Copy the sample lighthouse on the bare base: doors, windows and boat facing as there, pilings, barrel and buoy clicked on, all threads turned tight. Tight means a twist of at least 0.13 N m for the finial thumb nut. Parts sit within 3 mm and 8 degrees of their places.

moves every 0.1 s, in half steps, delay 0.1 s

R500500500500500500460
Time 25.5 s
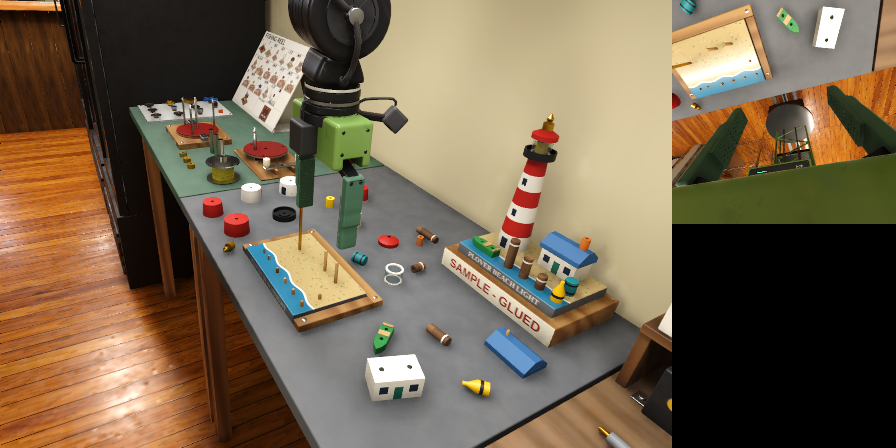C529 R502572380500600500549500413104e417435351

R507506496500502500460
R515518490500504500460
R530538481500508500466
R546560471500512500500
R557574464500518500500
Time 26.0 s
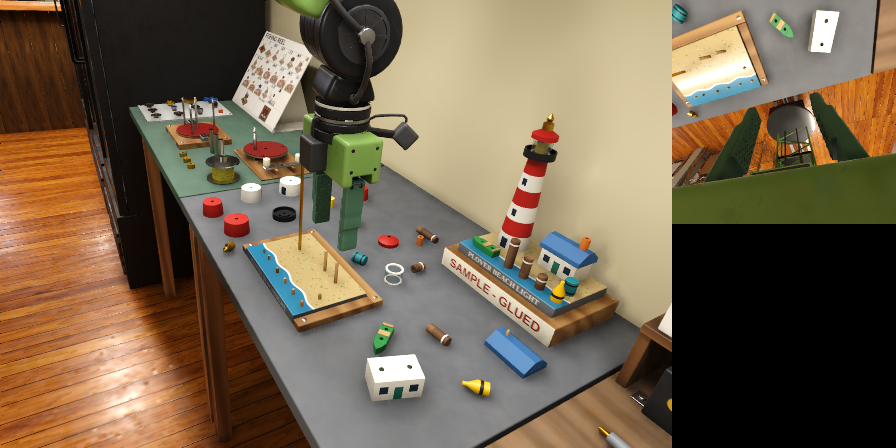C529 R508580377500600500544500410056e426439351

R561582461500522500500
R559582462500522500500
R559584462499522498500
R556584465499522498500
R551584468500520500500
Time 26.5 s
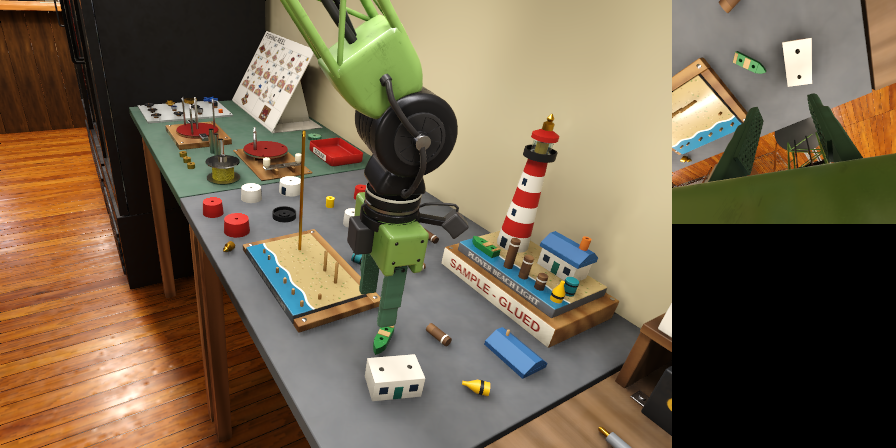C529 R523602367500600500525500403056e449452350

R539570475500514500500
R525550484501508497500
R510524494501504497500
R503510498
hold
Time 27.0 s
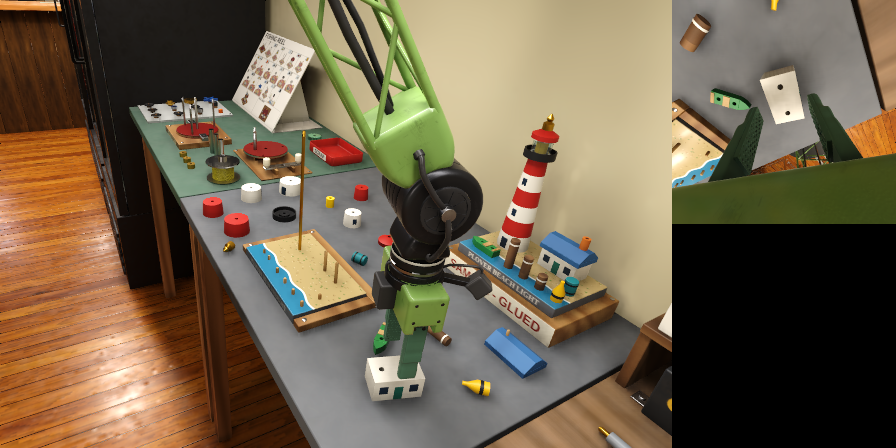C529 R529614363500600500518500402056e460459349

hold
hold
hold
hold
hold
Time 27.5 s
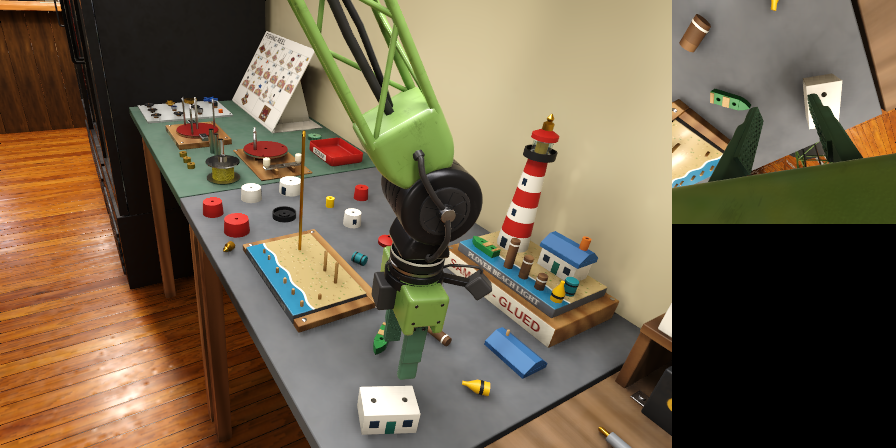C529 R529614363500600500518500402056e460459349

hold
R498498494497490502526
R496496486493476504500
R493494481490456506500
R491494475489440509500
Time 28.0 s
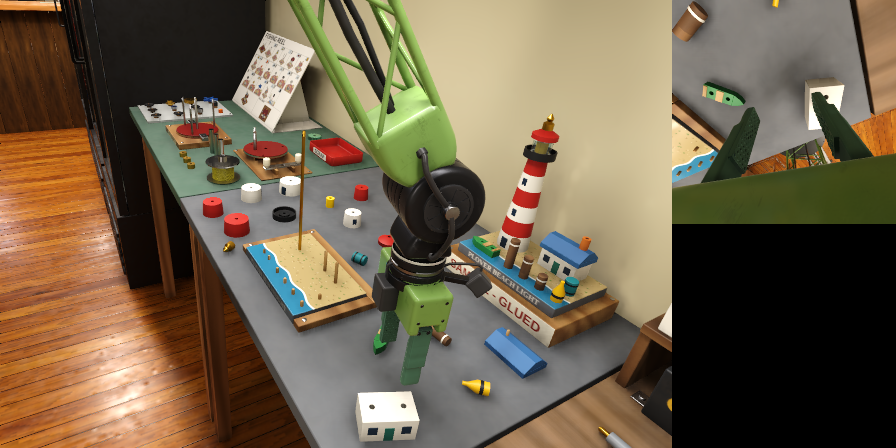C529 R529613361498600497530498405072e460459350

R490494473486432511500
R492496472484432512500
R494496475483430511500
R496496474486430511500
R496496474486430511500
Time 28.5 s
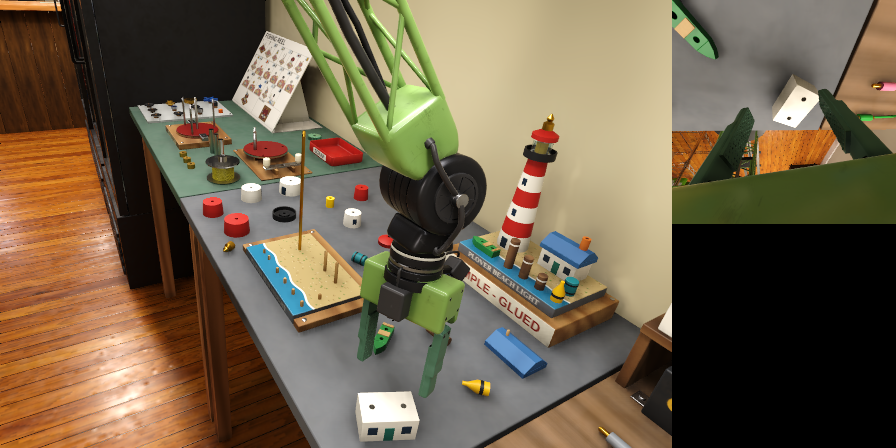C529 R527612353495598480585493447082e459459351

R494496473485432510500
R494496473485432510500
R496498472485436510500
R498502478488450508500
R498504485492468505500
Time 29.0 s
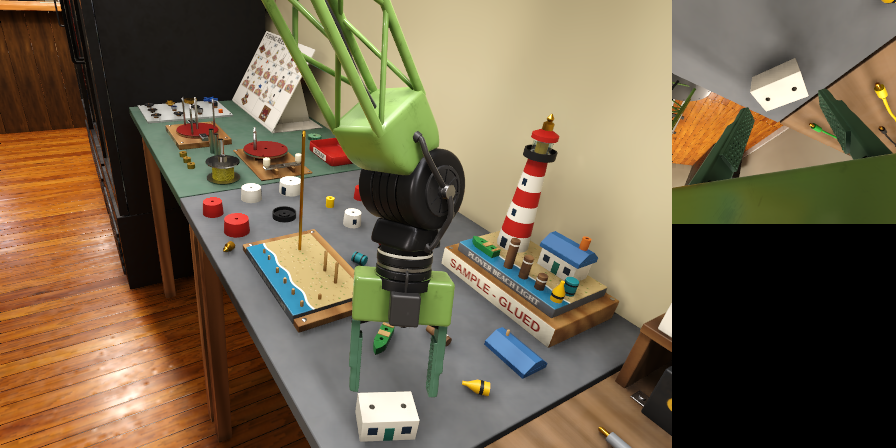C529 R525611347502595468600498500082e458458352

R499502491497486502500
R501502497498496501500
hold
hold
R498514501
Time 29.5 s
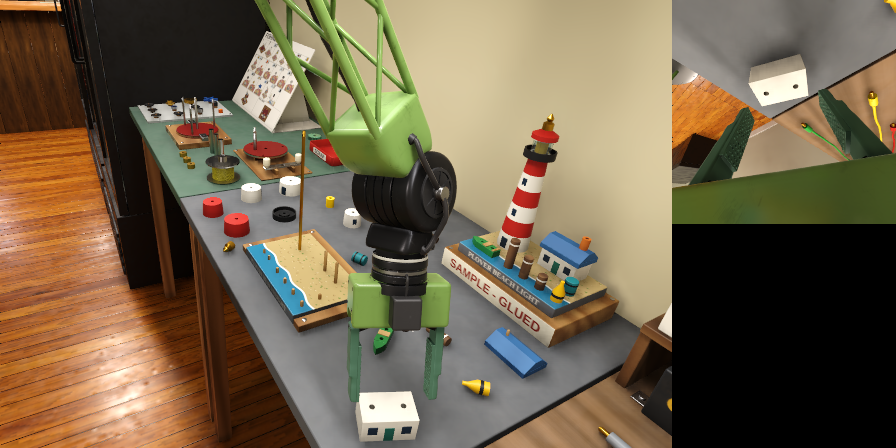C529 R525611345503594466599500510082e458458353

R497530502
R498542501
R500544500
R500538500
R501528502
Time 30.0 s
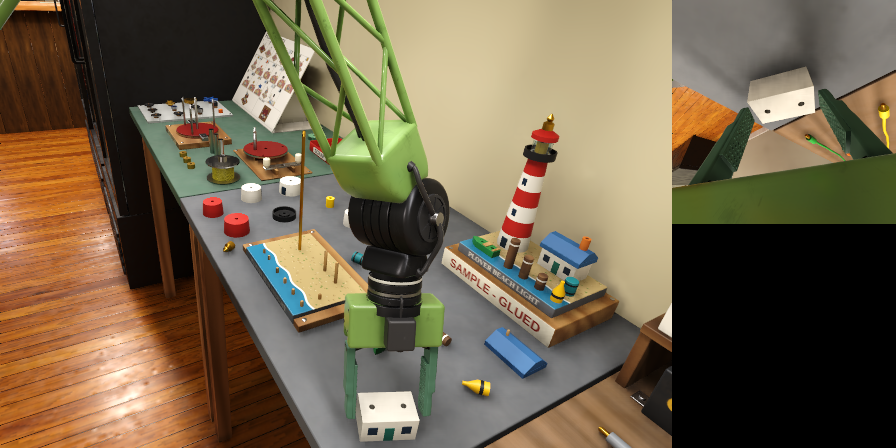C529 R525621345503594465600500510082e464463354

hold
R500504500
hold
R500500500500500500460
R500500500500500500460
R500500500500500500460
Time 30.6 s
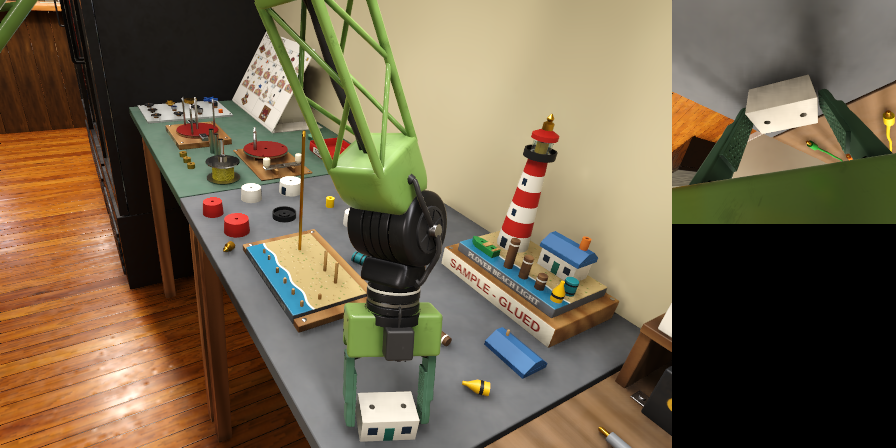C529 R525623346503594466600500510079e465464354

R500500500500500500460
R500500500500500500490
R500500500500500500490
R500500500500500500490
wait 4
R499482503
R498464511500504500500
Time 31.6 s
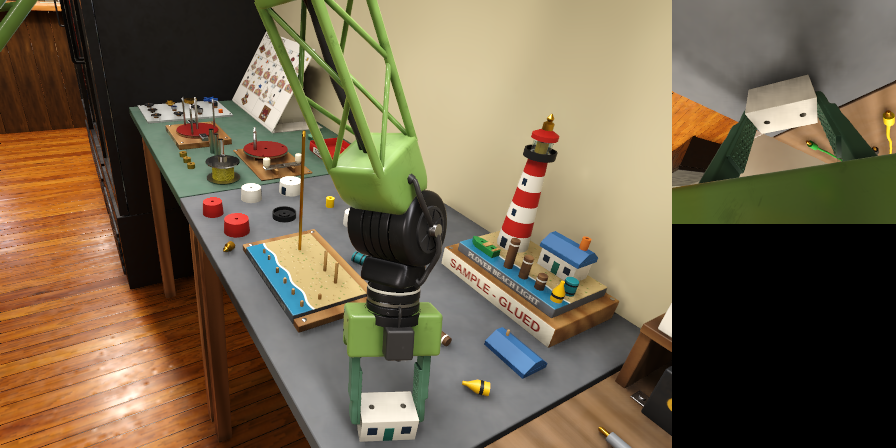C529 R525623346503594465600500510069e464463354

R487452544502516499500
R478454578500530500500
R471456599498542501500
R469460605501550502500
R467464609501556502500
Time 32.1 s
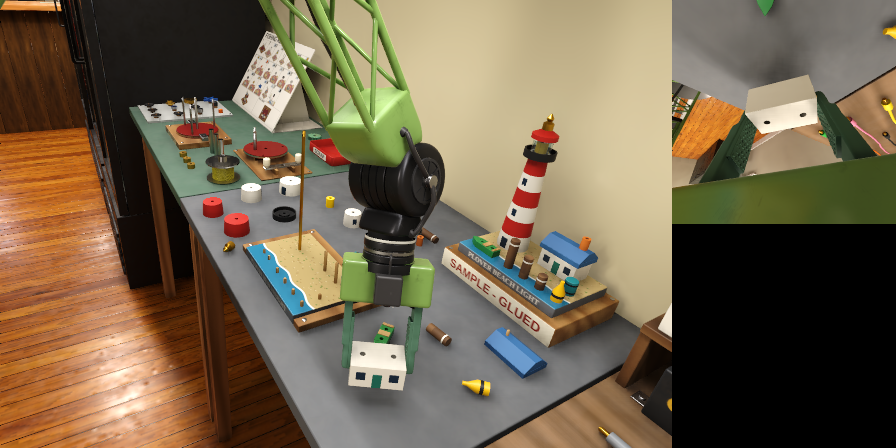C529 R521612360497594465599500490069e457459361

R466468611500560500500
R468470613500560500500
R468470613501560502500
R469472615501558502500
R469476615501556502500
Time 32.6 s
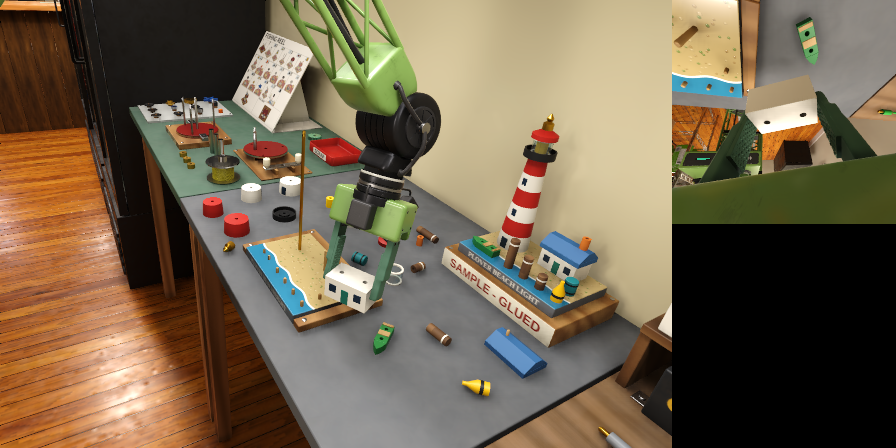C529 R511602392478594473577500436069e452460377

R470480614502550499500
R474488604502540499500
R482506573501526502500
R491520539501514502500
R499518513
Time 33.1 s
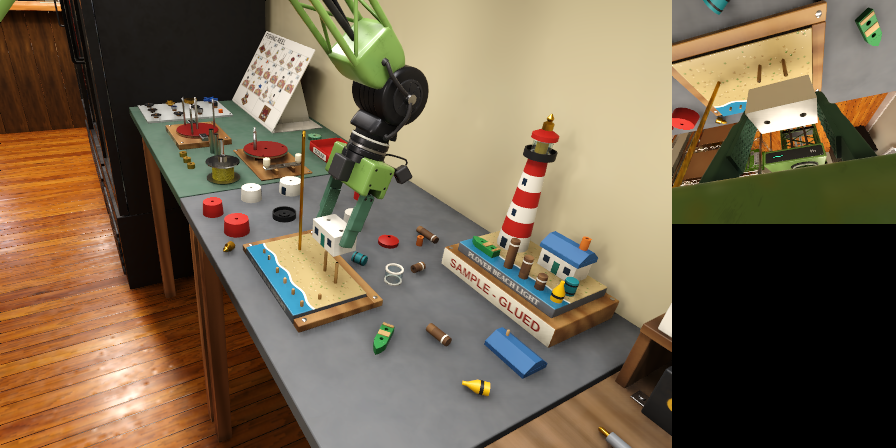C529 R505599416471594482552499414069e450462385

hold
hold
hold
R500518500499500503500
R500534500
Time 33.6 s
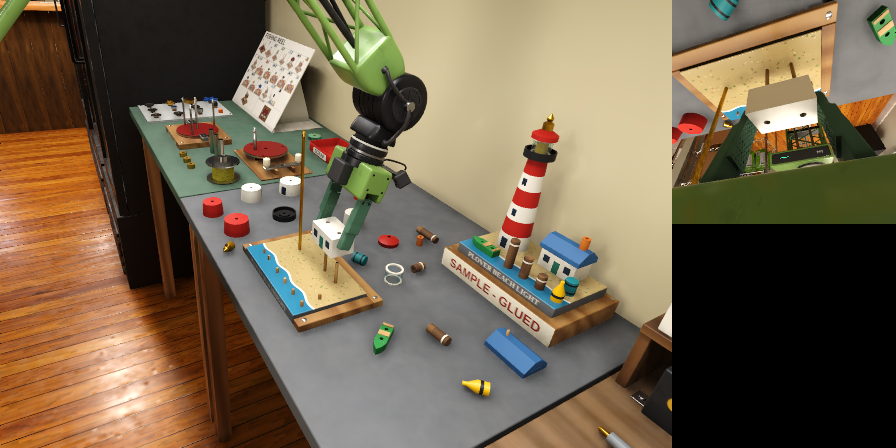C529 R505601418470594483549500413069e451463386

R502536499
R499522498
hold
R500504500
hold
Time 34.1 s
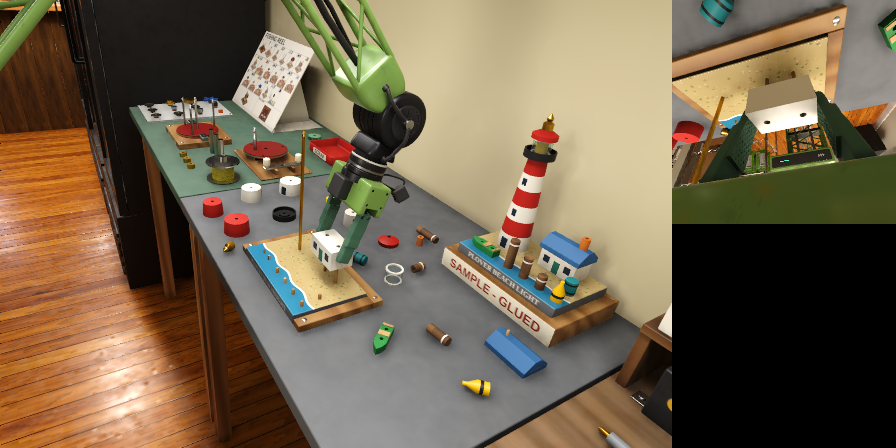C529 R505608418469593483549500413069e455466388

hold
R500510500498500501500
R500524500
R500536500
R500540500
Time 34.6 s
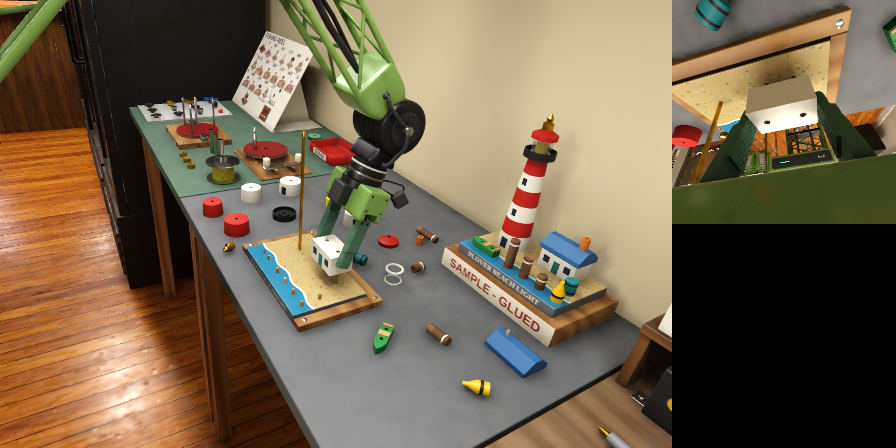C529 R505612418468593482549500413069e457469389

R500534500
R500524500
R499510498
R500504500
hold
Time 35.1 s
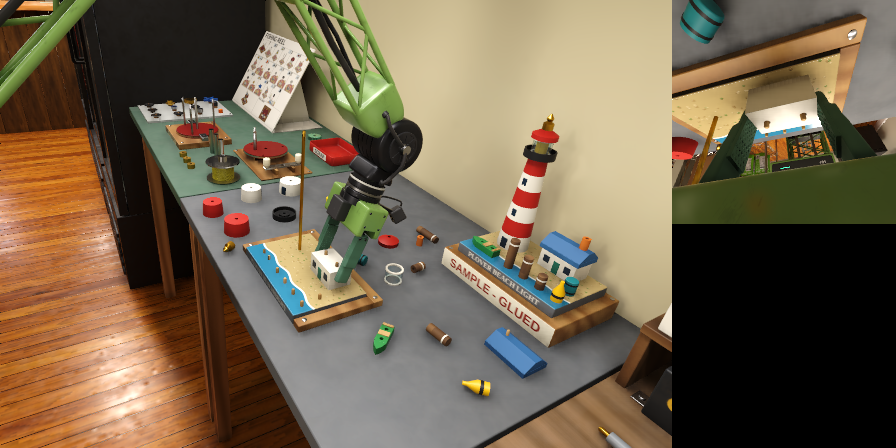C529 R505618418469593482549500413069e459471391

hold
R500502500500500500514
hold
hold
hold
R504490502502500499500
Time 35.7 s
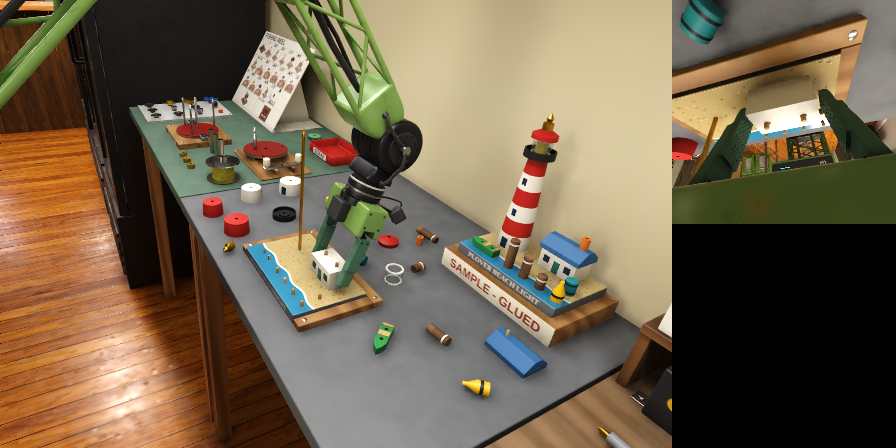C529 R505618418468593482549500413083e459472391

R510474505504500495500
R531456511505500490500
R561442518508502486500
R566446544509500485488
R539462580508492486500
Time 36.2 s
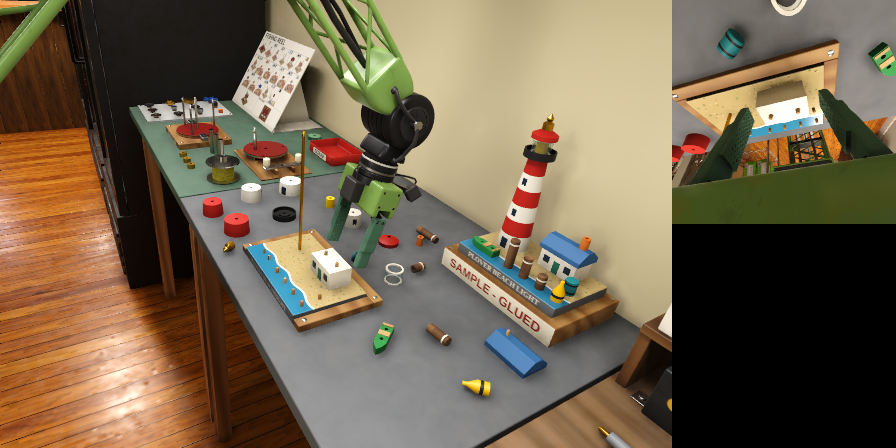C529 R515607423477597488549501413083e456467388

R504480611511484491500
R480494622518476495500
R465500620528468499500
R453504624539458501500
R451506621546454502500
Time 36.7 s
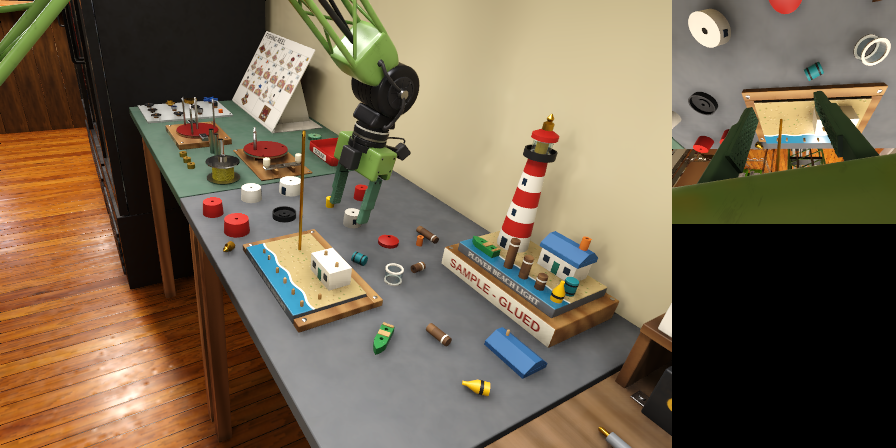C529 R512604451483598499566511426071e451468398

R451508614548454498500
R452506607546456494500
R453506598544460491500
R454508596541462486500
R455510593538462481500
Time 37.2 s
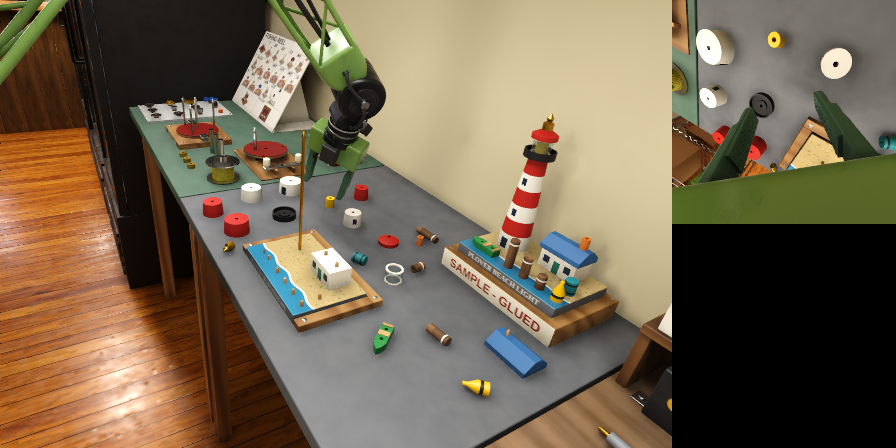C529 R499606479481593531590529467071e446469404

R453510594535464477500
R453512594533466477500
R450514596529466475500
R446518598525468472500
R447520593521472473500
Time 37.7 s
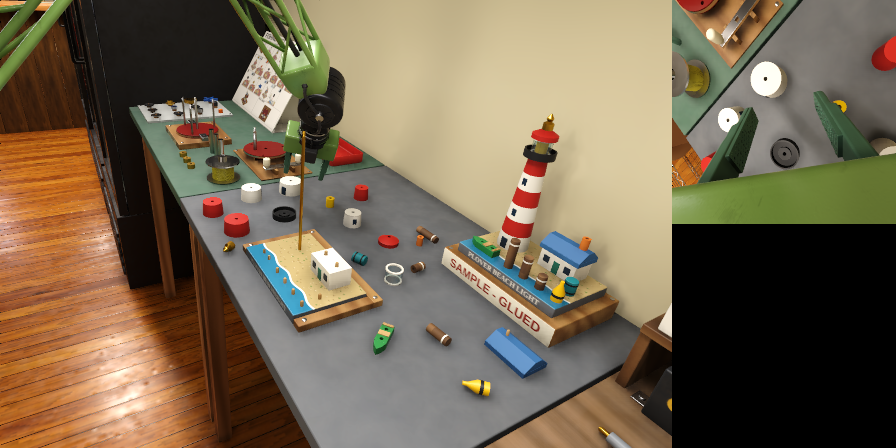C529 R487609504486585551599513505071e440471414

R460522568513480480500
R476520541507490489500
R489510516502496496500
R494502506
hold
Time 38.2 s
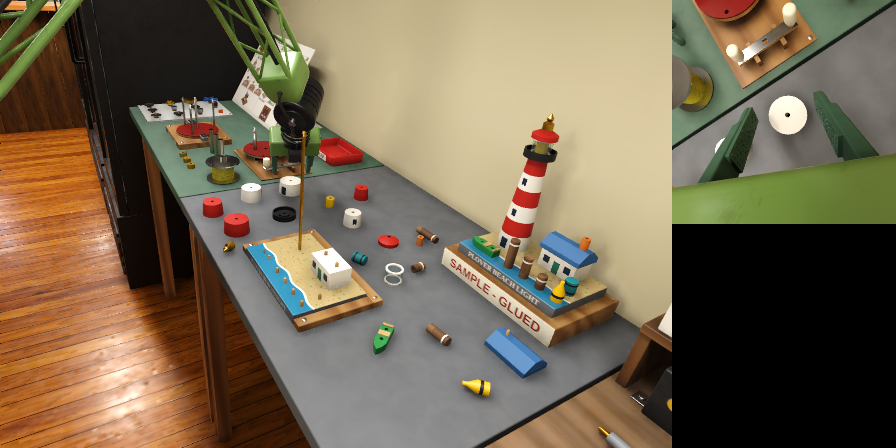C529 R479613517490582556598500518071e436474424

hold
R499514498
R501528497
R501542497
R501546497
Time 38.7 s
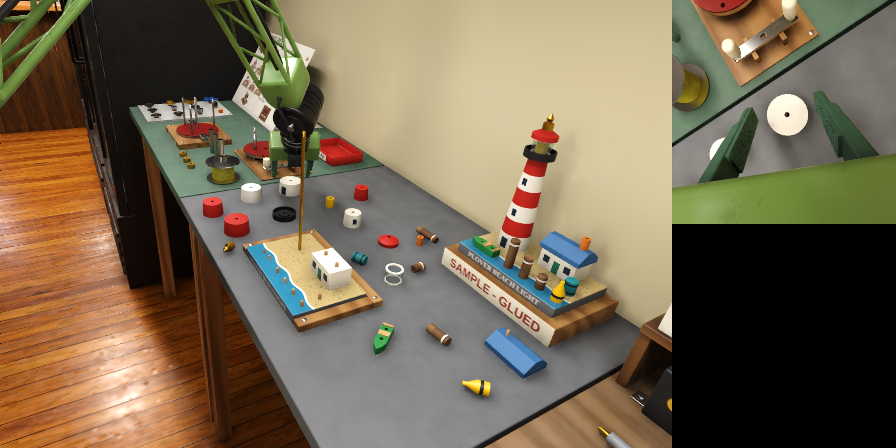C529 R479617517490582556598500518071e437476425

R500538500
R500526500
R500512500
hold
R500500500
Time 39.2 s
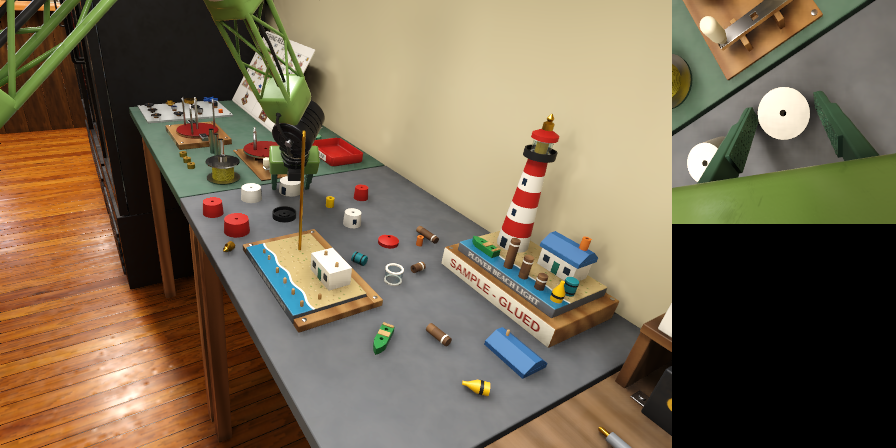C529 R479624517490582556598500518071e440481428

R500500500500500500460
R500500500500500500460
R500500500500500500460
R500500500500500500460
R500500500500500500490
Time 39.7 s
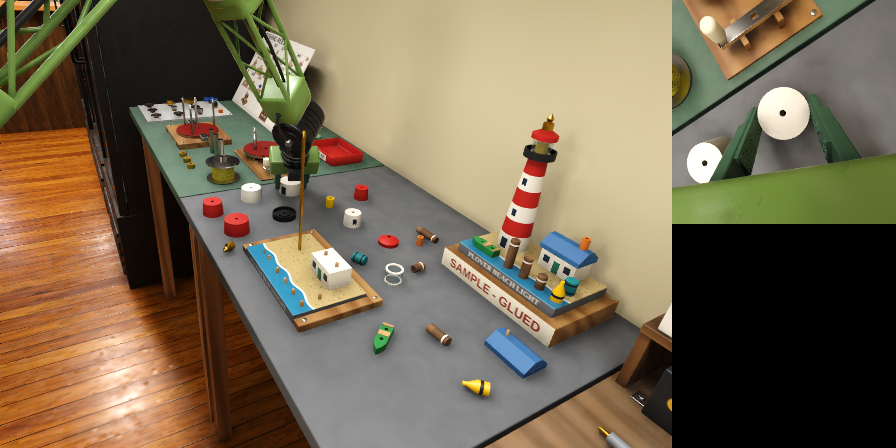C529 R479624517490582556598500518055e440481428

R500498500500500500490
R500498500500500500490
R500500500
hold
hold
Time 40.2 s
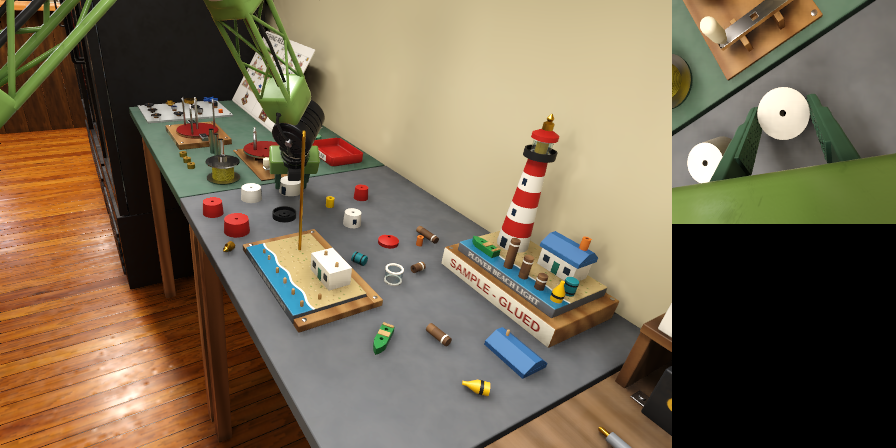C529 R479624517490582556598500518054e440481428

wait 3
R501482497
R502460492
R505434466500504500500
R508422442500510500500
R511412424500512500500
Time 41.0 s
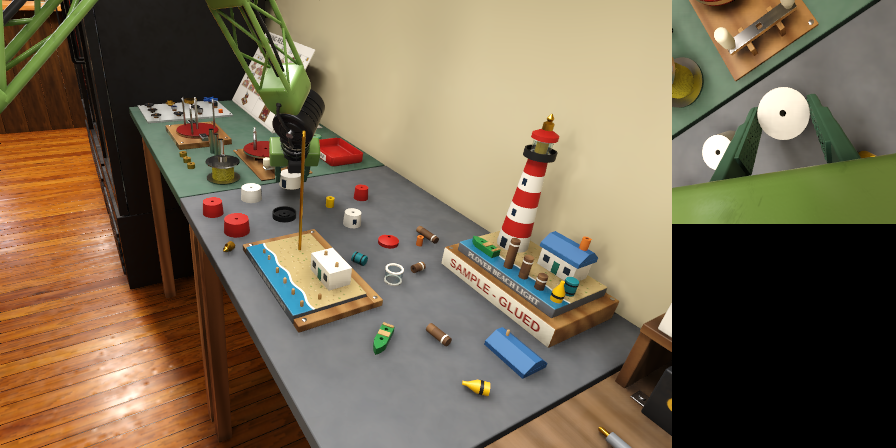C529 R480617514490582556599500517054e437475423

R513414420500514500500
R514418418500514500500
R513418416498516501500
R516418417498516501500
R515418415500518500500
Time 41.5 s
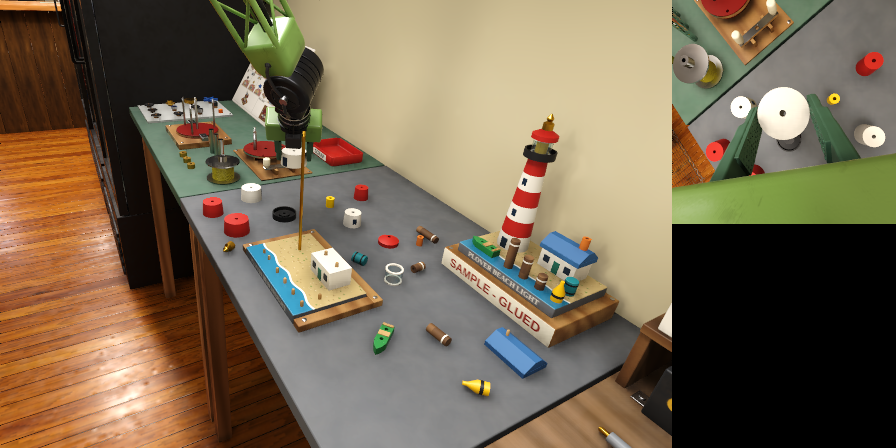C529 R483592491499582557600500502054e427453398

R515420415500518500500
R515420415498518501500
R515422415498516501500
R515422412500516500500
R515422412500516500500
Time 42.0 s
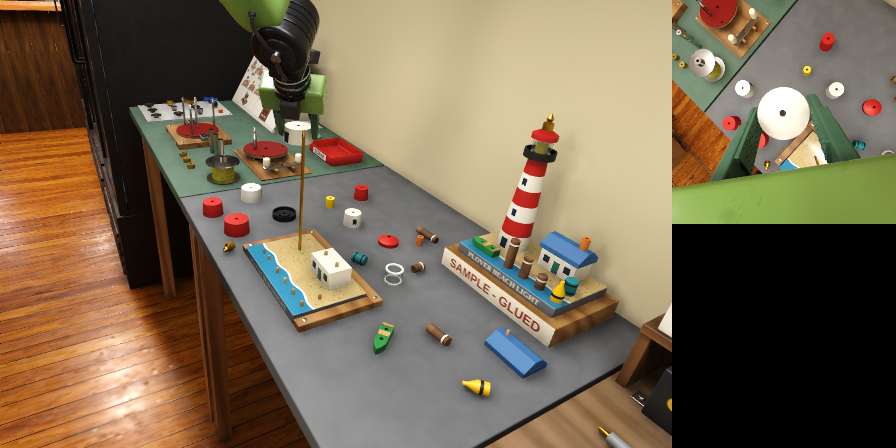C529 R487570468508582557599500486054e414440376

R515424412498516501500
R514426410498514501500
R513436416500510500500
R509464440499506498500
R506494468
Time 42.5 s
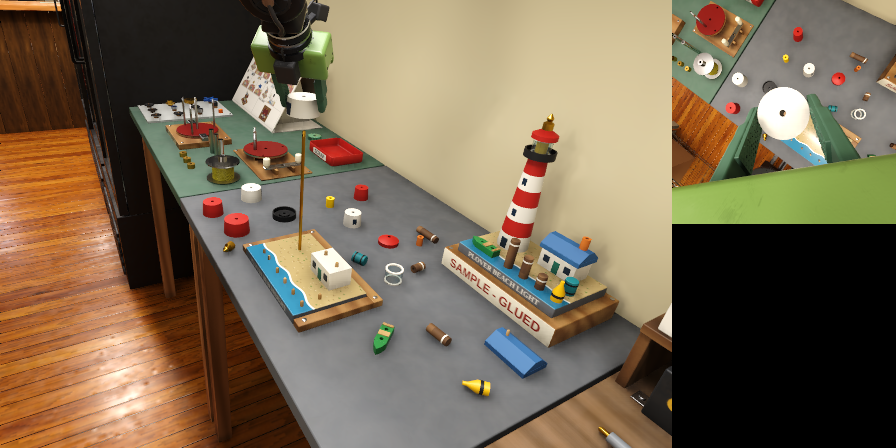C529 R491551445515582556597500474054e402432359

R504508488
hold
R499500498500502500500
hold
R500500500
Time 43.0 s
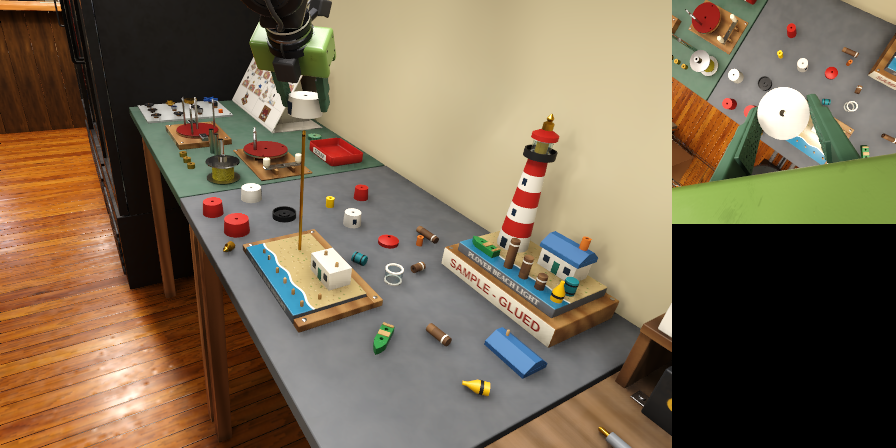C529 R492552442516582555596500473054e402431358

R501502502
R500510500
R499520498
R499530498500502500500
R500536500
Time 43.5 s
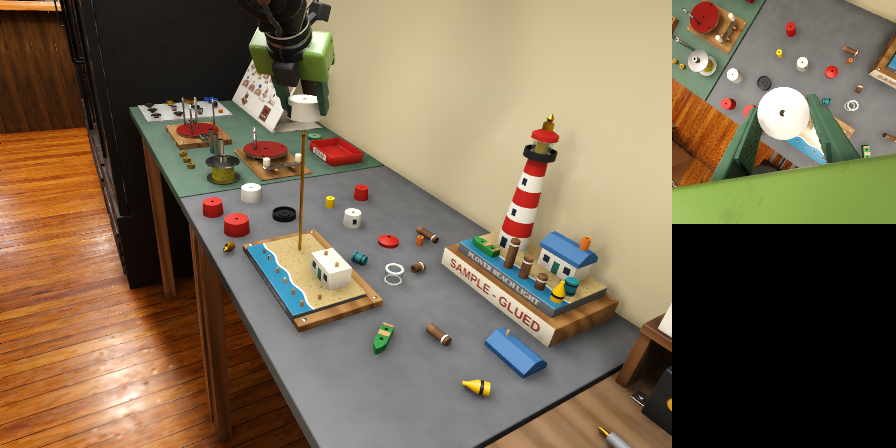C529 R492555442516582555596500473054e404432360

R500540500
R500538500
R500522500
R500508500
hold
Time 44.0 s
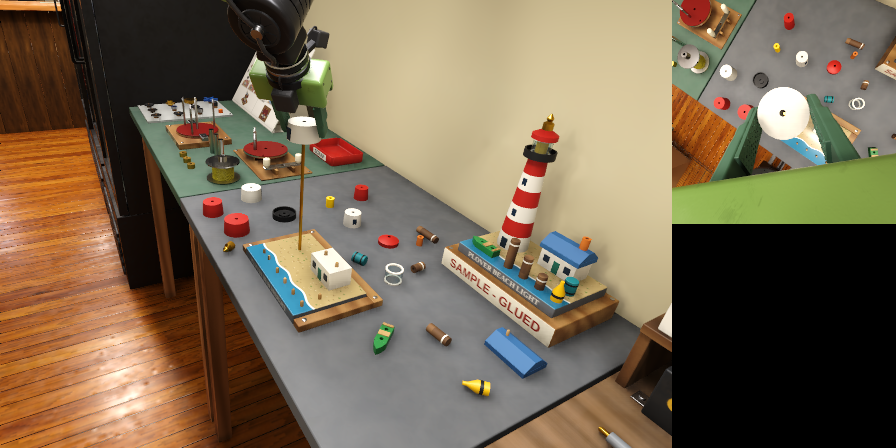C529 R492563442516582555596500472054e408434362

hold
R500528500
R500560500
R501590502
R500600500
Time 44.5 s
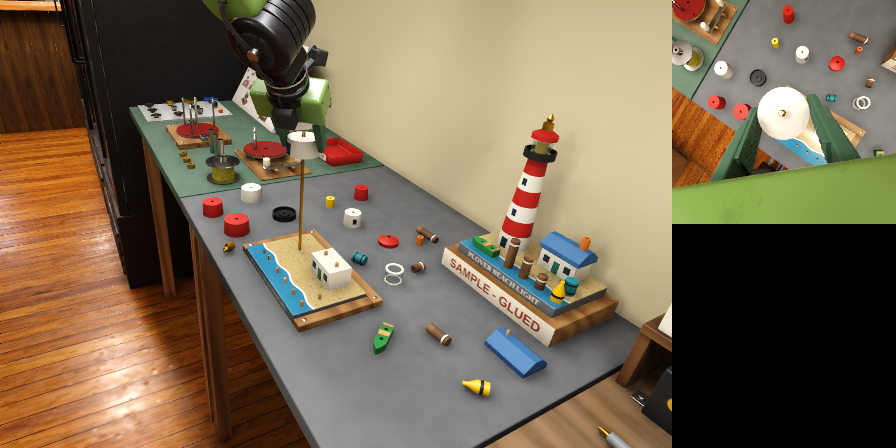C529 R492574442516582555596500472054e415437366

R500610500
R499610498
R500610500
R500610500
R500610500
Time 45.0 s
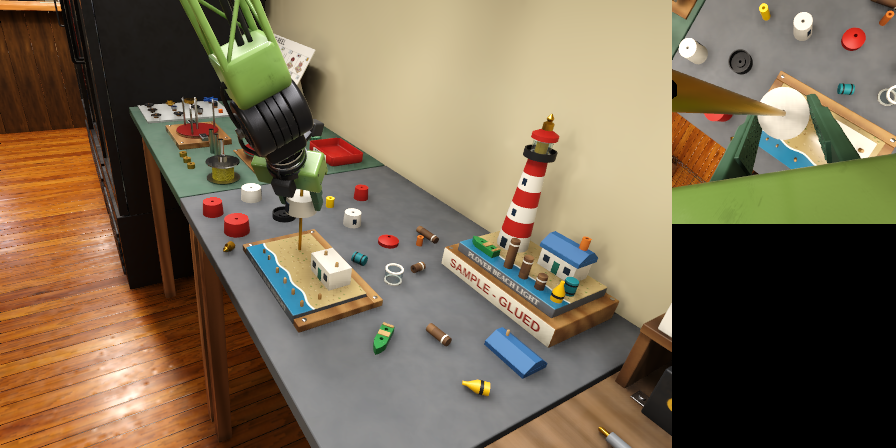C529 R492601442516582555596500472054e431447376

R499602498
R502572499
R500536500
R499510498
hold
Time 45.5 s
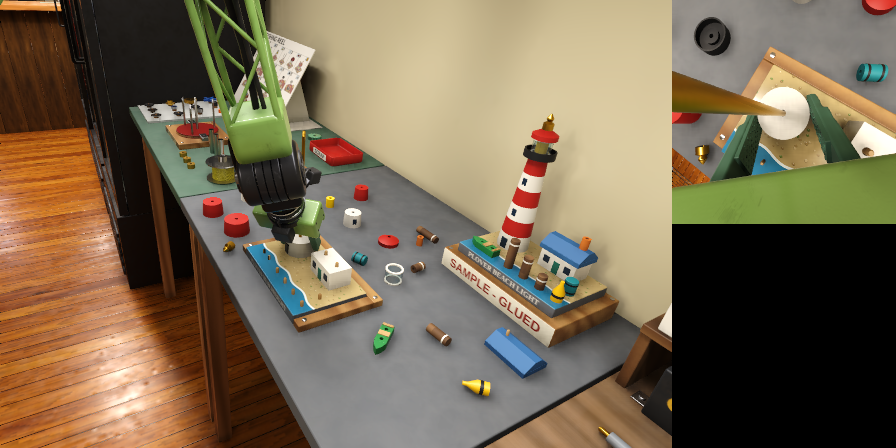C529 R492619442516582555596500472054e446459386

R500504500
hold
R500504500500500500516
hold
hold
hold
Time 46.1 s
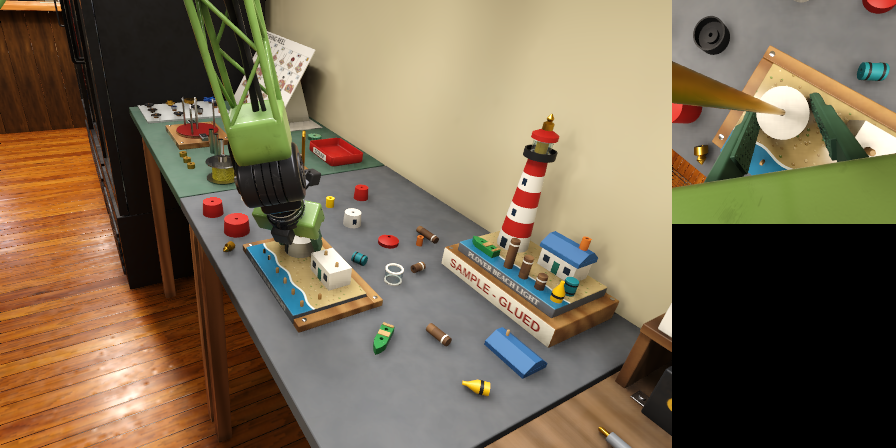C529 R492620442516582555596500472070e447460386

R499494498
R497482488
R489464476
R463446464500496500500
R435438465498492501496
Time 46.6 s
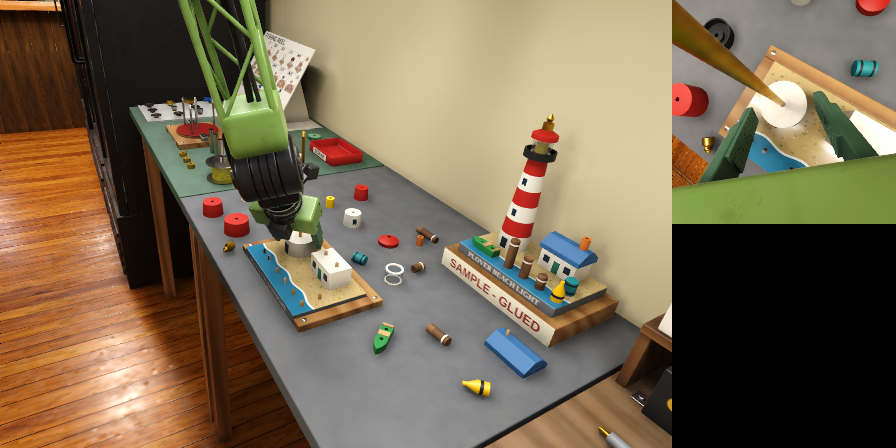C529 R488613437516582555596500473070e441454380

R410446493500486500500
R397466532500482500500
R402490569500480500500
R418506590501478502500
R434524601499478503500
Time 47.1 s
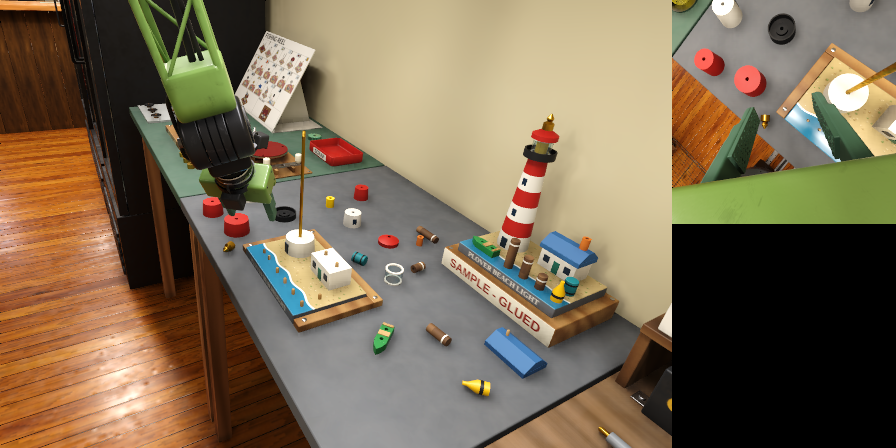C529 R464606447507582557599499489066e425447384

R448534602500480500500
R464536577500486500500
R480532546
R493516519501498502500
R497506507
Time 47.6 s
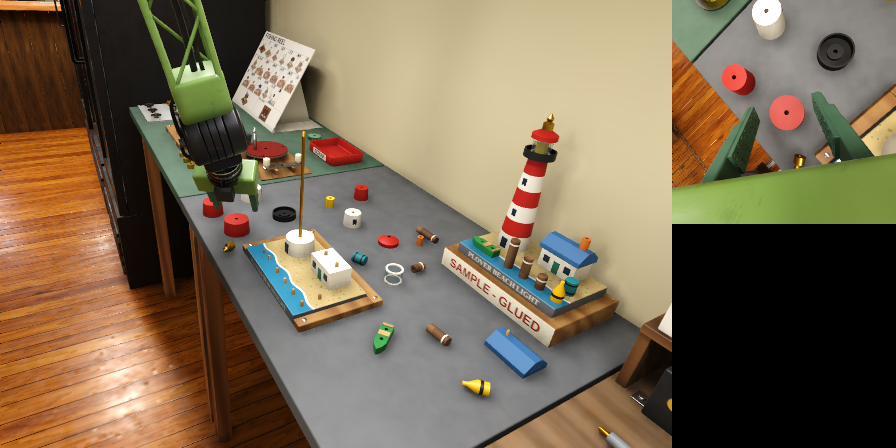C529 R456613464501582557600500499066e426453399

hold
R500500500
R502502499
R502512499
R500528500
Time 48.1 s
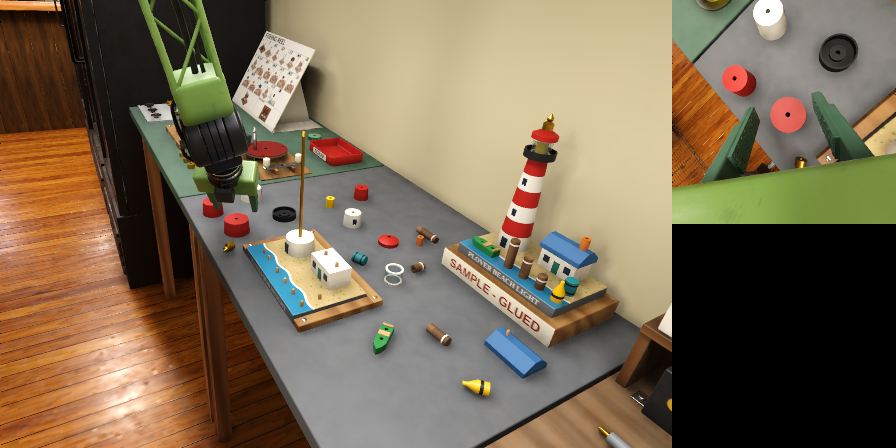C529 R456614464500582557600500499066e427454400

R500540500
R500546500
R500538500
R500526500
R500510500
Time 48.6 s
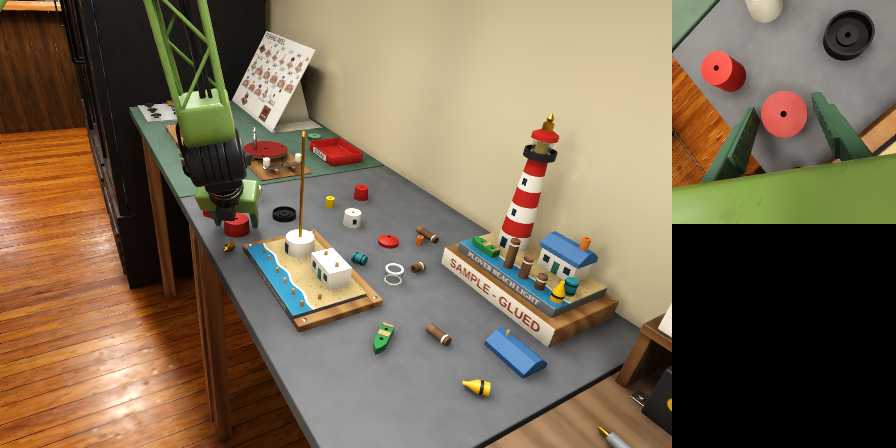C529 R456624464500582557600500499066e432460405

R500504500
hold
R500500500500500500460
R500500500500500500460
R500500500500500500460
R500500500500500500460
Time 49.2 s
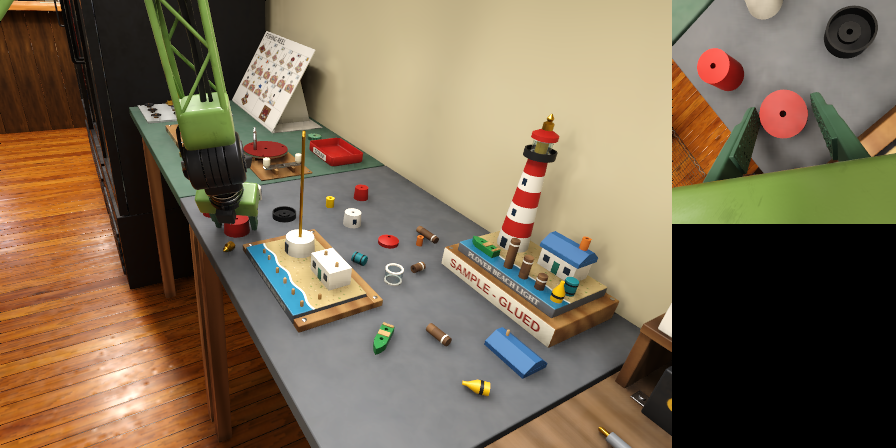C529 R456624464500582557600500499052e433461406

R500500500500500500490
R500500500500500500490
R500500500500500500490
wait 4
R500478500503500498500
R501452502507500496500
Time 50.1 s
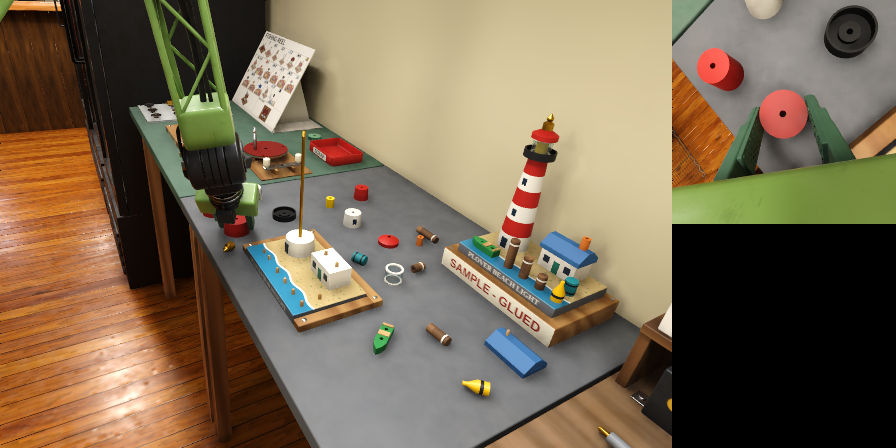C529 R456623465501582558600500499050e432460405

R506414498511498498500
R511390495514496500500
R519376488514496503500
R526376486512496504500
R537382479509496506500
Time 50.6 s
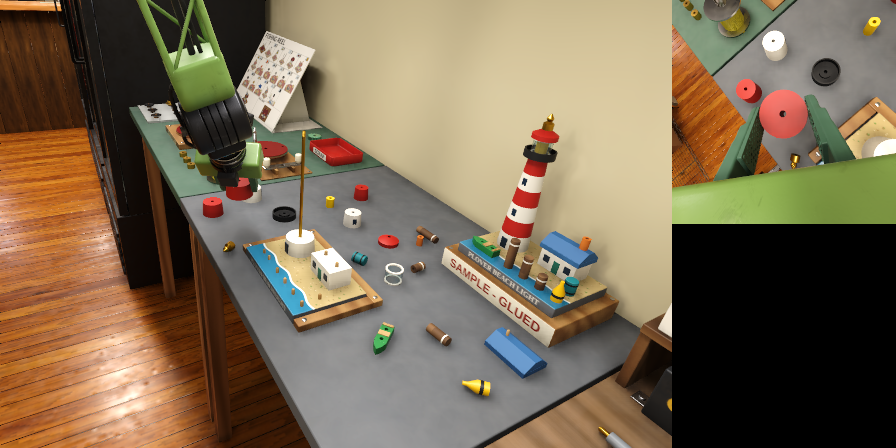C529 R460595463499575566600500502050e420445386

R544386472506494506500
R551392468499496503500
R556396462496498500500
R564402459492500498500
R571410455489502498500
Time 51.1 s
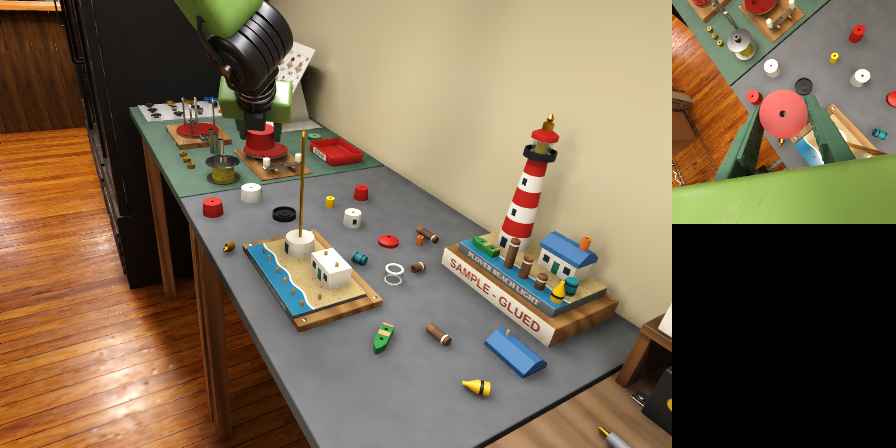C529 R474566453495576565600502504050e410436367

R578418451488504496500
R578430451487508494500
R559464462489508498500
R534498479493504500500
R516512492496502500500
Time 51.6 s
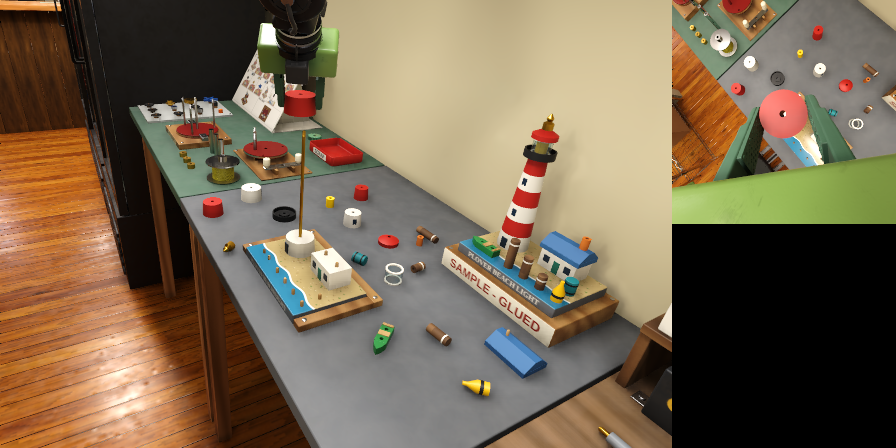C529 R490553443500582558600500499050e408434360

hold
R498500501
hold
R500504500
R500522500
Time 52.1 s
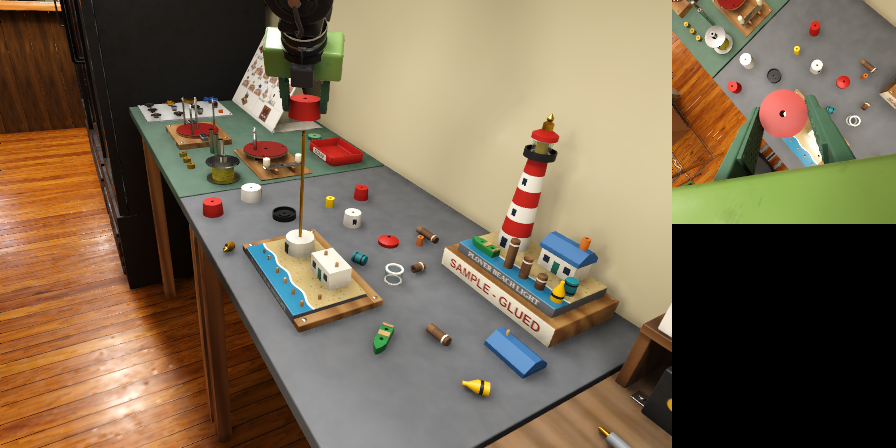C529 R491554442500582557600500499050e409434360

R500540500
R500546500
R499540498
R500524500
hold
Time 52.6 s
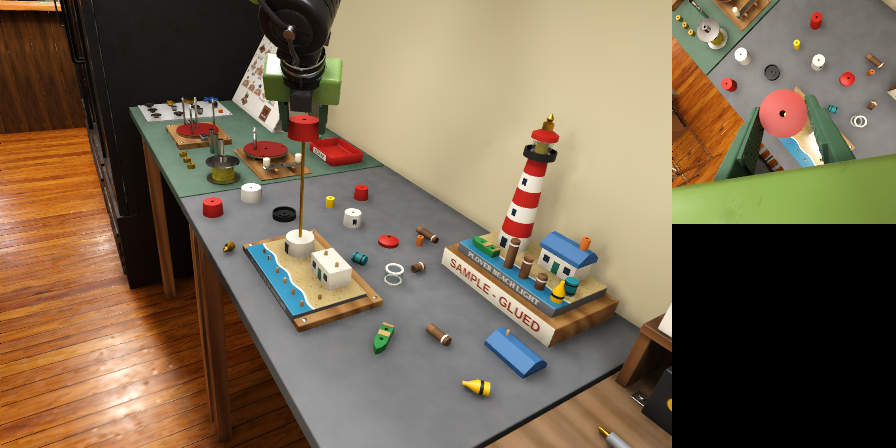C529 R491563442500582557600500499050e413436363

hold
hold
R500526500
R500552500
R501576502
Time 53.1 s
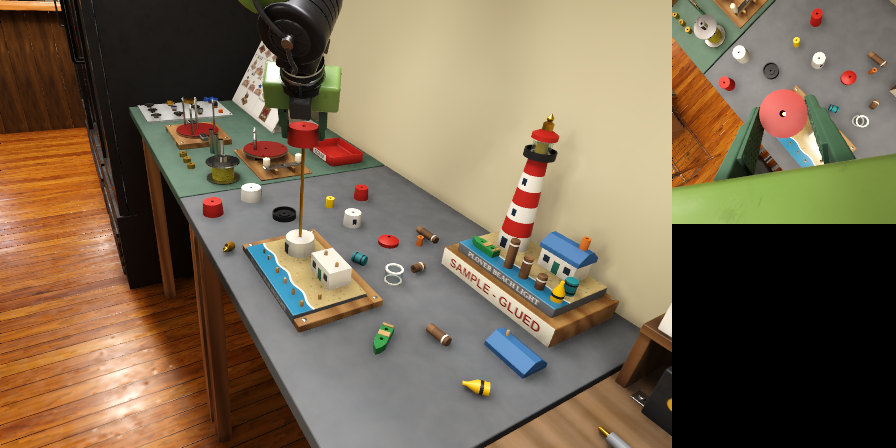C529 R491569442500582557600500499050e417438365

R500586500
R500596500
R500596500
R500594500
R500594500
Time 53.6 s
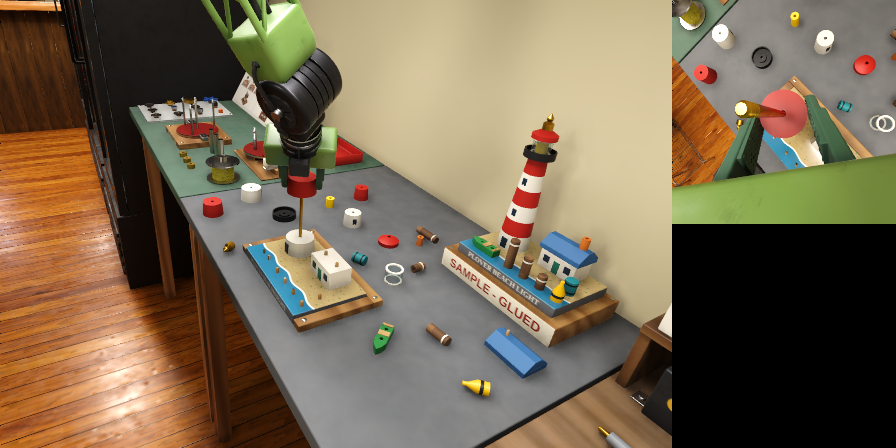C529 R491593442500582557600500499050e432447373

R500594500
R500588500
R500564500
R500534500
R500512500
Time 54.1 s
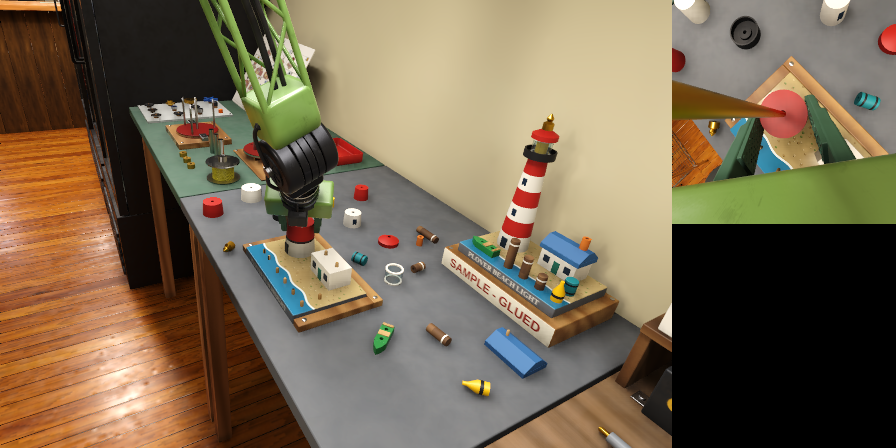C529 R491612442500582557600500499050e445457381

hold
R500504500500500500500
hold
hold
R500504500500500500516
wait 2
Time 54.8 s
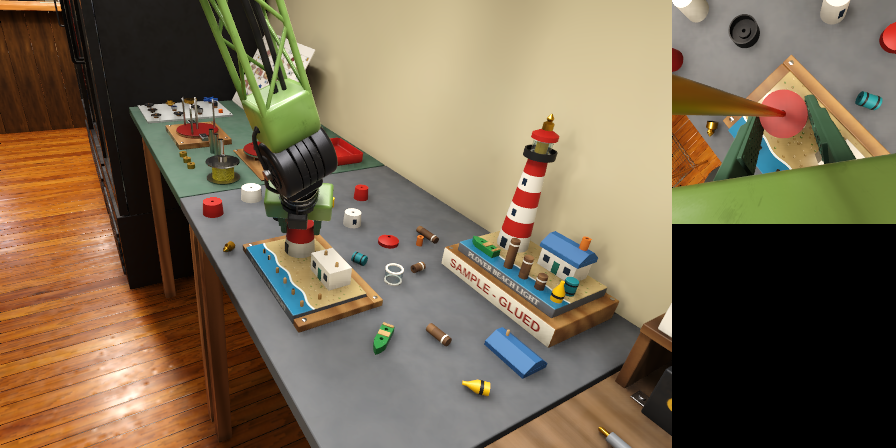C529 R491612442500582557600500499052e446457380

hold
R499496498
R500482488
R503468475
R517456449499496498500
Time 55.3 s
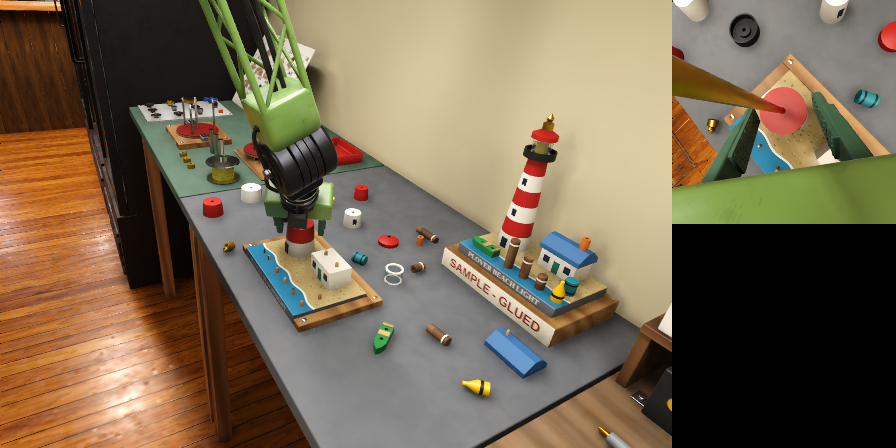C529 R491610441500582557600500499066e445456380

R534458426497488499460
R556476412494480499460
R575500412491474496460
R586516415489470498500
R587518416488468496500
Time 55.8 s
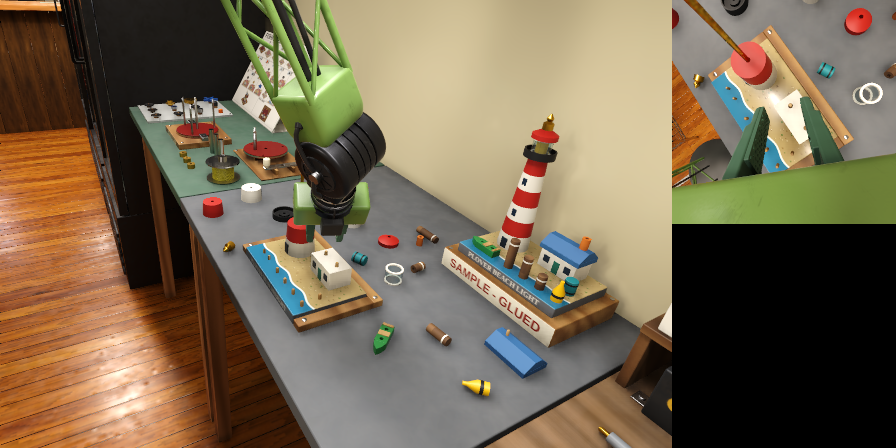C529 R504604420493585553599498515032e447453366

R589522420488466496500
R592524425488466496500
R597530429488466496500
R597530433488468496500
R600532441488470496500
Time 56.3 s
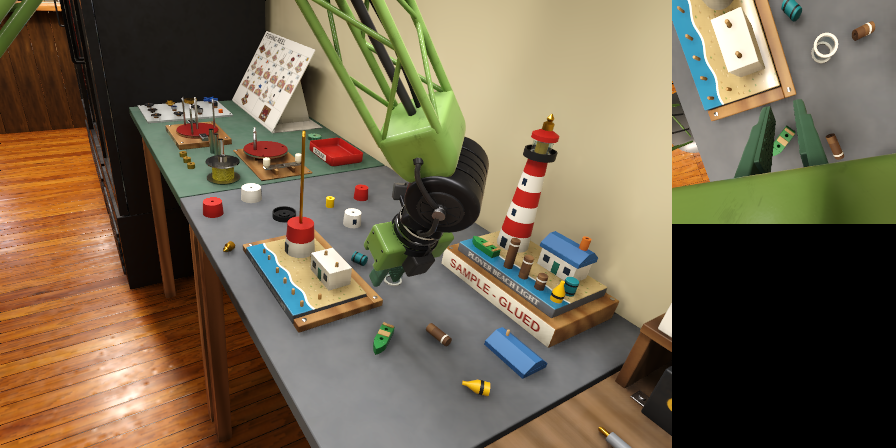C529 R531611398481590538588499548024e469468356

R597532451491476496500
R577526468493484497500
R552516481496490498500
R525508494
hold
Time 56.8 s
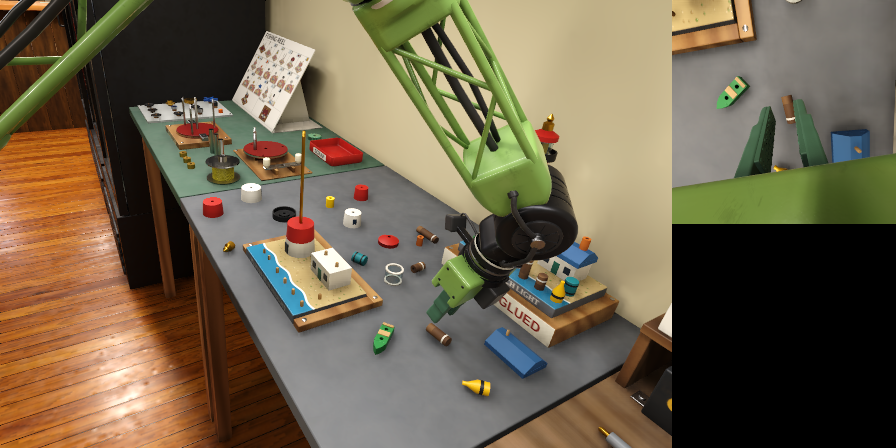C529 R549617390477593530580500560024e480478354

hold
hold
R501500502
hold
R500508500
R500520500
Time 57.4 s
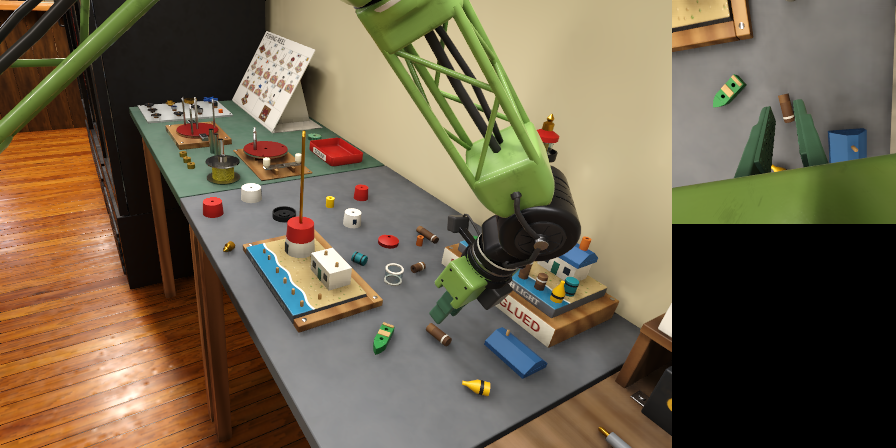C529 R549617390478593530580500560024e481479354

R500534500
R500544500
R500542500
R500532500
R500518500
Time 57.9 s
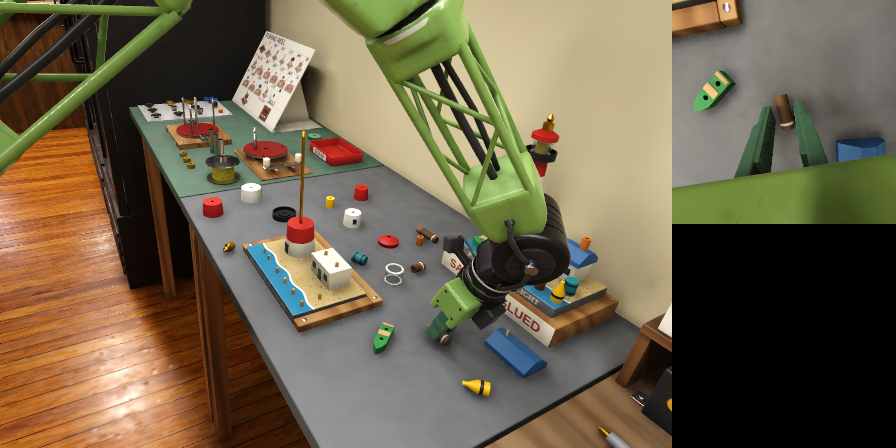C529 R549626390477593530580500560024e485483355

R500508500
hold
R500500500500498500476
hold
hold
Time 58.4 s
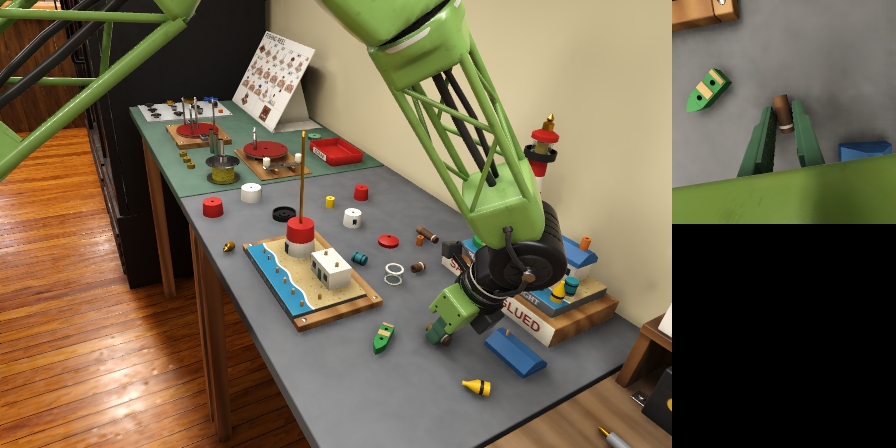C529 R549628390477593530580500560015e486485355

hold
hold
hold
R496482500498502501500
R489464502496506505500
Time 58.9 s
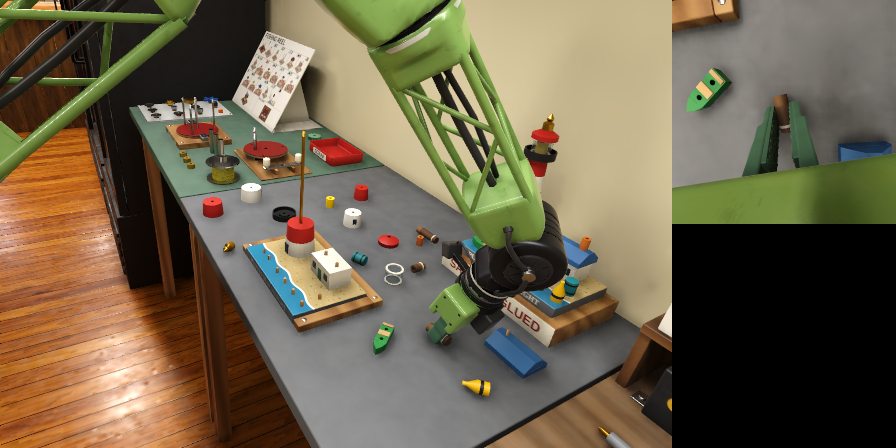C529 R549628390477593530580500560014e486485355

R469460508486522516500
R449470513477538527500
R439474515470546535500
R438476514466550540500
R440482514465552541500
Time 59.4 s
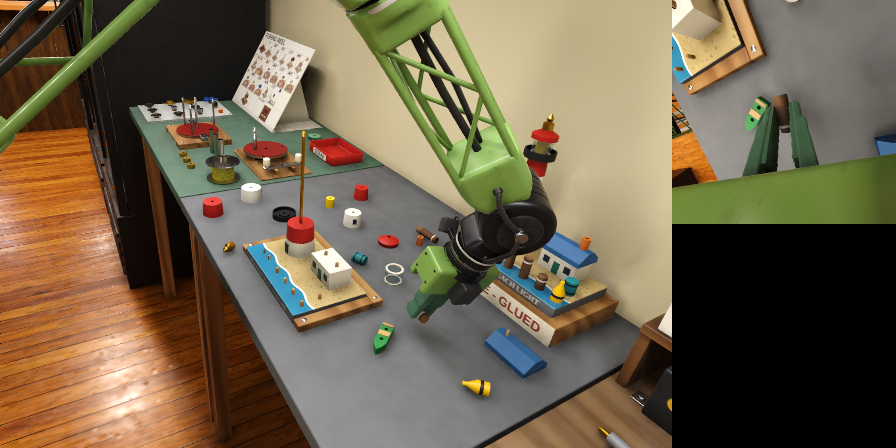C529 R536618393463591520591531527014e480479360

R441482516465552541500
R443482515467552542500
R447482517467552542500
R447482517467552542500
R448482519467552542500
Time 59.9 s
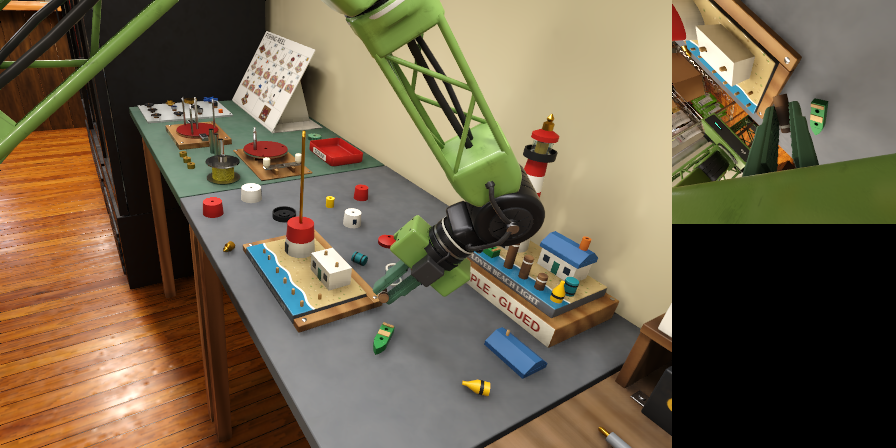C529 R521613397440578517573562470014e481481365

R451484519467552542500
R451482519465552541500
R451484519465552541500
R452484521466554540500
R455484522469554541500
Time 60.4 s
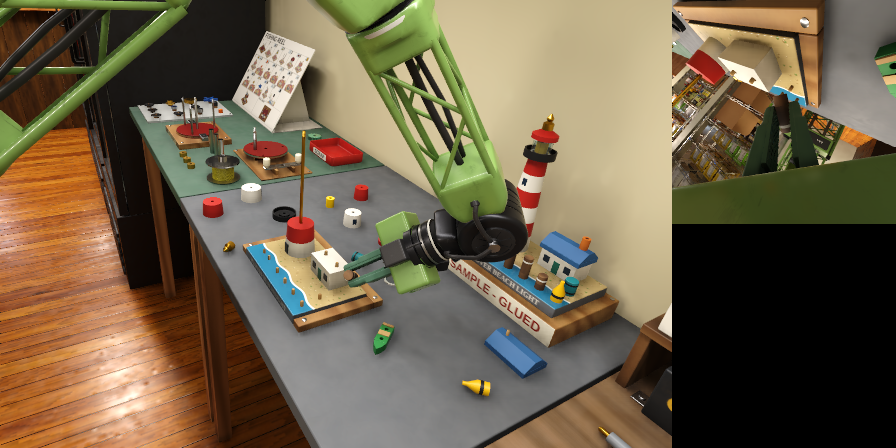C529 R509609402426562526528564429014e482483365

R453484523469552541500
R452486526466552540500
R452486526466552540500
R452486526466554540500
R451488527466554540500
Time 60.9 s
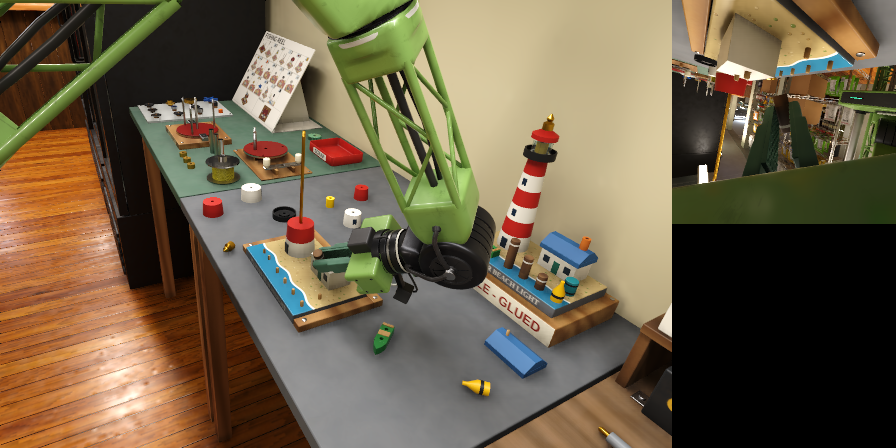C529 R495605409425543550462534414014e481481362

R446490530467552538500
R446498530469548536500
R459510521478534526500
R478520509489518512500
R492516503496506505500
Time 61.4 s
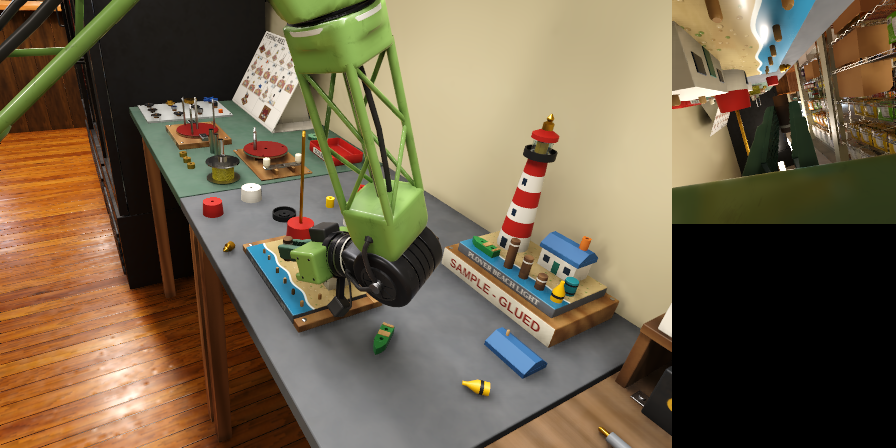C529 R484605415435538565430501429014e477477361

hold
R500500500
hold
R500502500
R500512500
R500524500
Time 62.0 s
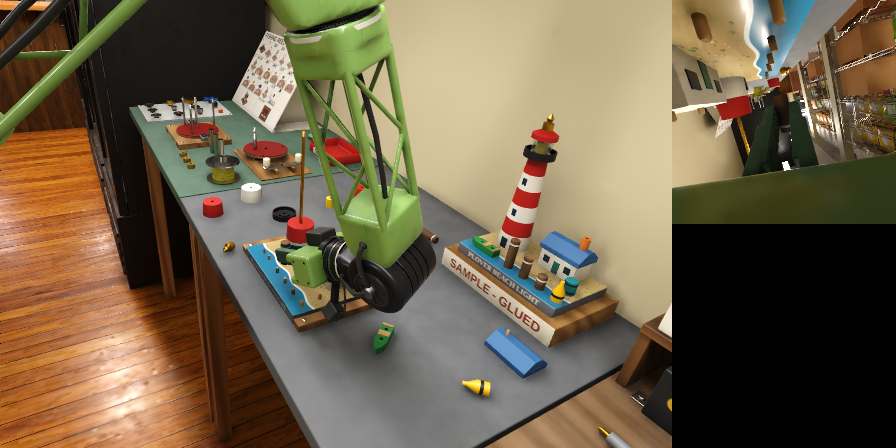C529 R483608415435538566429500430014e479478362

R500536500
R500540500
R500534500
R500522500
hold
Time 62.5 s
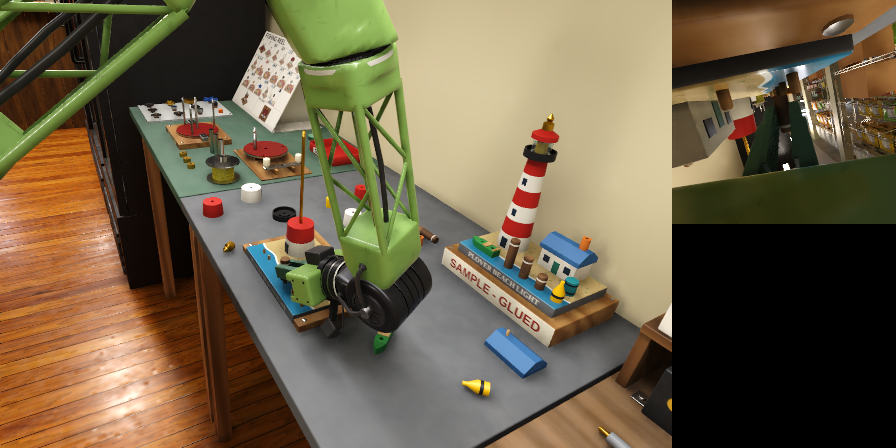C529 R483616415435537566429500430014e484485363

R500504500
hold
hold
R500508500
R500514500
R500512500
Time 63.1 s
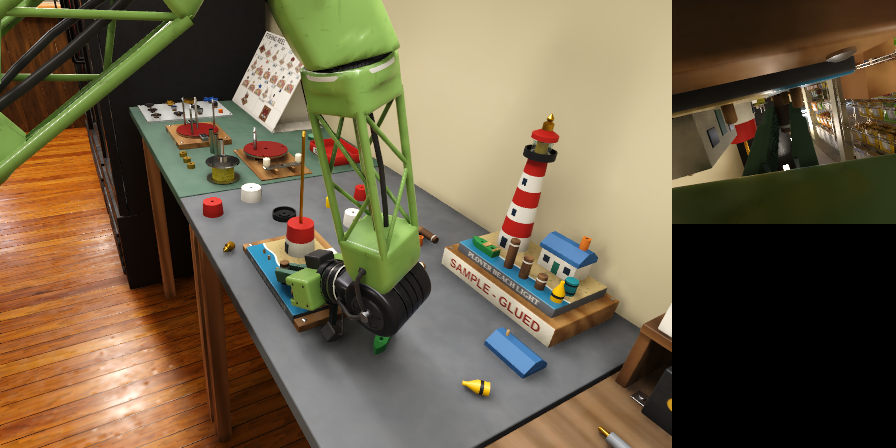C529 R483617415435537566429500430014e485486363

hold
hold
R500504500
R500498500
hold
hold
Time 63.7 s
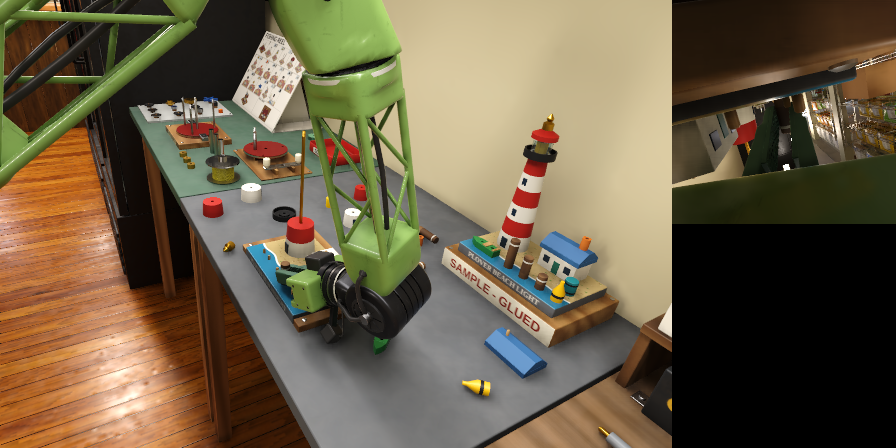C529 R483618415435538566429500430014e485486363

R500498500500500500510
R500498500500500500509
hold
hold
R502498499
R513492487501504497500
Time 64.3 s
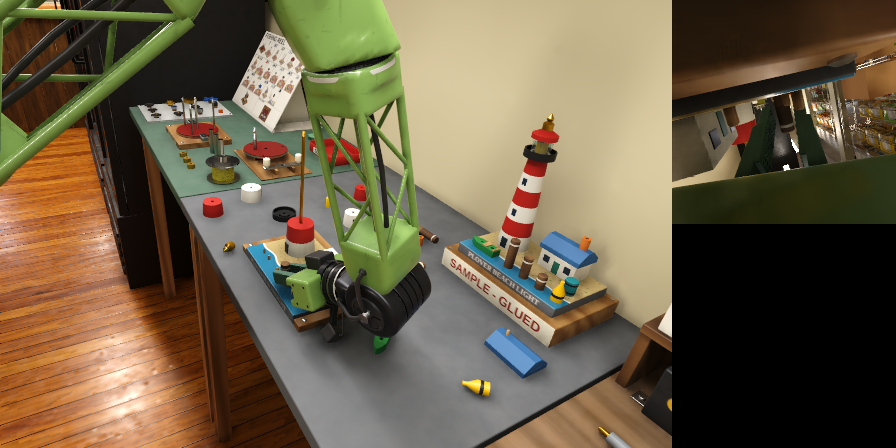C529 R483617415435538566429500430023e485485363

R529480475500508496500
R543454459486512492500
R553432452467518490540
R564428440452528492540
R580446432443538496540
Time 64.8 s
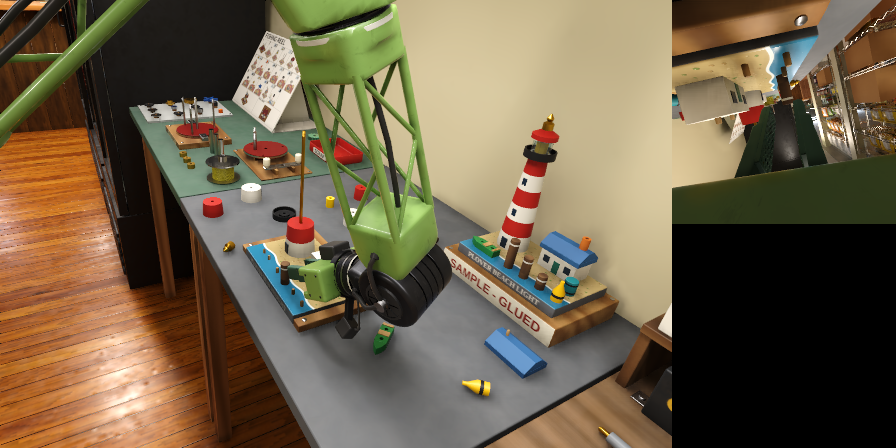C529 R494606406445552566421494439026e472470352

R589468439441544497540
R589480450443548496540
R593494460448552497533
R594502462453554497500
R599508461459558495500
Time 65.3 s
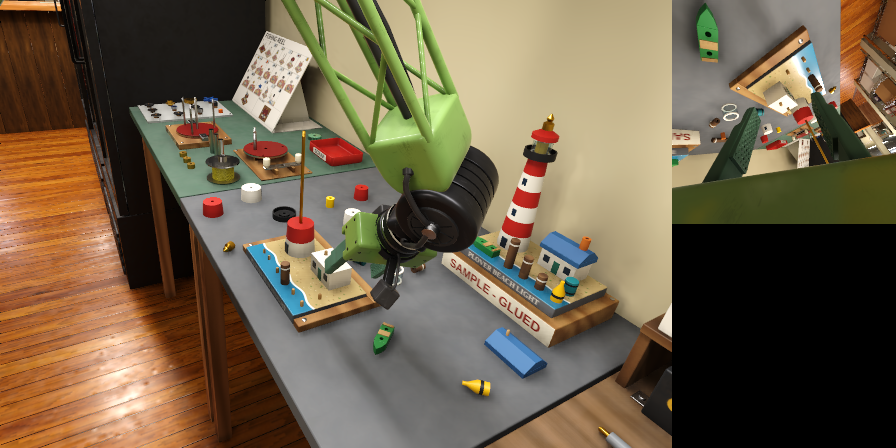C529 R515599393469580552405476480068e461460348

R601512462464560492500
R604516462469562492500
R607520467473564491500
R611522470478564488500
R612526479483562485500
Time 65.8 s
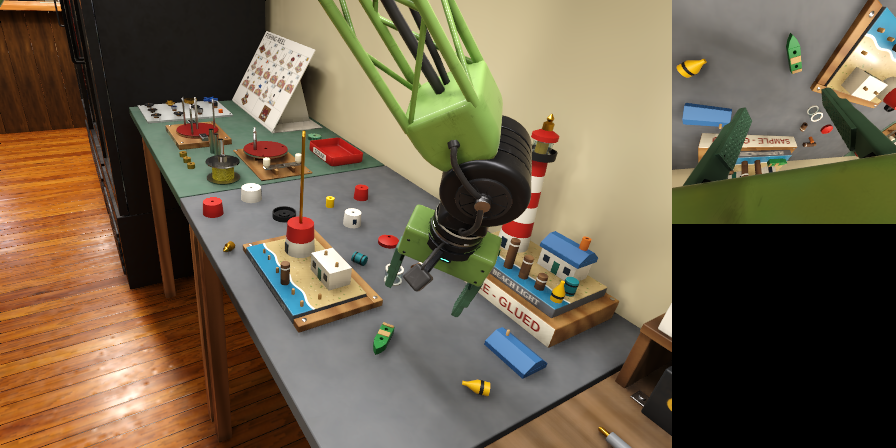C529 R545602381500595532412485546090e464462348

R613528488488560484500
R617534501494556483500
R618540510498550482500
R590538514500536486500
R555530512501522490500
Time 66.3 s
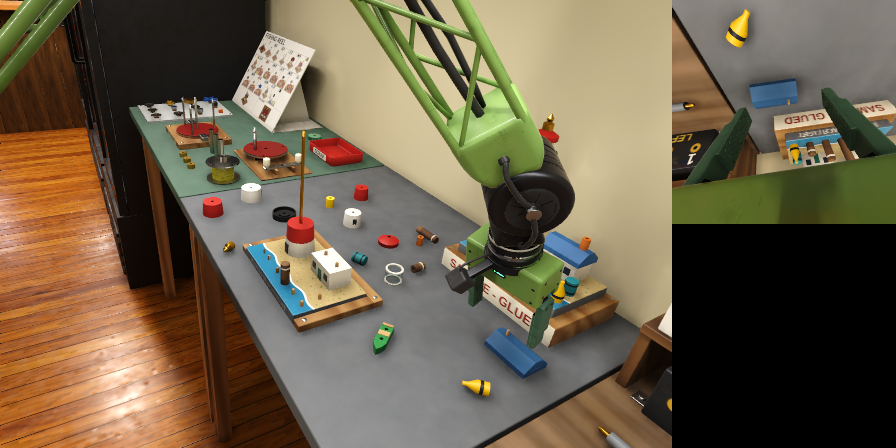C529 R575610380526595518445499583090e476473353

R524518508
hold
hold
hold
hold
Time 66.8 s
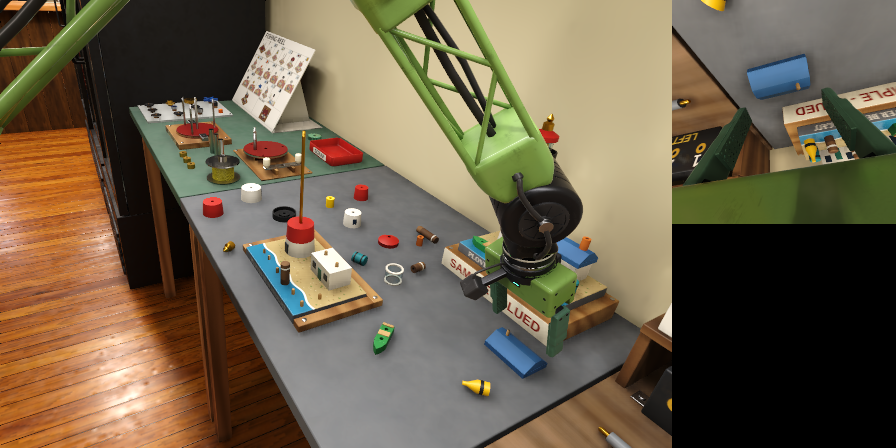C529 R580613381530594517450500587090e478475354

hold
R500514500500502500500
R500528500
R500542500
R500544500
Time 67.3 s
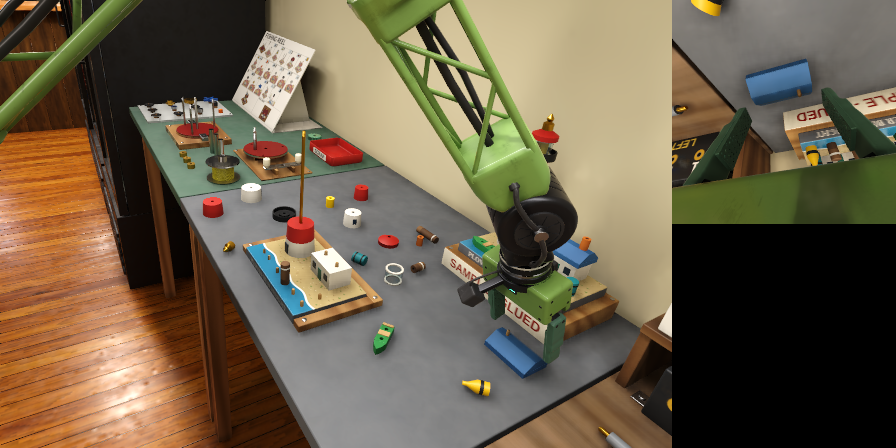C529 R580619382530594517451500587090e480478355

R500536500
R500526500
R500512500
hold
hold
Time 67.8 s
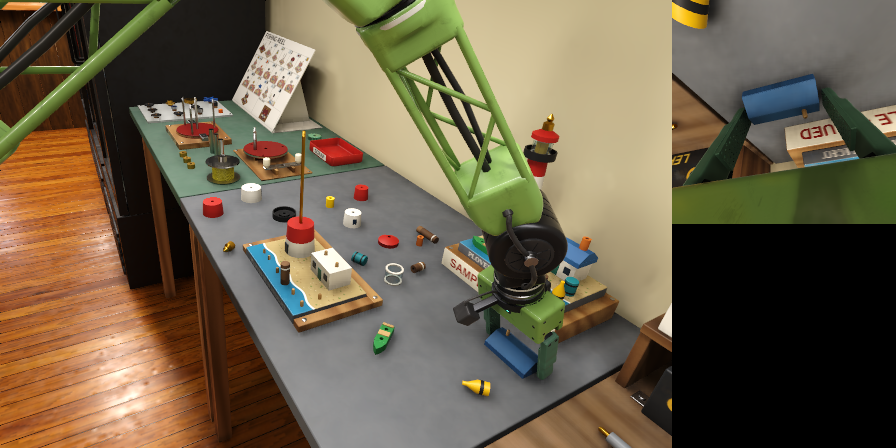C529 R580624382530594517451500587090e483481355

R499500498500500500460
R500502500500500500460
R500500500500500500460
R500500500500500500460
R500500500500500500490
R500500500500500500490
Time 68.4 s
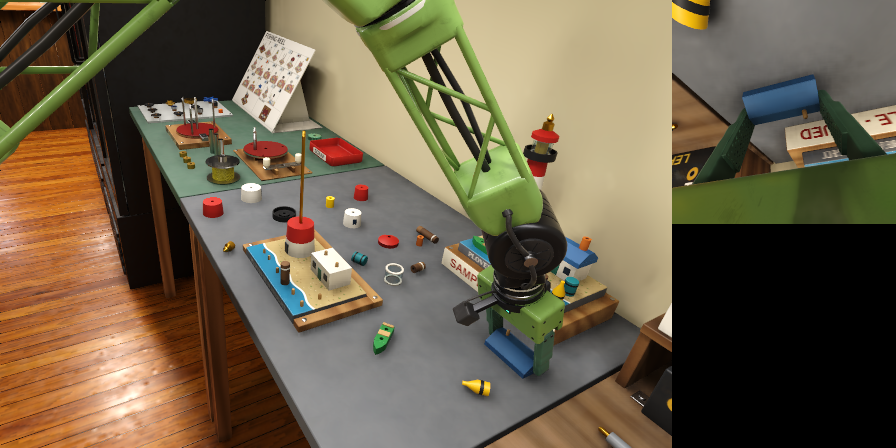C529 R580624381530594517451500587077e483481355

R500500500500500500490
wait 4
R495480503499498498500
R488462508498490497500
R463456521492466498500
R440466533485442502500
R432468538482430505500
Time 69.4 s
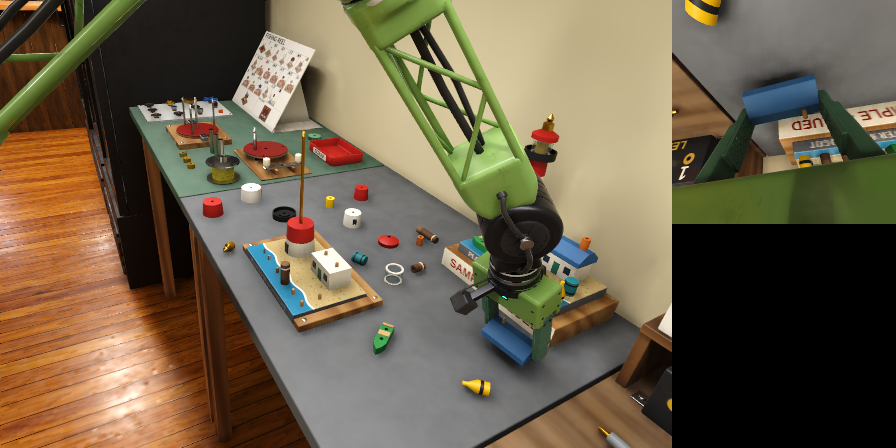C529 R574618384528594518437504577077e476475357

R432474534482428505500
R436480534483426504500
R439482531484426505500
R442484528484424505500
R444484528487424506500
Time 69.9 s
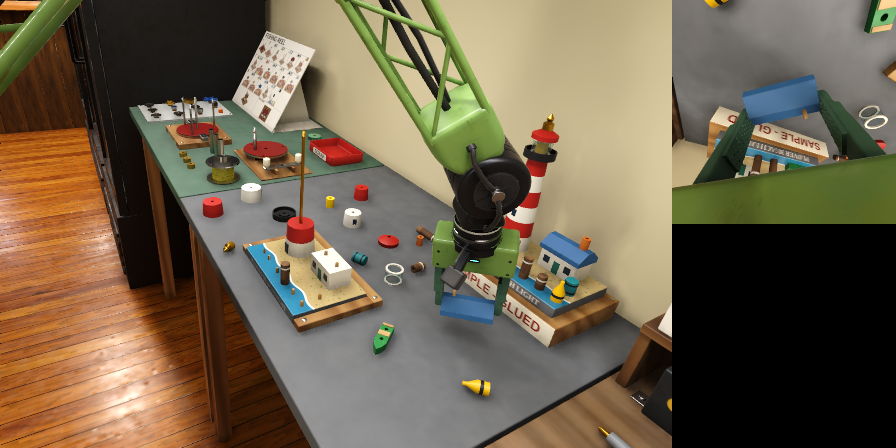C529 R557611393513598516402510519077e468468362

R444484528490426506500
R446486527490426506500
R445486525492424505500
R447486524493424507500
R447486524494424509500
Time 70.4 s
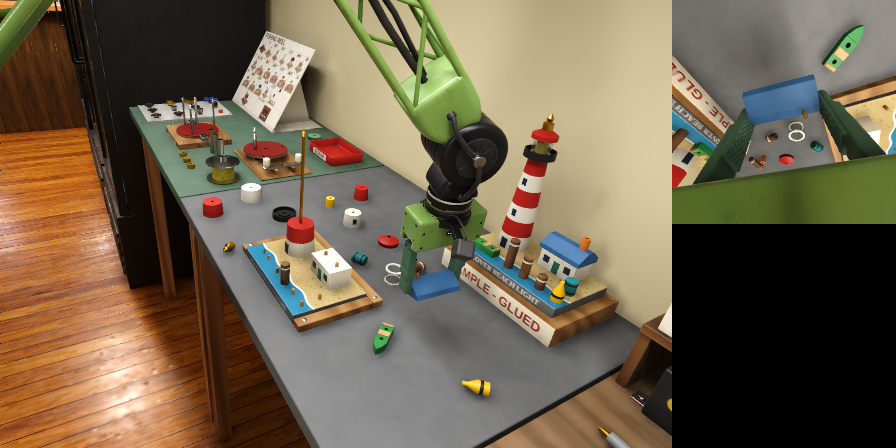C529 R542607401499599511413505451077e463465367

R446488527495426510500
R445486525496426509500
R445488525498426511500
R443486526499426513500
R442486528500426514500
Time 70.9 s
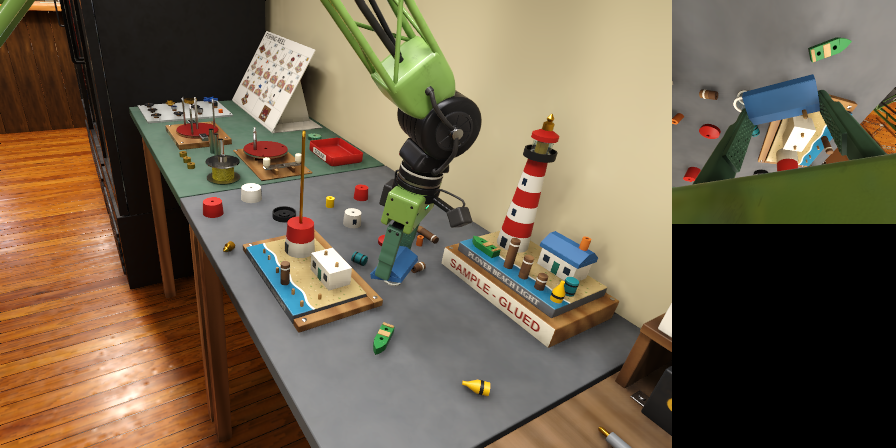C529 R528604407486599501465496406077e458463374

R440486529501426516500
R437488531501426516500
R432490531502428518500
R432492531501432521500
R448506523501452516500
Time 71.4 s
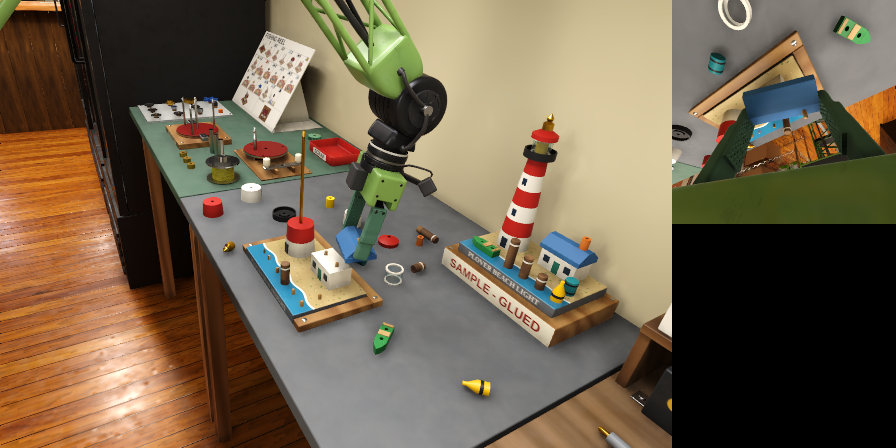C529 R512601414476597490527497404077e452462381

R469518515498474511500
R486514504499490506500
hold
hold
hold
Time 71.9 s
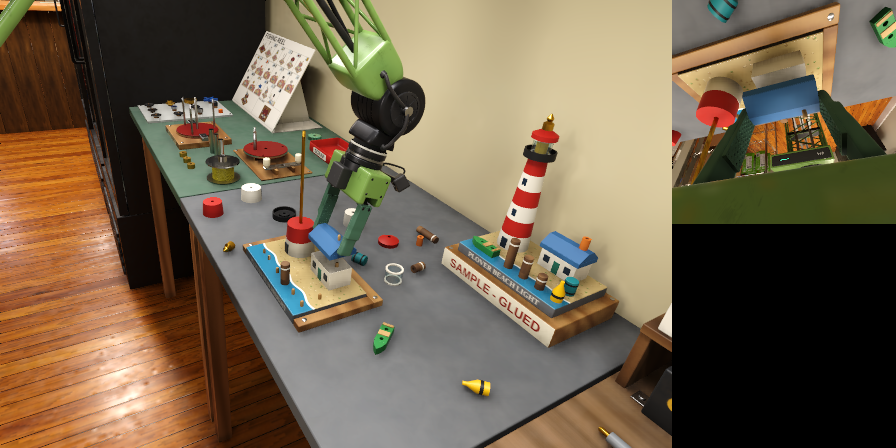C529 R505603418471594483549500413077e452463386

R503520501
R503534501
R501536502
R500522500
R500510500
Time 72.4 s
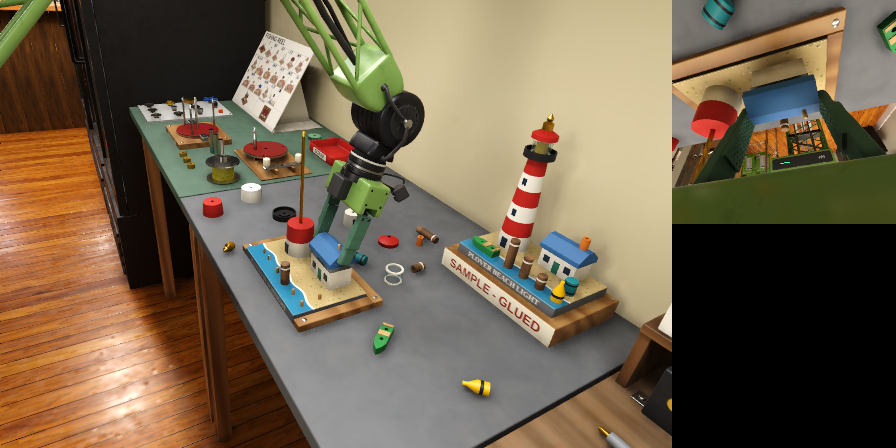C529 R505609418470594483549500413077e454466388

hold
hold
R500502500
R500506500
R500506500
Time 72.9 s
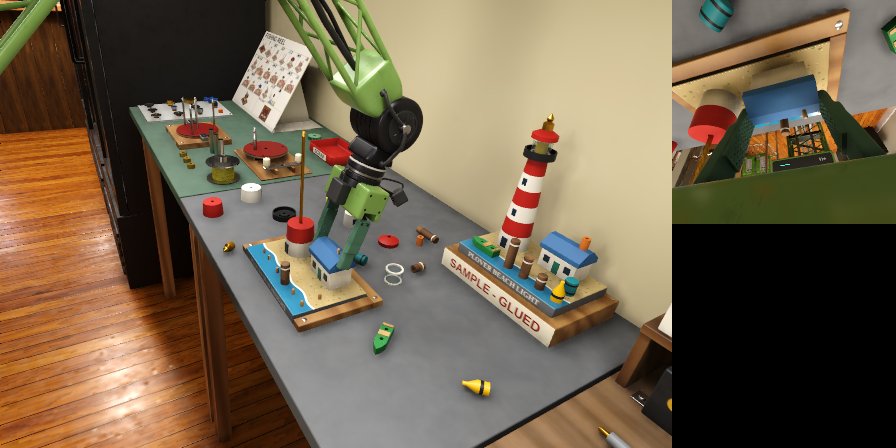C529 R505610418471594483549500413077e455467388

hold
hold
R500502500500500500514
hold
hold
hold
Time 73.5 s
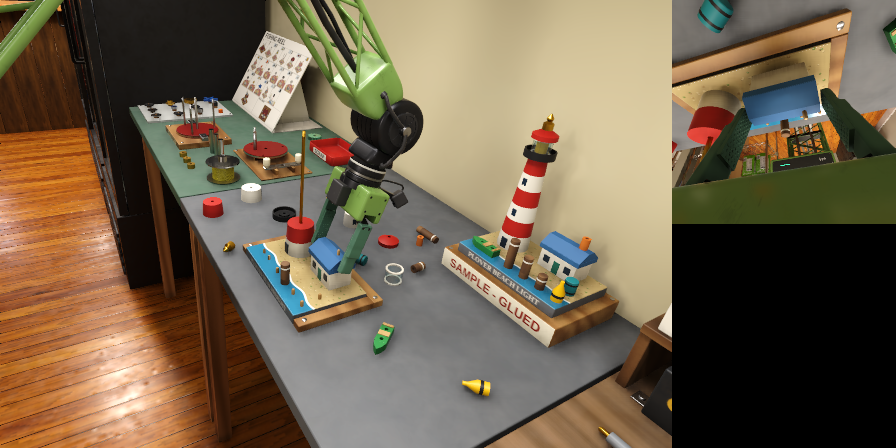C529 R505611418470594483549500413091e455467389

R503492501
R508476505
R522458517502500499500
R541450535502500496500
R560466554505500492460
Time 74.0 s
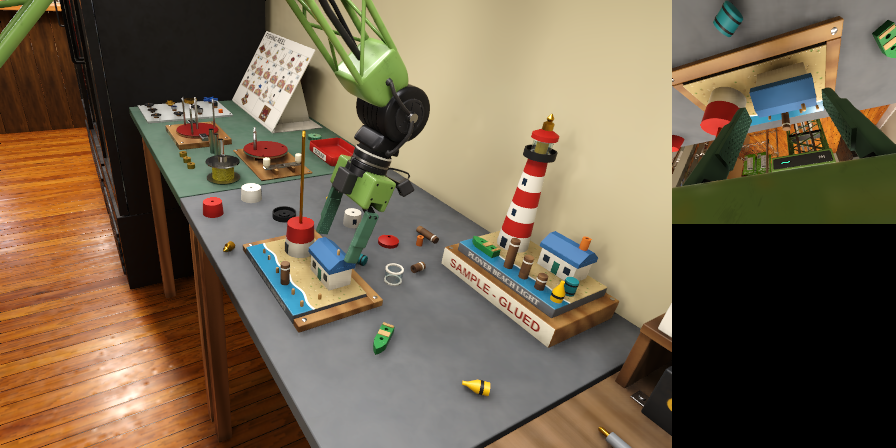C529 R508604421471594484549500413091e454466388

R575496573506500487460
R583522582508500483460
R584534584512500481460
R588536579513500480463
R592540577512500478500
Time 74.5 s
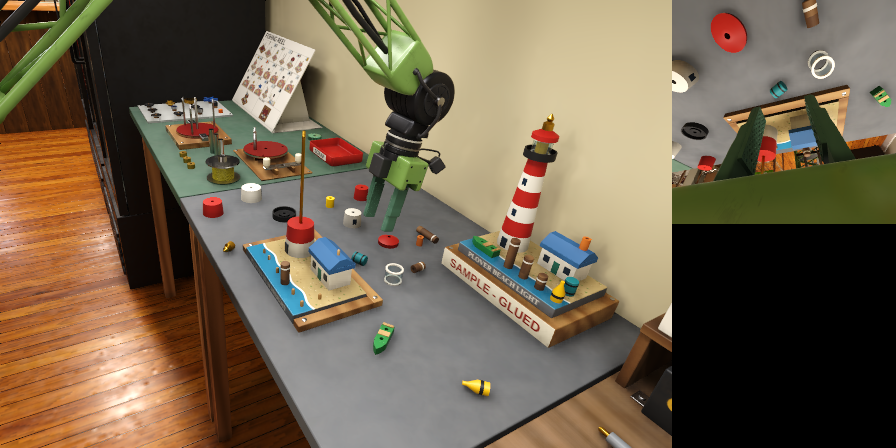C529 R531607442485599492549500413035e461477397

R590544575510500479500
R589544569510500482500
R578538555509500485500
R557528537
R532516520504500495500
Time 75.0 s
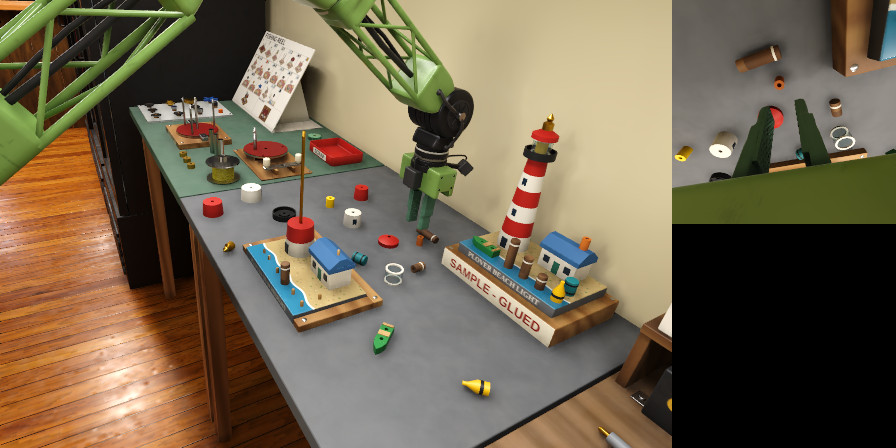C529 R552616458498600499549500413027e471491405

R513508509502500496500
hold
hold
hold
R500514500
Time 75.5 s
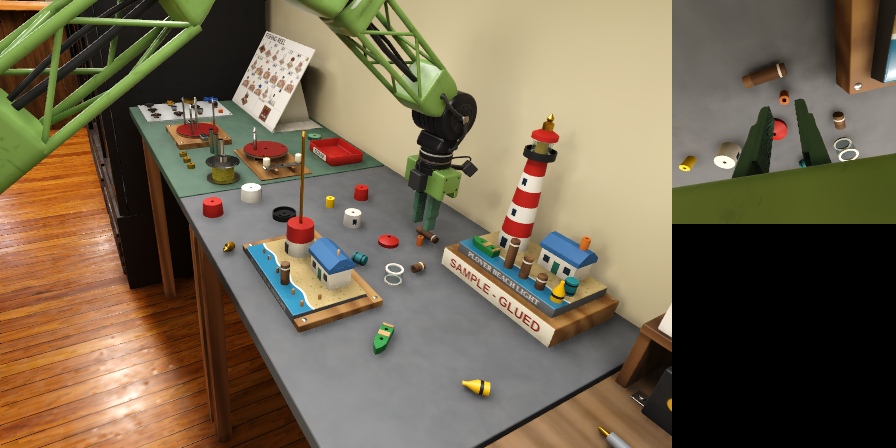C529 R553617459500600500549500413027e472492406

R500528500
R502544499
R500546500
R500536500
R500526500
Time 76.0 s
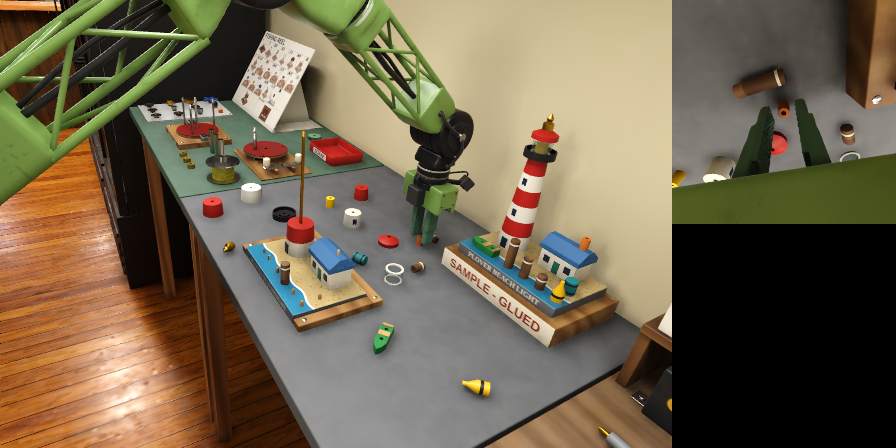C529 R554626459500600500549500413027e474496407

hold
hold
hold
R500500500500500500473
hold
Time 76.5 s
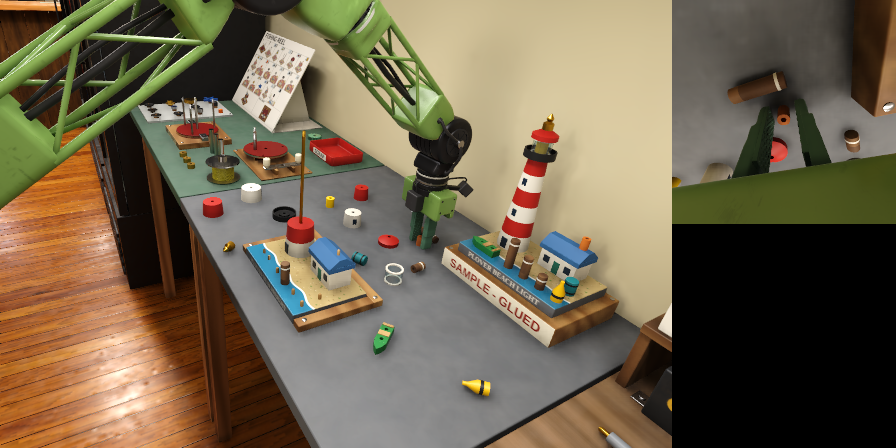C529 R554628459500600500549500413025e475498408

hold
hold
hold
hold
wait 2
R496480498
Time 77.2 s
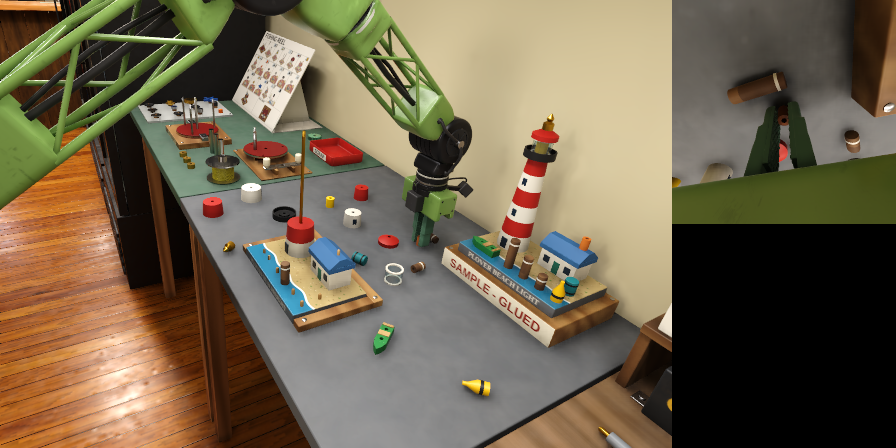C529 R554628459500600500549500413012e475498408

R489460490
R467442467
R442438442
R425436427
R422440422
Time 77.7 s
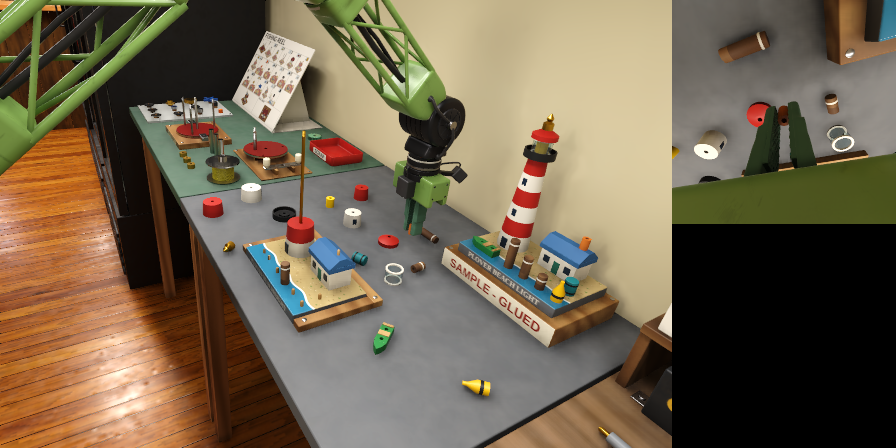C529 R543614448501600500549500413012e465481399

R421446420
R420446418
R419450417
R419454417
R417458418
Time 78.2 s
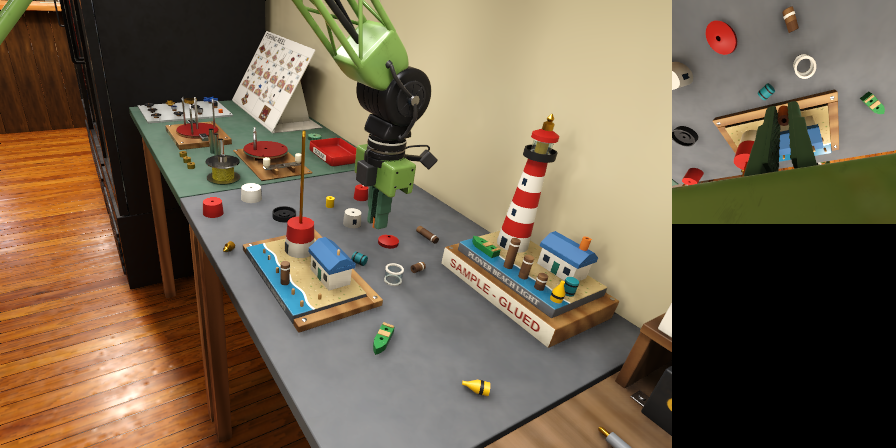C529 R521601427501600500549500413012e447459384

R422466422
R445488443
R470510467
R488516489
hold
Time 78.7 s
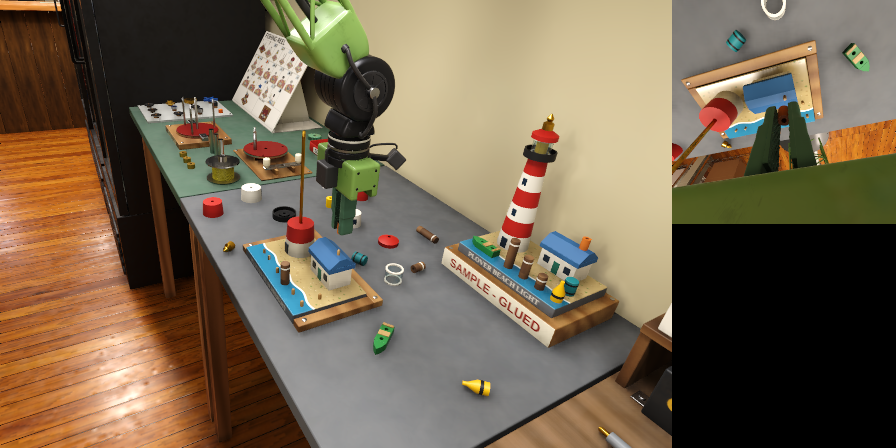C529 R509598414500600500549500413012e439451376

R500500500
hold
hold
hold
R500510500
R501520502
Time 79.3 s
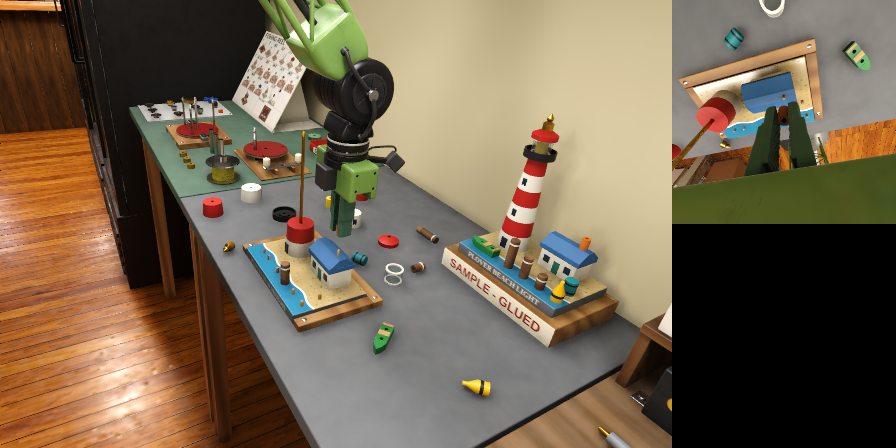C529 R509599414500600500549500413012e440452376

R501530502
R500534500
R500530500
R500522500
hold
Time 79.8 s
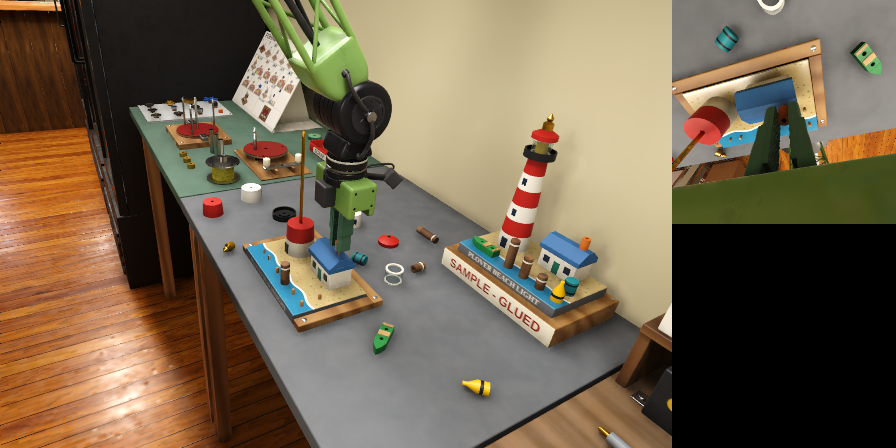C529 R509606414500600500549500413012e443454378

hold
hold
hold
R500508500
R500512500
hold
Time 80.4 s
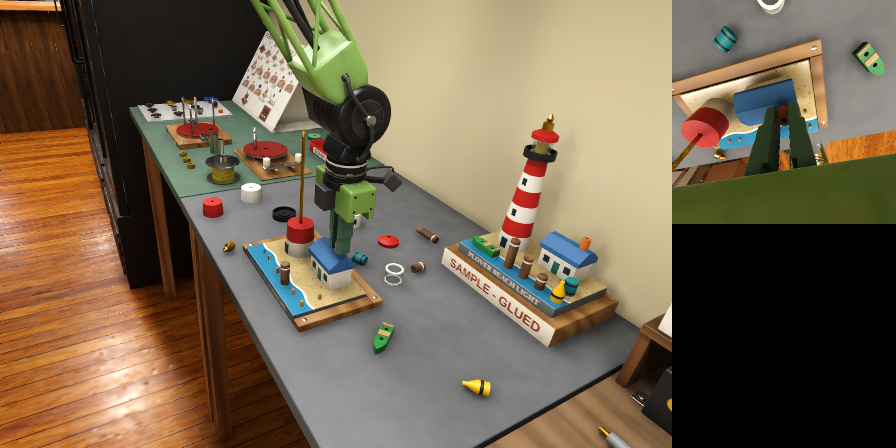C529 R509608414500600500549500413012e445456379

hold
R500502500500500500515
hold
hold
hold
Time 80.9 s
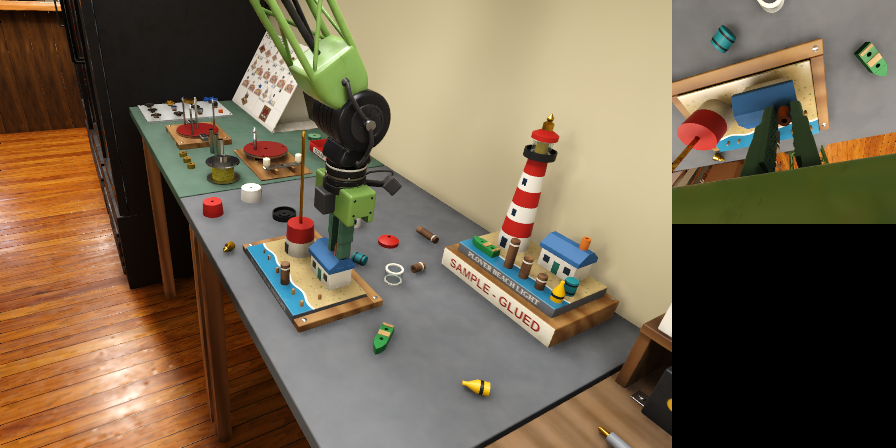C529 R509609414500600500549500413027e445456379

R500496500
R500480500
R503462493500496500500
R523460462494482506500
R545474426485466514503
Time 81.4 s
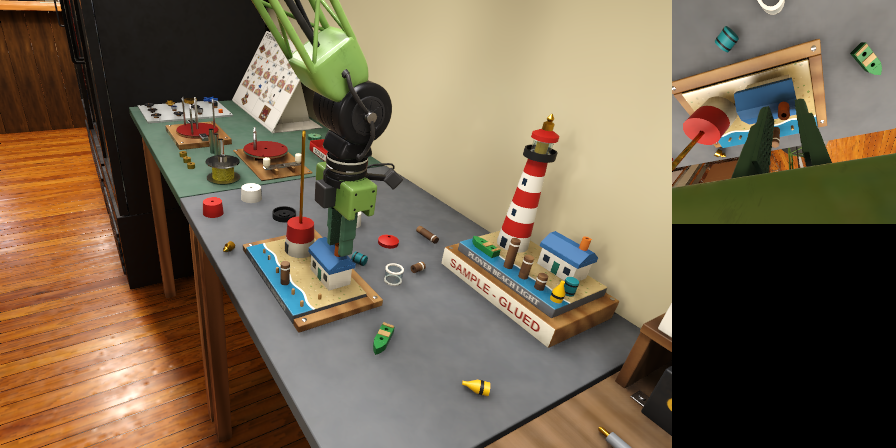C529 R509605414500600500550500413027e443454377

R559500403479452518500
R559522399475444521500
R556548405475442523500
R547566418475446521500
R531564447483462513500
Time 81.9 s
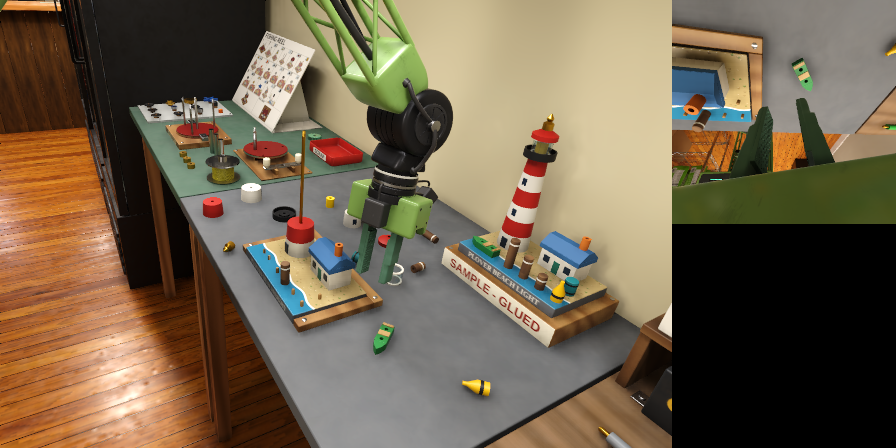C529 R523606391488597480582498442030e456461372

R514550477490478506500
R503528493495490503500
hold
hold
hold
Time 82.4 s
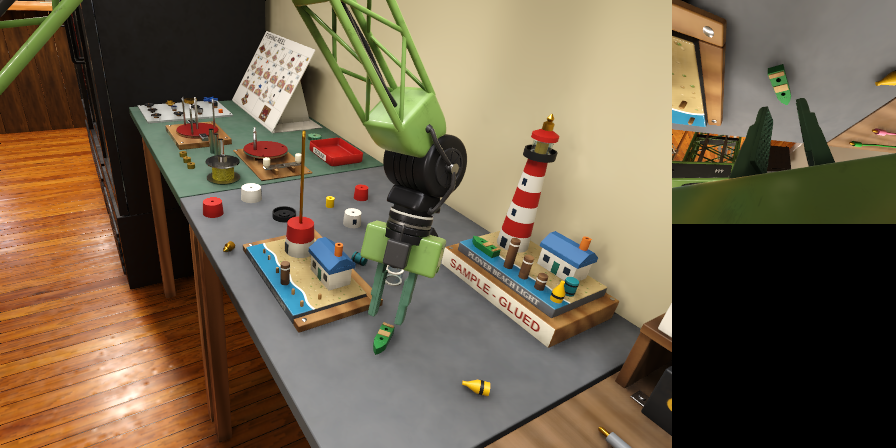C529 R527617383486594469591500459030e465470375

R501514502
R501528502
R501542502
R500544500
R500538500
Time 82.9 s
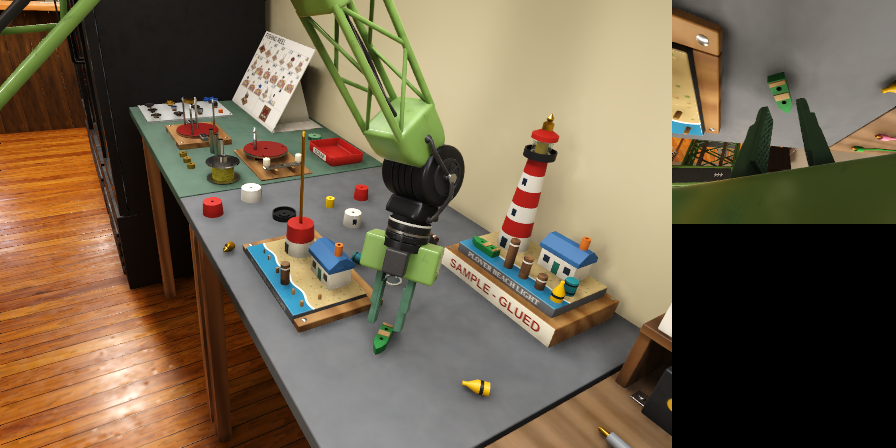C529 R527622384486594469591500459030e468473376

R500526500
hold
R500504500
R500500500500500500470
hold
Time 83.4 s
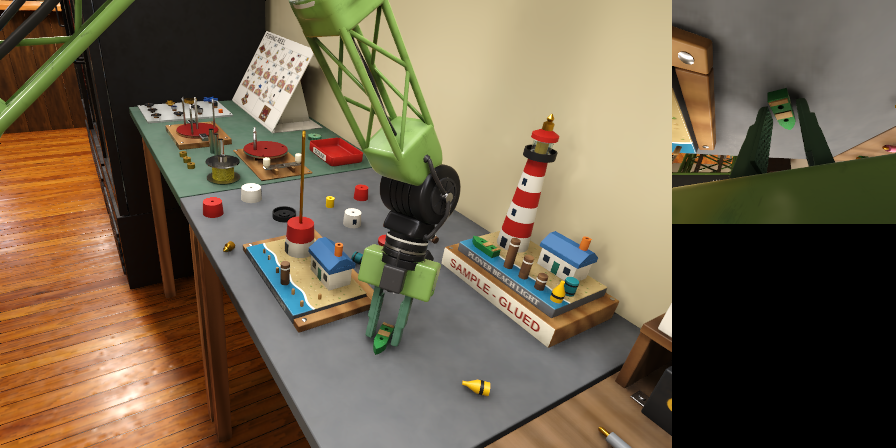C529 R527628384486594469591500459030e471476377

hold
hold
hold
hold
hold
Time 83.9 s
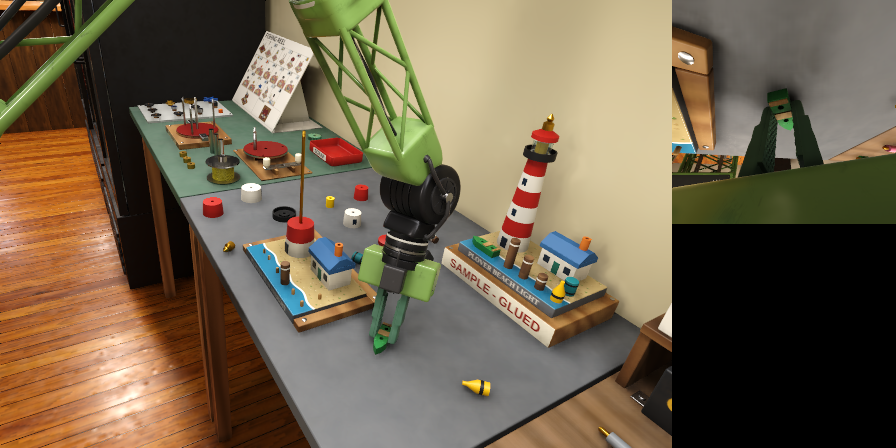C529 R527628384486594469591500459019e471476377

hold
R496482500500502500500
R487464501500508500500
R450454508500530500500
R419456518500554500500
R406458527500568500500
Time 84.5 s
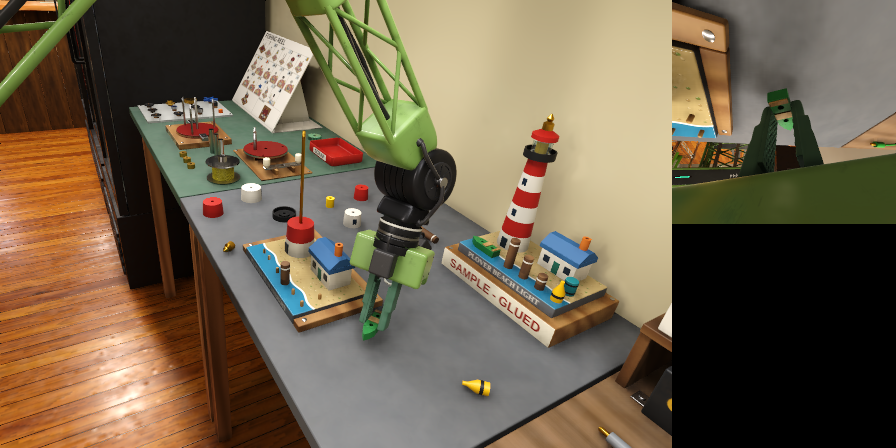C529 R517619385480594472581499441019e464469375

R410464534501574502500
R420472539501576502500
R426476544501576502500
R431478548501574502500
R438478551501574502500
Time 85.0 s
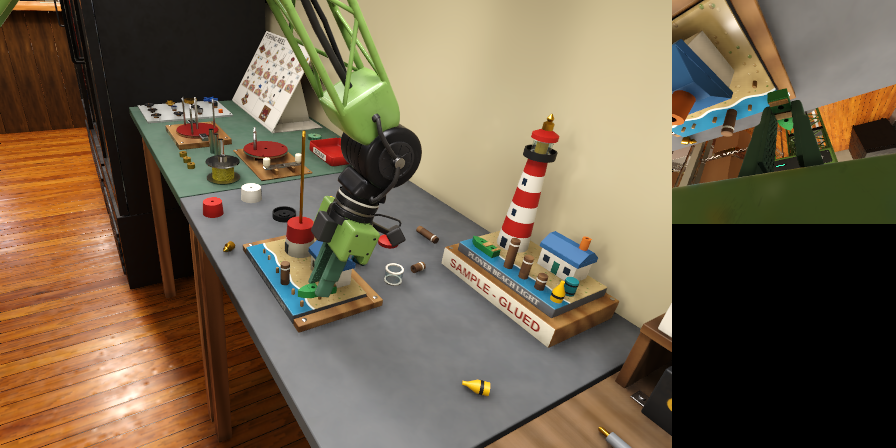C529 R498612395468594489532499405019e455461374

R443482555501576502500
R446482560501576502500
R450486567503574501500
R454488569503574501500
R458492576500574500500
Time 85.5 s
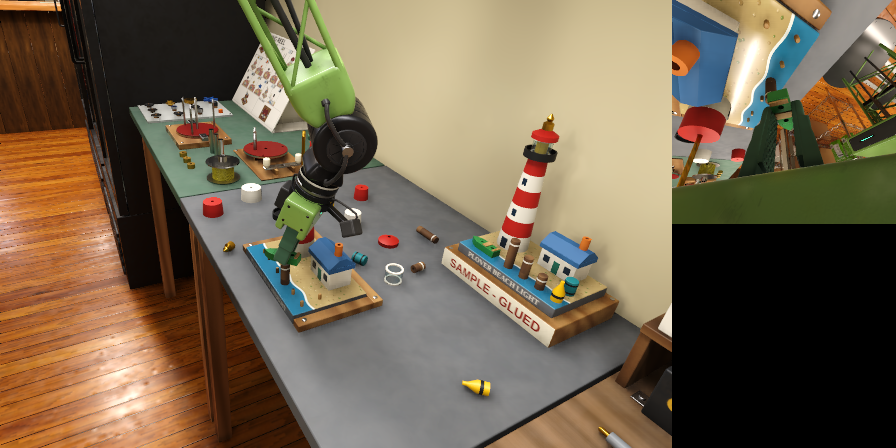C529 R482608412469594514459500409019e443453374

R463496583500576500500
R467512590502574499500
R475528587502568499500
R486540561503546501500
R496540527503522501500
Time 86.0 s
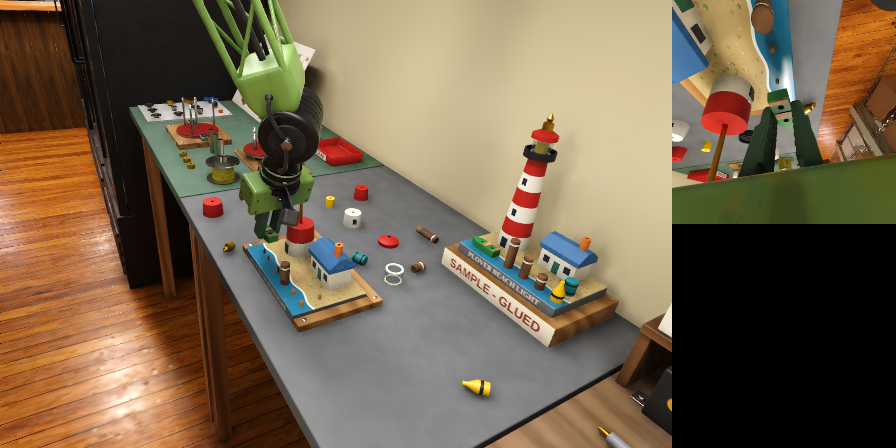C529 R475611432481594528416500446019e437452381

R502526506502508499500
hold
hold
hold
R500518500
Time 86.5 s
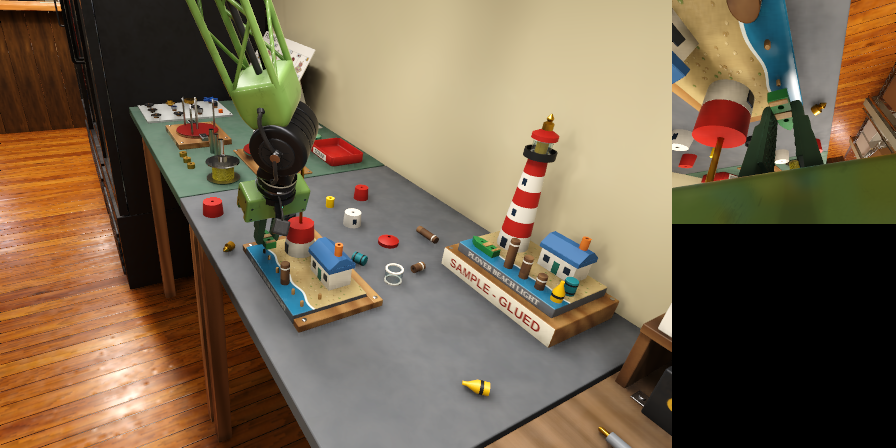C529 R475615434483594530413500451019e439454385

R502534499
R502536499
R499522498
R499510498
R500506500
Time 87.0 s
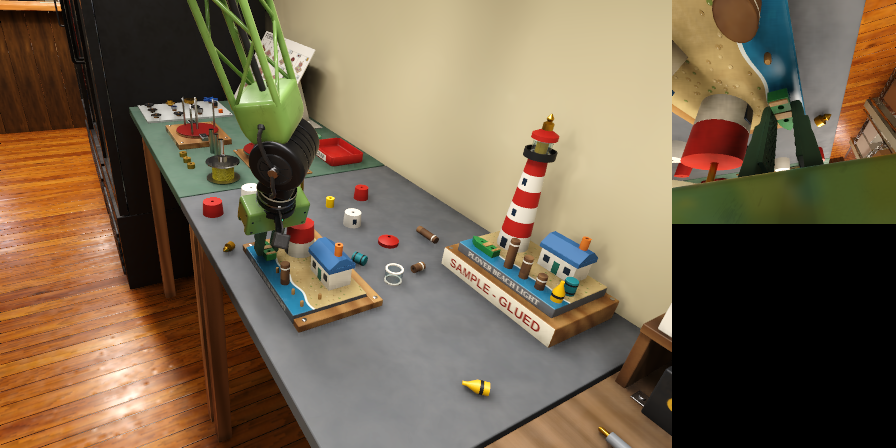C529 R475622434483594530413500451019e443458387

hold
hold
R500504500
R500508500
R500508500
hold
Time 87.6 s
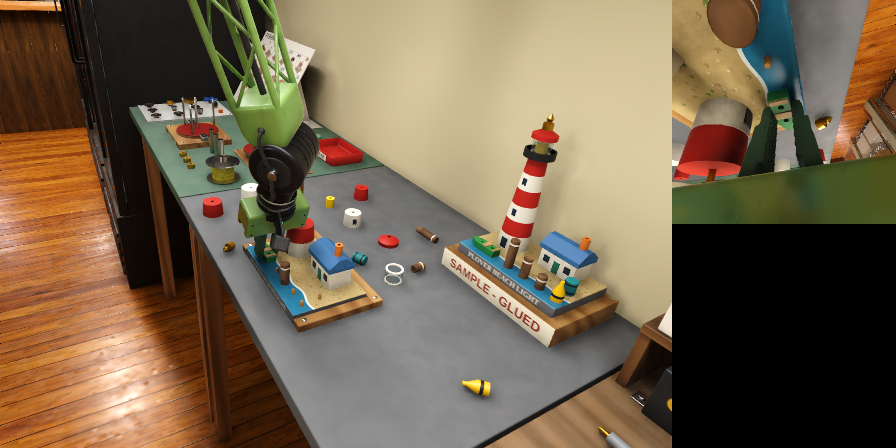C529 R475623434483594530413500451019e444459388

hold
R500504500500500500511
hold
hold
hold
R501494497
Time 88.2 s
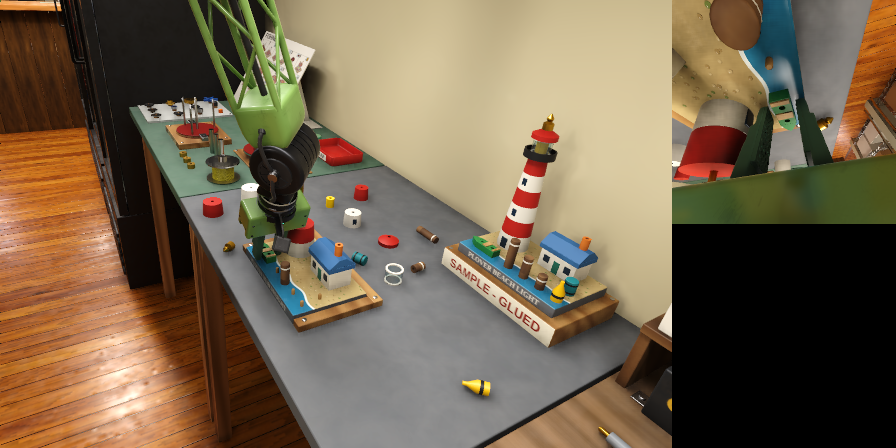C529 R475623434483594530413500451029e444459388

R505476492502502496500
R507454474502510499500
R507438444500520507500
R522428434497530514497
R547422447495536518500
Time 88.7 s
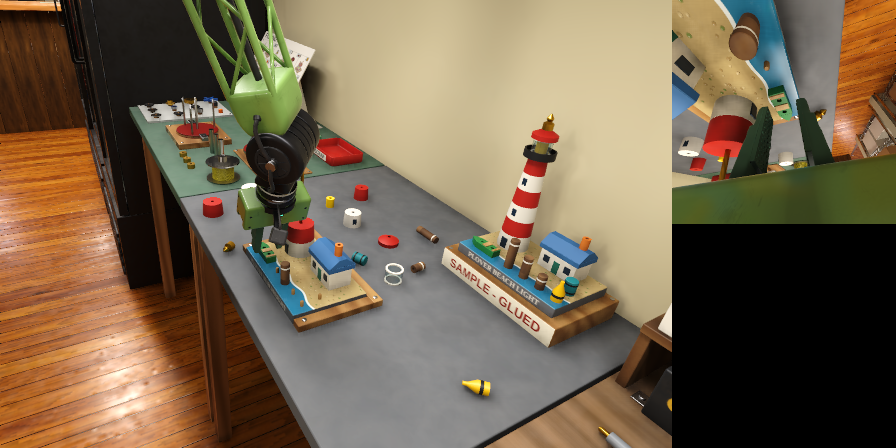C529 R477613426484593532408498460030e438451376

R571426469490538518500
R590438485487538517500
R598454502481536519500
R603472513477536519500
R604490519470536517500
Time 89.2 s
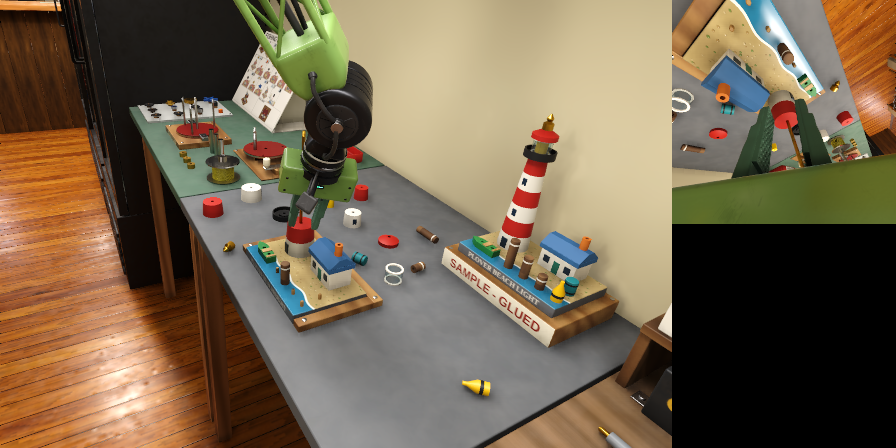C529 R498596420479594527402480494027e442452371

R604502522465536515500
R603516527461536513500
R601530528458538508500
R598542528454540503500
R596550529452540500500
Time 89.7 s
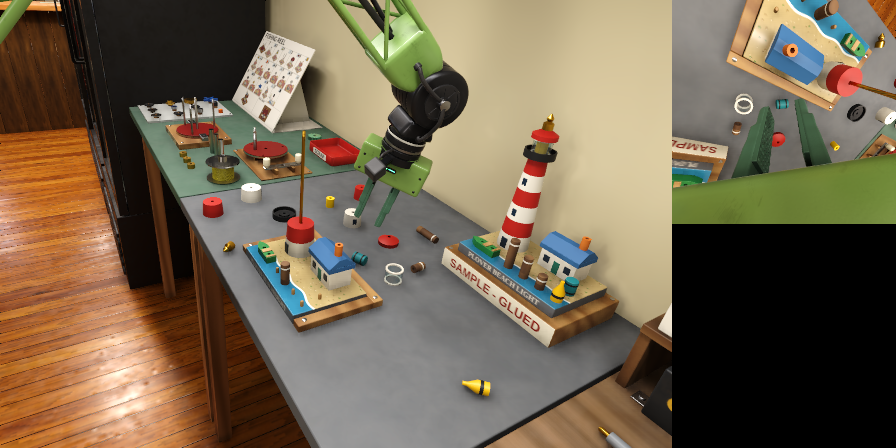C529 R525599426473596503410474536027e462470385

R592560529455536496500
R585568529457532492500
R567566524466526491500
R542554518477516493500
R520532509488508496500
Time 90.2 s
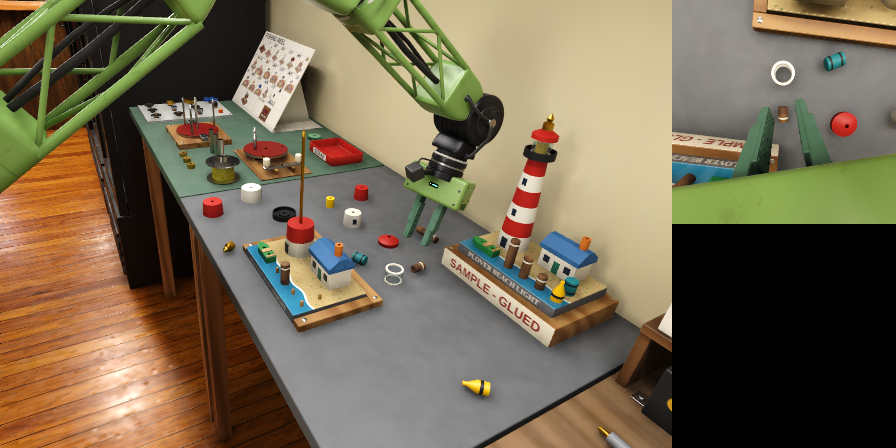C529 R546614433474593475426497567027e478496400

R508514505
hold
hold
R500500500500500500500
R500508500
R500520500
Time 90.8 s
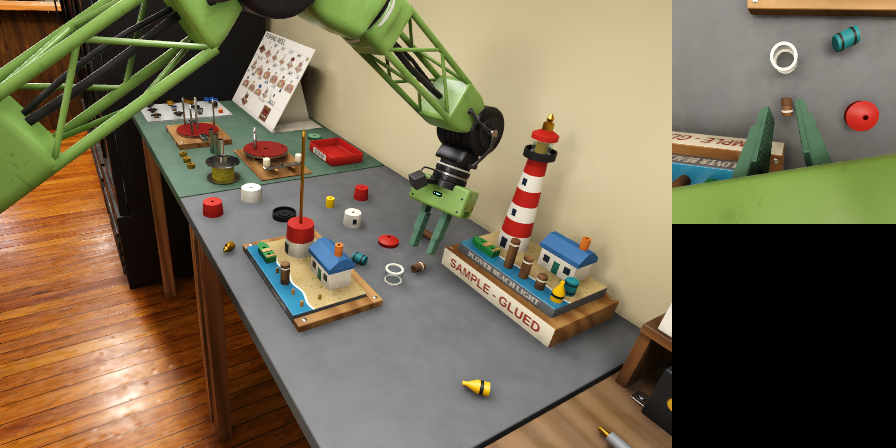C529 R548617433474593473427500568027e479498401

R500534500
R500544500
R500544500
R500534500
R500518500
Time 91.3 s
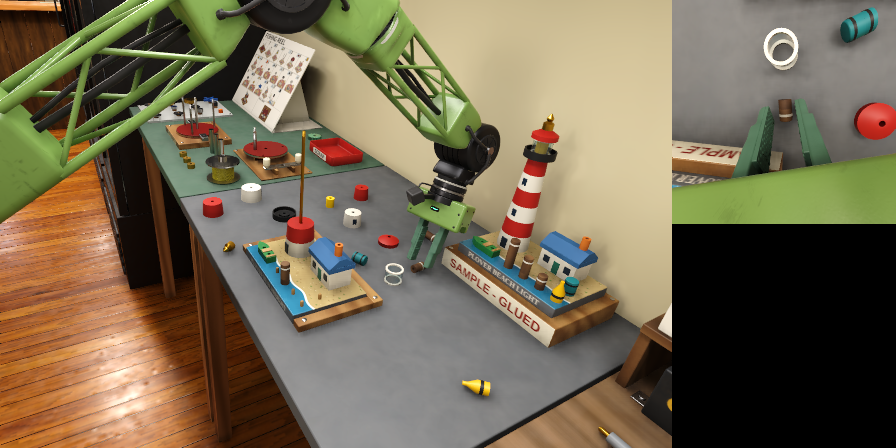C529 R548626433474593473427500568027e482503403

R500506500
hold
R500500500500500500473
hold
hold
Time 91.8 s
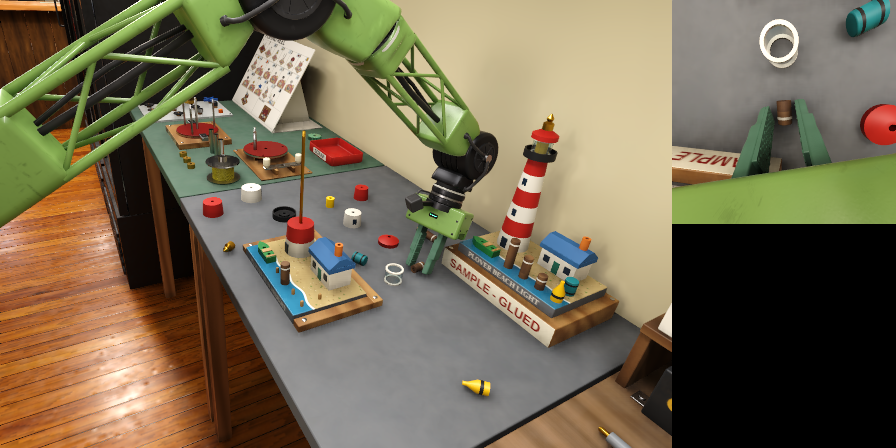C529 R548628433474593473427500568019e482503403

hold
hold
hold
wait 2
R500480500502500499500
R494460502504498500500
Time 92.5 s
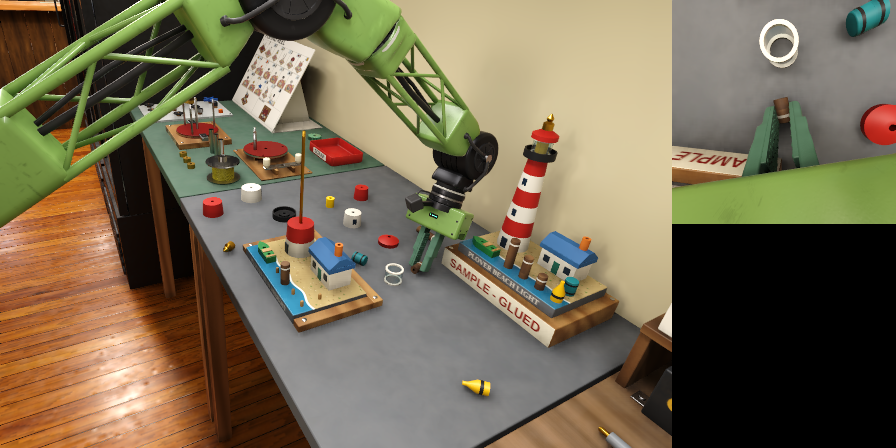C529 R548628433474593473427500568014e482503403

R471442507522486500500
R446440513539472501500
R428438510549466499500
R423452506553464502500
R426464502553464502500
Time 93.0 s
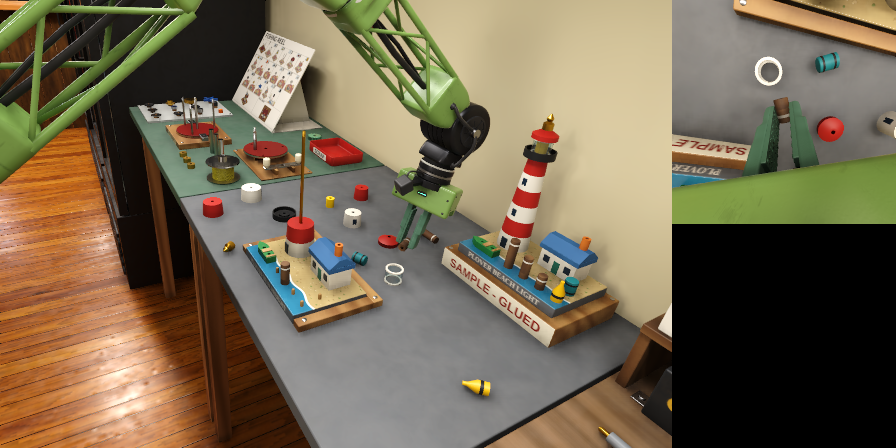C529 R538614435478597491417486553014e471485395

R432470498550466501500
R437474495548468500500
R441478490546470502500
R444482486544470503500
R444482483544470503500
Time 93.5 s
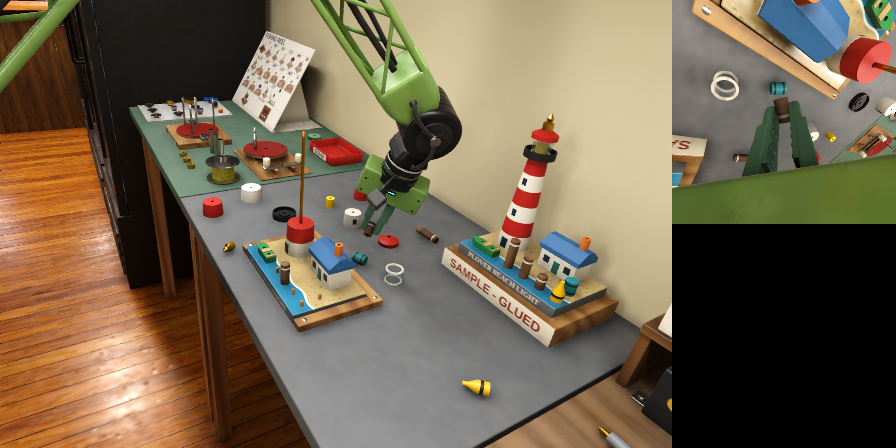C529 R521607435475593527406470515014e461468381

R445484480544468503500
R443482474547468503500
R442484468549466502500
R439486460552464503500
R437488450554462503500
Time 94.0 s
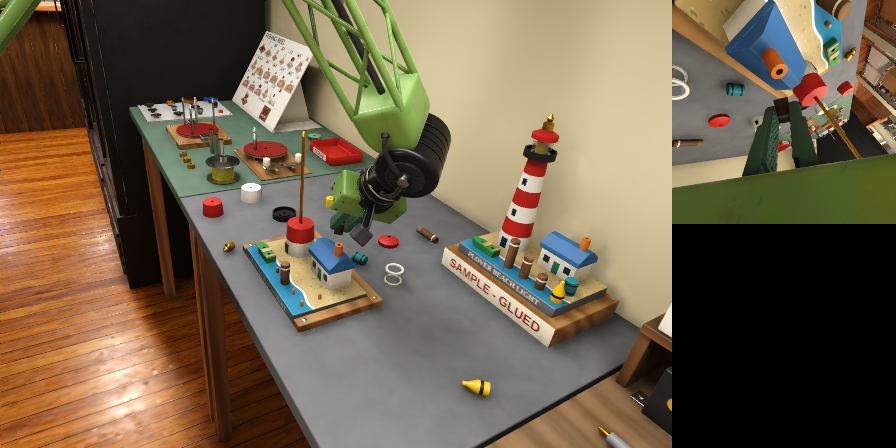C529 R504601427460573555409473470014e462465367

R438494440557462504500
R441508429558460501500
R446526423556462502500
R464538440540472503500
R483540470521484503500
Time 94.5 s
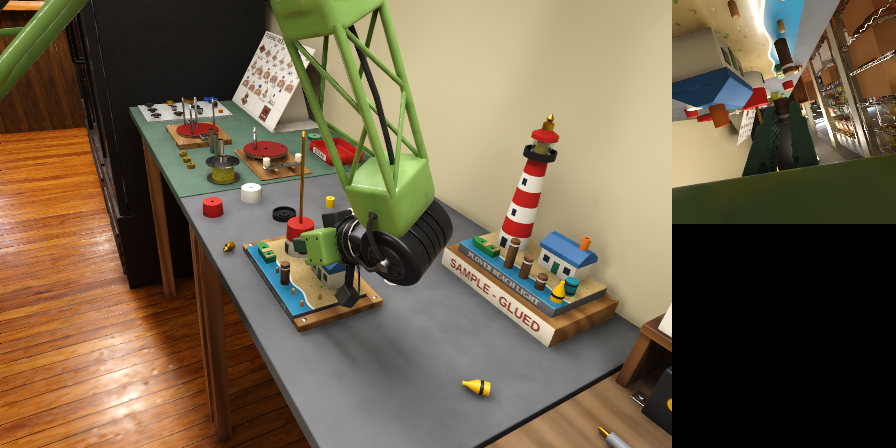C529 R490602412441545567424494436014e474472357

R493526493508492502500
R499512498
R499502498
hold
R500502500
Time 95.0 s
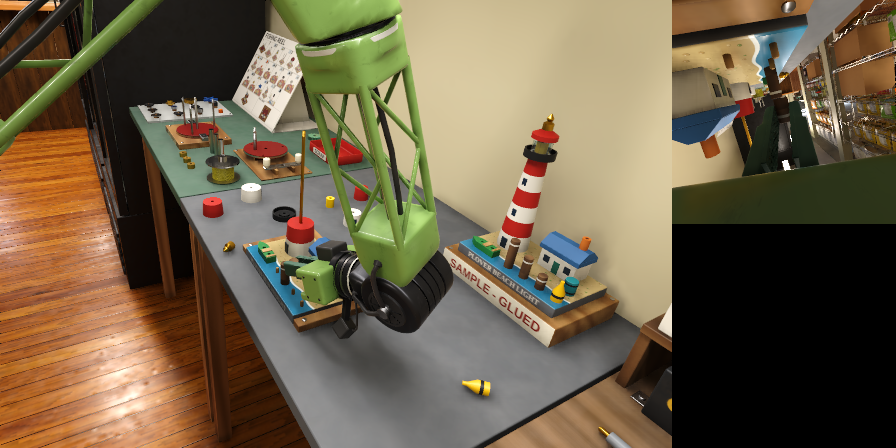C529 R487608408435538566429500430014e481479356

R500508500503500501500
R500518500505500504500
R502530499503500505500
R502536499502500503500
R500532500
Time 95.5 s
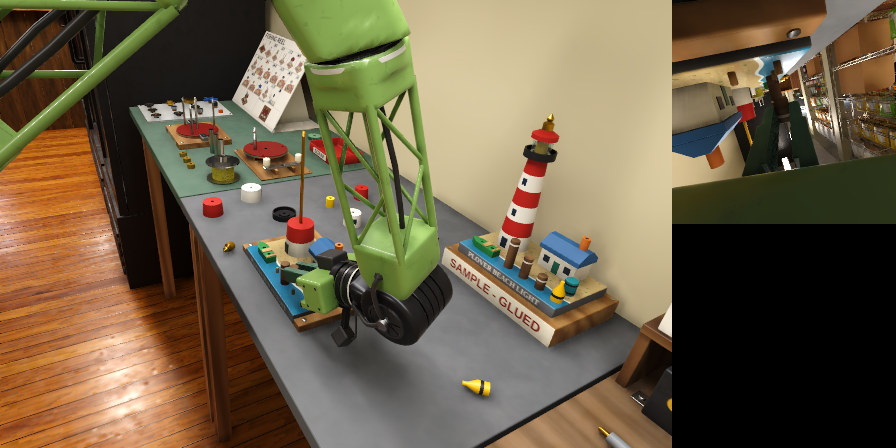C529 R488613408434534567429500430014e486485356

R500524500
R498512501
R500506500
hold
hold
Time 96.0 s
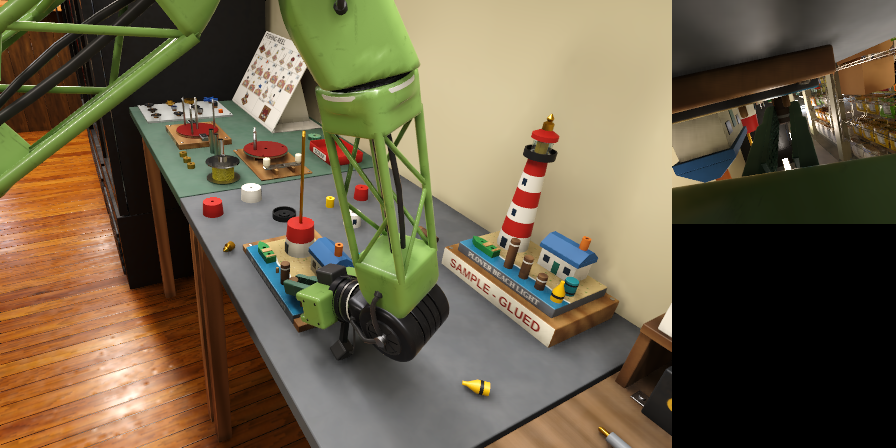C529 R488617408434534567429500430014e488488357

R500508500
R500514500
R500512500
hold
hold
R500504500
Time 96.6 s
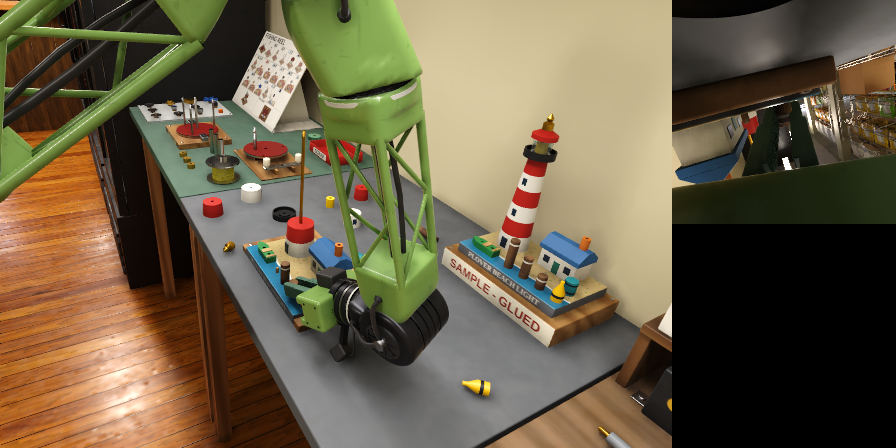C529 R488618408434533567429500430014e489489357

R500500500
R500498500
hold
hold
R500498500500500500510
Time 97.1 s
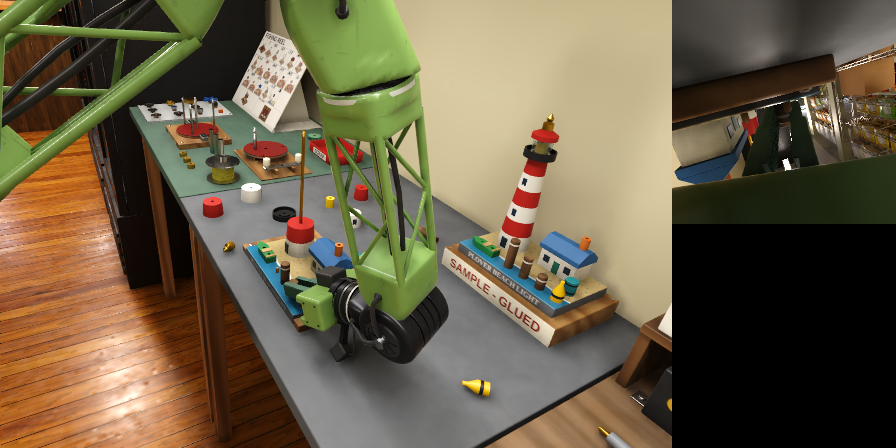C529 R488618408434534567429500430014e489489357

R500498500500500500509
hold
hold
R507498493
R519490481
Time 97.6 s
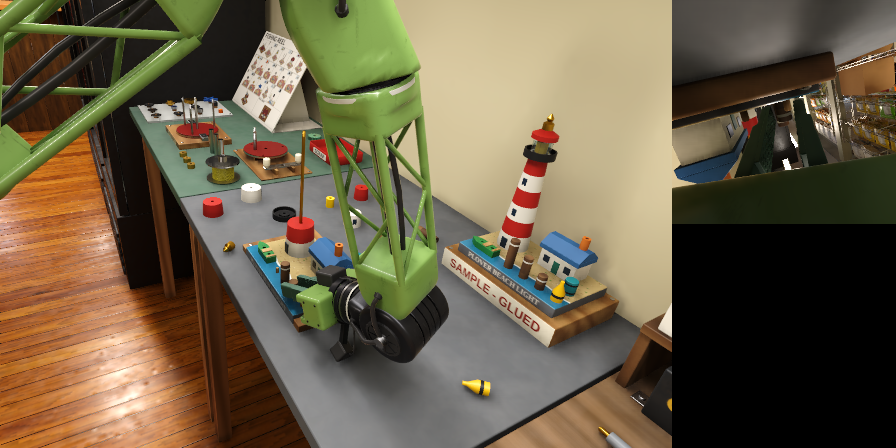C529 R488618408434534567429500430023e488488357

R541486464493496493500
R569488449479488478500
R588494437466482462503
R597500429459480450500
R597504429456478445500
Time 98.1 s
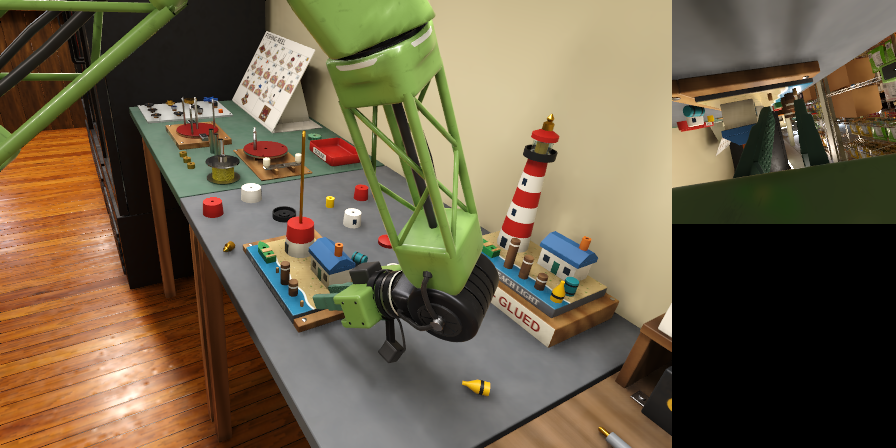C529 R504616395437557553435500424026e485482352

R593504434456478442500
R591504442460478440500
R591502445462476436500
R595500444464476435500
R596498446465478434500
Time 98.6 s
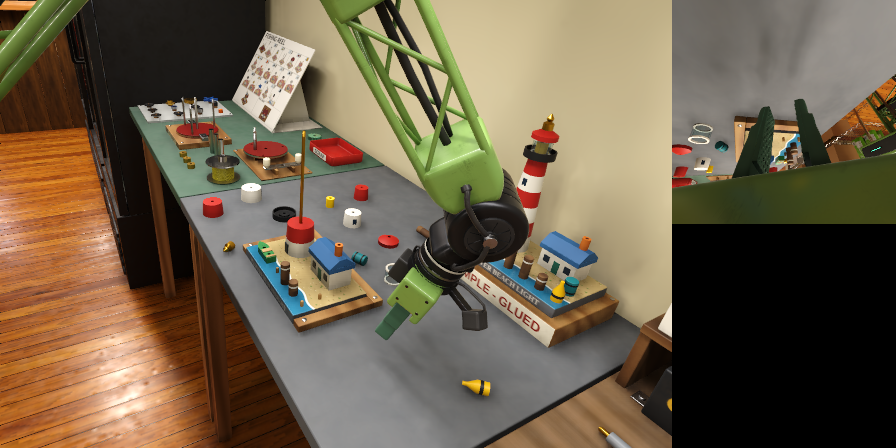C529 R531616377477597512454500411026e470469354

R594496450470480438500
R585496458478482447500
R576496463482484452500
R567496467484486460500
R558498472489488467500
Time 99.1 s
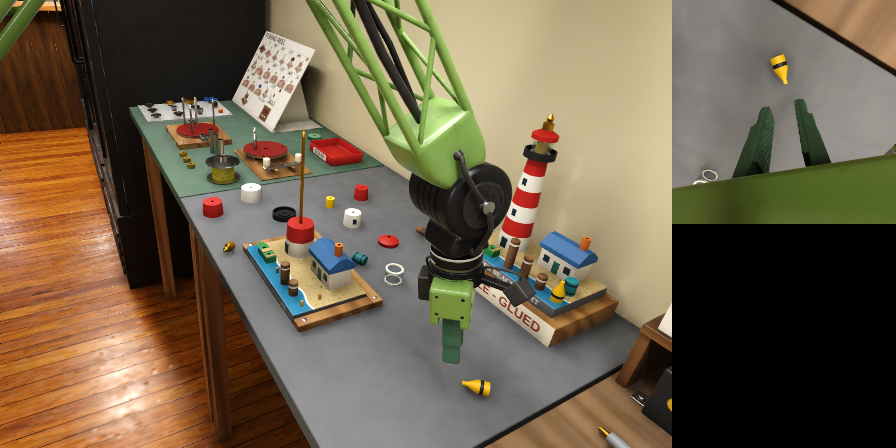C529 R553615366522597493469500405026e466465354

R549504476493490474500
R535508485495494482500
R521508492498498489500
hold
R502502499499500498500
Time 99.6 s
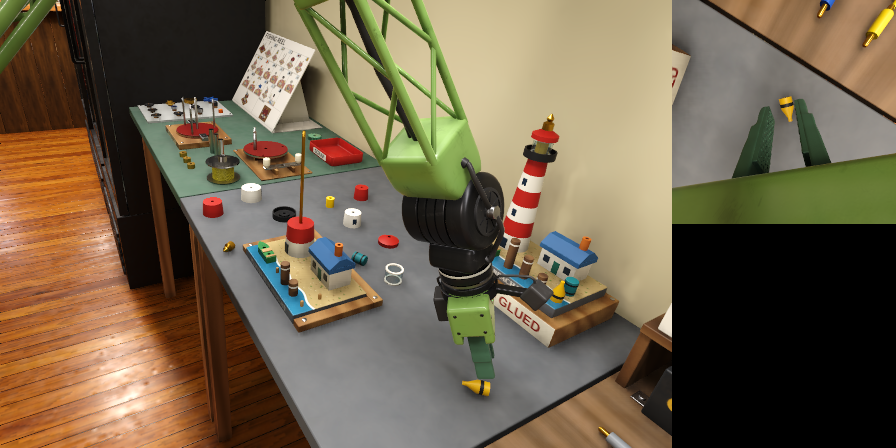C529 R561617362536593491473501404026e468467353

R500500500
hold
R499504498
R500518500
R500532500
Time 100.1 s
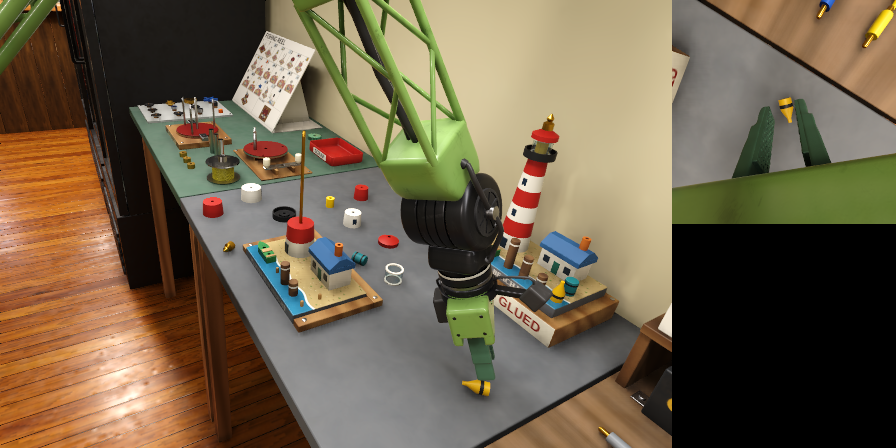C529 R561618362536593490473500404026e469468354

R498544501
R498544501
R500534500
R500520500
R500510500
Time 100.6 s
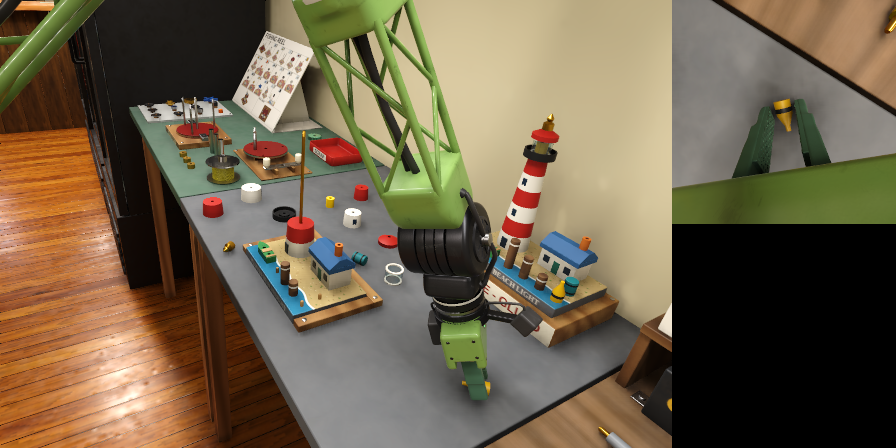C529 R561627362536593490473500404026e474472355

hold
R500500500500500500473
hold
hold
hold
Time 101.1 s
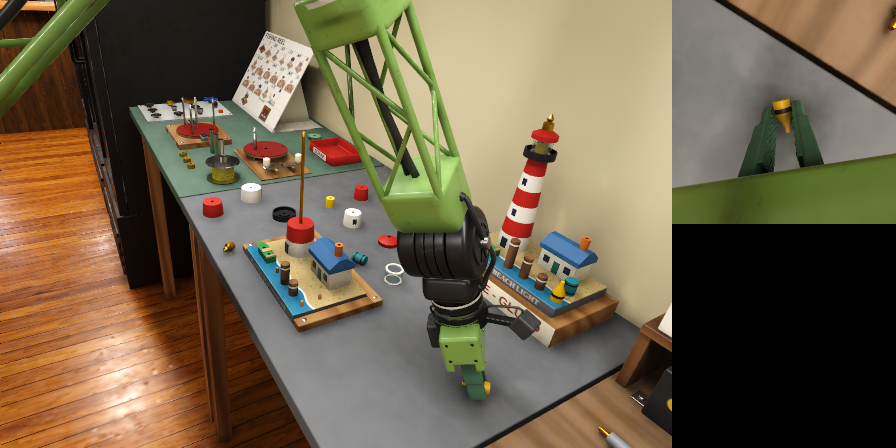C529 R561628362536593490473500404018e475473355

hold
hold
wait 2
R498482501501500497500
R493466504499502498500
R461458517494506509500
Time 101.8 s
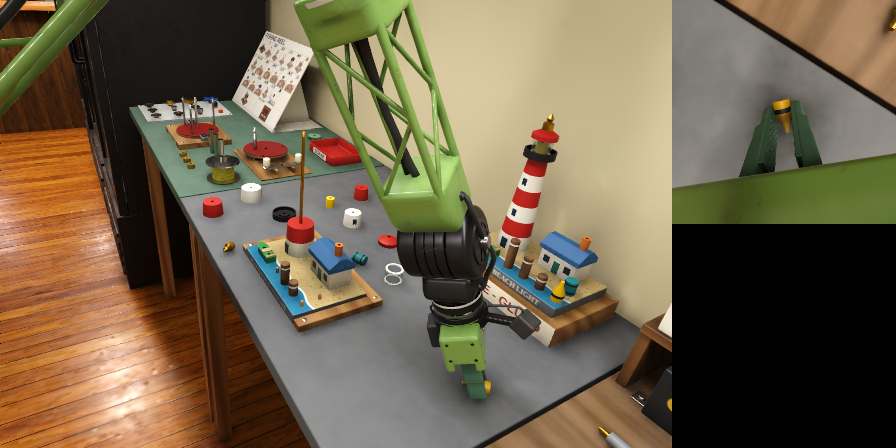C529 R561627362536593490473500404018e474472355

R429464531488512522500
R412470537487514532500
R412478537491516539500
R413484539496518543500
R411482540503518550500
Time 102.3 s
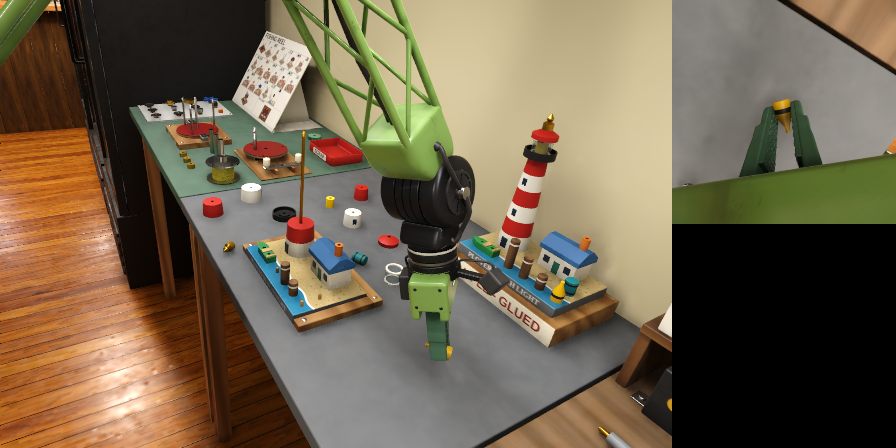C529 R544618369517597480465487407018e465465362

R414484543511516555500
R415486545520516558500
R411484550529518560500
R412480551537516562500
R417478553543516560500
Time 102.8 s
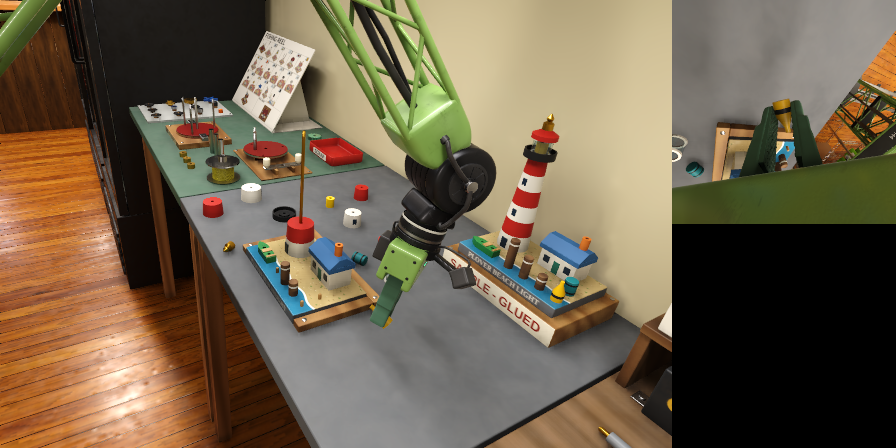C529 R518613382463593496460480411018e468468362

R421478550548516560500
R422478549549516559500
R424478553549516554500
R424478553548516553500
R438490540537514543500
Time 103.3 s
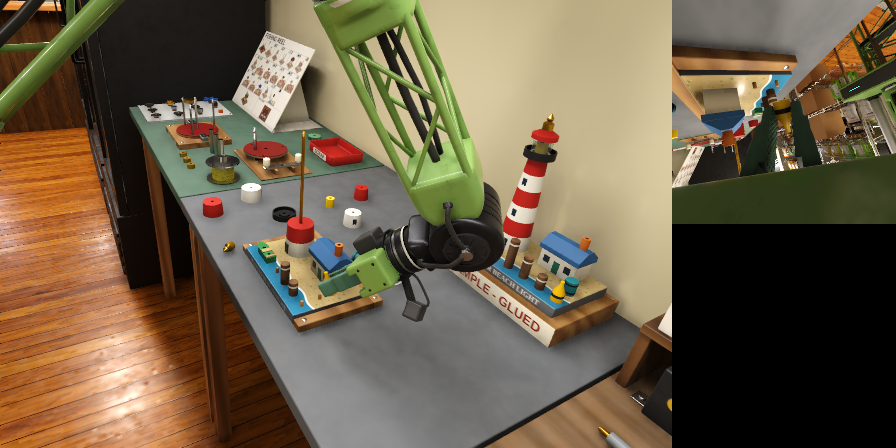C529 R500607394429562533455494411018e477476358

R465510523523508528500
R485516510510504515500
hold
R497502499
hold
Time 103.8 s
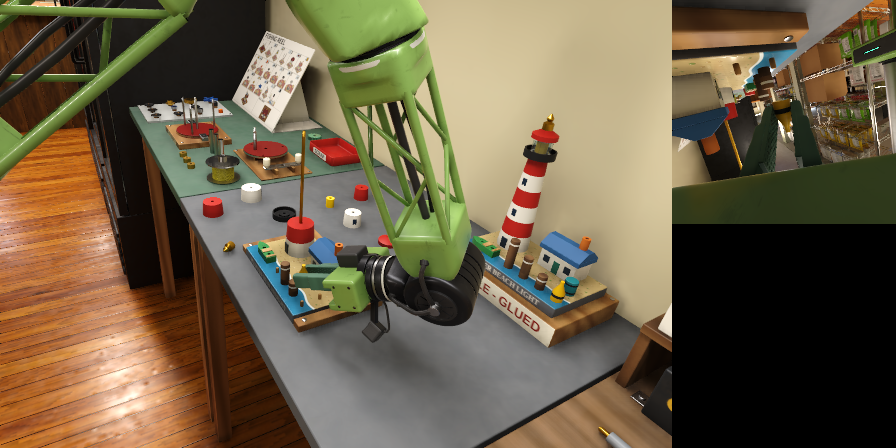C529 R491608400420537547449500414018e485484358

hold
R500506500
R502518499
R502532499
R500540500
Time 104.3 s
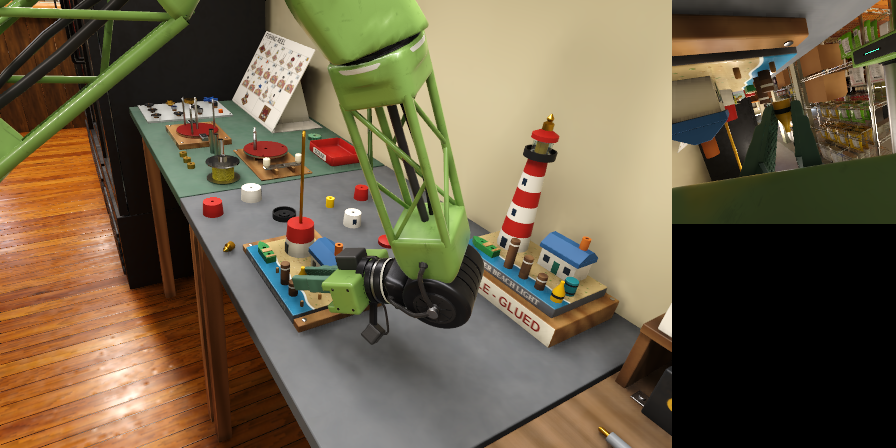C529 R491611400420537547449500414018e487487358

R500538500
R500528500
R500516500
hold
hold
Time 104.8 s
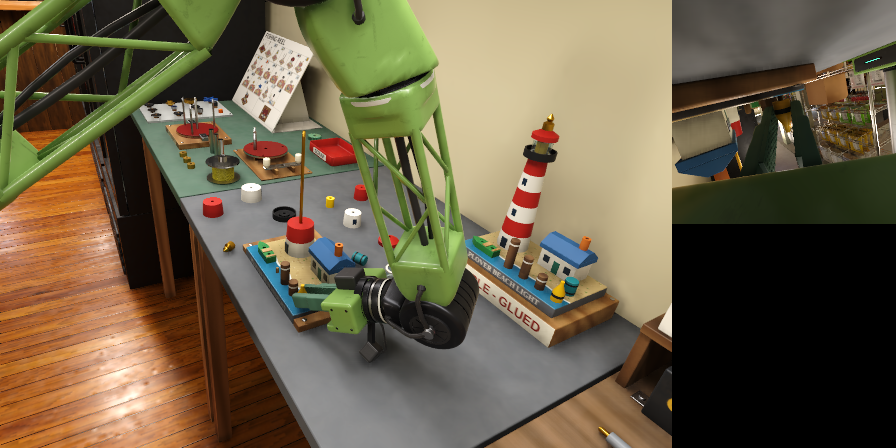C529 R491618400420537547449500414018e490491359

hold
R500508500
R500514500
R500512500
hold
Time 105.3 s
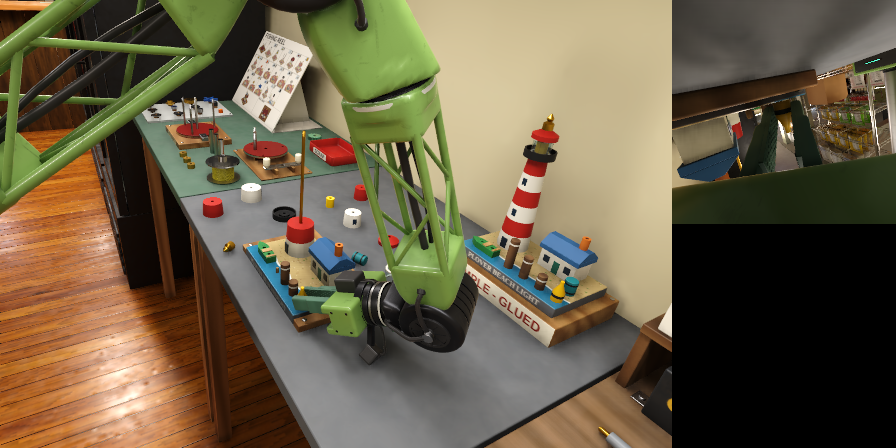C529 R491619400420537547449500414018e491492359

hold
hold
R500502500
R500500500
R500498500
R500498500500500500500
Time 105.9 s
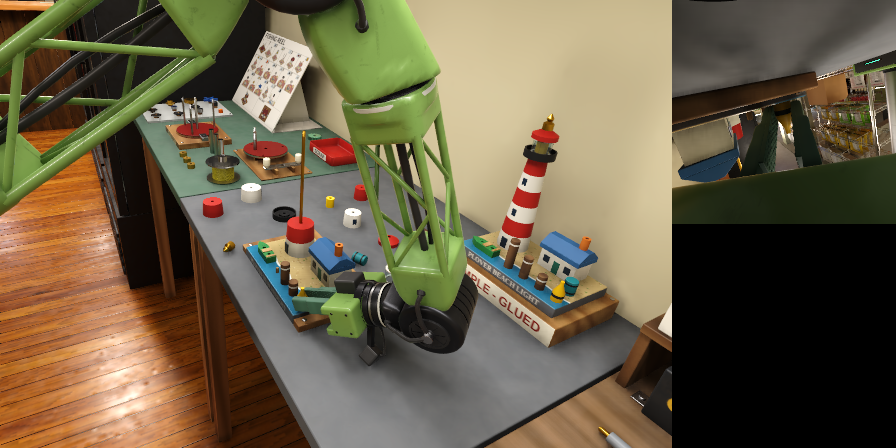C529 R491619400420537547449500414018e491492359

hold
hold
R500498500500500500510
R500498500500500500508
hold
hold
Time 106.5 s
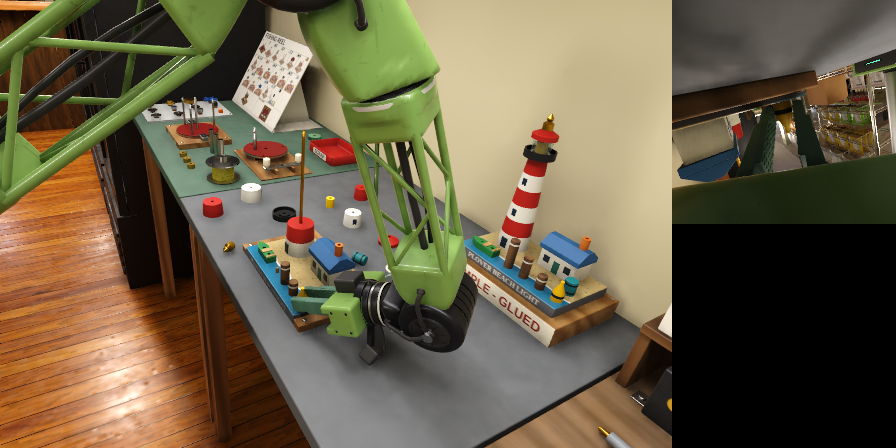C529 R491619400420538547449500414026e491492359

R512496492
R533486481
R543472475
R535460477
R527454483
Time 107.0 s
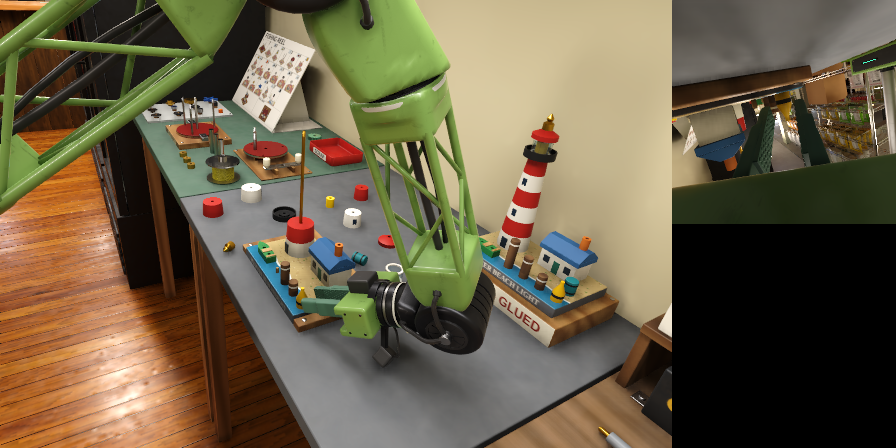C529 R497615396420537547449500414026e490490355

R528452485
R523462488
hold
R502498499
hold
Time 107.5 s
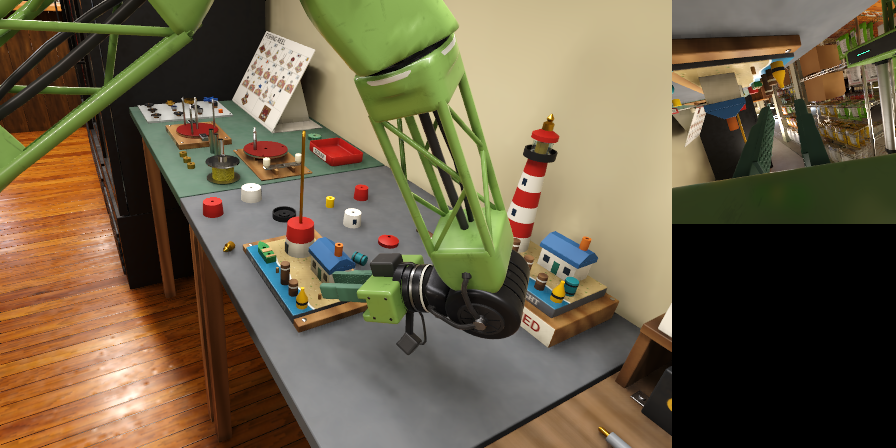C529 R502606393420538547449500414026e488487352

hold
B496500503
B484500512
B469500524
B459500531
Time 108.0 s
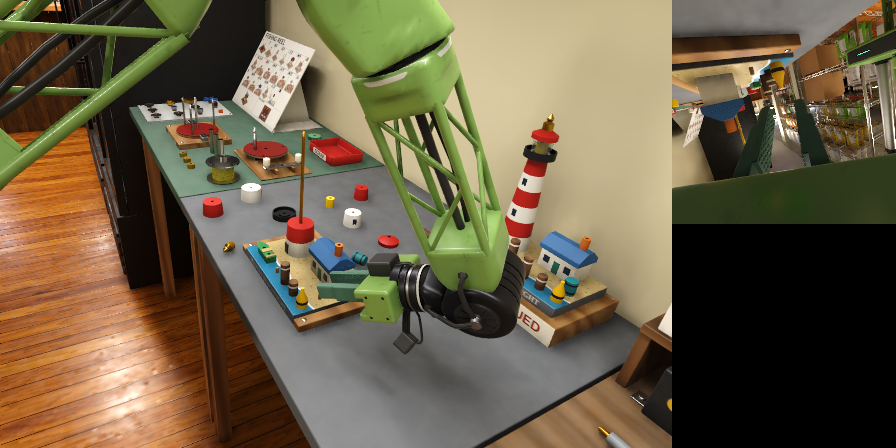C529 R497606394419537545451500413026e482487354

B458501532
B466502525
B482502514
hold
hold
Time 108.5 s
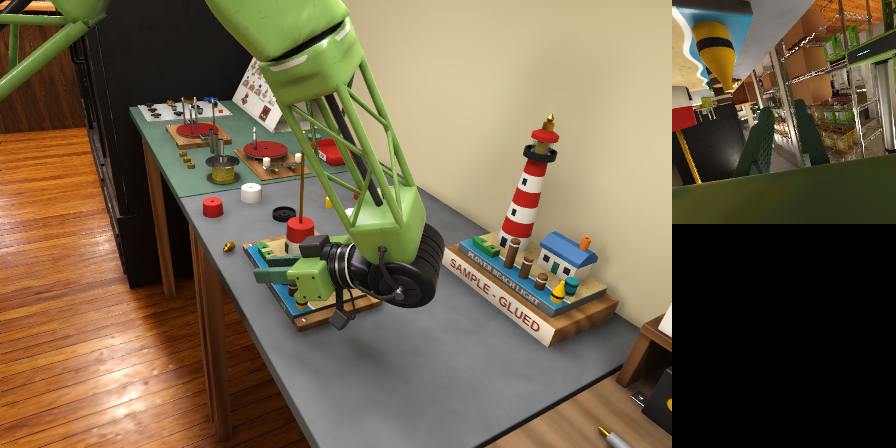C529 R475606399415538538459500409026e466487358

hold
hold
hold
R511486510505492497497
R524470523512484490500
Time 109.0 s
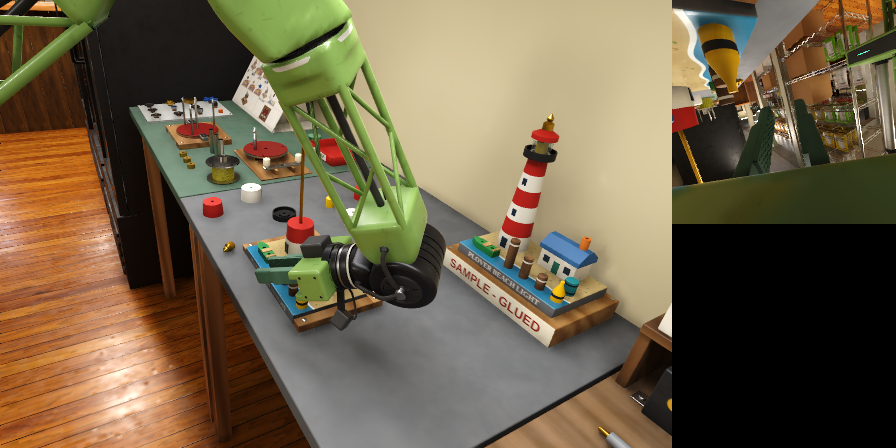C529 R477606400415537538459500409026e467487358

R544456543523468481500
R561448556532456472500
R571456566536448468500
R572466565540444465500
R572480565540442465500
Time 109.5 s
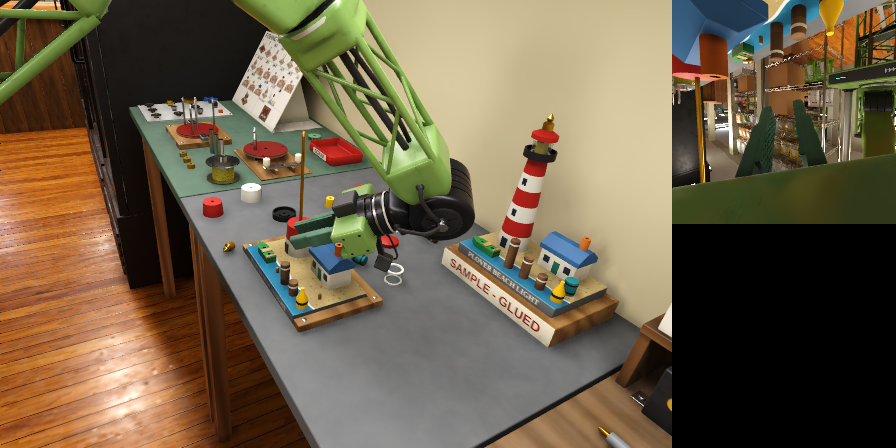C529 R489595411415548521492526404023e463487368

R573492563541442467500
R573500563542442466500
R575508562541444464500
R573514563541444464500
R575520562541444464500
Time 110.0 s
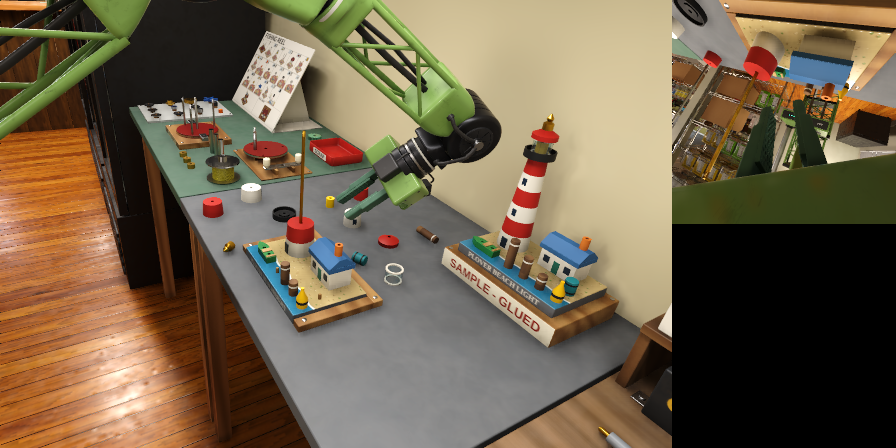C529 R511593430431572499556553436023e463496385

R576526563541442464500
R576532563541442464500
R578538567541444464500
R580542566543444463500
R583548568543444463500
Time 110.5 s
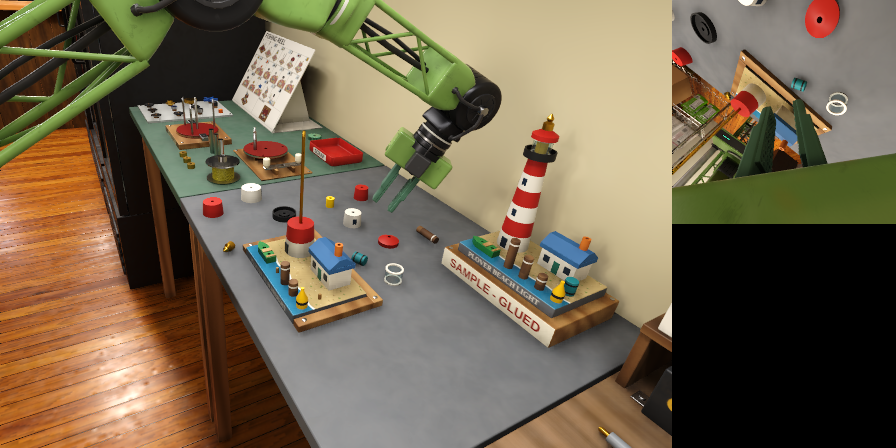C529 R529599445455589499589545488023e464502393

R586552571540444463500
R589558574540446463500
R588560572538450466500
R572550554527464476500
R549534535516478485500
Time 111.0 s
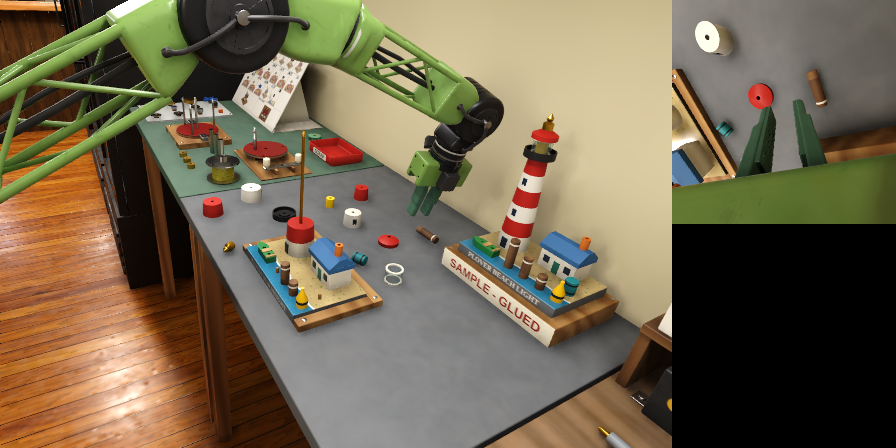C529 R552613464480597517589510545023e469515398

R524514516509490492500
R508506505
hold
hold
hold
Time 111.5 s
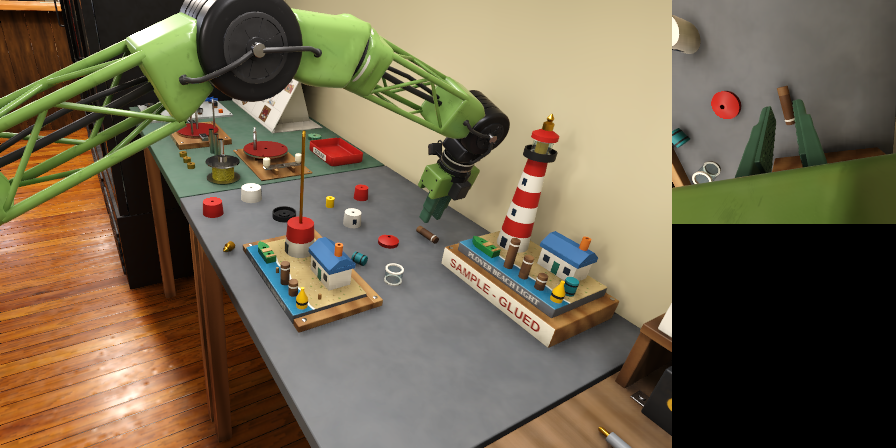C529 R558617468485596523584500555023e472521399

hold
R502514499
R502528499500502500500
R502542499
R500542500
R500538500
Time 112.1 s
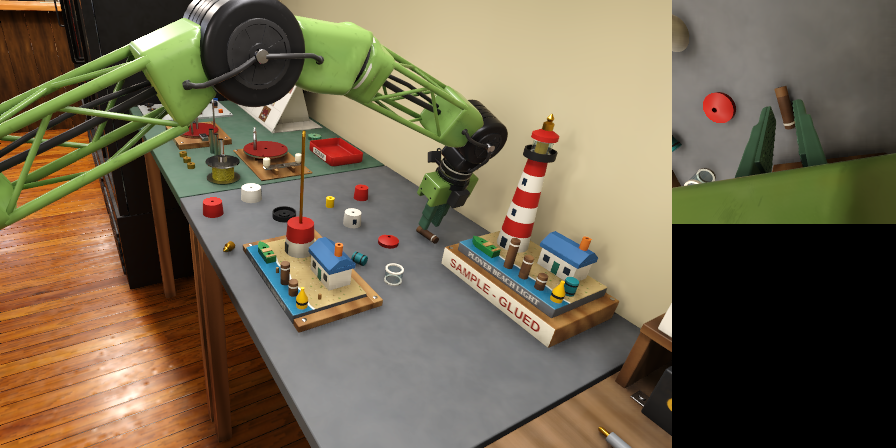C529 R558624468485596523584500554023e474524400

R500526500
R500512500
R500504500
hold
R500500500502500499477
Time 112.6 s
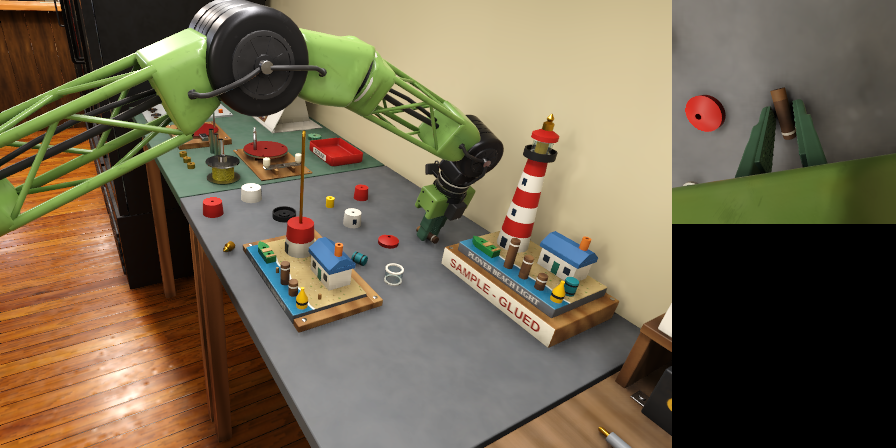C529 R558628468485596523584500554023e474525400

hold
hold
hold
hold
hold
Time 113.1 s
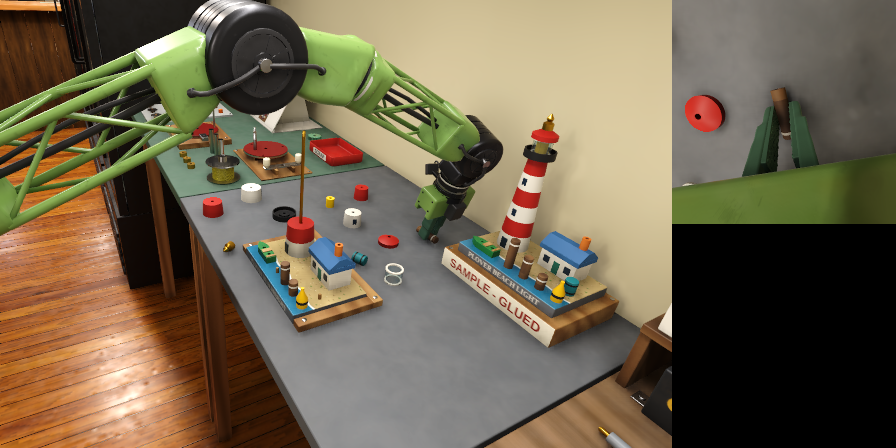C529 R558628468486596524584499554014e474525400

R498480501
R491460508496498498500
R462446526489496490500
R432448546482494483500
R411452550478492476500
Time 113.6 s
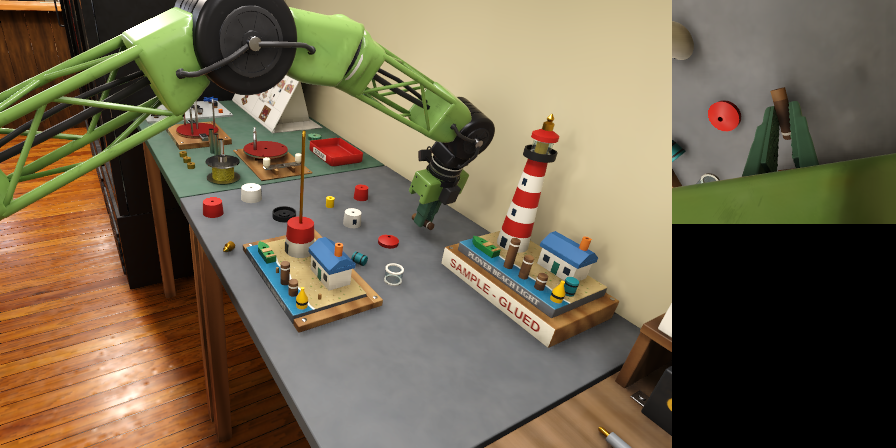C529 R553620472489598519583498555014e470519402

R404460547474492474500
R400464540470492472500
R397466532468490468500
R394466520467490467500
R392466509467490467500
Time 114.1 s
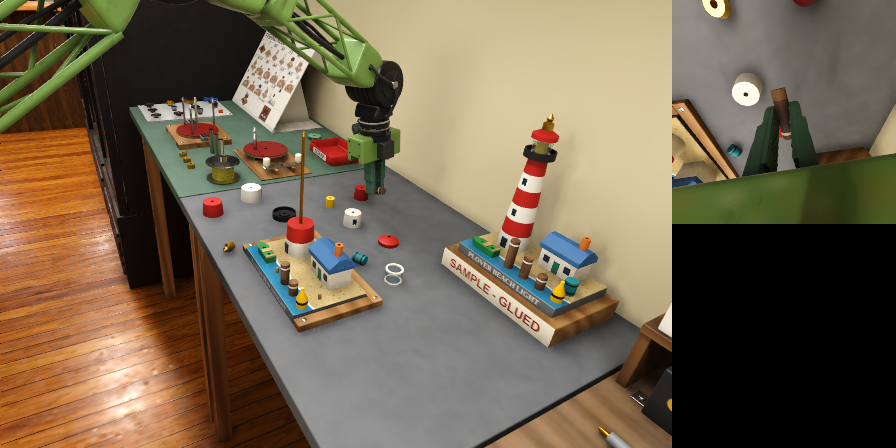C529 R524609483518598492576492564014e438494418

R391466489466488465500
R392468469463488464500
R401470445463490464500
R411472424463490464500
R428474401463490464500
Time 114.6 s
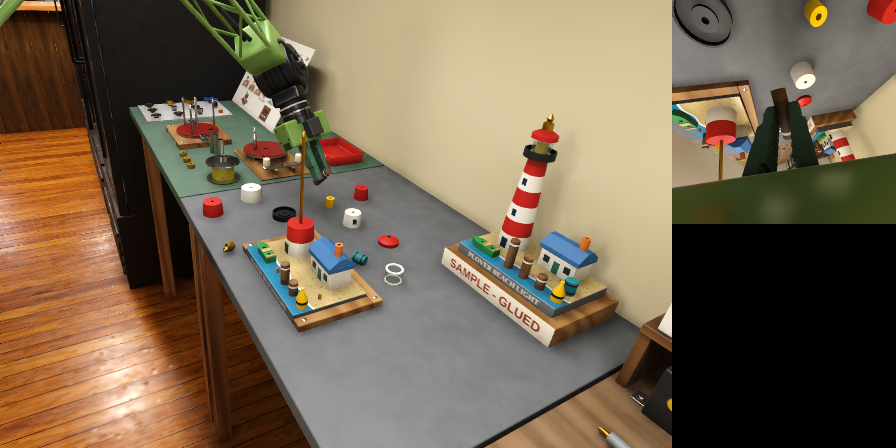C529 R499602475547583469567490574014e417480422

R444480389464492466500
R463486379467492467500
R474490374468492468500
R481494373468492468500
R483500373469492470500
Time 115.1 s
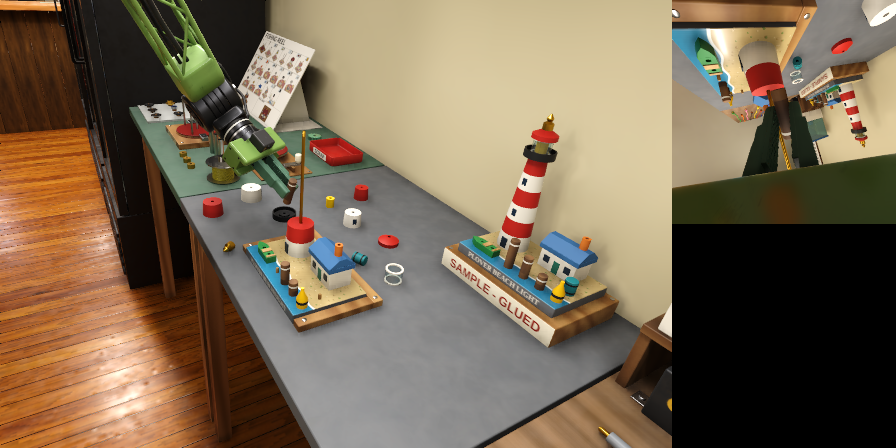C529 R487598445571553455557494582014e404470419

R492510375473492472500
R501520386478494476500
R505532421485498484500
R502534458490500492500
R500524486
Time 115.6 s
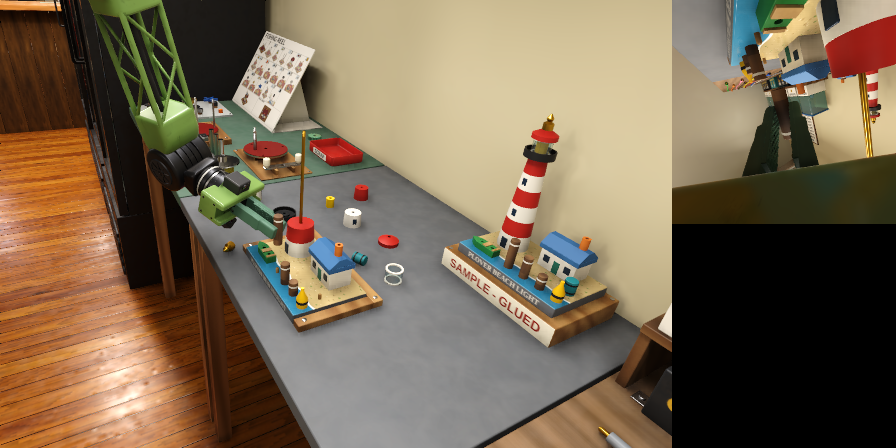C529 R486602418583529452551499586014e411473419

hold
hold
hold
R500512500
R500526500
R501538502
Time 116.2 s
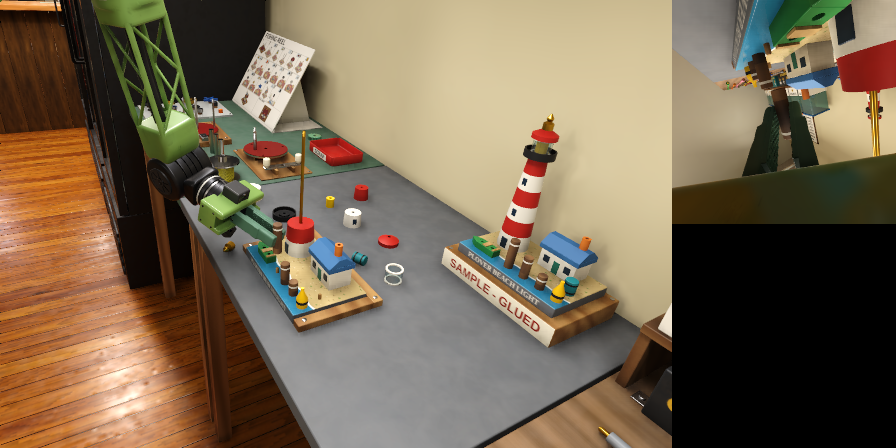C529 R486606417583528451551500586014e414478423

R500540500
R500534500
R500524500
hold
hold
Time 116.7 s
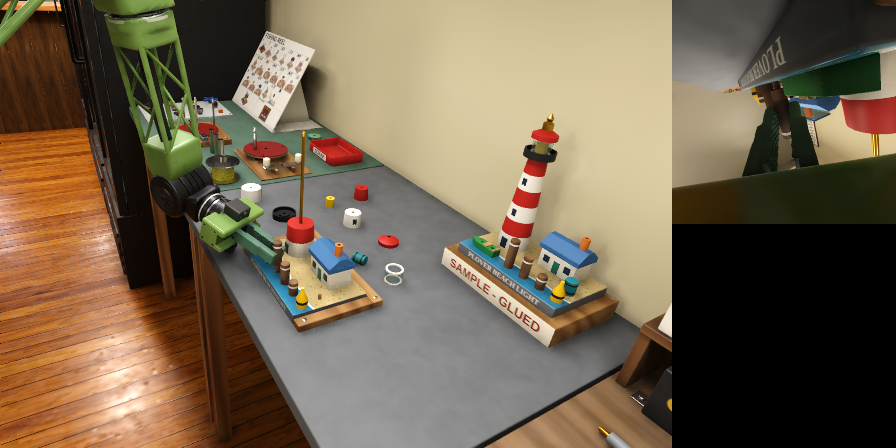C529 R486614417583528451551500586014e417484427

hold
R500510500
R500518500
hold
R500510500
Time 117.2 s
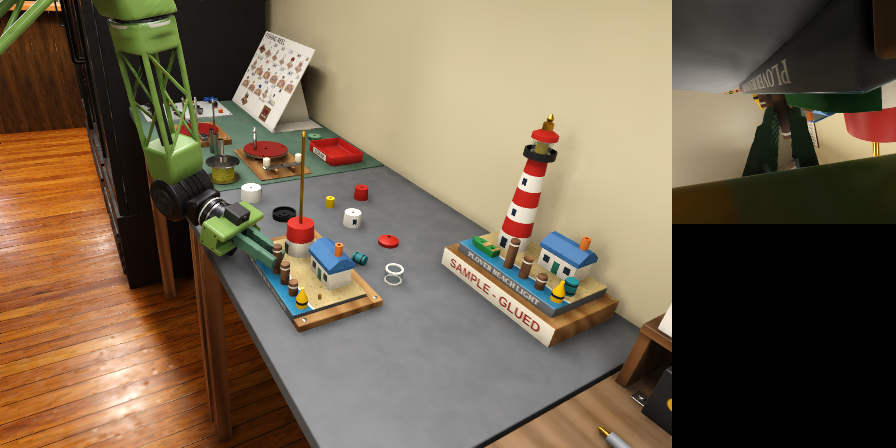C529 R486615417583527451551500586014e418486428

hold
hold
R500504500
R500500500
R500498500
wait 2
R500498500500500500510
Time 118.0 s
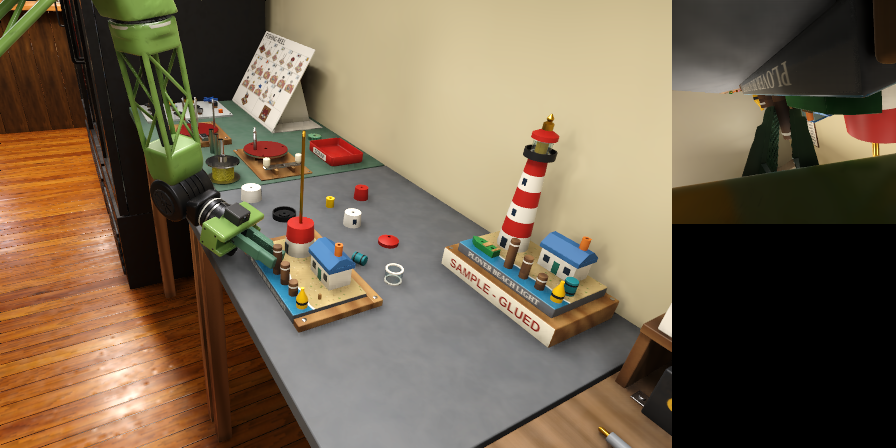C529 R486615417583527451551500586014e418485427

R500498500500500500509
hold
hold
R490498506
R472492515
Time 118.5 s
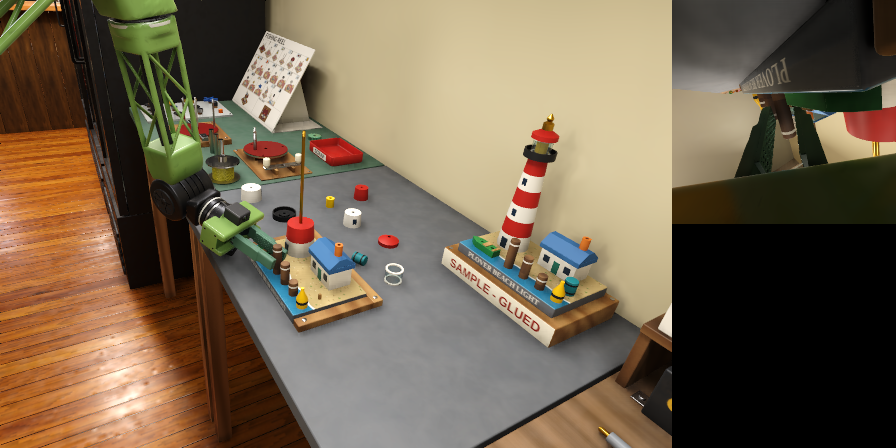C529 R486615417583527451551500586023e418485427

R457486525506502513500
R448484530515504535500
R444484543523504554539
R446492568527498561500
R451498588528494563500
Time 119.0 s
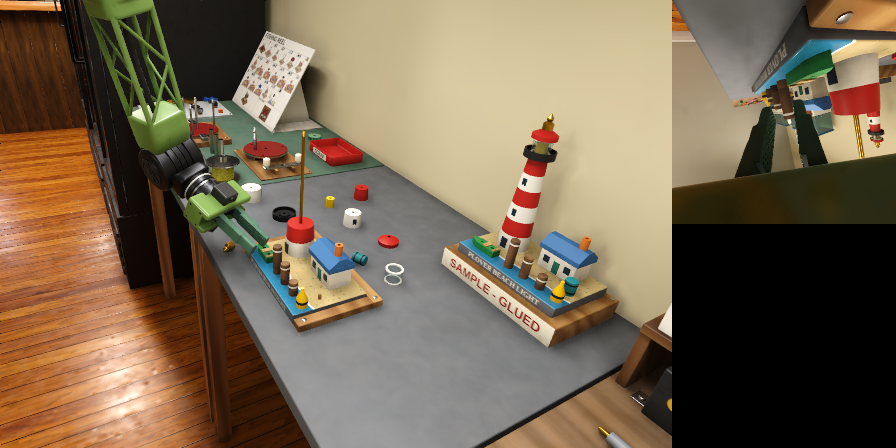C529 R474612426571554454552505585029e403468418

R456500594526492557500
R457502596525490550500
R457502593523488547500
R459500588521488544500
R463500580518490543500
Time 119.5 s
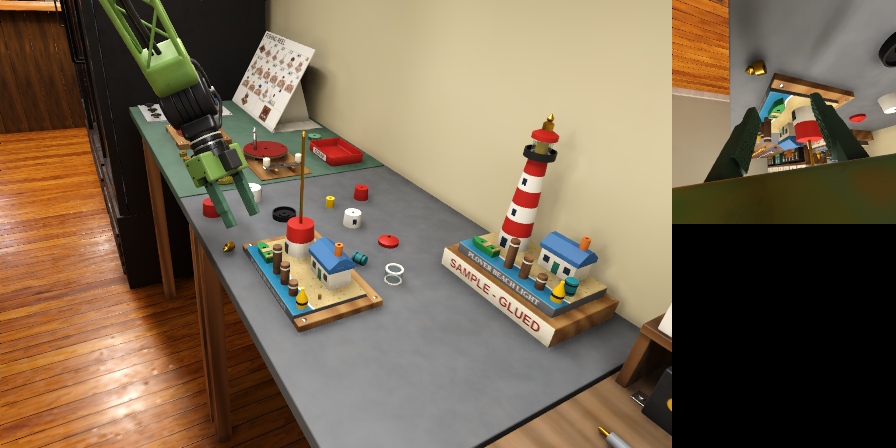C529 R462611450540588474541508591062e399461411

R471504573517492541500
R478502566519494540500
R484502565519494540500
R489500564517494541500
R492502569517494546500
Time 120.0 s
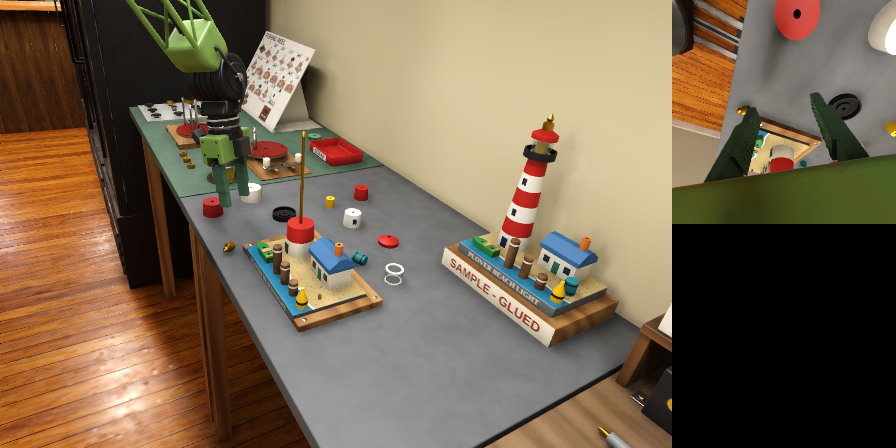C529 R455611467510599488533508594062e403463412

R490500577521494551500
R494500587523494554500
R499502600525494558500
R504506607526494559500
R507512586520494546500
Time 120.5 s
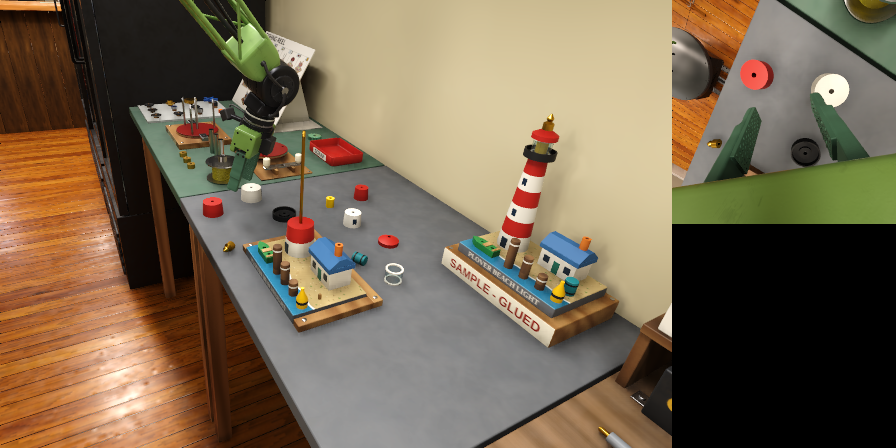C529 R453611491461592506524503597062e422482421

R505514556512496530500
R501508528507500515500
hold
R500500500501500502500
R501502502501500502500
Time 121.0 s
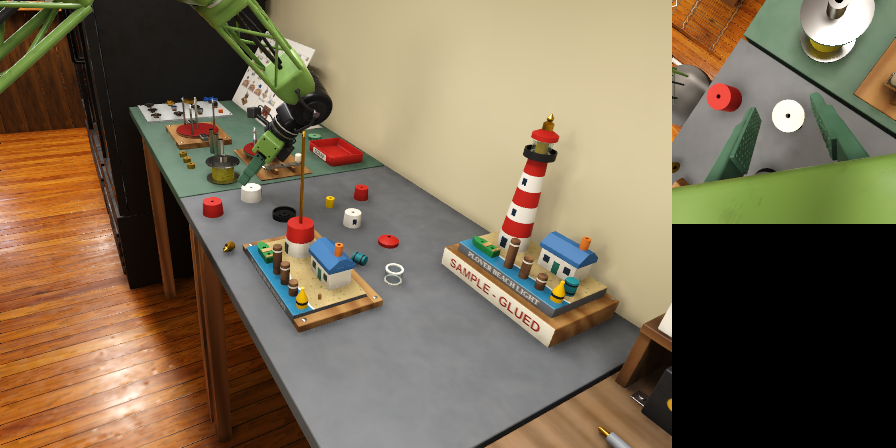C529 R454613502445582512522500598062e428491425

hold
hold
R502514499
R503528498
R503542498
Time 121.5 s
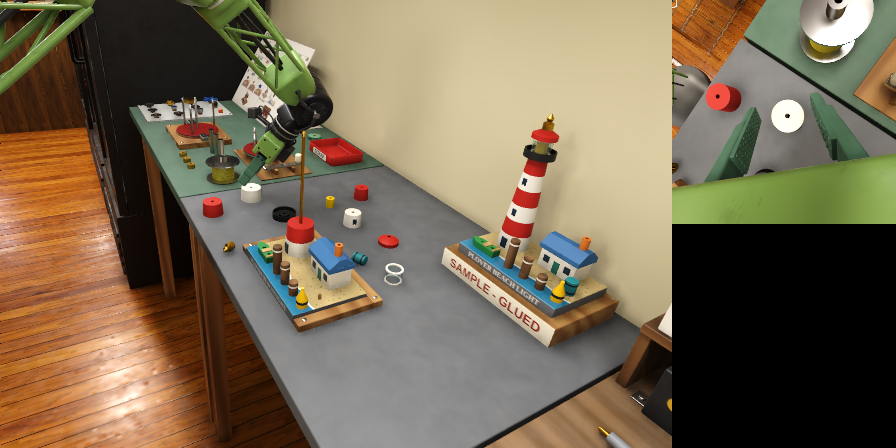C529 R454614502444582512522500598062e429492425

R500544500
R500538500
R500524500
R500512500
hold
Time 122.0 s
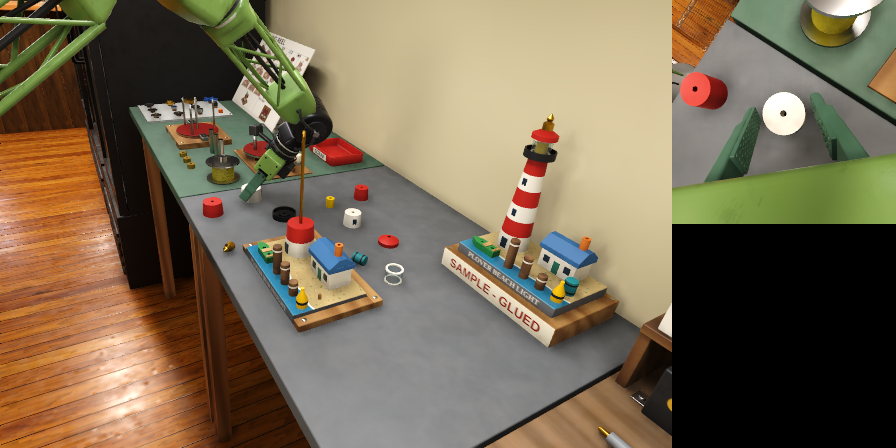C529 R454624502444582513522500598062e432497428

hold
R499500498500500500460
R500500500500500500460
R500500500500500500460
R500500500500500500460
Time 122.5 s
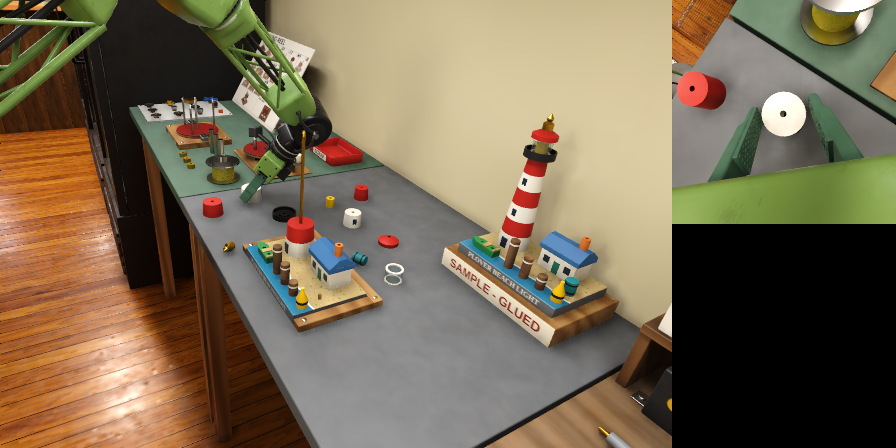C529 R454624502444582513522500598051e432497428

R500500500500500500490
R500500500500500500490
R500500500500500500490
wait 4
R502480499502502499500
R503456498505510497500
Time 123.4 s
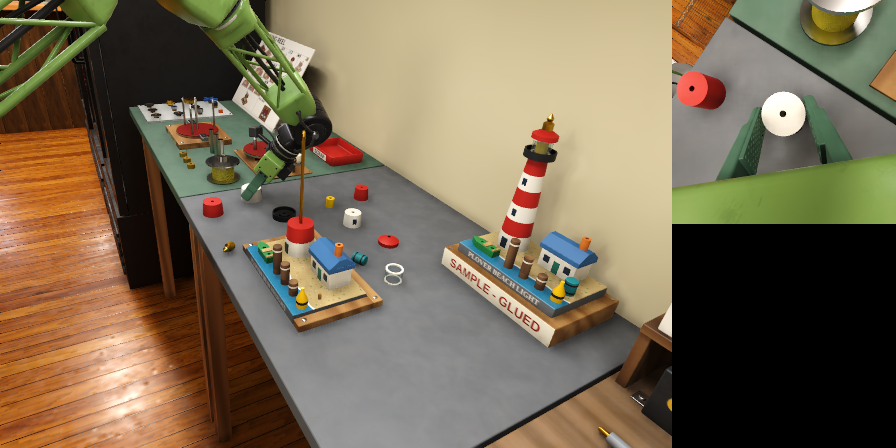C529 R454623502444582513522499598047e431496427

R511426488510534494500
R522412479515558493500
R532410468516572495500
R535422466512576497500
R536432463510578496500
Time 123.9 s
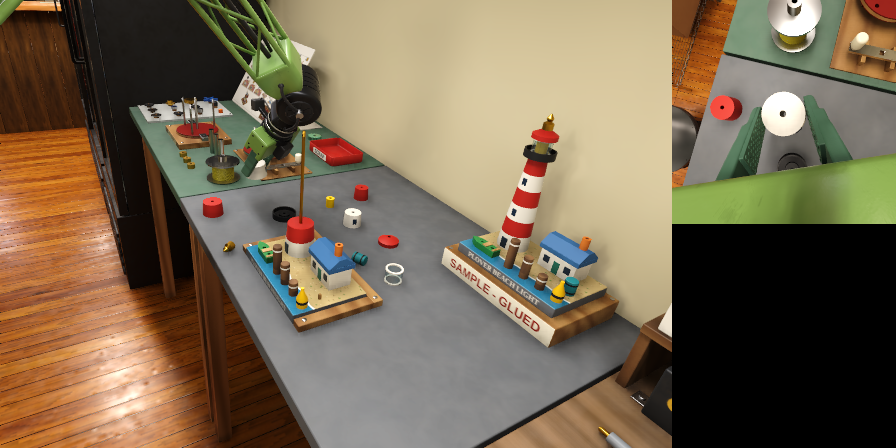C529 R461603496464581546567488574047e423473407

R536434460508578497500
R537438458505578497500
R540442455503576498500
R538442452503576498500
R539444449503578498500
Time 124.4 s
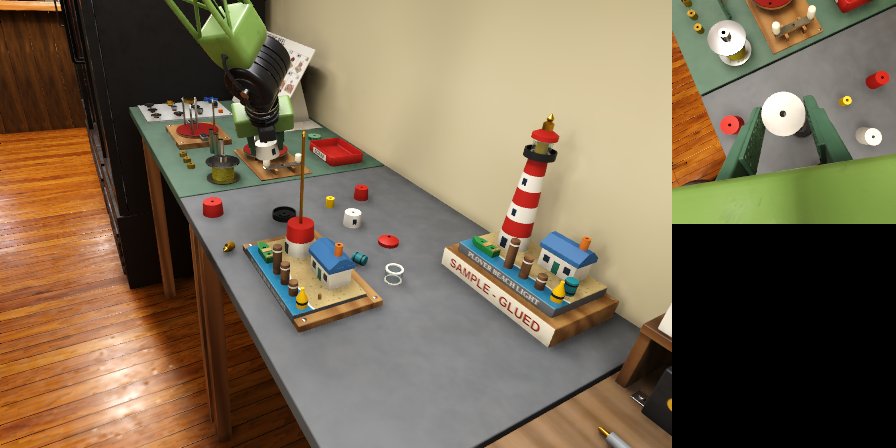C529 R471586484506578562598484511047e409454389

R538446448503578498500
R537446446503576501500
R534450450503570501500
R530456455503562501500
R529458453504560502500
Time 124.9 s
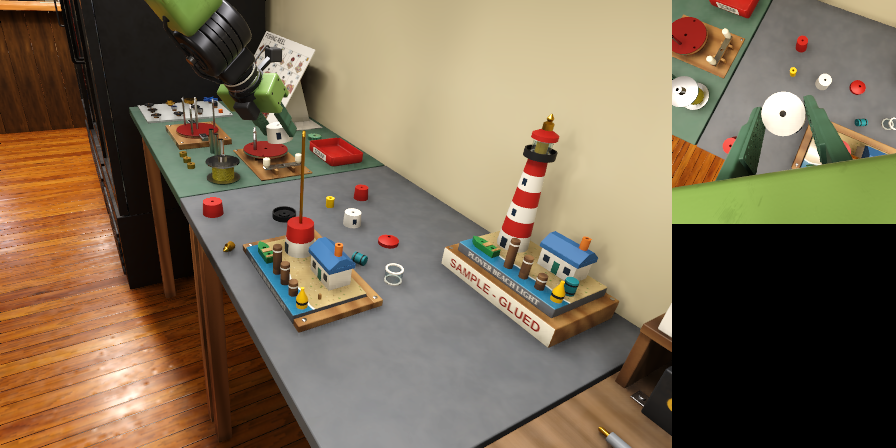C529 R479574471541577550587485452047e397445381

R531452445505568504500
R533446436506574506500
R534444431508576509500
R535440425509576511500
R535440421509574511500
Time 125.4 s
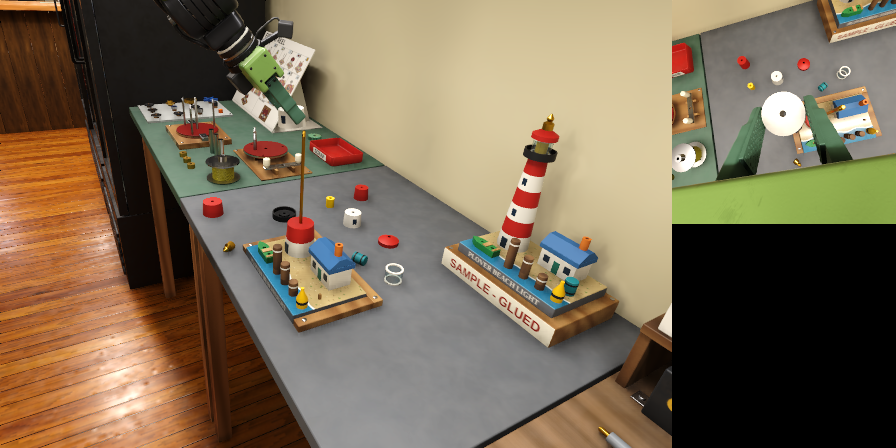C529 R489559452560578518534495406047e388439374

R532450427509566511500
R523478447504544510500
R515502471499522506500
R508506490498508501500
hold
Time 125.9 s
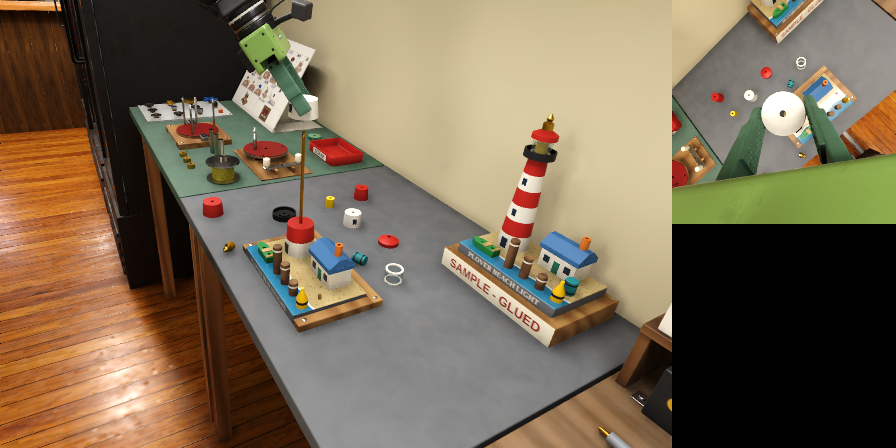C529 R493554439557582500500500400047e388438372

hold
R501500502500500500500
R503508501
R503526501
R503542501
R500544500
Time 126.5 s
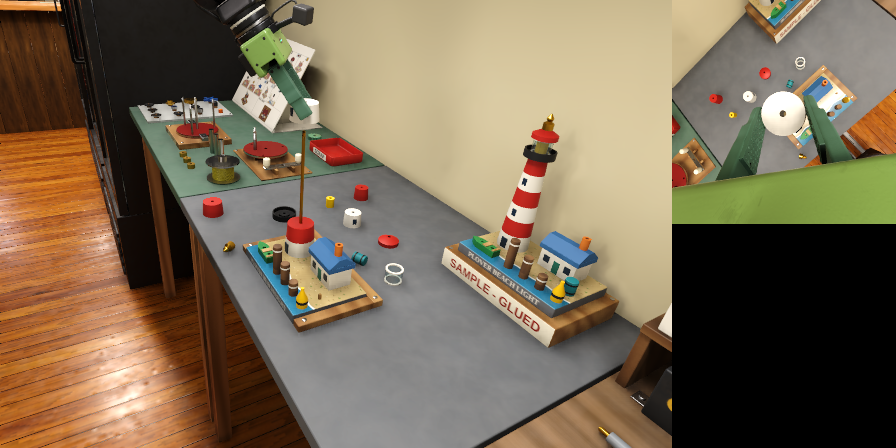C529 R494556439557582499499500400047e389439373

R500534500
R500520500
R500506500
hold
hold
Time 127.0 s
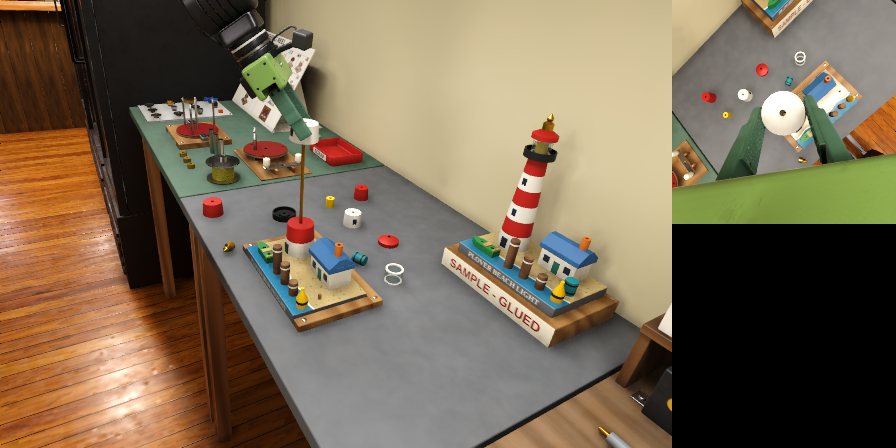C529 R494563439557582499499500400047e392441375

R500526500
R500556500
R501584502
R500594500
R500600500
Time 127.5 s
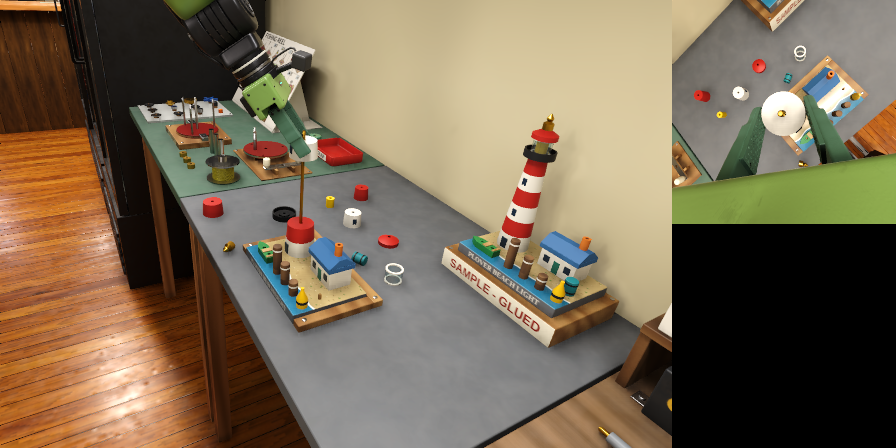C529 R494576439558582499499500400047e399446382

R500600500
R500600500
R500596500
R500568500
R500536500
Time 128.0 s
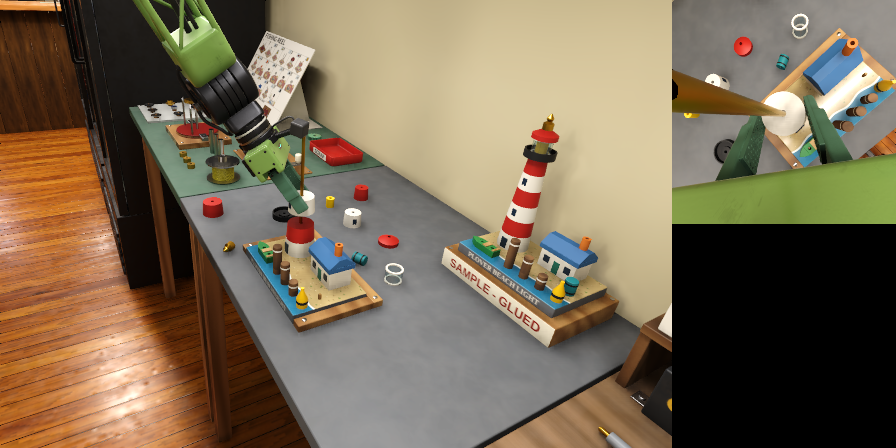C529 R494600439558582499499500400047e409455392

R500512500
hold
hold
R500502500501500502515
hold
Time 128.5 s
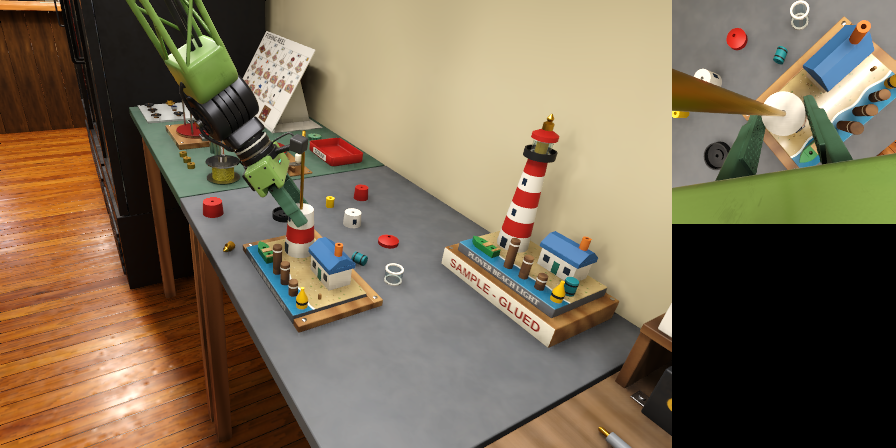C529 R494604439558582500499500400047e411457394

hold
R500500500
R498498501
R488484500501498497500
R476468503501494497500
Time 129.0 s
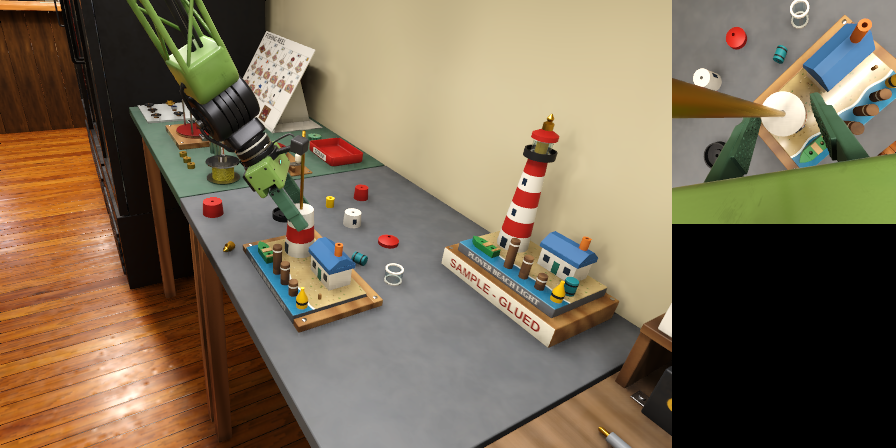C529 R494604439557582500499500400062e410456393

R448460514499482503500
R424466529498466508495
R413486546495448510500
R412510556492436514500
R422524559492432514500
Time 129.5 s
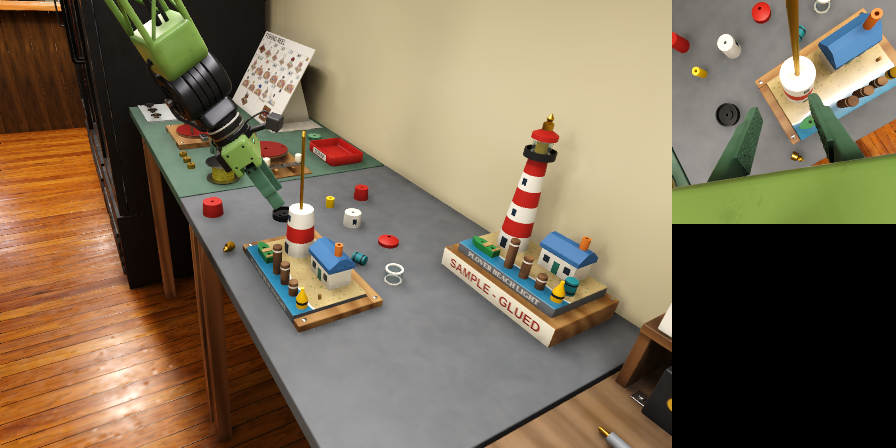C529 R476598447551585514529499404057e399449389

R428524555496434512500
R449520542498448508500
R468514525500468504500
R481510515502480503500
R484508515502482503500
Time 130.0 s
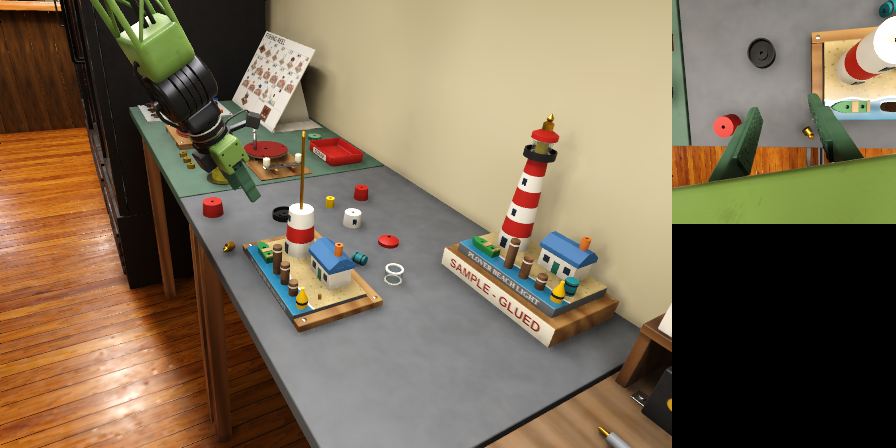C529 R462602458534589531568499427057e399449391

R484508515499482503500
R483506513501482502500
R483506513501482502500
R485506514503484501500
R480508520503480501500
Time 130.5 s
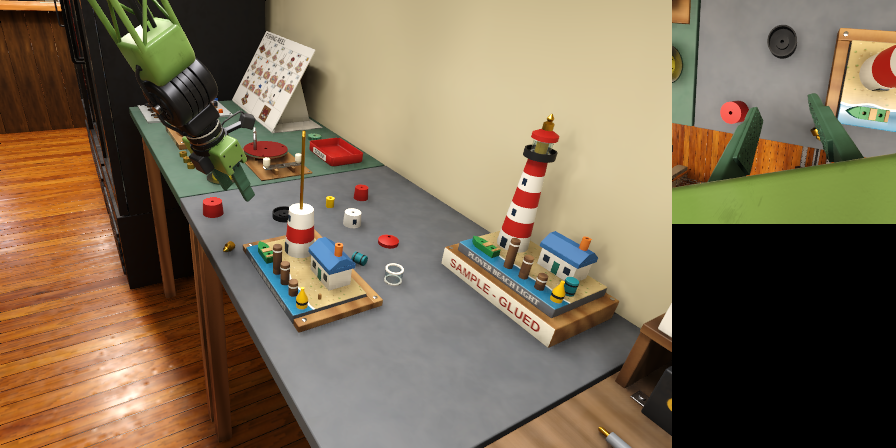C529 R458604461527589536579501439057e399450392

R469514529506466498500
R457520541508454497500
R447524555510444496500
R442530565513442494500
R442530565516444495500
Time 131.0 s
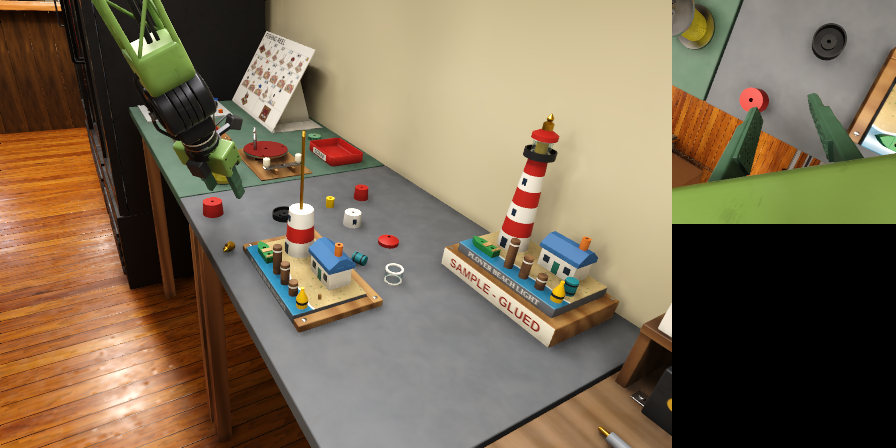C529 R448609472513586549596502471057e402455398

R453526556512456497500
R469518541508472497500
R485508521
hold
hold
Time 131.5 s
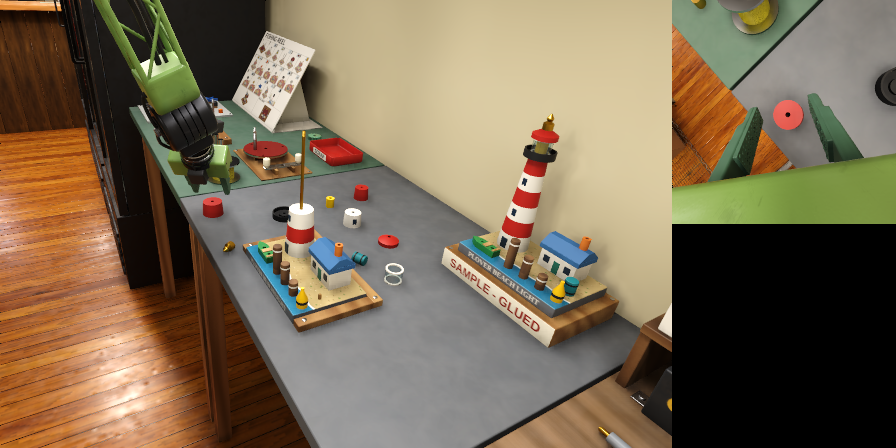C529 R439614483501582557600500499057e404459404

hold
R500514500
R502528499
R502542499
R502546499
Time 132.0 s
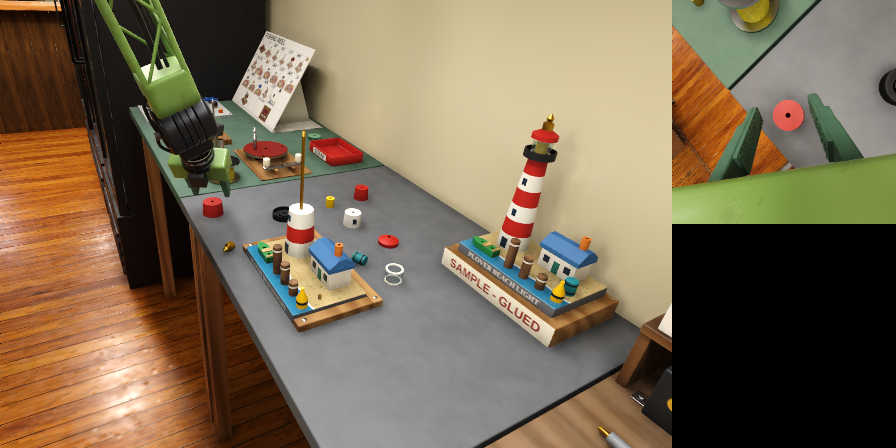C529 R439617483501582557600500499057e407463407

R500538500
R500526500
R499512498
hold
hold
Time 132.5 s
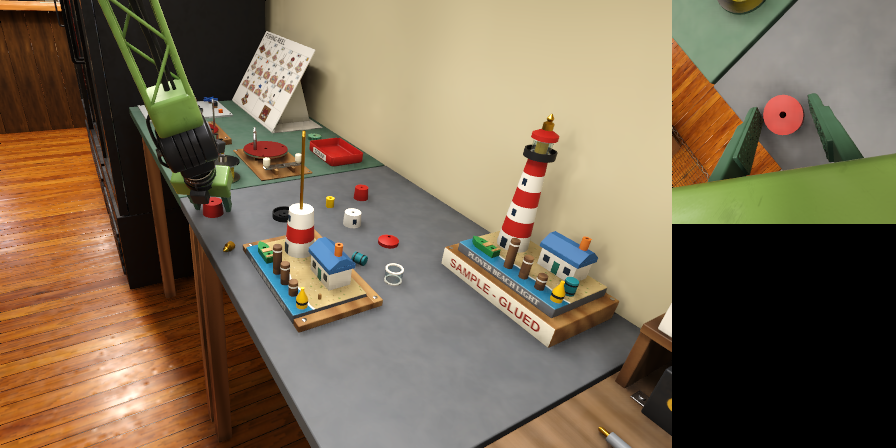C529 R439625483501582557600500499057e410467411

R500500500500500500460
R500500500500498500460
R500500500500500500460
R500500500500500500460
R500500500500500500490
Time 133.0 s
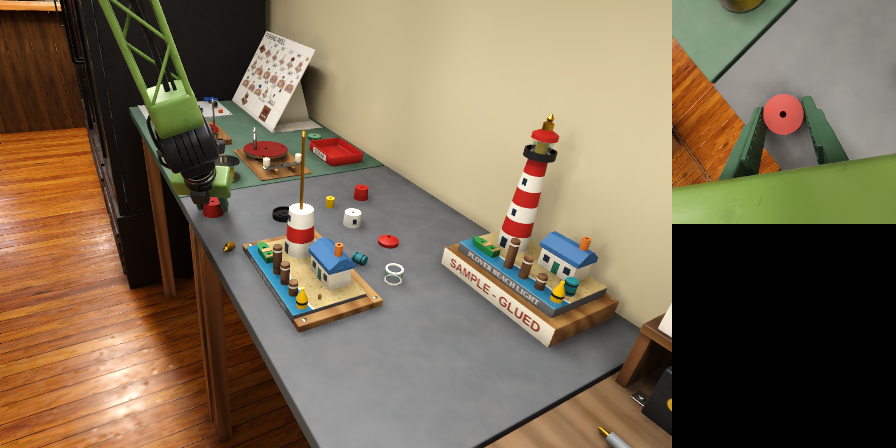C529 R439625483501582557600500499043e410467411

R500500500500500500490
R500500500500500500490
hold
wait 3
R500478500
R503454498
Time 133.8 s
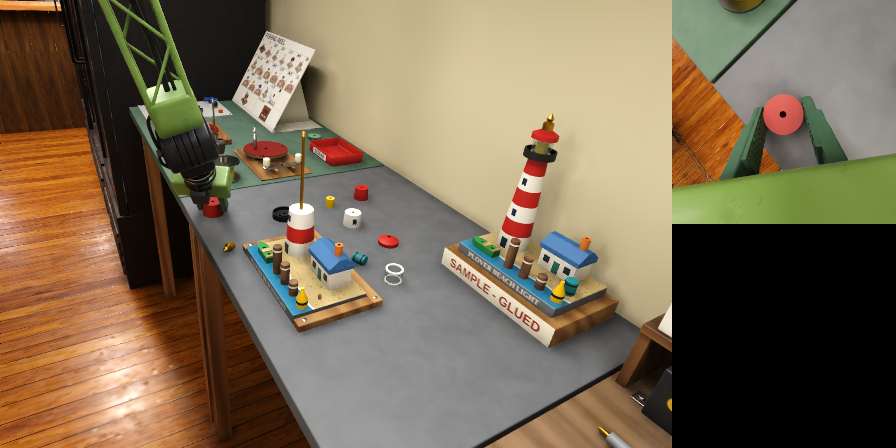C529 R439625483501582557600500499043e410467411

R516424485500496500500
R533410474500494500500
R546404464500492500500
R551408461500492500500
R558410456500490500500
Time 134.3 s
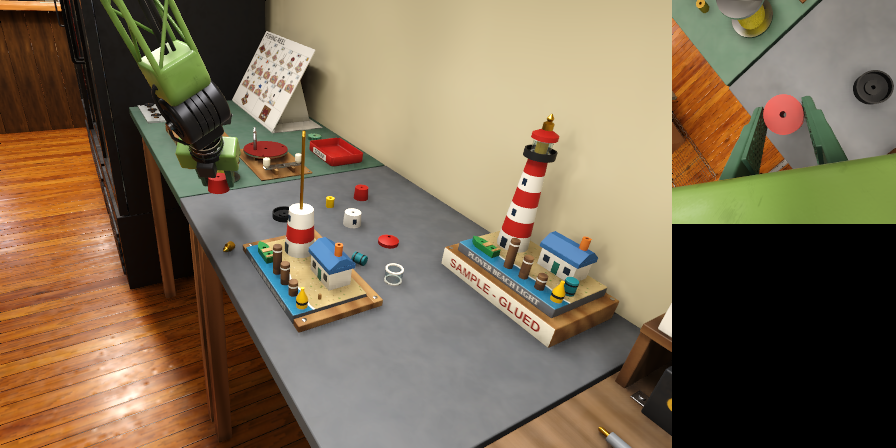C529 R446603477498582557600500504043e405453392

R562408451500490500500
R565410449500488500500
R566412447500488500500
R569414444500488500500
R569416444500488500500
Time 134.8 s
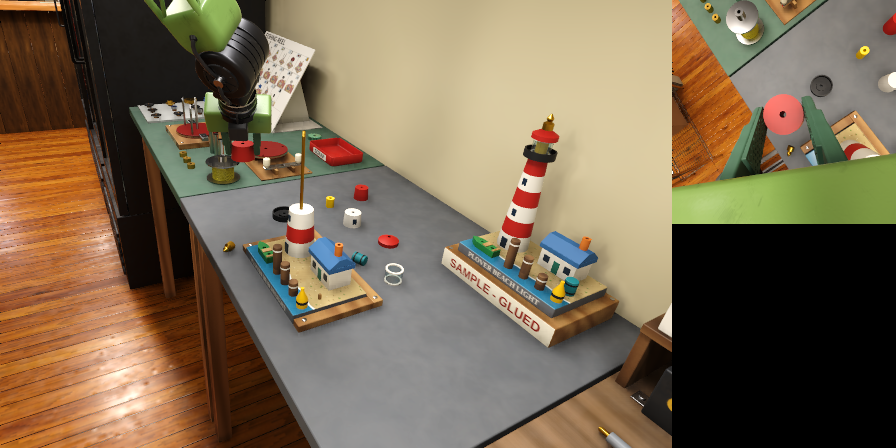C529 R463579463492582557599500514043e404445374

R572418445498490501500
R572418445500490500500
R572422442500490500500
R573428444500492500500
R559454455500494500500
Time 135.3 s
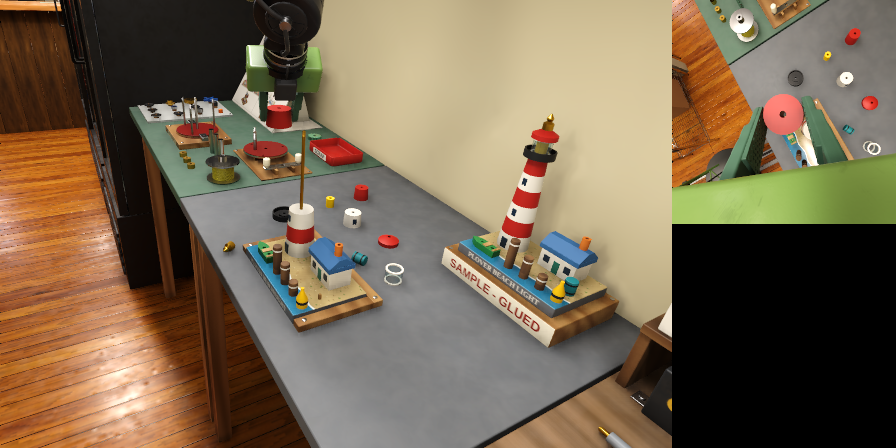C529 R481559449487582556597500522043e407443364

R538486471
R519506488
hold
R500500500
hold
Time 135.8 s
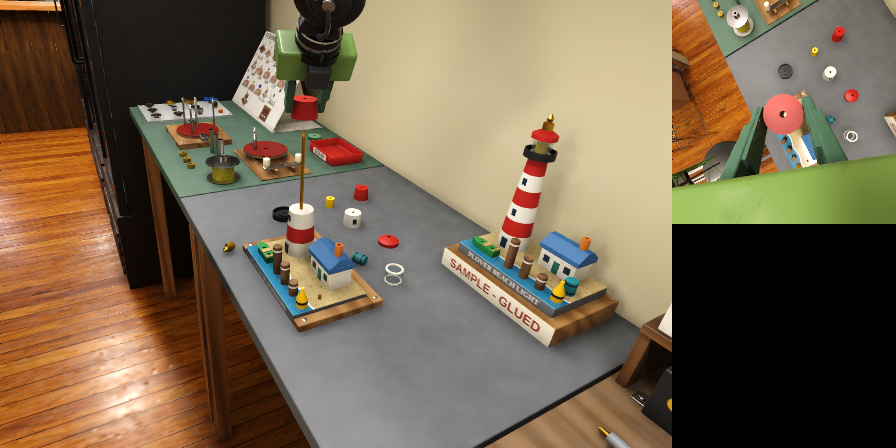C529 R490554442486582555597500525042e411444360

hold
hold
R500520500
R502542499
R502550499
R502540499
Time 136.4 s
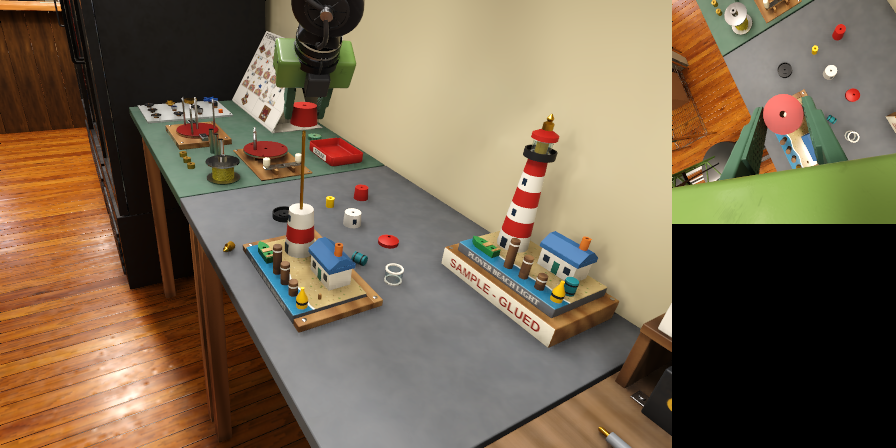C529 R490559442486582555597500525042e414446362

R500522500
R500508500
hold
hold
R500522500
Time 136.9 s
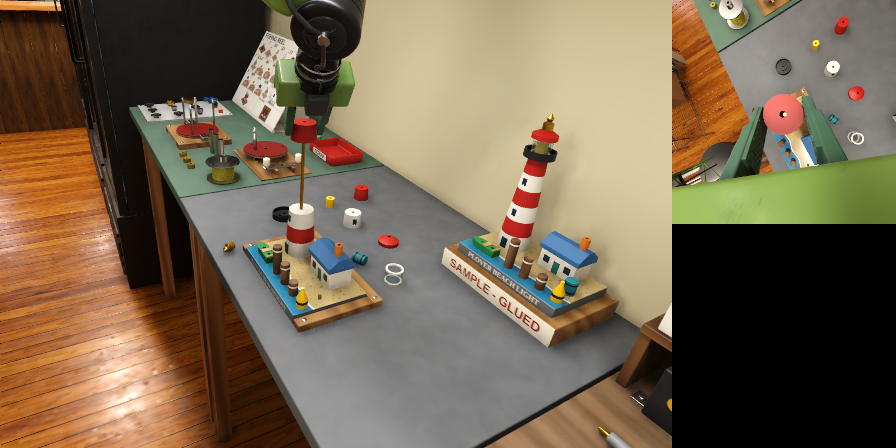C529 R490563442486582555597500525042e415446362

R500546500
R501568502
R500576500
R500582500
R500580500
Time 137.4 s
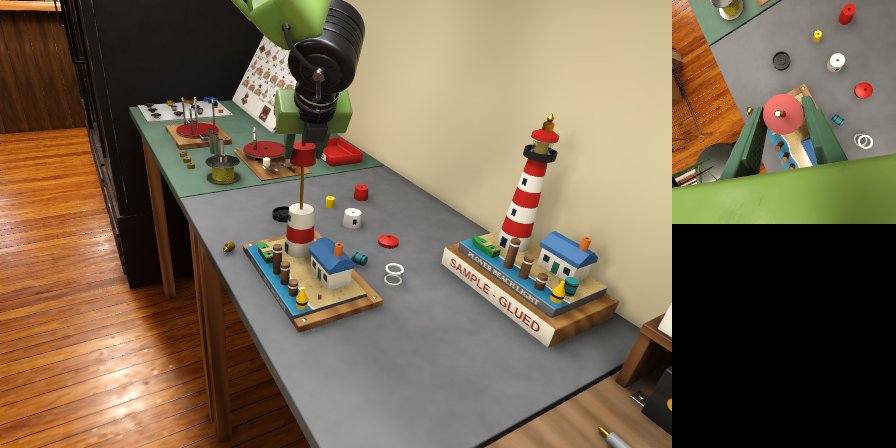C529 R490578442486582555597500525042e423452367

R500580500
R500576500
R500558500
R500532500
R499512498
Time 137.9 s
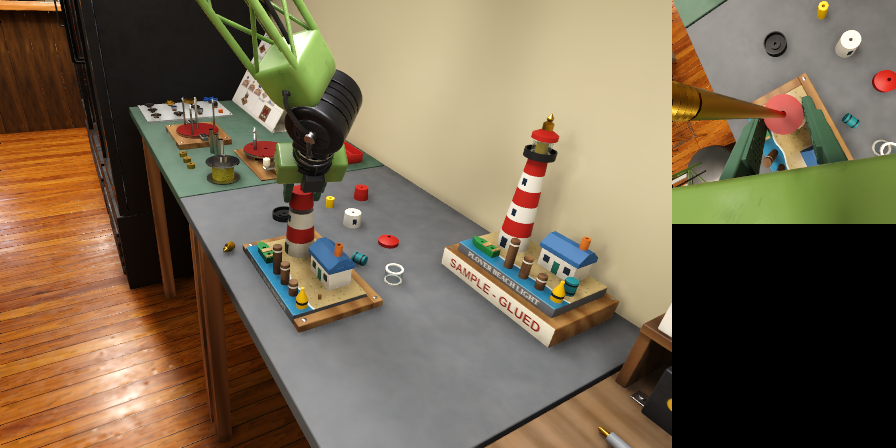C529 R490597442486582555597500525042e431459371

hold
R500502500
hold
R500502500500500500515
hold
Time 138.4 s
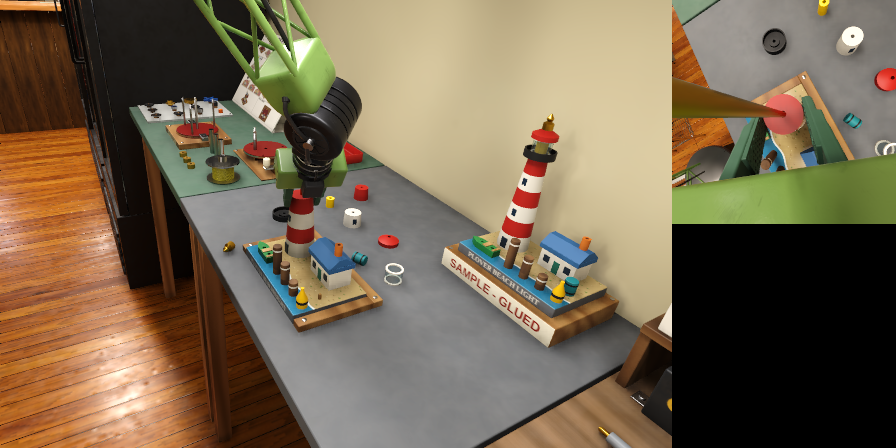C529 R490597442486582556597500525043e431459371

hold
hold
R501498497
R502486489
R506470480
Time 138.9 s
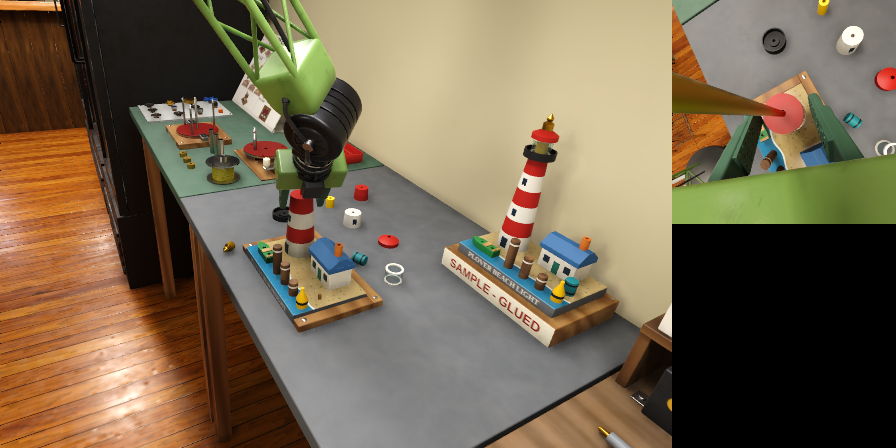C529 R490597442486582556597500525058e431459371

R522450467500496500500
R544444465500492500495
R569468489500486500500
R584504525500480500500
R585534555498476501500
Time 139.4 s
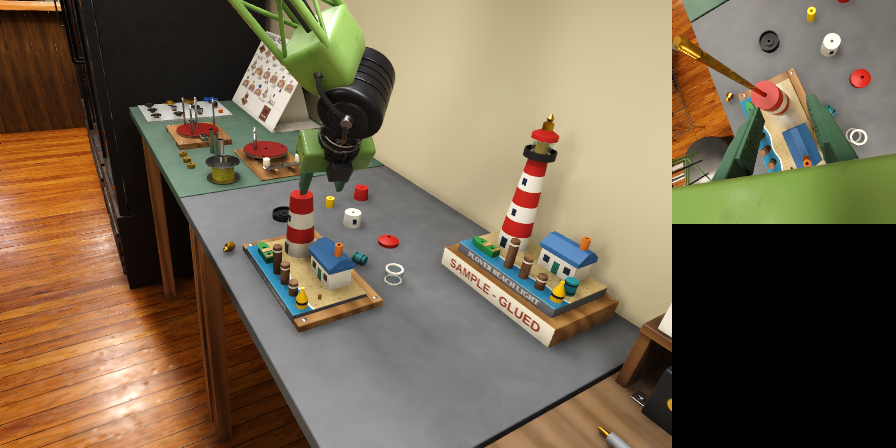C529 R504588438481582554594500534053e436461367

R569544572500474500500
R549550585502474499500
R536556591501472502500
R522556595500472500500
R512556597502474499500
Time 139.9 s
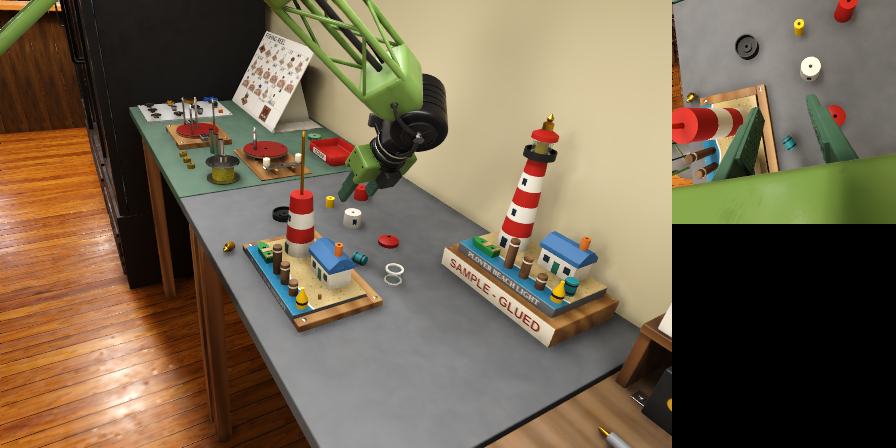C529 R517601460467582546582501557053e453484385

R499554595502478499500
R494552587502482499500
R491544565502488499500
R493530538500492500500
R496516517
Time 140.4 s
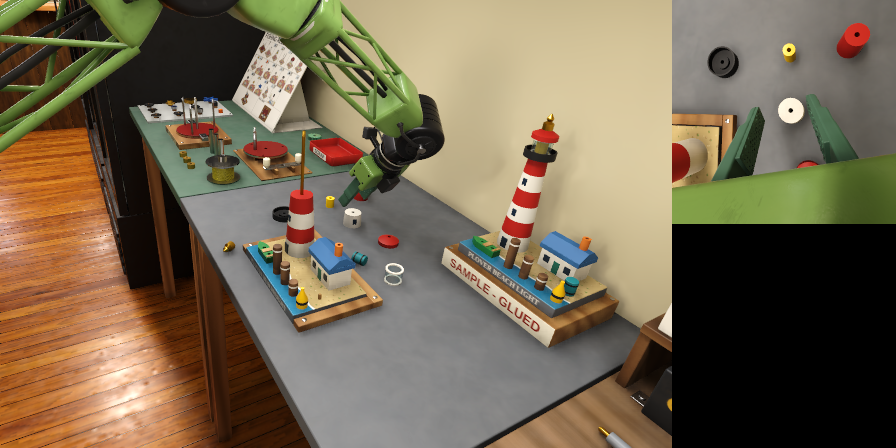C529 R516613478461582542573500568053e458498398

hold
hold
hold
R500514500
R502528499502500499500
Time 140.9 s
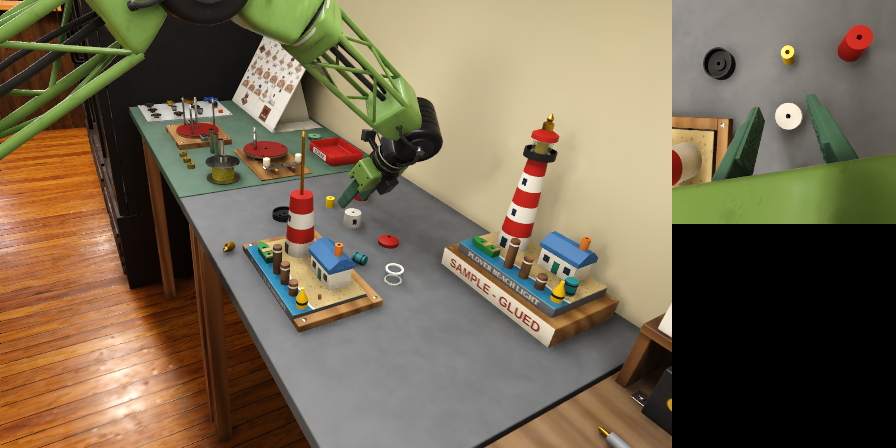C529 R515614480460582541572500569053e459501400

R502542499
R502544499
R500536500
R500526500
hold
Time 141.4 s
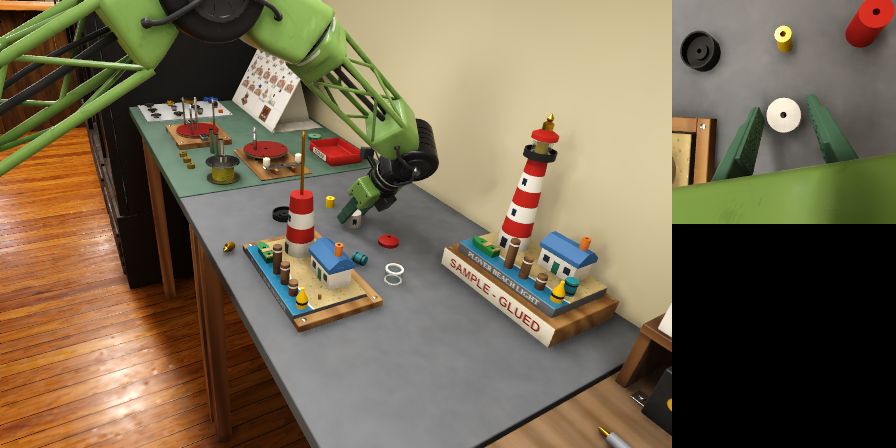C529 R516624480461582542572500569053e461505402

R500506500
R500500500500500500460
R500500500500500500460
R500500500500500500460
R500500500500500500460
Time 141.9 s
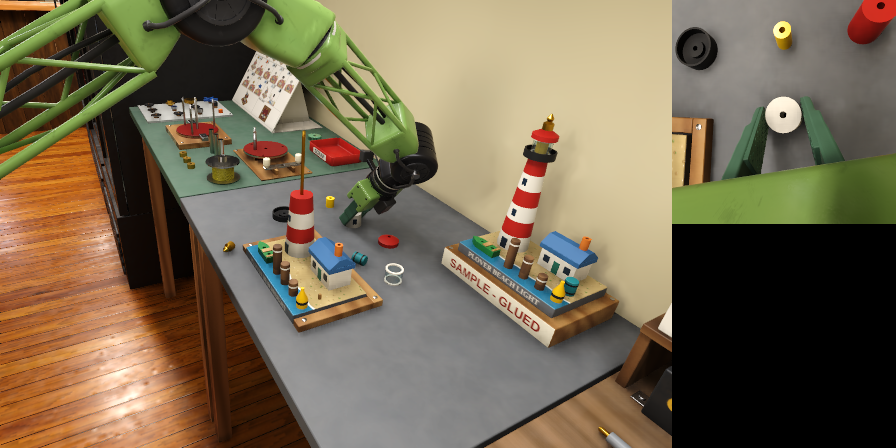C529 R516625480461582542572500569039e461506402

hold
hold
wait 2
R500482500
R499460498500504500500
R497428495500516500500
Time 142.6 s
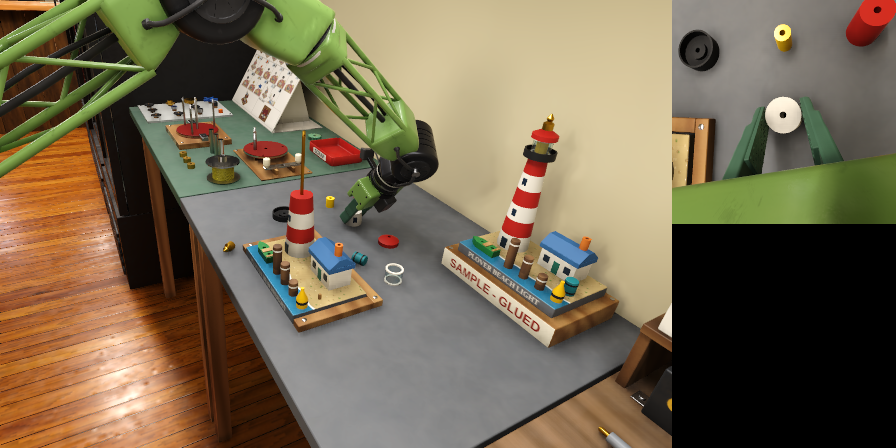C529 R516622480461582542573500569038e461506402

R495404492500528500500
R490390485500538500500
R485392476500546500500
R481396467500552500500
R477398460500554500500
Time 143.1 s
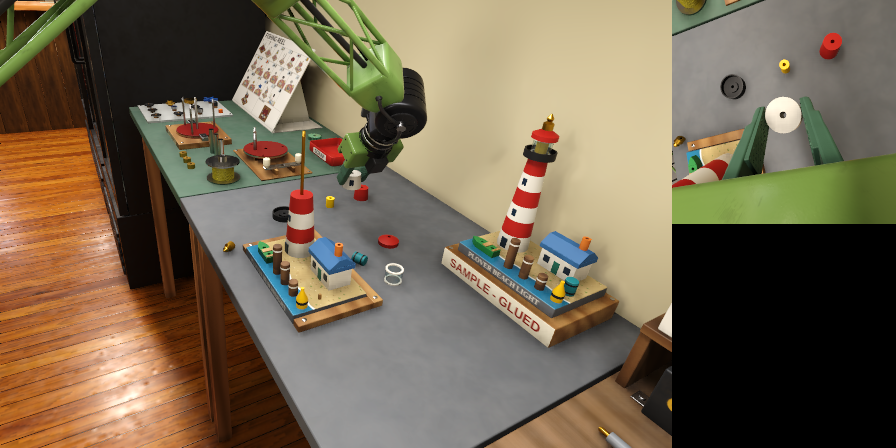C529 R513594475479582553593499537038e445478389

R474402455500556500500
R469406451498556501500
R465410444498556501500
R464414440500556500500
R461418435499554498500
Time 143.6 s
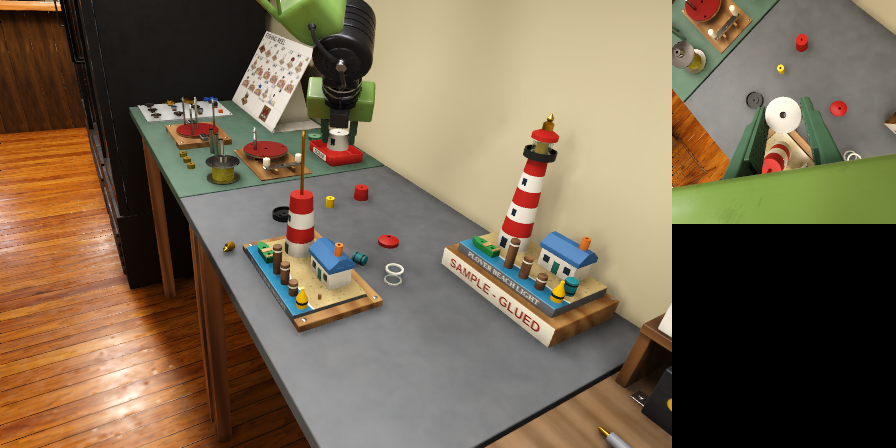C529 R505572462505582557600500491038e424457377

R456422431497550499500
R453430430498544501500
R454442432498536501500
R466474450498524501500
R483504473498512501500
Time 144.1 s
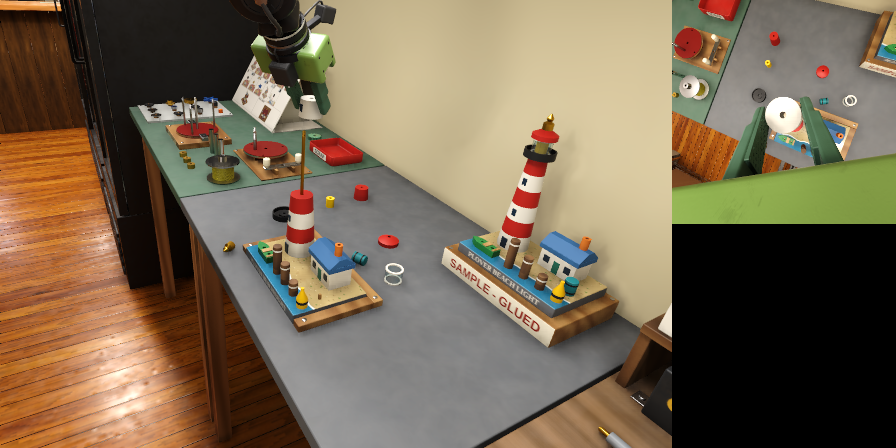C529 R493553443528582550587500451038e395437359

R496514490
hold
hold
hold
R500502500
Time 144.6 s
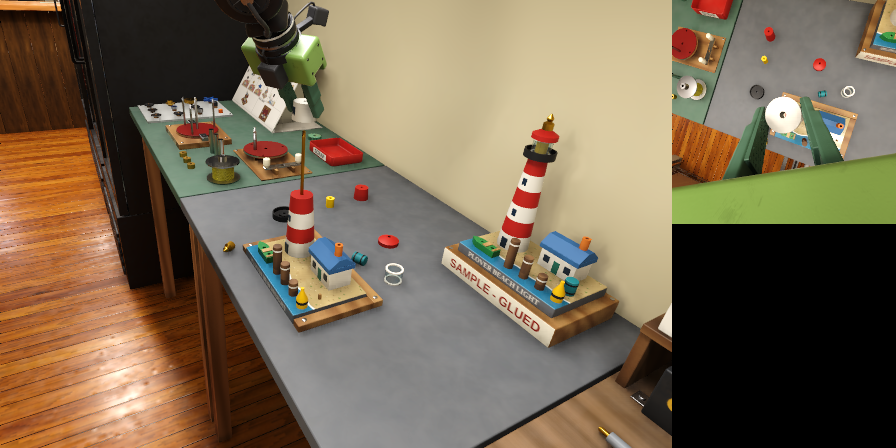C529 R492555442529582549586500450038e395437359

hold
R500510500
R501524502502500499500
R503536501
R502540499
R499532498
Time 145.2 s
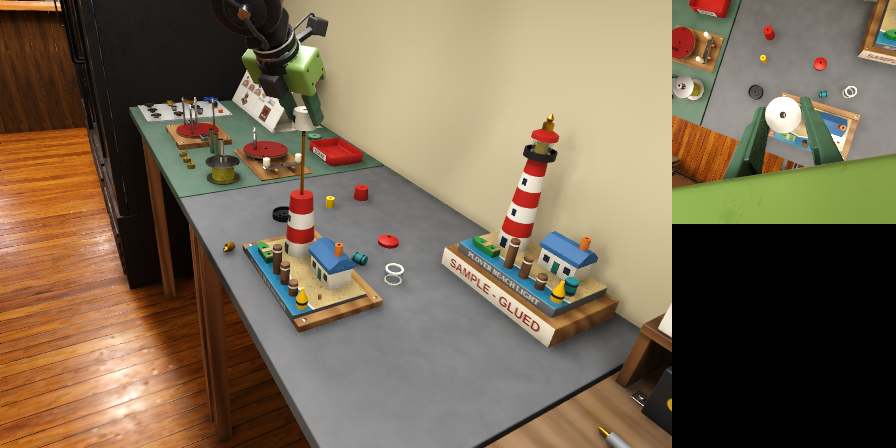C529 R493560442529582550586500450038e398438361

R500516500
hold
hold
R500524500
R500548500
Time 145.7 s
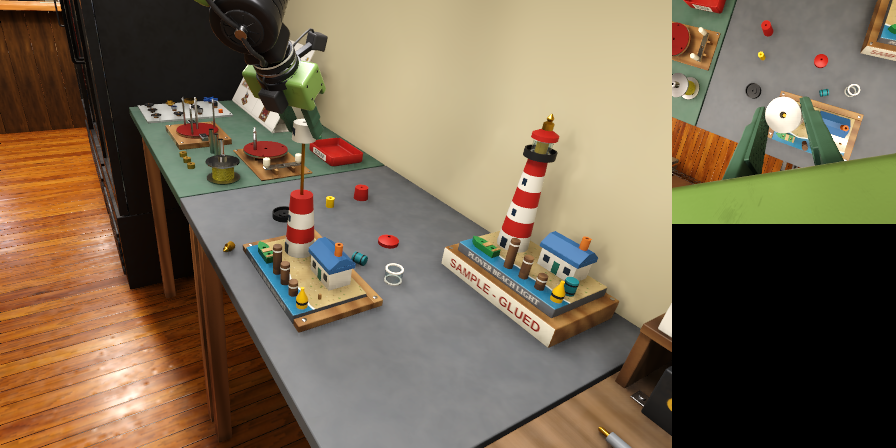C529 R493564442529582550586500450038e400439362

R501570502
R500578500
R500586500
R500582500
R500560500
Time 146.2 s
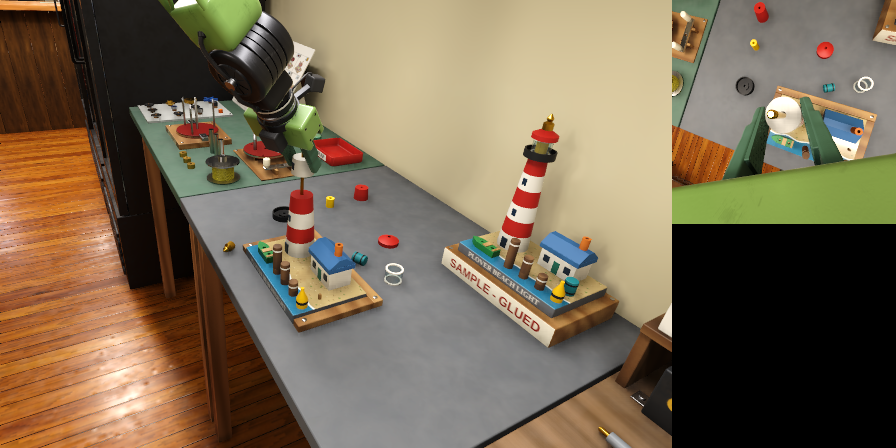C529 R493582442529582550586500450038e408445368

R500534500
R500512500
hold
hold
R500504500500500500515
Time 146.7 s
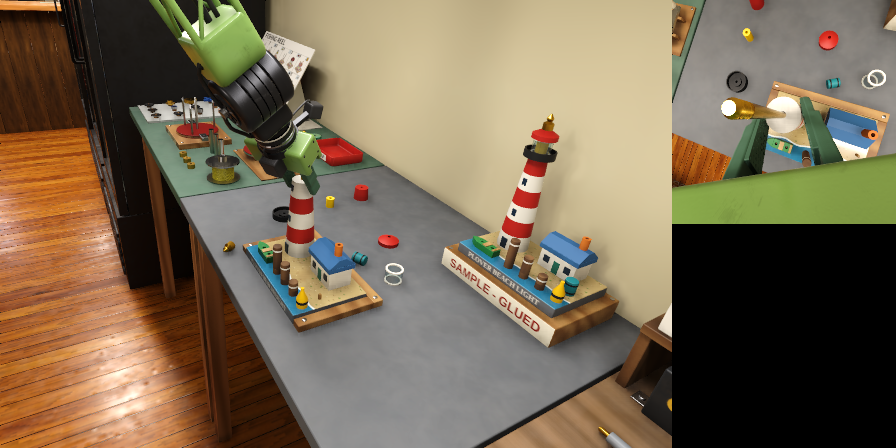C529 R493590442529582550586500450038e413448371

hold
R500502500
hold
R499496498
R495486492
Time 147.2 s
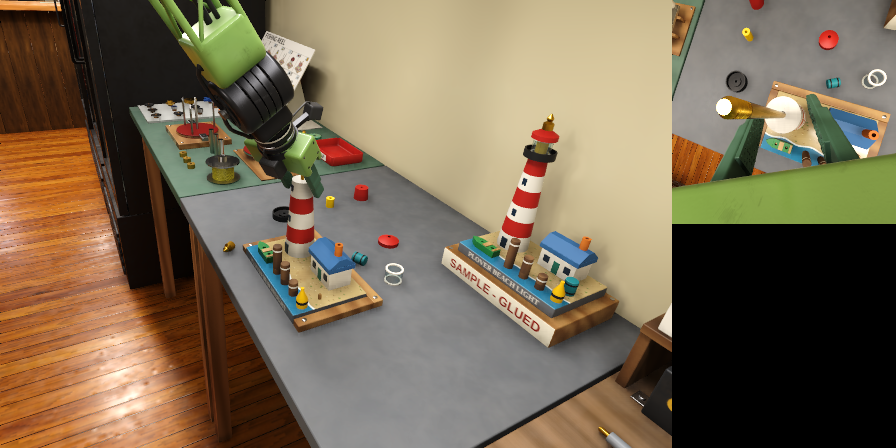C529 R493590442529582550586500450053e413448371

R490470485
R491452496498500501500
R499444517498498501495
R509452544497496502500
R521460563497496502500
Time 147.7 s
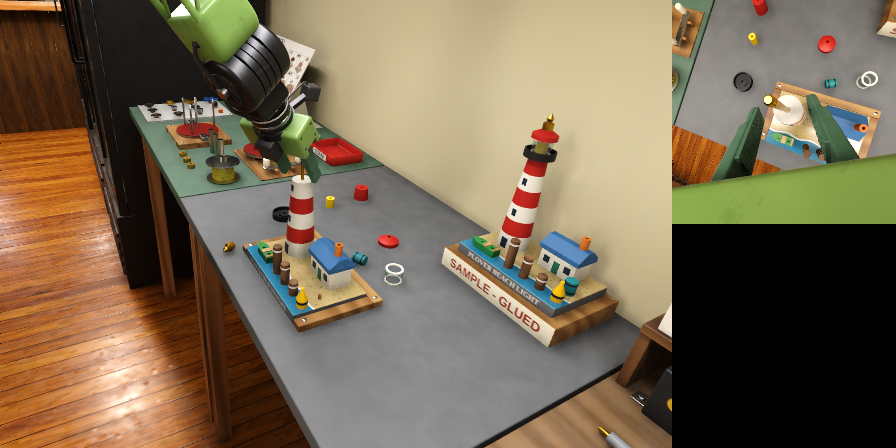C529 R491580443528582549587500451050e407444368

R529466579496496500500
R533468586494494502500
R537476595495492503500
R545488601495492503500
R547502603492490503500
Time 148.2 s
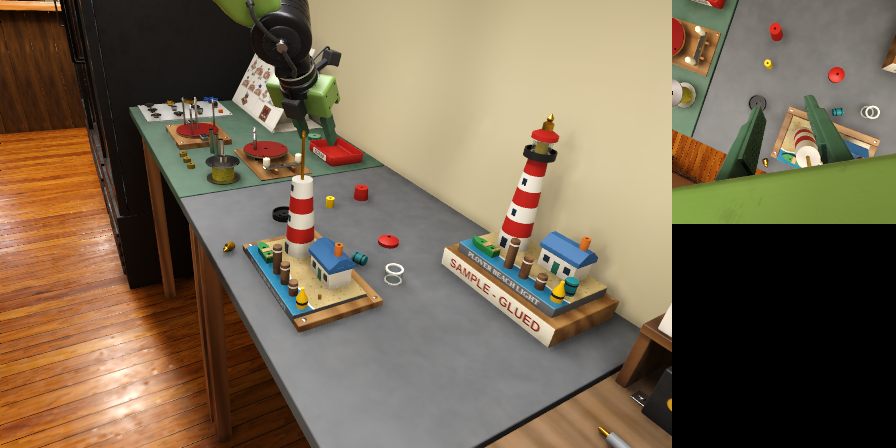C529 R500572465524585547590499456048e412451380

R548518602492490503500
R549534599495490503500
R547550593495490503500
R545564585492492503500
R542574580492492503500
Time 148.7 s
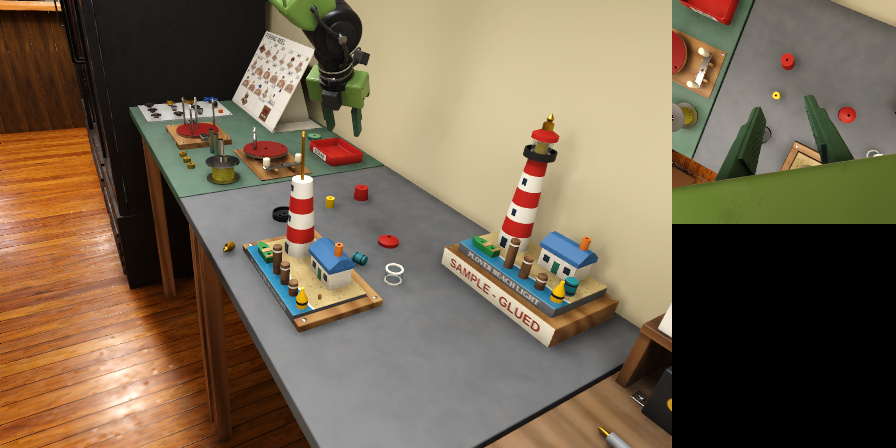C529 R513580491516589542593500464048e427471400

R539582572494490502500
R536590565497492502500
R532594558497492502500
R529596553496492500500
R522582538496494500500
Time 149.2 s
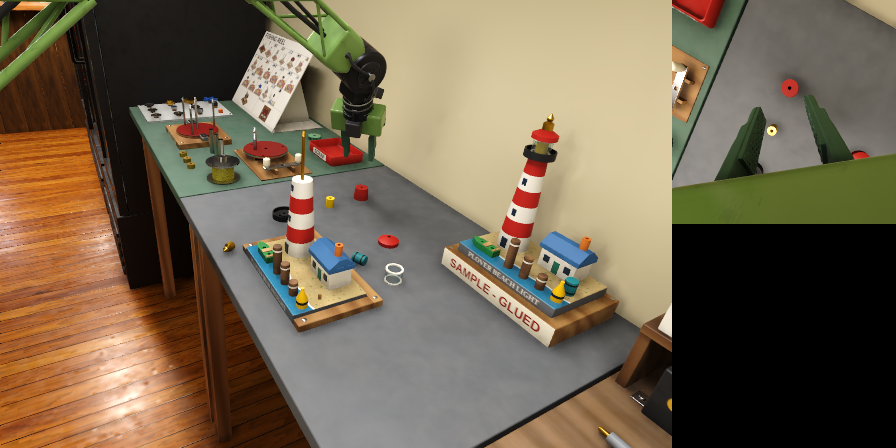C529 R522603509511592537596500472048e440495417

R512560523
R506532510
hold
hold
hold
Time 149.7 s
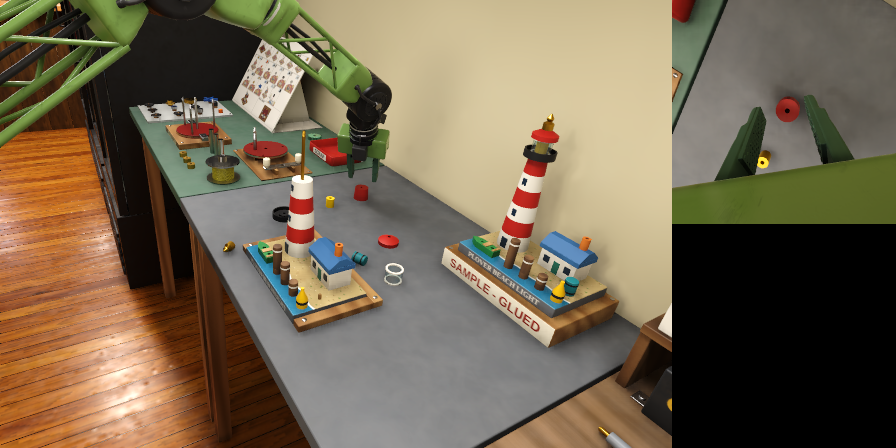C529 R525614514510593536596500473048e443502421

hold
hold
R502500499
hold
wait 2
R500514500
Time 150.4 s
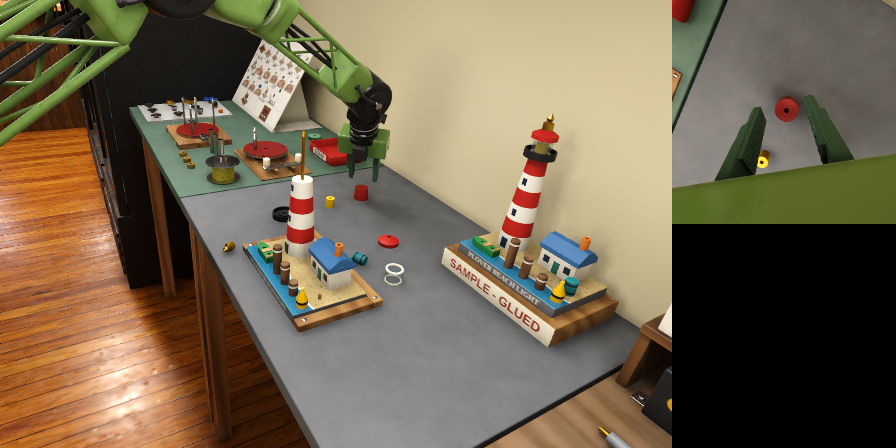C529 R525614514510593536596500473048e444502421

R500528500
R503542501
R502544499
R500540500
R498528501
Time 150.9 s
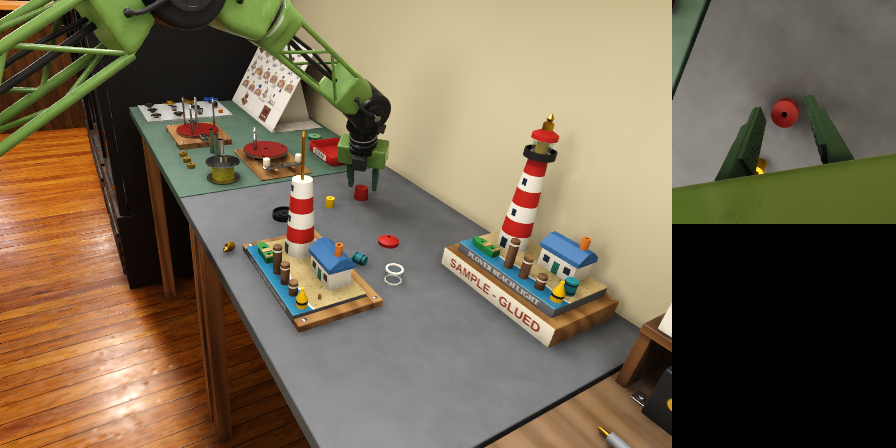C529 R525622514510593536596500473048e445506422

R500512500
hold
hold
R500500500500500500460
R500500500500500500460
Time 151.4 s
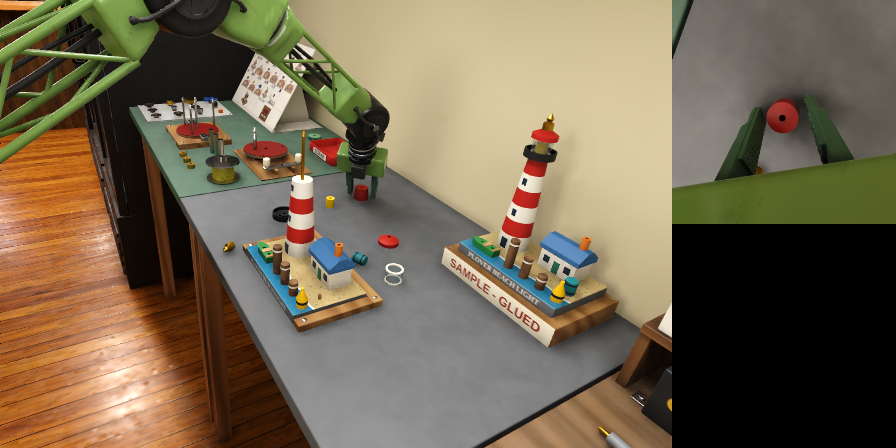C529 R525625514510593536596500473048e446508423

R500500500500500500460
R500500500500500500462
hold
hold
hold
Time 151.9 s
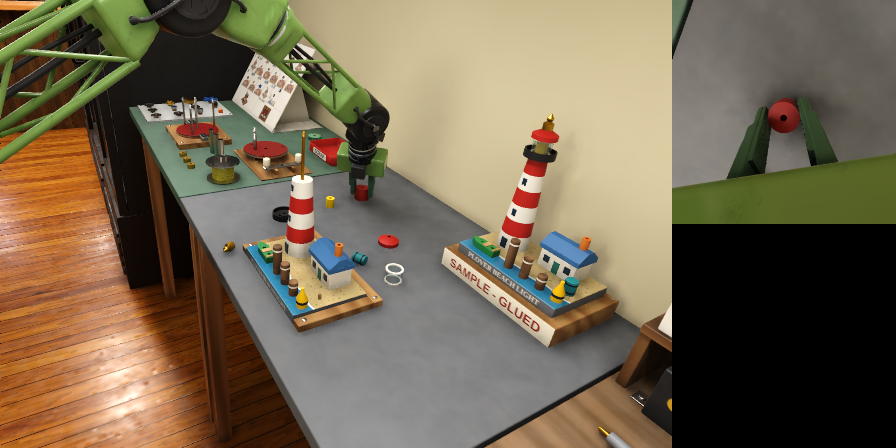C529 R525625514510593536596500473033e446508423

hold
R498480497
R495458492
R484434467
R474422443
R466412427
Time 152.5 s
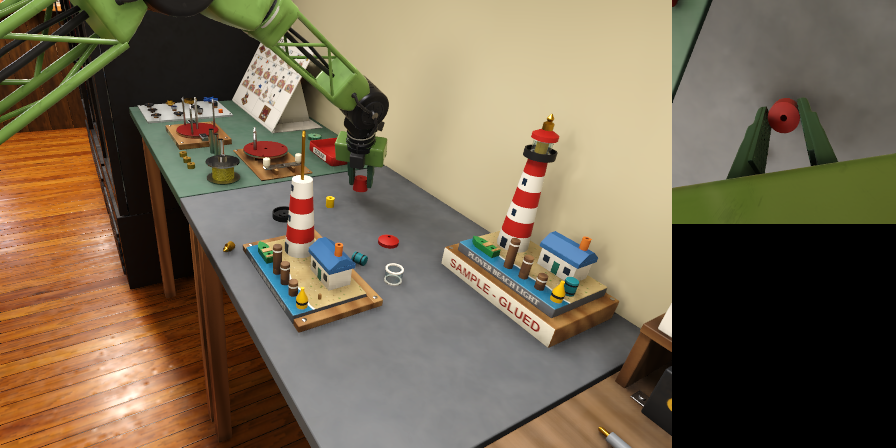C529 R523616509510593536596500473033e444501420

R462414422
R464418421
R463416419
R462418418
R460420419
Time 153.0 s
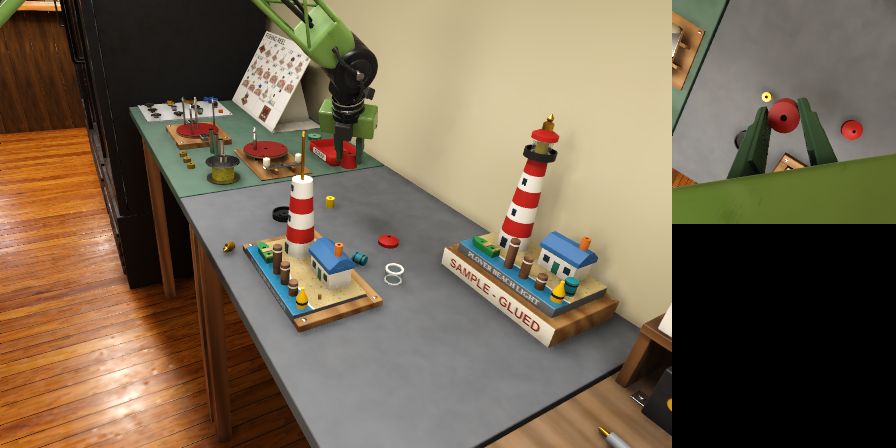C529 R512591486511592537596499473033e430472399

R462418418
R462420418
R462420418
R462420418
R461422416
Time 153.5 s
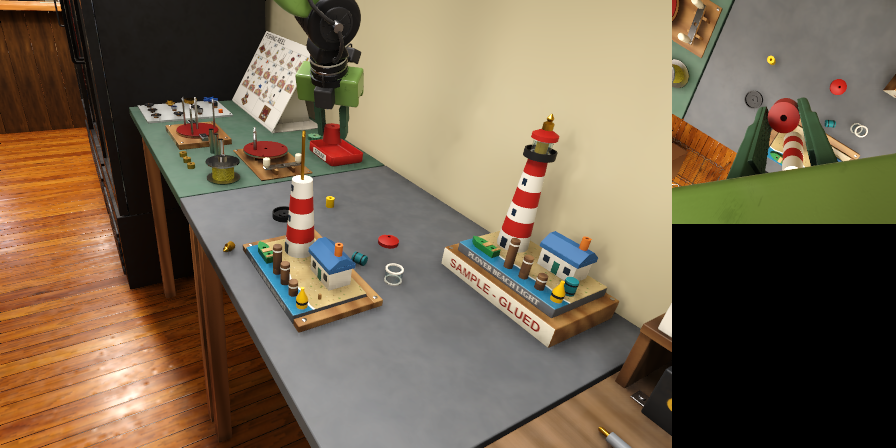C529 R502569464511592537596499473033e415453380

R461424416
R461426416
R462434418
R471464440
R485494465
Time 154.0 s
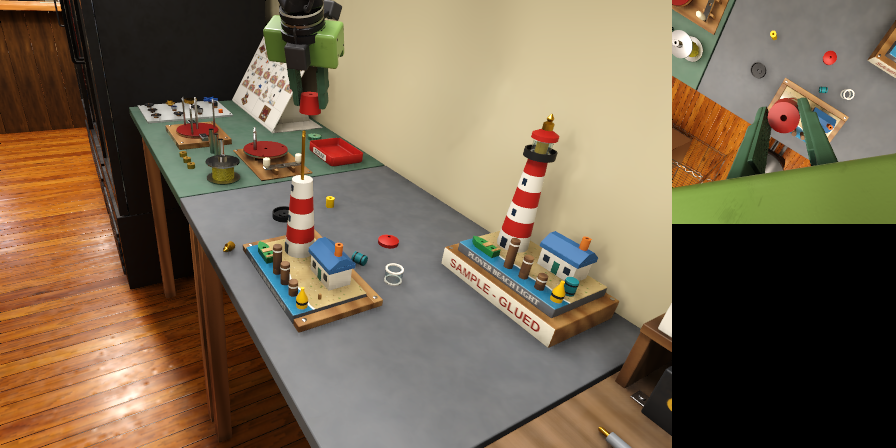C529 R492552443511592537596499473033e400440363

R497510488
hold
hold
hold
R500510500
R500522500
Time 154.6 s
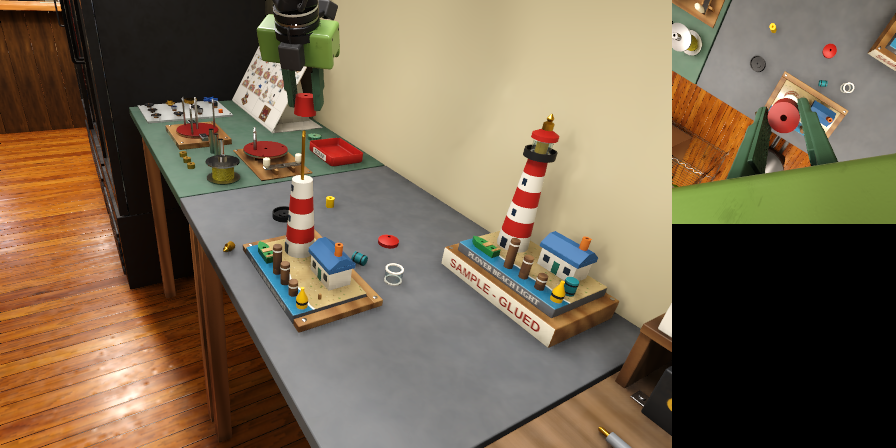C529 R492553442510593536596500473033e400440363

R500532500
R500536500
R500538500
R500536500
R500524500
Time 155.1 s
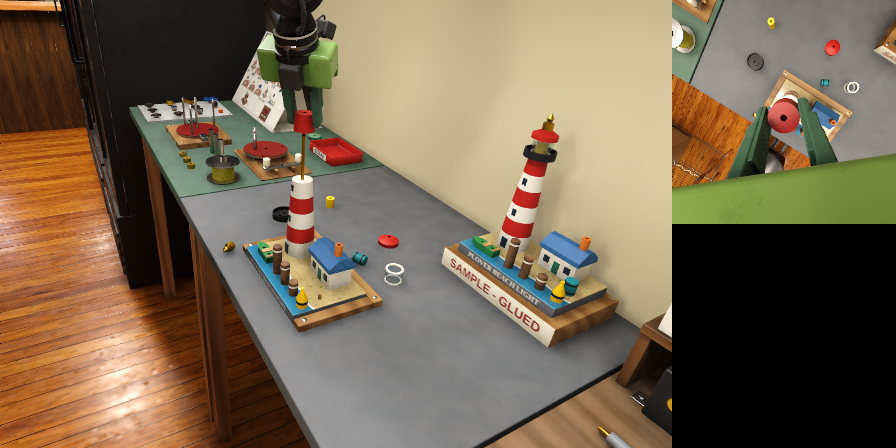C529 R492561442510593536596500473033e403442365

hold
hold
hold
hold
hold
R500524500
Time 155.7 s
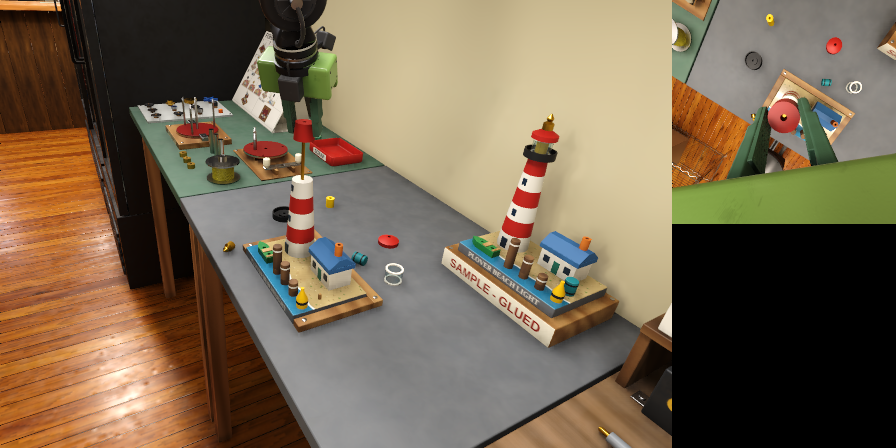C529 R492564442510593536596500473033e404442366

R500554500
R503580501
R500582500
R500564500
R500536500
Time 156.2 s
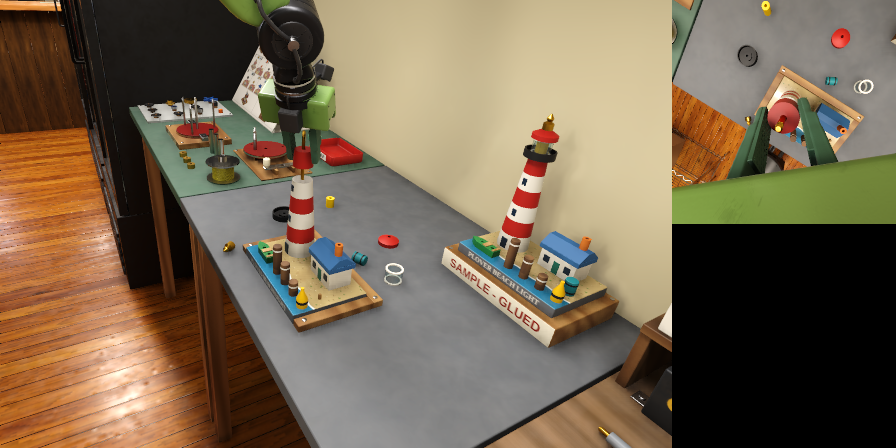C529 R492581442510593536596500473033e412448371

R502512499
hold
hold
R500502500500500500516
hold
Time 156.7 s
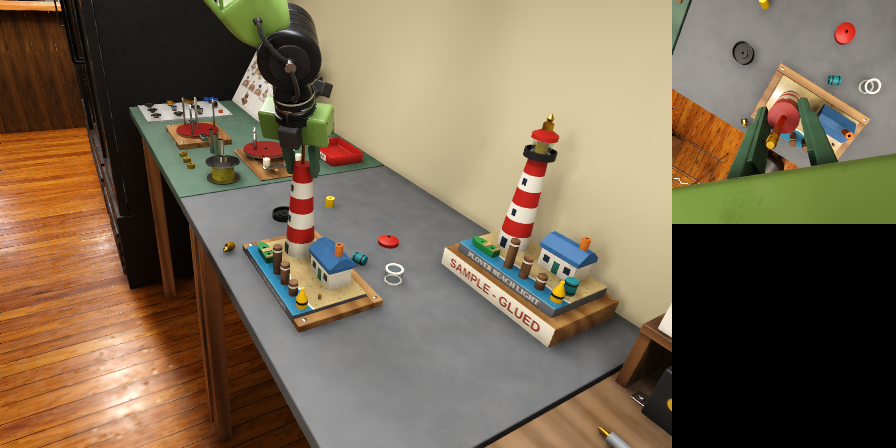C529 R492583442510593536596500473033e413448371

hold
hold
R500488496
R497470488
R500456507
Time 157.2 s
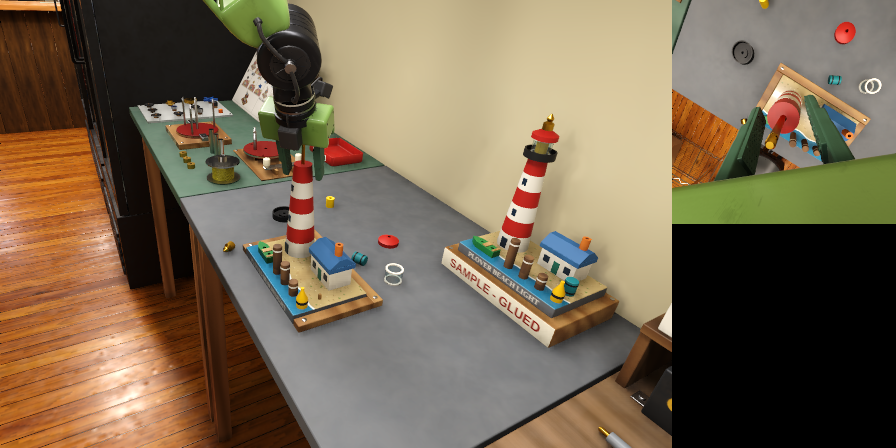C529 R492582441510593536596500473049e411447370

R507452548496500500500
R508474587494500502515
R499508607492500503500
R489546606490500504500
R478574597489500502500
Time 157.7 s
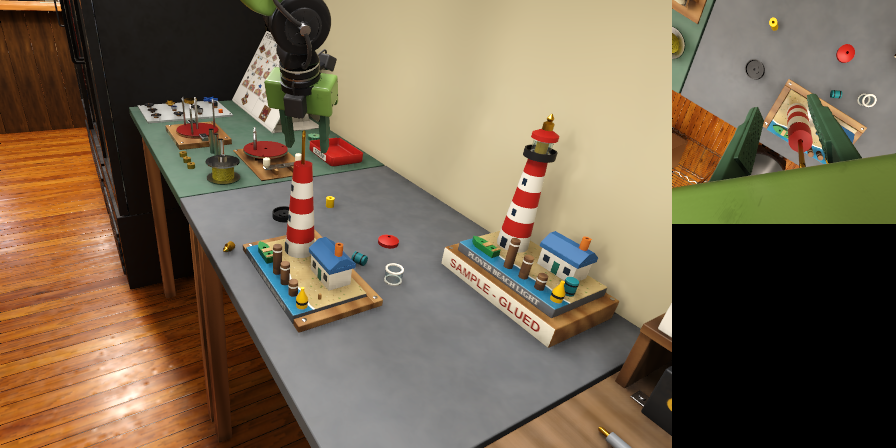C529 R492577459509594532596500473064e413452382

R469590579489500502500
R464598566490500504500
R464606556492500503500
R463610547492500503500
R468596535494500502500
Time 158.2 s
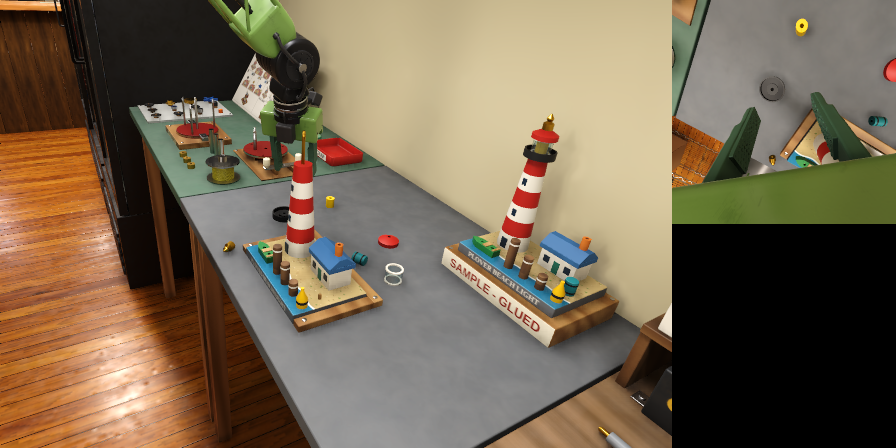C529 R484599476506597523596500473064e417464400

R480572520496500500500
R491540508
R495516503
hold
hold
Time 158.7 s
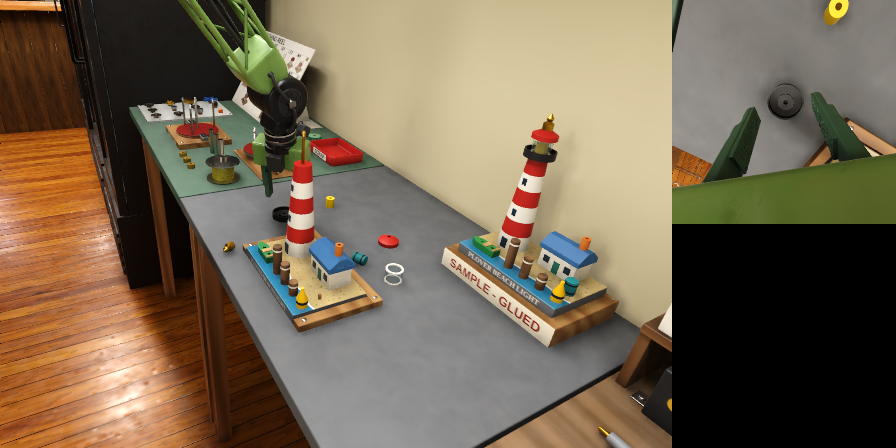C529 R479616482506598520596500473064e420472410

hold
R502514499
R502528499
R503540501
R500542500
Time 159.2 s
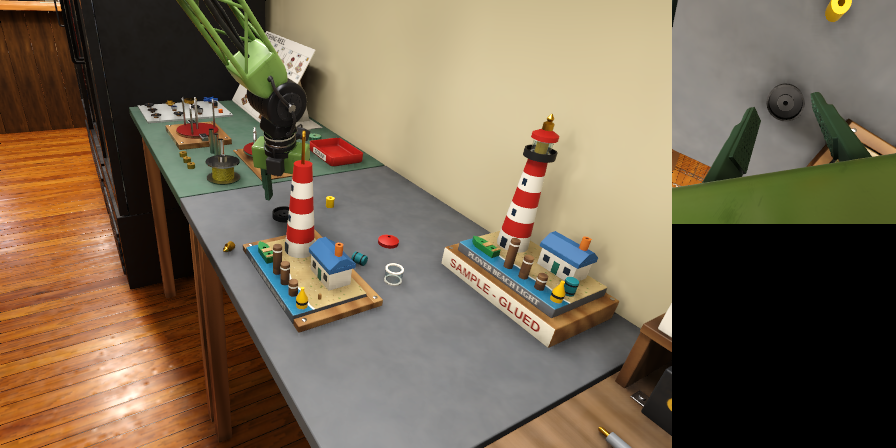C529 R480620482506598520596500473064e422475411

R500536500
R500526500
R500512500
hold
hold
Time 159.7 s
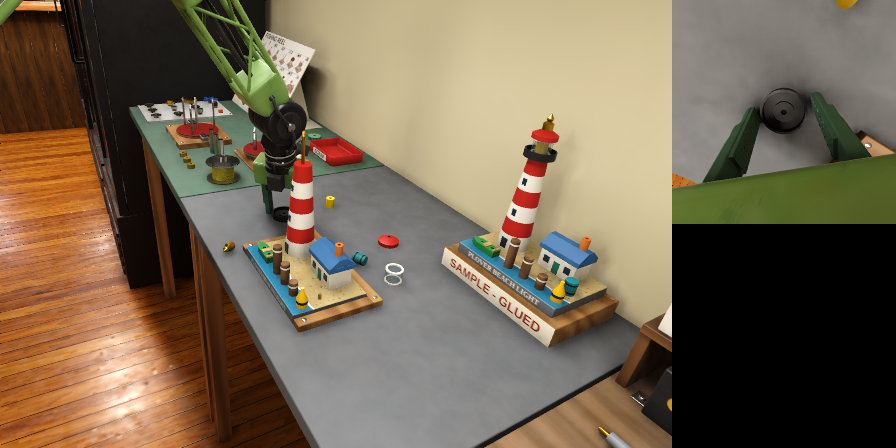C529 R480627482506598520596500473064e424478413

R500500500500500500460
R500500500500500500460
R500500500500500500460
R500500500500500500460
R500500500500500500490
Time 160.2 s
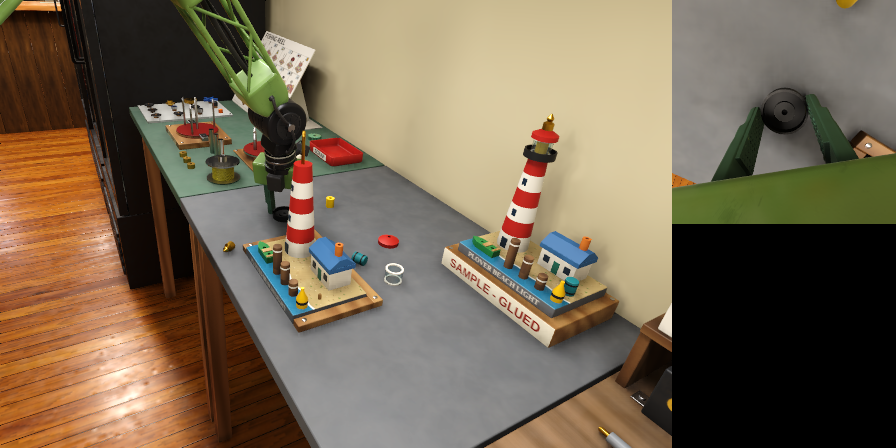C529 R480626482506598520596500473052e424478413

R500500500500500500490
R500500500500500500490
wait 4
R500482500
R501460497
R503428486
R506408475
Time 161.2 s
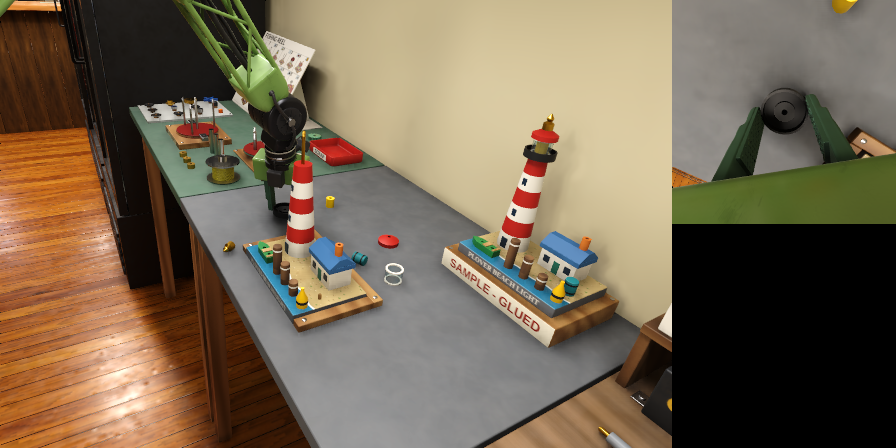C529 R480621481506598520596500473052e421473410

R511394465
R511394458
R515398453
R516398450
R514400448
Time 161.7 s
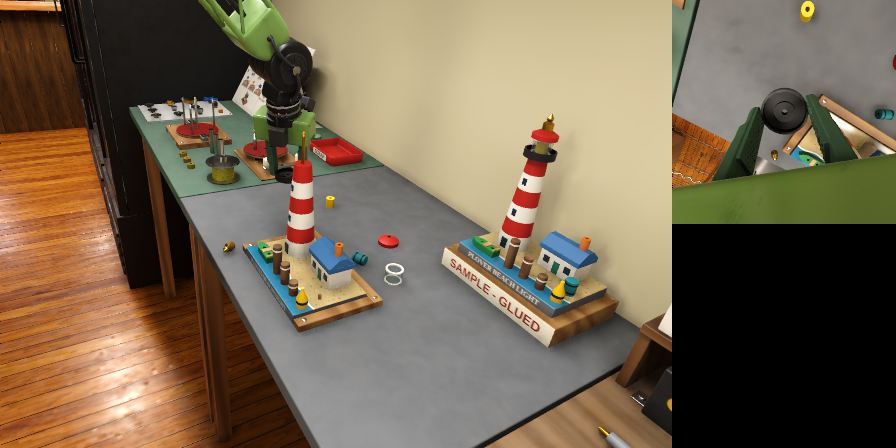C529 R483593471506598520596500473052e413458393

R515400445
R516400443
R517402442
R517404442
R517406442
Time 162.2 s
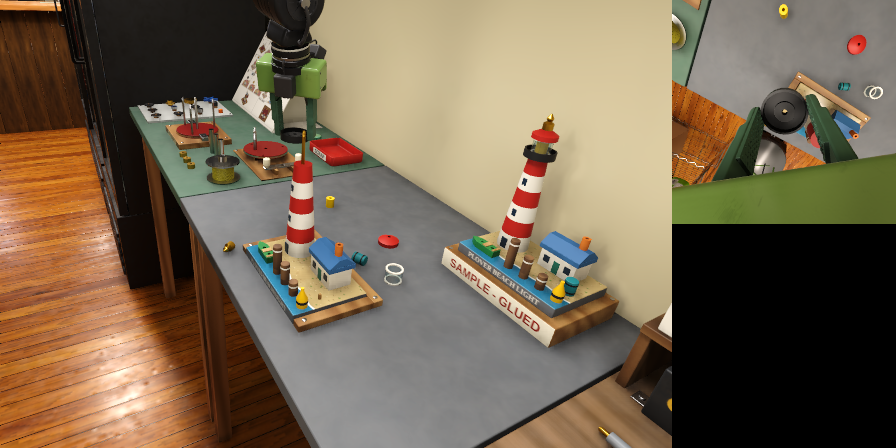C529 R487569457506598520596500473052e407448380

R518408439
R516418440
R513452454
R509488473
hold
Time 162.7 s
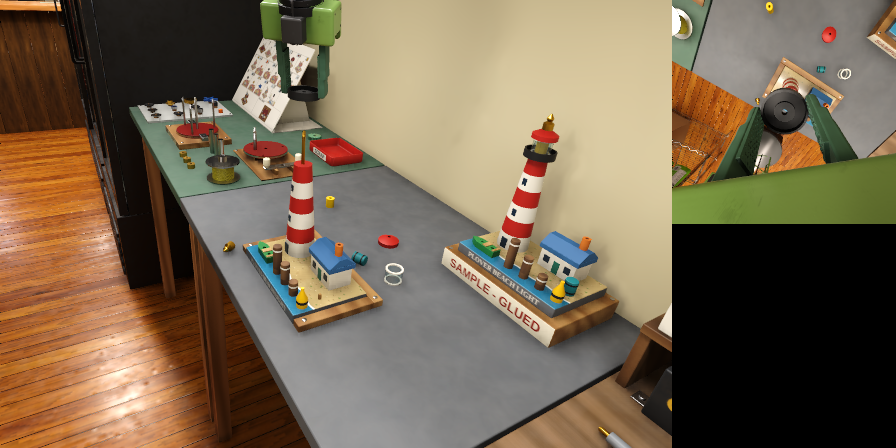C529 R491548441506598520596500473052e401441366

R501502497
hold
hold
R500520500
R500542500
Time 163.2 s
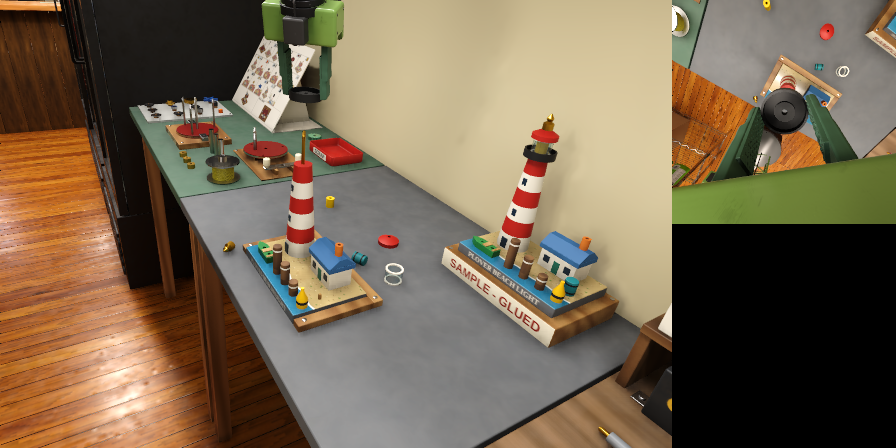C529 R491549440506598520596500473052e401441367

R501560502
R500564500
R500558500
R500546500
R500524500
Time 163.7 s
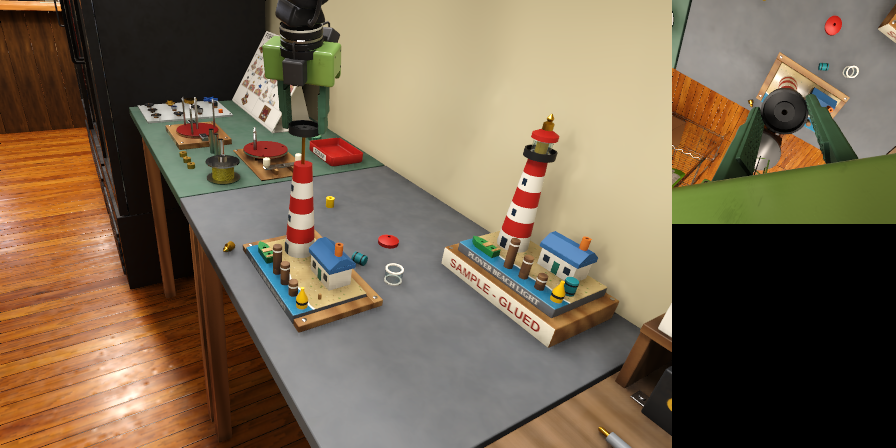C529 R491563441505598520596500473052e405444370

hold
hold
hold
R500514500
R500530500
R500544500
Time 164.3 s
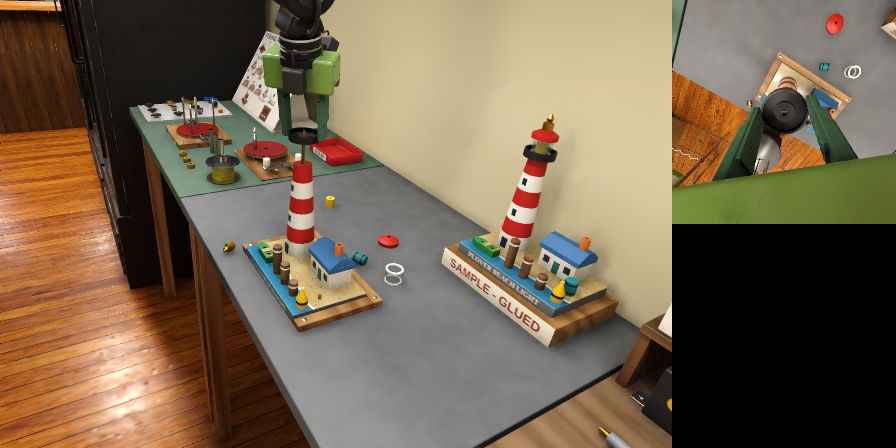C529 R491567441506598520596500473052e408446371

R500548500
R503540501
R500526500
R500512500
hold
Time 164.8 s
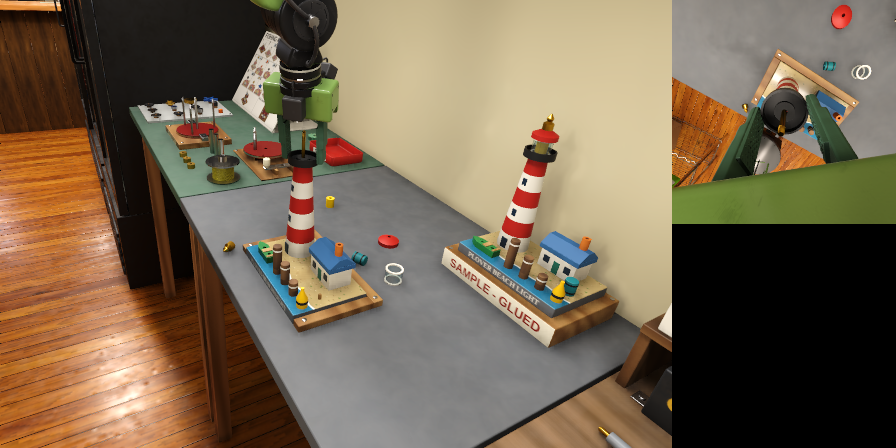C529 R491576440506598520596500473052e411448373

hold
R500504500500500500512
hold
hold
hold
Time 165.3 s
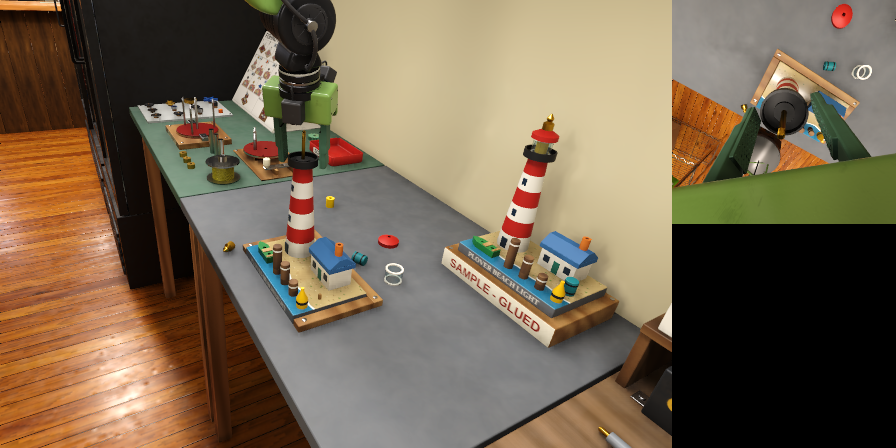C529 R491577440506598520596500473064e411448373

R501488497
R500472496
R502456511
R509448540503500501500
R517464572504500500469
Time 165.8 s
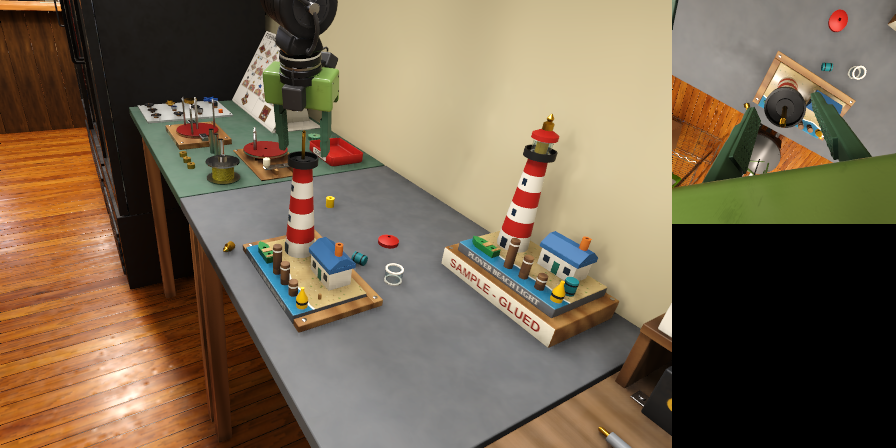C529 R492569444506598521596500473064e409447373

R522496595
R525526607504500500500
R526542609506500498500
R527550602508500497500
R524558598508500497500
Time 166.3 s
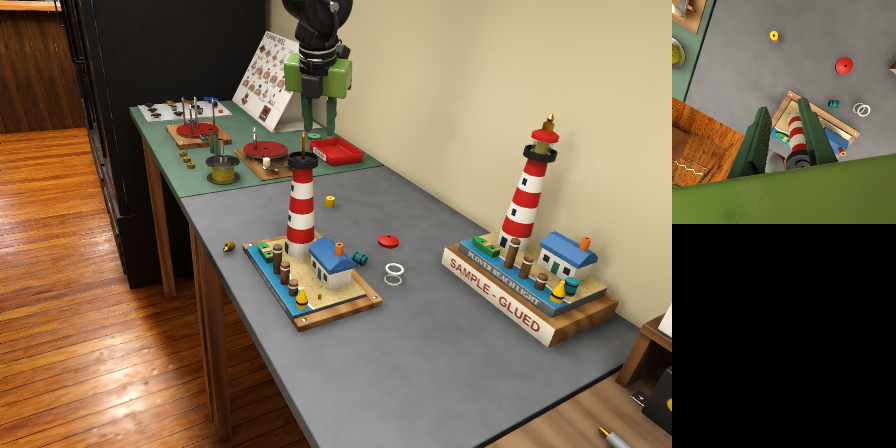C529 R498574470507597525596500473033e417458389

R524568594508500497500
R521574589508500497500
R520584580506500498500
R519590571506500498500
R514596560508500497500
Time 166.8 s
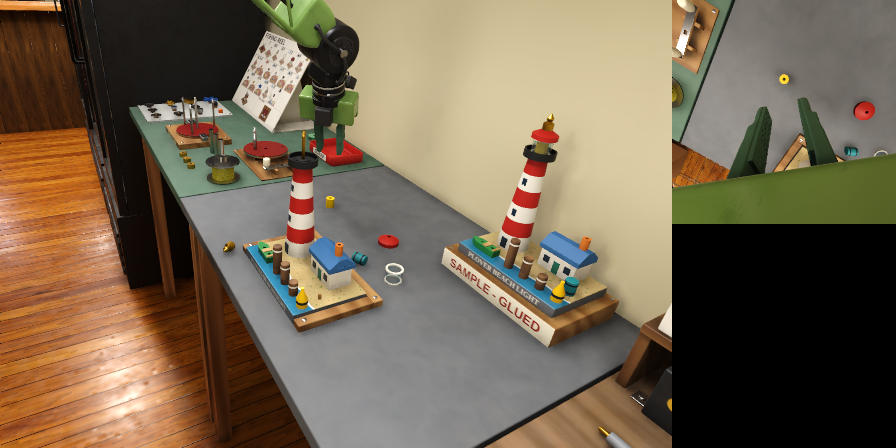C529 R504595493508595530596501473033e427475406

R511602543
R507590526503500498500
R504566514503500498500
R499536503
hold
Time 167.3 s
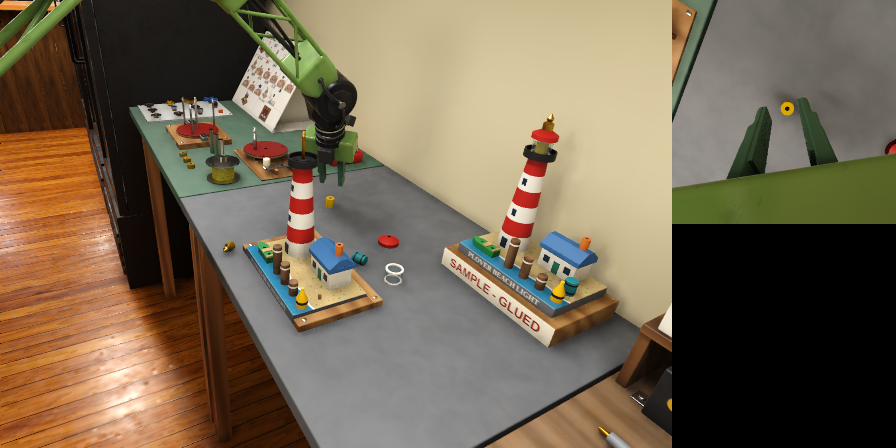C529 R506614500509594533596500473033e433485414

R500504500
hold
hold
R502512499
R502526499
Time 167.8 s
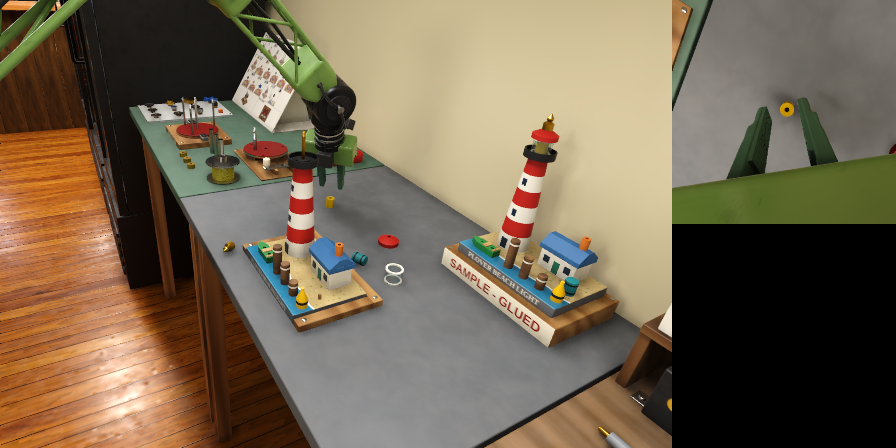C529 R506616500509594533596500473033e434487415

R500542500
R500546500
R500538500
R500524500
R499510498
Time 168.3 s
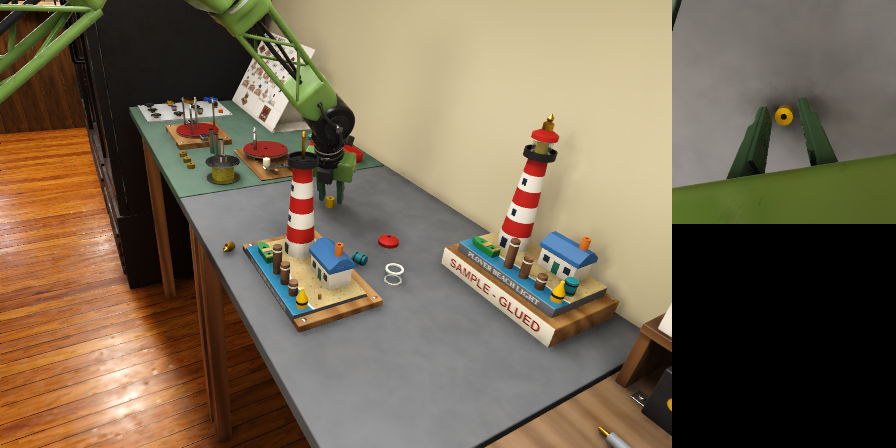C529 R506625500509594533596500473033e436491417

R499506498
R500502500
R500500500500500500467
hold
hold
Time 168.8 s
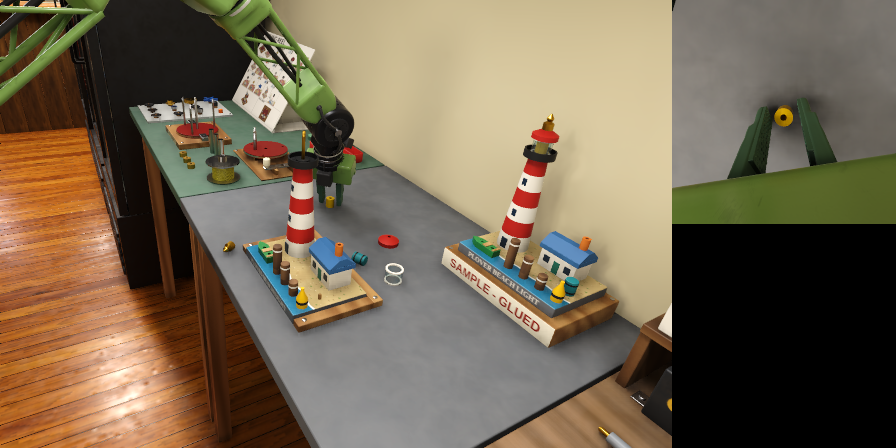C529 R506626499509594533596500473022e437492417

hold
hold
hold
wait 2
R496484498
R489464493
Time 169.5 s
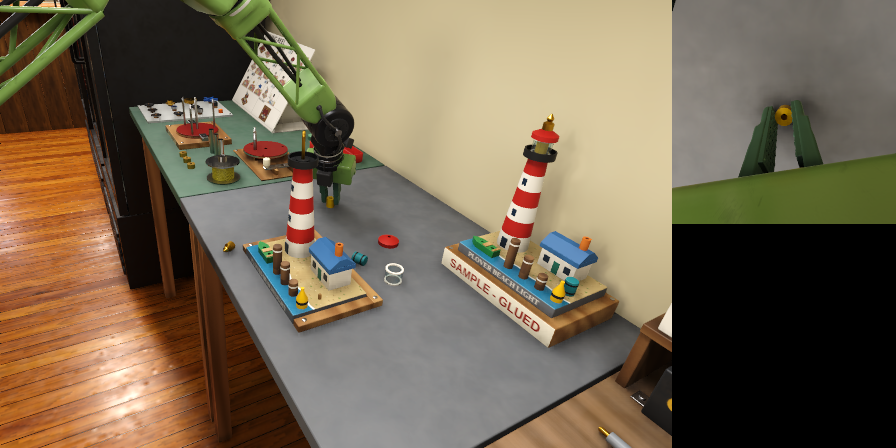C529 R506626499509594533596500473018e437492417

R470440472
R454426451
R452414436
R460410430
R471410428
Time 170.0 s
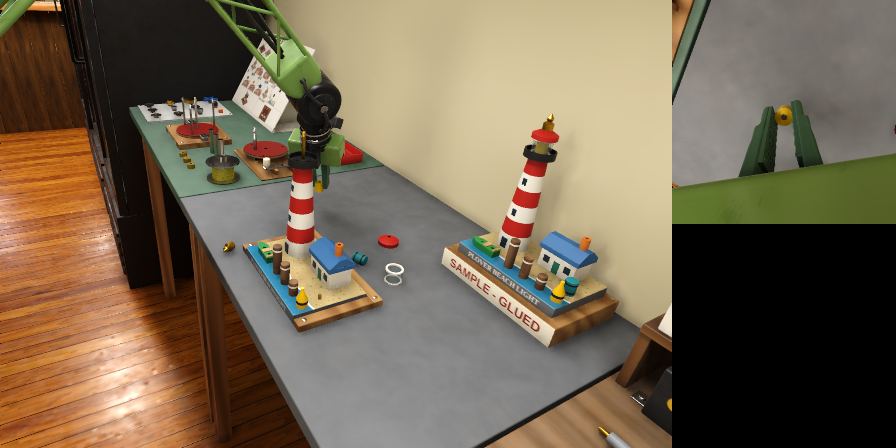C529 R497608489510594533596500473018e425472405

R479408426
R485408424
R488406425
R492406424
R494408423
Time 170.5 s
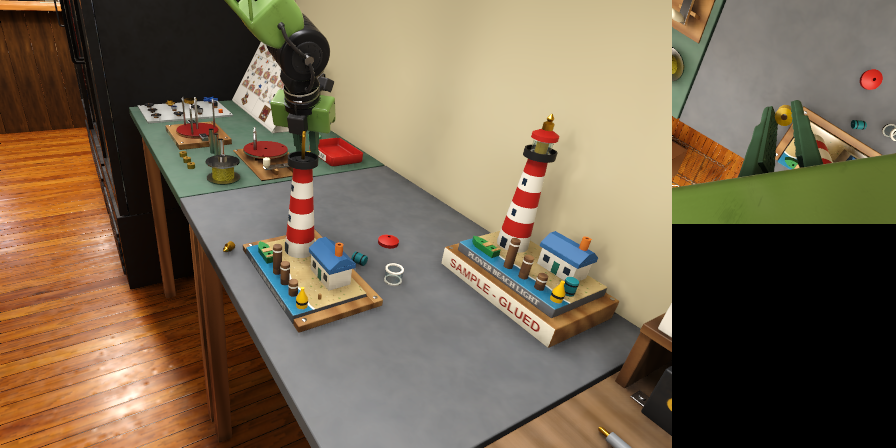C529 R492583469509594533596500473018e413454385

R498408423
R500410422
R502414421
R502422425
R502456444
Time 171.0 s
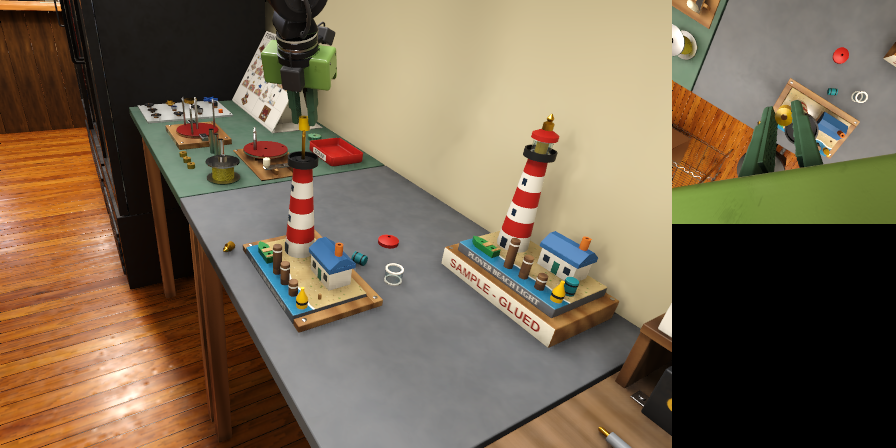C529 R491559448509594533596500473018e403442367

R503490467
R504506488
hold
R500500500
hold
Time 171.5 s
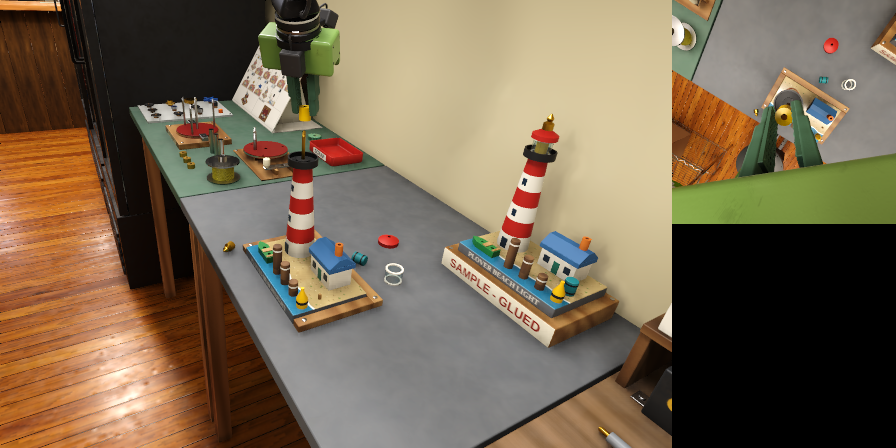C529 R492556442509594533596500473018e402441364

R500502500
R500516500
R500532500
R500540500
R500536500
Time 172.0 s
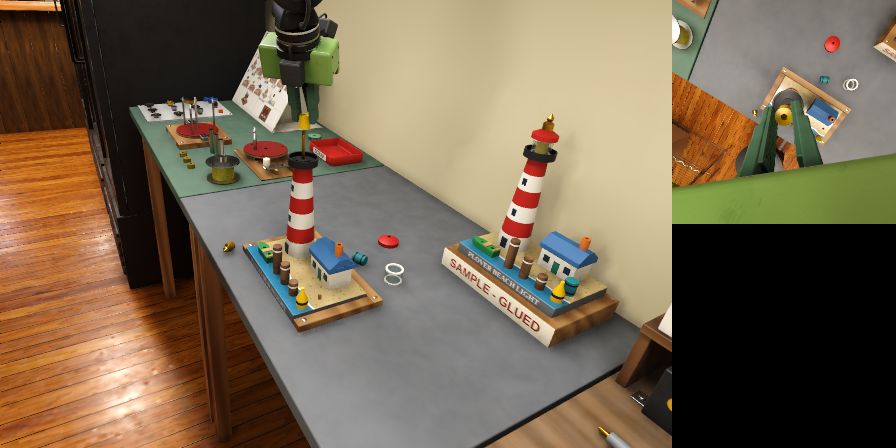C529 R492562442509594533596500473018e404442366

R500524500
hold
hold
hold
R500528500
R500552500
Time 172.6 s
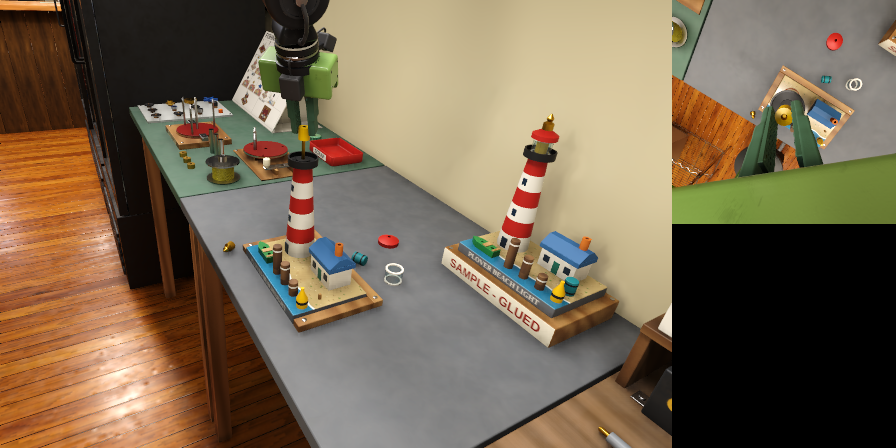C529 R492565442509594533596500473018e406443367

R500550500
R500526500
R500512500
hold
hold
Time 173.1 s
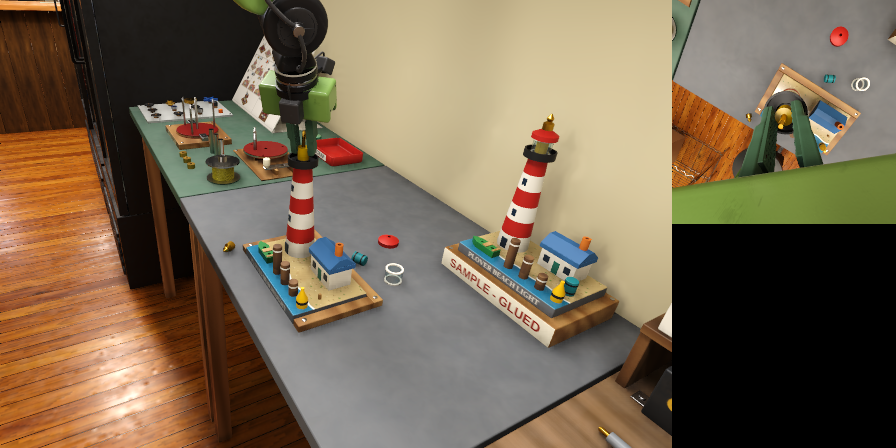C529 R492574442509594533596500473018e409445369

R500504500500500500514
hold
hold
hold
R499494498
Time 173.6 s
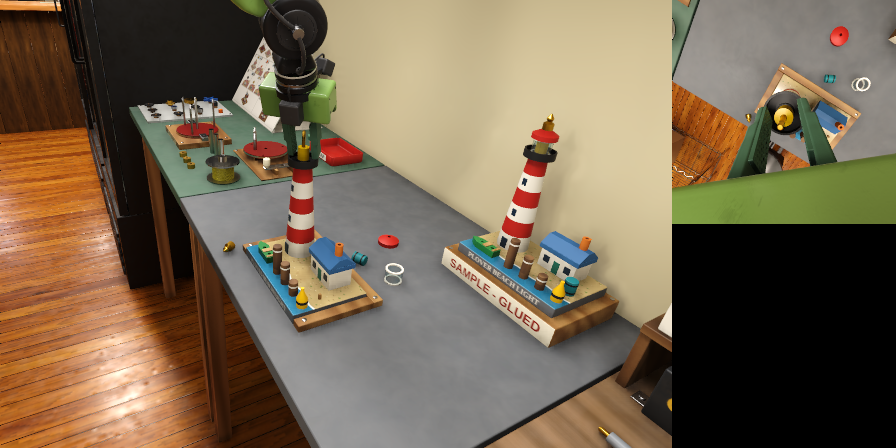C529 R492574442509594533596500473033e409446369

R497478492
R495458482498500501513
R493438459497504502500
R501436442493506504500
R541472445489508505500
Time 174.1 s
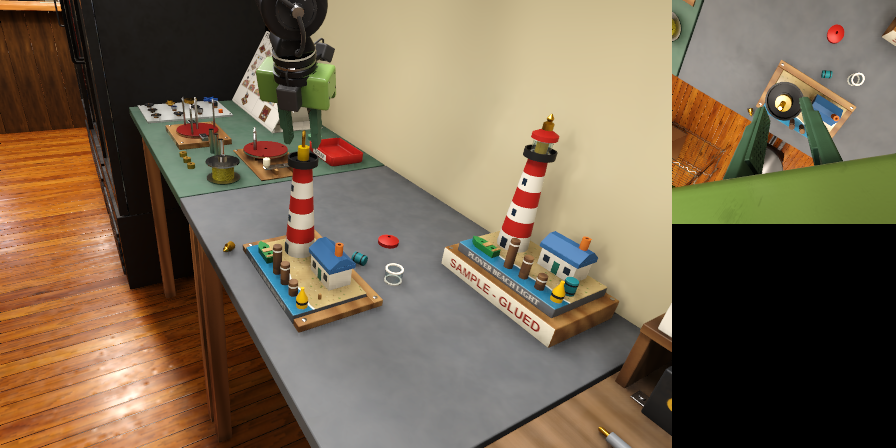C529 R491565436509595531596501472046e403441362

R588524463485510507500
R608570479484512508500
R598584483483514506500
R587592487483514506500
R582602491483514506500
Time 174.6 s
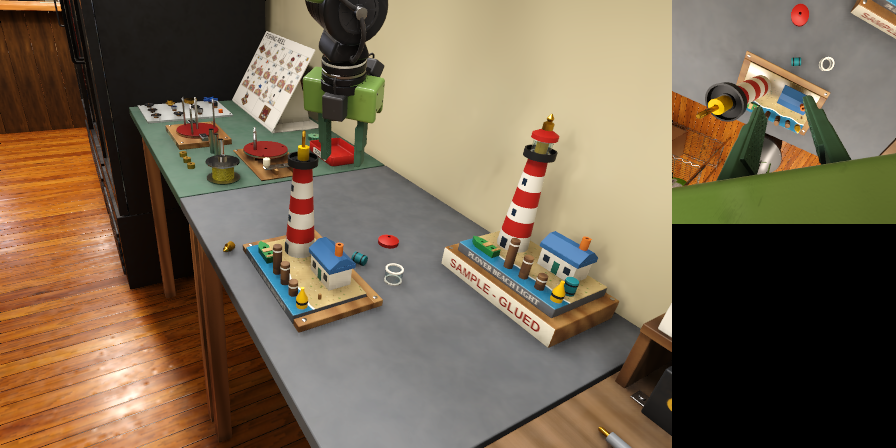C529 R510573428506598519593502463046e420451367

R578608493484512505500
R571608495484512505500
R563610495486512504500
R557608497488510503500
R541584498491506501500
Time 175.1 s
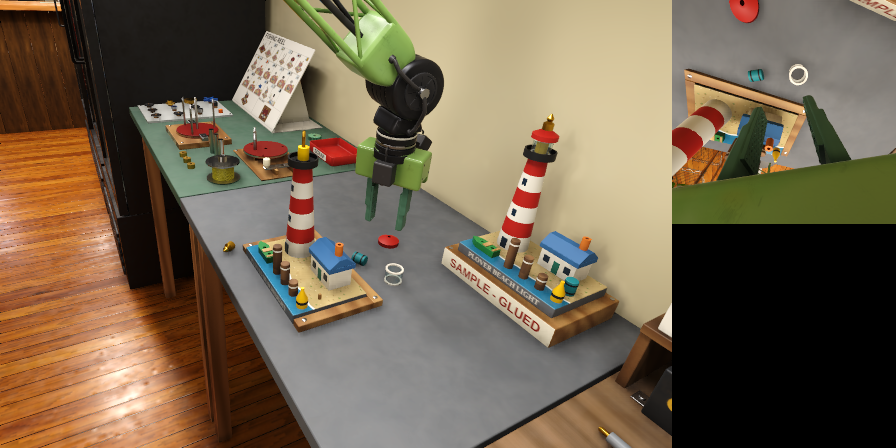C529 R531604425500600503587501451046e449477380

R523558499496504500500
R509526499
hold
hold
hold
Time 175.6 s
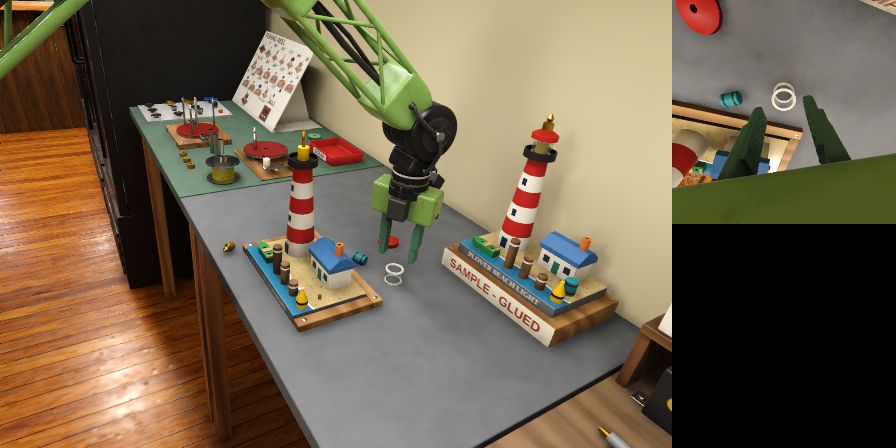C529 R536614425500600500586500449046e453483382

R500514500
R500528500
R500542500
R500544500
R500538500
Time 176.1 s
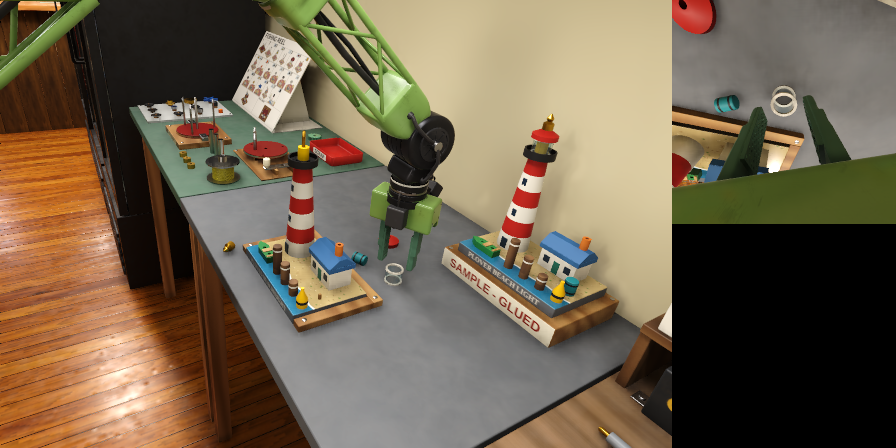C529 R536619425500600500586500449046e455485383

R500524500
R500512500
hold
hold
R500500500500500500460
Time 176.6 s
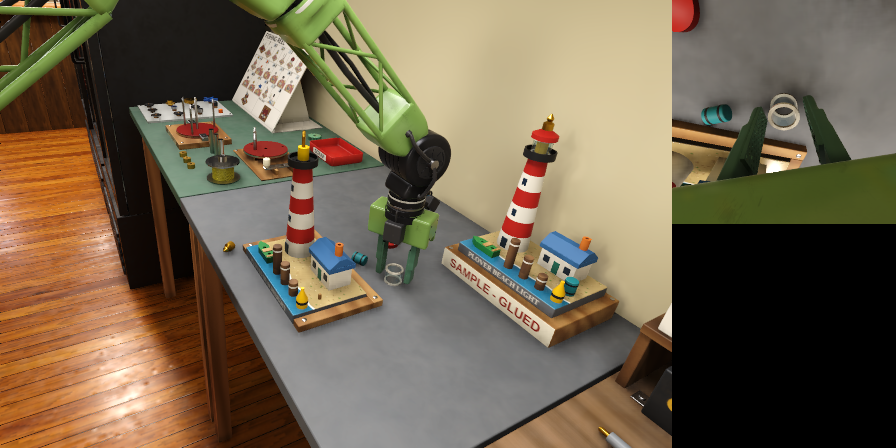C529 R536625425500600500586500449046e457488384

R500500500500500500460
R500500500500500500460
R500500500500500500468
hold
hold
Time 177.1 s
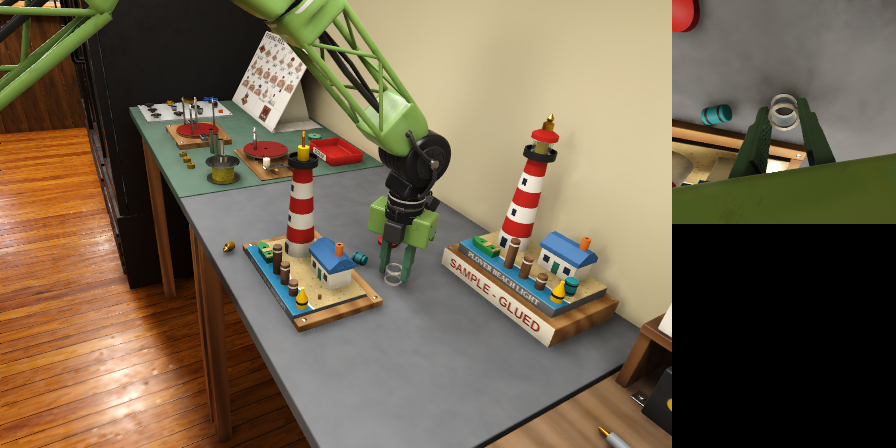C529 R536625425500600500586500449031e457488384

hold
hold
R497478499
R492452503
R474420507
R455400515
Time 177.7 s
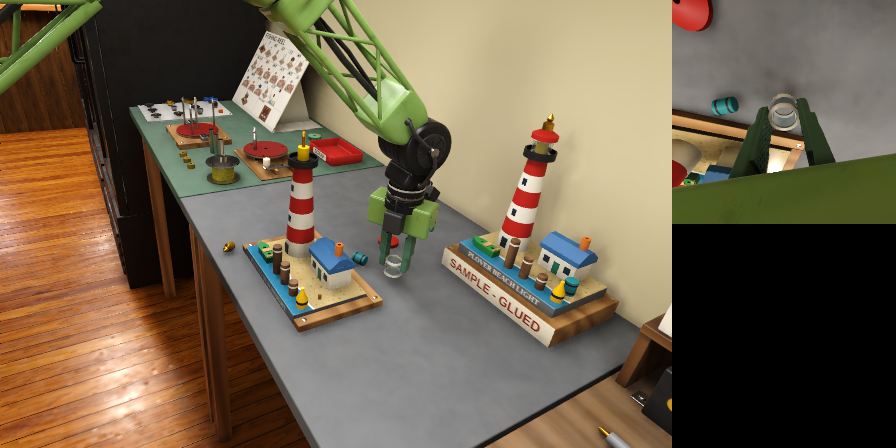C529 R534616426500600500586500449031e453482383

R442388518
R439388520
R439392520
R437392521
R436394522
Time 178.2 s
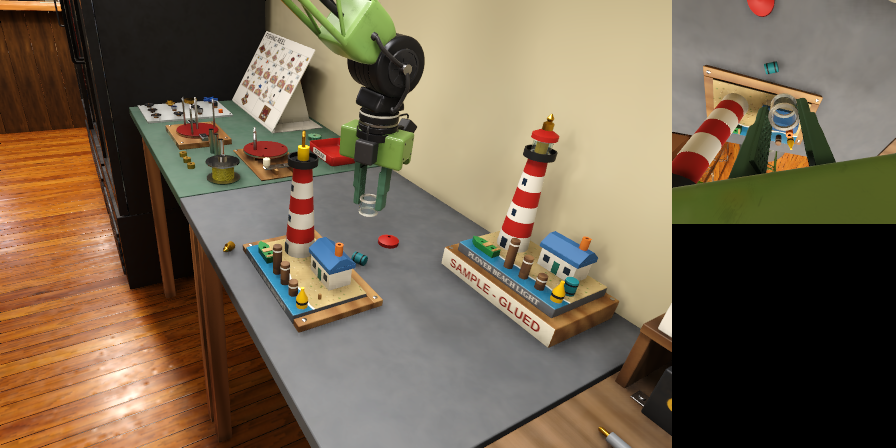C529 R518587431501600500586500449031e433464379

R433394521
R431394522
R429398522
R423406525
R423420525
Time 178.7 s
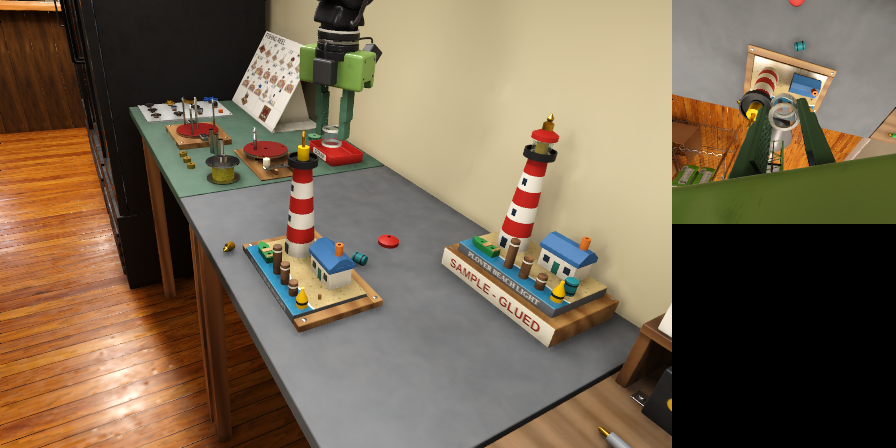C529 R501562436501600500586500449031e417452376

R445466518
R475512509
R493524504
hold
hold
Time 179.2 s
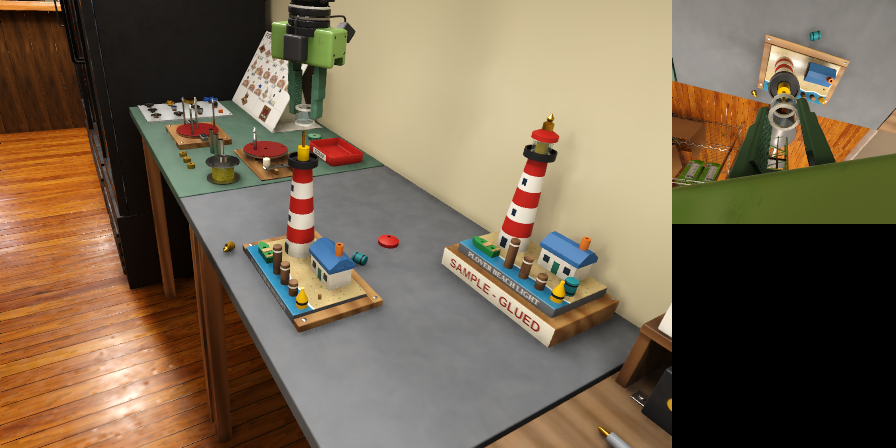C529 R491557440500600500586500449031e407447375

hold
R503526501
R502550499
R503572501
R500576500
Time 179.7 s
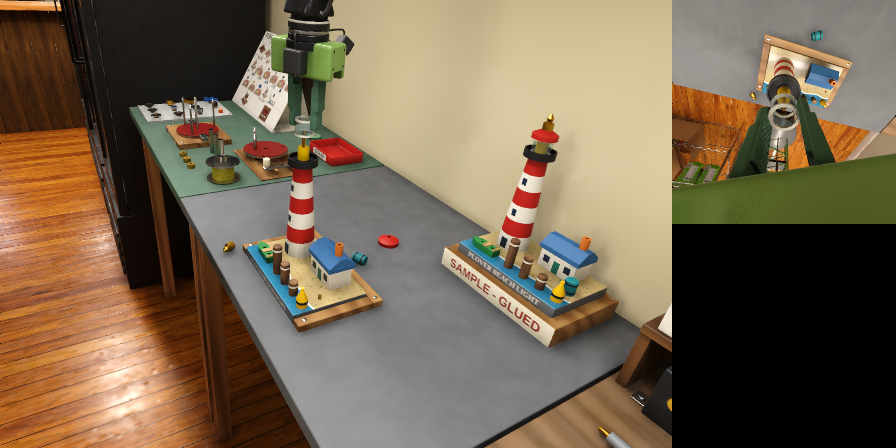C529 R491564440500600500586500449031e409448376

R500560500
R500532500
R497510499
R500510500
R500510500500500500500
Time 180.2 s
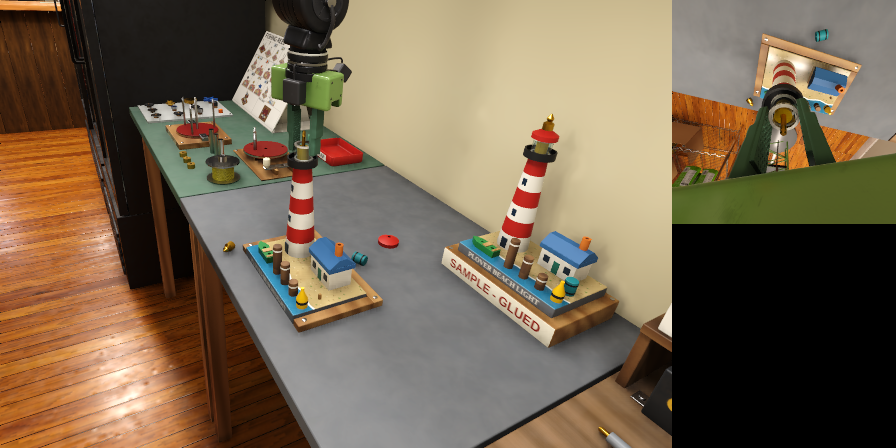C529 R491573440500600501586500449031e413451379

hold
hold
R501508502
R503504501
R501504502
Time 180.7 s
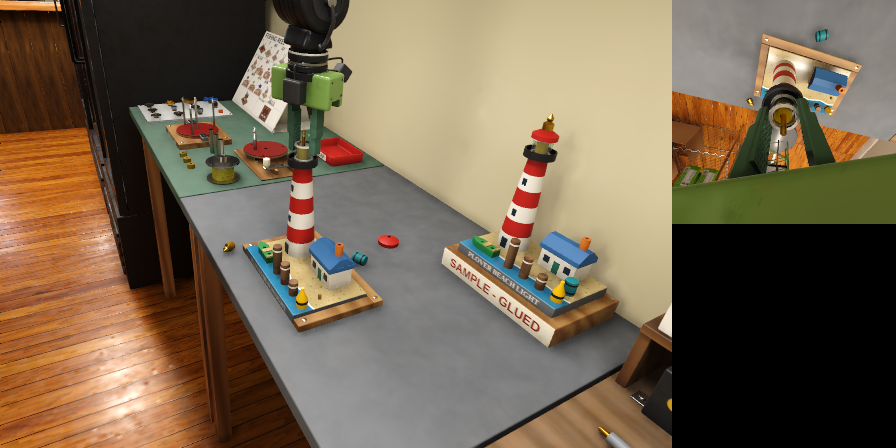C529 R491573440500600501586501449031e413451379

R498504501
R497504502
R497504499
R498504497
R500504496
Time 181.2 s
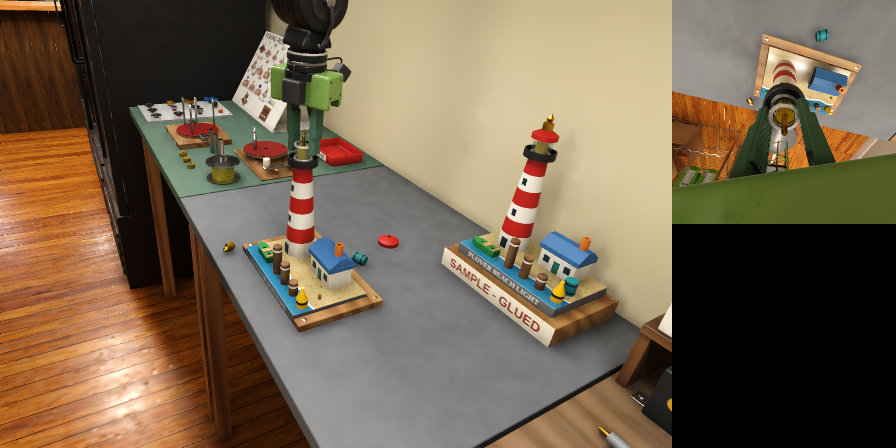C529 R491574440500600501586500449031e412451379

R503500498
hold
R504500502
R502500503
R499502503
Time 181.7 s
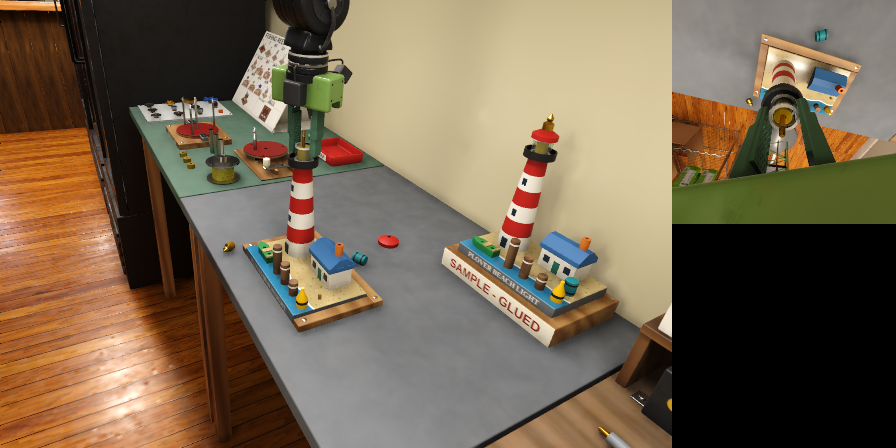C529 R492574440500600501586501449031e413451379

R497506499
hold
hold
hold
R500504500500500500515
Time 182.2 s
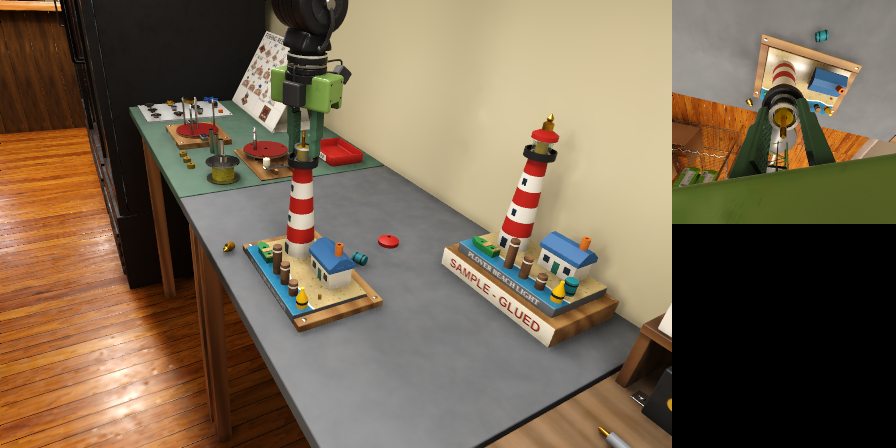C529 R491574440500600501586500449031e413451379

hold
hold
hold
hold
hold
R500490500
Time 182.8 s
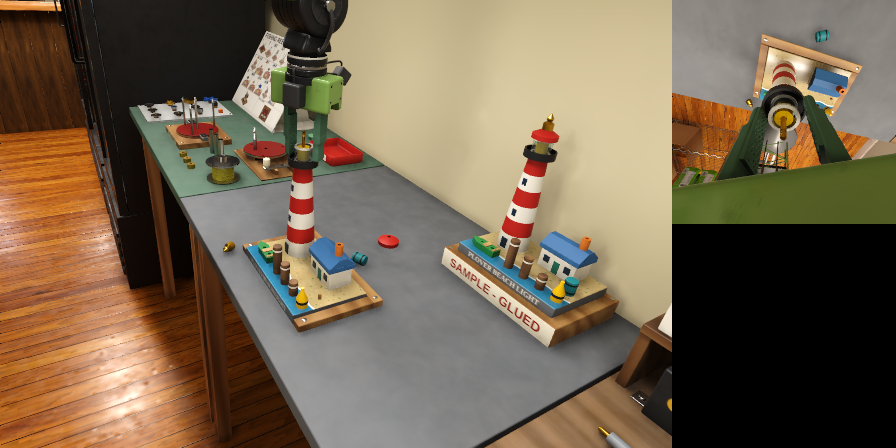C529 R491575440500600501586500449046e413451379

R500474500
R508476516
R525500546
R542534570498500501506
R555556572
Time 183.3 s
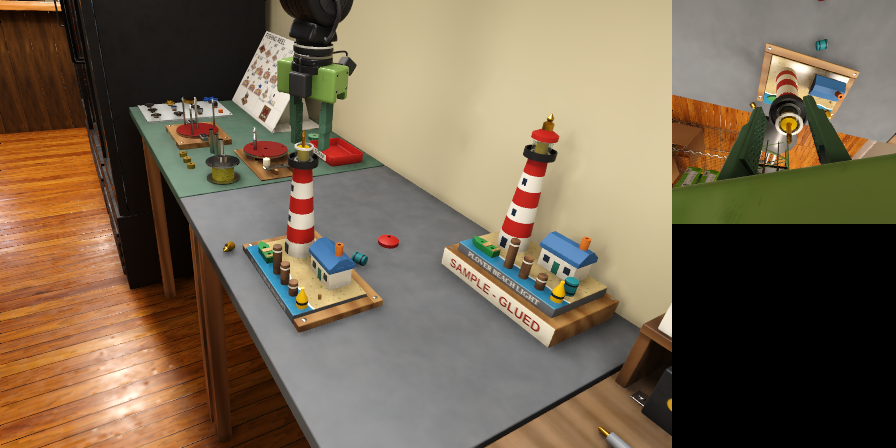C529 R495573446500600501586500449046e414452381

R560568561
R565574551
R572578542
R576580530
R580580518
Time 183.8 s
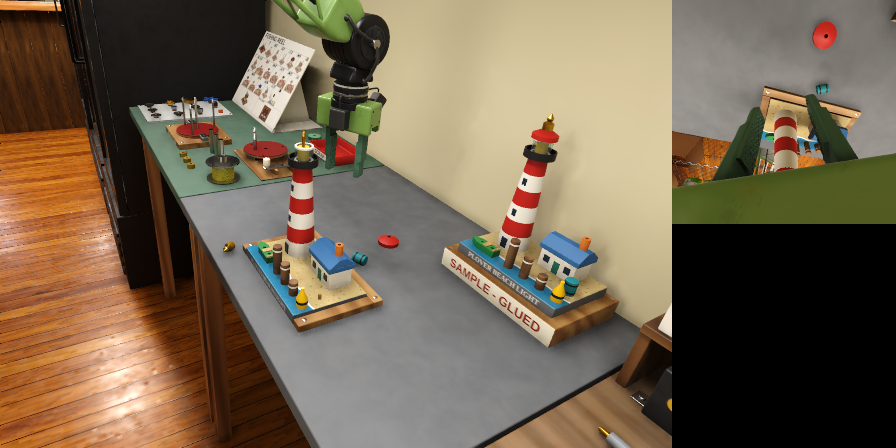C529 R512591460499600500586500449052e431471396

R583578507
R581578496
R578576488
R564564485
R543548485
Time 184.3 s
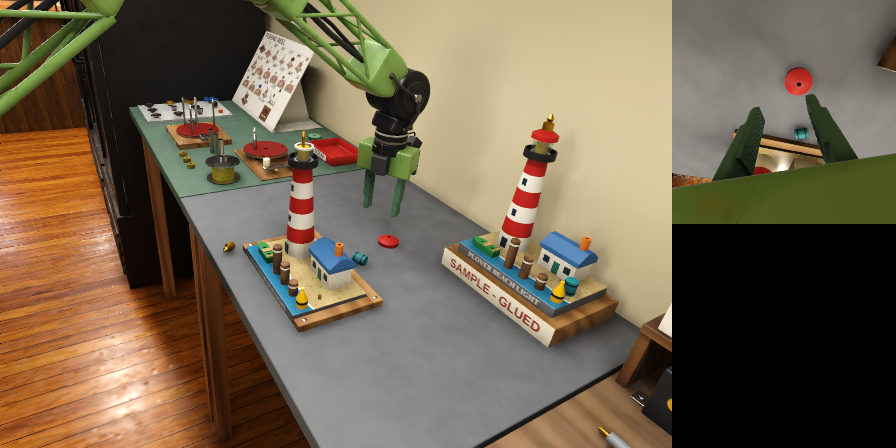C529 R533612460499600500586501449052e449491402

R521526492
R507510496
R502504499
hold
hold
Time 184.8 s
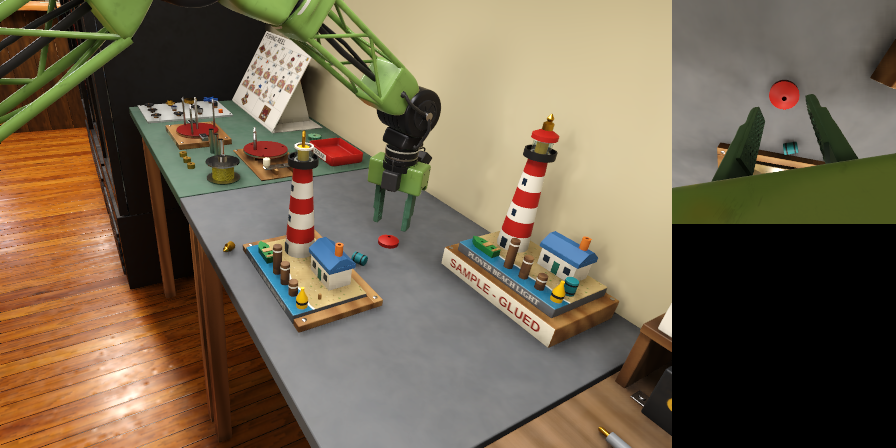C529 R537617459500600500586500449052e454497402

R500514500
R500528500
R500542500
R500544500
R500536500
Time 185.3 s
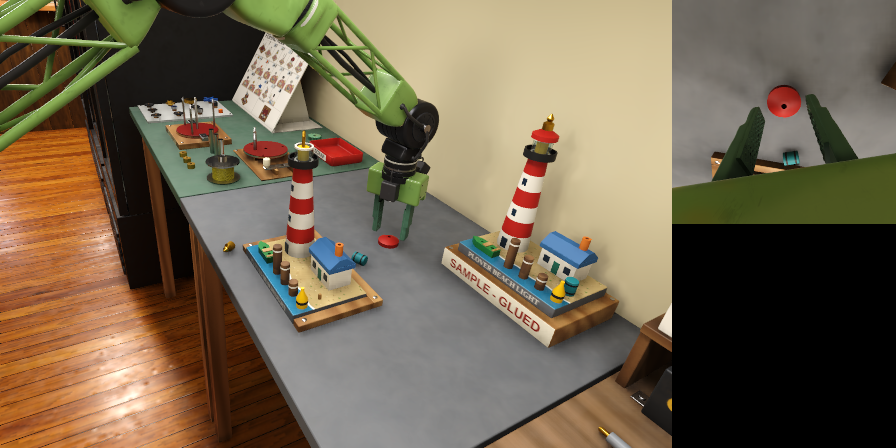C529 R537623459500600500586500449052e455499403

R502526499
hold
R500504500
R498500501500500500460
R500500500500500500460
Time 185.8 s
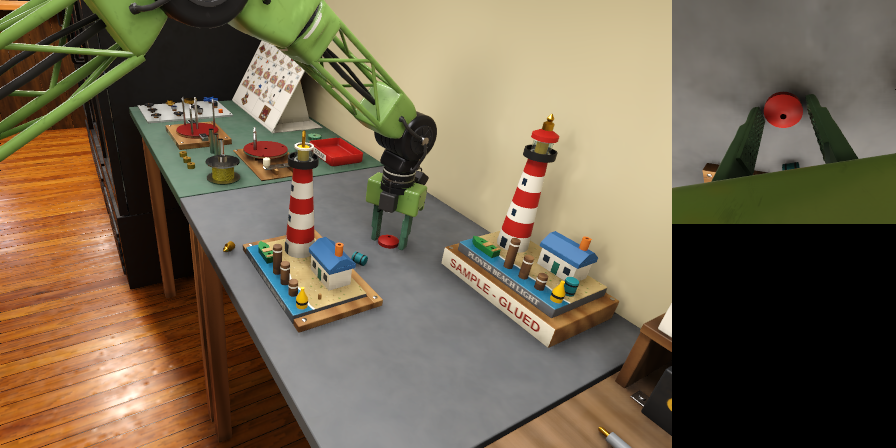C529 R537628459500600500586500449051e457502404

R500500500500500500460
R500500500500500500460
R500500500500500500490
R500500500500500500490
R500500500500500500490
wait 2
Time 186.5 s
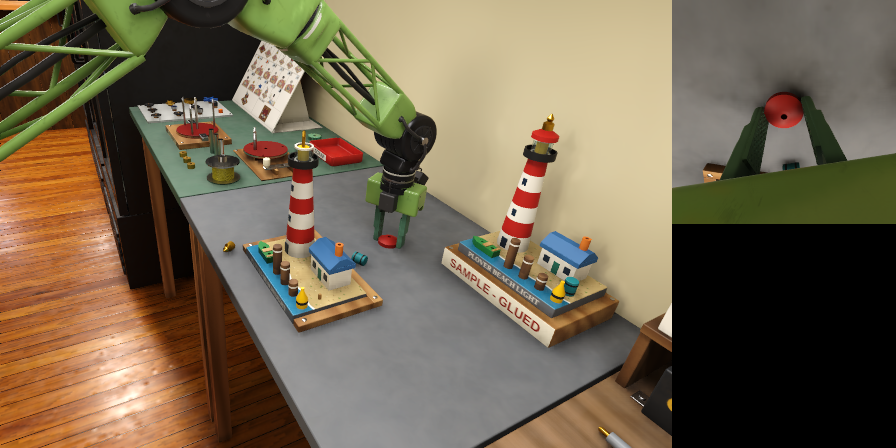C529 R537628459500600500586500449041e457502404

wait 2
R500480500
R493456497
R476426489
R460408482
R448396478
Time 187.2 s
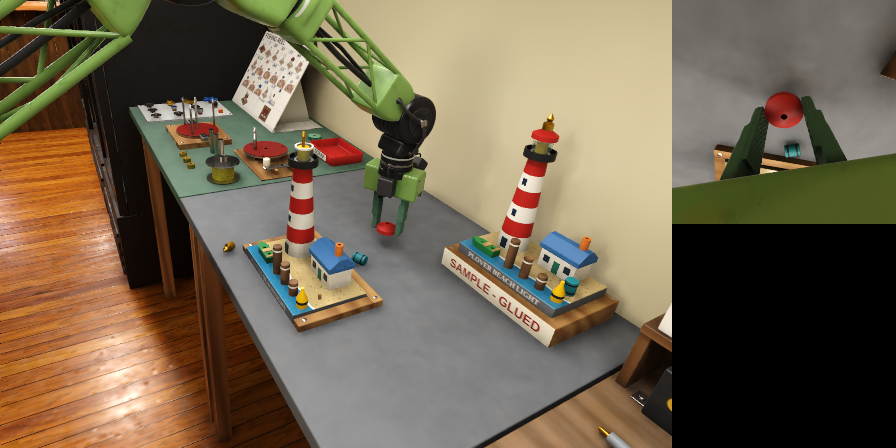C529 R534617457500600500586500449041e454496402

R444394479
R443396477
R442396475
R442398475
R440398476
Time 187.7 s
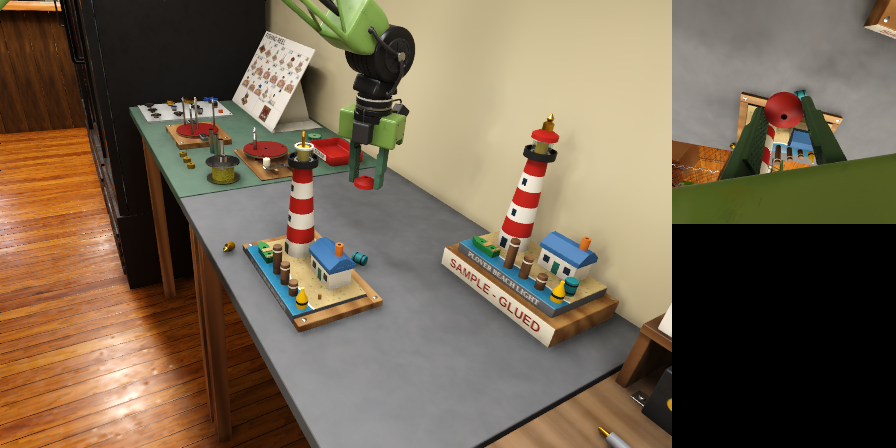C529 R517586450500600501586500449041e434470390

R439398475
R439398475
R439398475
R439398475
R438402473
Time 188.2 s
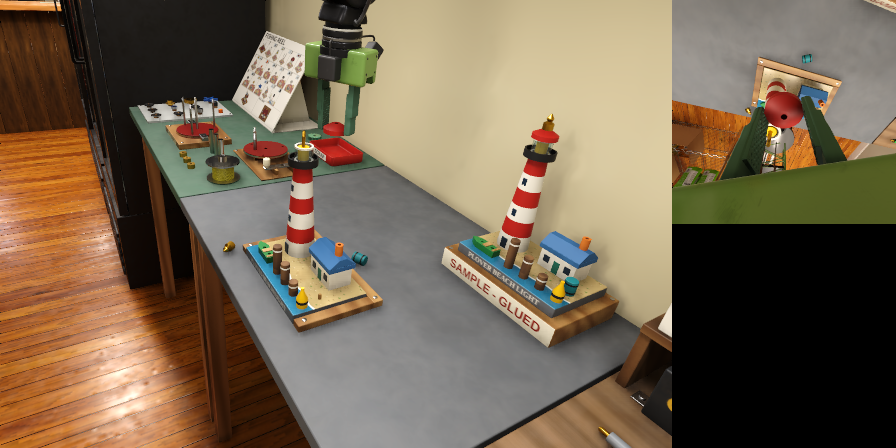C529 R503562445500600500586500449041e419456382

R442412475
R455446481
R472482489
R488500496
hold
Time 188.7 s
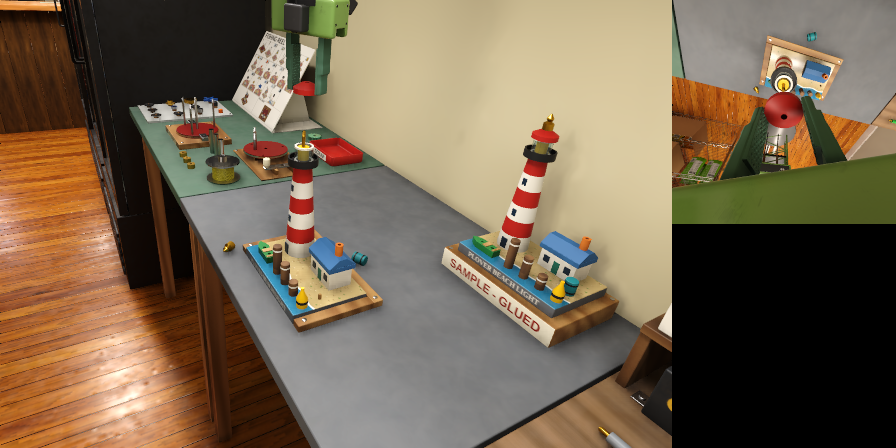C529 R491547440500600500586500449041e405445373

hold
hold
R500524500
R502550499
R503572501
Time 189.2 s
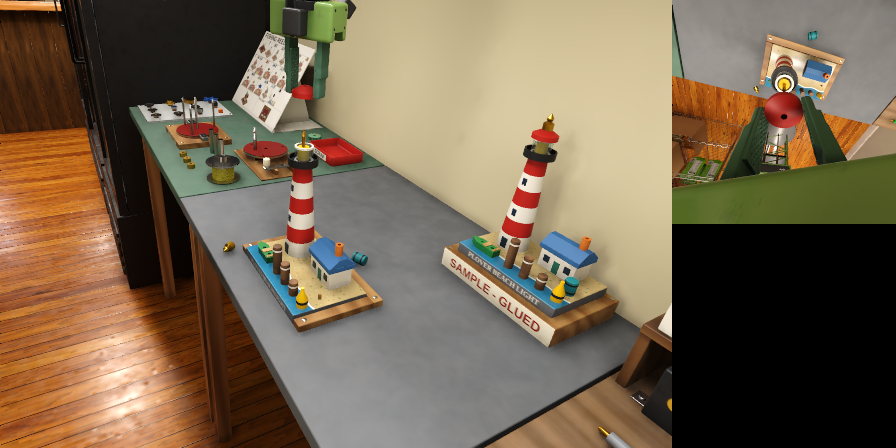C529 R491552439500600500586500449041e406446374

R500578500
R498568501
R500546500
R500524500
hold
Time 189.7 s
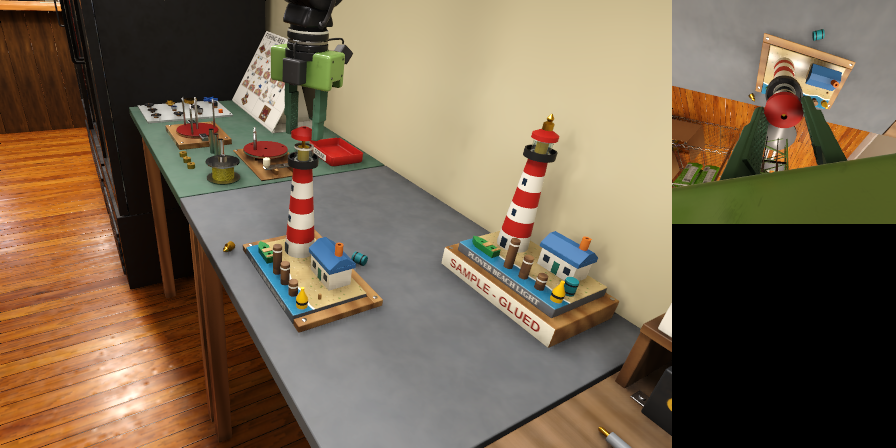C529 R491566439500600500586500449042e410449377

hold
hold
R500504500
R500508500
R500516500
R500518500
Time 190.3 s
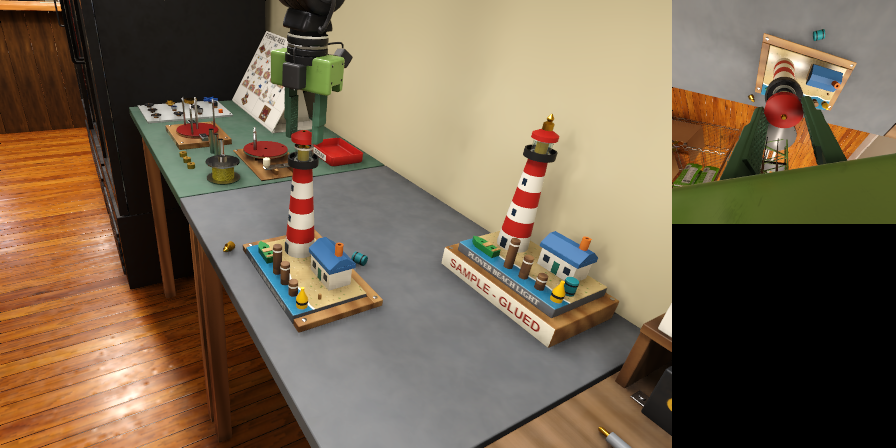C529 R491568439500600500586500449041e411450378

R500512500
hold
hold
R500502500500500500510
hold
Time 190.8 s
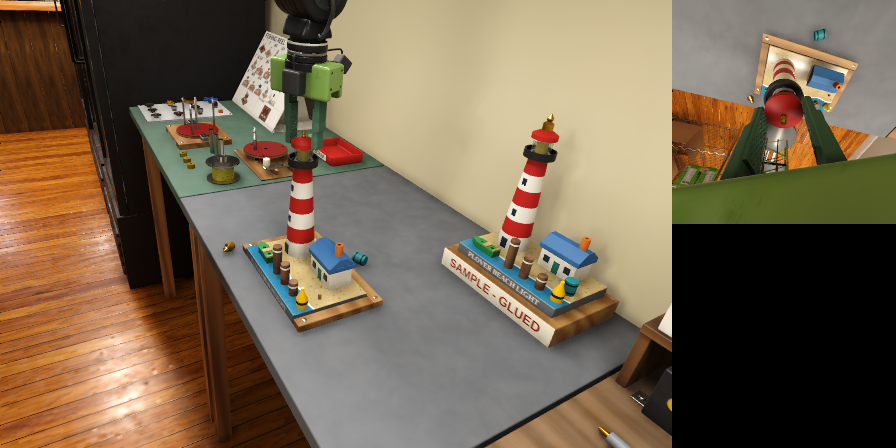C529 R491570439500600500586500449041e411450378

hold
hold
R500490500
R502472499
R512476511498510508500
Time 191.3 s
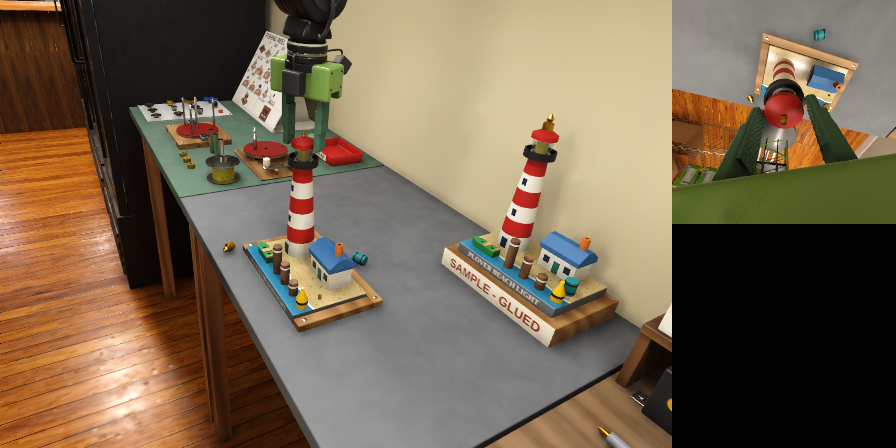C529 R491570439500600500586500449052e411450378

R531504535495528522500
R549540547493542533477
R549558540491550541500
R544562524490556544500
R540566515490558544500
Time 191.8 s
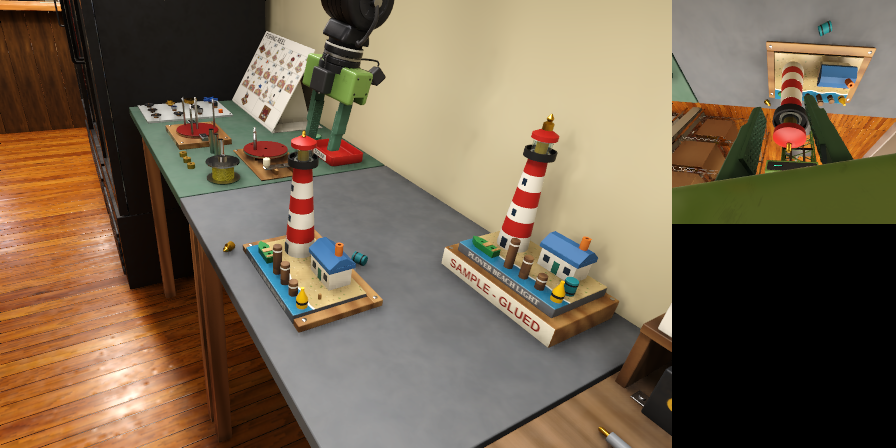C529 R500574448475597499563516424036e433468388

R534562505490556544500
R531560497491556546500
R532562491491558546500
R530560488491558546500
R528558485490556544500
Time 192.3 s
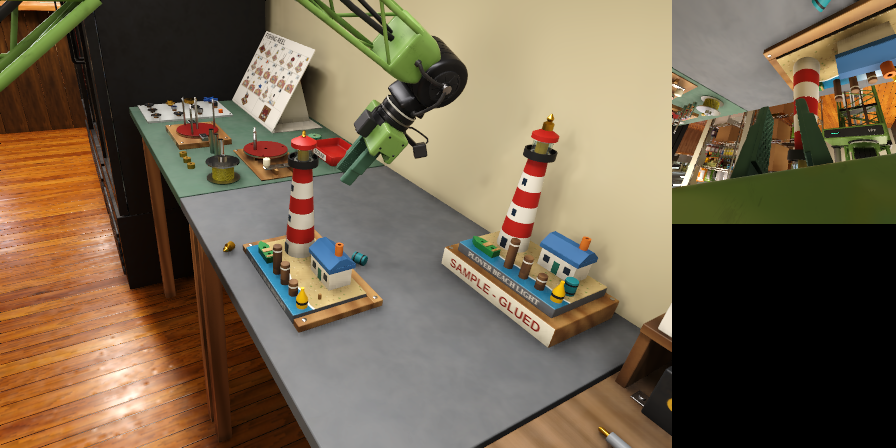C529 R509590448441579513508522403029e458491388

R529560479490556544500
R529566475492556543500
R527574471492556543500
R520568475494546535500
R513554483495530522500
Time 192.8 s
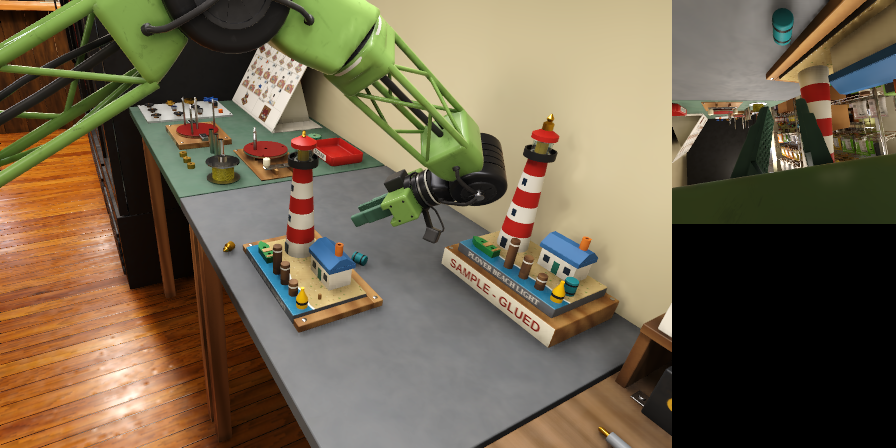C529 R516608442428555542453505412029e476508378

R505532492498516511500
hold
R500504500
hold
hold
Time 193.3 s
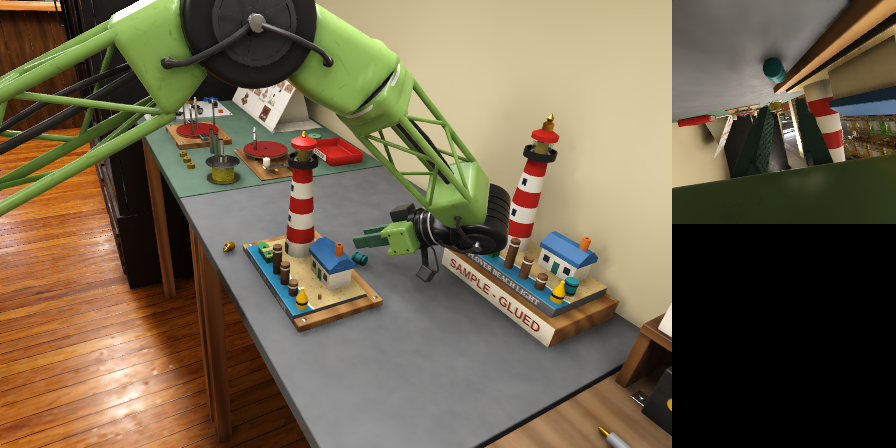C529 R518613440428550549444500417029e478511376

R500514500
R500528500500498500500
R502542499
R500544500
R500538500
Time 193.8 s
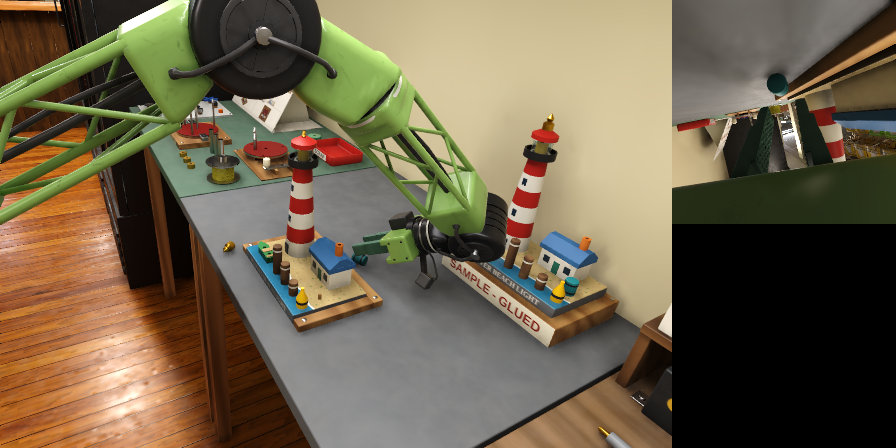C529 R518619440428550548445500417029e479515377

R500526500
R500512500
hold
hold
R500500500500500500471
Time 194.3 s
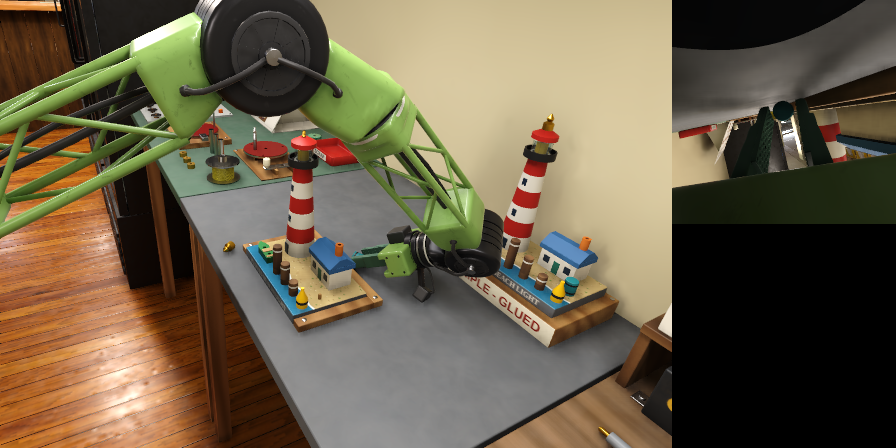C529 R518625440428550548445500417029e481518378

hold
hold
hold
hold
hold
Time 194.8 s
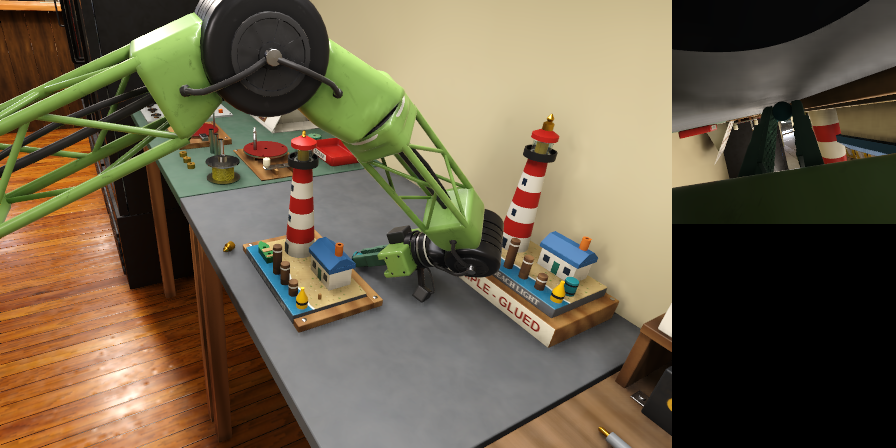C529 R518625440428550548445500417019e481518378

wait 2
R502480496501500497500
R502458489502502496500
R506434461502506496500
R508428434498508494500
R505434421493506478500
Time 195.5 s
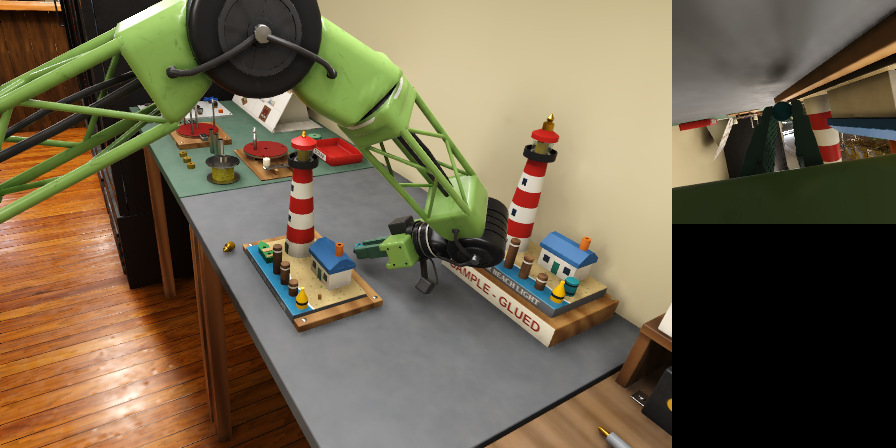C529 R519615435431551550442502418019e477507370

R499448427486500459500
R495462437479492445500
R497470443475486435500
R494476449475480431500
R491476452477476430500
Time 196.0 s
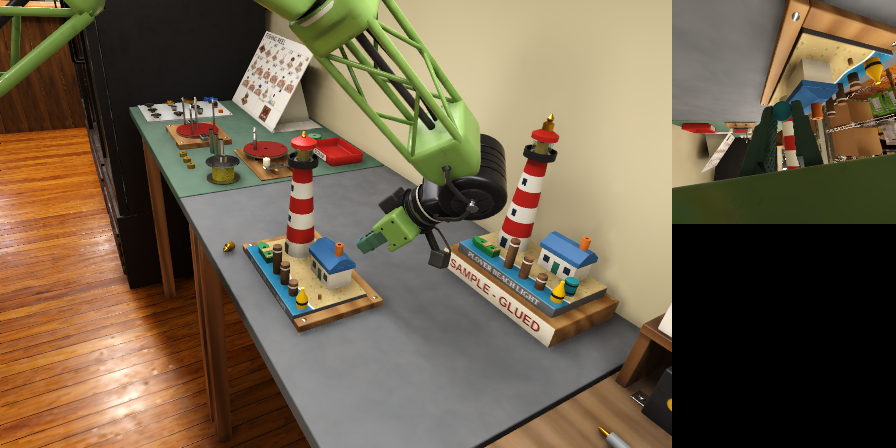C529 R518604418454579541448513416019e461483363

R484478456478470431500
R480480458478464431500
R475486464480460435500
R469490470482456438500
R464504478484450441500
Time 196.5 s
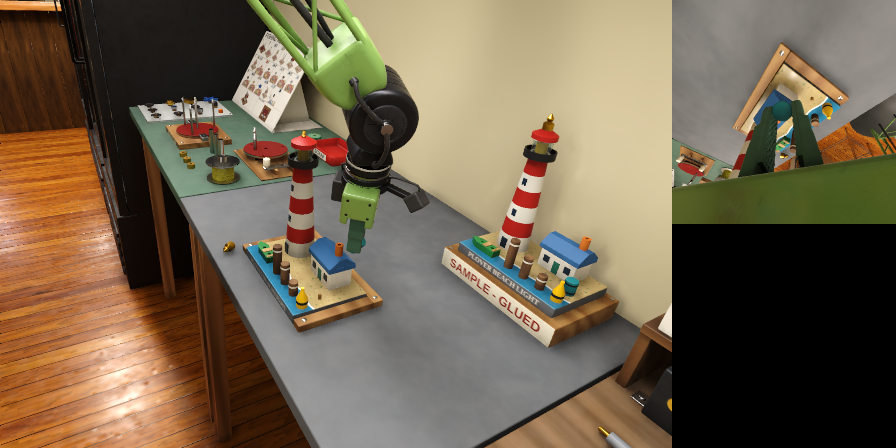C529 R513599406507598517490518402019e430455362

R460516485487448446500
R470520493493460462500
R485514498497478481500
R496514500497488492500
R497512502498492494500
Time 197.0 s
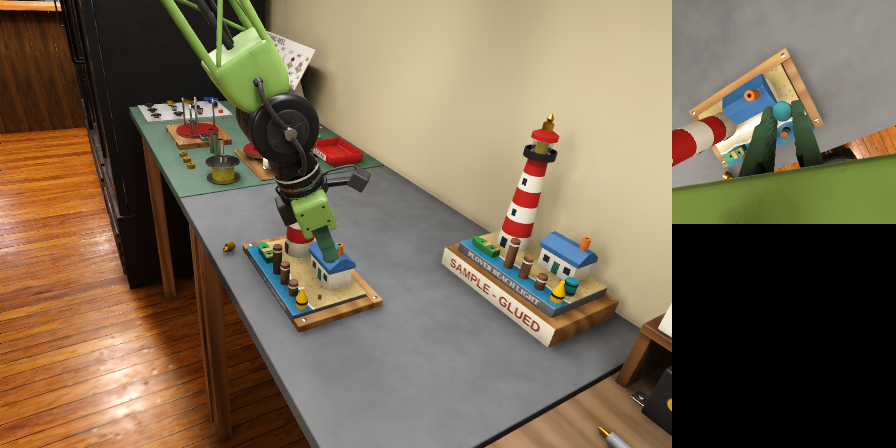C529 R506602403535592517527508404019e422451362

R497512502500492493500
R496512500500492493500
R497512499498492494500
R499510498498492494500
R498512497498492494500
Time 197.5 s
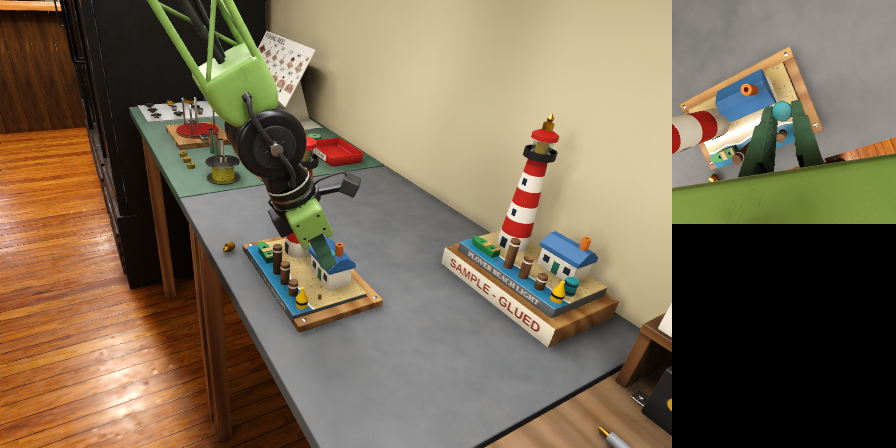C529 R505605403539590519535505406019e423452363

R496512500498490494500
R493510504501490494500
R495510503501490494500
R496510500501490494500
R497516499500490496500
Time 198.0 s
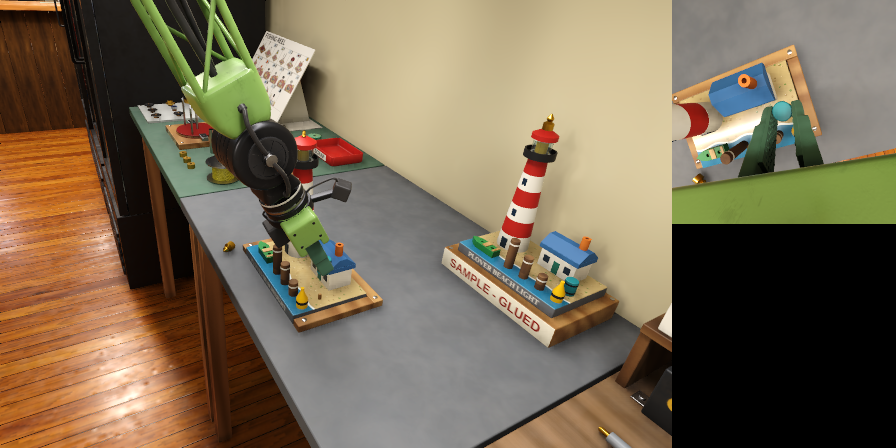C529 R504608403542588522543502410019e425453364

R498528501500490496500
R498534501500492496500
R500524500499494498500
R500508500500498500500
R500500500
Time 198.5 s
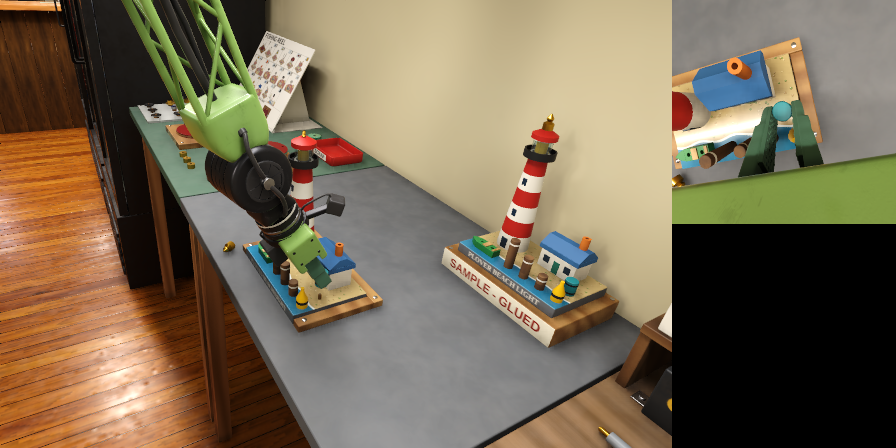C529 R504614404543587525549500413019e429456365

hold
R499504498
R499518498
R499530498
R500530500501500497500
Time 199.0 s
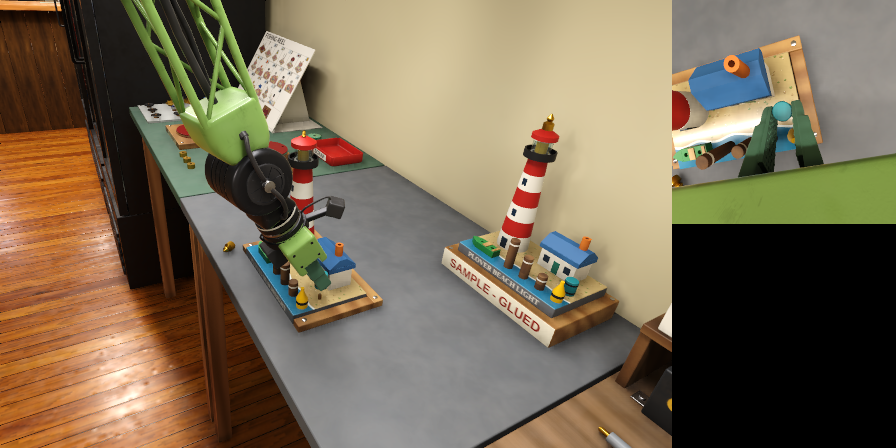C529 R503615403543587525549500413019e430457366

R500520500
R500510500500500500500
hold
hold
R500512500
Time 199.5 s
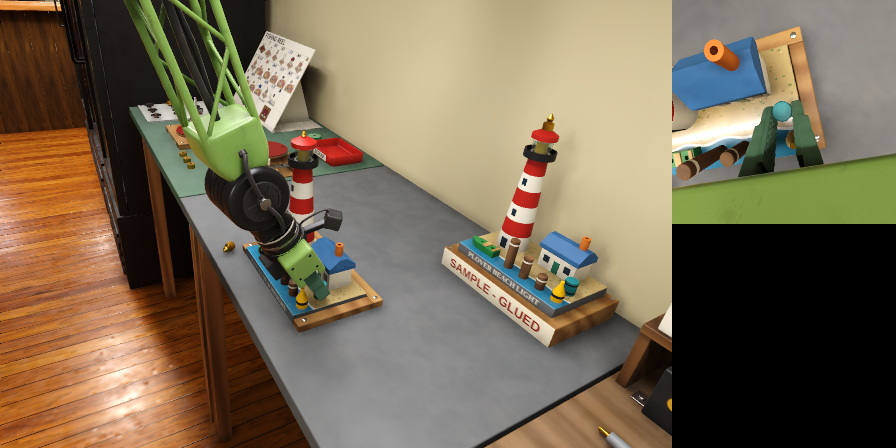C529 R503620403544586525549500413019e434459367

R500520500
R500520500
hold
hold
R500504500
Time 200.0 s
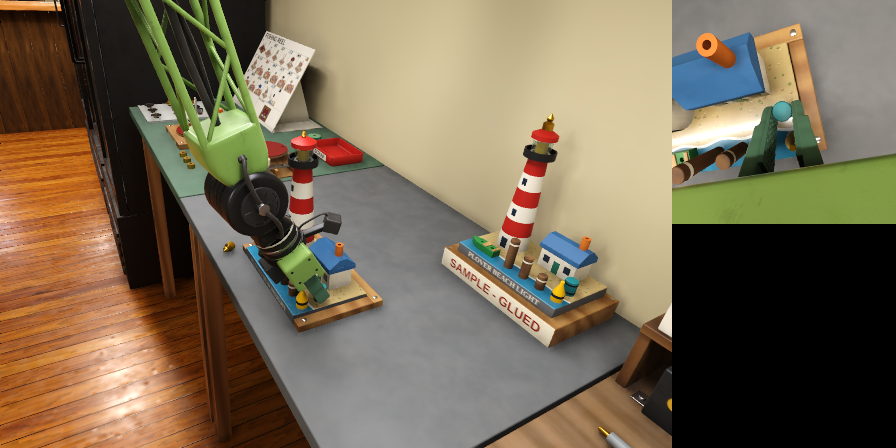C529 R503621403545586525549500413019e435460368

R500498500
hold
hold
R500498500500500500510
R500498500500500500509
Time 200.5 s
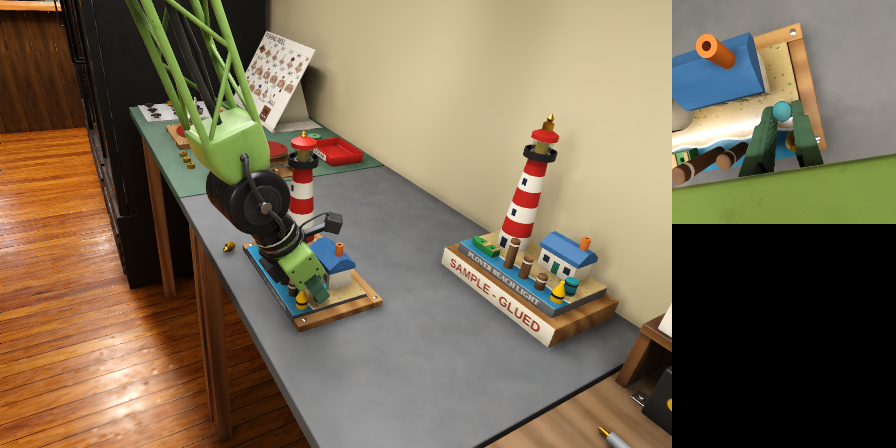C529 R503621403544586525549500413019e434460368

hold
hold
R496492498
R489478493501500497500
R477452491500498496500
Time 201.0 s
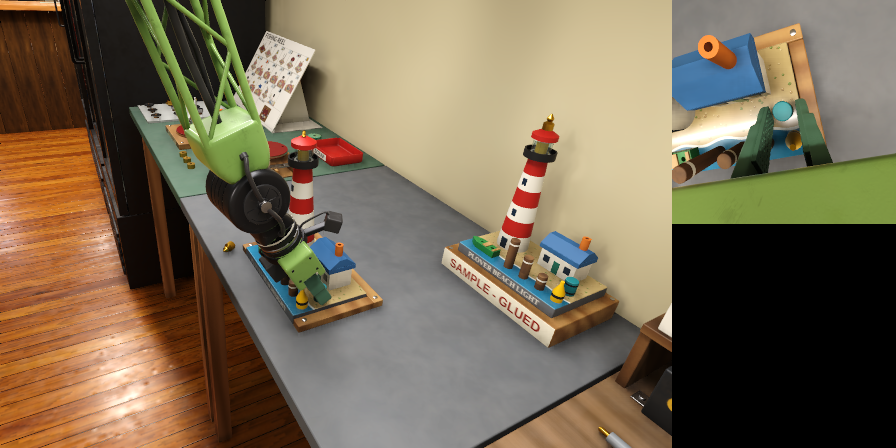C529 R503620403544586525549500413028e434460368

R464426492498494497500
R453418511495488496497
R447426543491480496500
R447452577487474501500
R446476591484470505500
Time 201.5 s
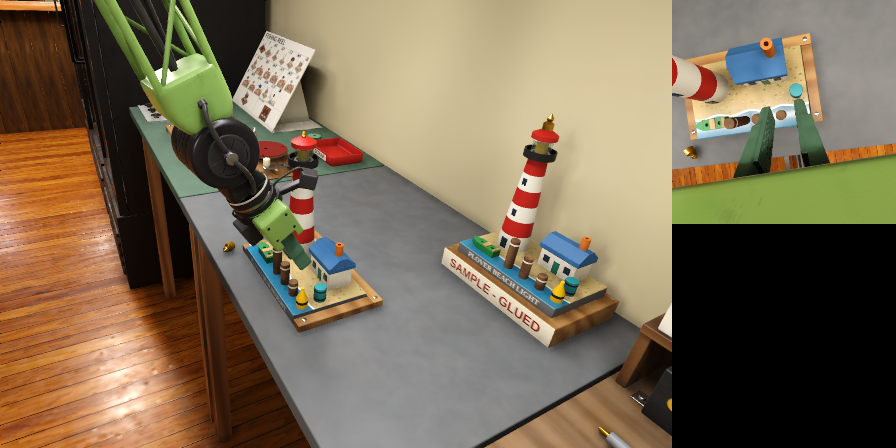C529 R492602408544586526559494419025e413446365

R451498588485472507500
R453510572488476508500
R457516558491478508500
R454520555492478510500
R440530562491474515500
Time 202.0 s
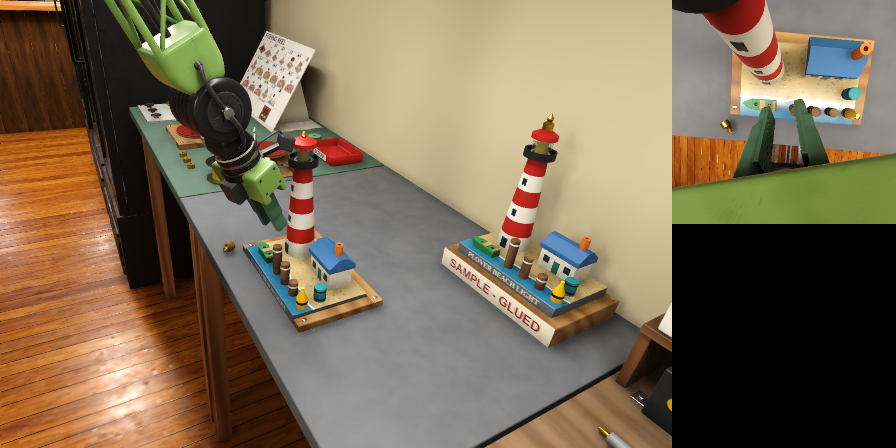C529 R481602426534591524575490435025e409447373

R423540565488470519500
R413550557487470520500
R415552542487474520500
R437546524489482516500
R461534510493490511500
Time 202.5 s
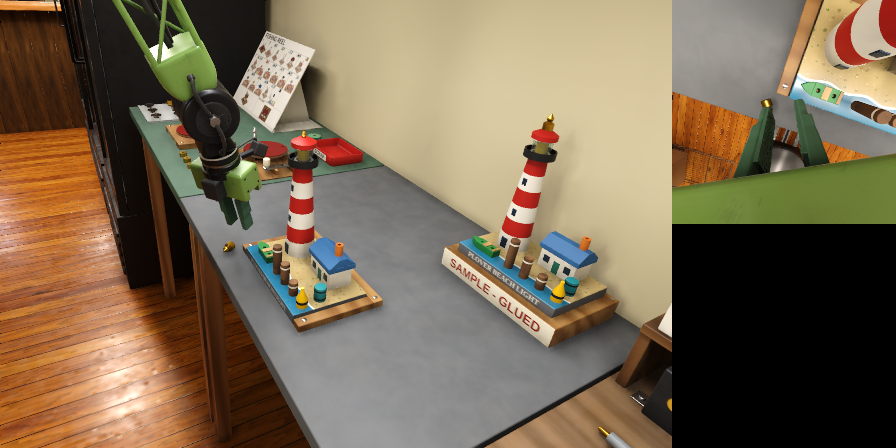C529 R461613440513597520590497456025e409452387

R482516502
hold
hold
hold
R502514499500498500500
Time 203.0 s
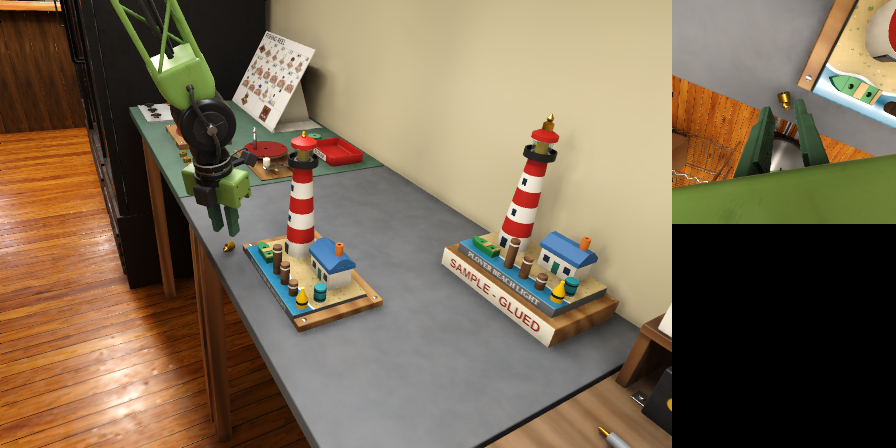C529 R456617442508598517592500460025e410455391

R502530499500496500500
R500542500
R500544500
R500538500
R502526499
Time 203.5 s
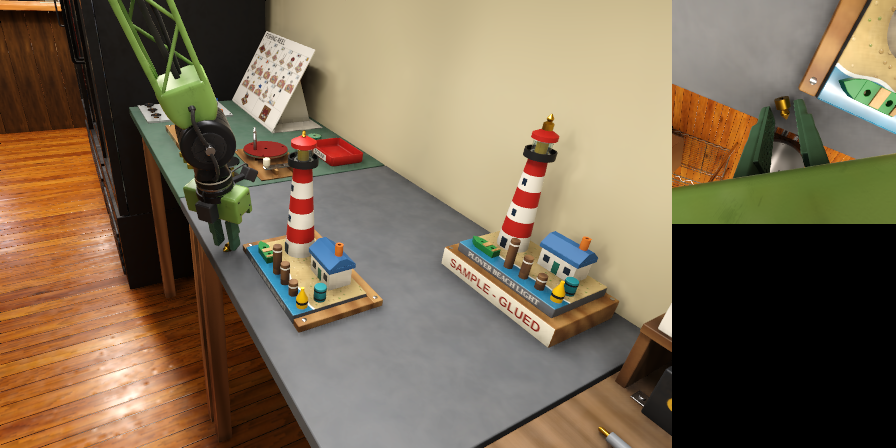C529 R456626442507598517592500462025e414459395

R499512498
R500504500
hold
R500500500500500500475
hold
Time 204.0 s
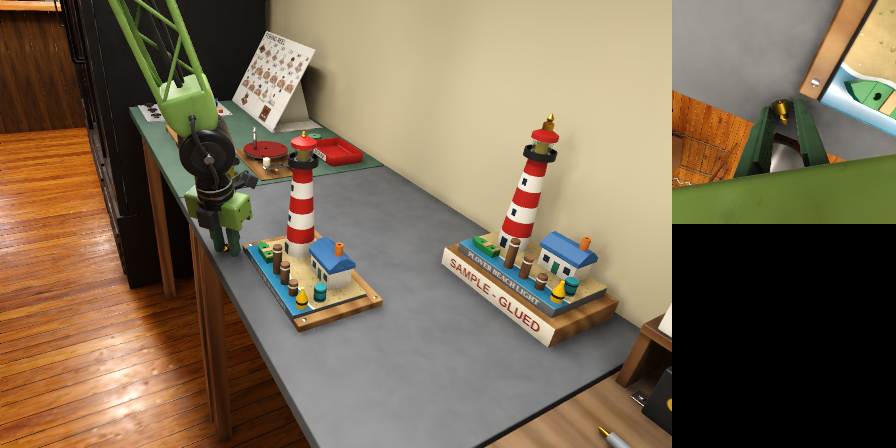C529 R456629442507598518592500462021e416461397

hold
hold
hold
hold
R500480500
R500462500497498499500
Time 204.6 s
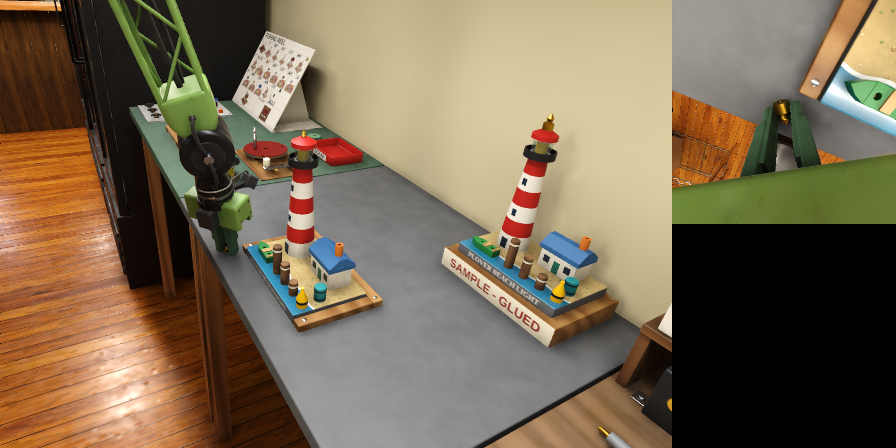C529 R456628441507598517592500462017e415461396

R499456498493496500500
R502462499487494499500
R504458495481492500500
R509446492473488498500
R512438490466486498500
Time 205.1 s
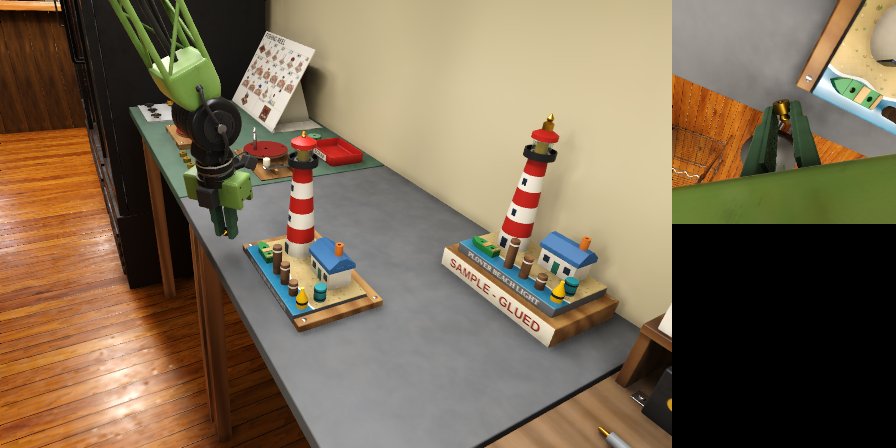C529 R456617441507600507594496467017e408455393

R516430488460484497500
R522422486453480497500
R528412485445476495500
R535408485437474495500
R541406486433472495500
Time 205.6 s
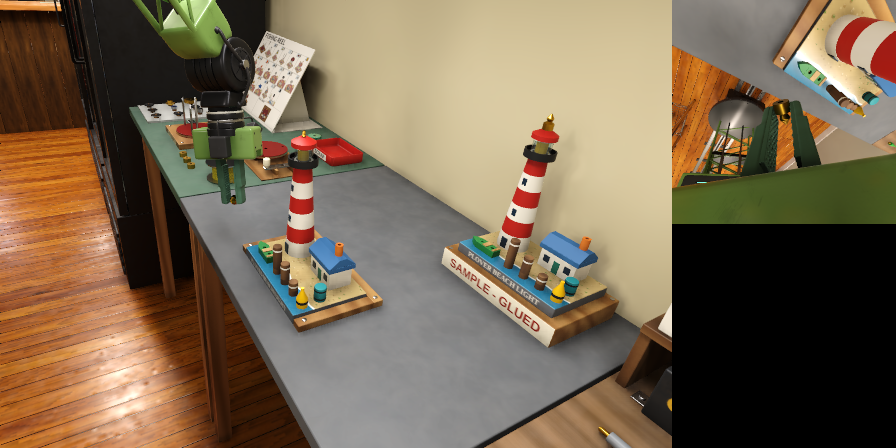C529 R461598437511596473598485486017e402453395

R546402487430472497500
R553396490427470497500
R560392493426468495500
R566390496425468493500
R574388498427468494500
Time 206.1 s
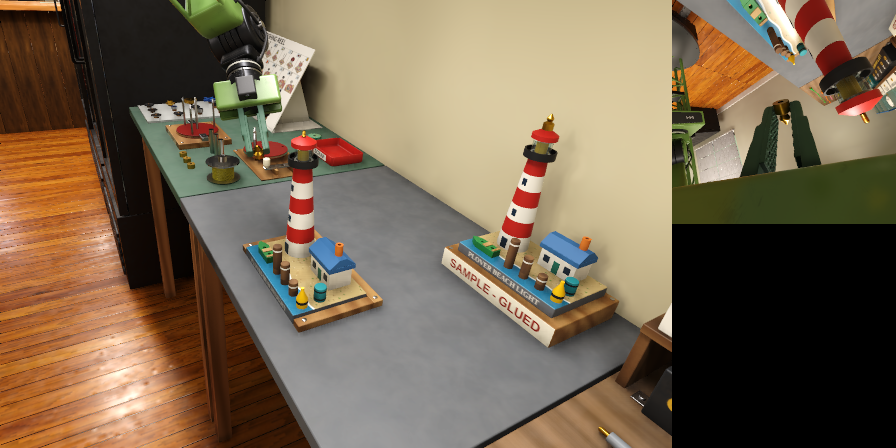C529 R476568434531558425595485527017e402462409

R582390502430470495500
R571420504446478497500
R550468504468486499500
R525498503486494500500
R509504499493498500500
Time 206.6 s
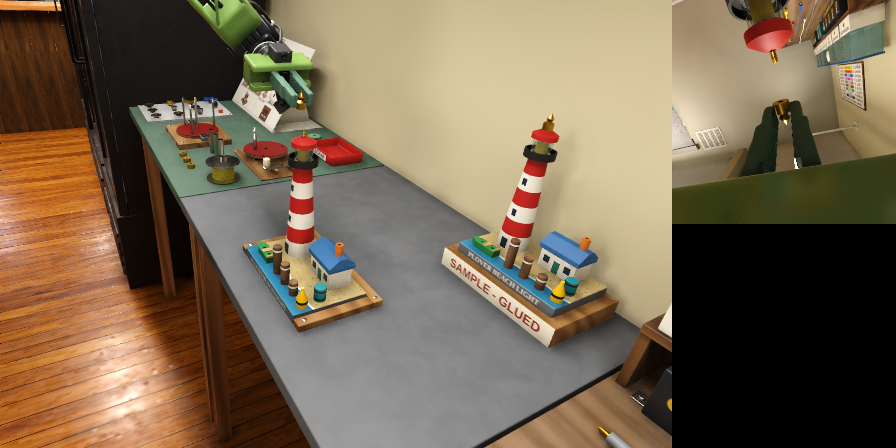C529 R493549435547521414588499548017e407467414

hold
hold
R498502501
R498514501
R500526500
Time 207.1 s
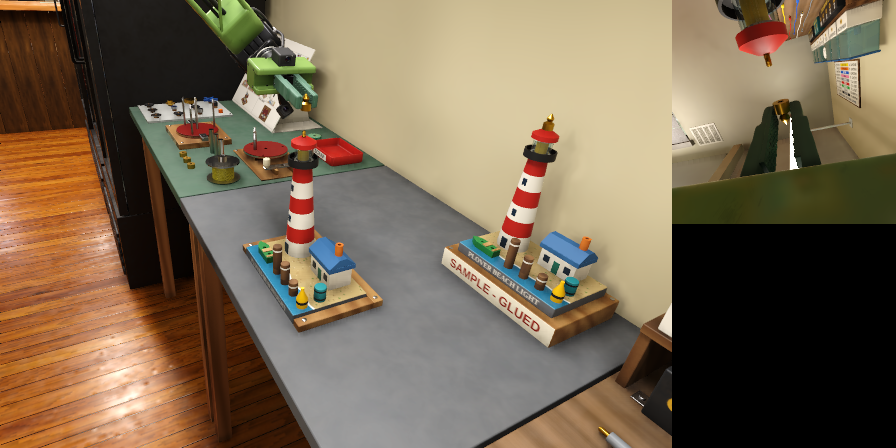C529 R494549435548518414587500549017e408469415

R500536500
R500540500
R500534500
R500522500503500501500
R500510500
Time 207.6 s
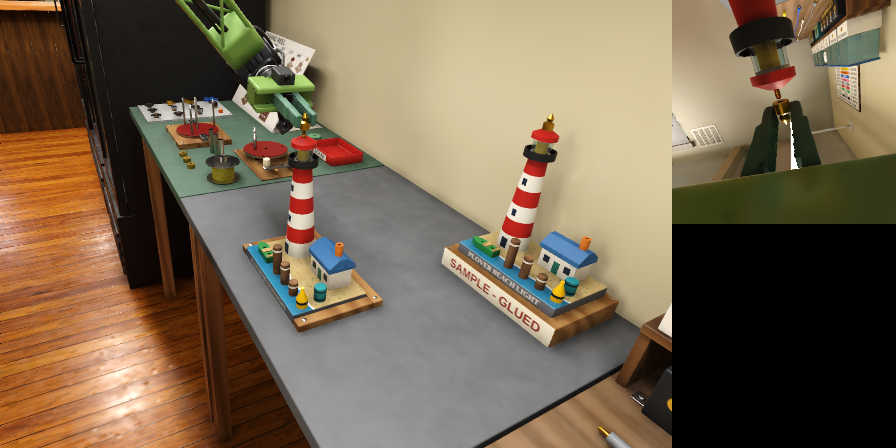C529 R494558435548518414587500549017e410472418

hold
hold
hold
R500504500
R500506500
hold
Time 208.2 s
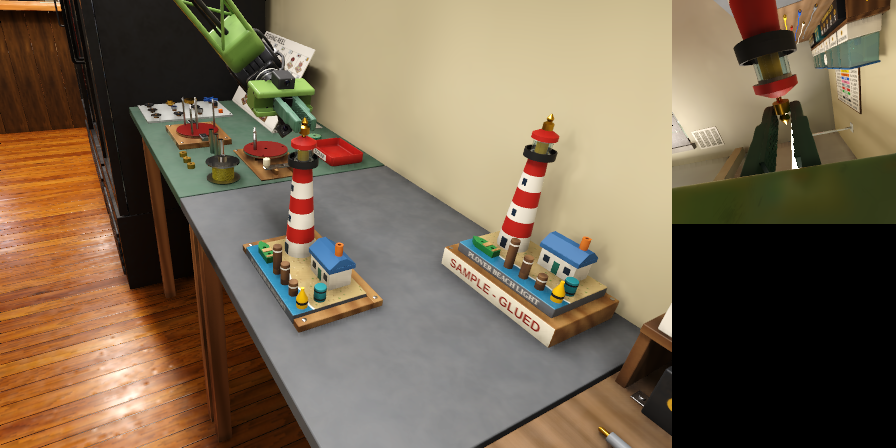C529 R494560435548519415587500549017e410473419

R500502500
hold
hold
R500502500500500500511
hold
hold
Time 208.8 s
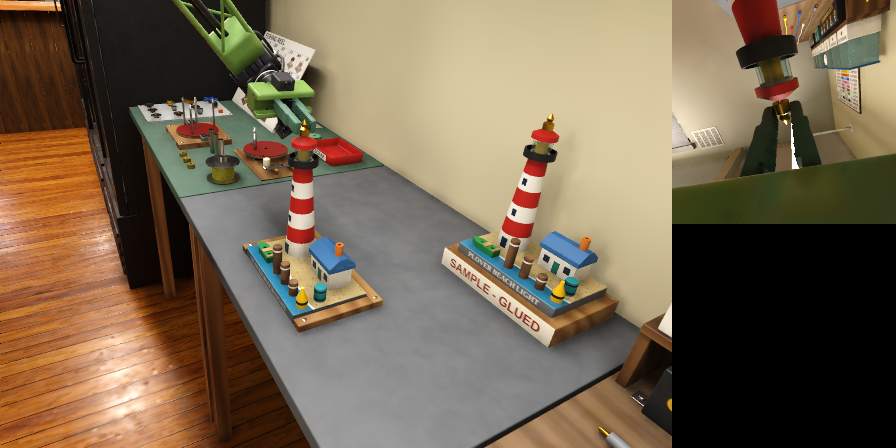C529 R494560435548519414587500549026e410473419

hold
R500500500504496502500
R501500502509488506500
R501500502520476513500
R503506505532464525500
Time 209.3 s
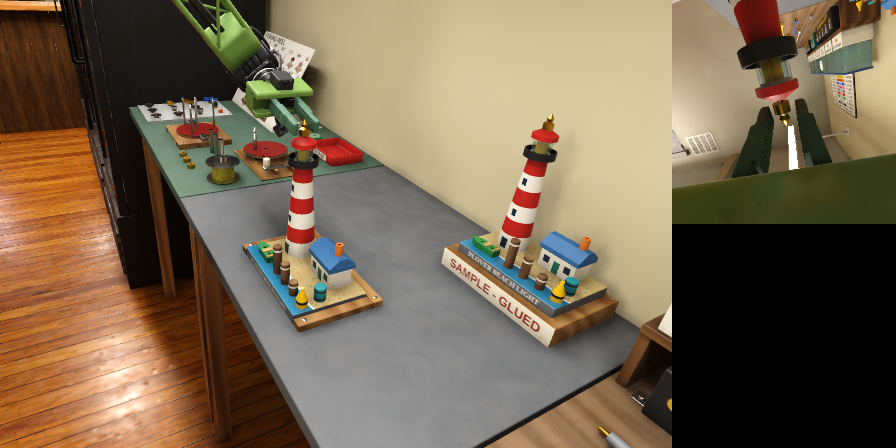C529 R494561435554528421582500557028e407468415

R502504506538454533503
R501506509538450537500
R498508508536450541500
R497510507532450546500
R497510507527452547500
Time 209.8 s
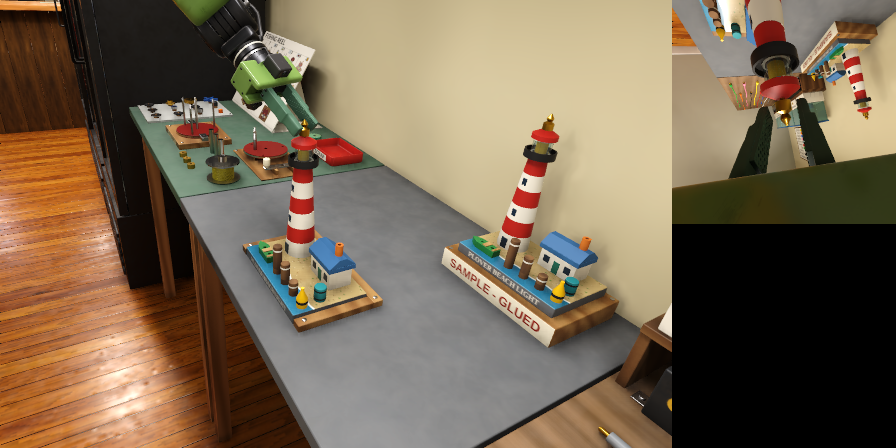C529 R494563437563568462551502586031e396449391

R498508508521458541500
R498506508516462537500
R497506507513466535500
R498504504510470531500
R498506504508472531500
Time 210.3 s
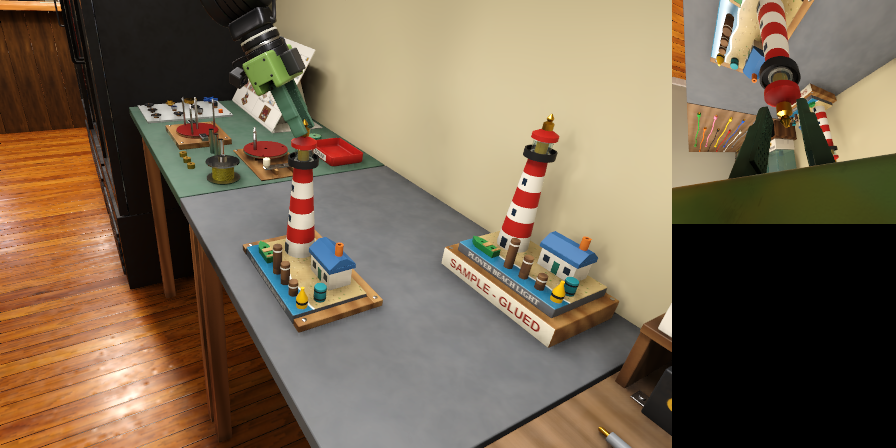C529 R493564439544589491519501598031e396443378

R497508502504470533500
R496508500503470534500
R497508502501468535500
R494508502499464539500
R494508502498466537500
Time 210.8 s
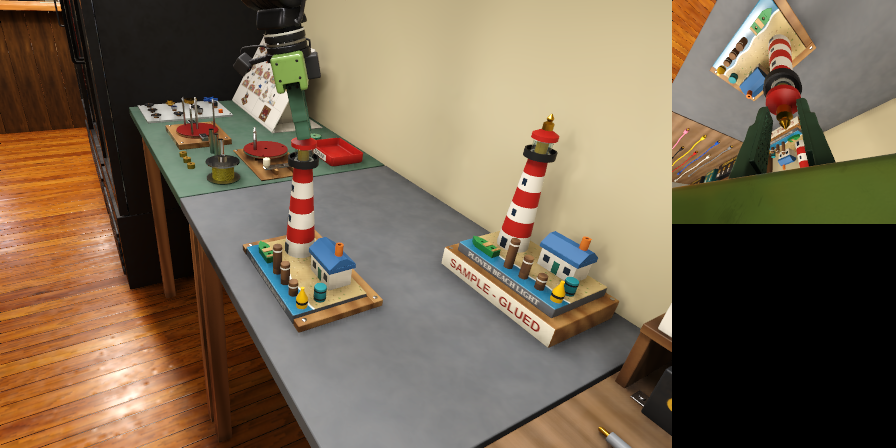C529 R492566439515599501490501599031e404446376

R496506500498474530500
R498504501496482519500
hold
R498502501499498503500
hold
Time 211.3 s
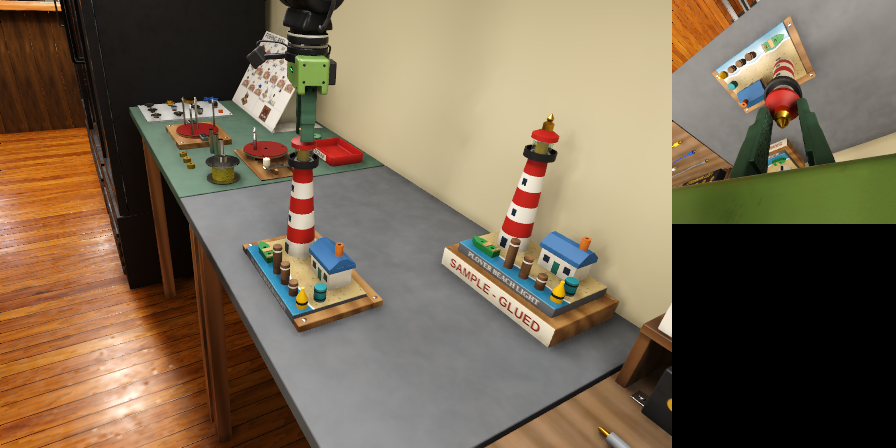C529 R491567440500600500476500597031e410449378

hold
hold
R501500497500500500469
hold
hold
hold
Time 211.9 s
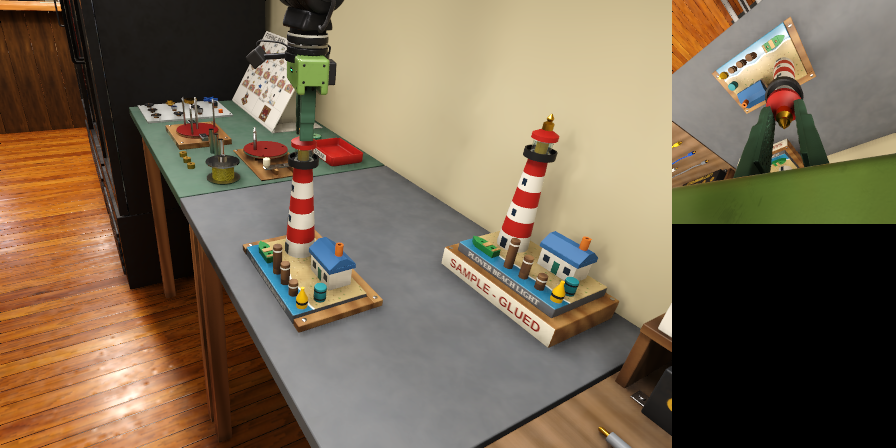C529 R491567439500600500476500597019e410449377

hold
hold
R500500500500504500500
R500500500500532500500
R500500500500564500500
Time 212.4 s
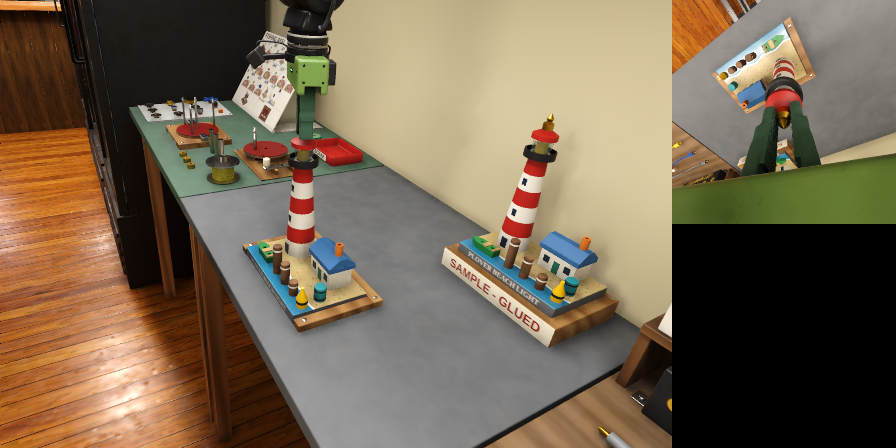C529 R491567439500600500479500598016e410449377

R500500500500578500500
R500500500500580500500
R500500500500582500500
R500500500500582500500
R500500500500580500500
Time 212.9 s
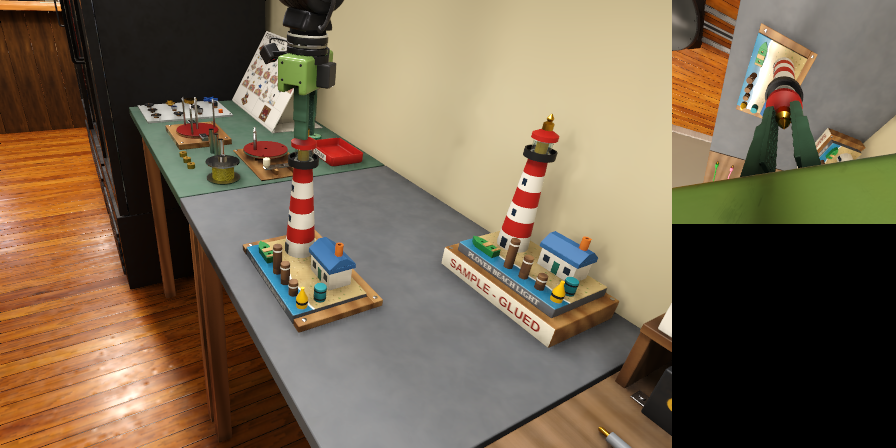C529 R491567439500600500549500587016e410449377

R500500500500580500500
R500500500500582500500
R500500500500584500500
R500500500500584500500
R500500500501584502500
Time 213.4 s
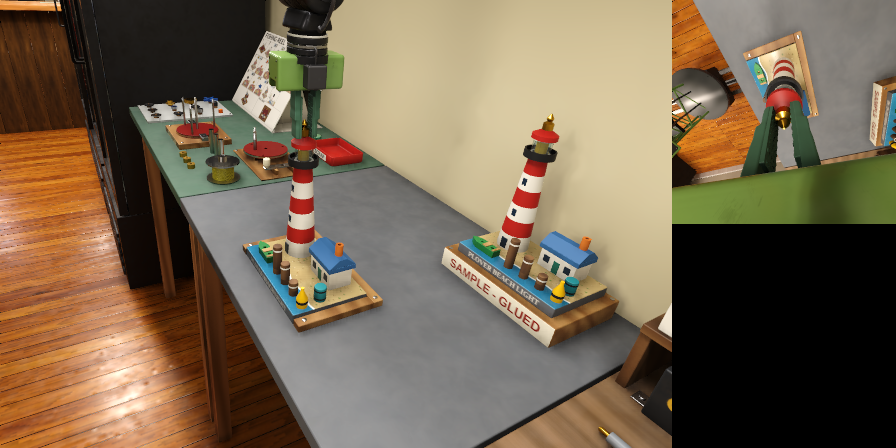C529 R491567439500600500593500536016e410449377

R500500500501584502500
R500500500500586500500
R500500500500586500500
R500500500500584500500
R500500500500584500500
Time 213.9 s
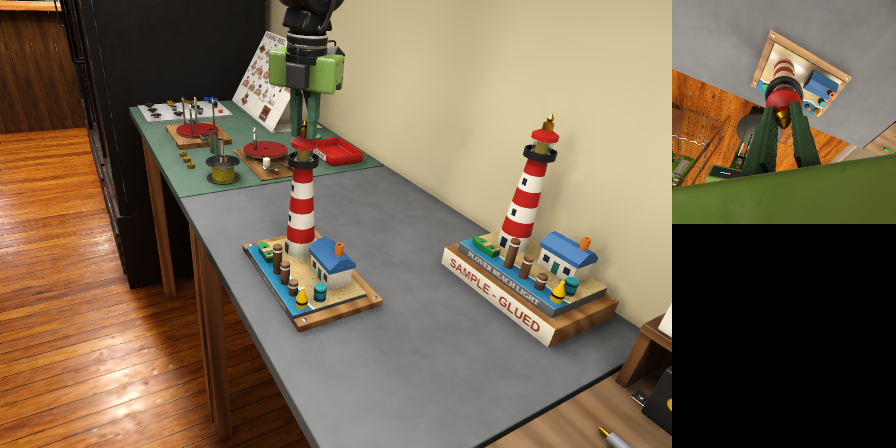C529 R491567439500600500588500453016e410449377

R500500500500586500500
R500500500500584500500
R500500500500582500500
R500500500501582502500
R500500500501580502500
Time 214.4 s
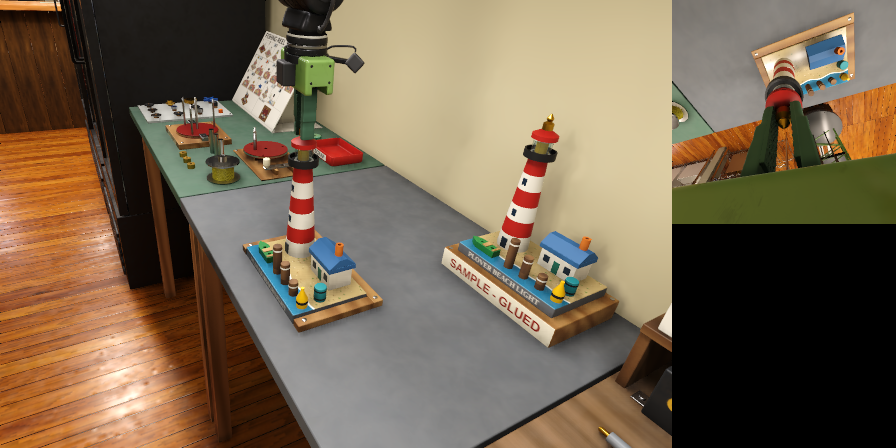C529 R491567439500600500530500405016e410449377

R500500500500580500500
R500500500500580500500
R500500500500582500500
R502500499500582500500
R500500500500580500500
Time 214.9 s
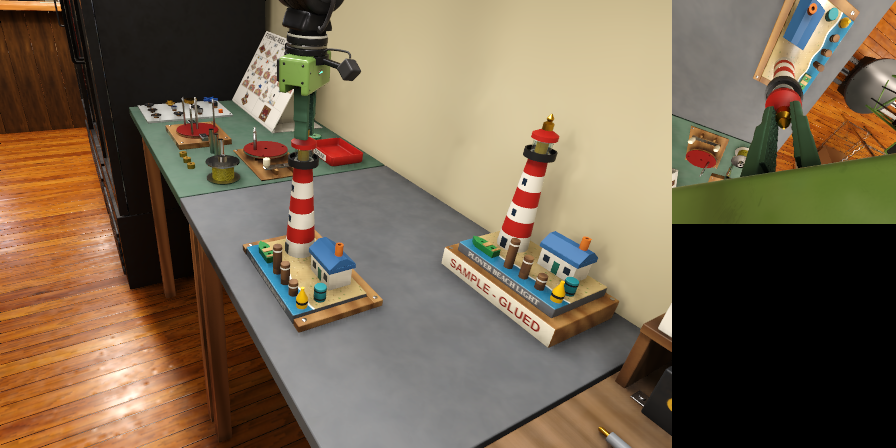C529 R491567439500600500464500407016e410449377

R500500500500580500500
R500500500500580500500
R502500499500580500500
R500500500500582500500
R500500500501582502500
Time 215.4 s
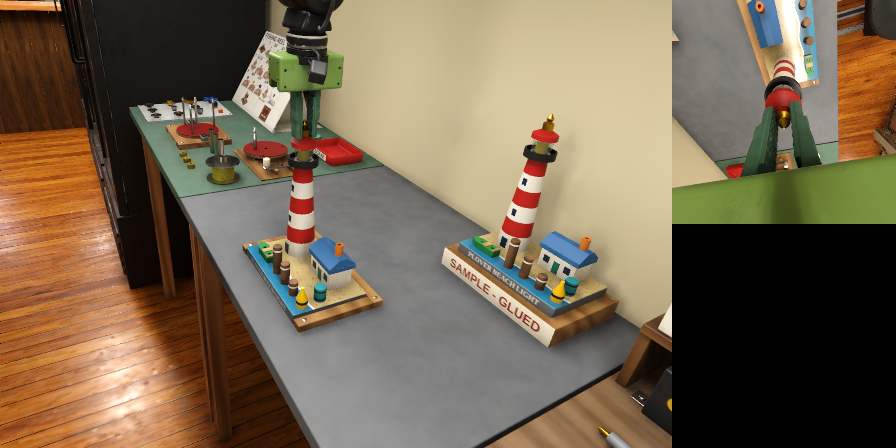C529 R491567439500600500410500456016e410449377

R500500500501580502500
R502500499500580500500
R502500499500580500500
R500500500500582500500
R500500500498580501500
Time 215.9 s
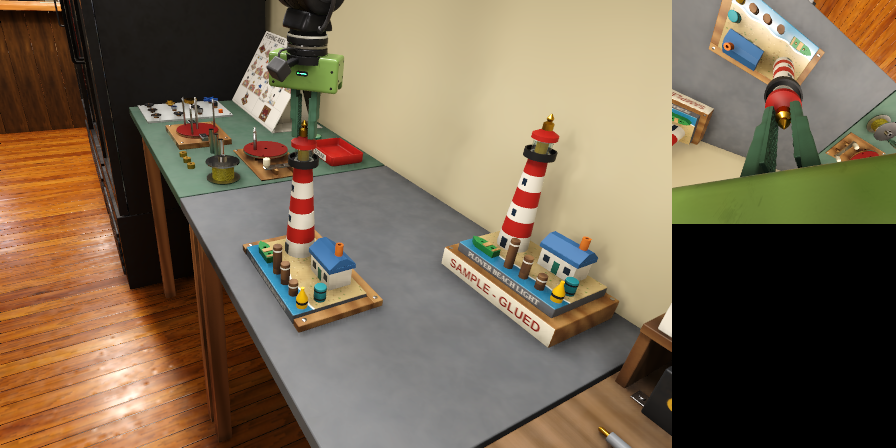C529 R491567440500600501404500529016e410449377

R499500498498556501500
R500500500500524500500
hold
hold
R500500500500500500510
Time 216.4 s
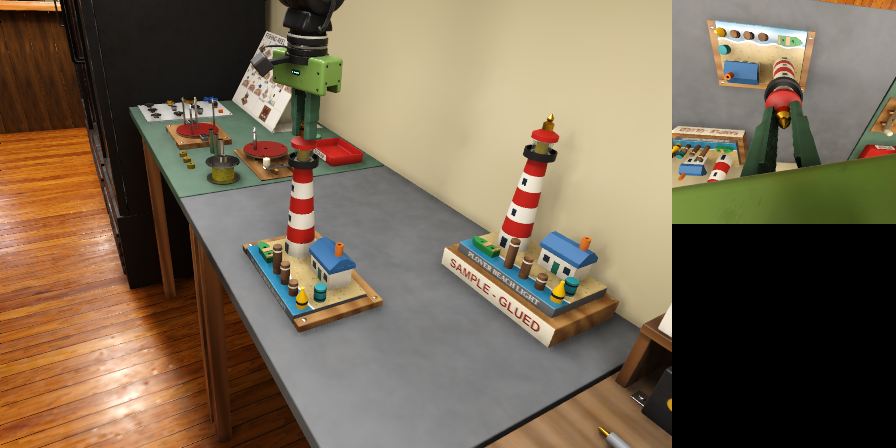C529 R491567439500600500424500565016e410449377

hold
hold
hold
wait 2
R500498500500490500500
R500498500500460500500
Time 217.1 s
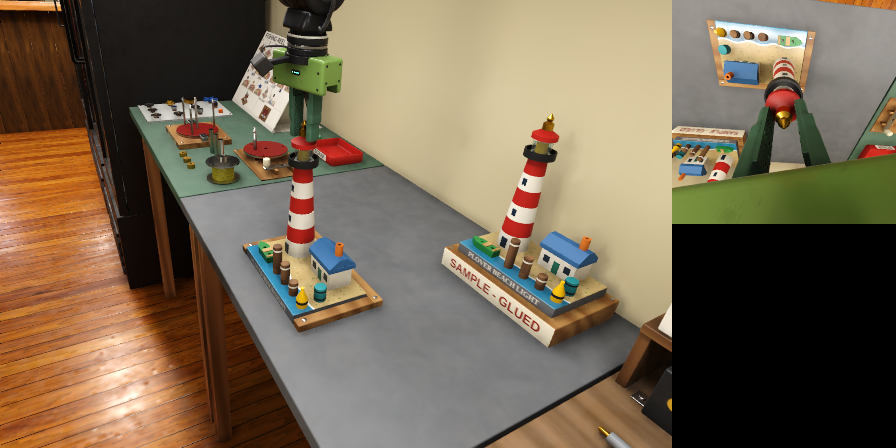C529 R491567439500600500424500565026e410449377

R500498500500434500500
R500500500500422500500
R500500500500418500500
R500500500500418500500
R500500500500420500500
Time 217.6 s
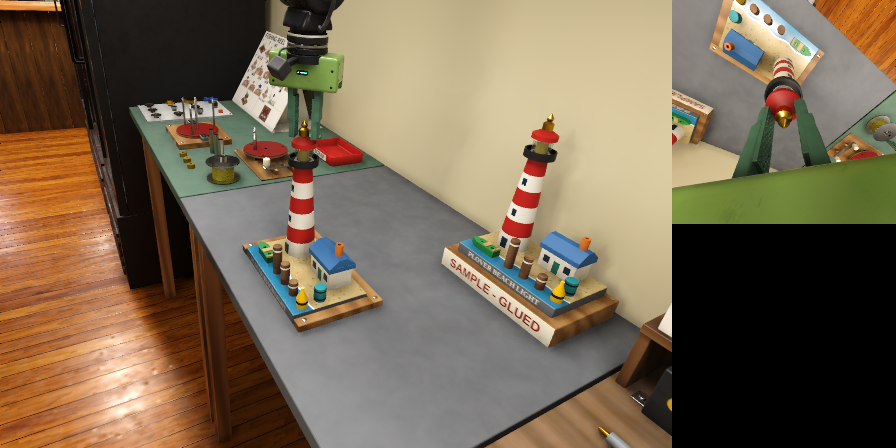C529 R491567439500600500401500514026e410449377

R500500500500420500500
R500500500500420500500
R500500500500420500500
R500500500500418500500
R500500500500418500500
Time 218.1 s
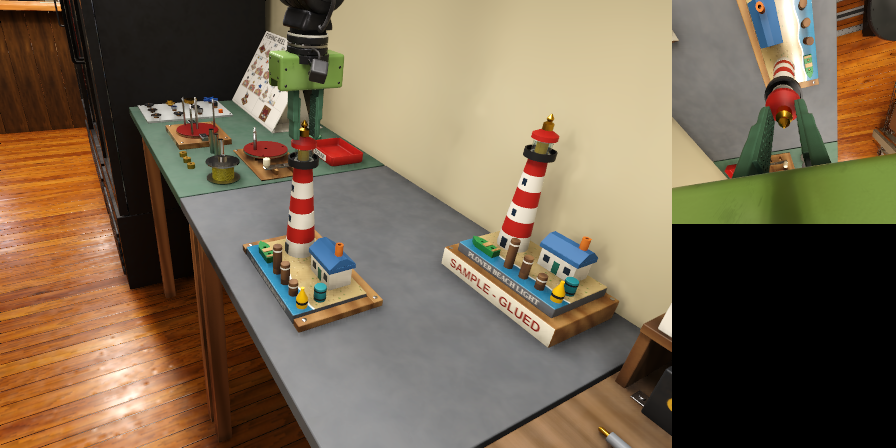C529 R491567439500600500422500437026e410449377

R500500500500420500500
R500500500500420500500
R500500500500420500500
R500500500500420500500
R500500500500418500500
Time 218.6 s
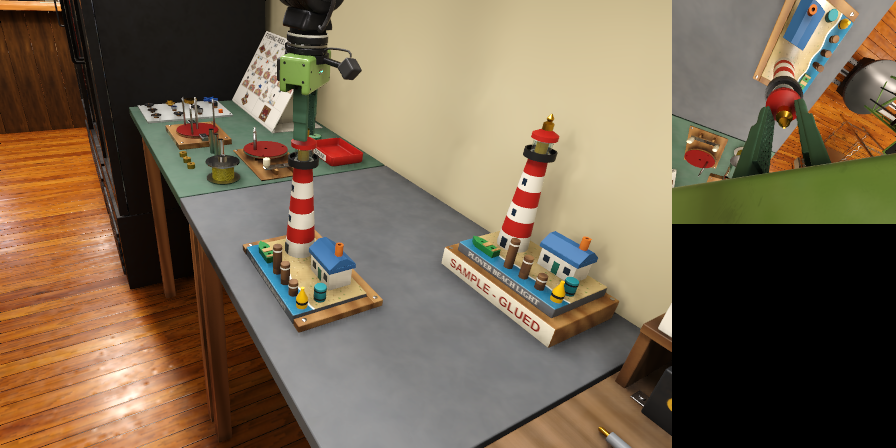C529 R491567439500600500486500401026e410449377

R500500500500418500500
R500500500500420500500
R500500500500420500500
R500500500500420500500
R500500500500418500500
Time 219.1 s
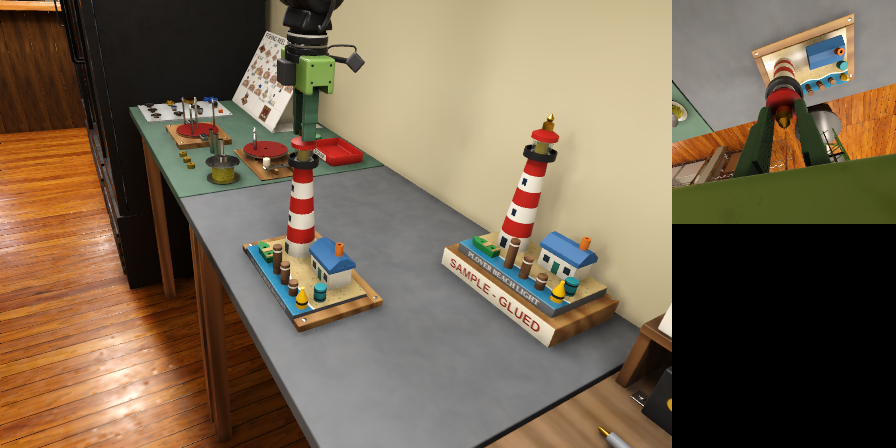C529 R491567439500600500558500418026e410449377

R500500500500416500500
R500500500500416500500
R500500500500416500500
R500500500500416500500
R500500500500416500500
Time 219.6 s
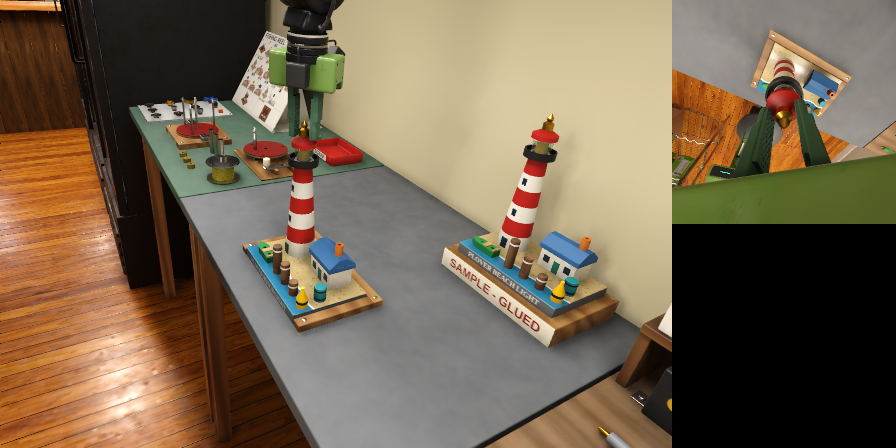C529 R491567439500600500598500482026e410449377

R500500500500416500500
R500500500500414500500
R500500500500416500500
R500500500500418500500
R500500500500418500500
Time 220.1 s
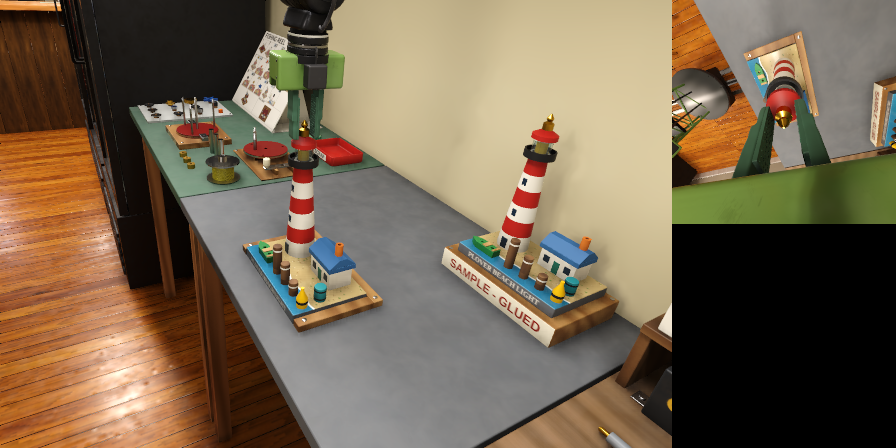C529 R491567439500600500583500556026e410449377

R500500500500416500500
R500500500500416500500
R500500500502418499500
R500500500502420499500
R499500498500420500500
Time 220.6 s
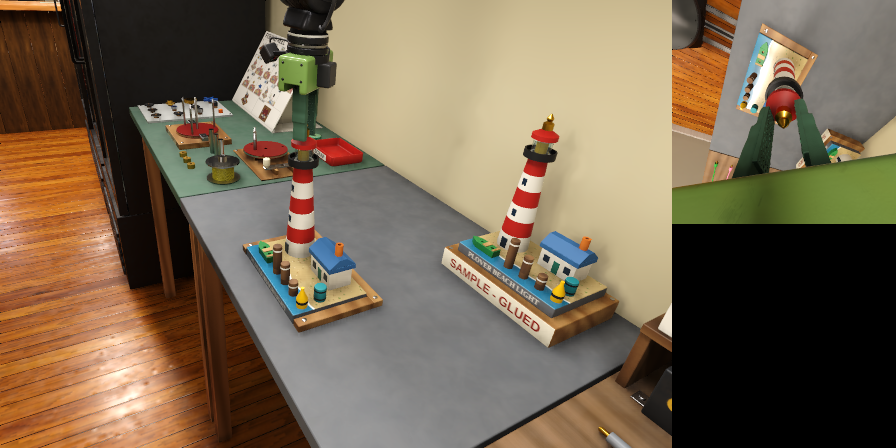C529 R491567440500600500527500596026e410449377

R500500500500422500500
R500500500500448500500
hold
hold
hold
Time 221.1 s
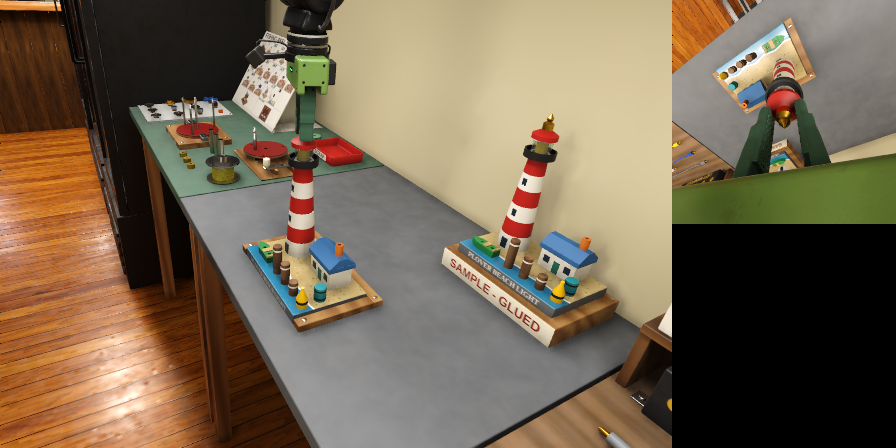C529 R491567439500600500475500597026e410449377

R500500500500500500473
hold
hold
hold
hold
hold
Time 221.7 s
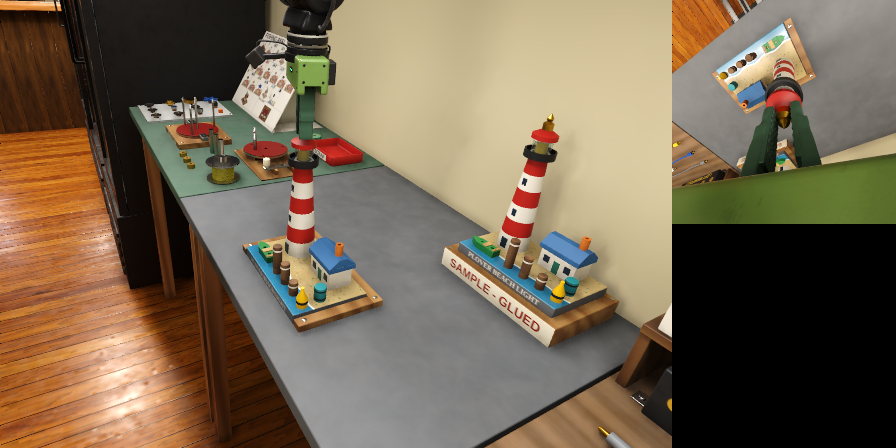C529 R491567439500600500475500597017e410449377

R500500500500516500500
R500500500500546500500
R500500500500570500500
R500500500500580500500
R500500500500582500500
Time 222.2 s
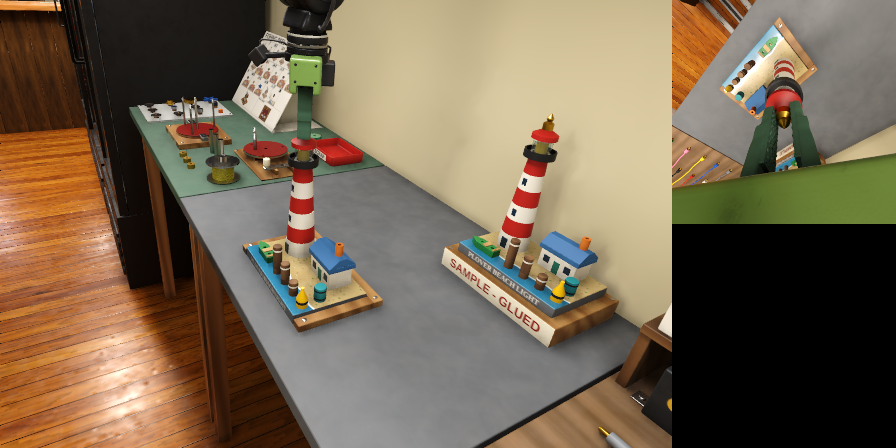C529 R491567439500600500512500599017e410449377

R502500499500580500500
R502500499500580500500
R500500500500582500500
R500500500500582500500
R500500500500582500500
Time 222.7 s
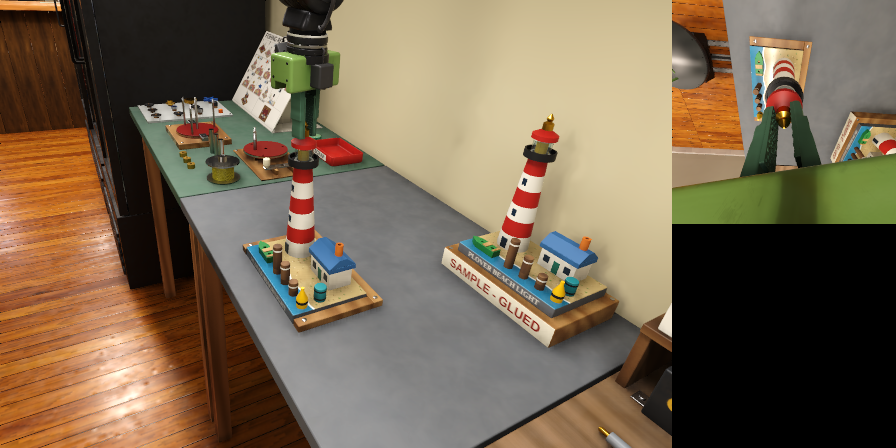C529 R491567439500600500572500570017e410449377

R500500500500584500500
R500500500500584500500
R500500500500584500500
R500500500501584502500
R500500500501582502500
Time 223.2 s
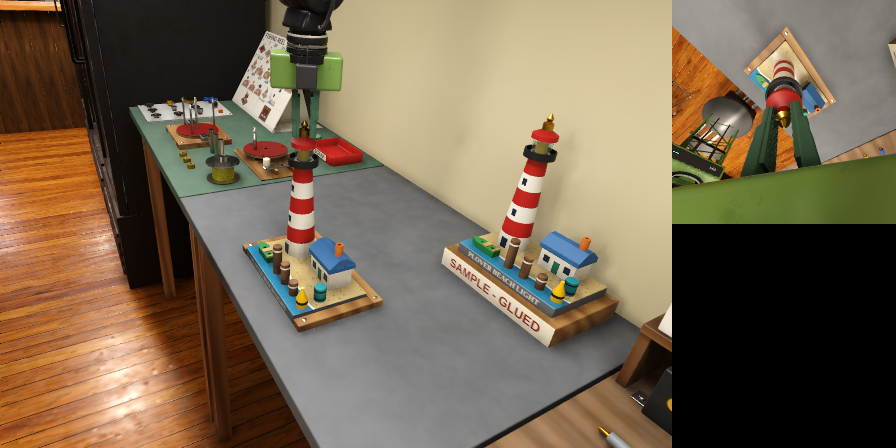C529 R491567439500600500600500500017e410449377

R500500500500582500500
R500500500500584500500
R500500500500584500500
R499500498500582500500
R500500500501580502500
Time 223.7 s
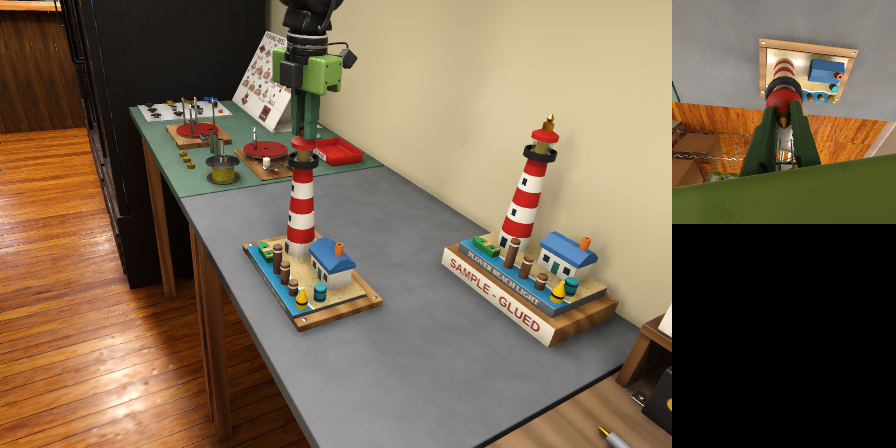C529 R491567439500600500566500425017e410449377

R500500500501580502500
R500500500500580500500
R500500500500582500500
R500500500500582500500
R500500500500580500500
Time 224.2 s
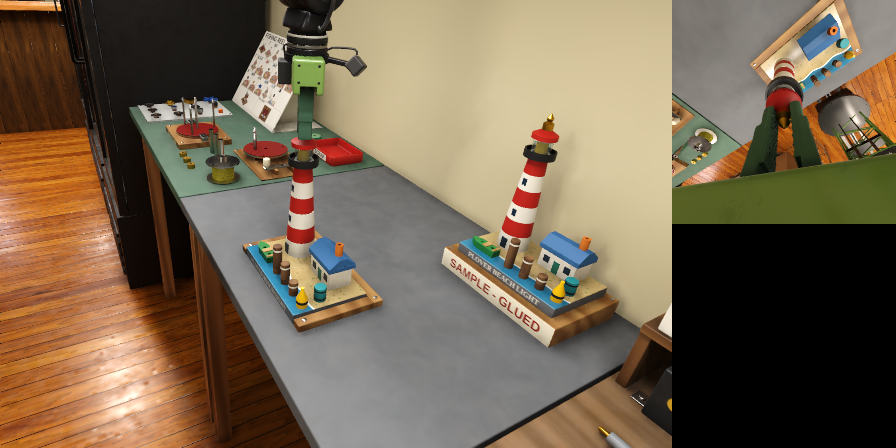C529 R491567439500600500505500400017e410449377

R500500500501580502500
R500500500501580502500
R500500500500580500500
R500500500500582500500
R500500500500582500500
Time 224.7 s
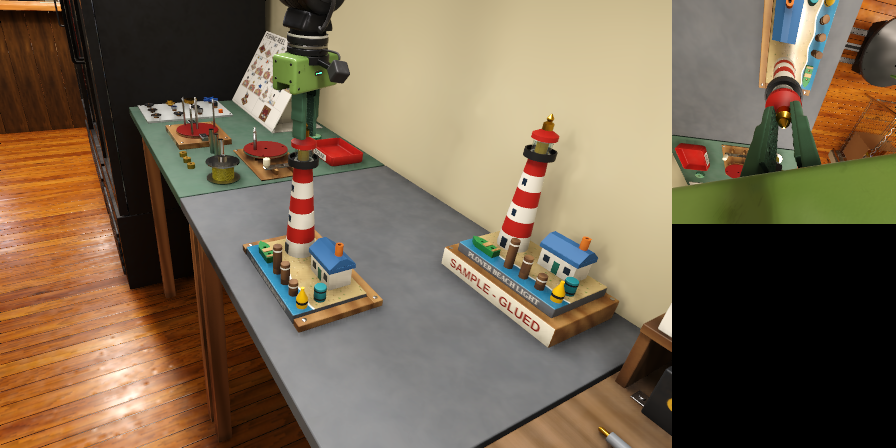C529 R491567439500600501430500428017e410449377

R500500500500580500500
R500500500500580500500
R500500500500582500500
R500500500500582500500
R500500500500580500500
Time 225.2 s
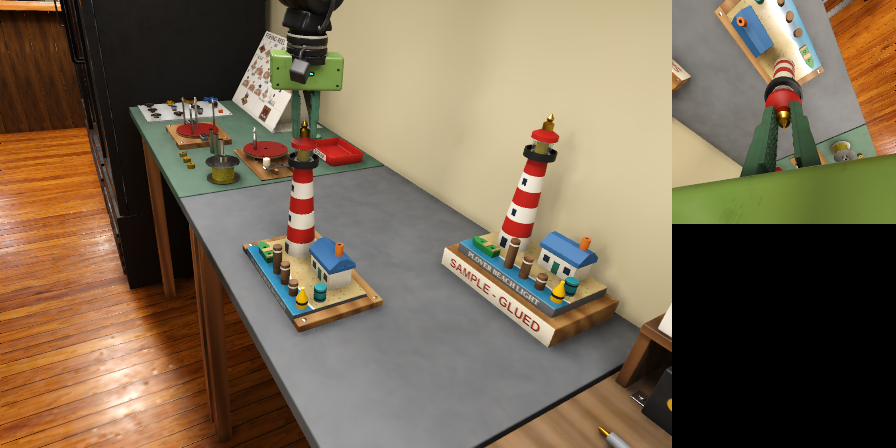C529 R491567439500600500401500488017e410449377

R500500500500580500500
R500500500500580500500
R500500500501578502500
R500500500501552502500
hold
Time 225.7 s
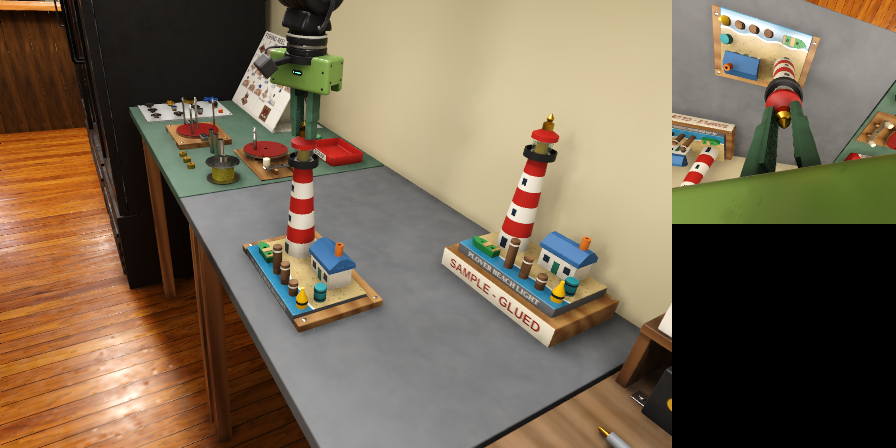C529 R491567439500600501422500563017e410449377

hold
hold
R500500500500500500510
hold
hold
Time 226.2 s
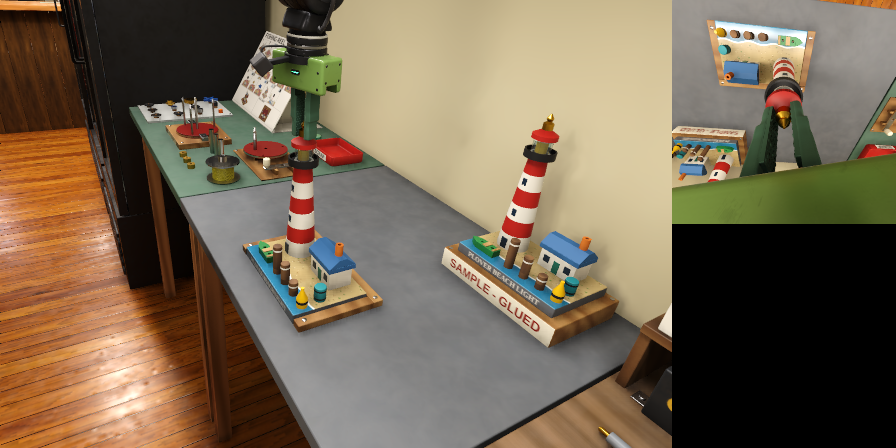C529 R491567439500600500424500565026e410449377

hold
R500500500500484500500
R500498500500454500500
R500498500500430500500
R500498500500420500500
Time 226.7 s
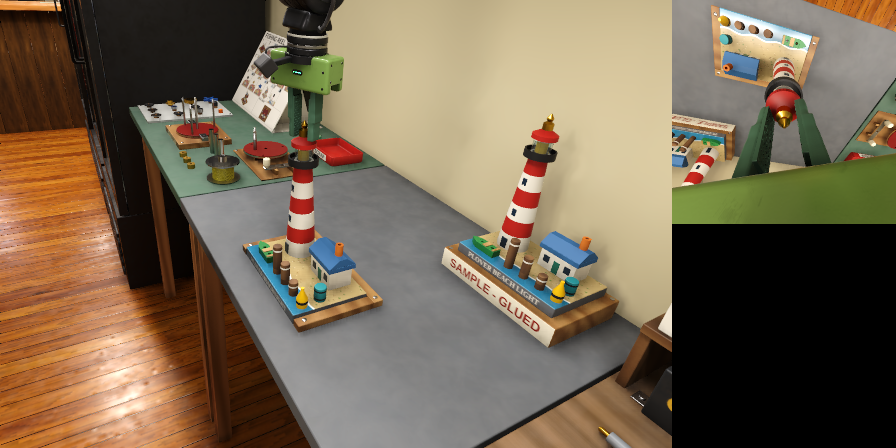C529 R491567439500600500412500547027e410449377

R500500500500418500500
R500500500500418500500
R500500500500420500500
R500500500500420500500
R500500500500420500500
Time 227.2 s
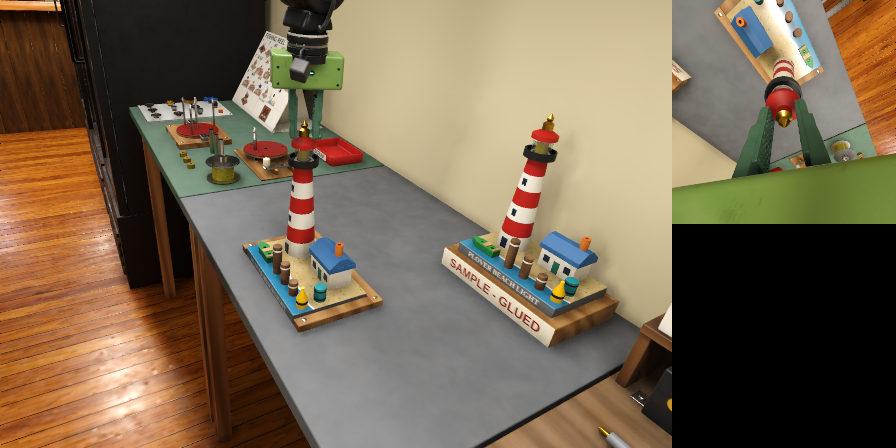C529 R491567439500600500403500474027e410449377

R500500500500420500500
R500500500500418500500
R500500500500418500500
R500500500500420500500
R500500500500420500500
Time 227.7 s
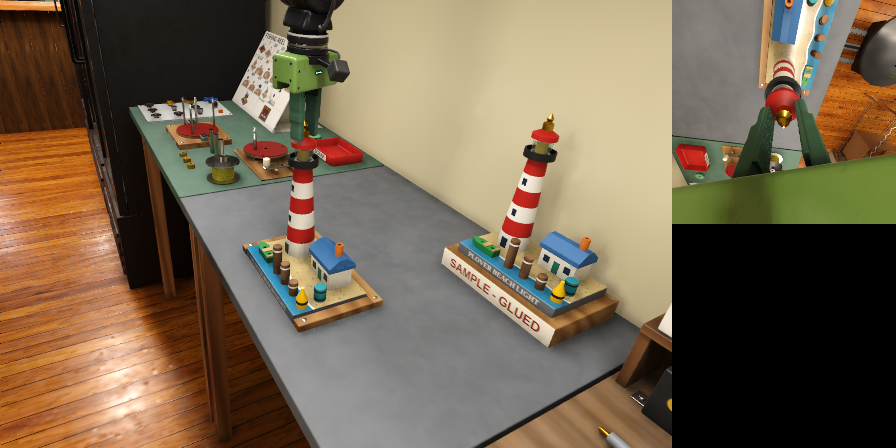C529 R491567439500600500447500415027e410449377

R500500500500420500500
R500500500500420500500
R500500500500418500500
R500500500500418500500
R500500500500420500500
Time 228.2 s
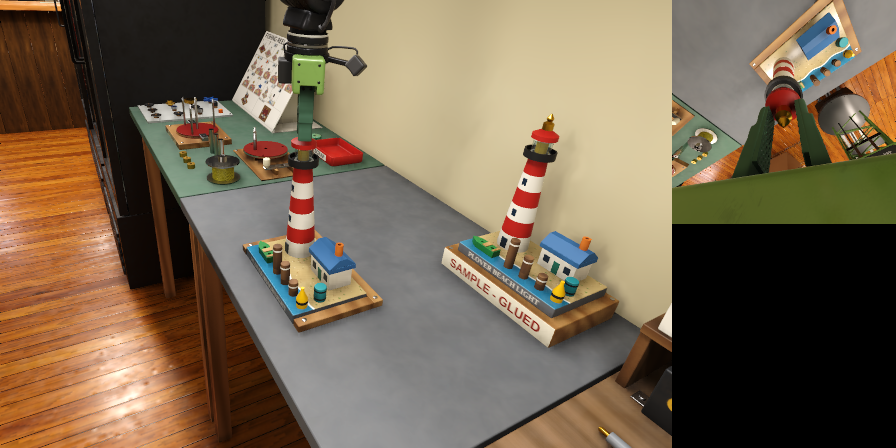C529 R491567439500600500527500404027e410449377

R500500500500420500500
R500500500500420500500
R500500500500418500500
R500500500500416500500
R500500500500416500500
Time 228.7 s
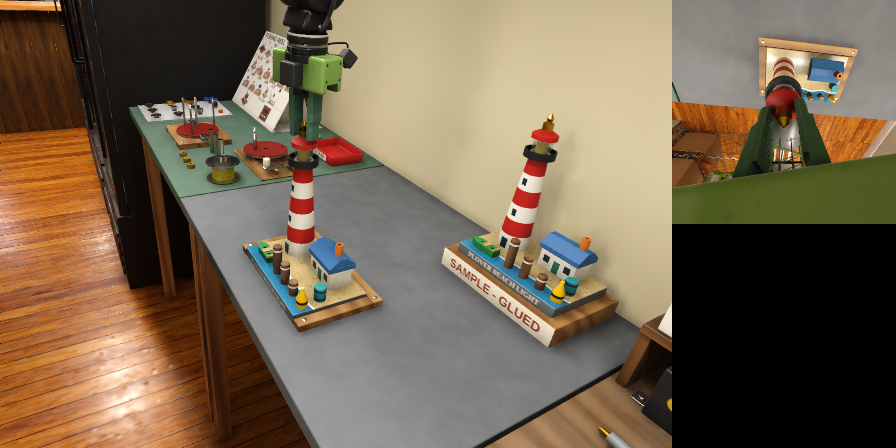C529 R491567439500600500581500442027e410449377

R500500500500416500500
R500500500500416500500
R500500500500416500500
R500500500500414500500
R500500500500414500500
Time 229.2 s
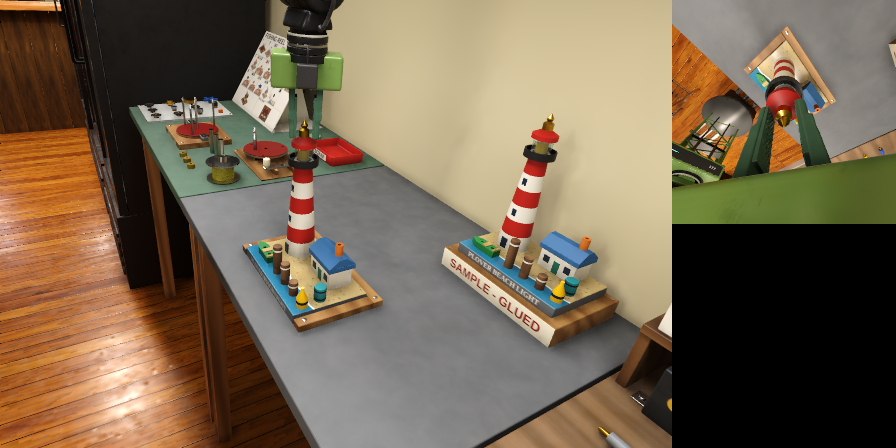C529 R491567439500600500599500516027e410449377

R500500500500416500500
R500500500500418500500
R500500500500418500500
R500500500500418500500
R500500500500418500500
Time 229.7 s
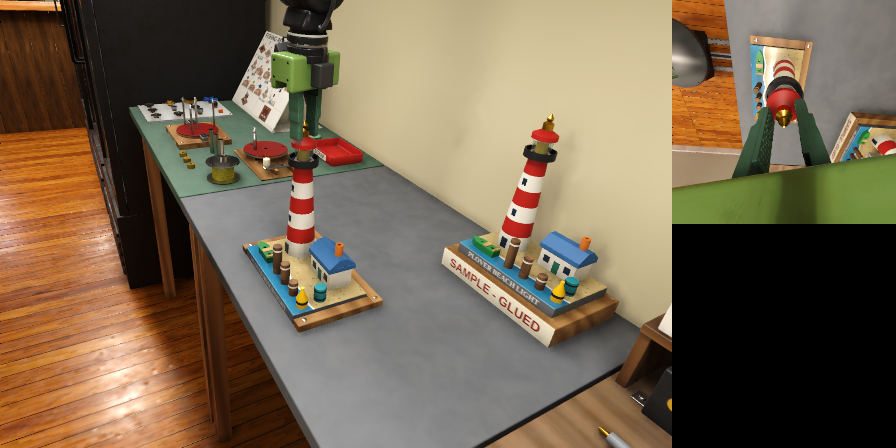C529 R491567439500600500559500581027e410449377

R500500500500418500500
R500500500500418500500
R500500500500418500500
R500500500500426500500
R500500500500456500500
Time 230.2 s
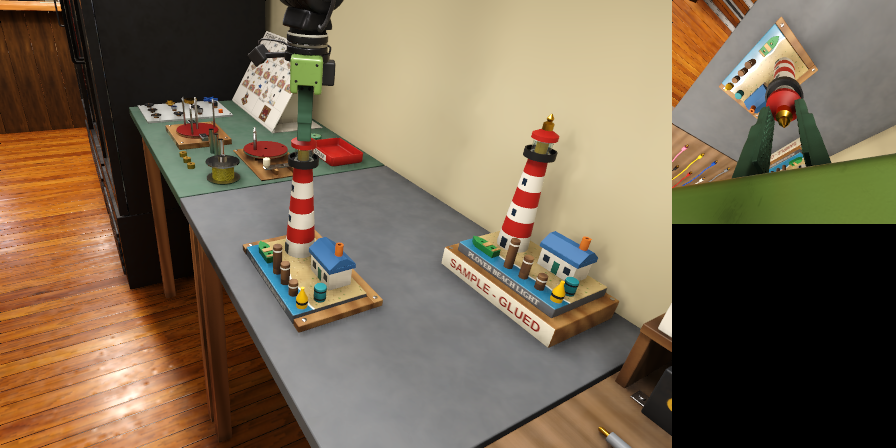C529 R491567439500600500487500599027e410449377

hold
hold
R500500500500500500473
hold
hold
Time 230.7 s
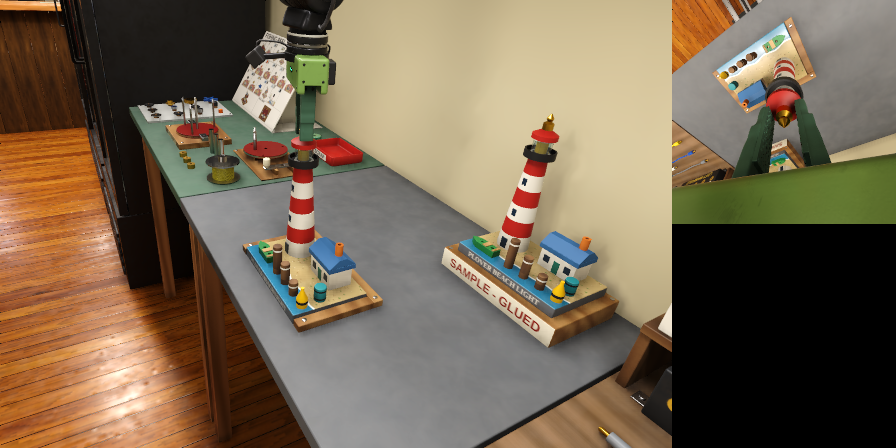C529 R491567439500600500475500597019e410449377

hold
hold
R500500500500522500500
R500500500500554500500
R500500500500574500500
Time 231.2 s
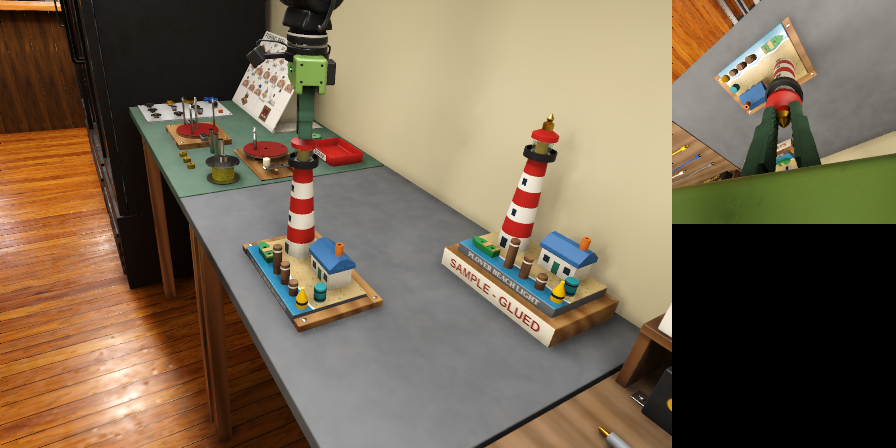C529 R491567439500600500486500599017e410449377

R500500500500580500500
R500500500500580500500
R500500500500580500500
R500500500500582500500
R500500500500582500500
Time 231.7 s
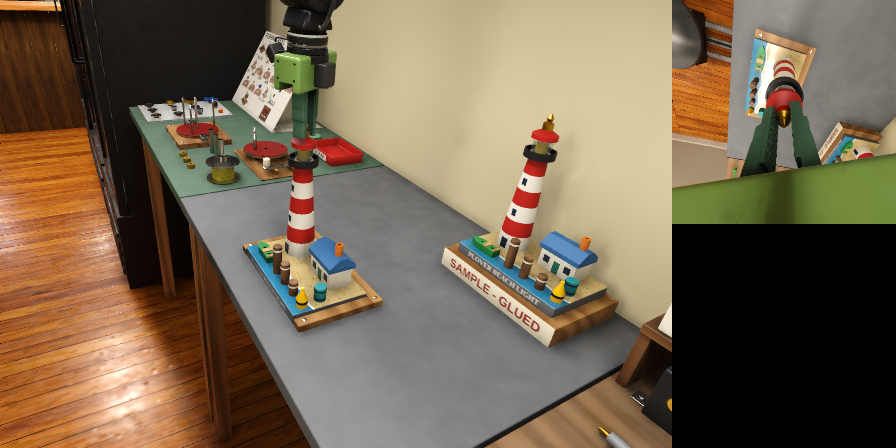C529 R491567439500600500556500583017e410449377

R500500500500582500500
R500500500500582500500
R500500500500584500500
R500500500500584500500
R500500500500584500500
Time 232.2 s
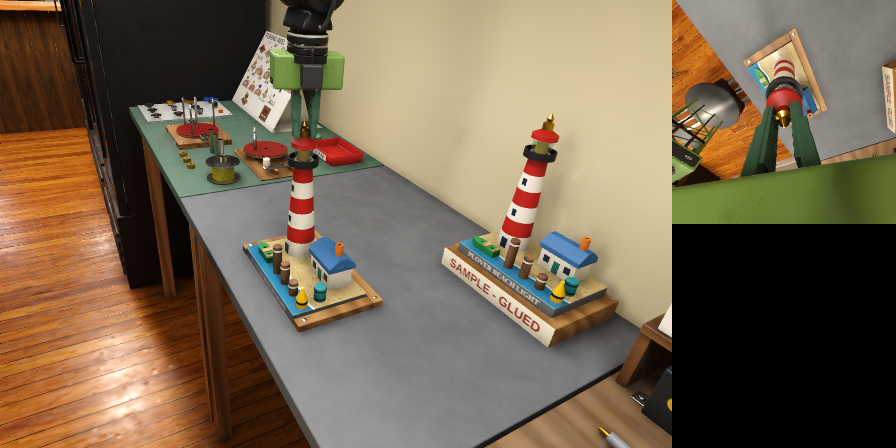C529 R491567439500600500598500520017e410449377

R500500500500584500500
R500500500500582500500
R500500500500582500500
R500500500500584500500
R500500500500584500500
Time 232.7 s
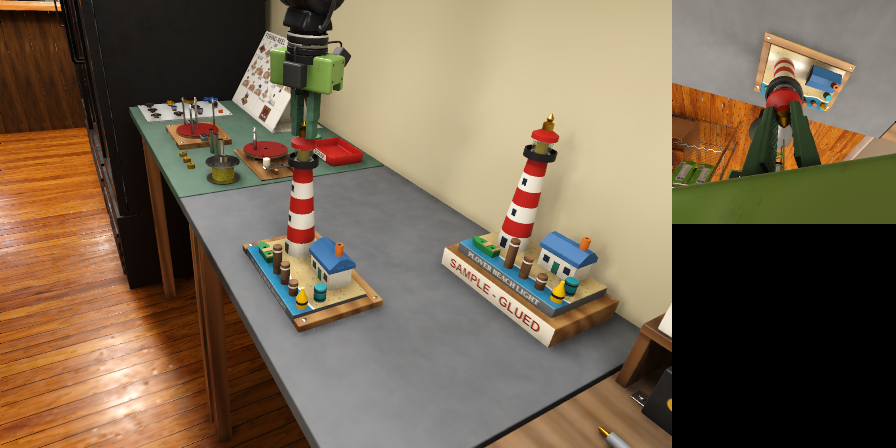C529 R491567439500600500580500440017e410449377

R500500500500582500500
R500500500500580500500
R500500500500580500500
R500500500500580500500
R500500500500580500500
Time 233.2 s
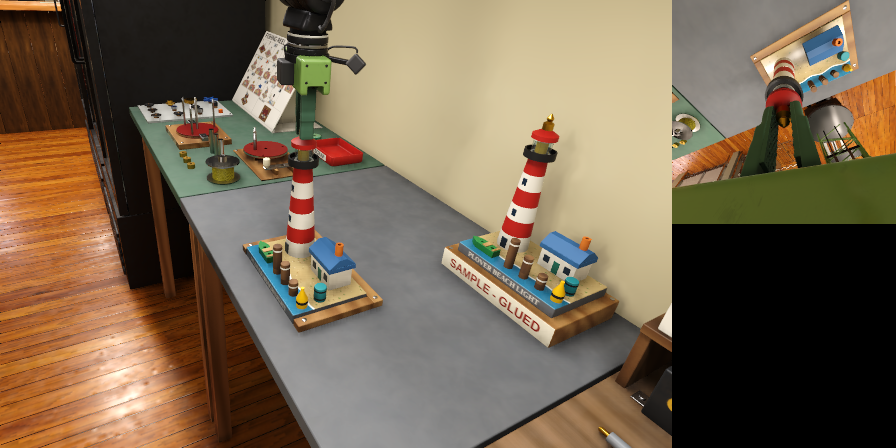C529 R491567439500600500517500401017e410449377

R500500500500582500500
R500500500500582500500
R500500500500580500500
R500500500500580500500
R500500500500580500500
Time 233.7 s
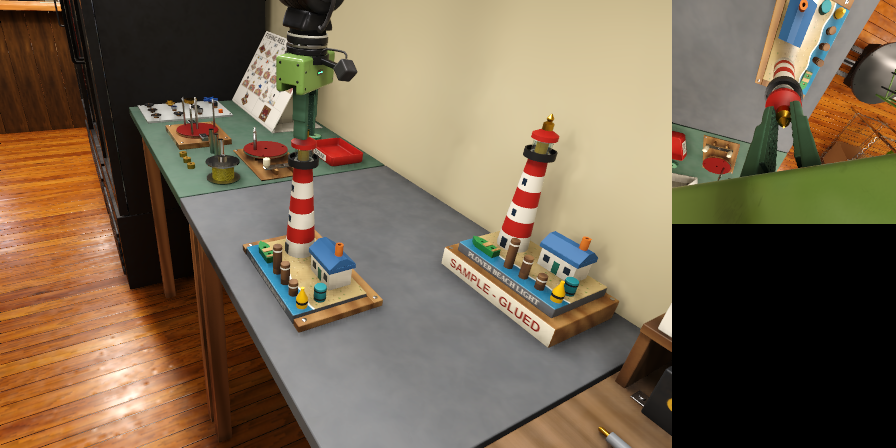C529 R491567439500600500445500416017e410449377

R500500500500582500500
R500500500500582500500
R500500500500580500500
R500500500500580500500
R500500500500580500500
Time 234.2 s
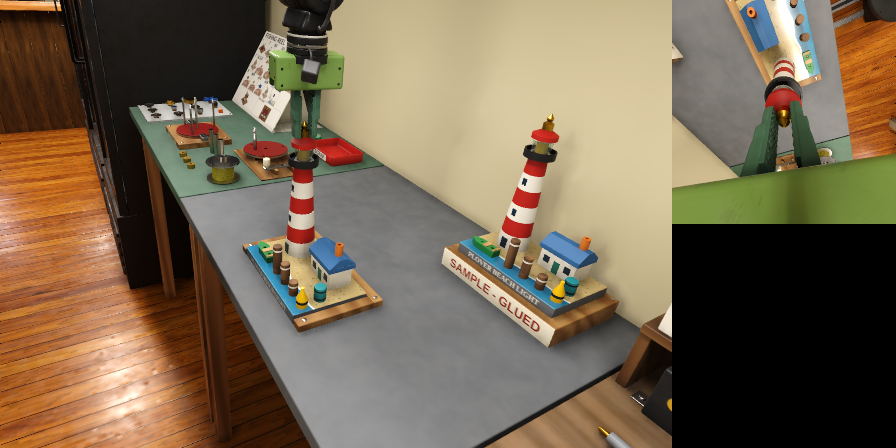C529 R491567439500600500405500469017e410449377

R500500500500582500500
R500500500500582500500
R500500500500580500500
R500500500500580500500
R500500500500574500500
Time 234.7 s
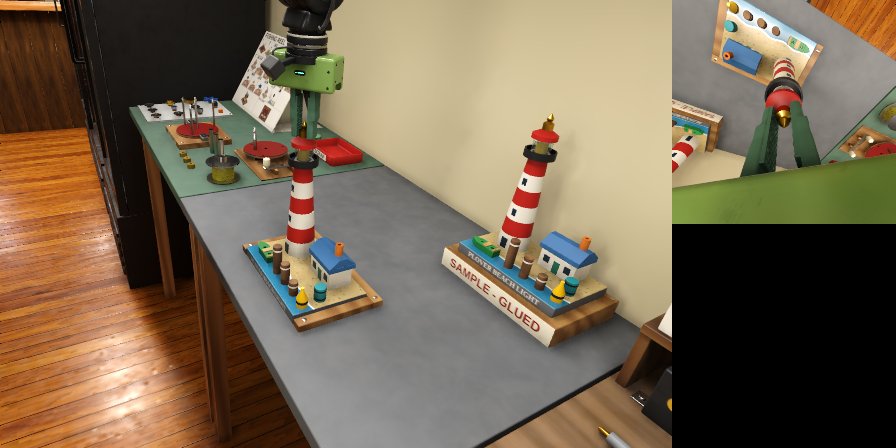C529 R491567439500600500409500542017e410449377

R500500500500544500500
hold
R500500500500502500500
hold
hold
R500500500500500500510
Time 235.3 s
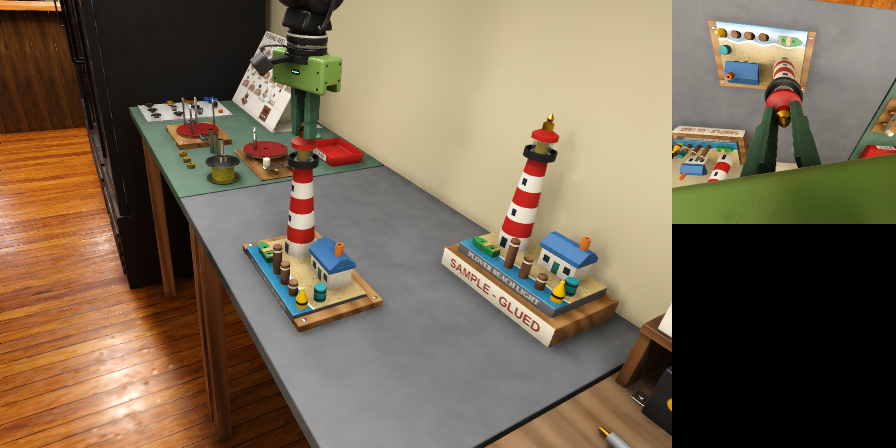C529 R491567439500600500424500565017e410449377

hold
hold
hold
R500500500500492500500
R500500500500464500500
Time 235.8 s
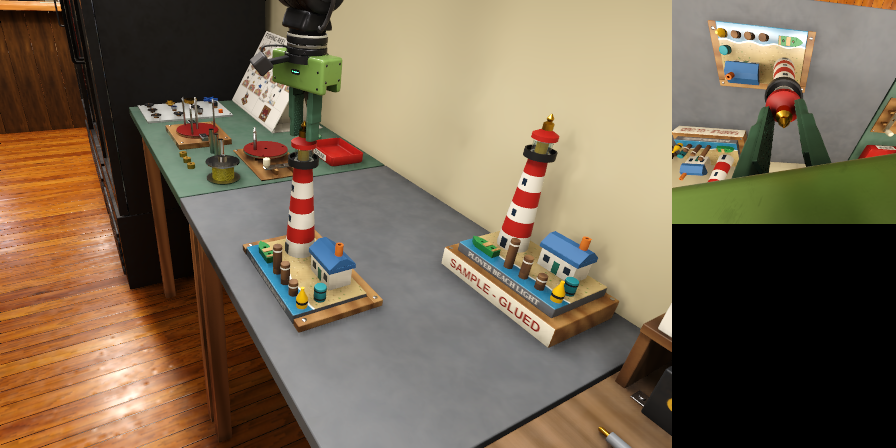C529 R491567439500600500424500565027e410449377

R500498500500434500500
R500498500500420500500
R500500500500420500500
R500500500500420500500
R500500500500420500500
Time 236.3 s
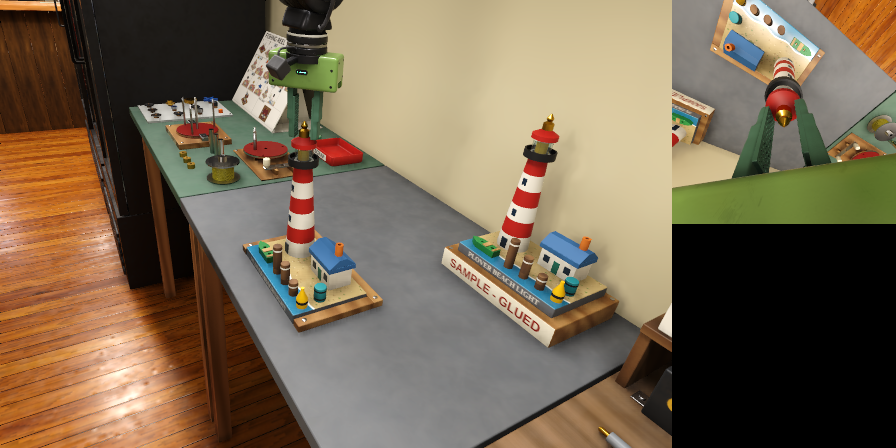C529 R491567439500600500400500508027e410449377

R500500500500418500500
R500500500500418500500
R500500500501420502500
R500500500500420500500
R500502500500420500500
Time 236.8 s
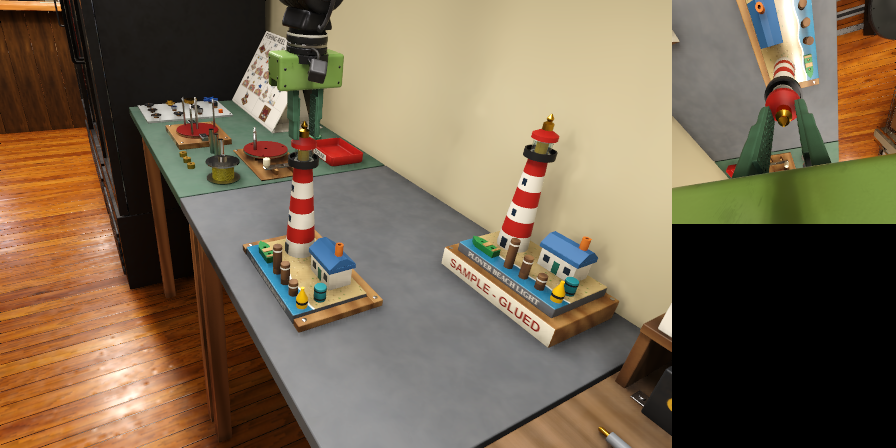C529 R491567439500600500417500444027e410449377

R500500500500420500500
R502500499500420500500
R500500500500418500500
R498500501500418500500
R500500500500420500500
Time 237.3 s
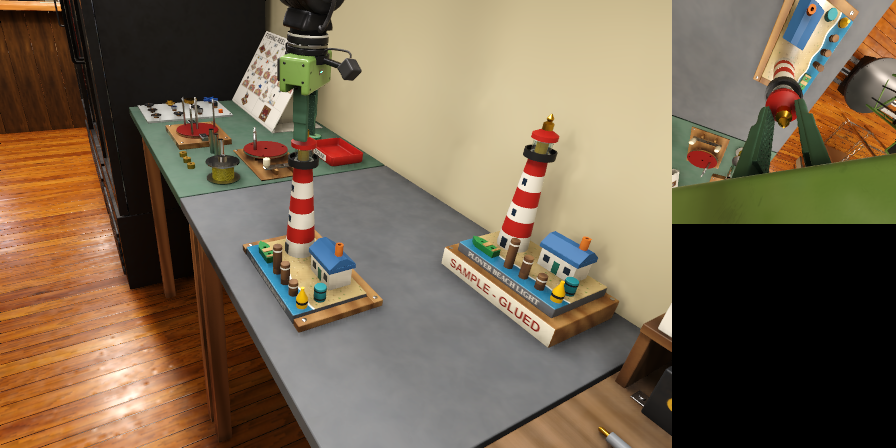C529 R491567439500600500478500403027e410449377

R500500500500420500500
R500500500500420500500
R500500500500418500500
R500500500500418500500
R500500500500420500500
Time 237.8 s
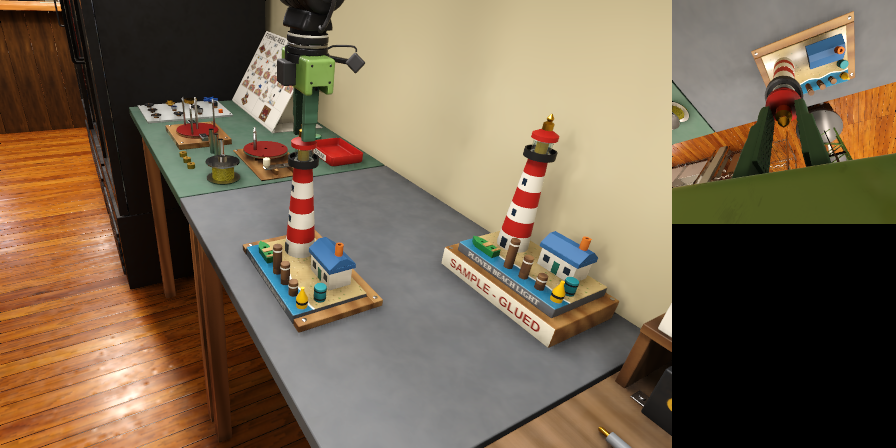C529 R491567439500600500557500418027e410449377

R500500500500418500500
R500500500500416500500
R500500500500416500500
R500500500500416500500
R500500500500414500500
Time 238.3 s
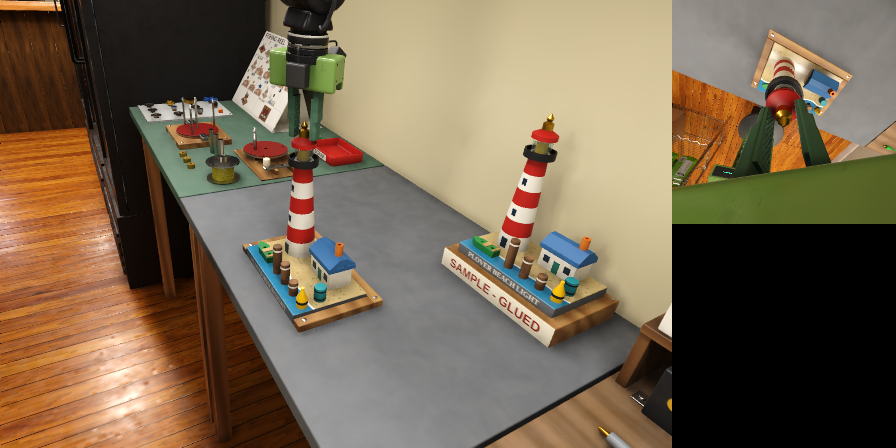C529 R491567439500600500596500473027e410449377

R500500500502414499500
R500500500502416499500
R500498500500416500500
R500500500500416500500
R500500500500418500500
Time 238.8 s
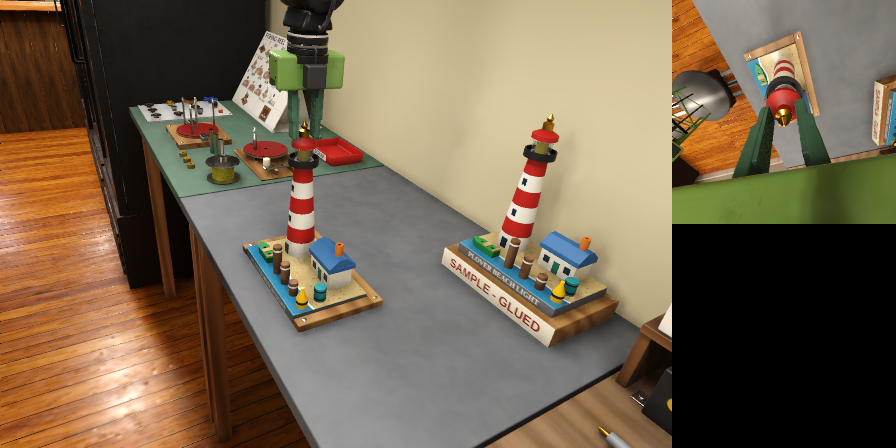C529 R491567439500600500583500556027e410449377

R500500500499418498500
R500500500499416498500
R500500500500418500500
R500500500500420500500
R500502500500420500500
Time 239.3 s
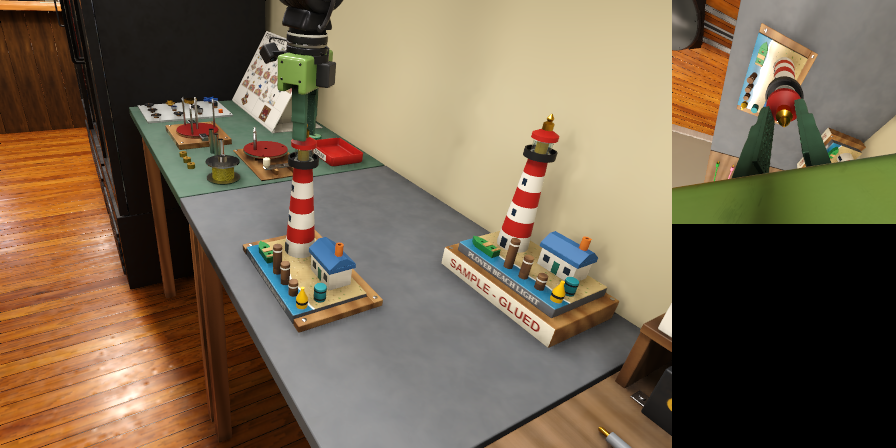C529 R491567439500600500529500596027e410449377

R500500500500420500500
R502500499500446500500
R500500500500478500500
hold
hold
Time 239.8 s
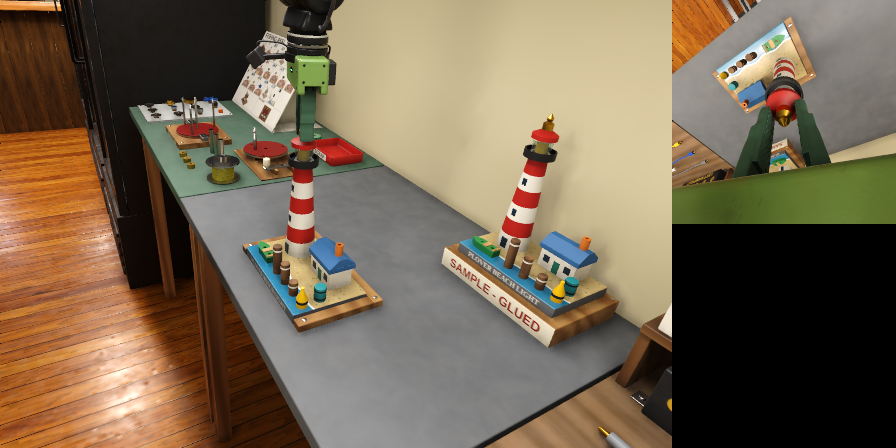C529 R491567439500600500475500597027e410449377

R500500500500500500473
hold
hold
hold
hold
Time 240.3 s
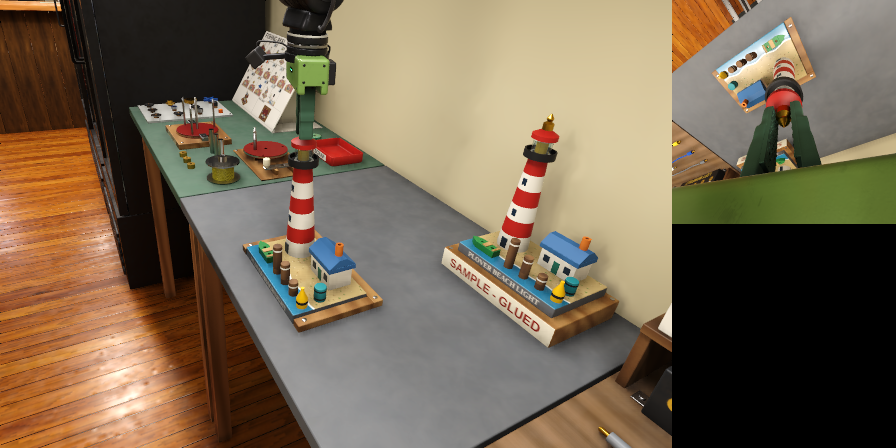C529 R491567439500600500475500597016e410449377

hold
R500500500500504500500
R500500500500528500500
R500500500500558500500
R500500500500576500500
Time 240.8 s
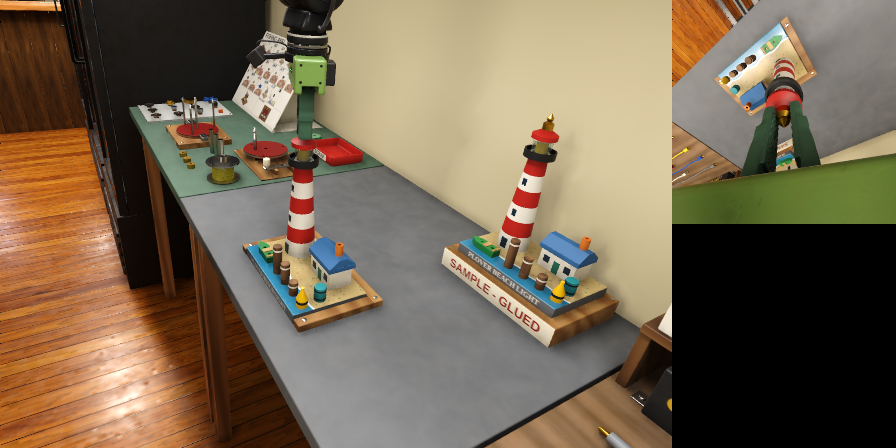C529 R491567439500600500496500600016e410449377

R500500500500580500500
R500500500500580500500
R500500500500582500500
R500500500500582500500
R500500500500580500500
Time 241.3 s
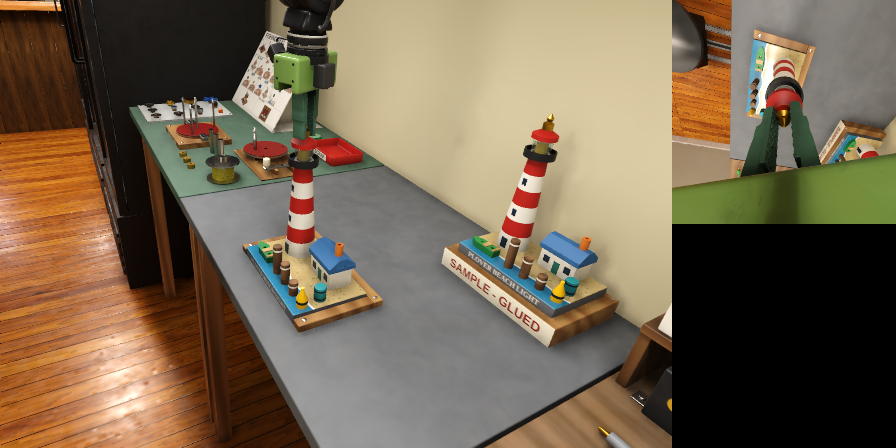C529 R491567439500600500559500581016e410449377

R500500500500582500500
R500500500500584500500
R500500500500584500500
R500500500500584500500
R500500500500584500500
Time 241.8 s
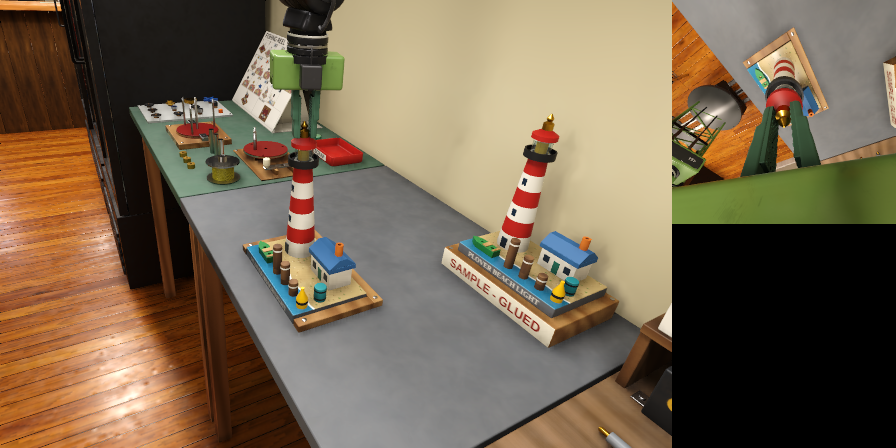C529 R491567439500600500599500517016e410449377

R500500500500582500500
R500500500500582500500
R500500500500584500500
R500500500500584500500
R500500500500582500500
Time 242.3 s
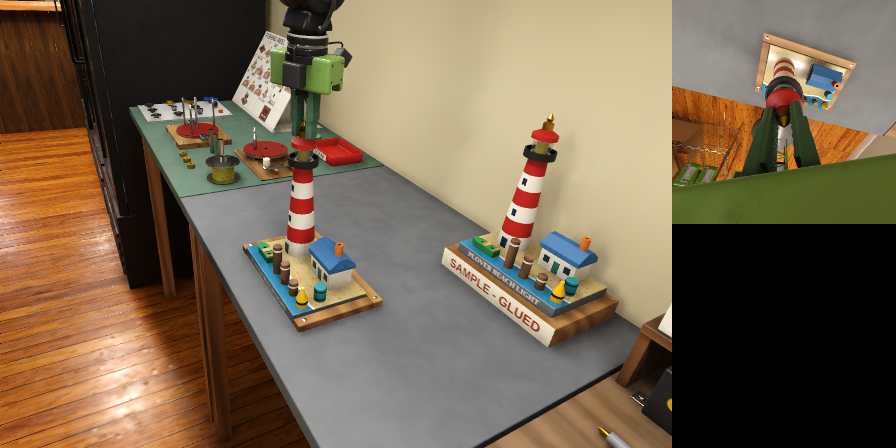C529 R491567439500600500578500437016e410449377

R500500500500580500500
R500500500500580500500
R500500500500582500500
R500500500500582500500
R500500500500580500500
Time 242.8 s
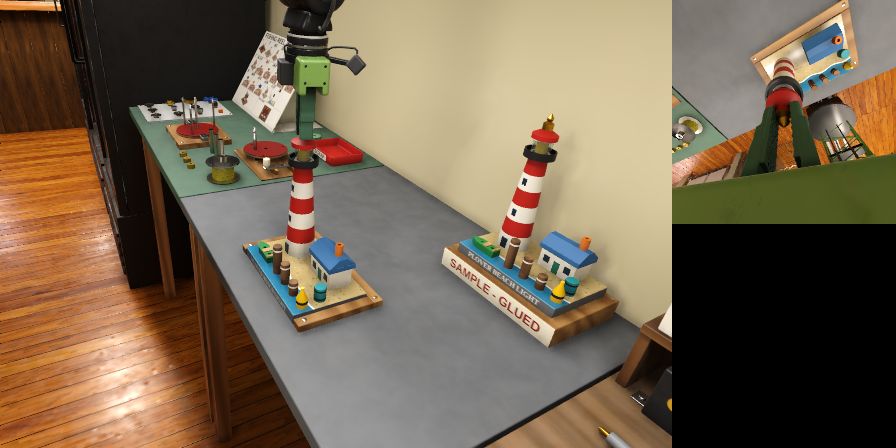C529 R491567439500600500521500402016e410449377

R500500500500580500500
R500500500500582500500
R500500500500582500500
R500500500500580500500
R500500500500580500500
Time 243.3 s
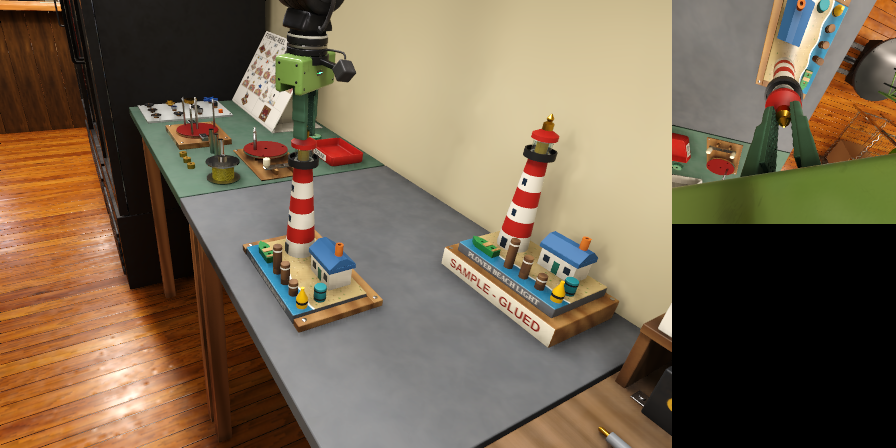C529 R491567439500600500449500414016e410449377

R500500500500580500500
R500500500500580500500
R500500500500582500500
R500500500500582500500
R500500500500580500500
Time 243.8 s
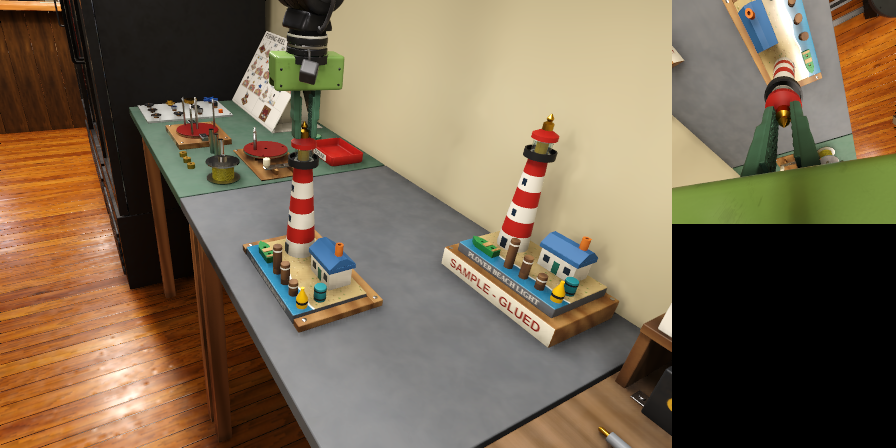C529 R491567439500600500402500480016e410449377

R500500500500580500500
R500500500500580500500
R500500500500582500500
R500500500500582500500
R500500500500568500500
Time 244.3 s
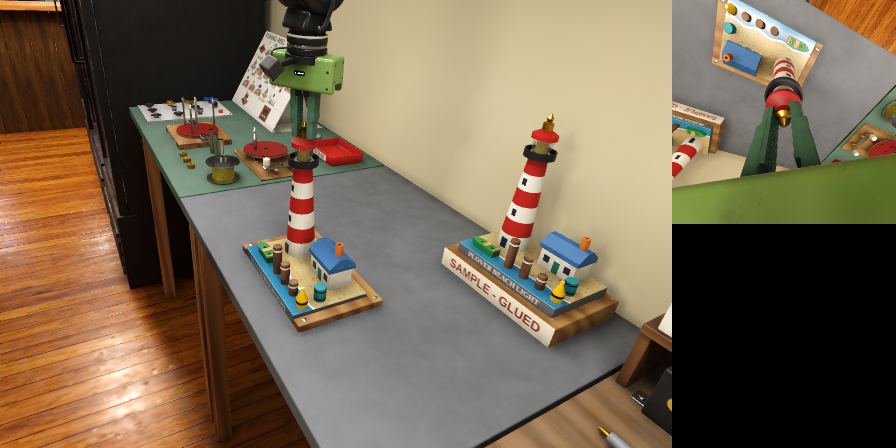C529 R491567439500600500411500545016e410449377

R500500500500538500500
hold
hold
R500498500500500500511
hold
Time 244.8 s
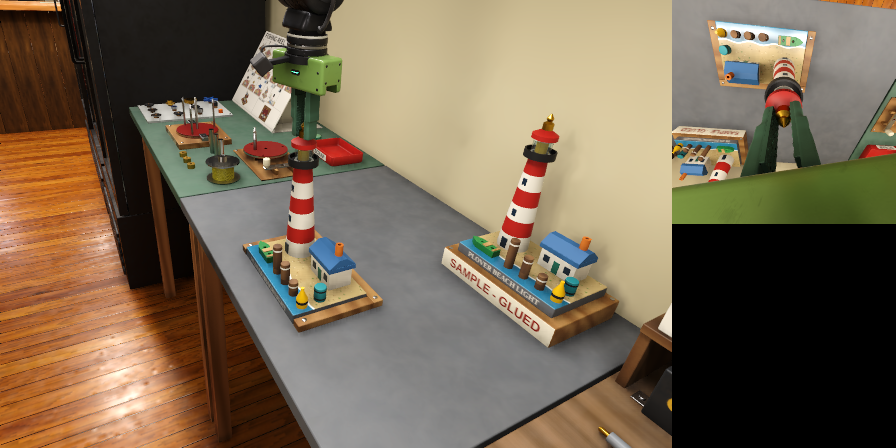C529 R491567439500600500424500565018e410449377

hold
hold
R500502500500496500500
R500500500500472500500
R500498500500442500500
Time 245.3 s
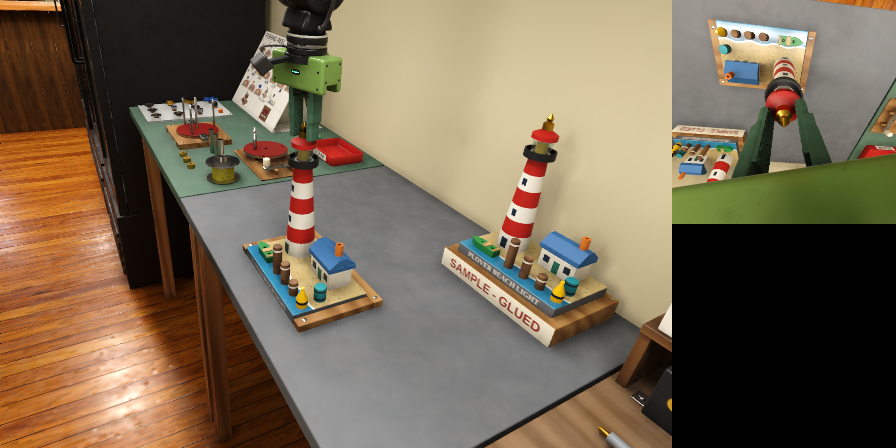C529 R491567439500600500419500559027e410449377

R500498500500424500500
R500500500500420500500
R500500500500418500500
R500500500500418500500
R500500500500420500500
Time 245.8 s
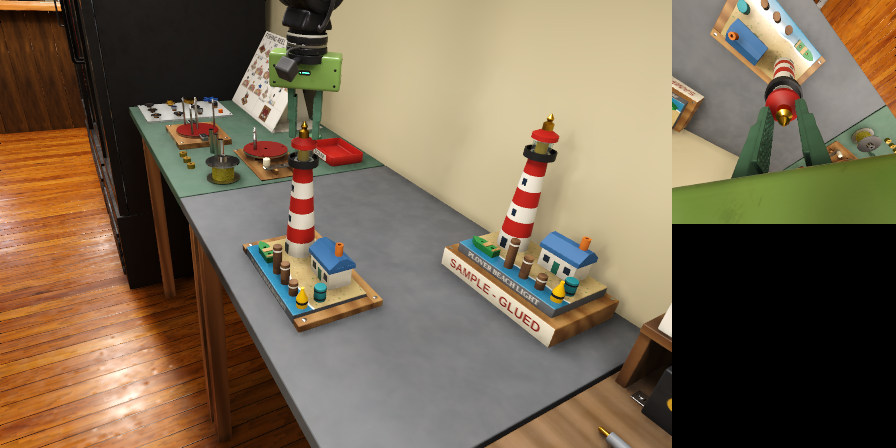C529 R491567439500600500401500490027e410449377

R500500500500420500500
R500500500500420500500
R500500500500420500500
R500500500500418500500
R500500500500418500500
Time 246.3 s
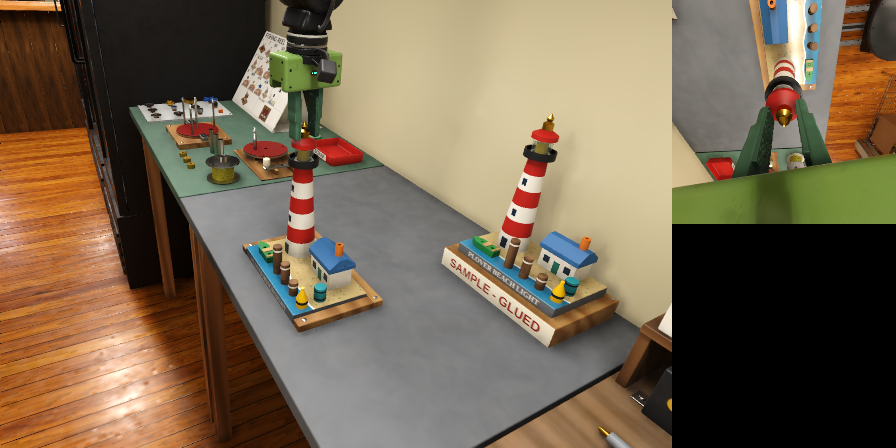C529 R491567439500600500434501425027e410449377

R500500500500420500500
R500500500500420500500
R500500500500420500500
R500500500500420500500
R500500500500418500500
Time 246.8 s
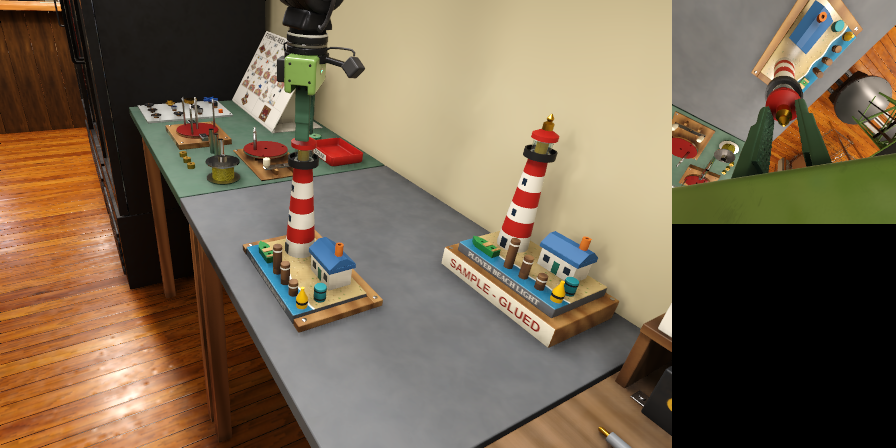C529 R491567439500600501495501400027e410449377

R500500500500418500500
R500500500500420500500
R500500500500420500500
R500500500500420500500
R500500500500418500500
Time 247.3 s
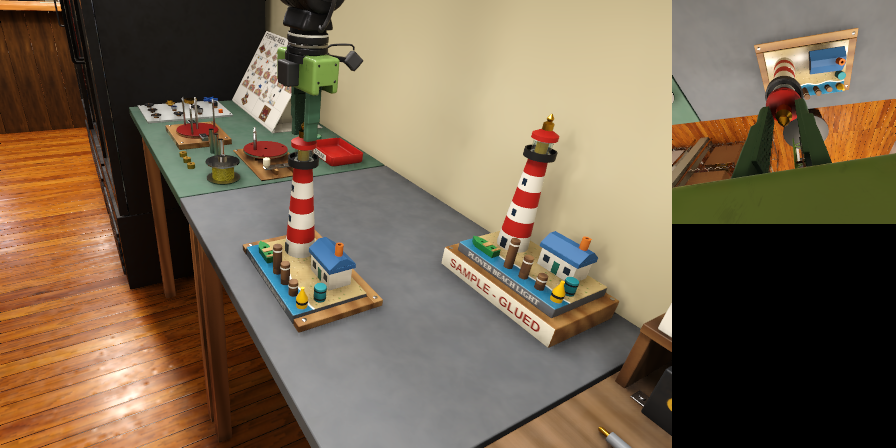C529 R491567439500600501565501424027e410449377

R500500500500416500500
R500500500499416498500
R500500500499416498500
R500500500500414500500
R500500500500414500500
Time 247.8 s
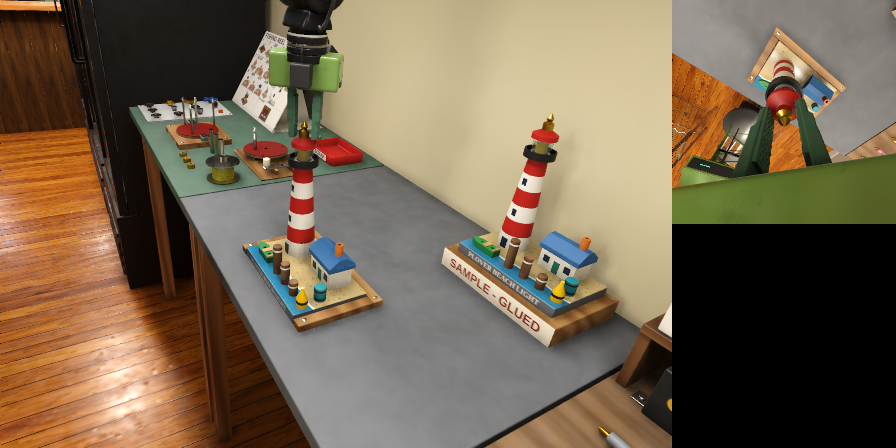C529 R491567439500600500600500491027e410449377

R500500500500416500500
R500500500500416500500
R502500499500416500500
R500500500500418500500
R498500501500418500500
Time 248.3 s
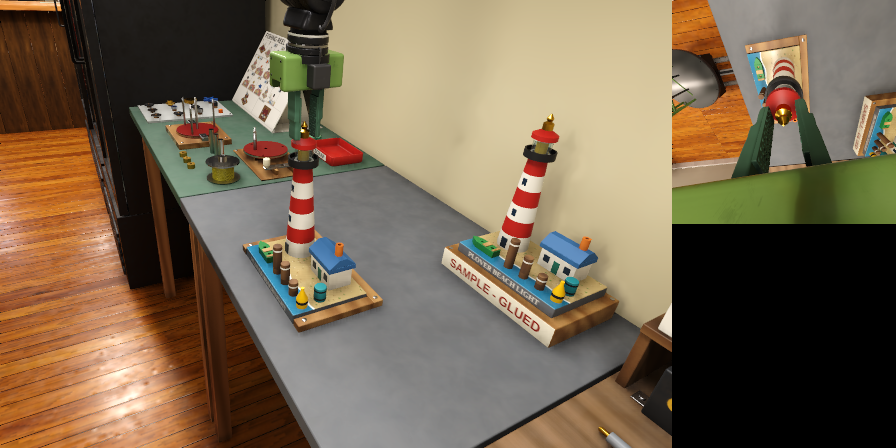C529 R491567439500600500572500570027e410449377

R500500500500416500500
R500500500500416500500
R500500500500418500500
R500500500500420500500
R500500500500420500500
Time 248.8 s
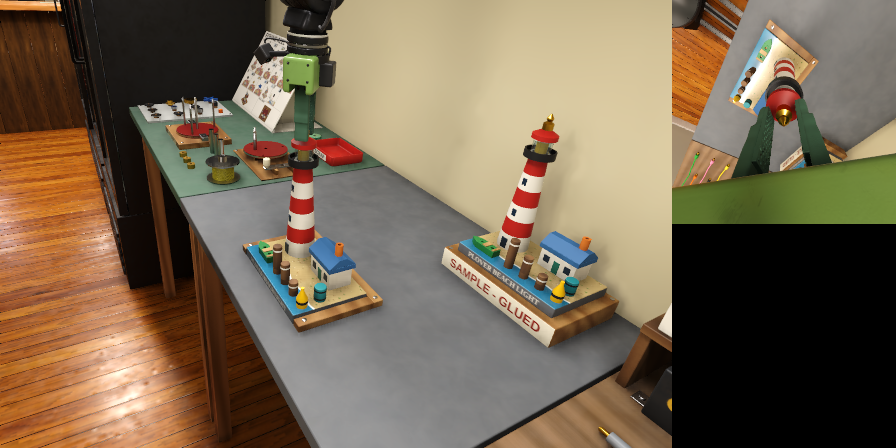C529 R491567439500600500511500599027e410449377

R500500500500438500500
R500500500500470500500
R500500500500492500500
hold
hold
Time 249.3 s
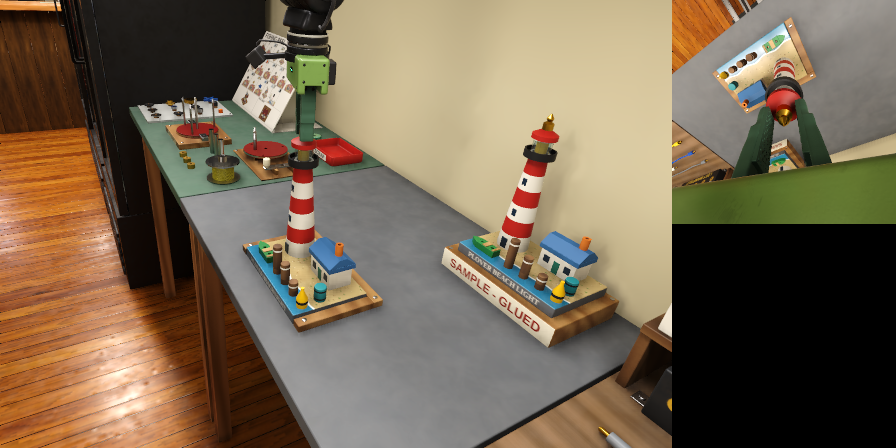C529 R491567439500600500475500597027e410449377

R500500500500500500472
hold
hold
hold
hold
hold
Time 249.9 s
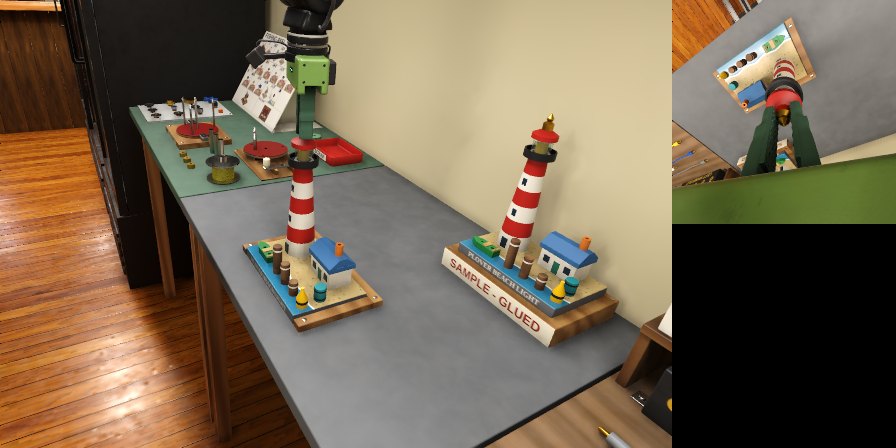C529 R491567439500600500475500597016e410449377

R500500500500518500500
R500500500500550500500
R500500500500574500500
R500500500500580500500
R500500500500580500500
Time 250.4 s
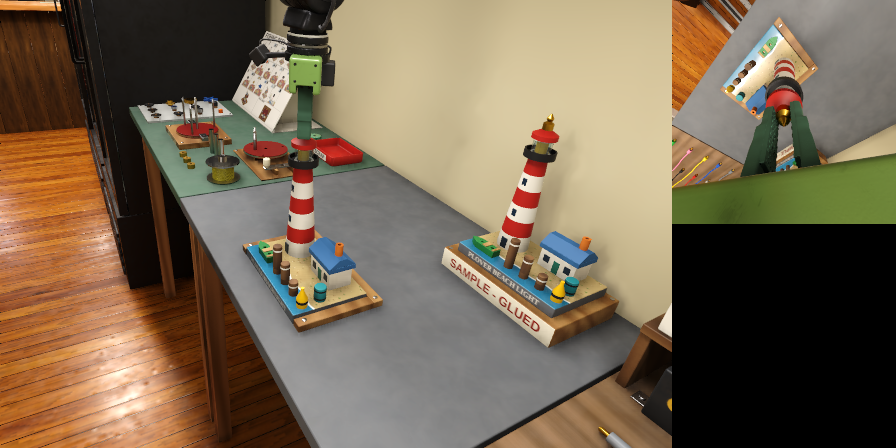C529 R491567439500600500506500600016e410449377

R500500500500580500500
R500500500500582500500
R500500500500582500500
R500500500500582500500
R500500500500582500500
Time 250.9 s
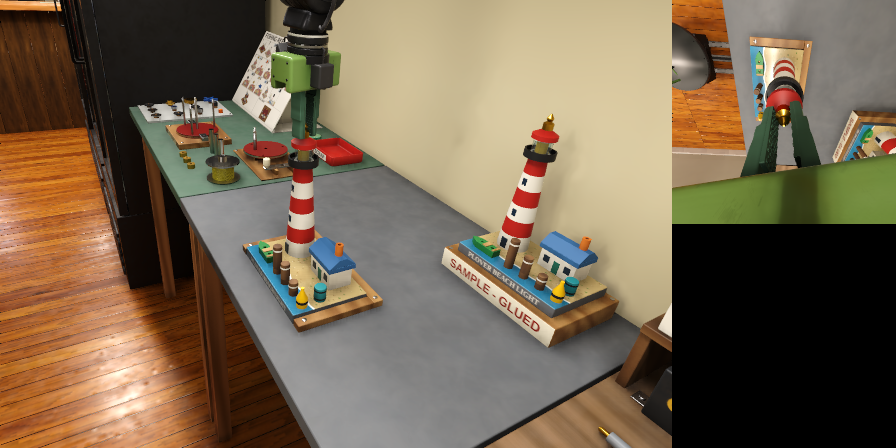C529 R491567439500600500573500569016e410449377

R500500500500584500500
R500500500500584500500
R500500500500584500500
R500500500500584500500
R500500500500584500500
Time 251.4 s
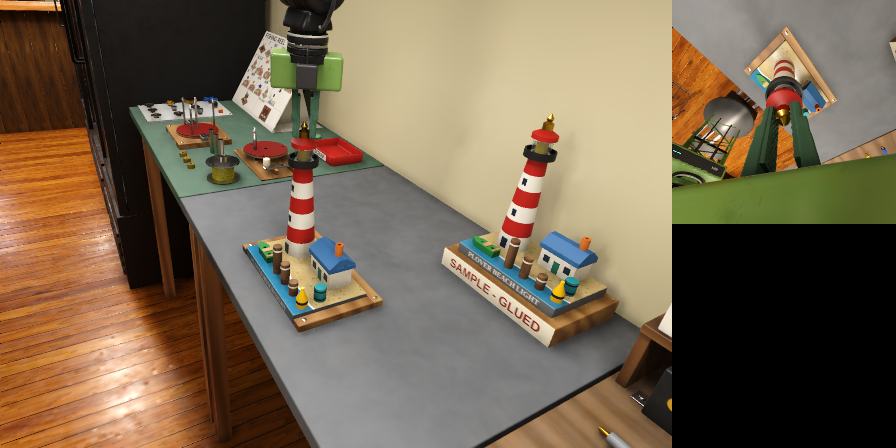C529 R491567439500600500600500491016e410449377

R500500500500584500500
R500500500500584500500
R500500500500582500500
R500500500500582500500
R500500500500582500500
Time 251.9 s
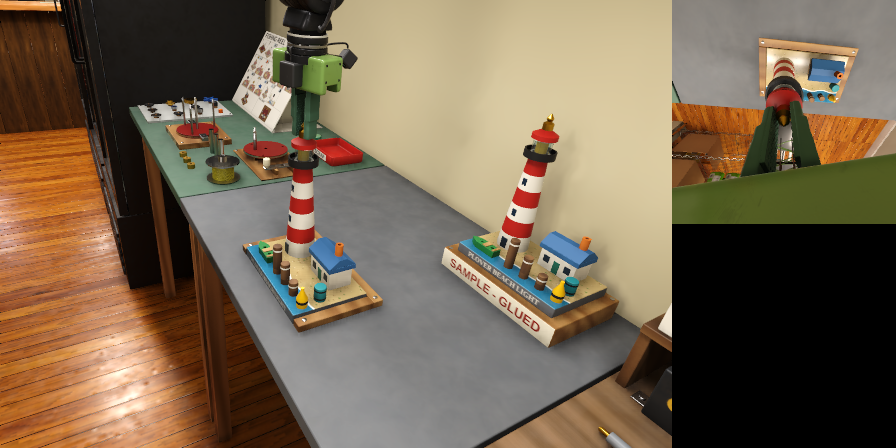C529 R491567439500600500566500425016e410449377

R500500500500582500500
R500502500500582500500
R500504500500582500500
R500508500501582502500
R500510500501582502500
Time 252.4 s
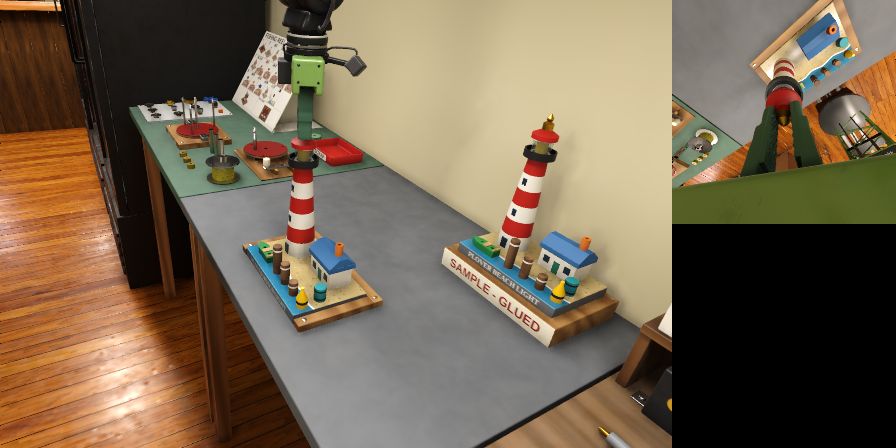C529 R491567439500600500497500400017e410449377

R500512500500582500500
R500512500500582500500
R500512500500582500500
R502512499498582501500
R500512500498582501500
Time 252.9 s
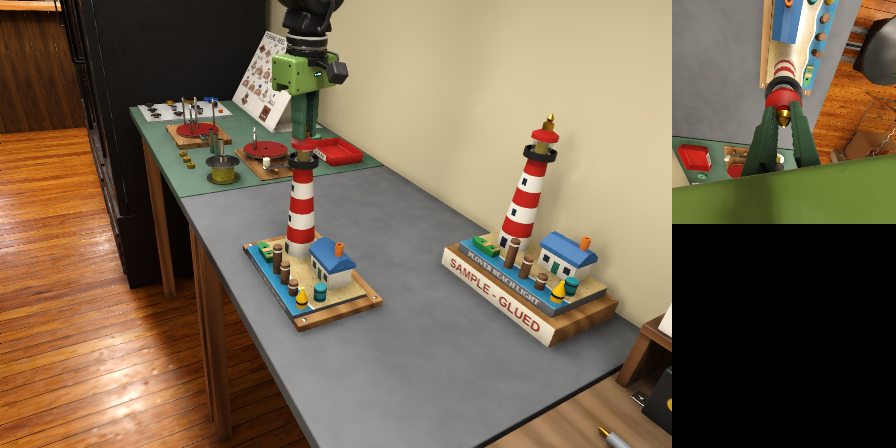C529 R491568440500600501434501424016e410449377

R500514500498582501500
R500514500499580503500
R500514500499580503500
R501514497500582500500
R499514498498582501500
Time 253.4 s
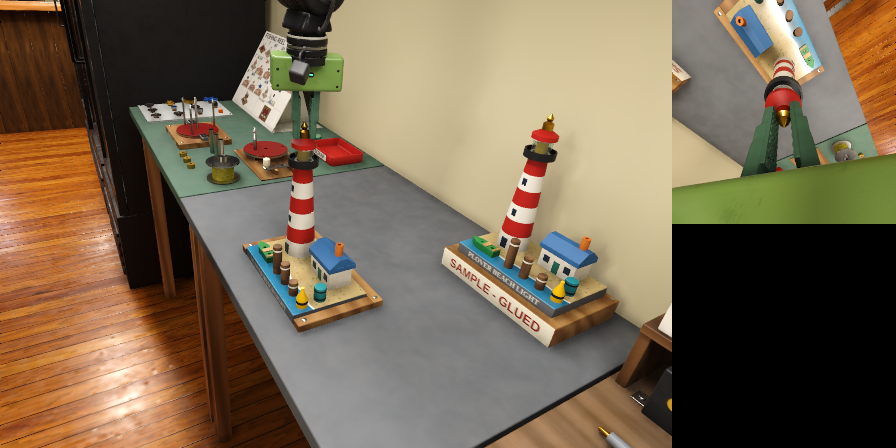C529 R491568440501600501400501496016e410449377

R499514498499582503500
R499514498499582503500
R499514498499576503500
R499514498499548503500
R499514498499520503500
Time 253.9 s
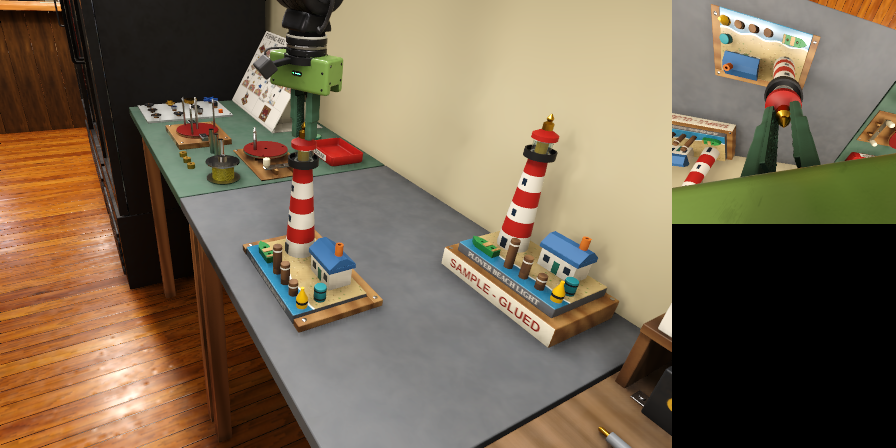C529 R491568439501600500422501562016e410449377

hold
hold
R499506498500498500510
R499496498500498500509
R499478498
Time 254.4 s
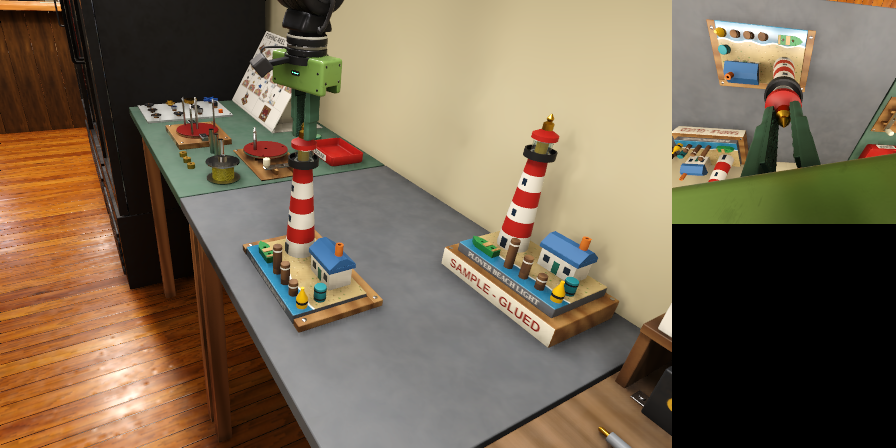C529 R491568439501600500424500565018e410449377

R500458500
R500428500
R500402500500500500525
R500388500
R500392500
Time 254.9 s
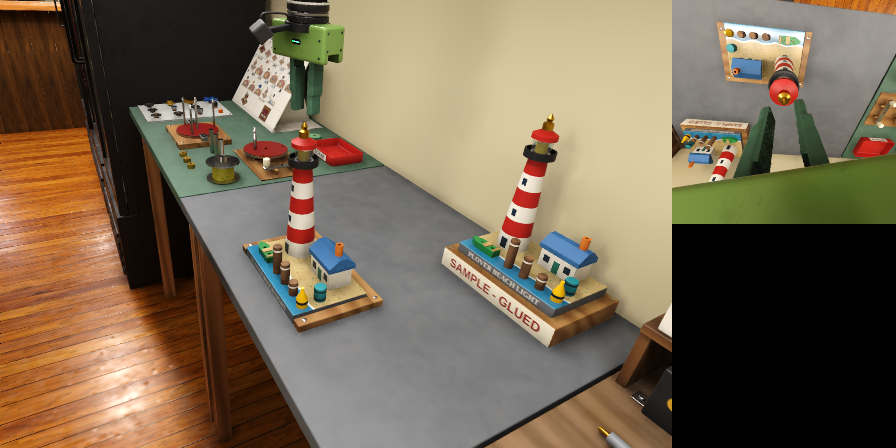C529 R491550439501600500424500565030e404445373

R500420500
R500450500
R500478500
hold
R500500500
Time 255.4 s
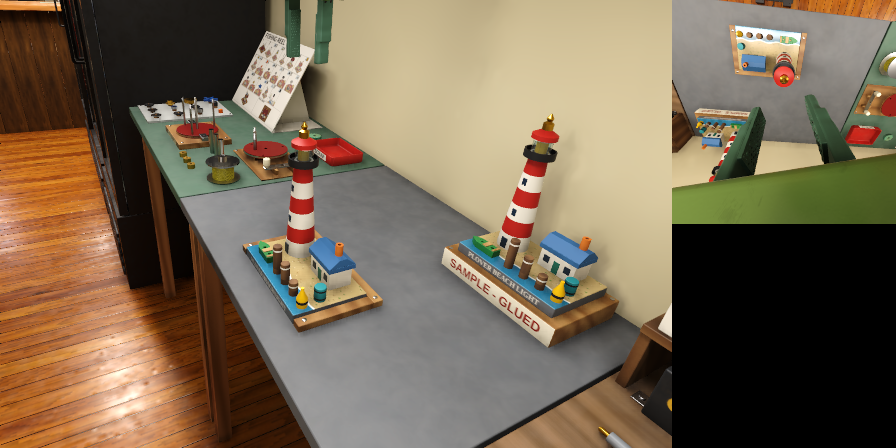C529 R491534439501600500424500565050e402443371

hold
hold
hold
hold
hold
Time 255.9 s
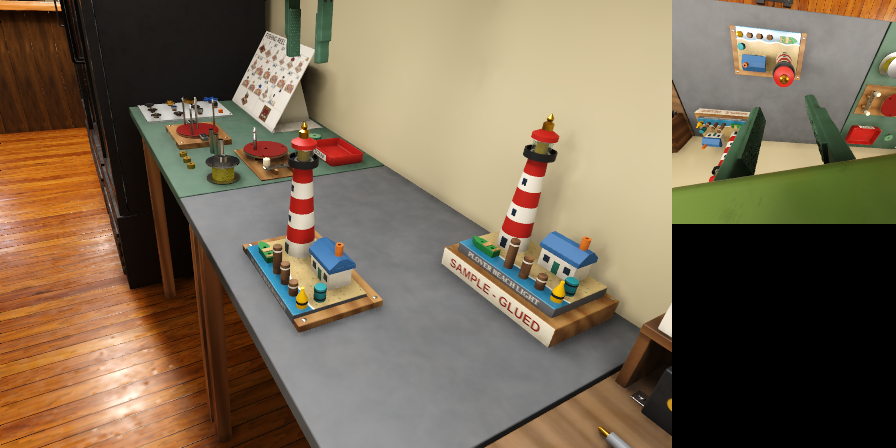C529 R491534439501600500424500565050e402443371

hold
hold
hold
hold
hold
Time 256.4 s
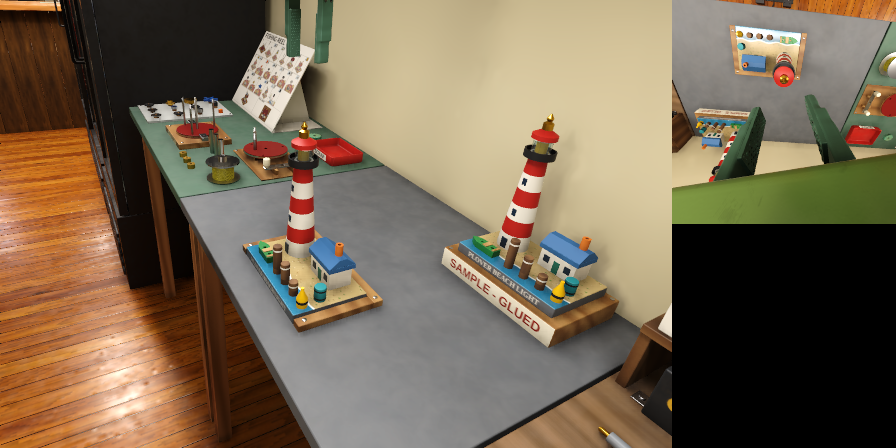C529 R491534439501600500424500565050e402443371

done
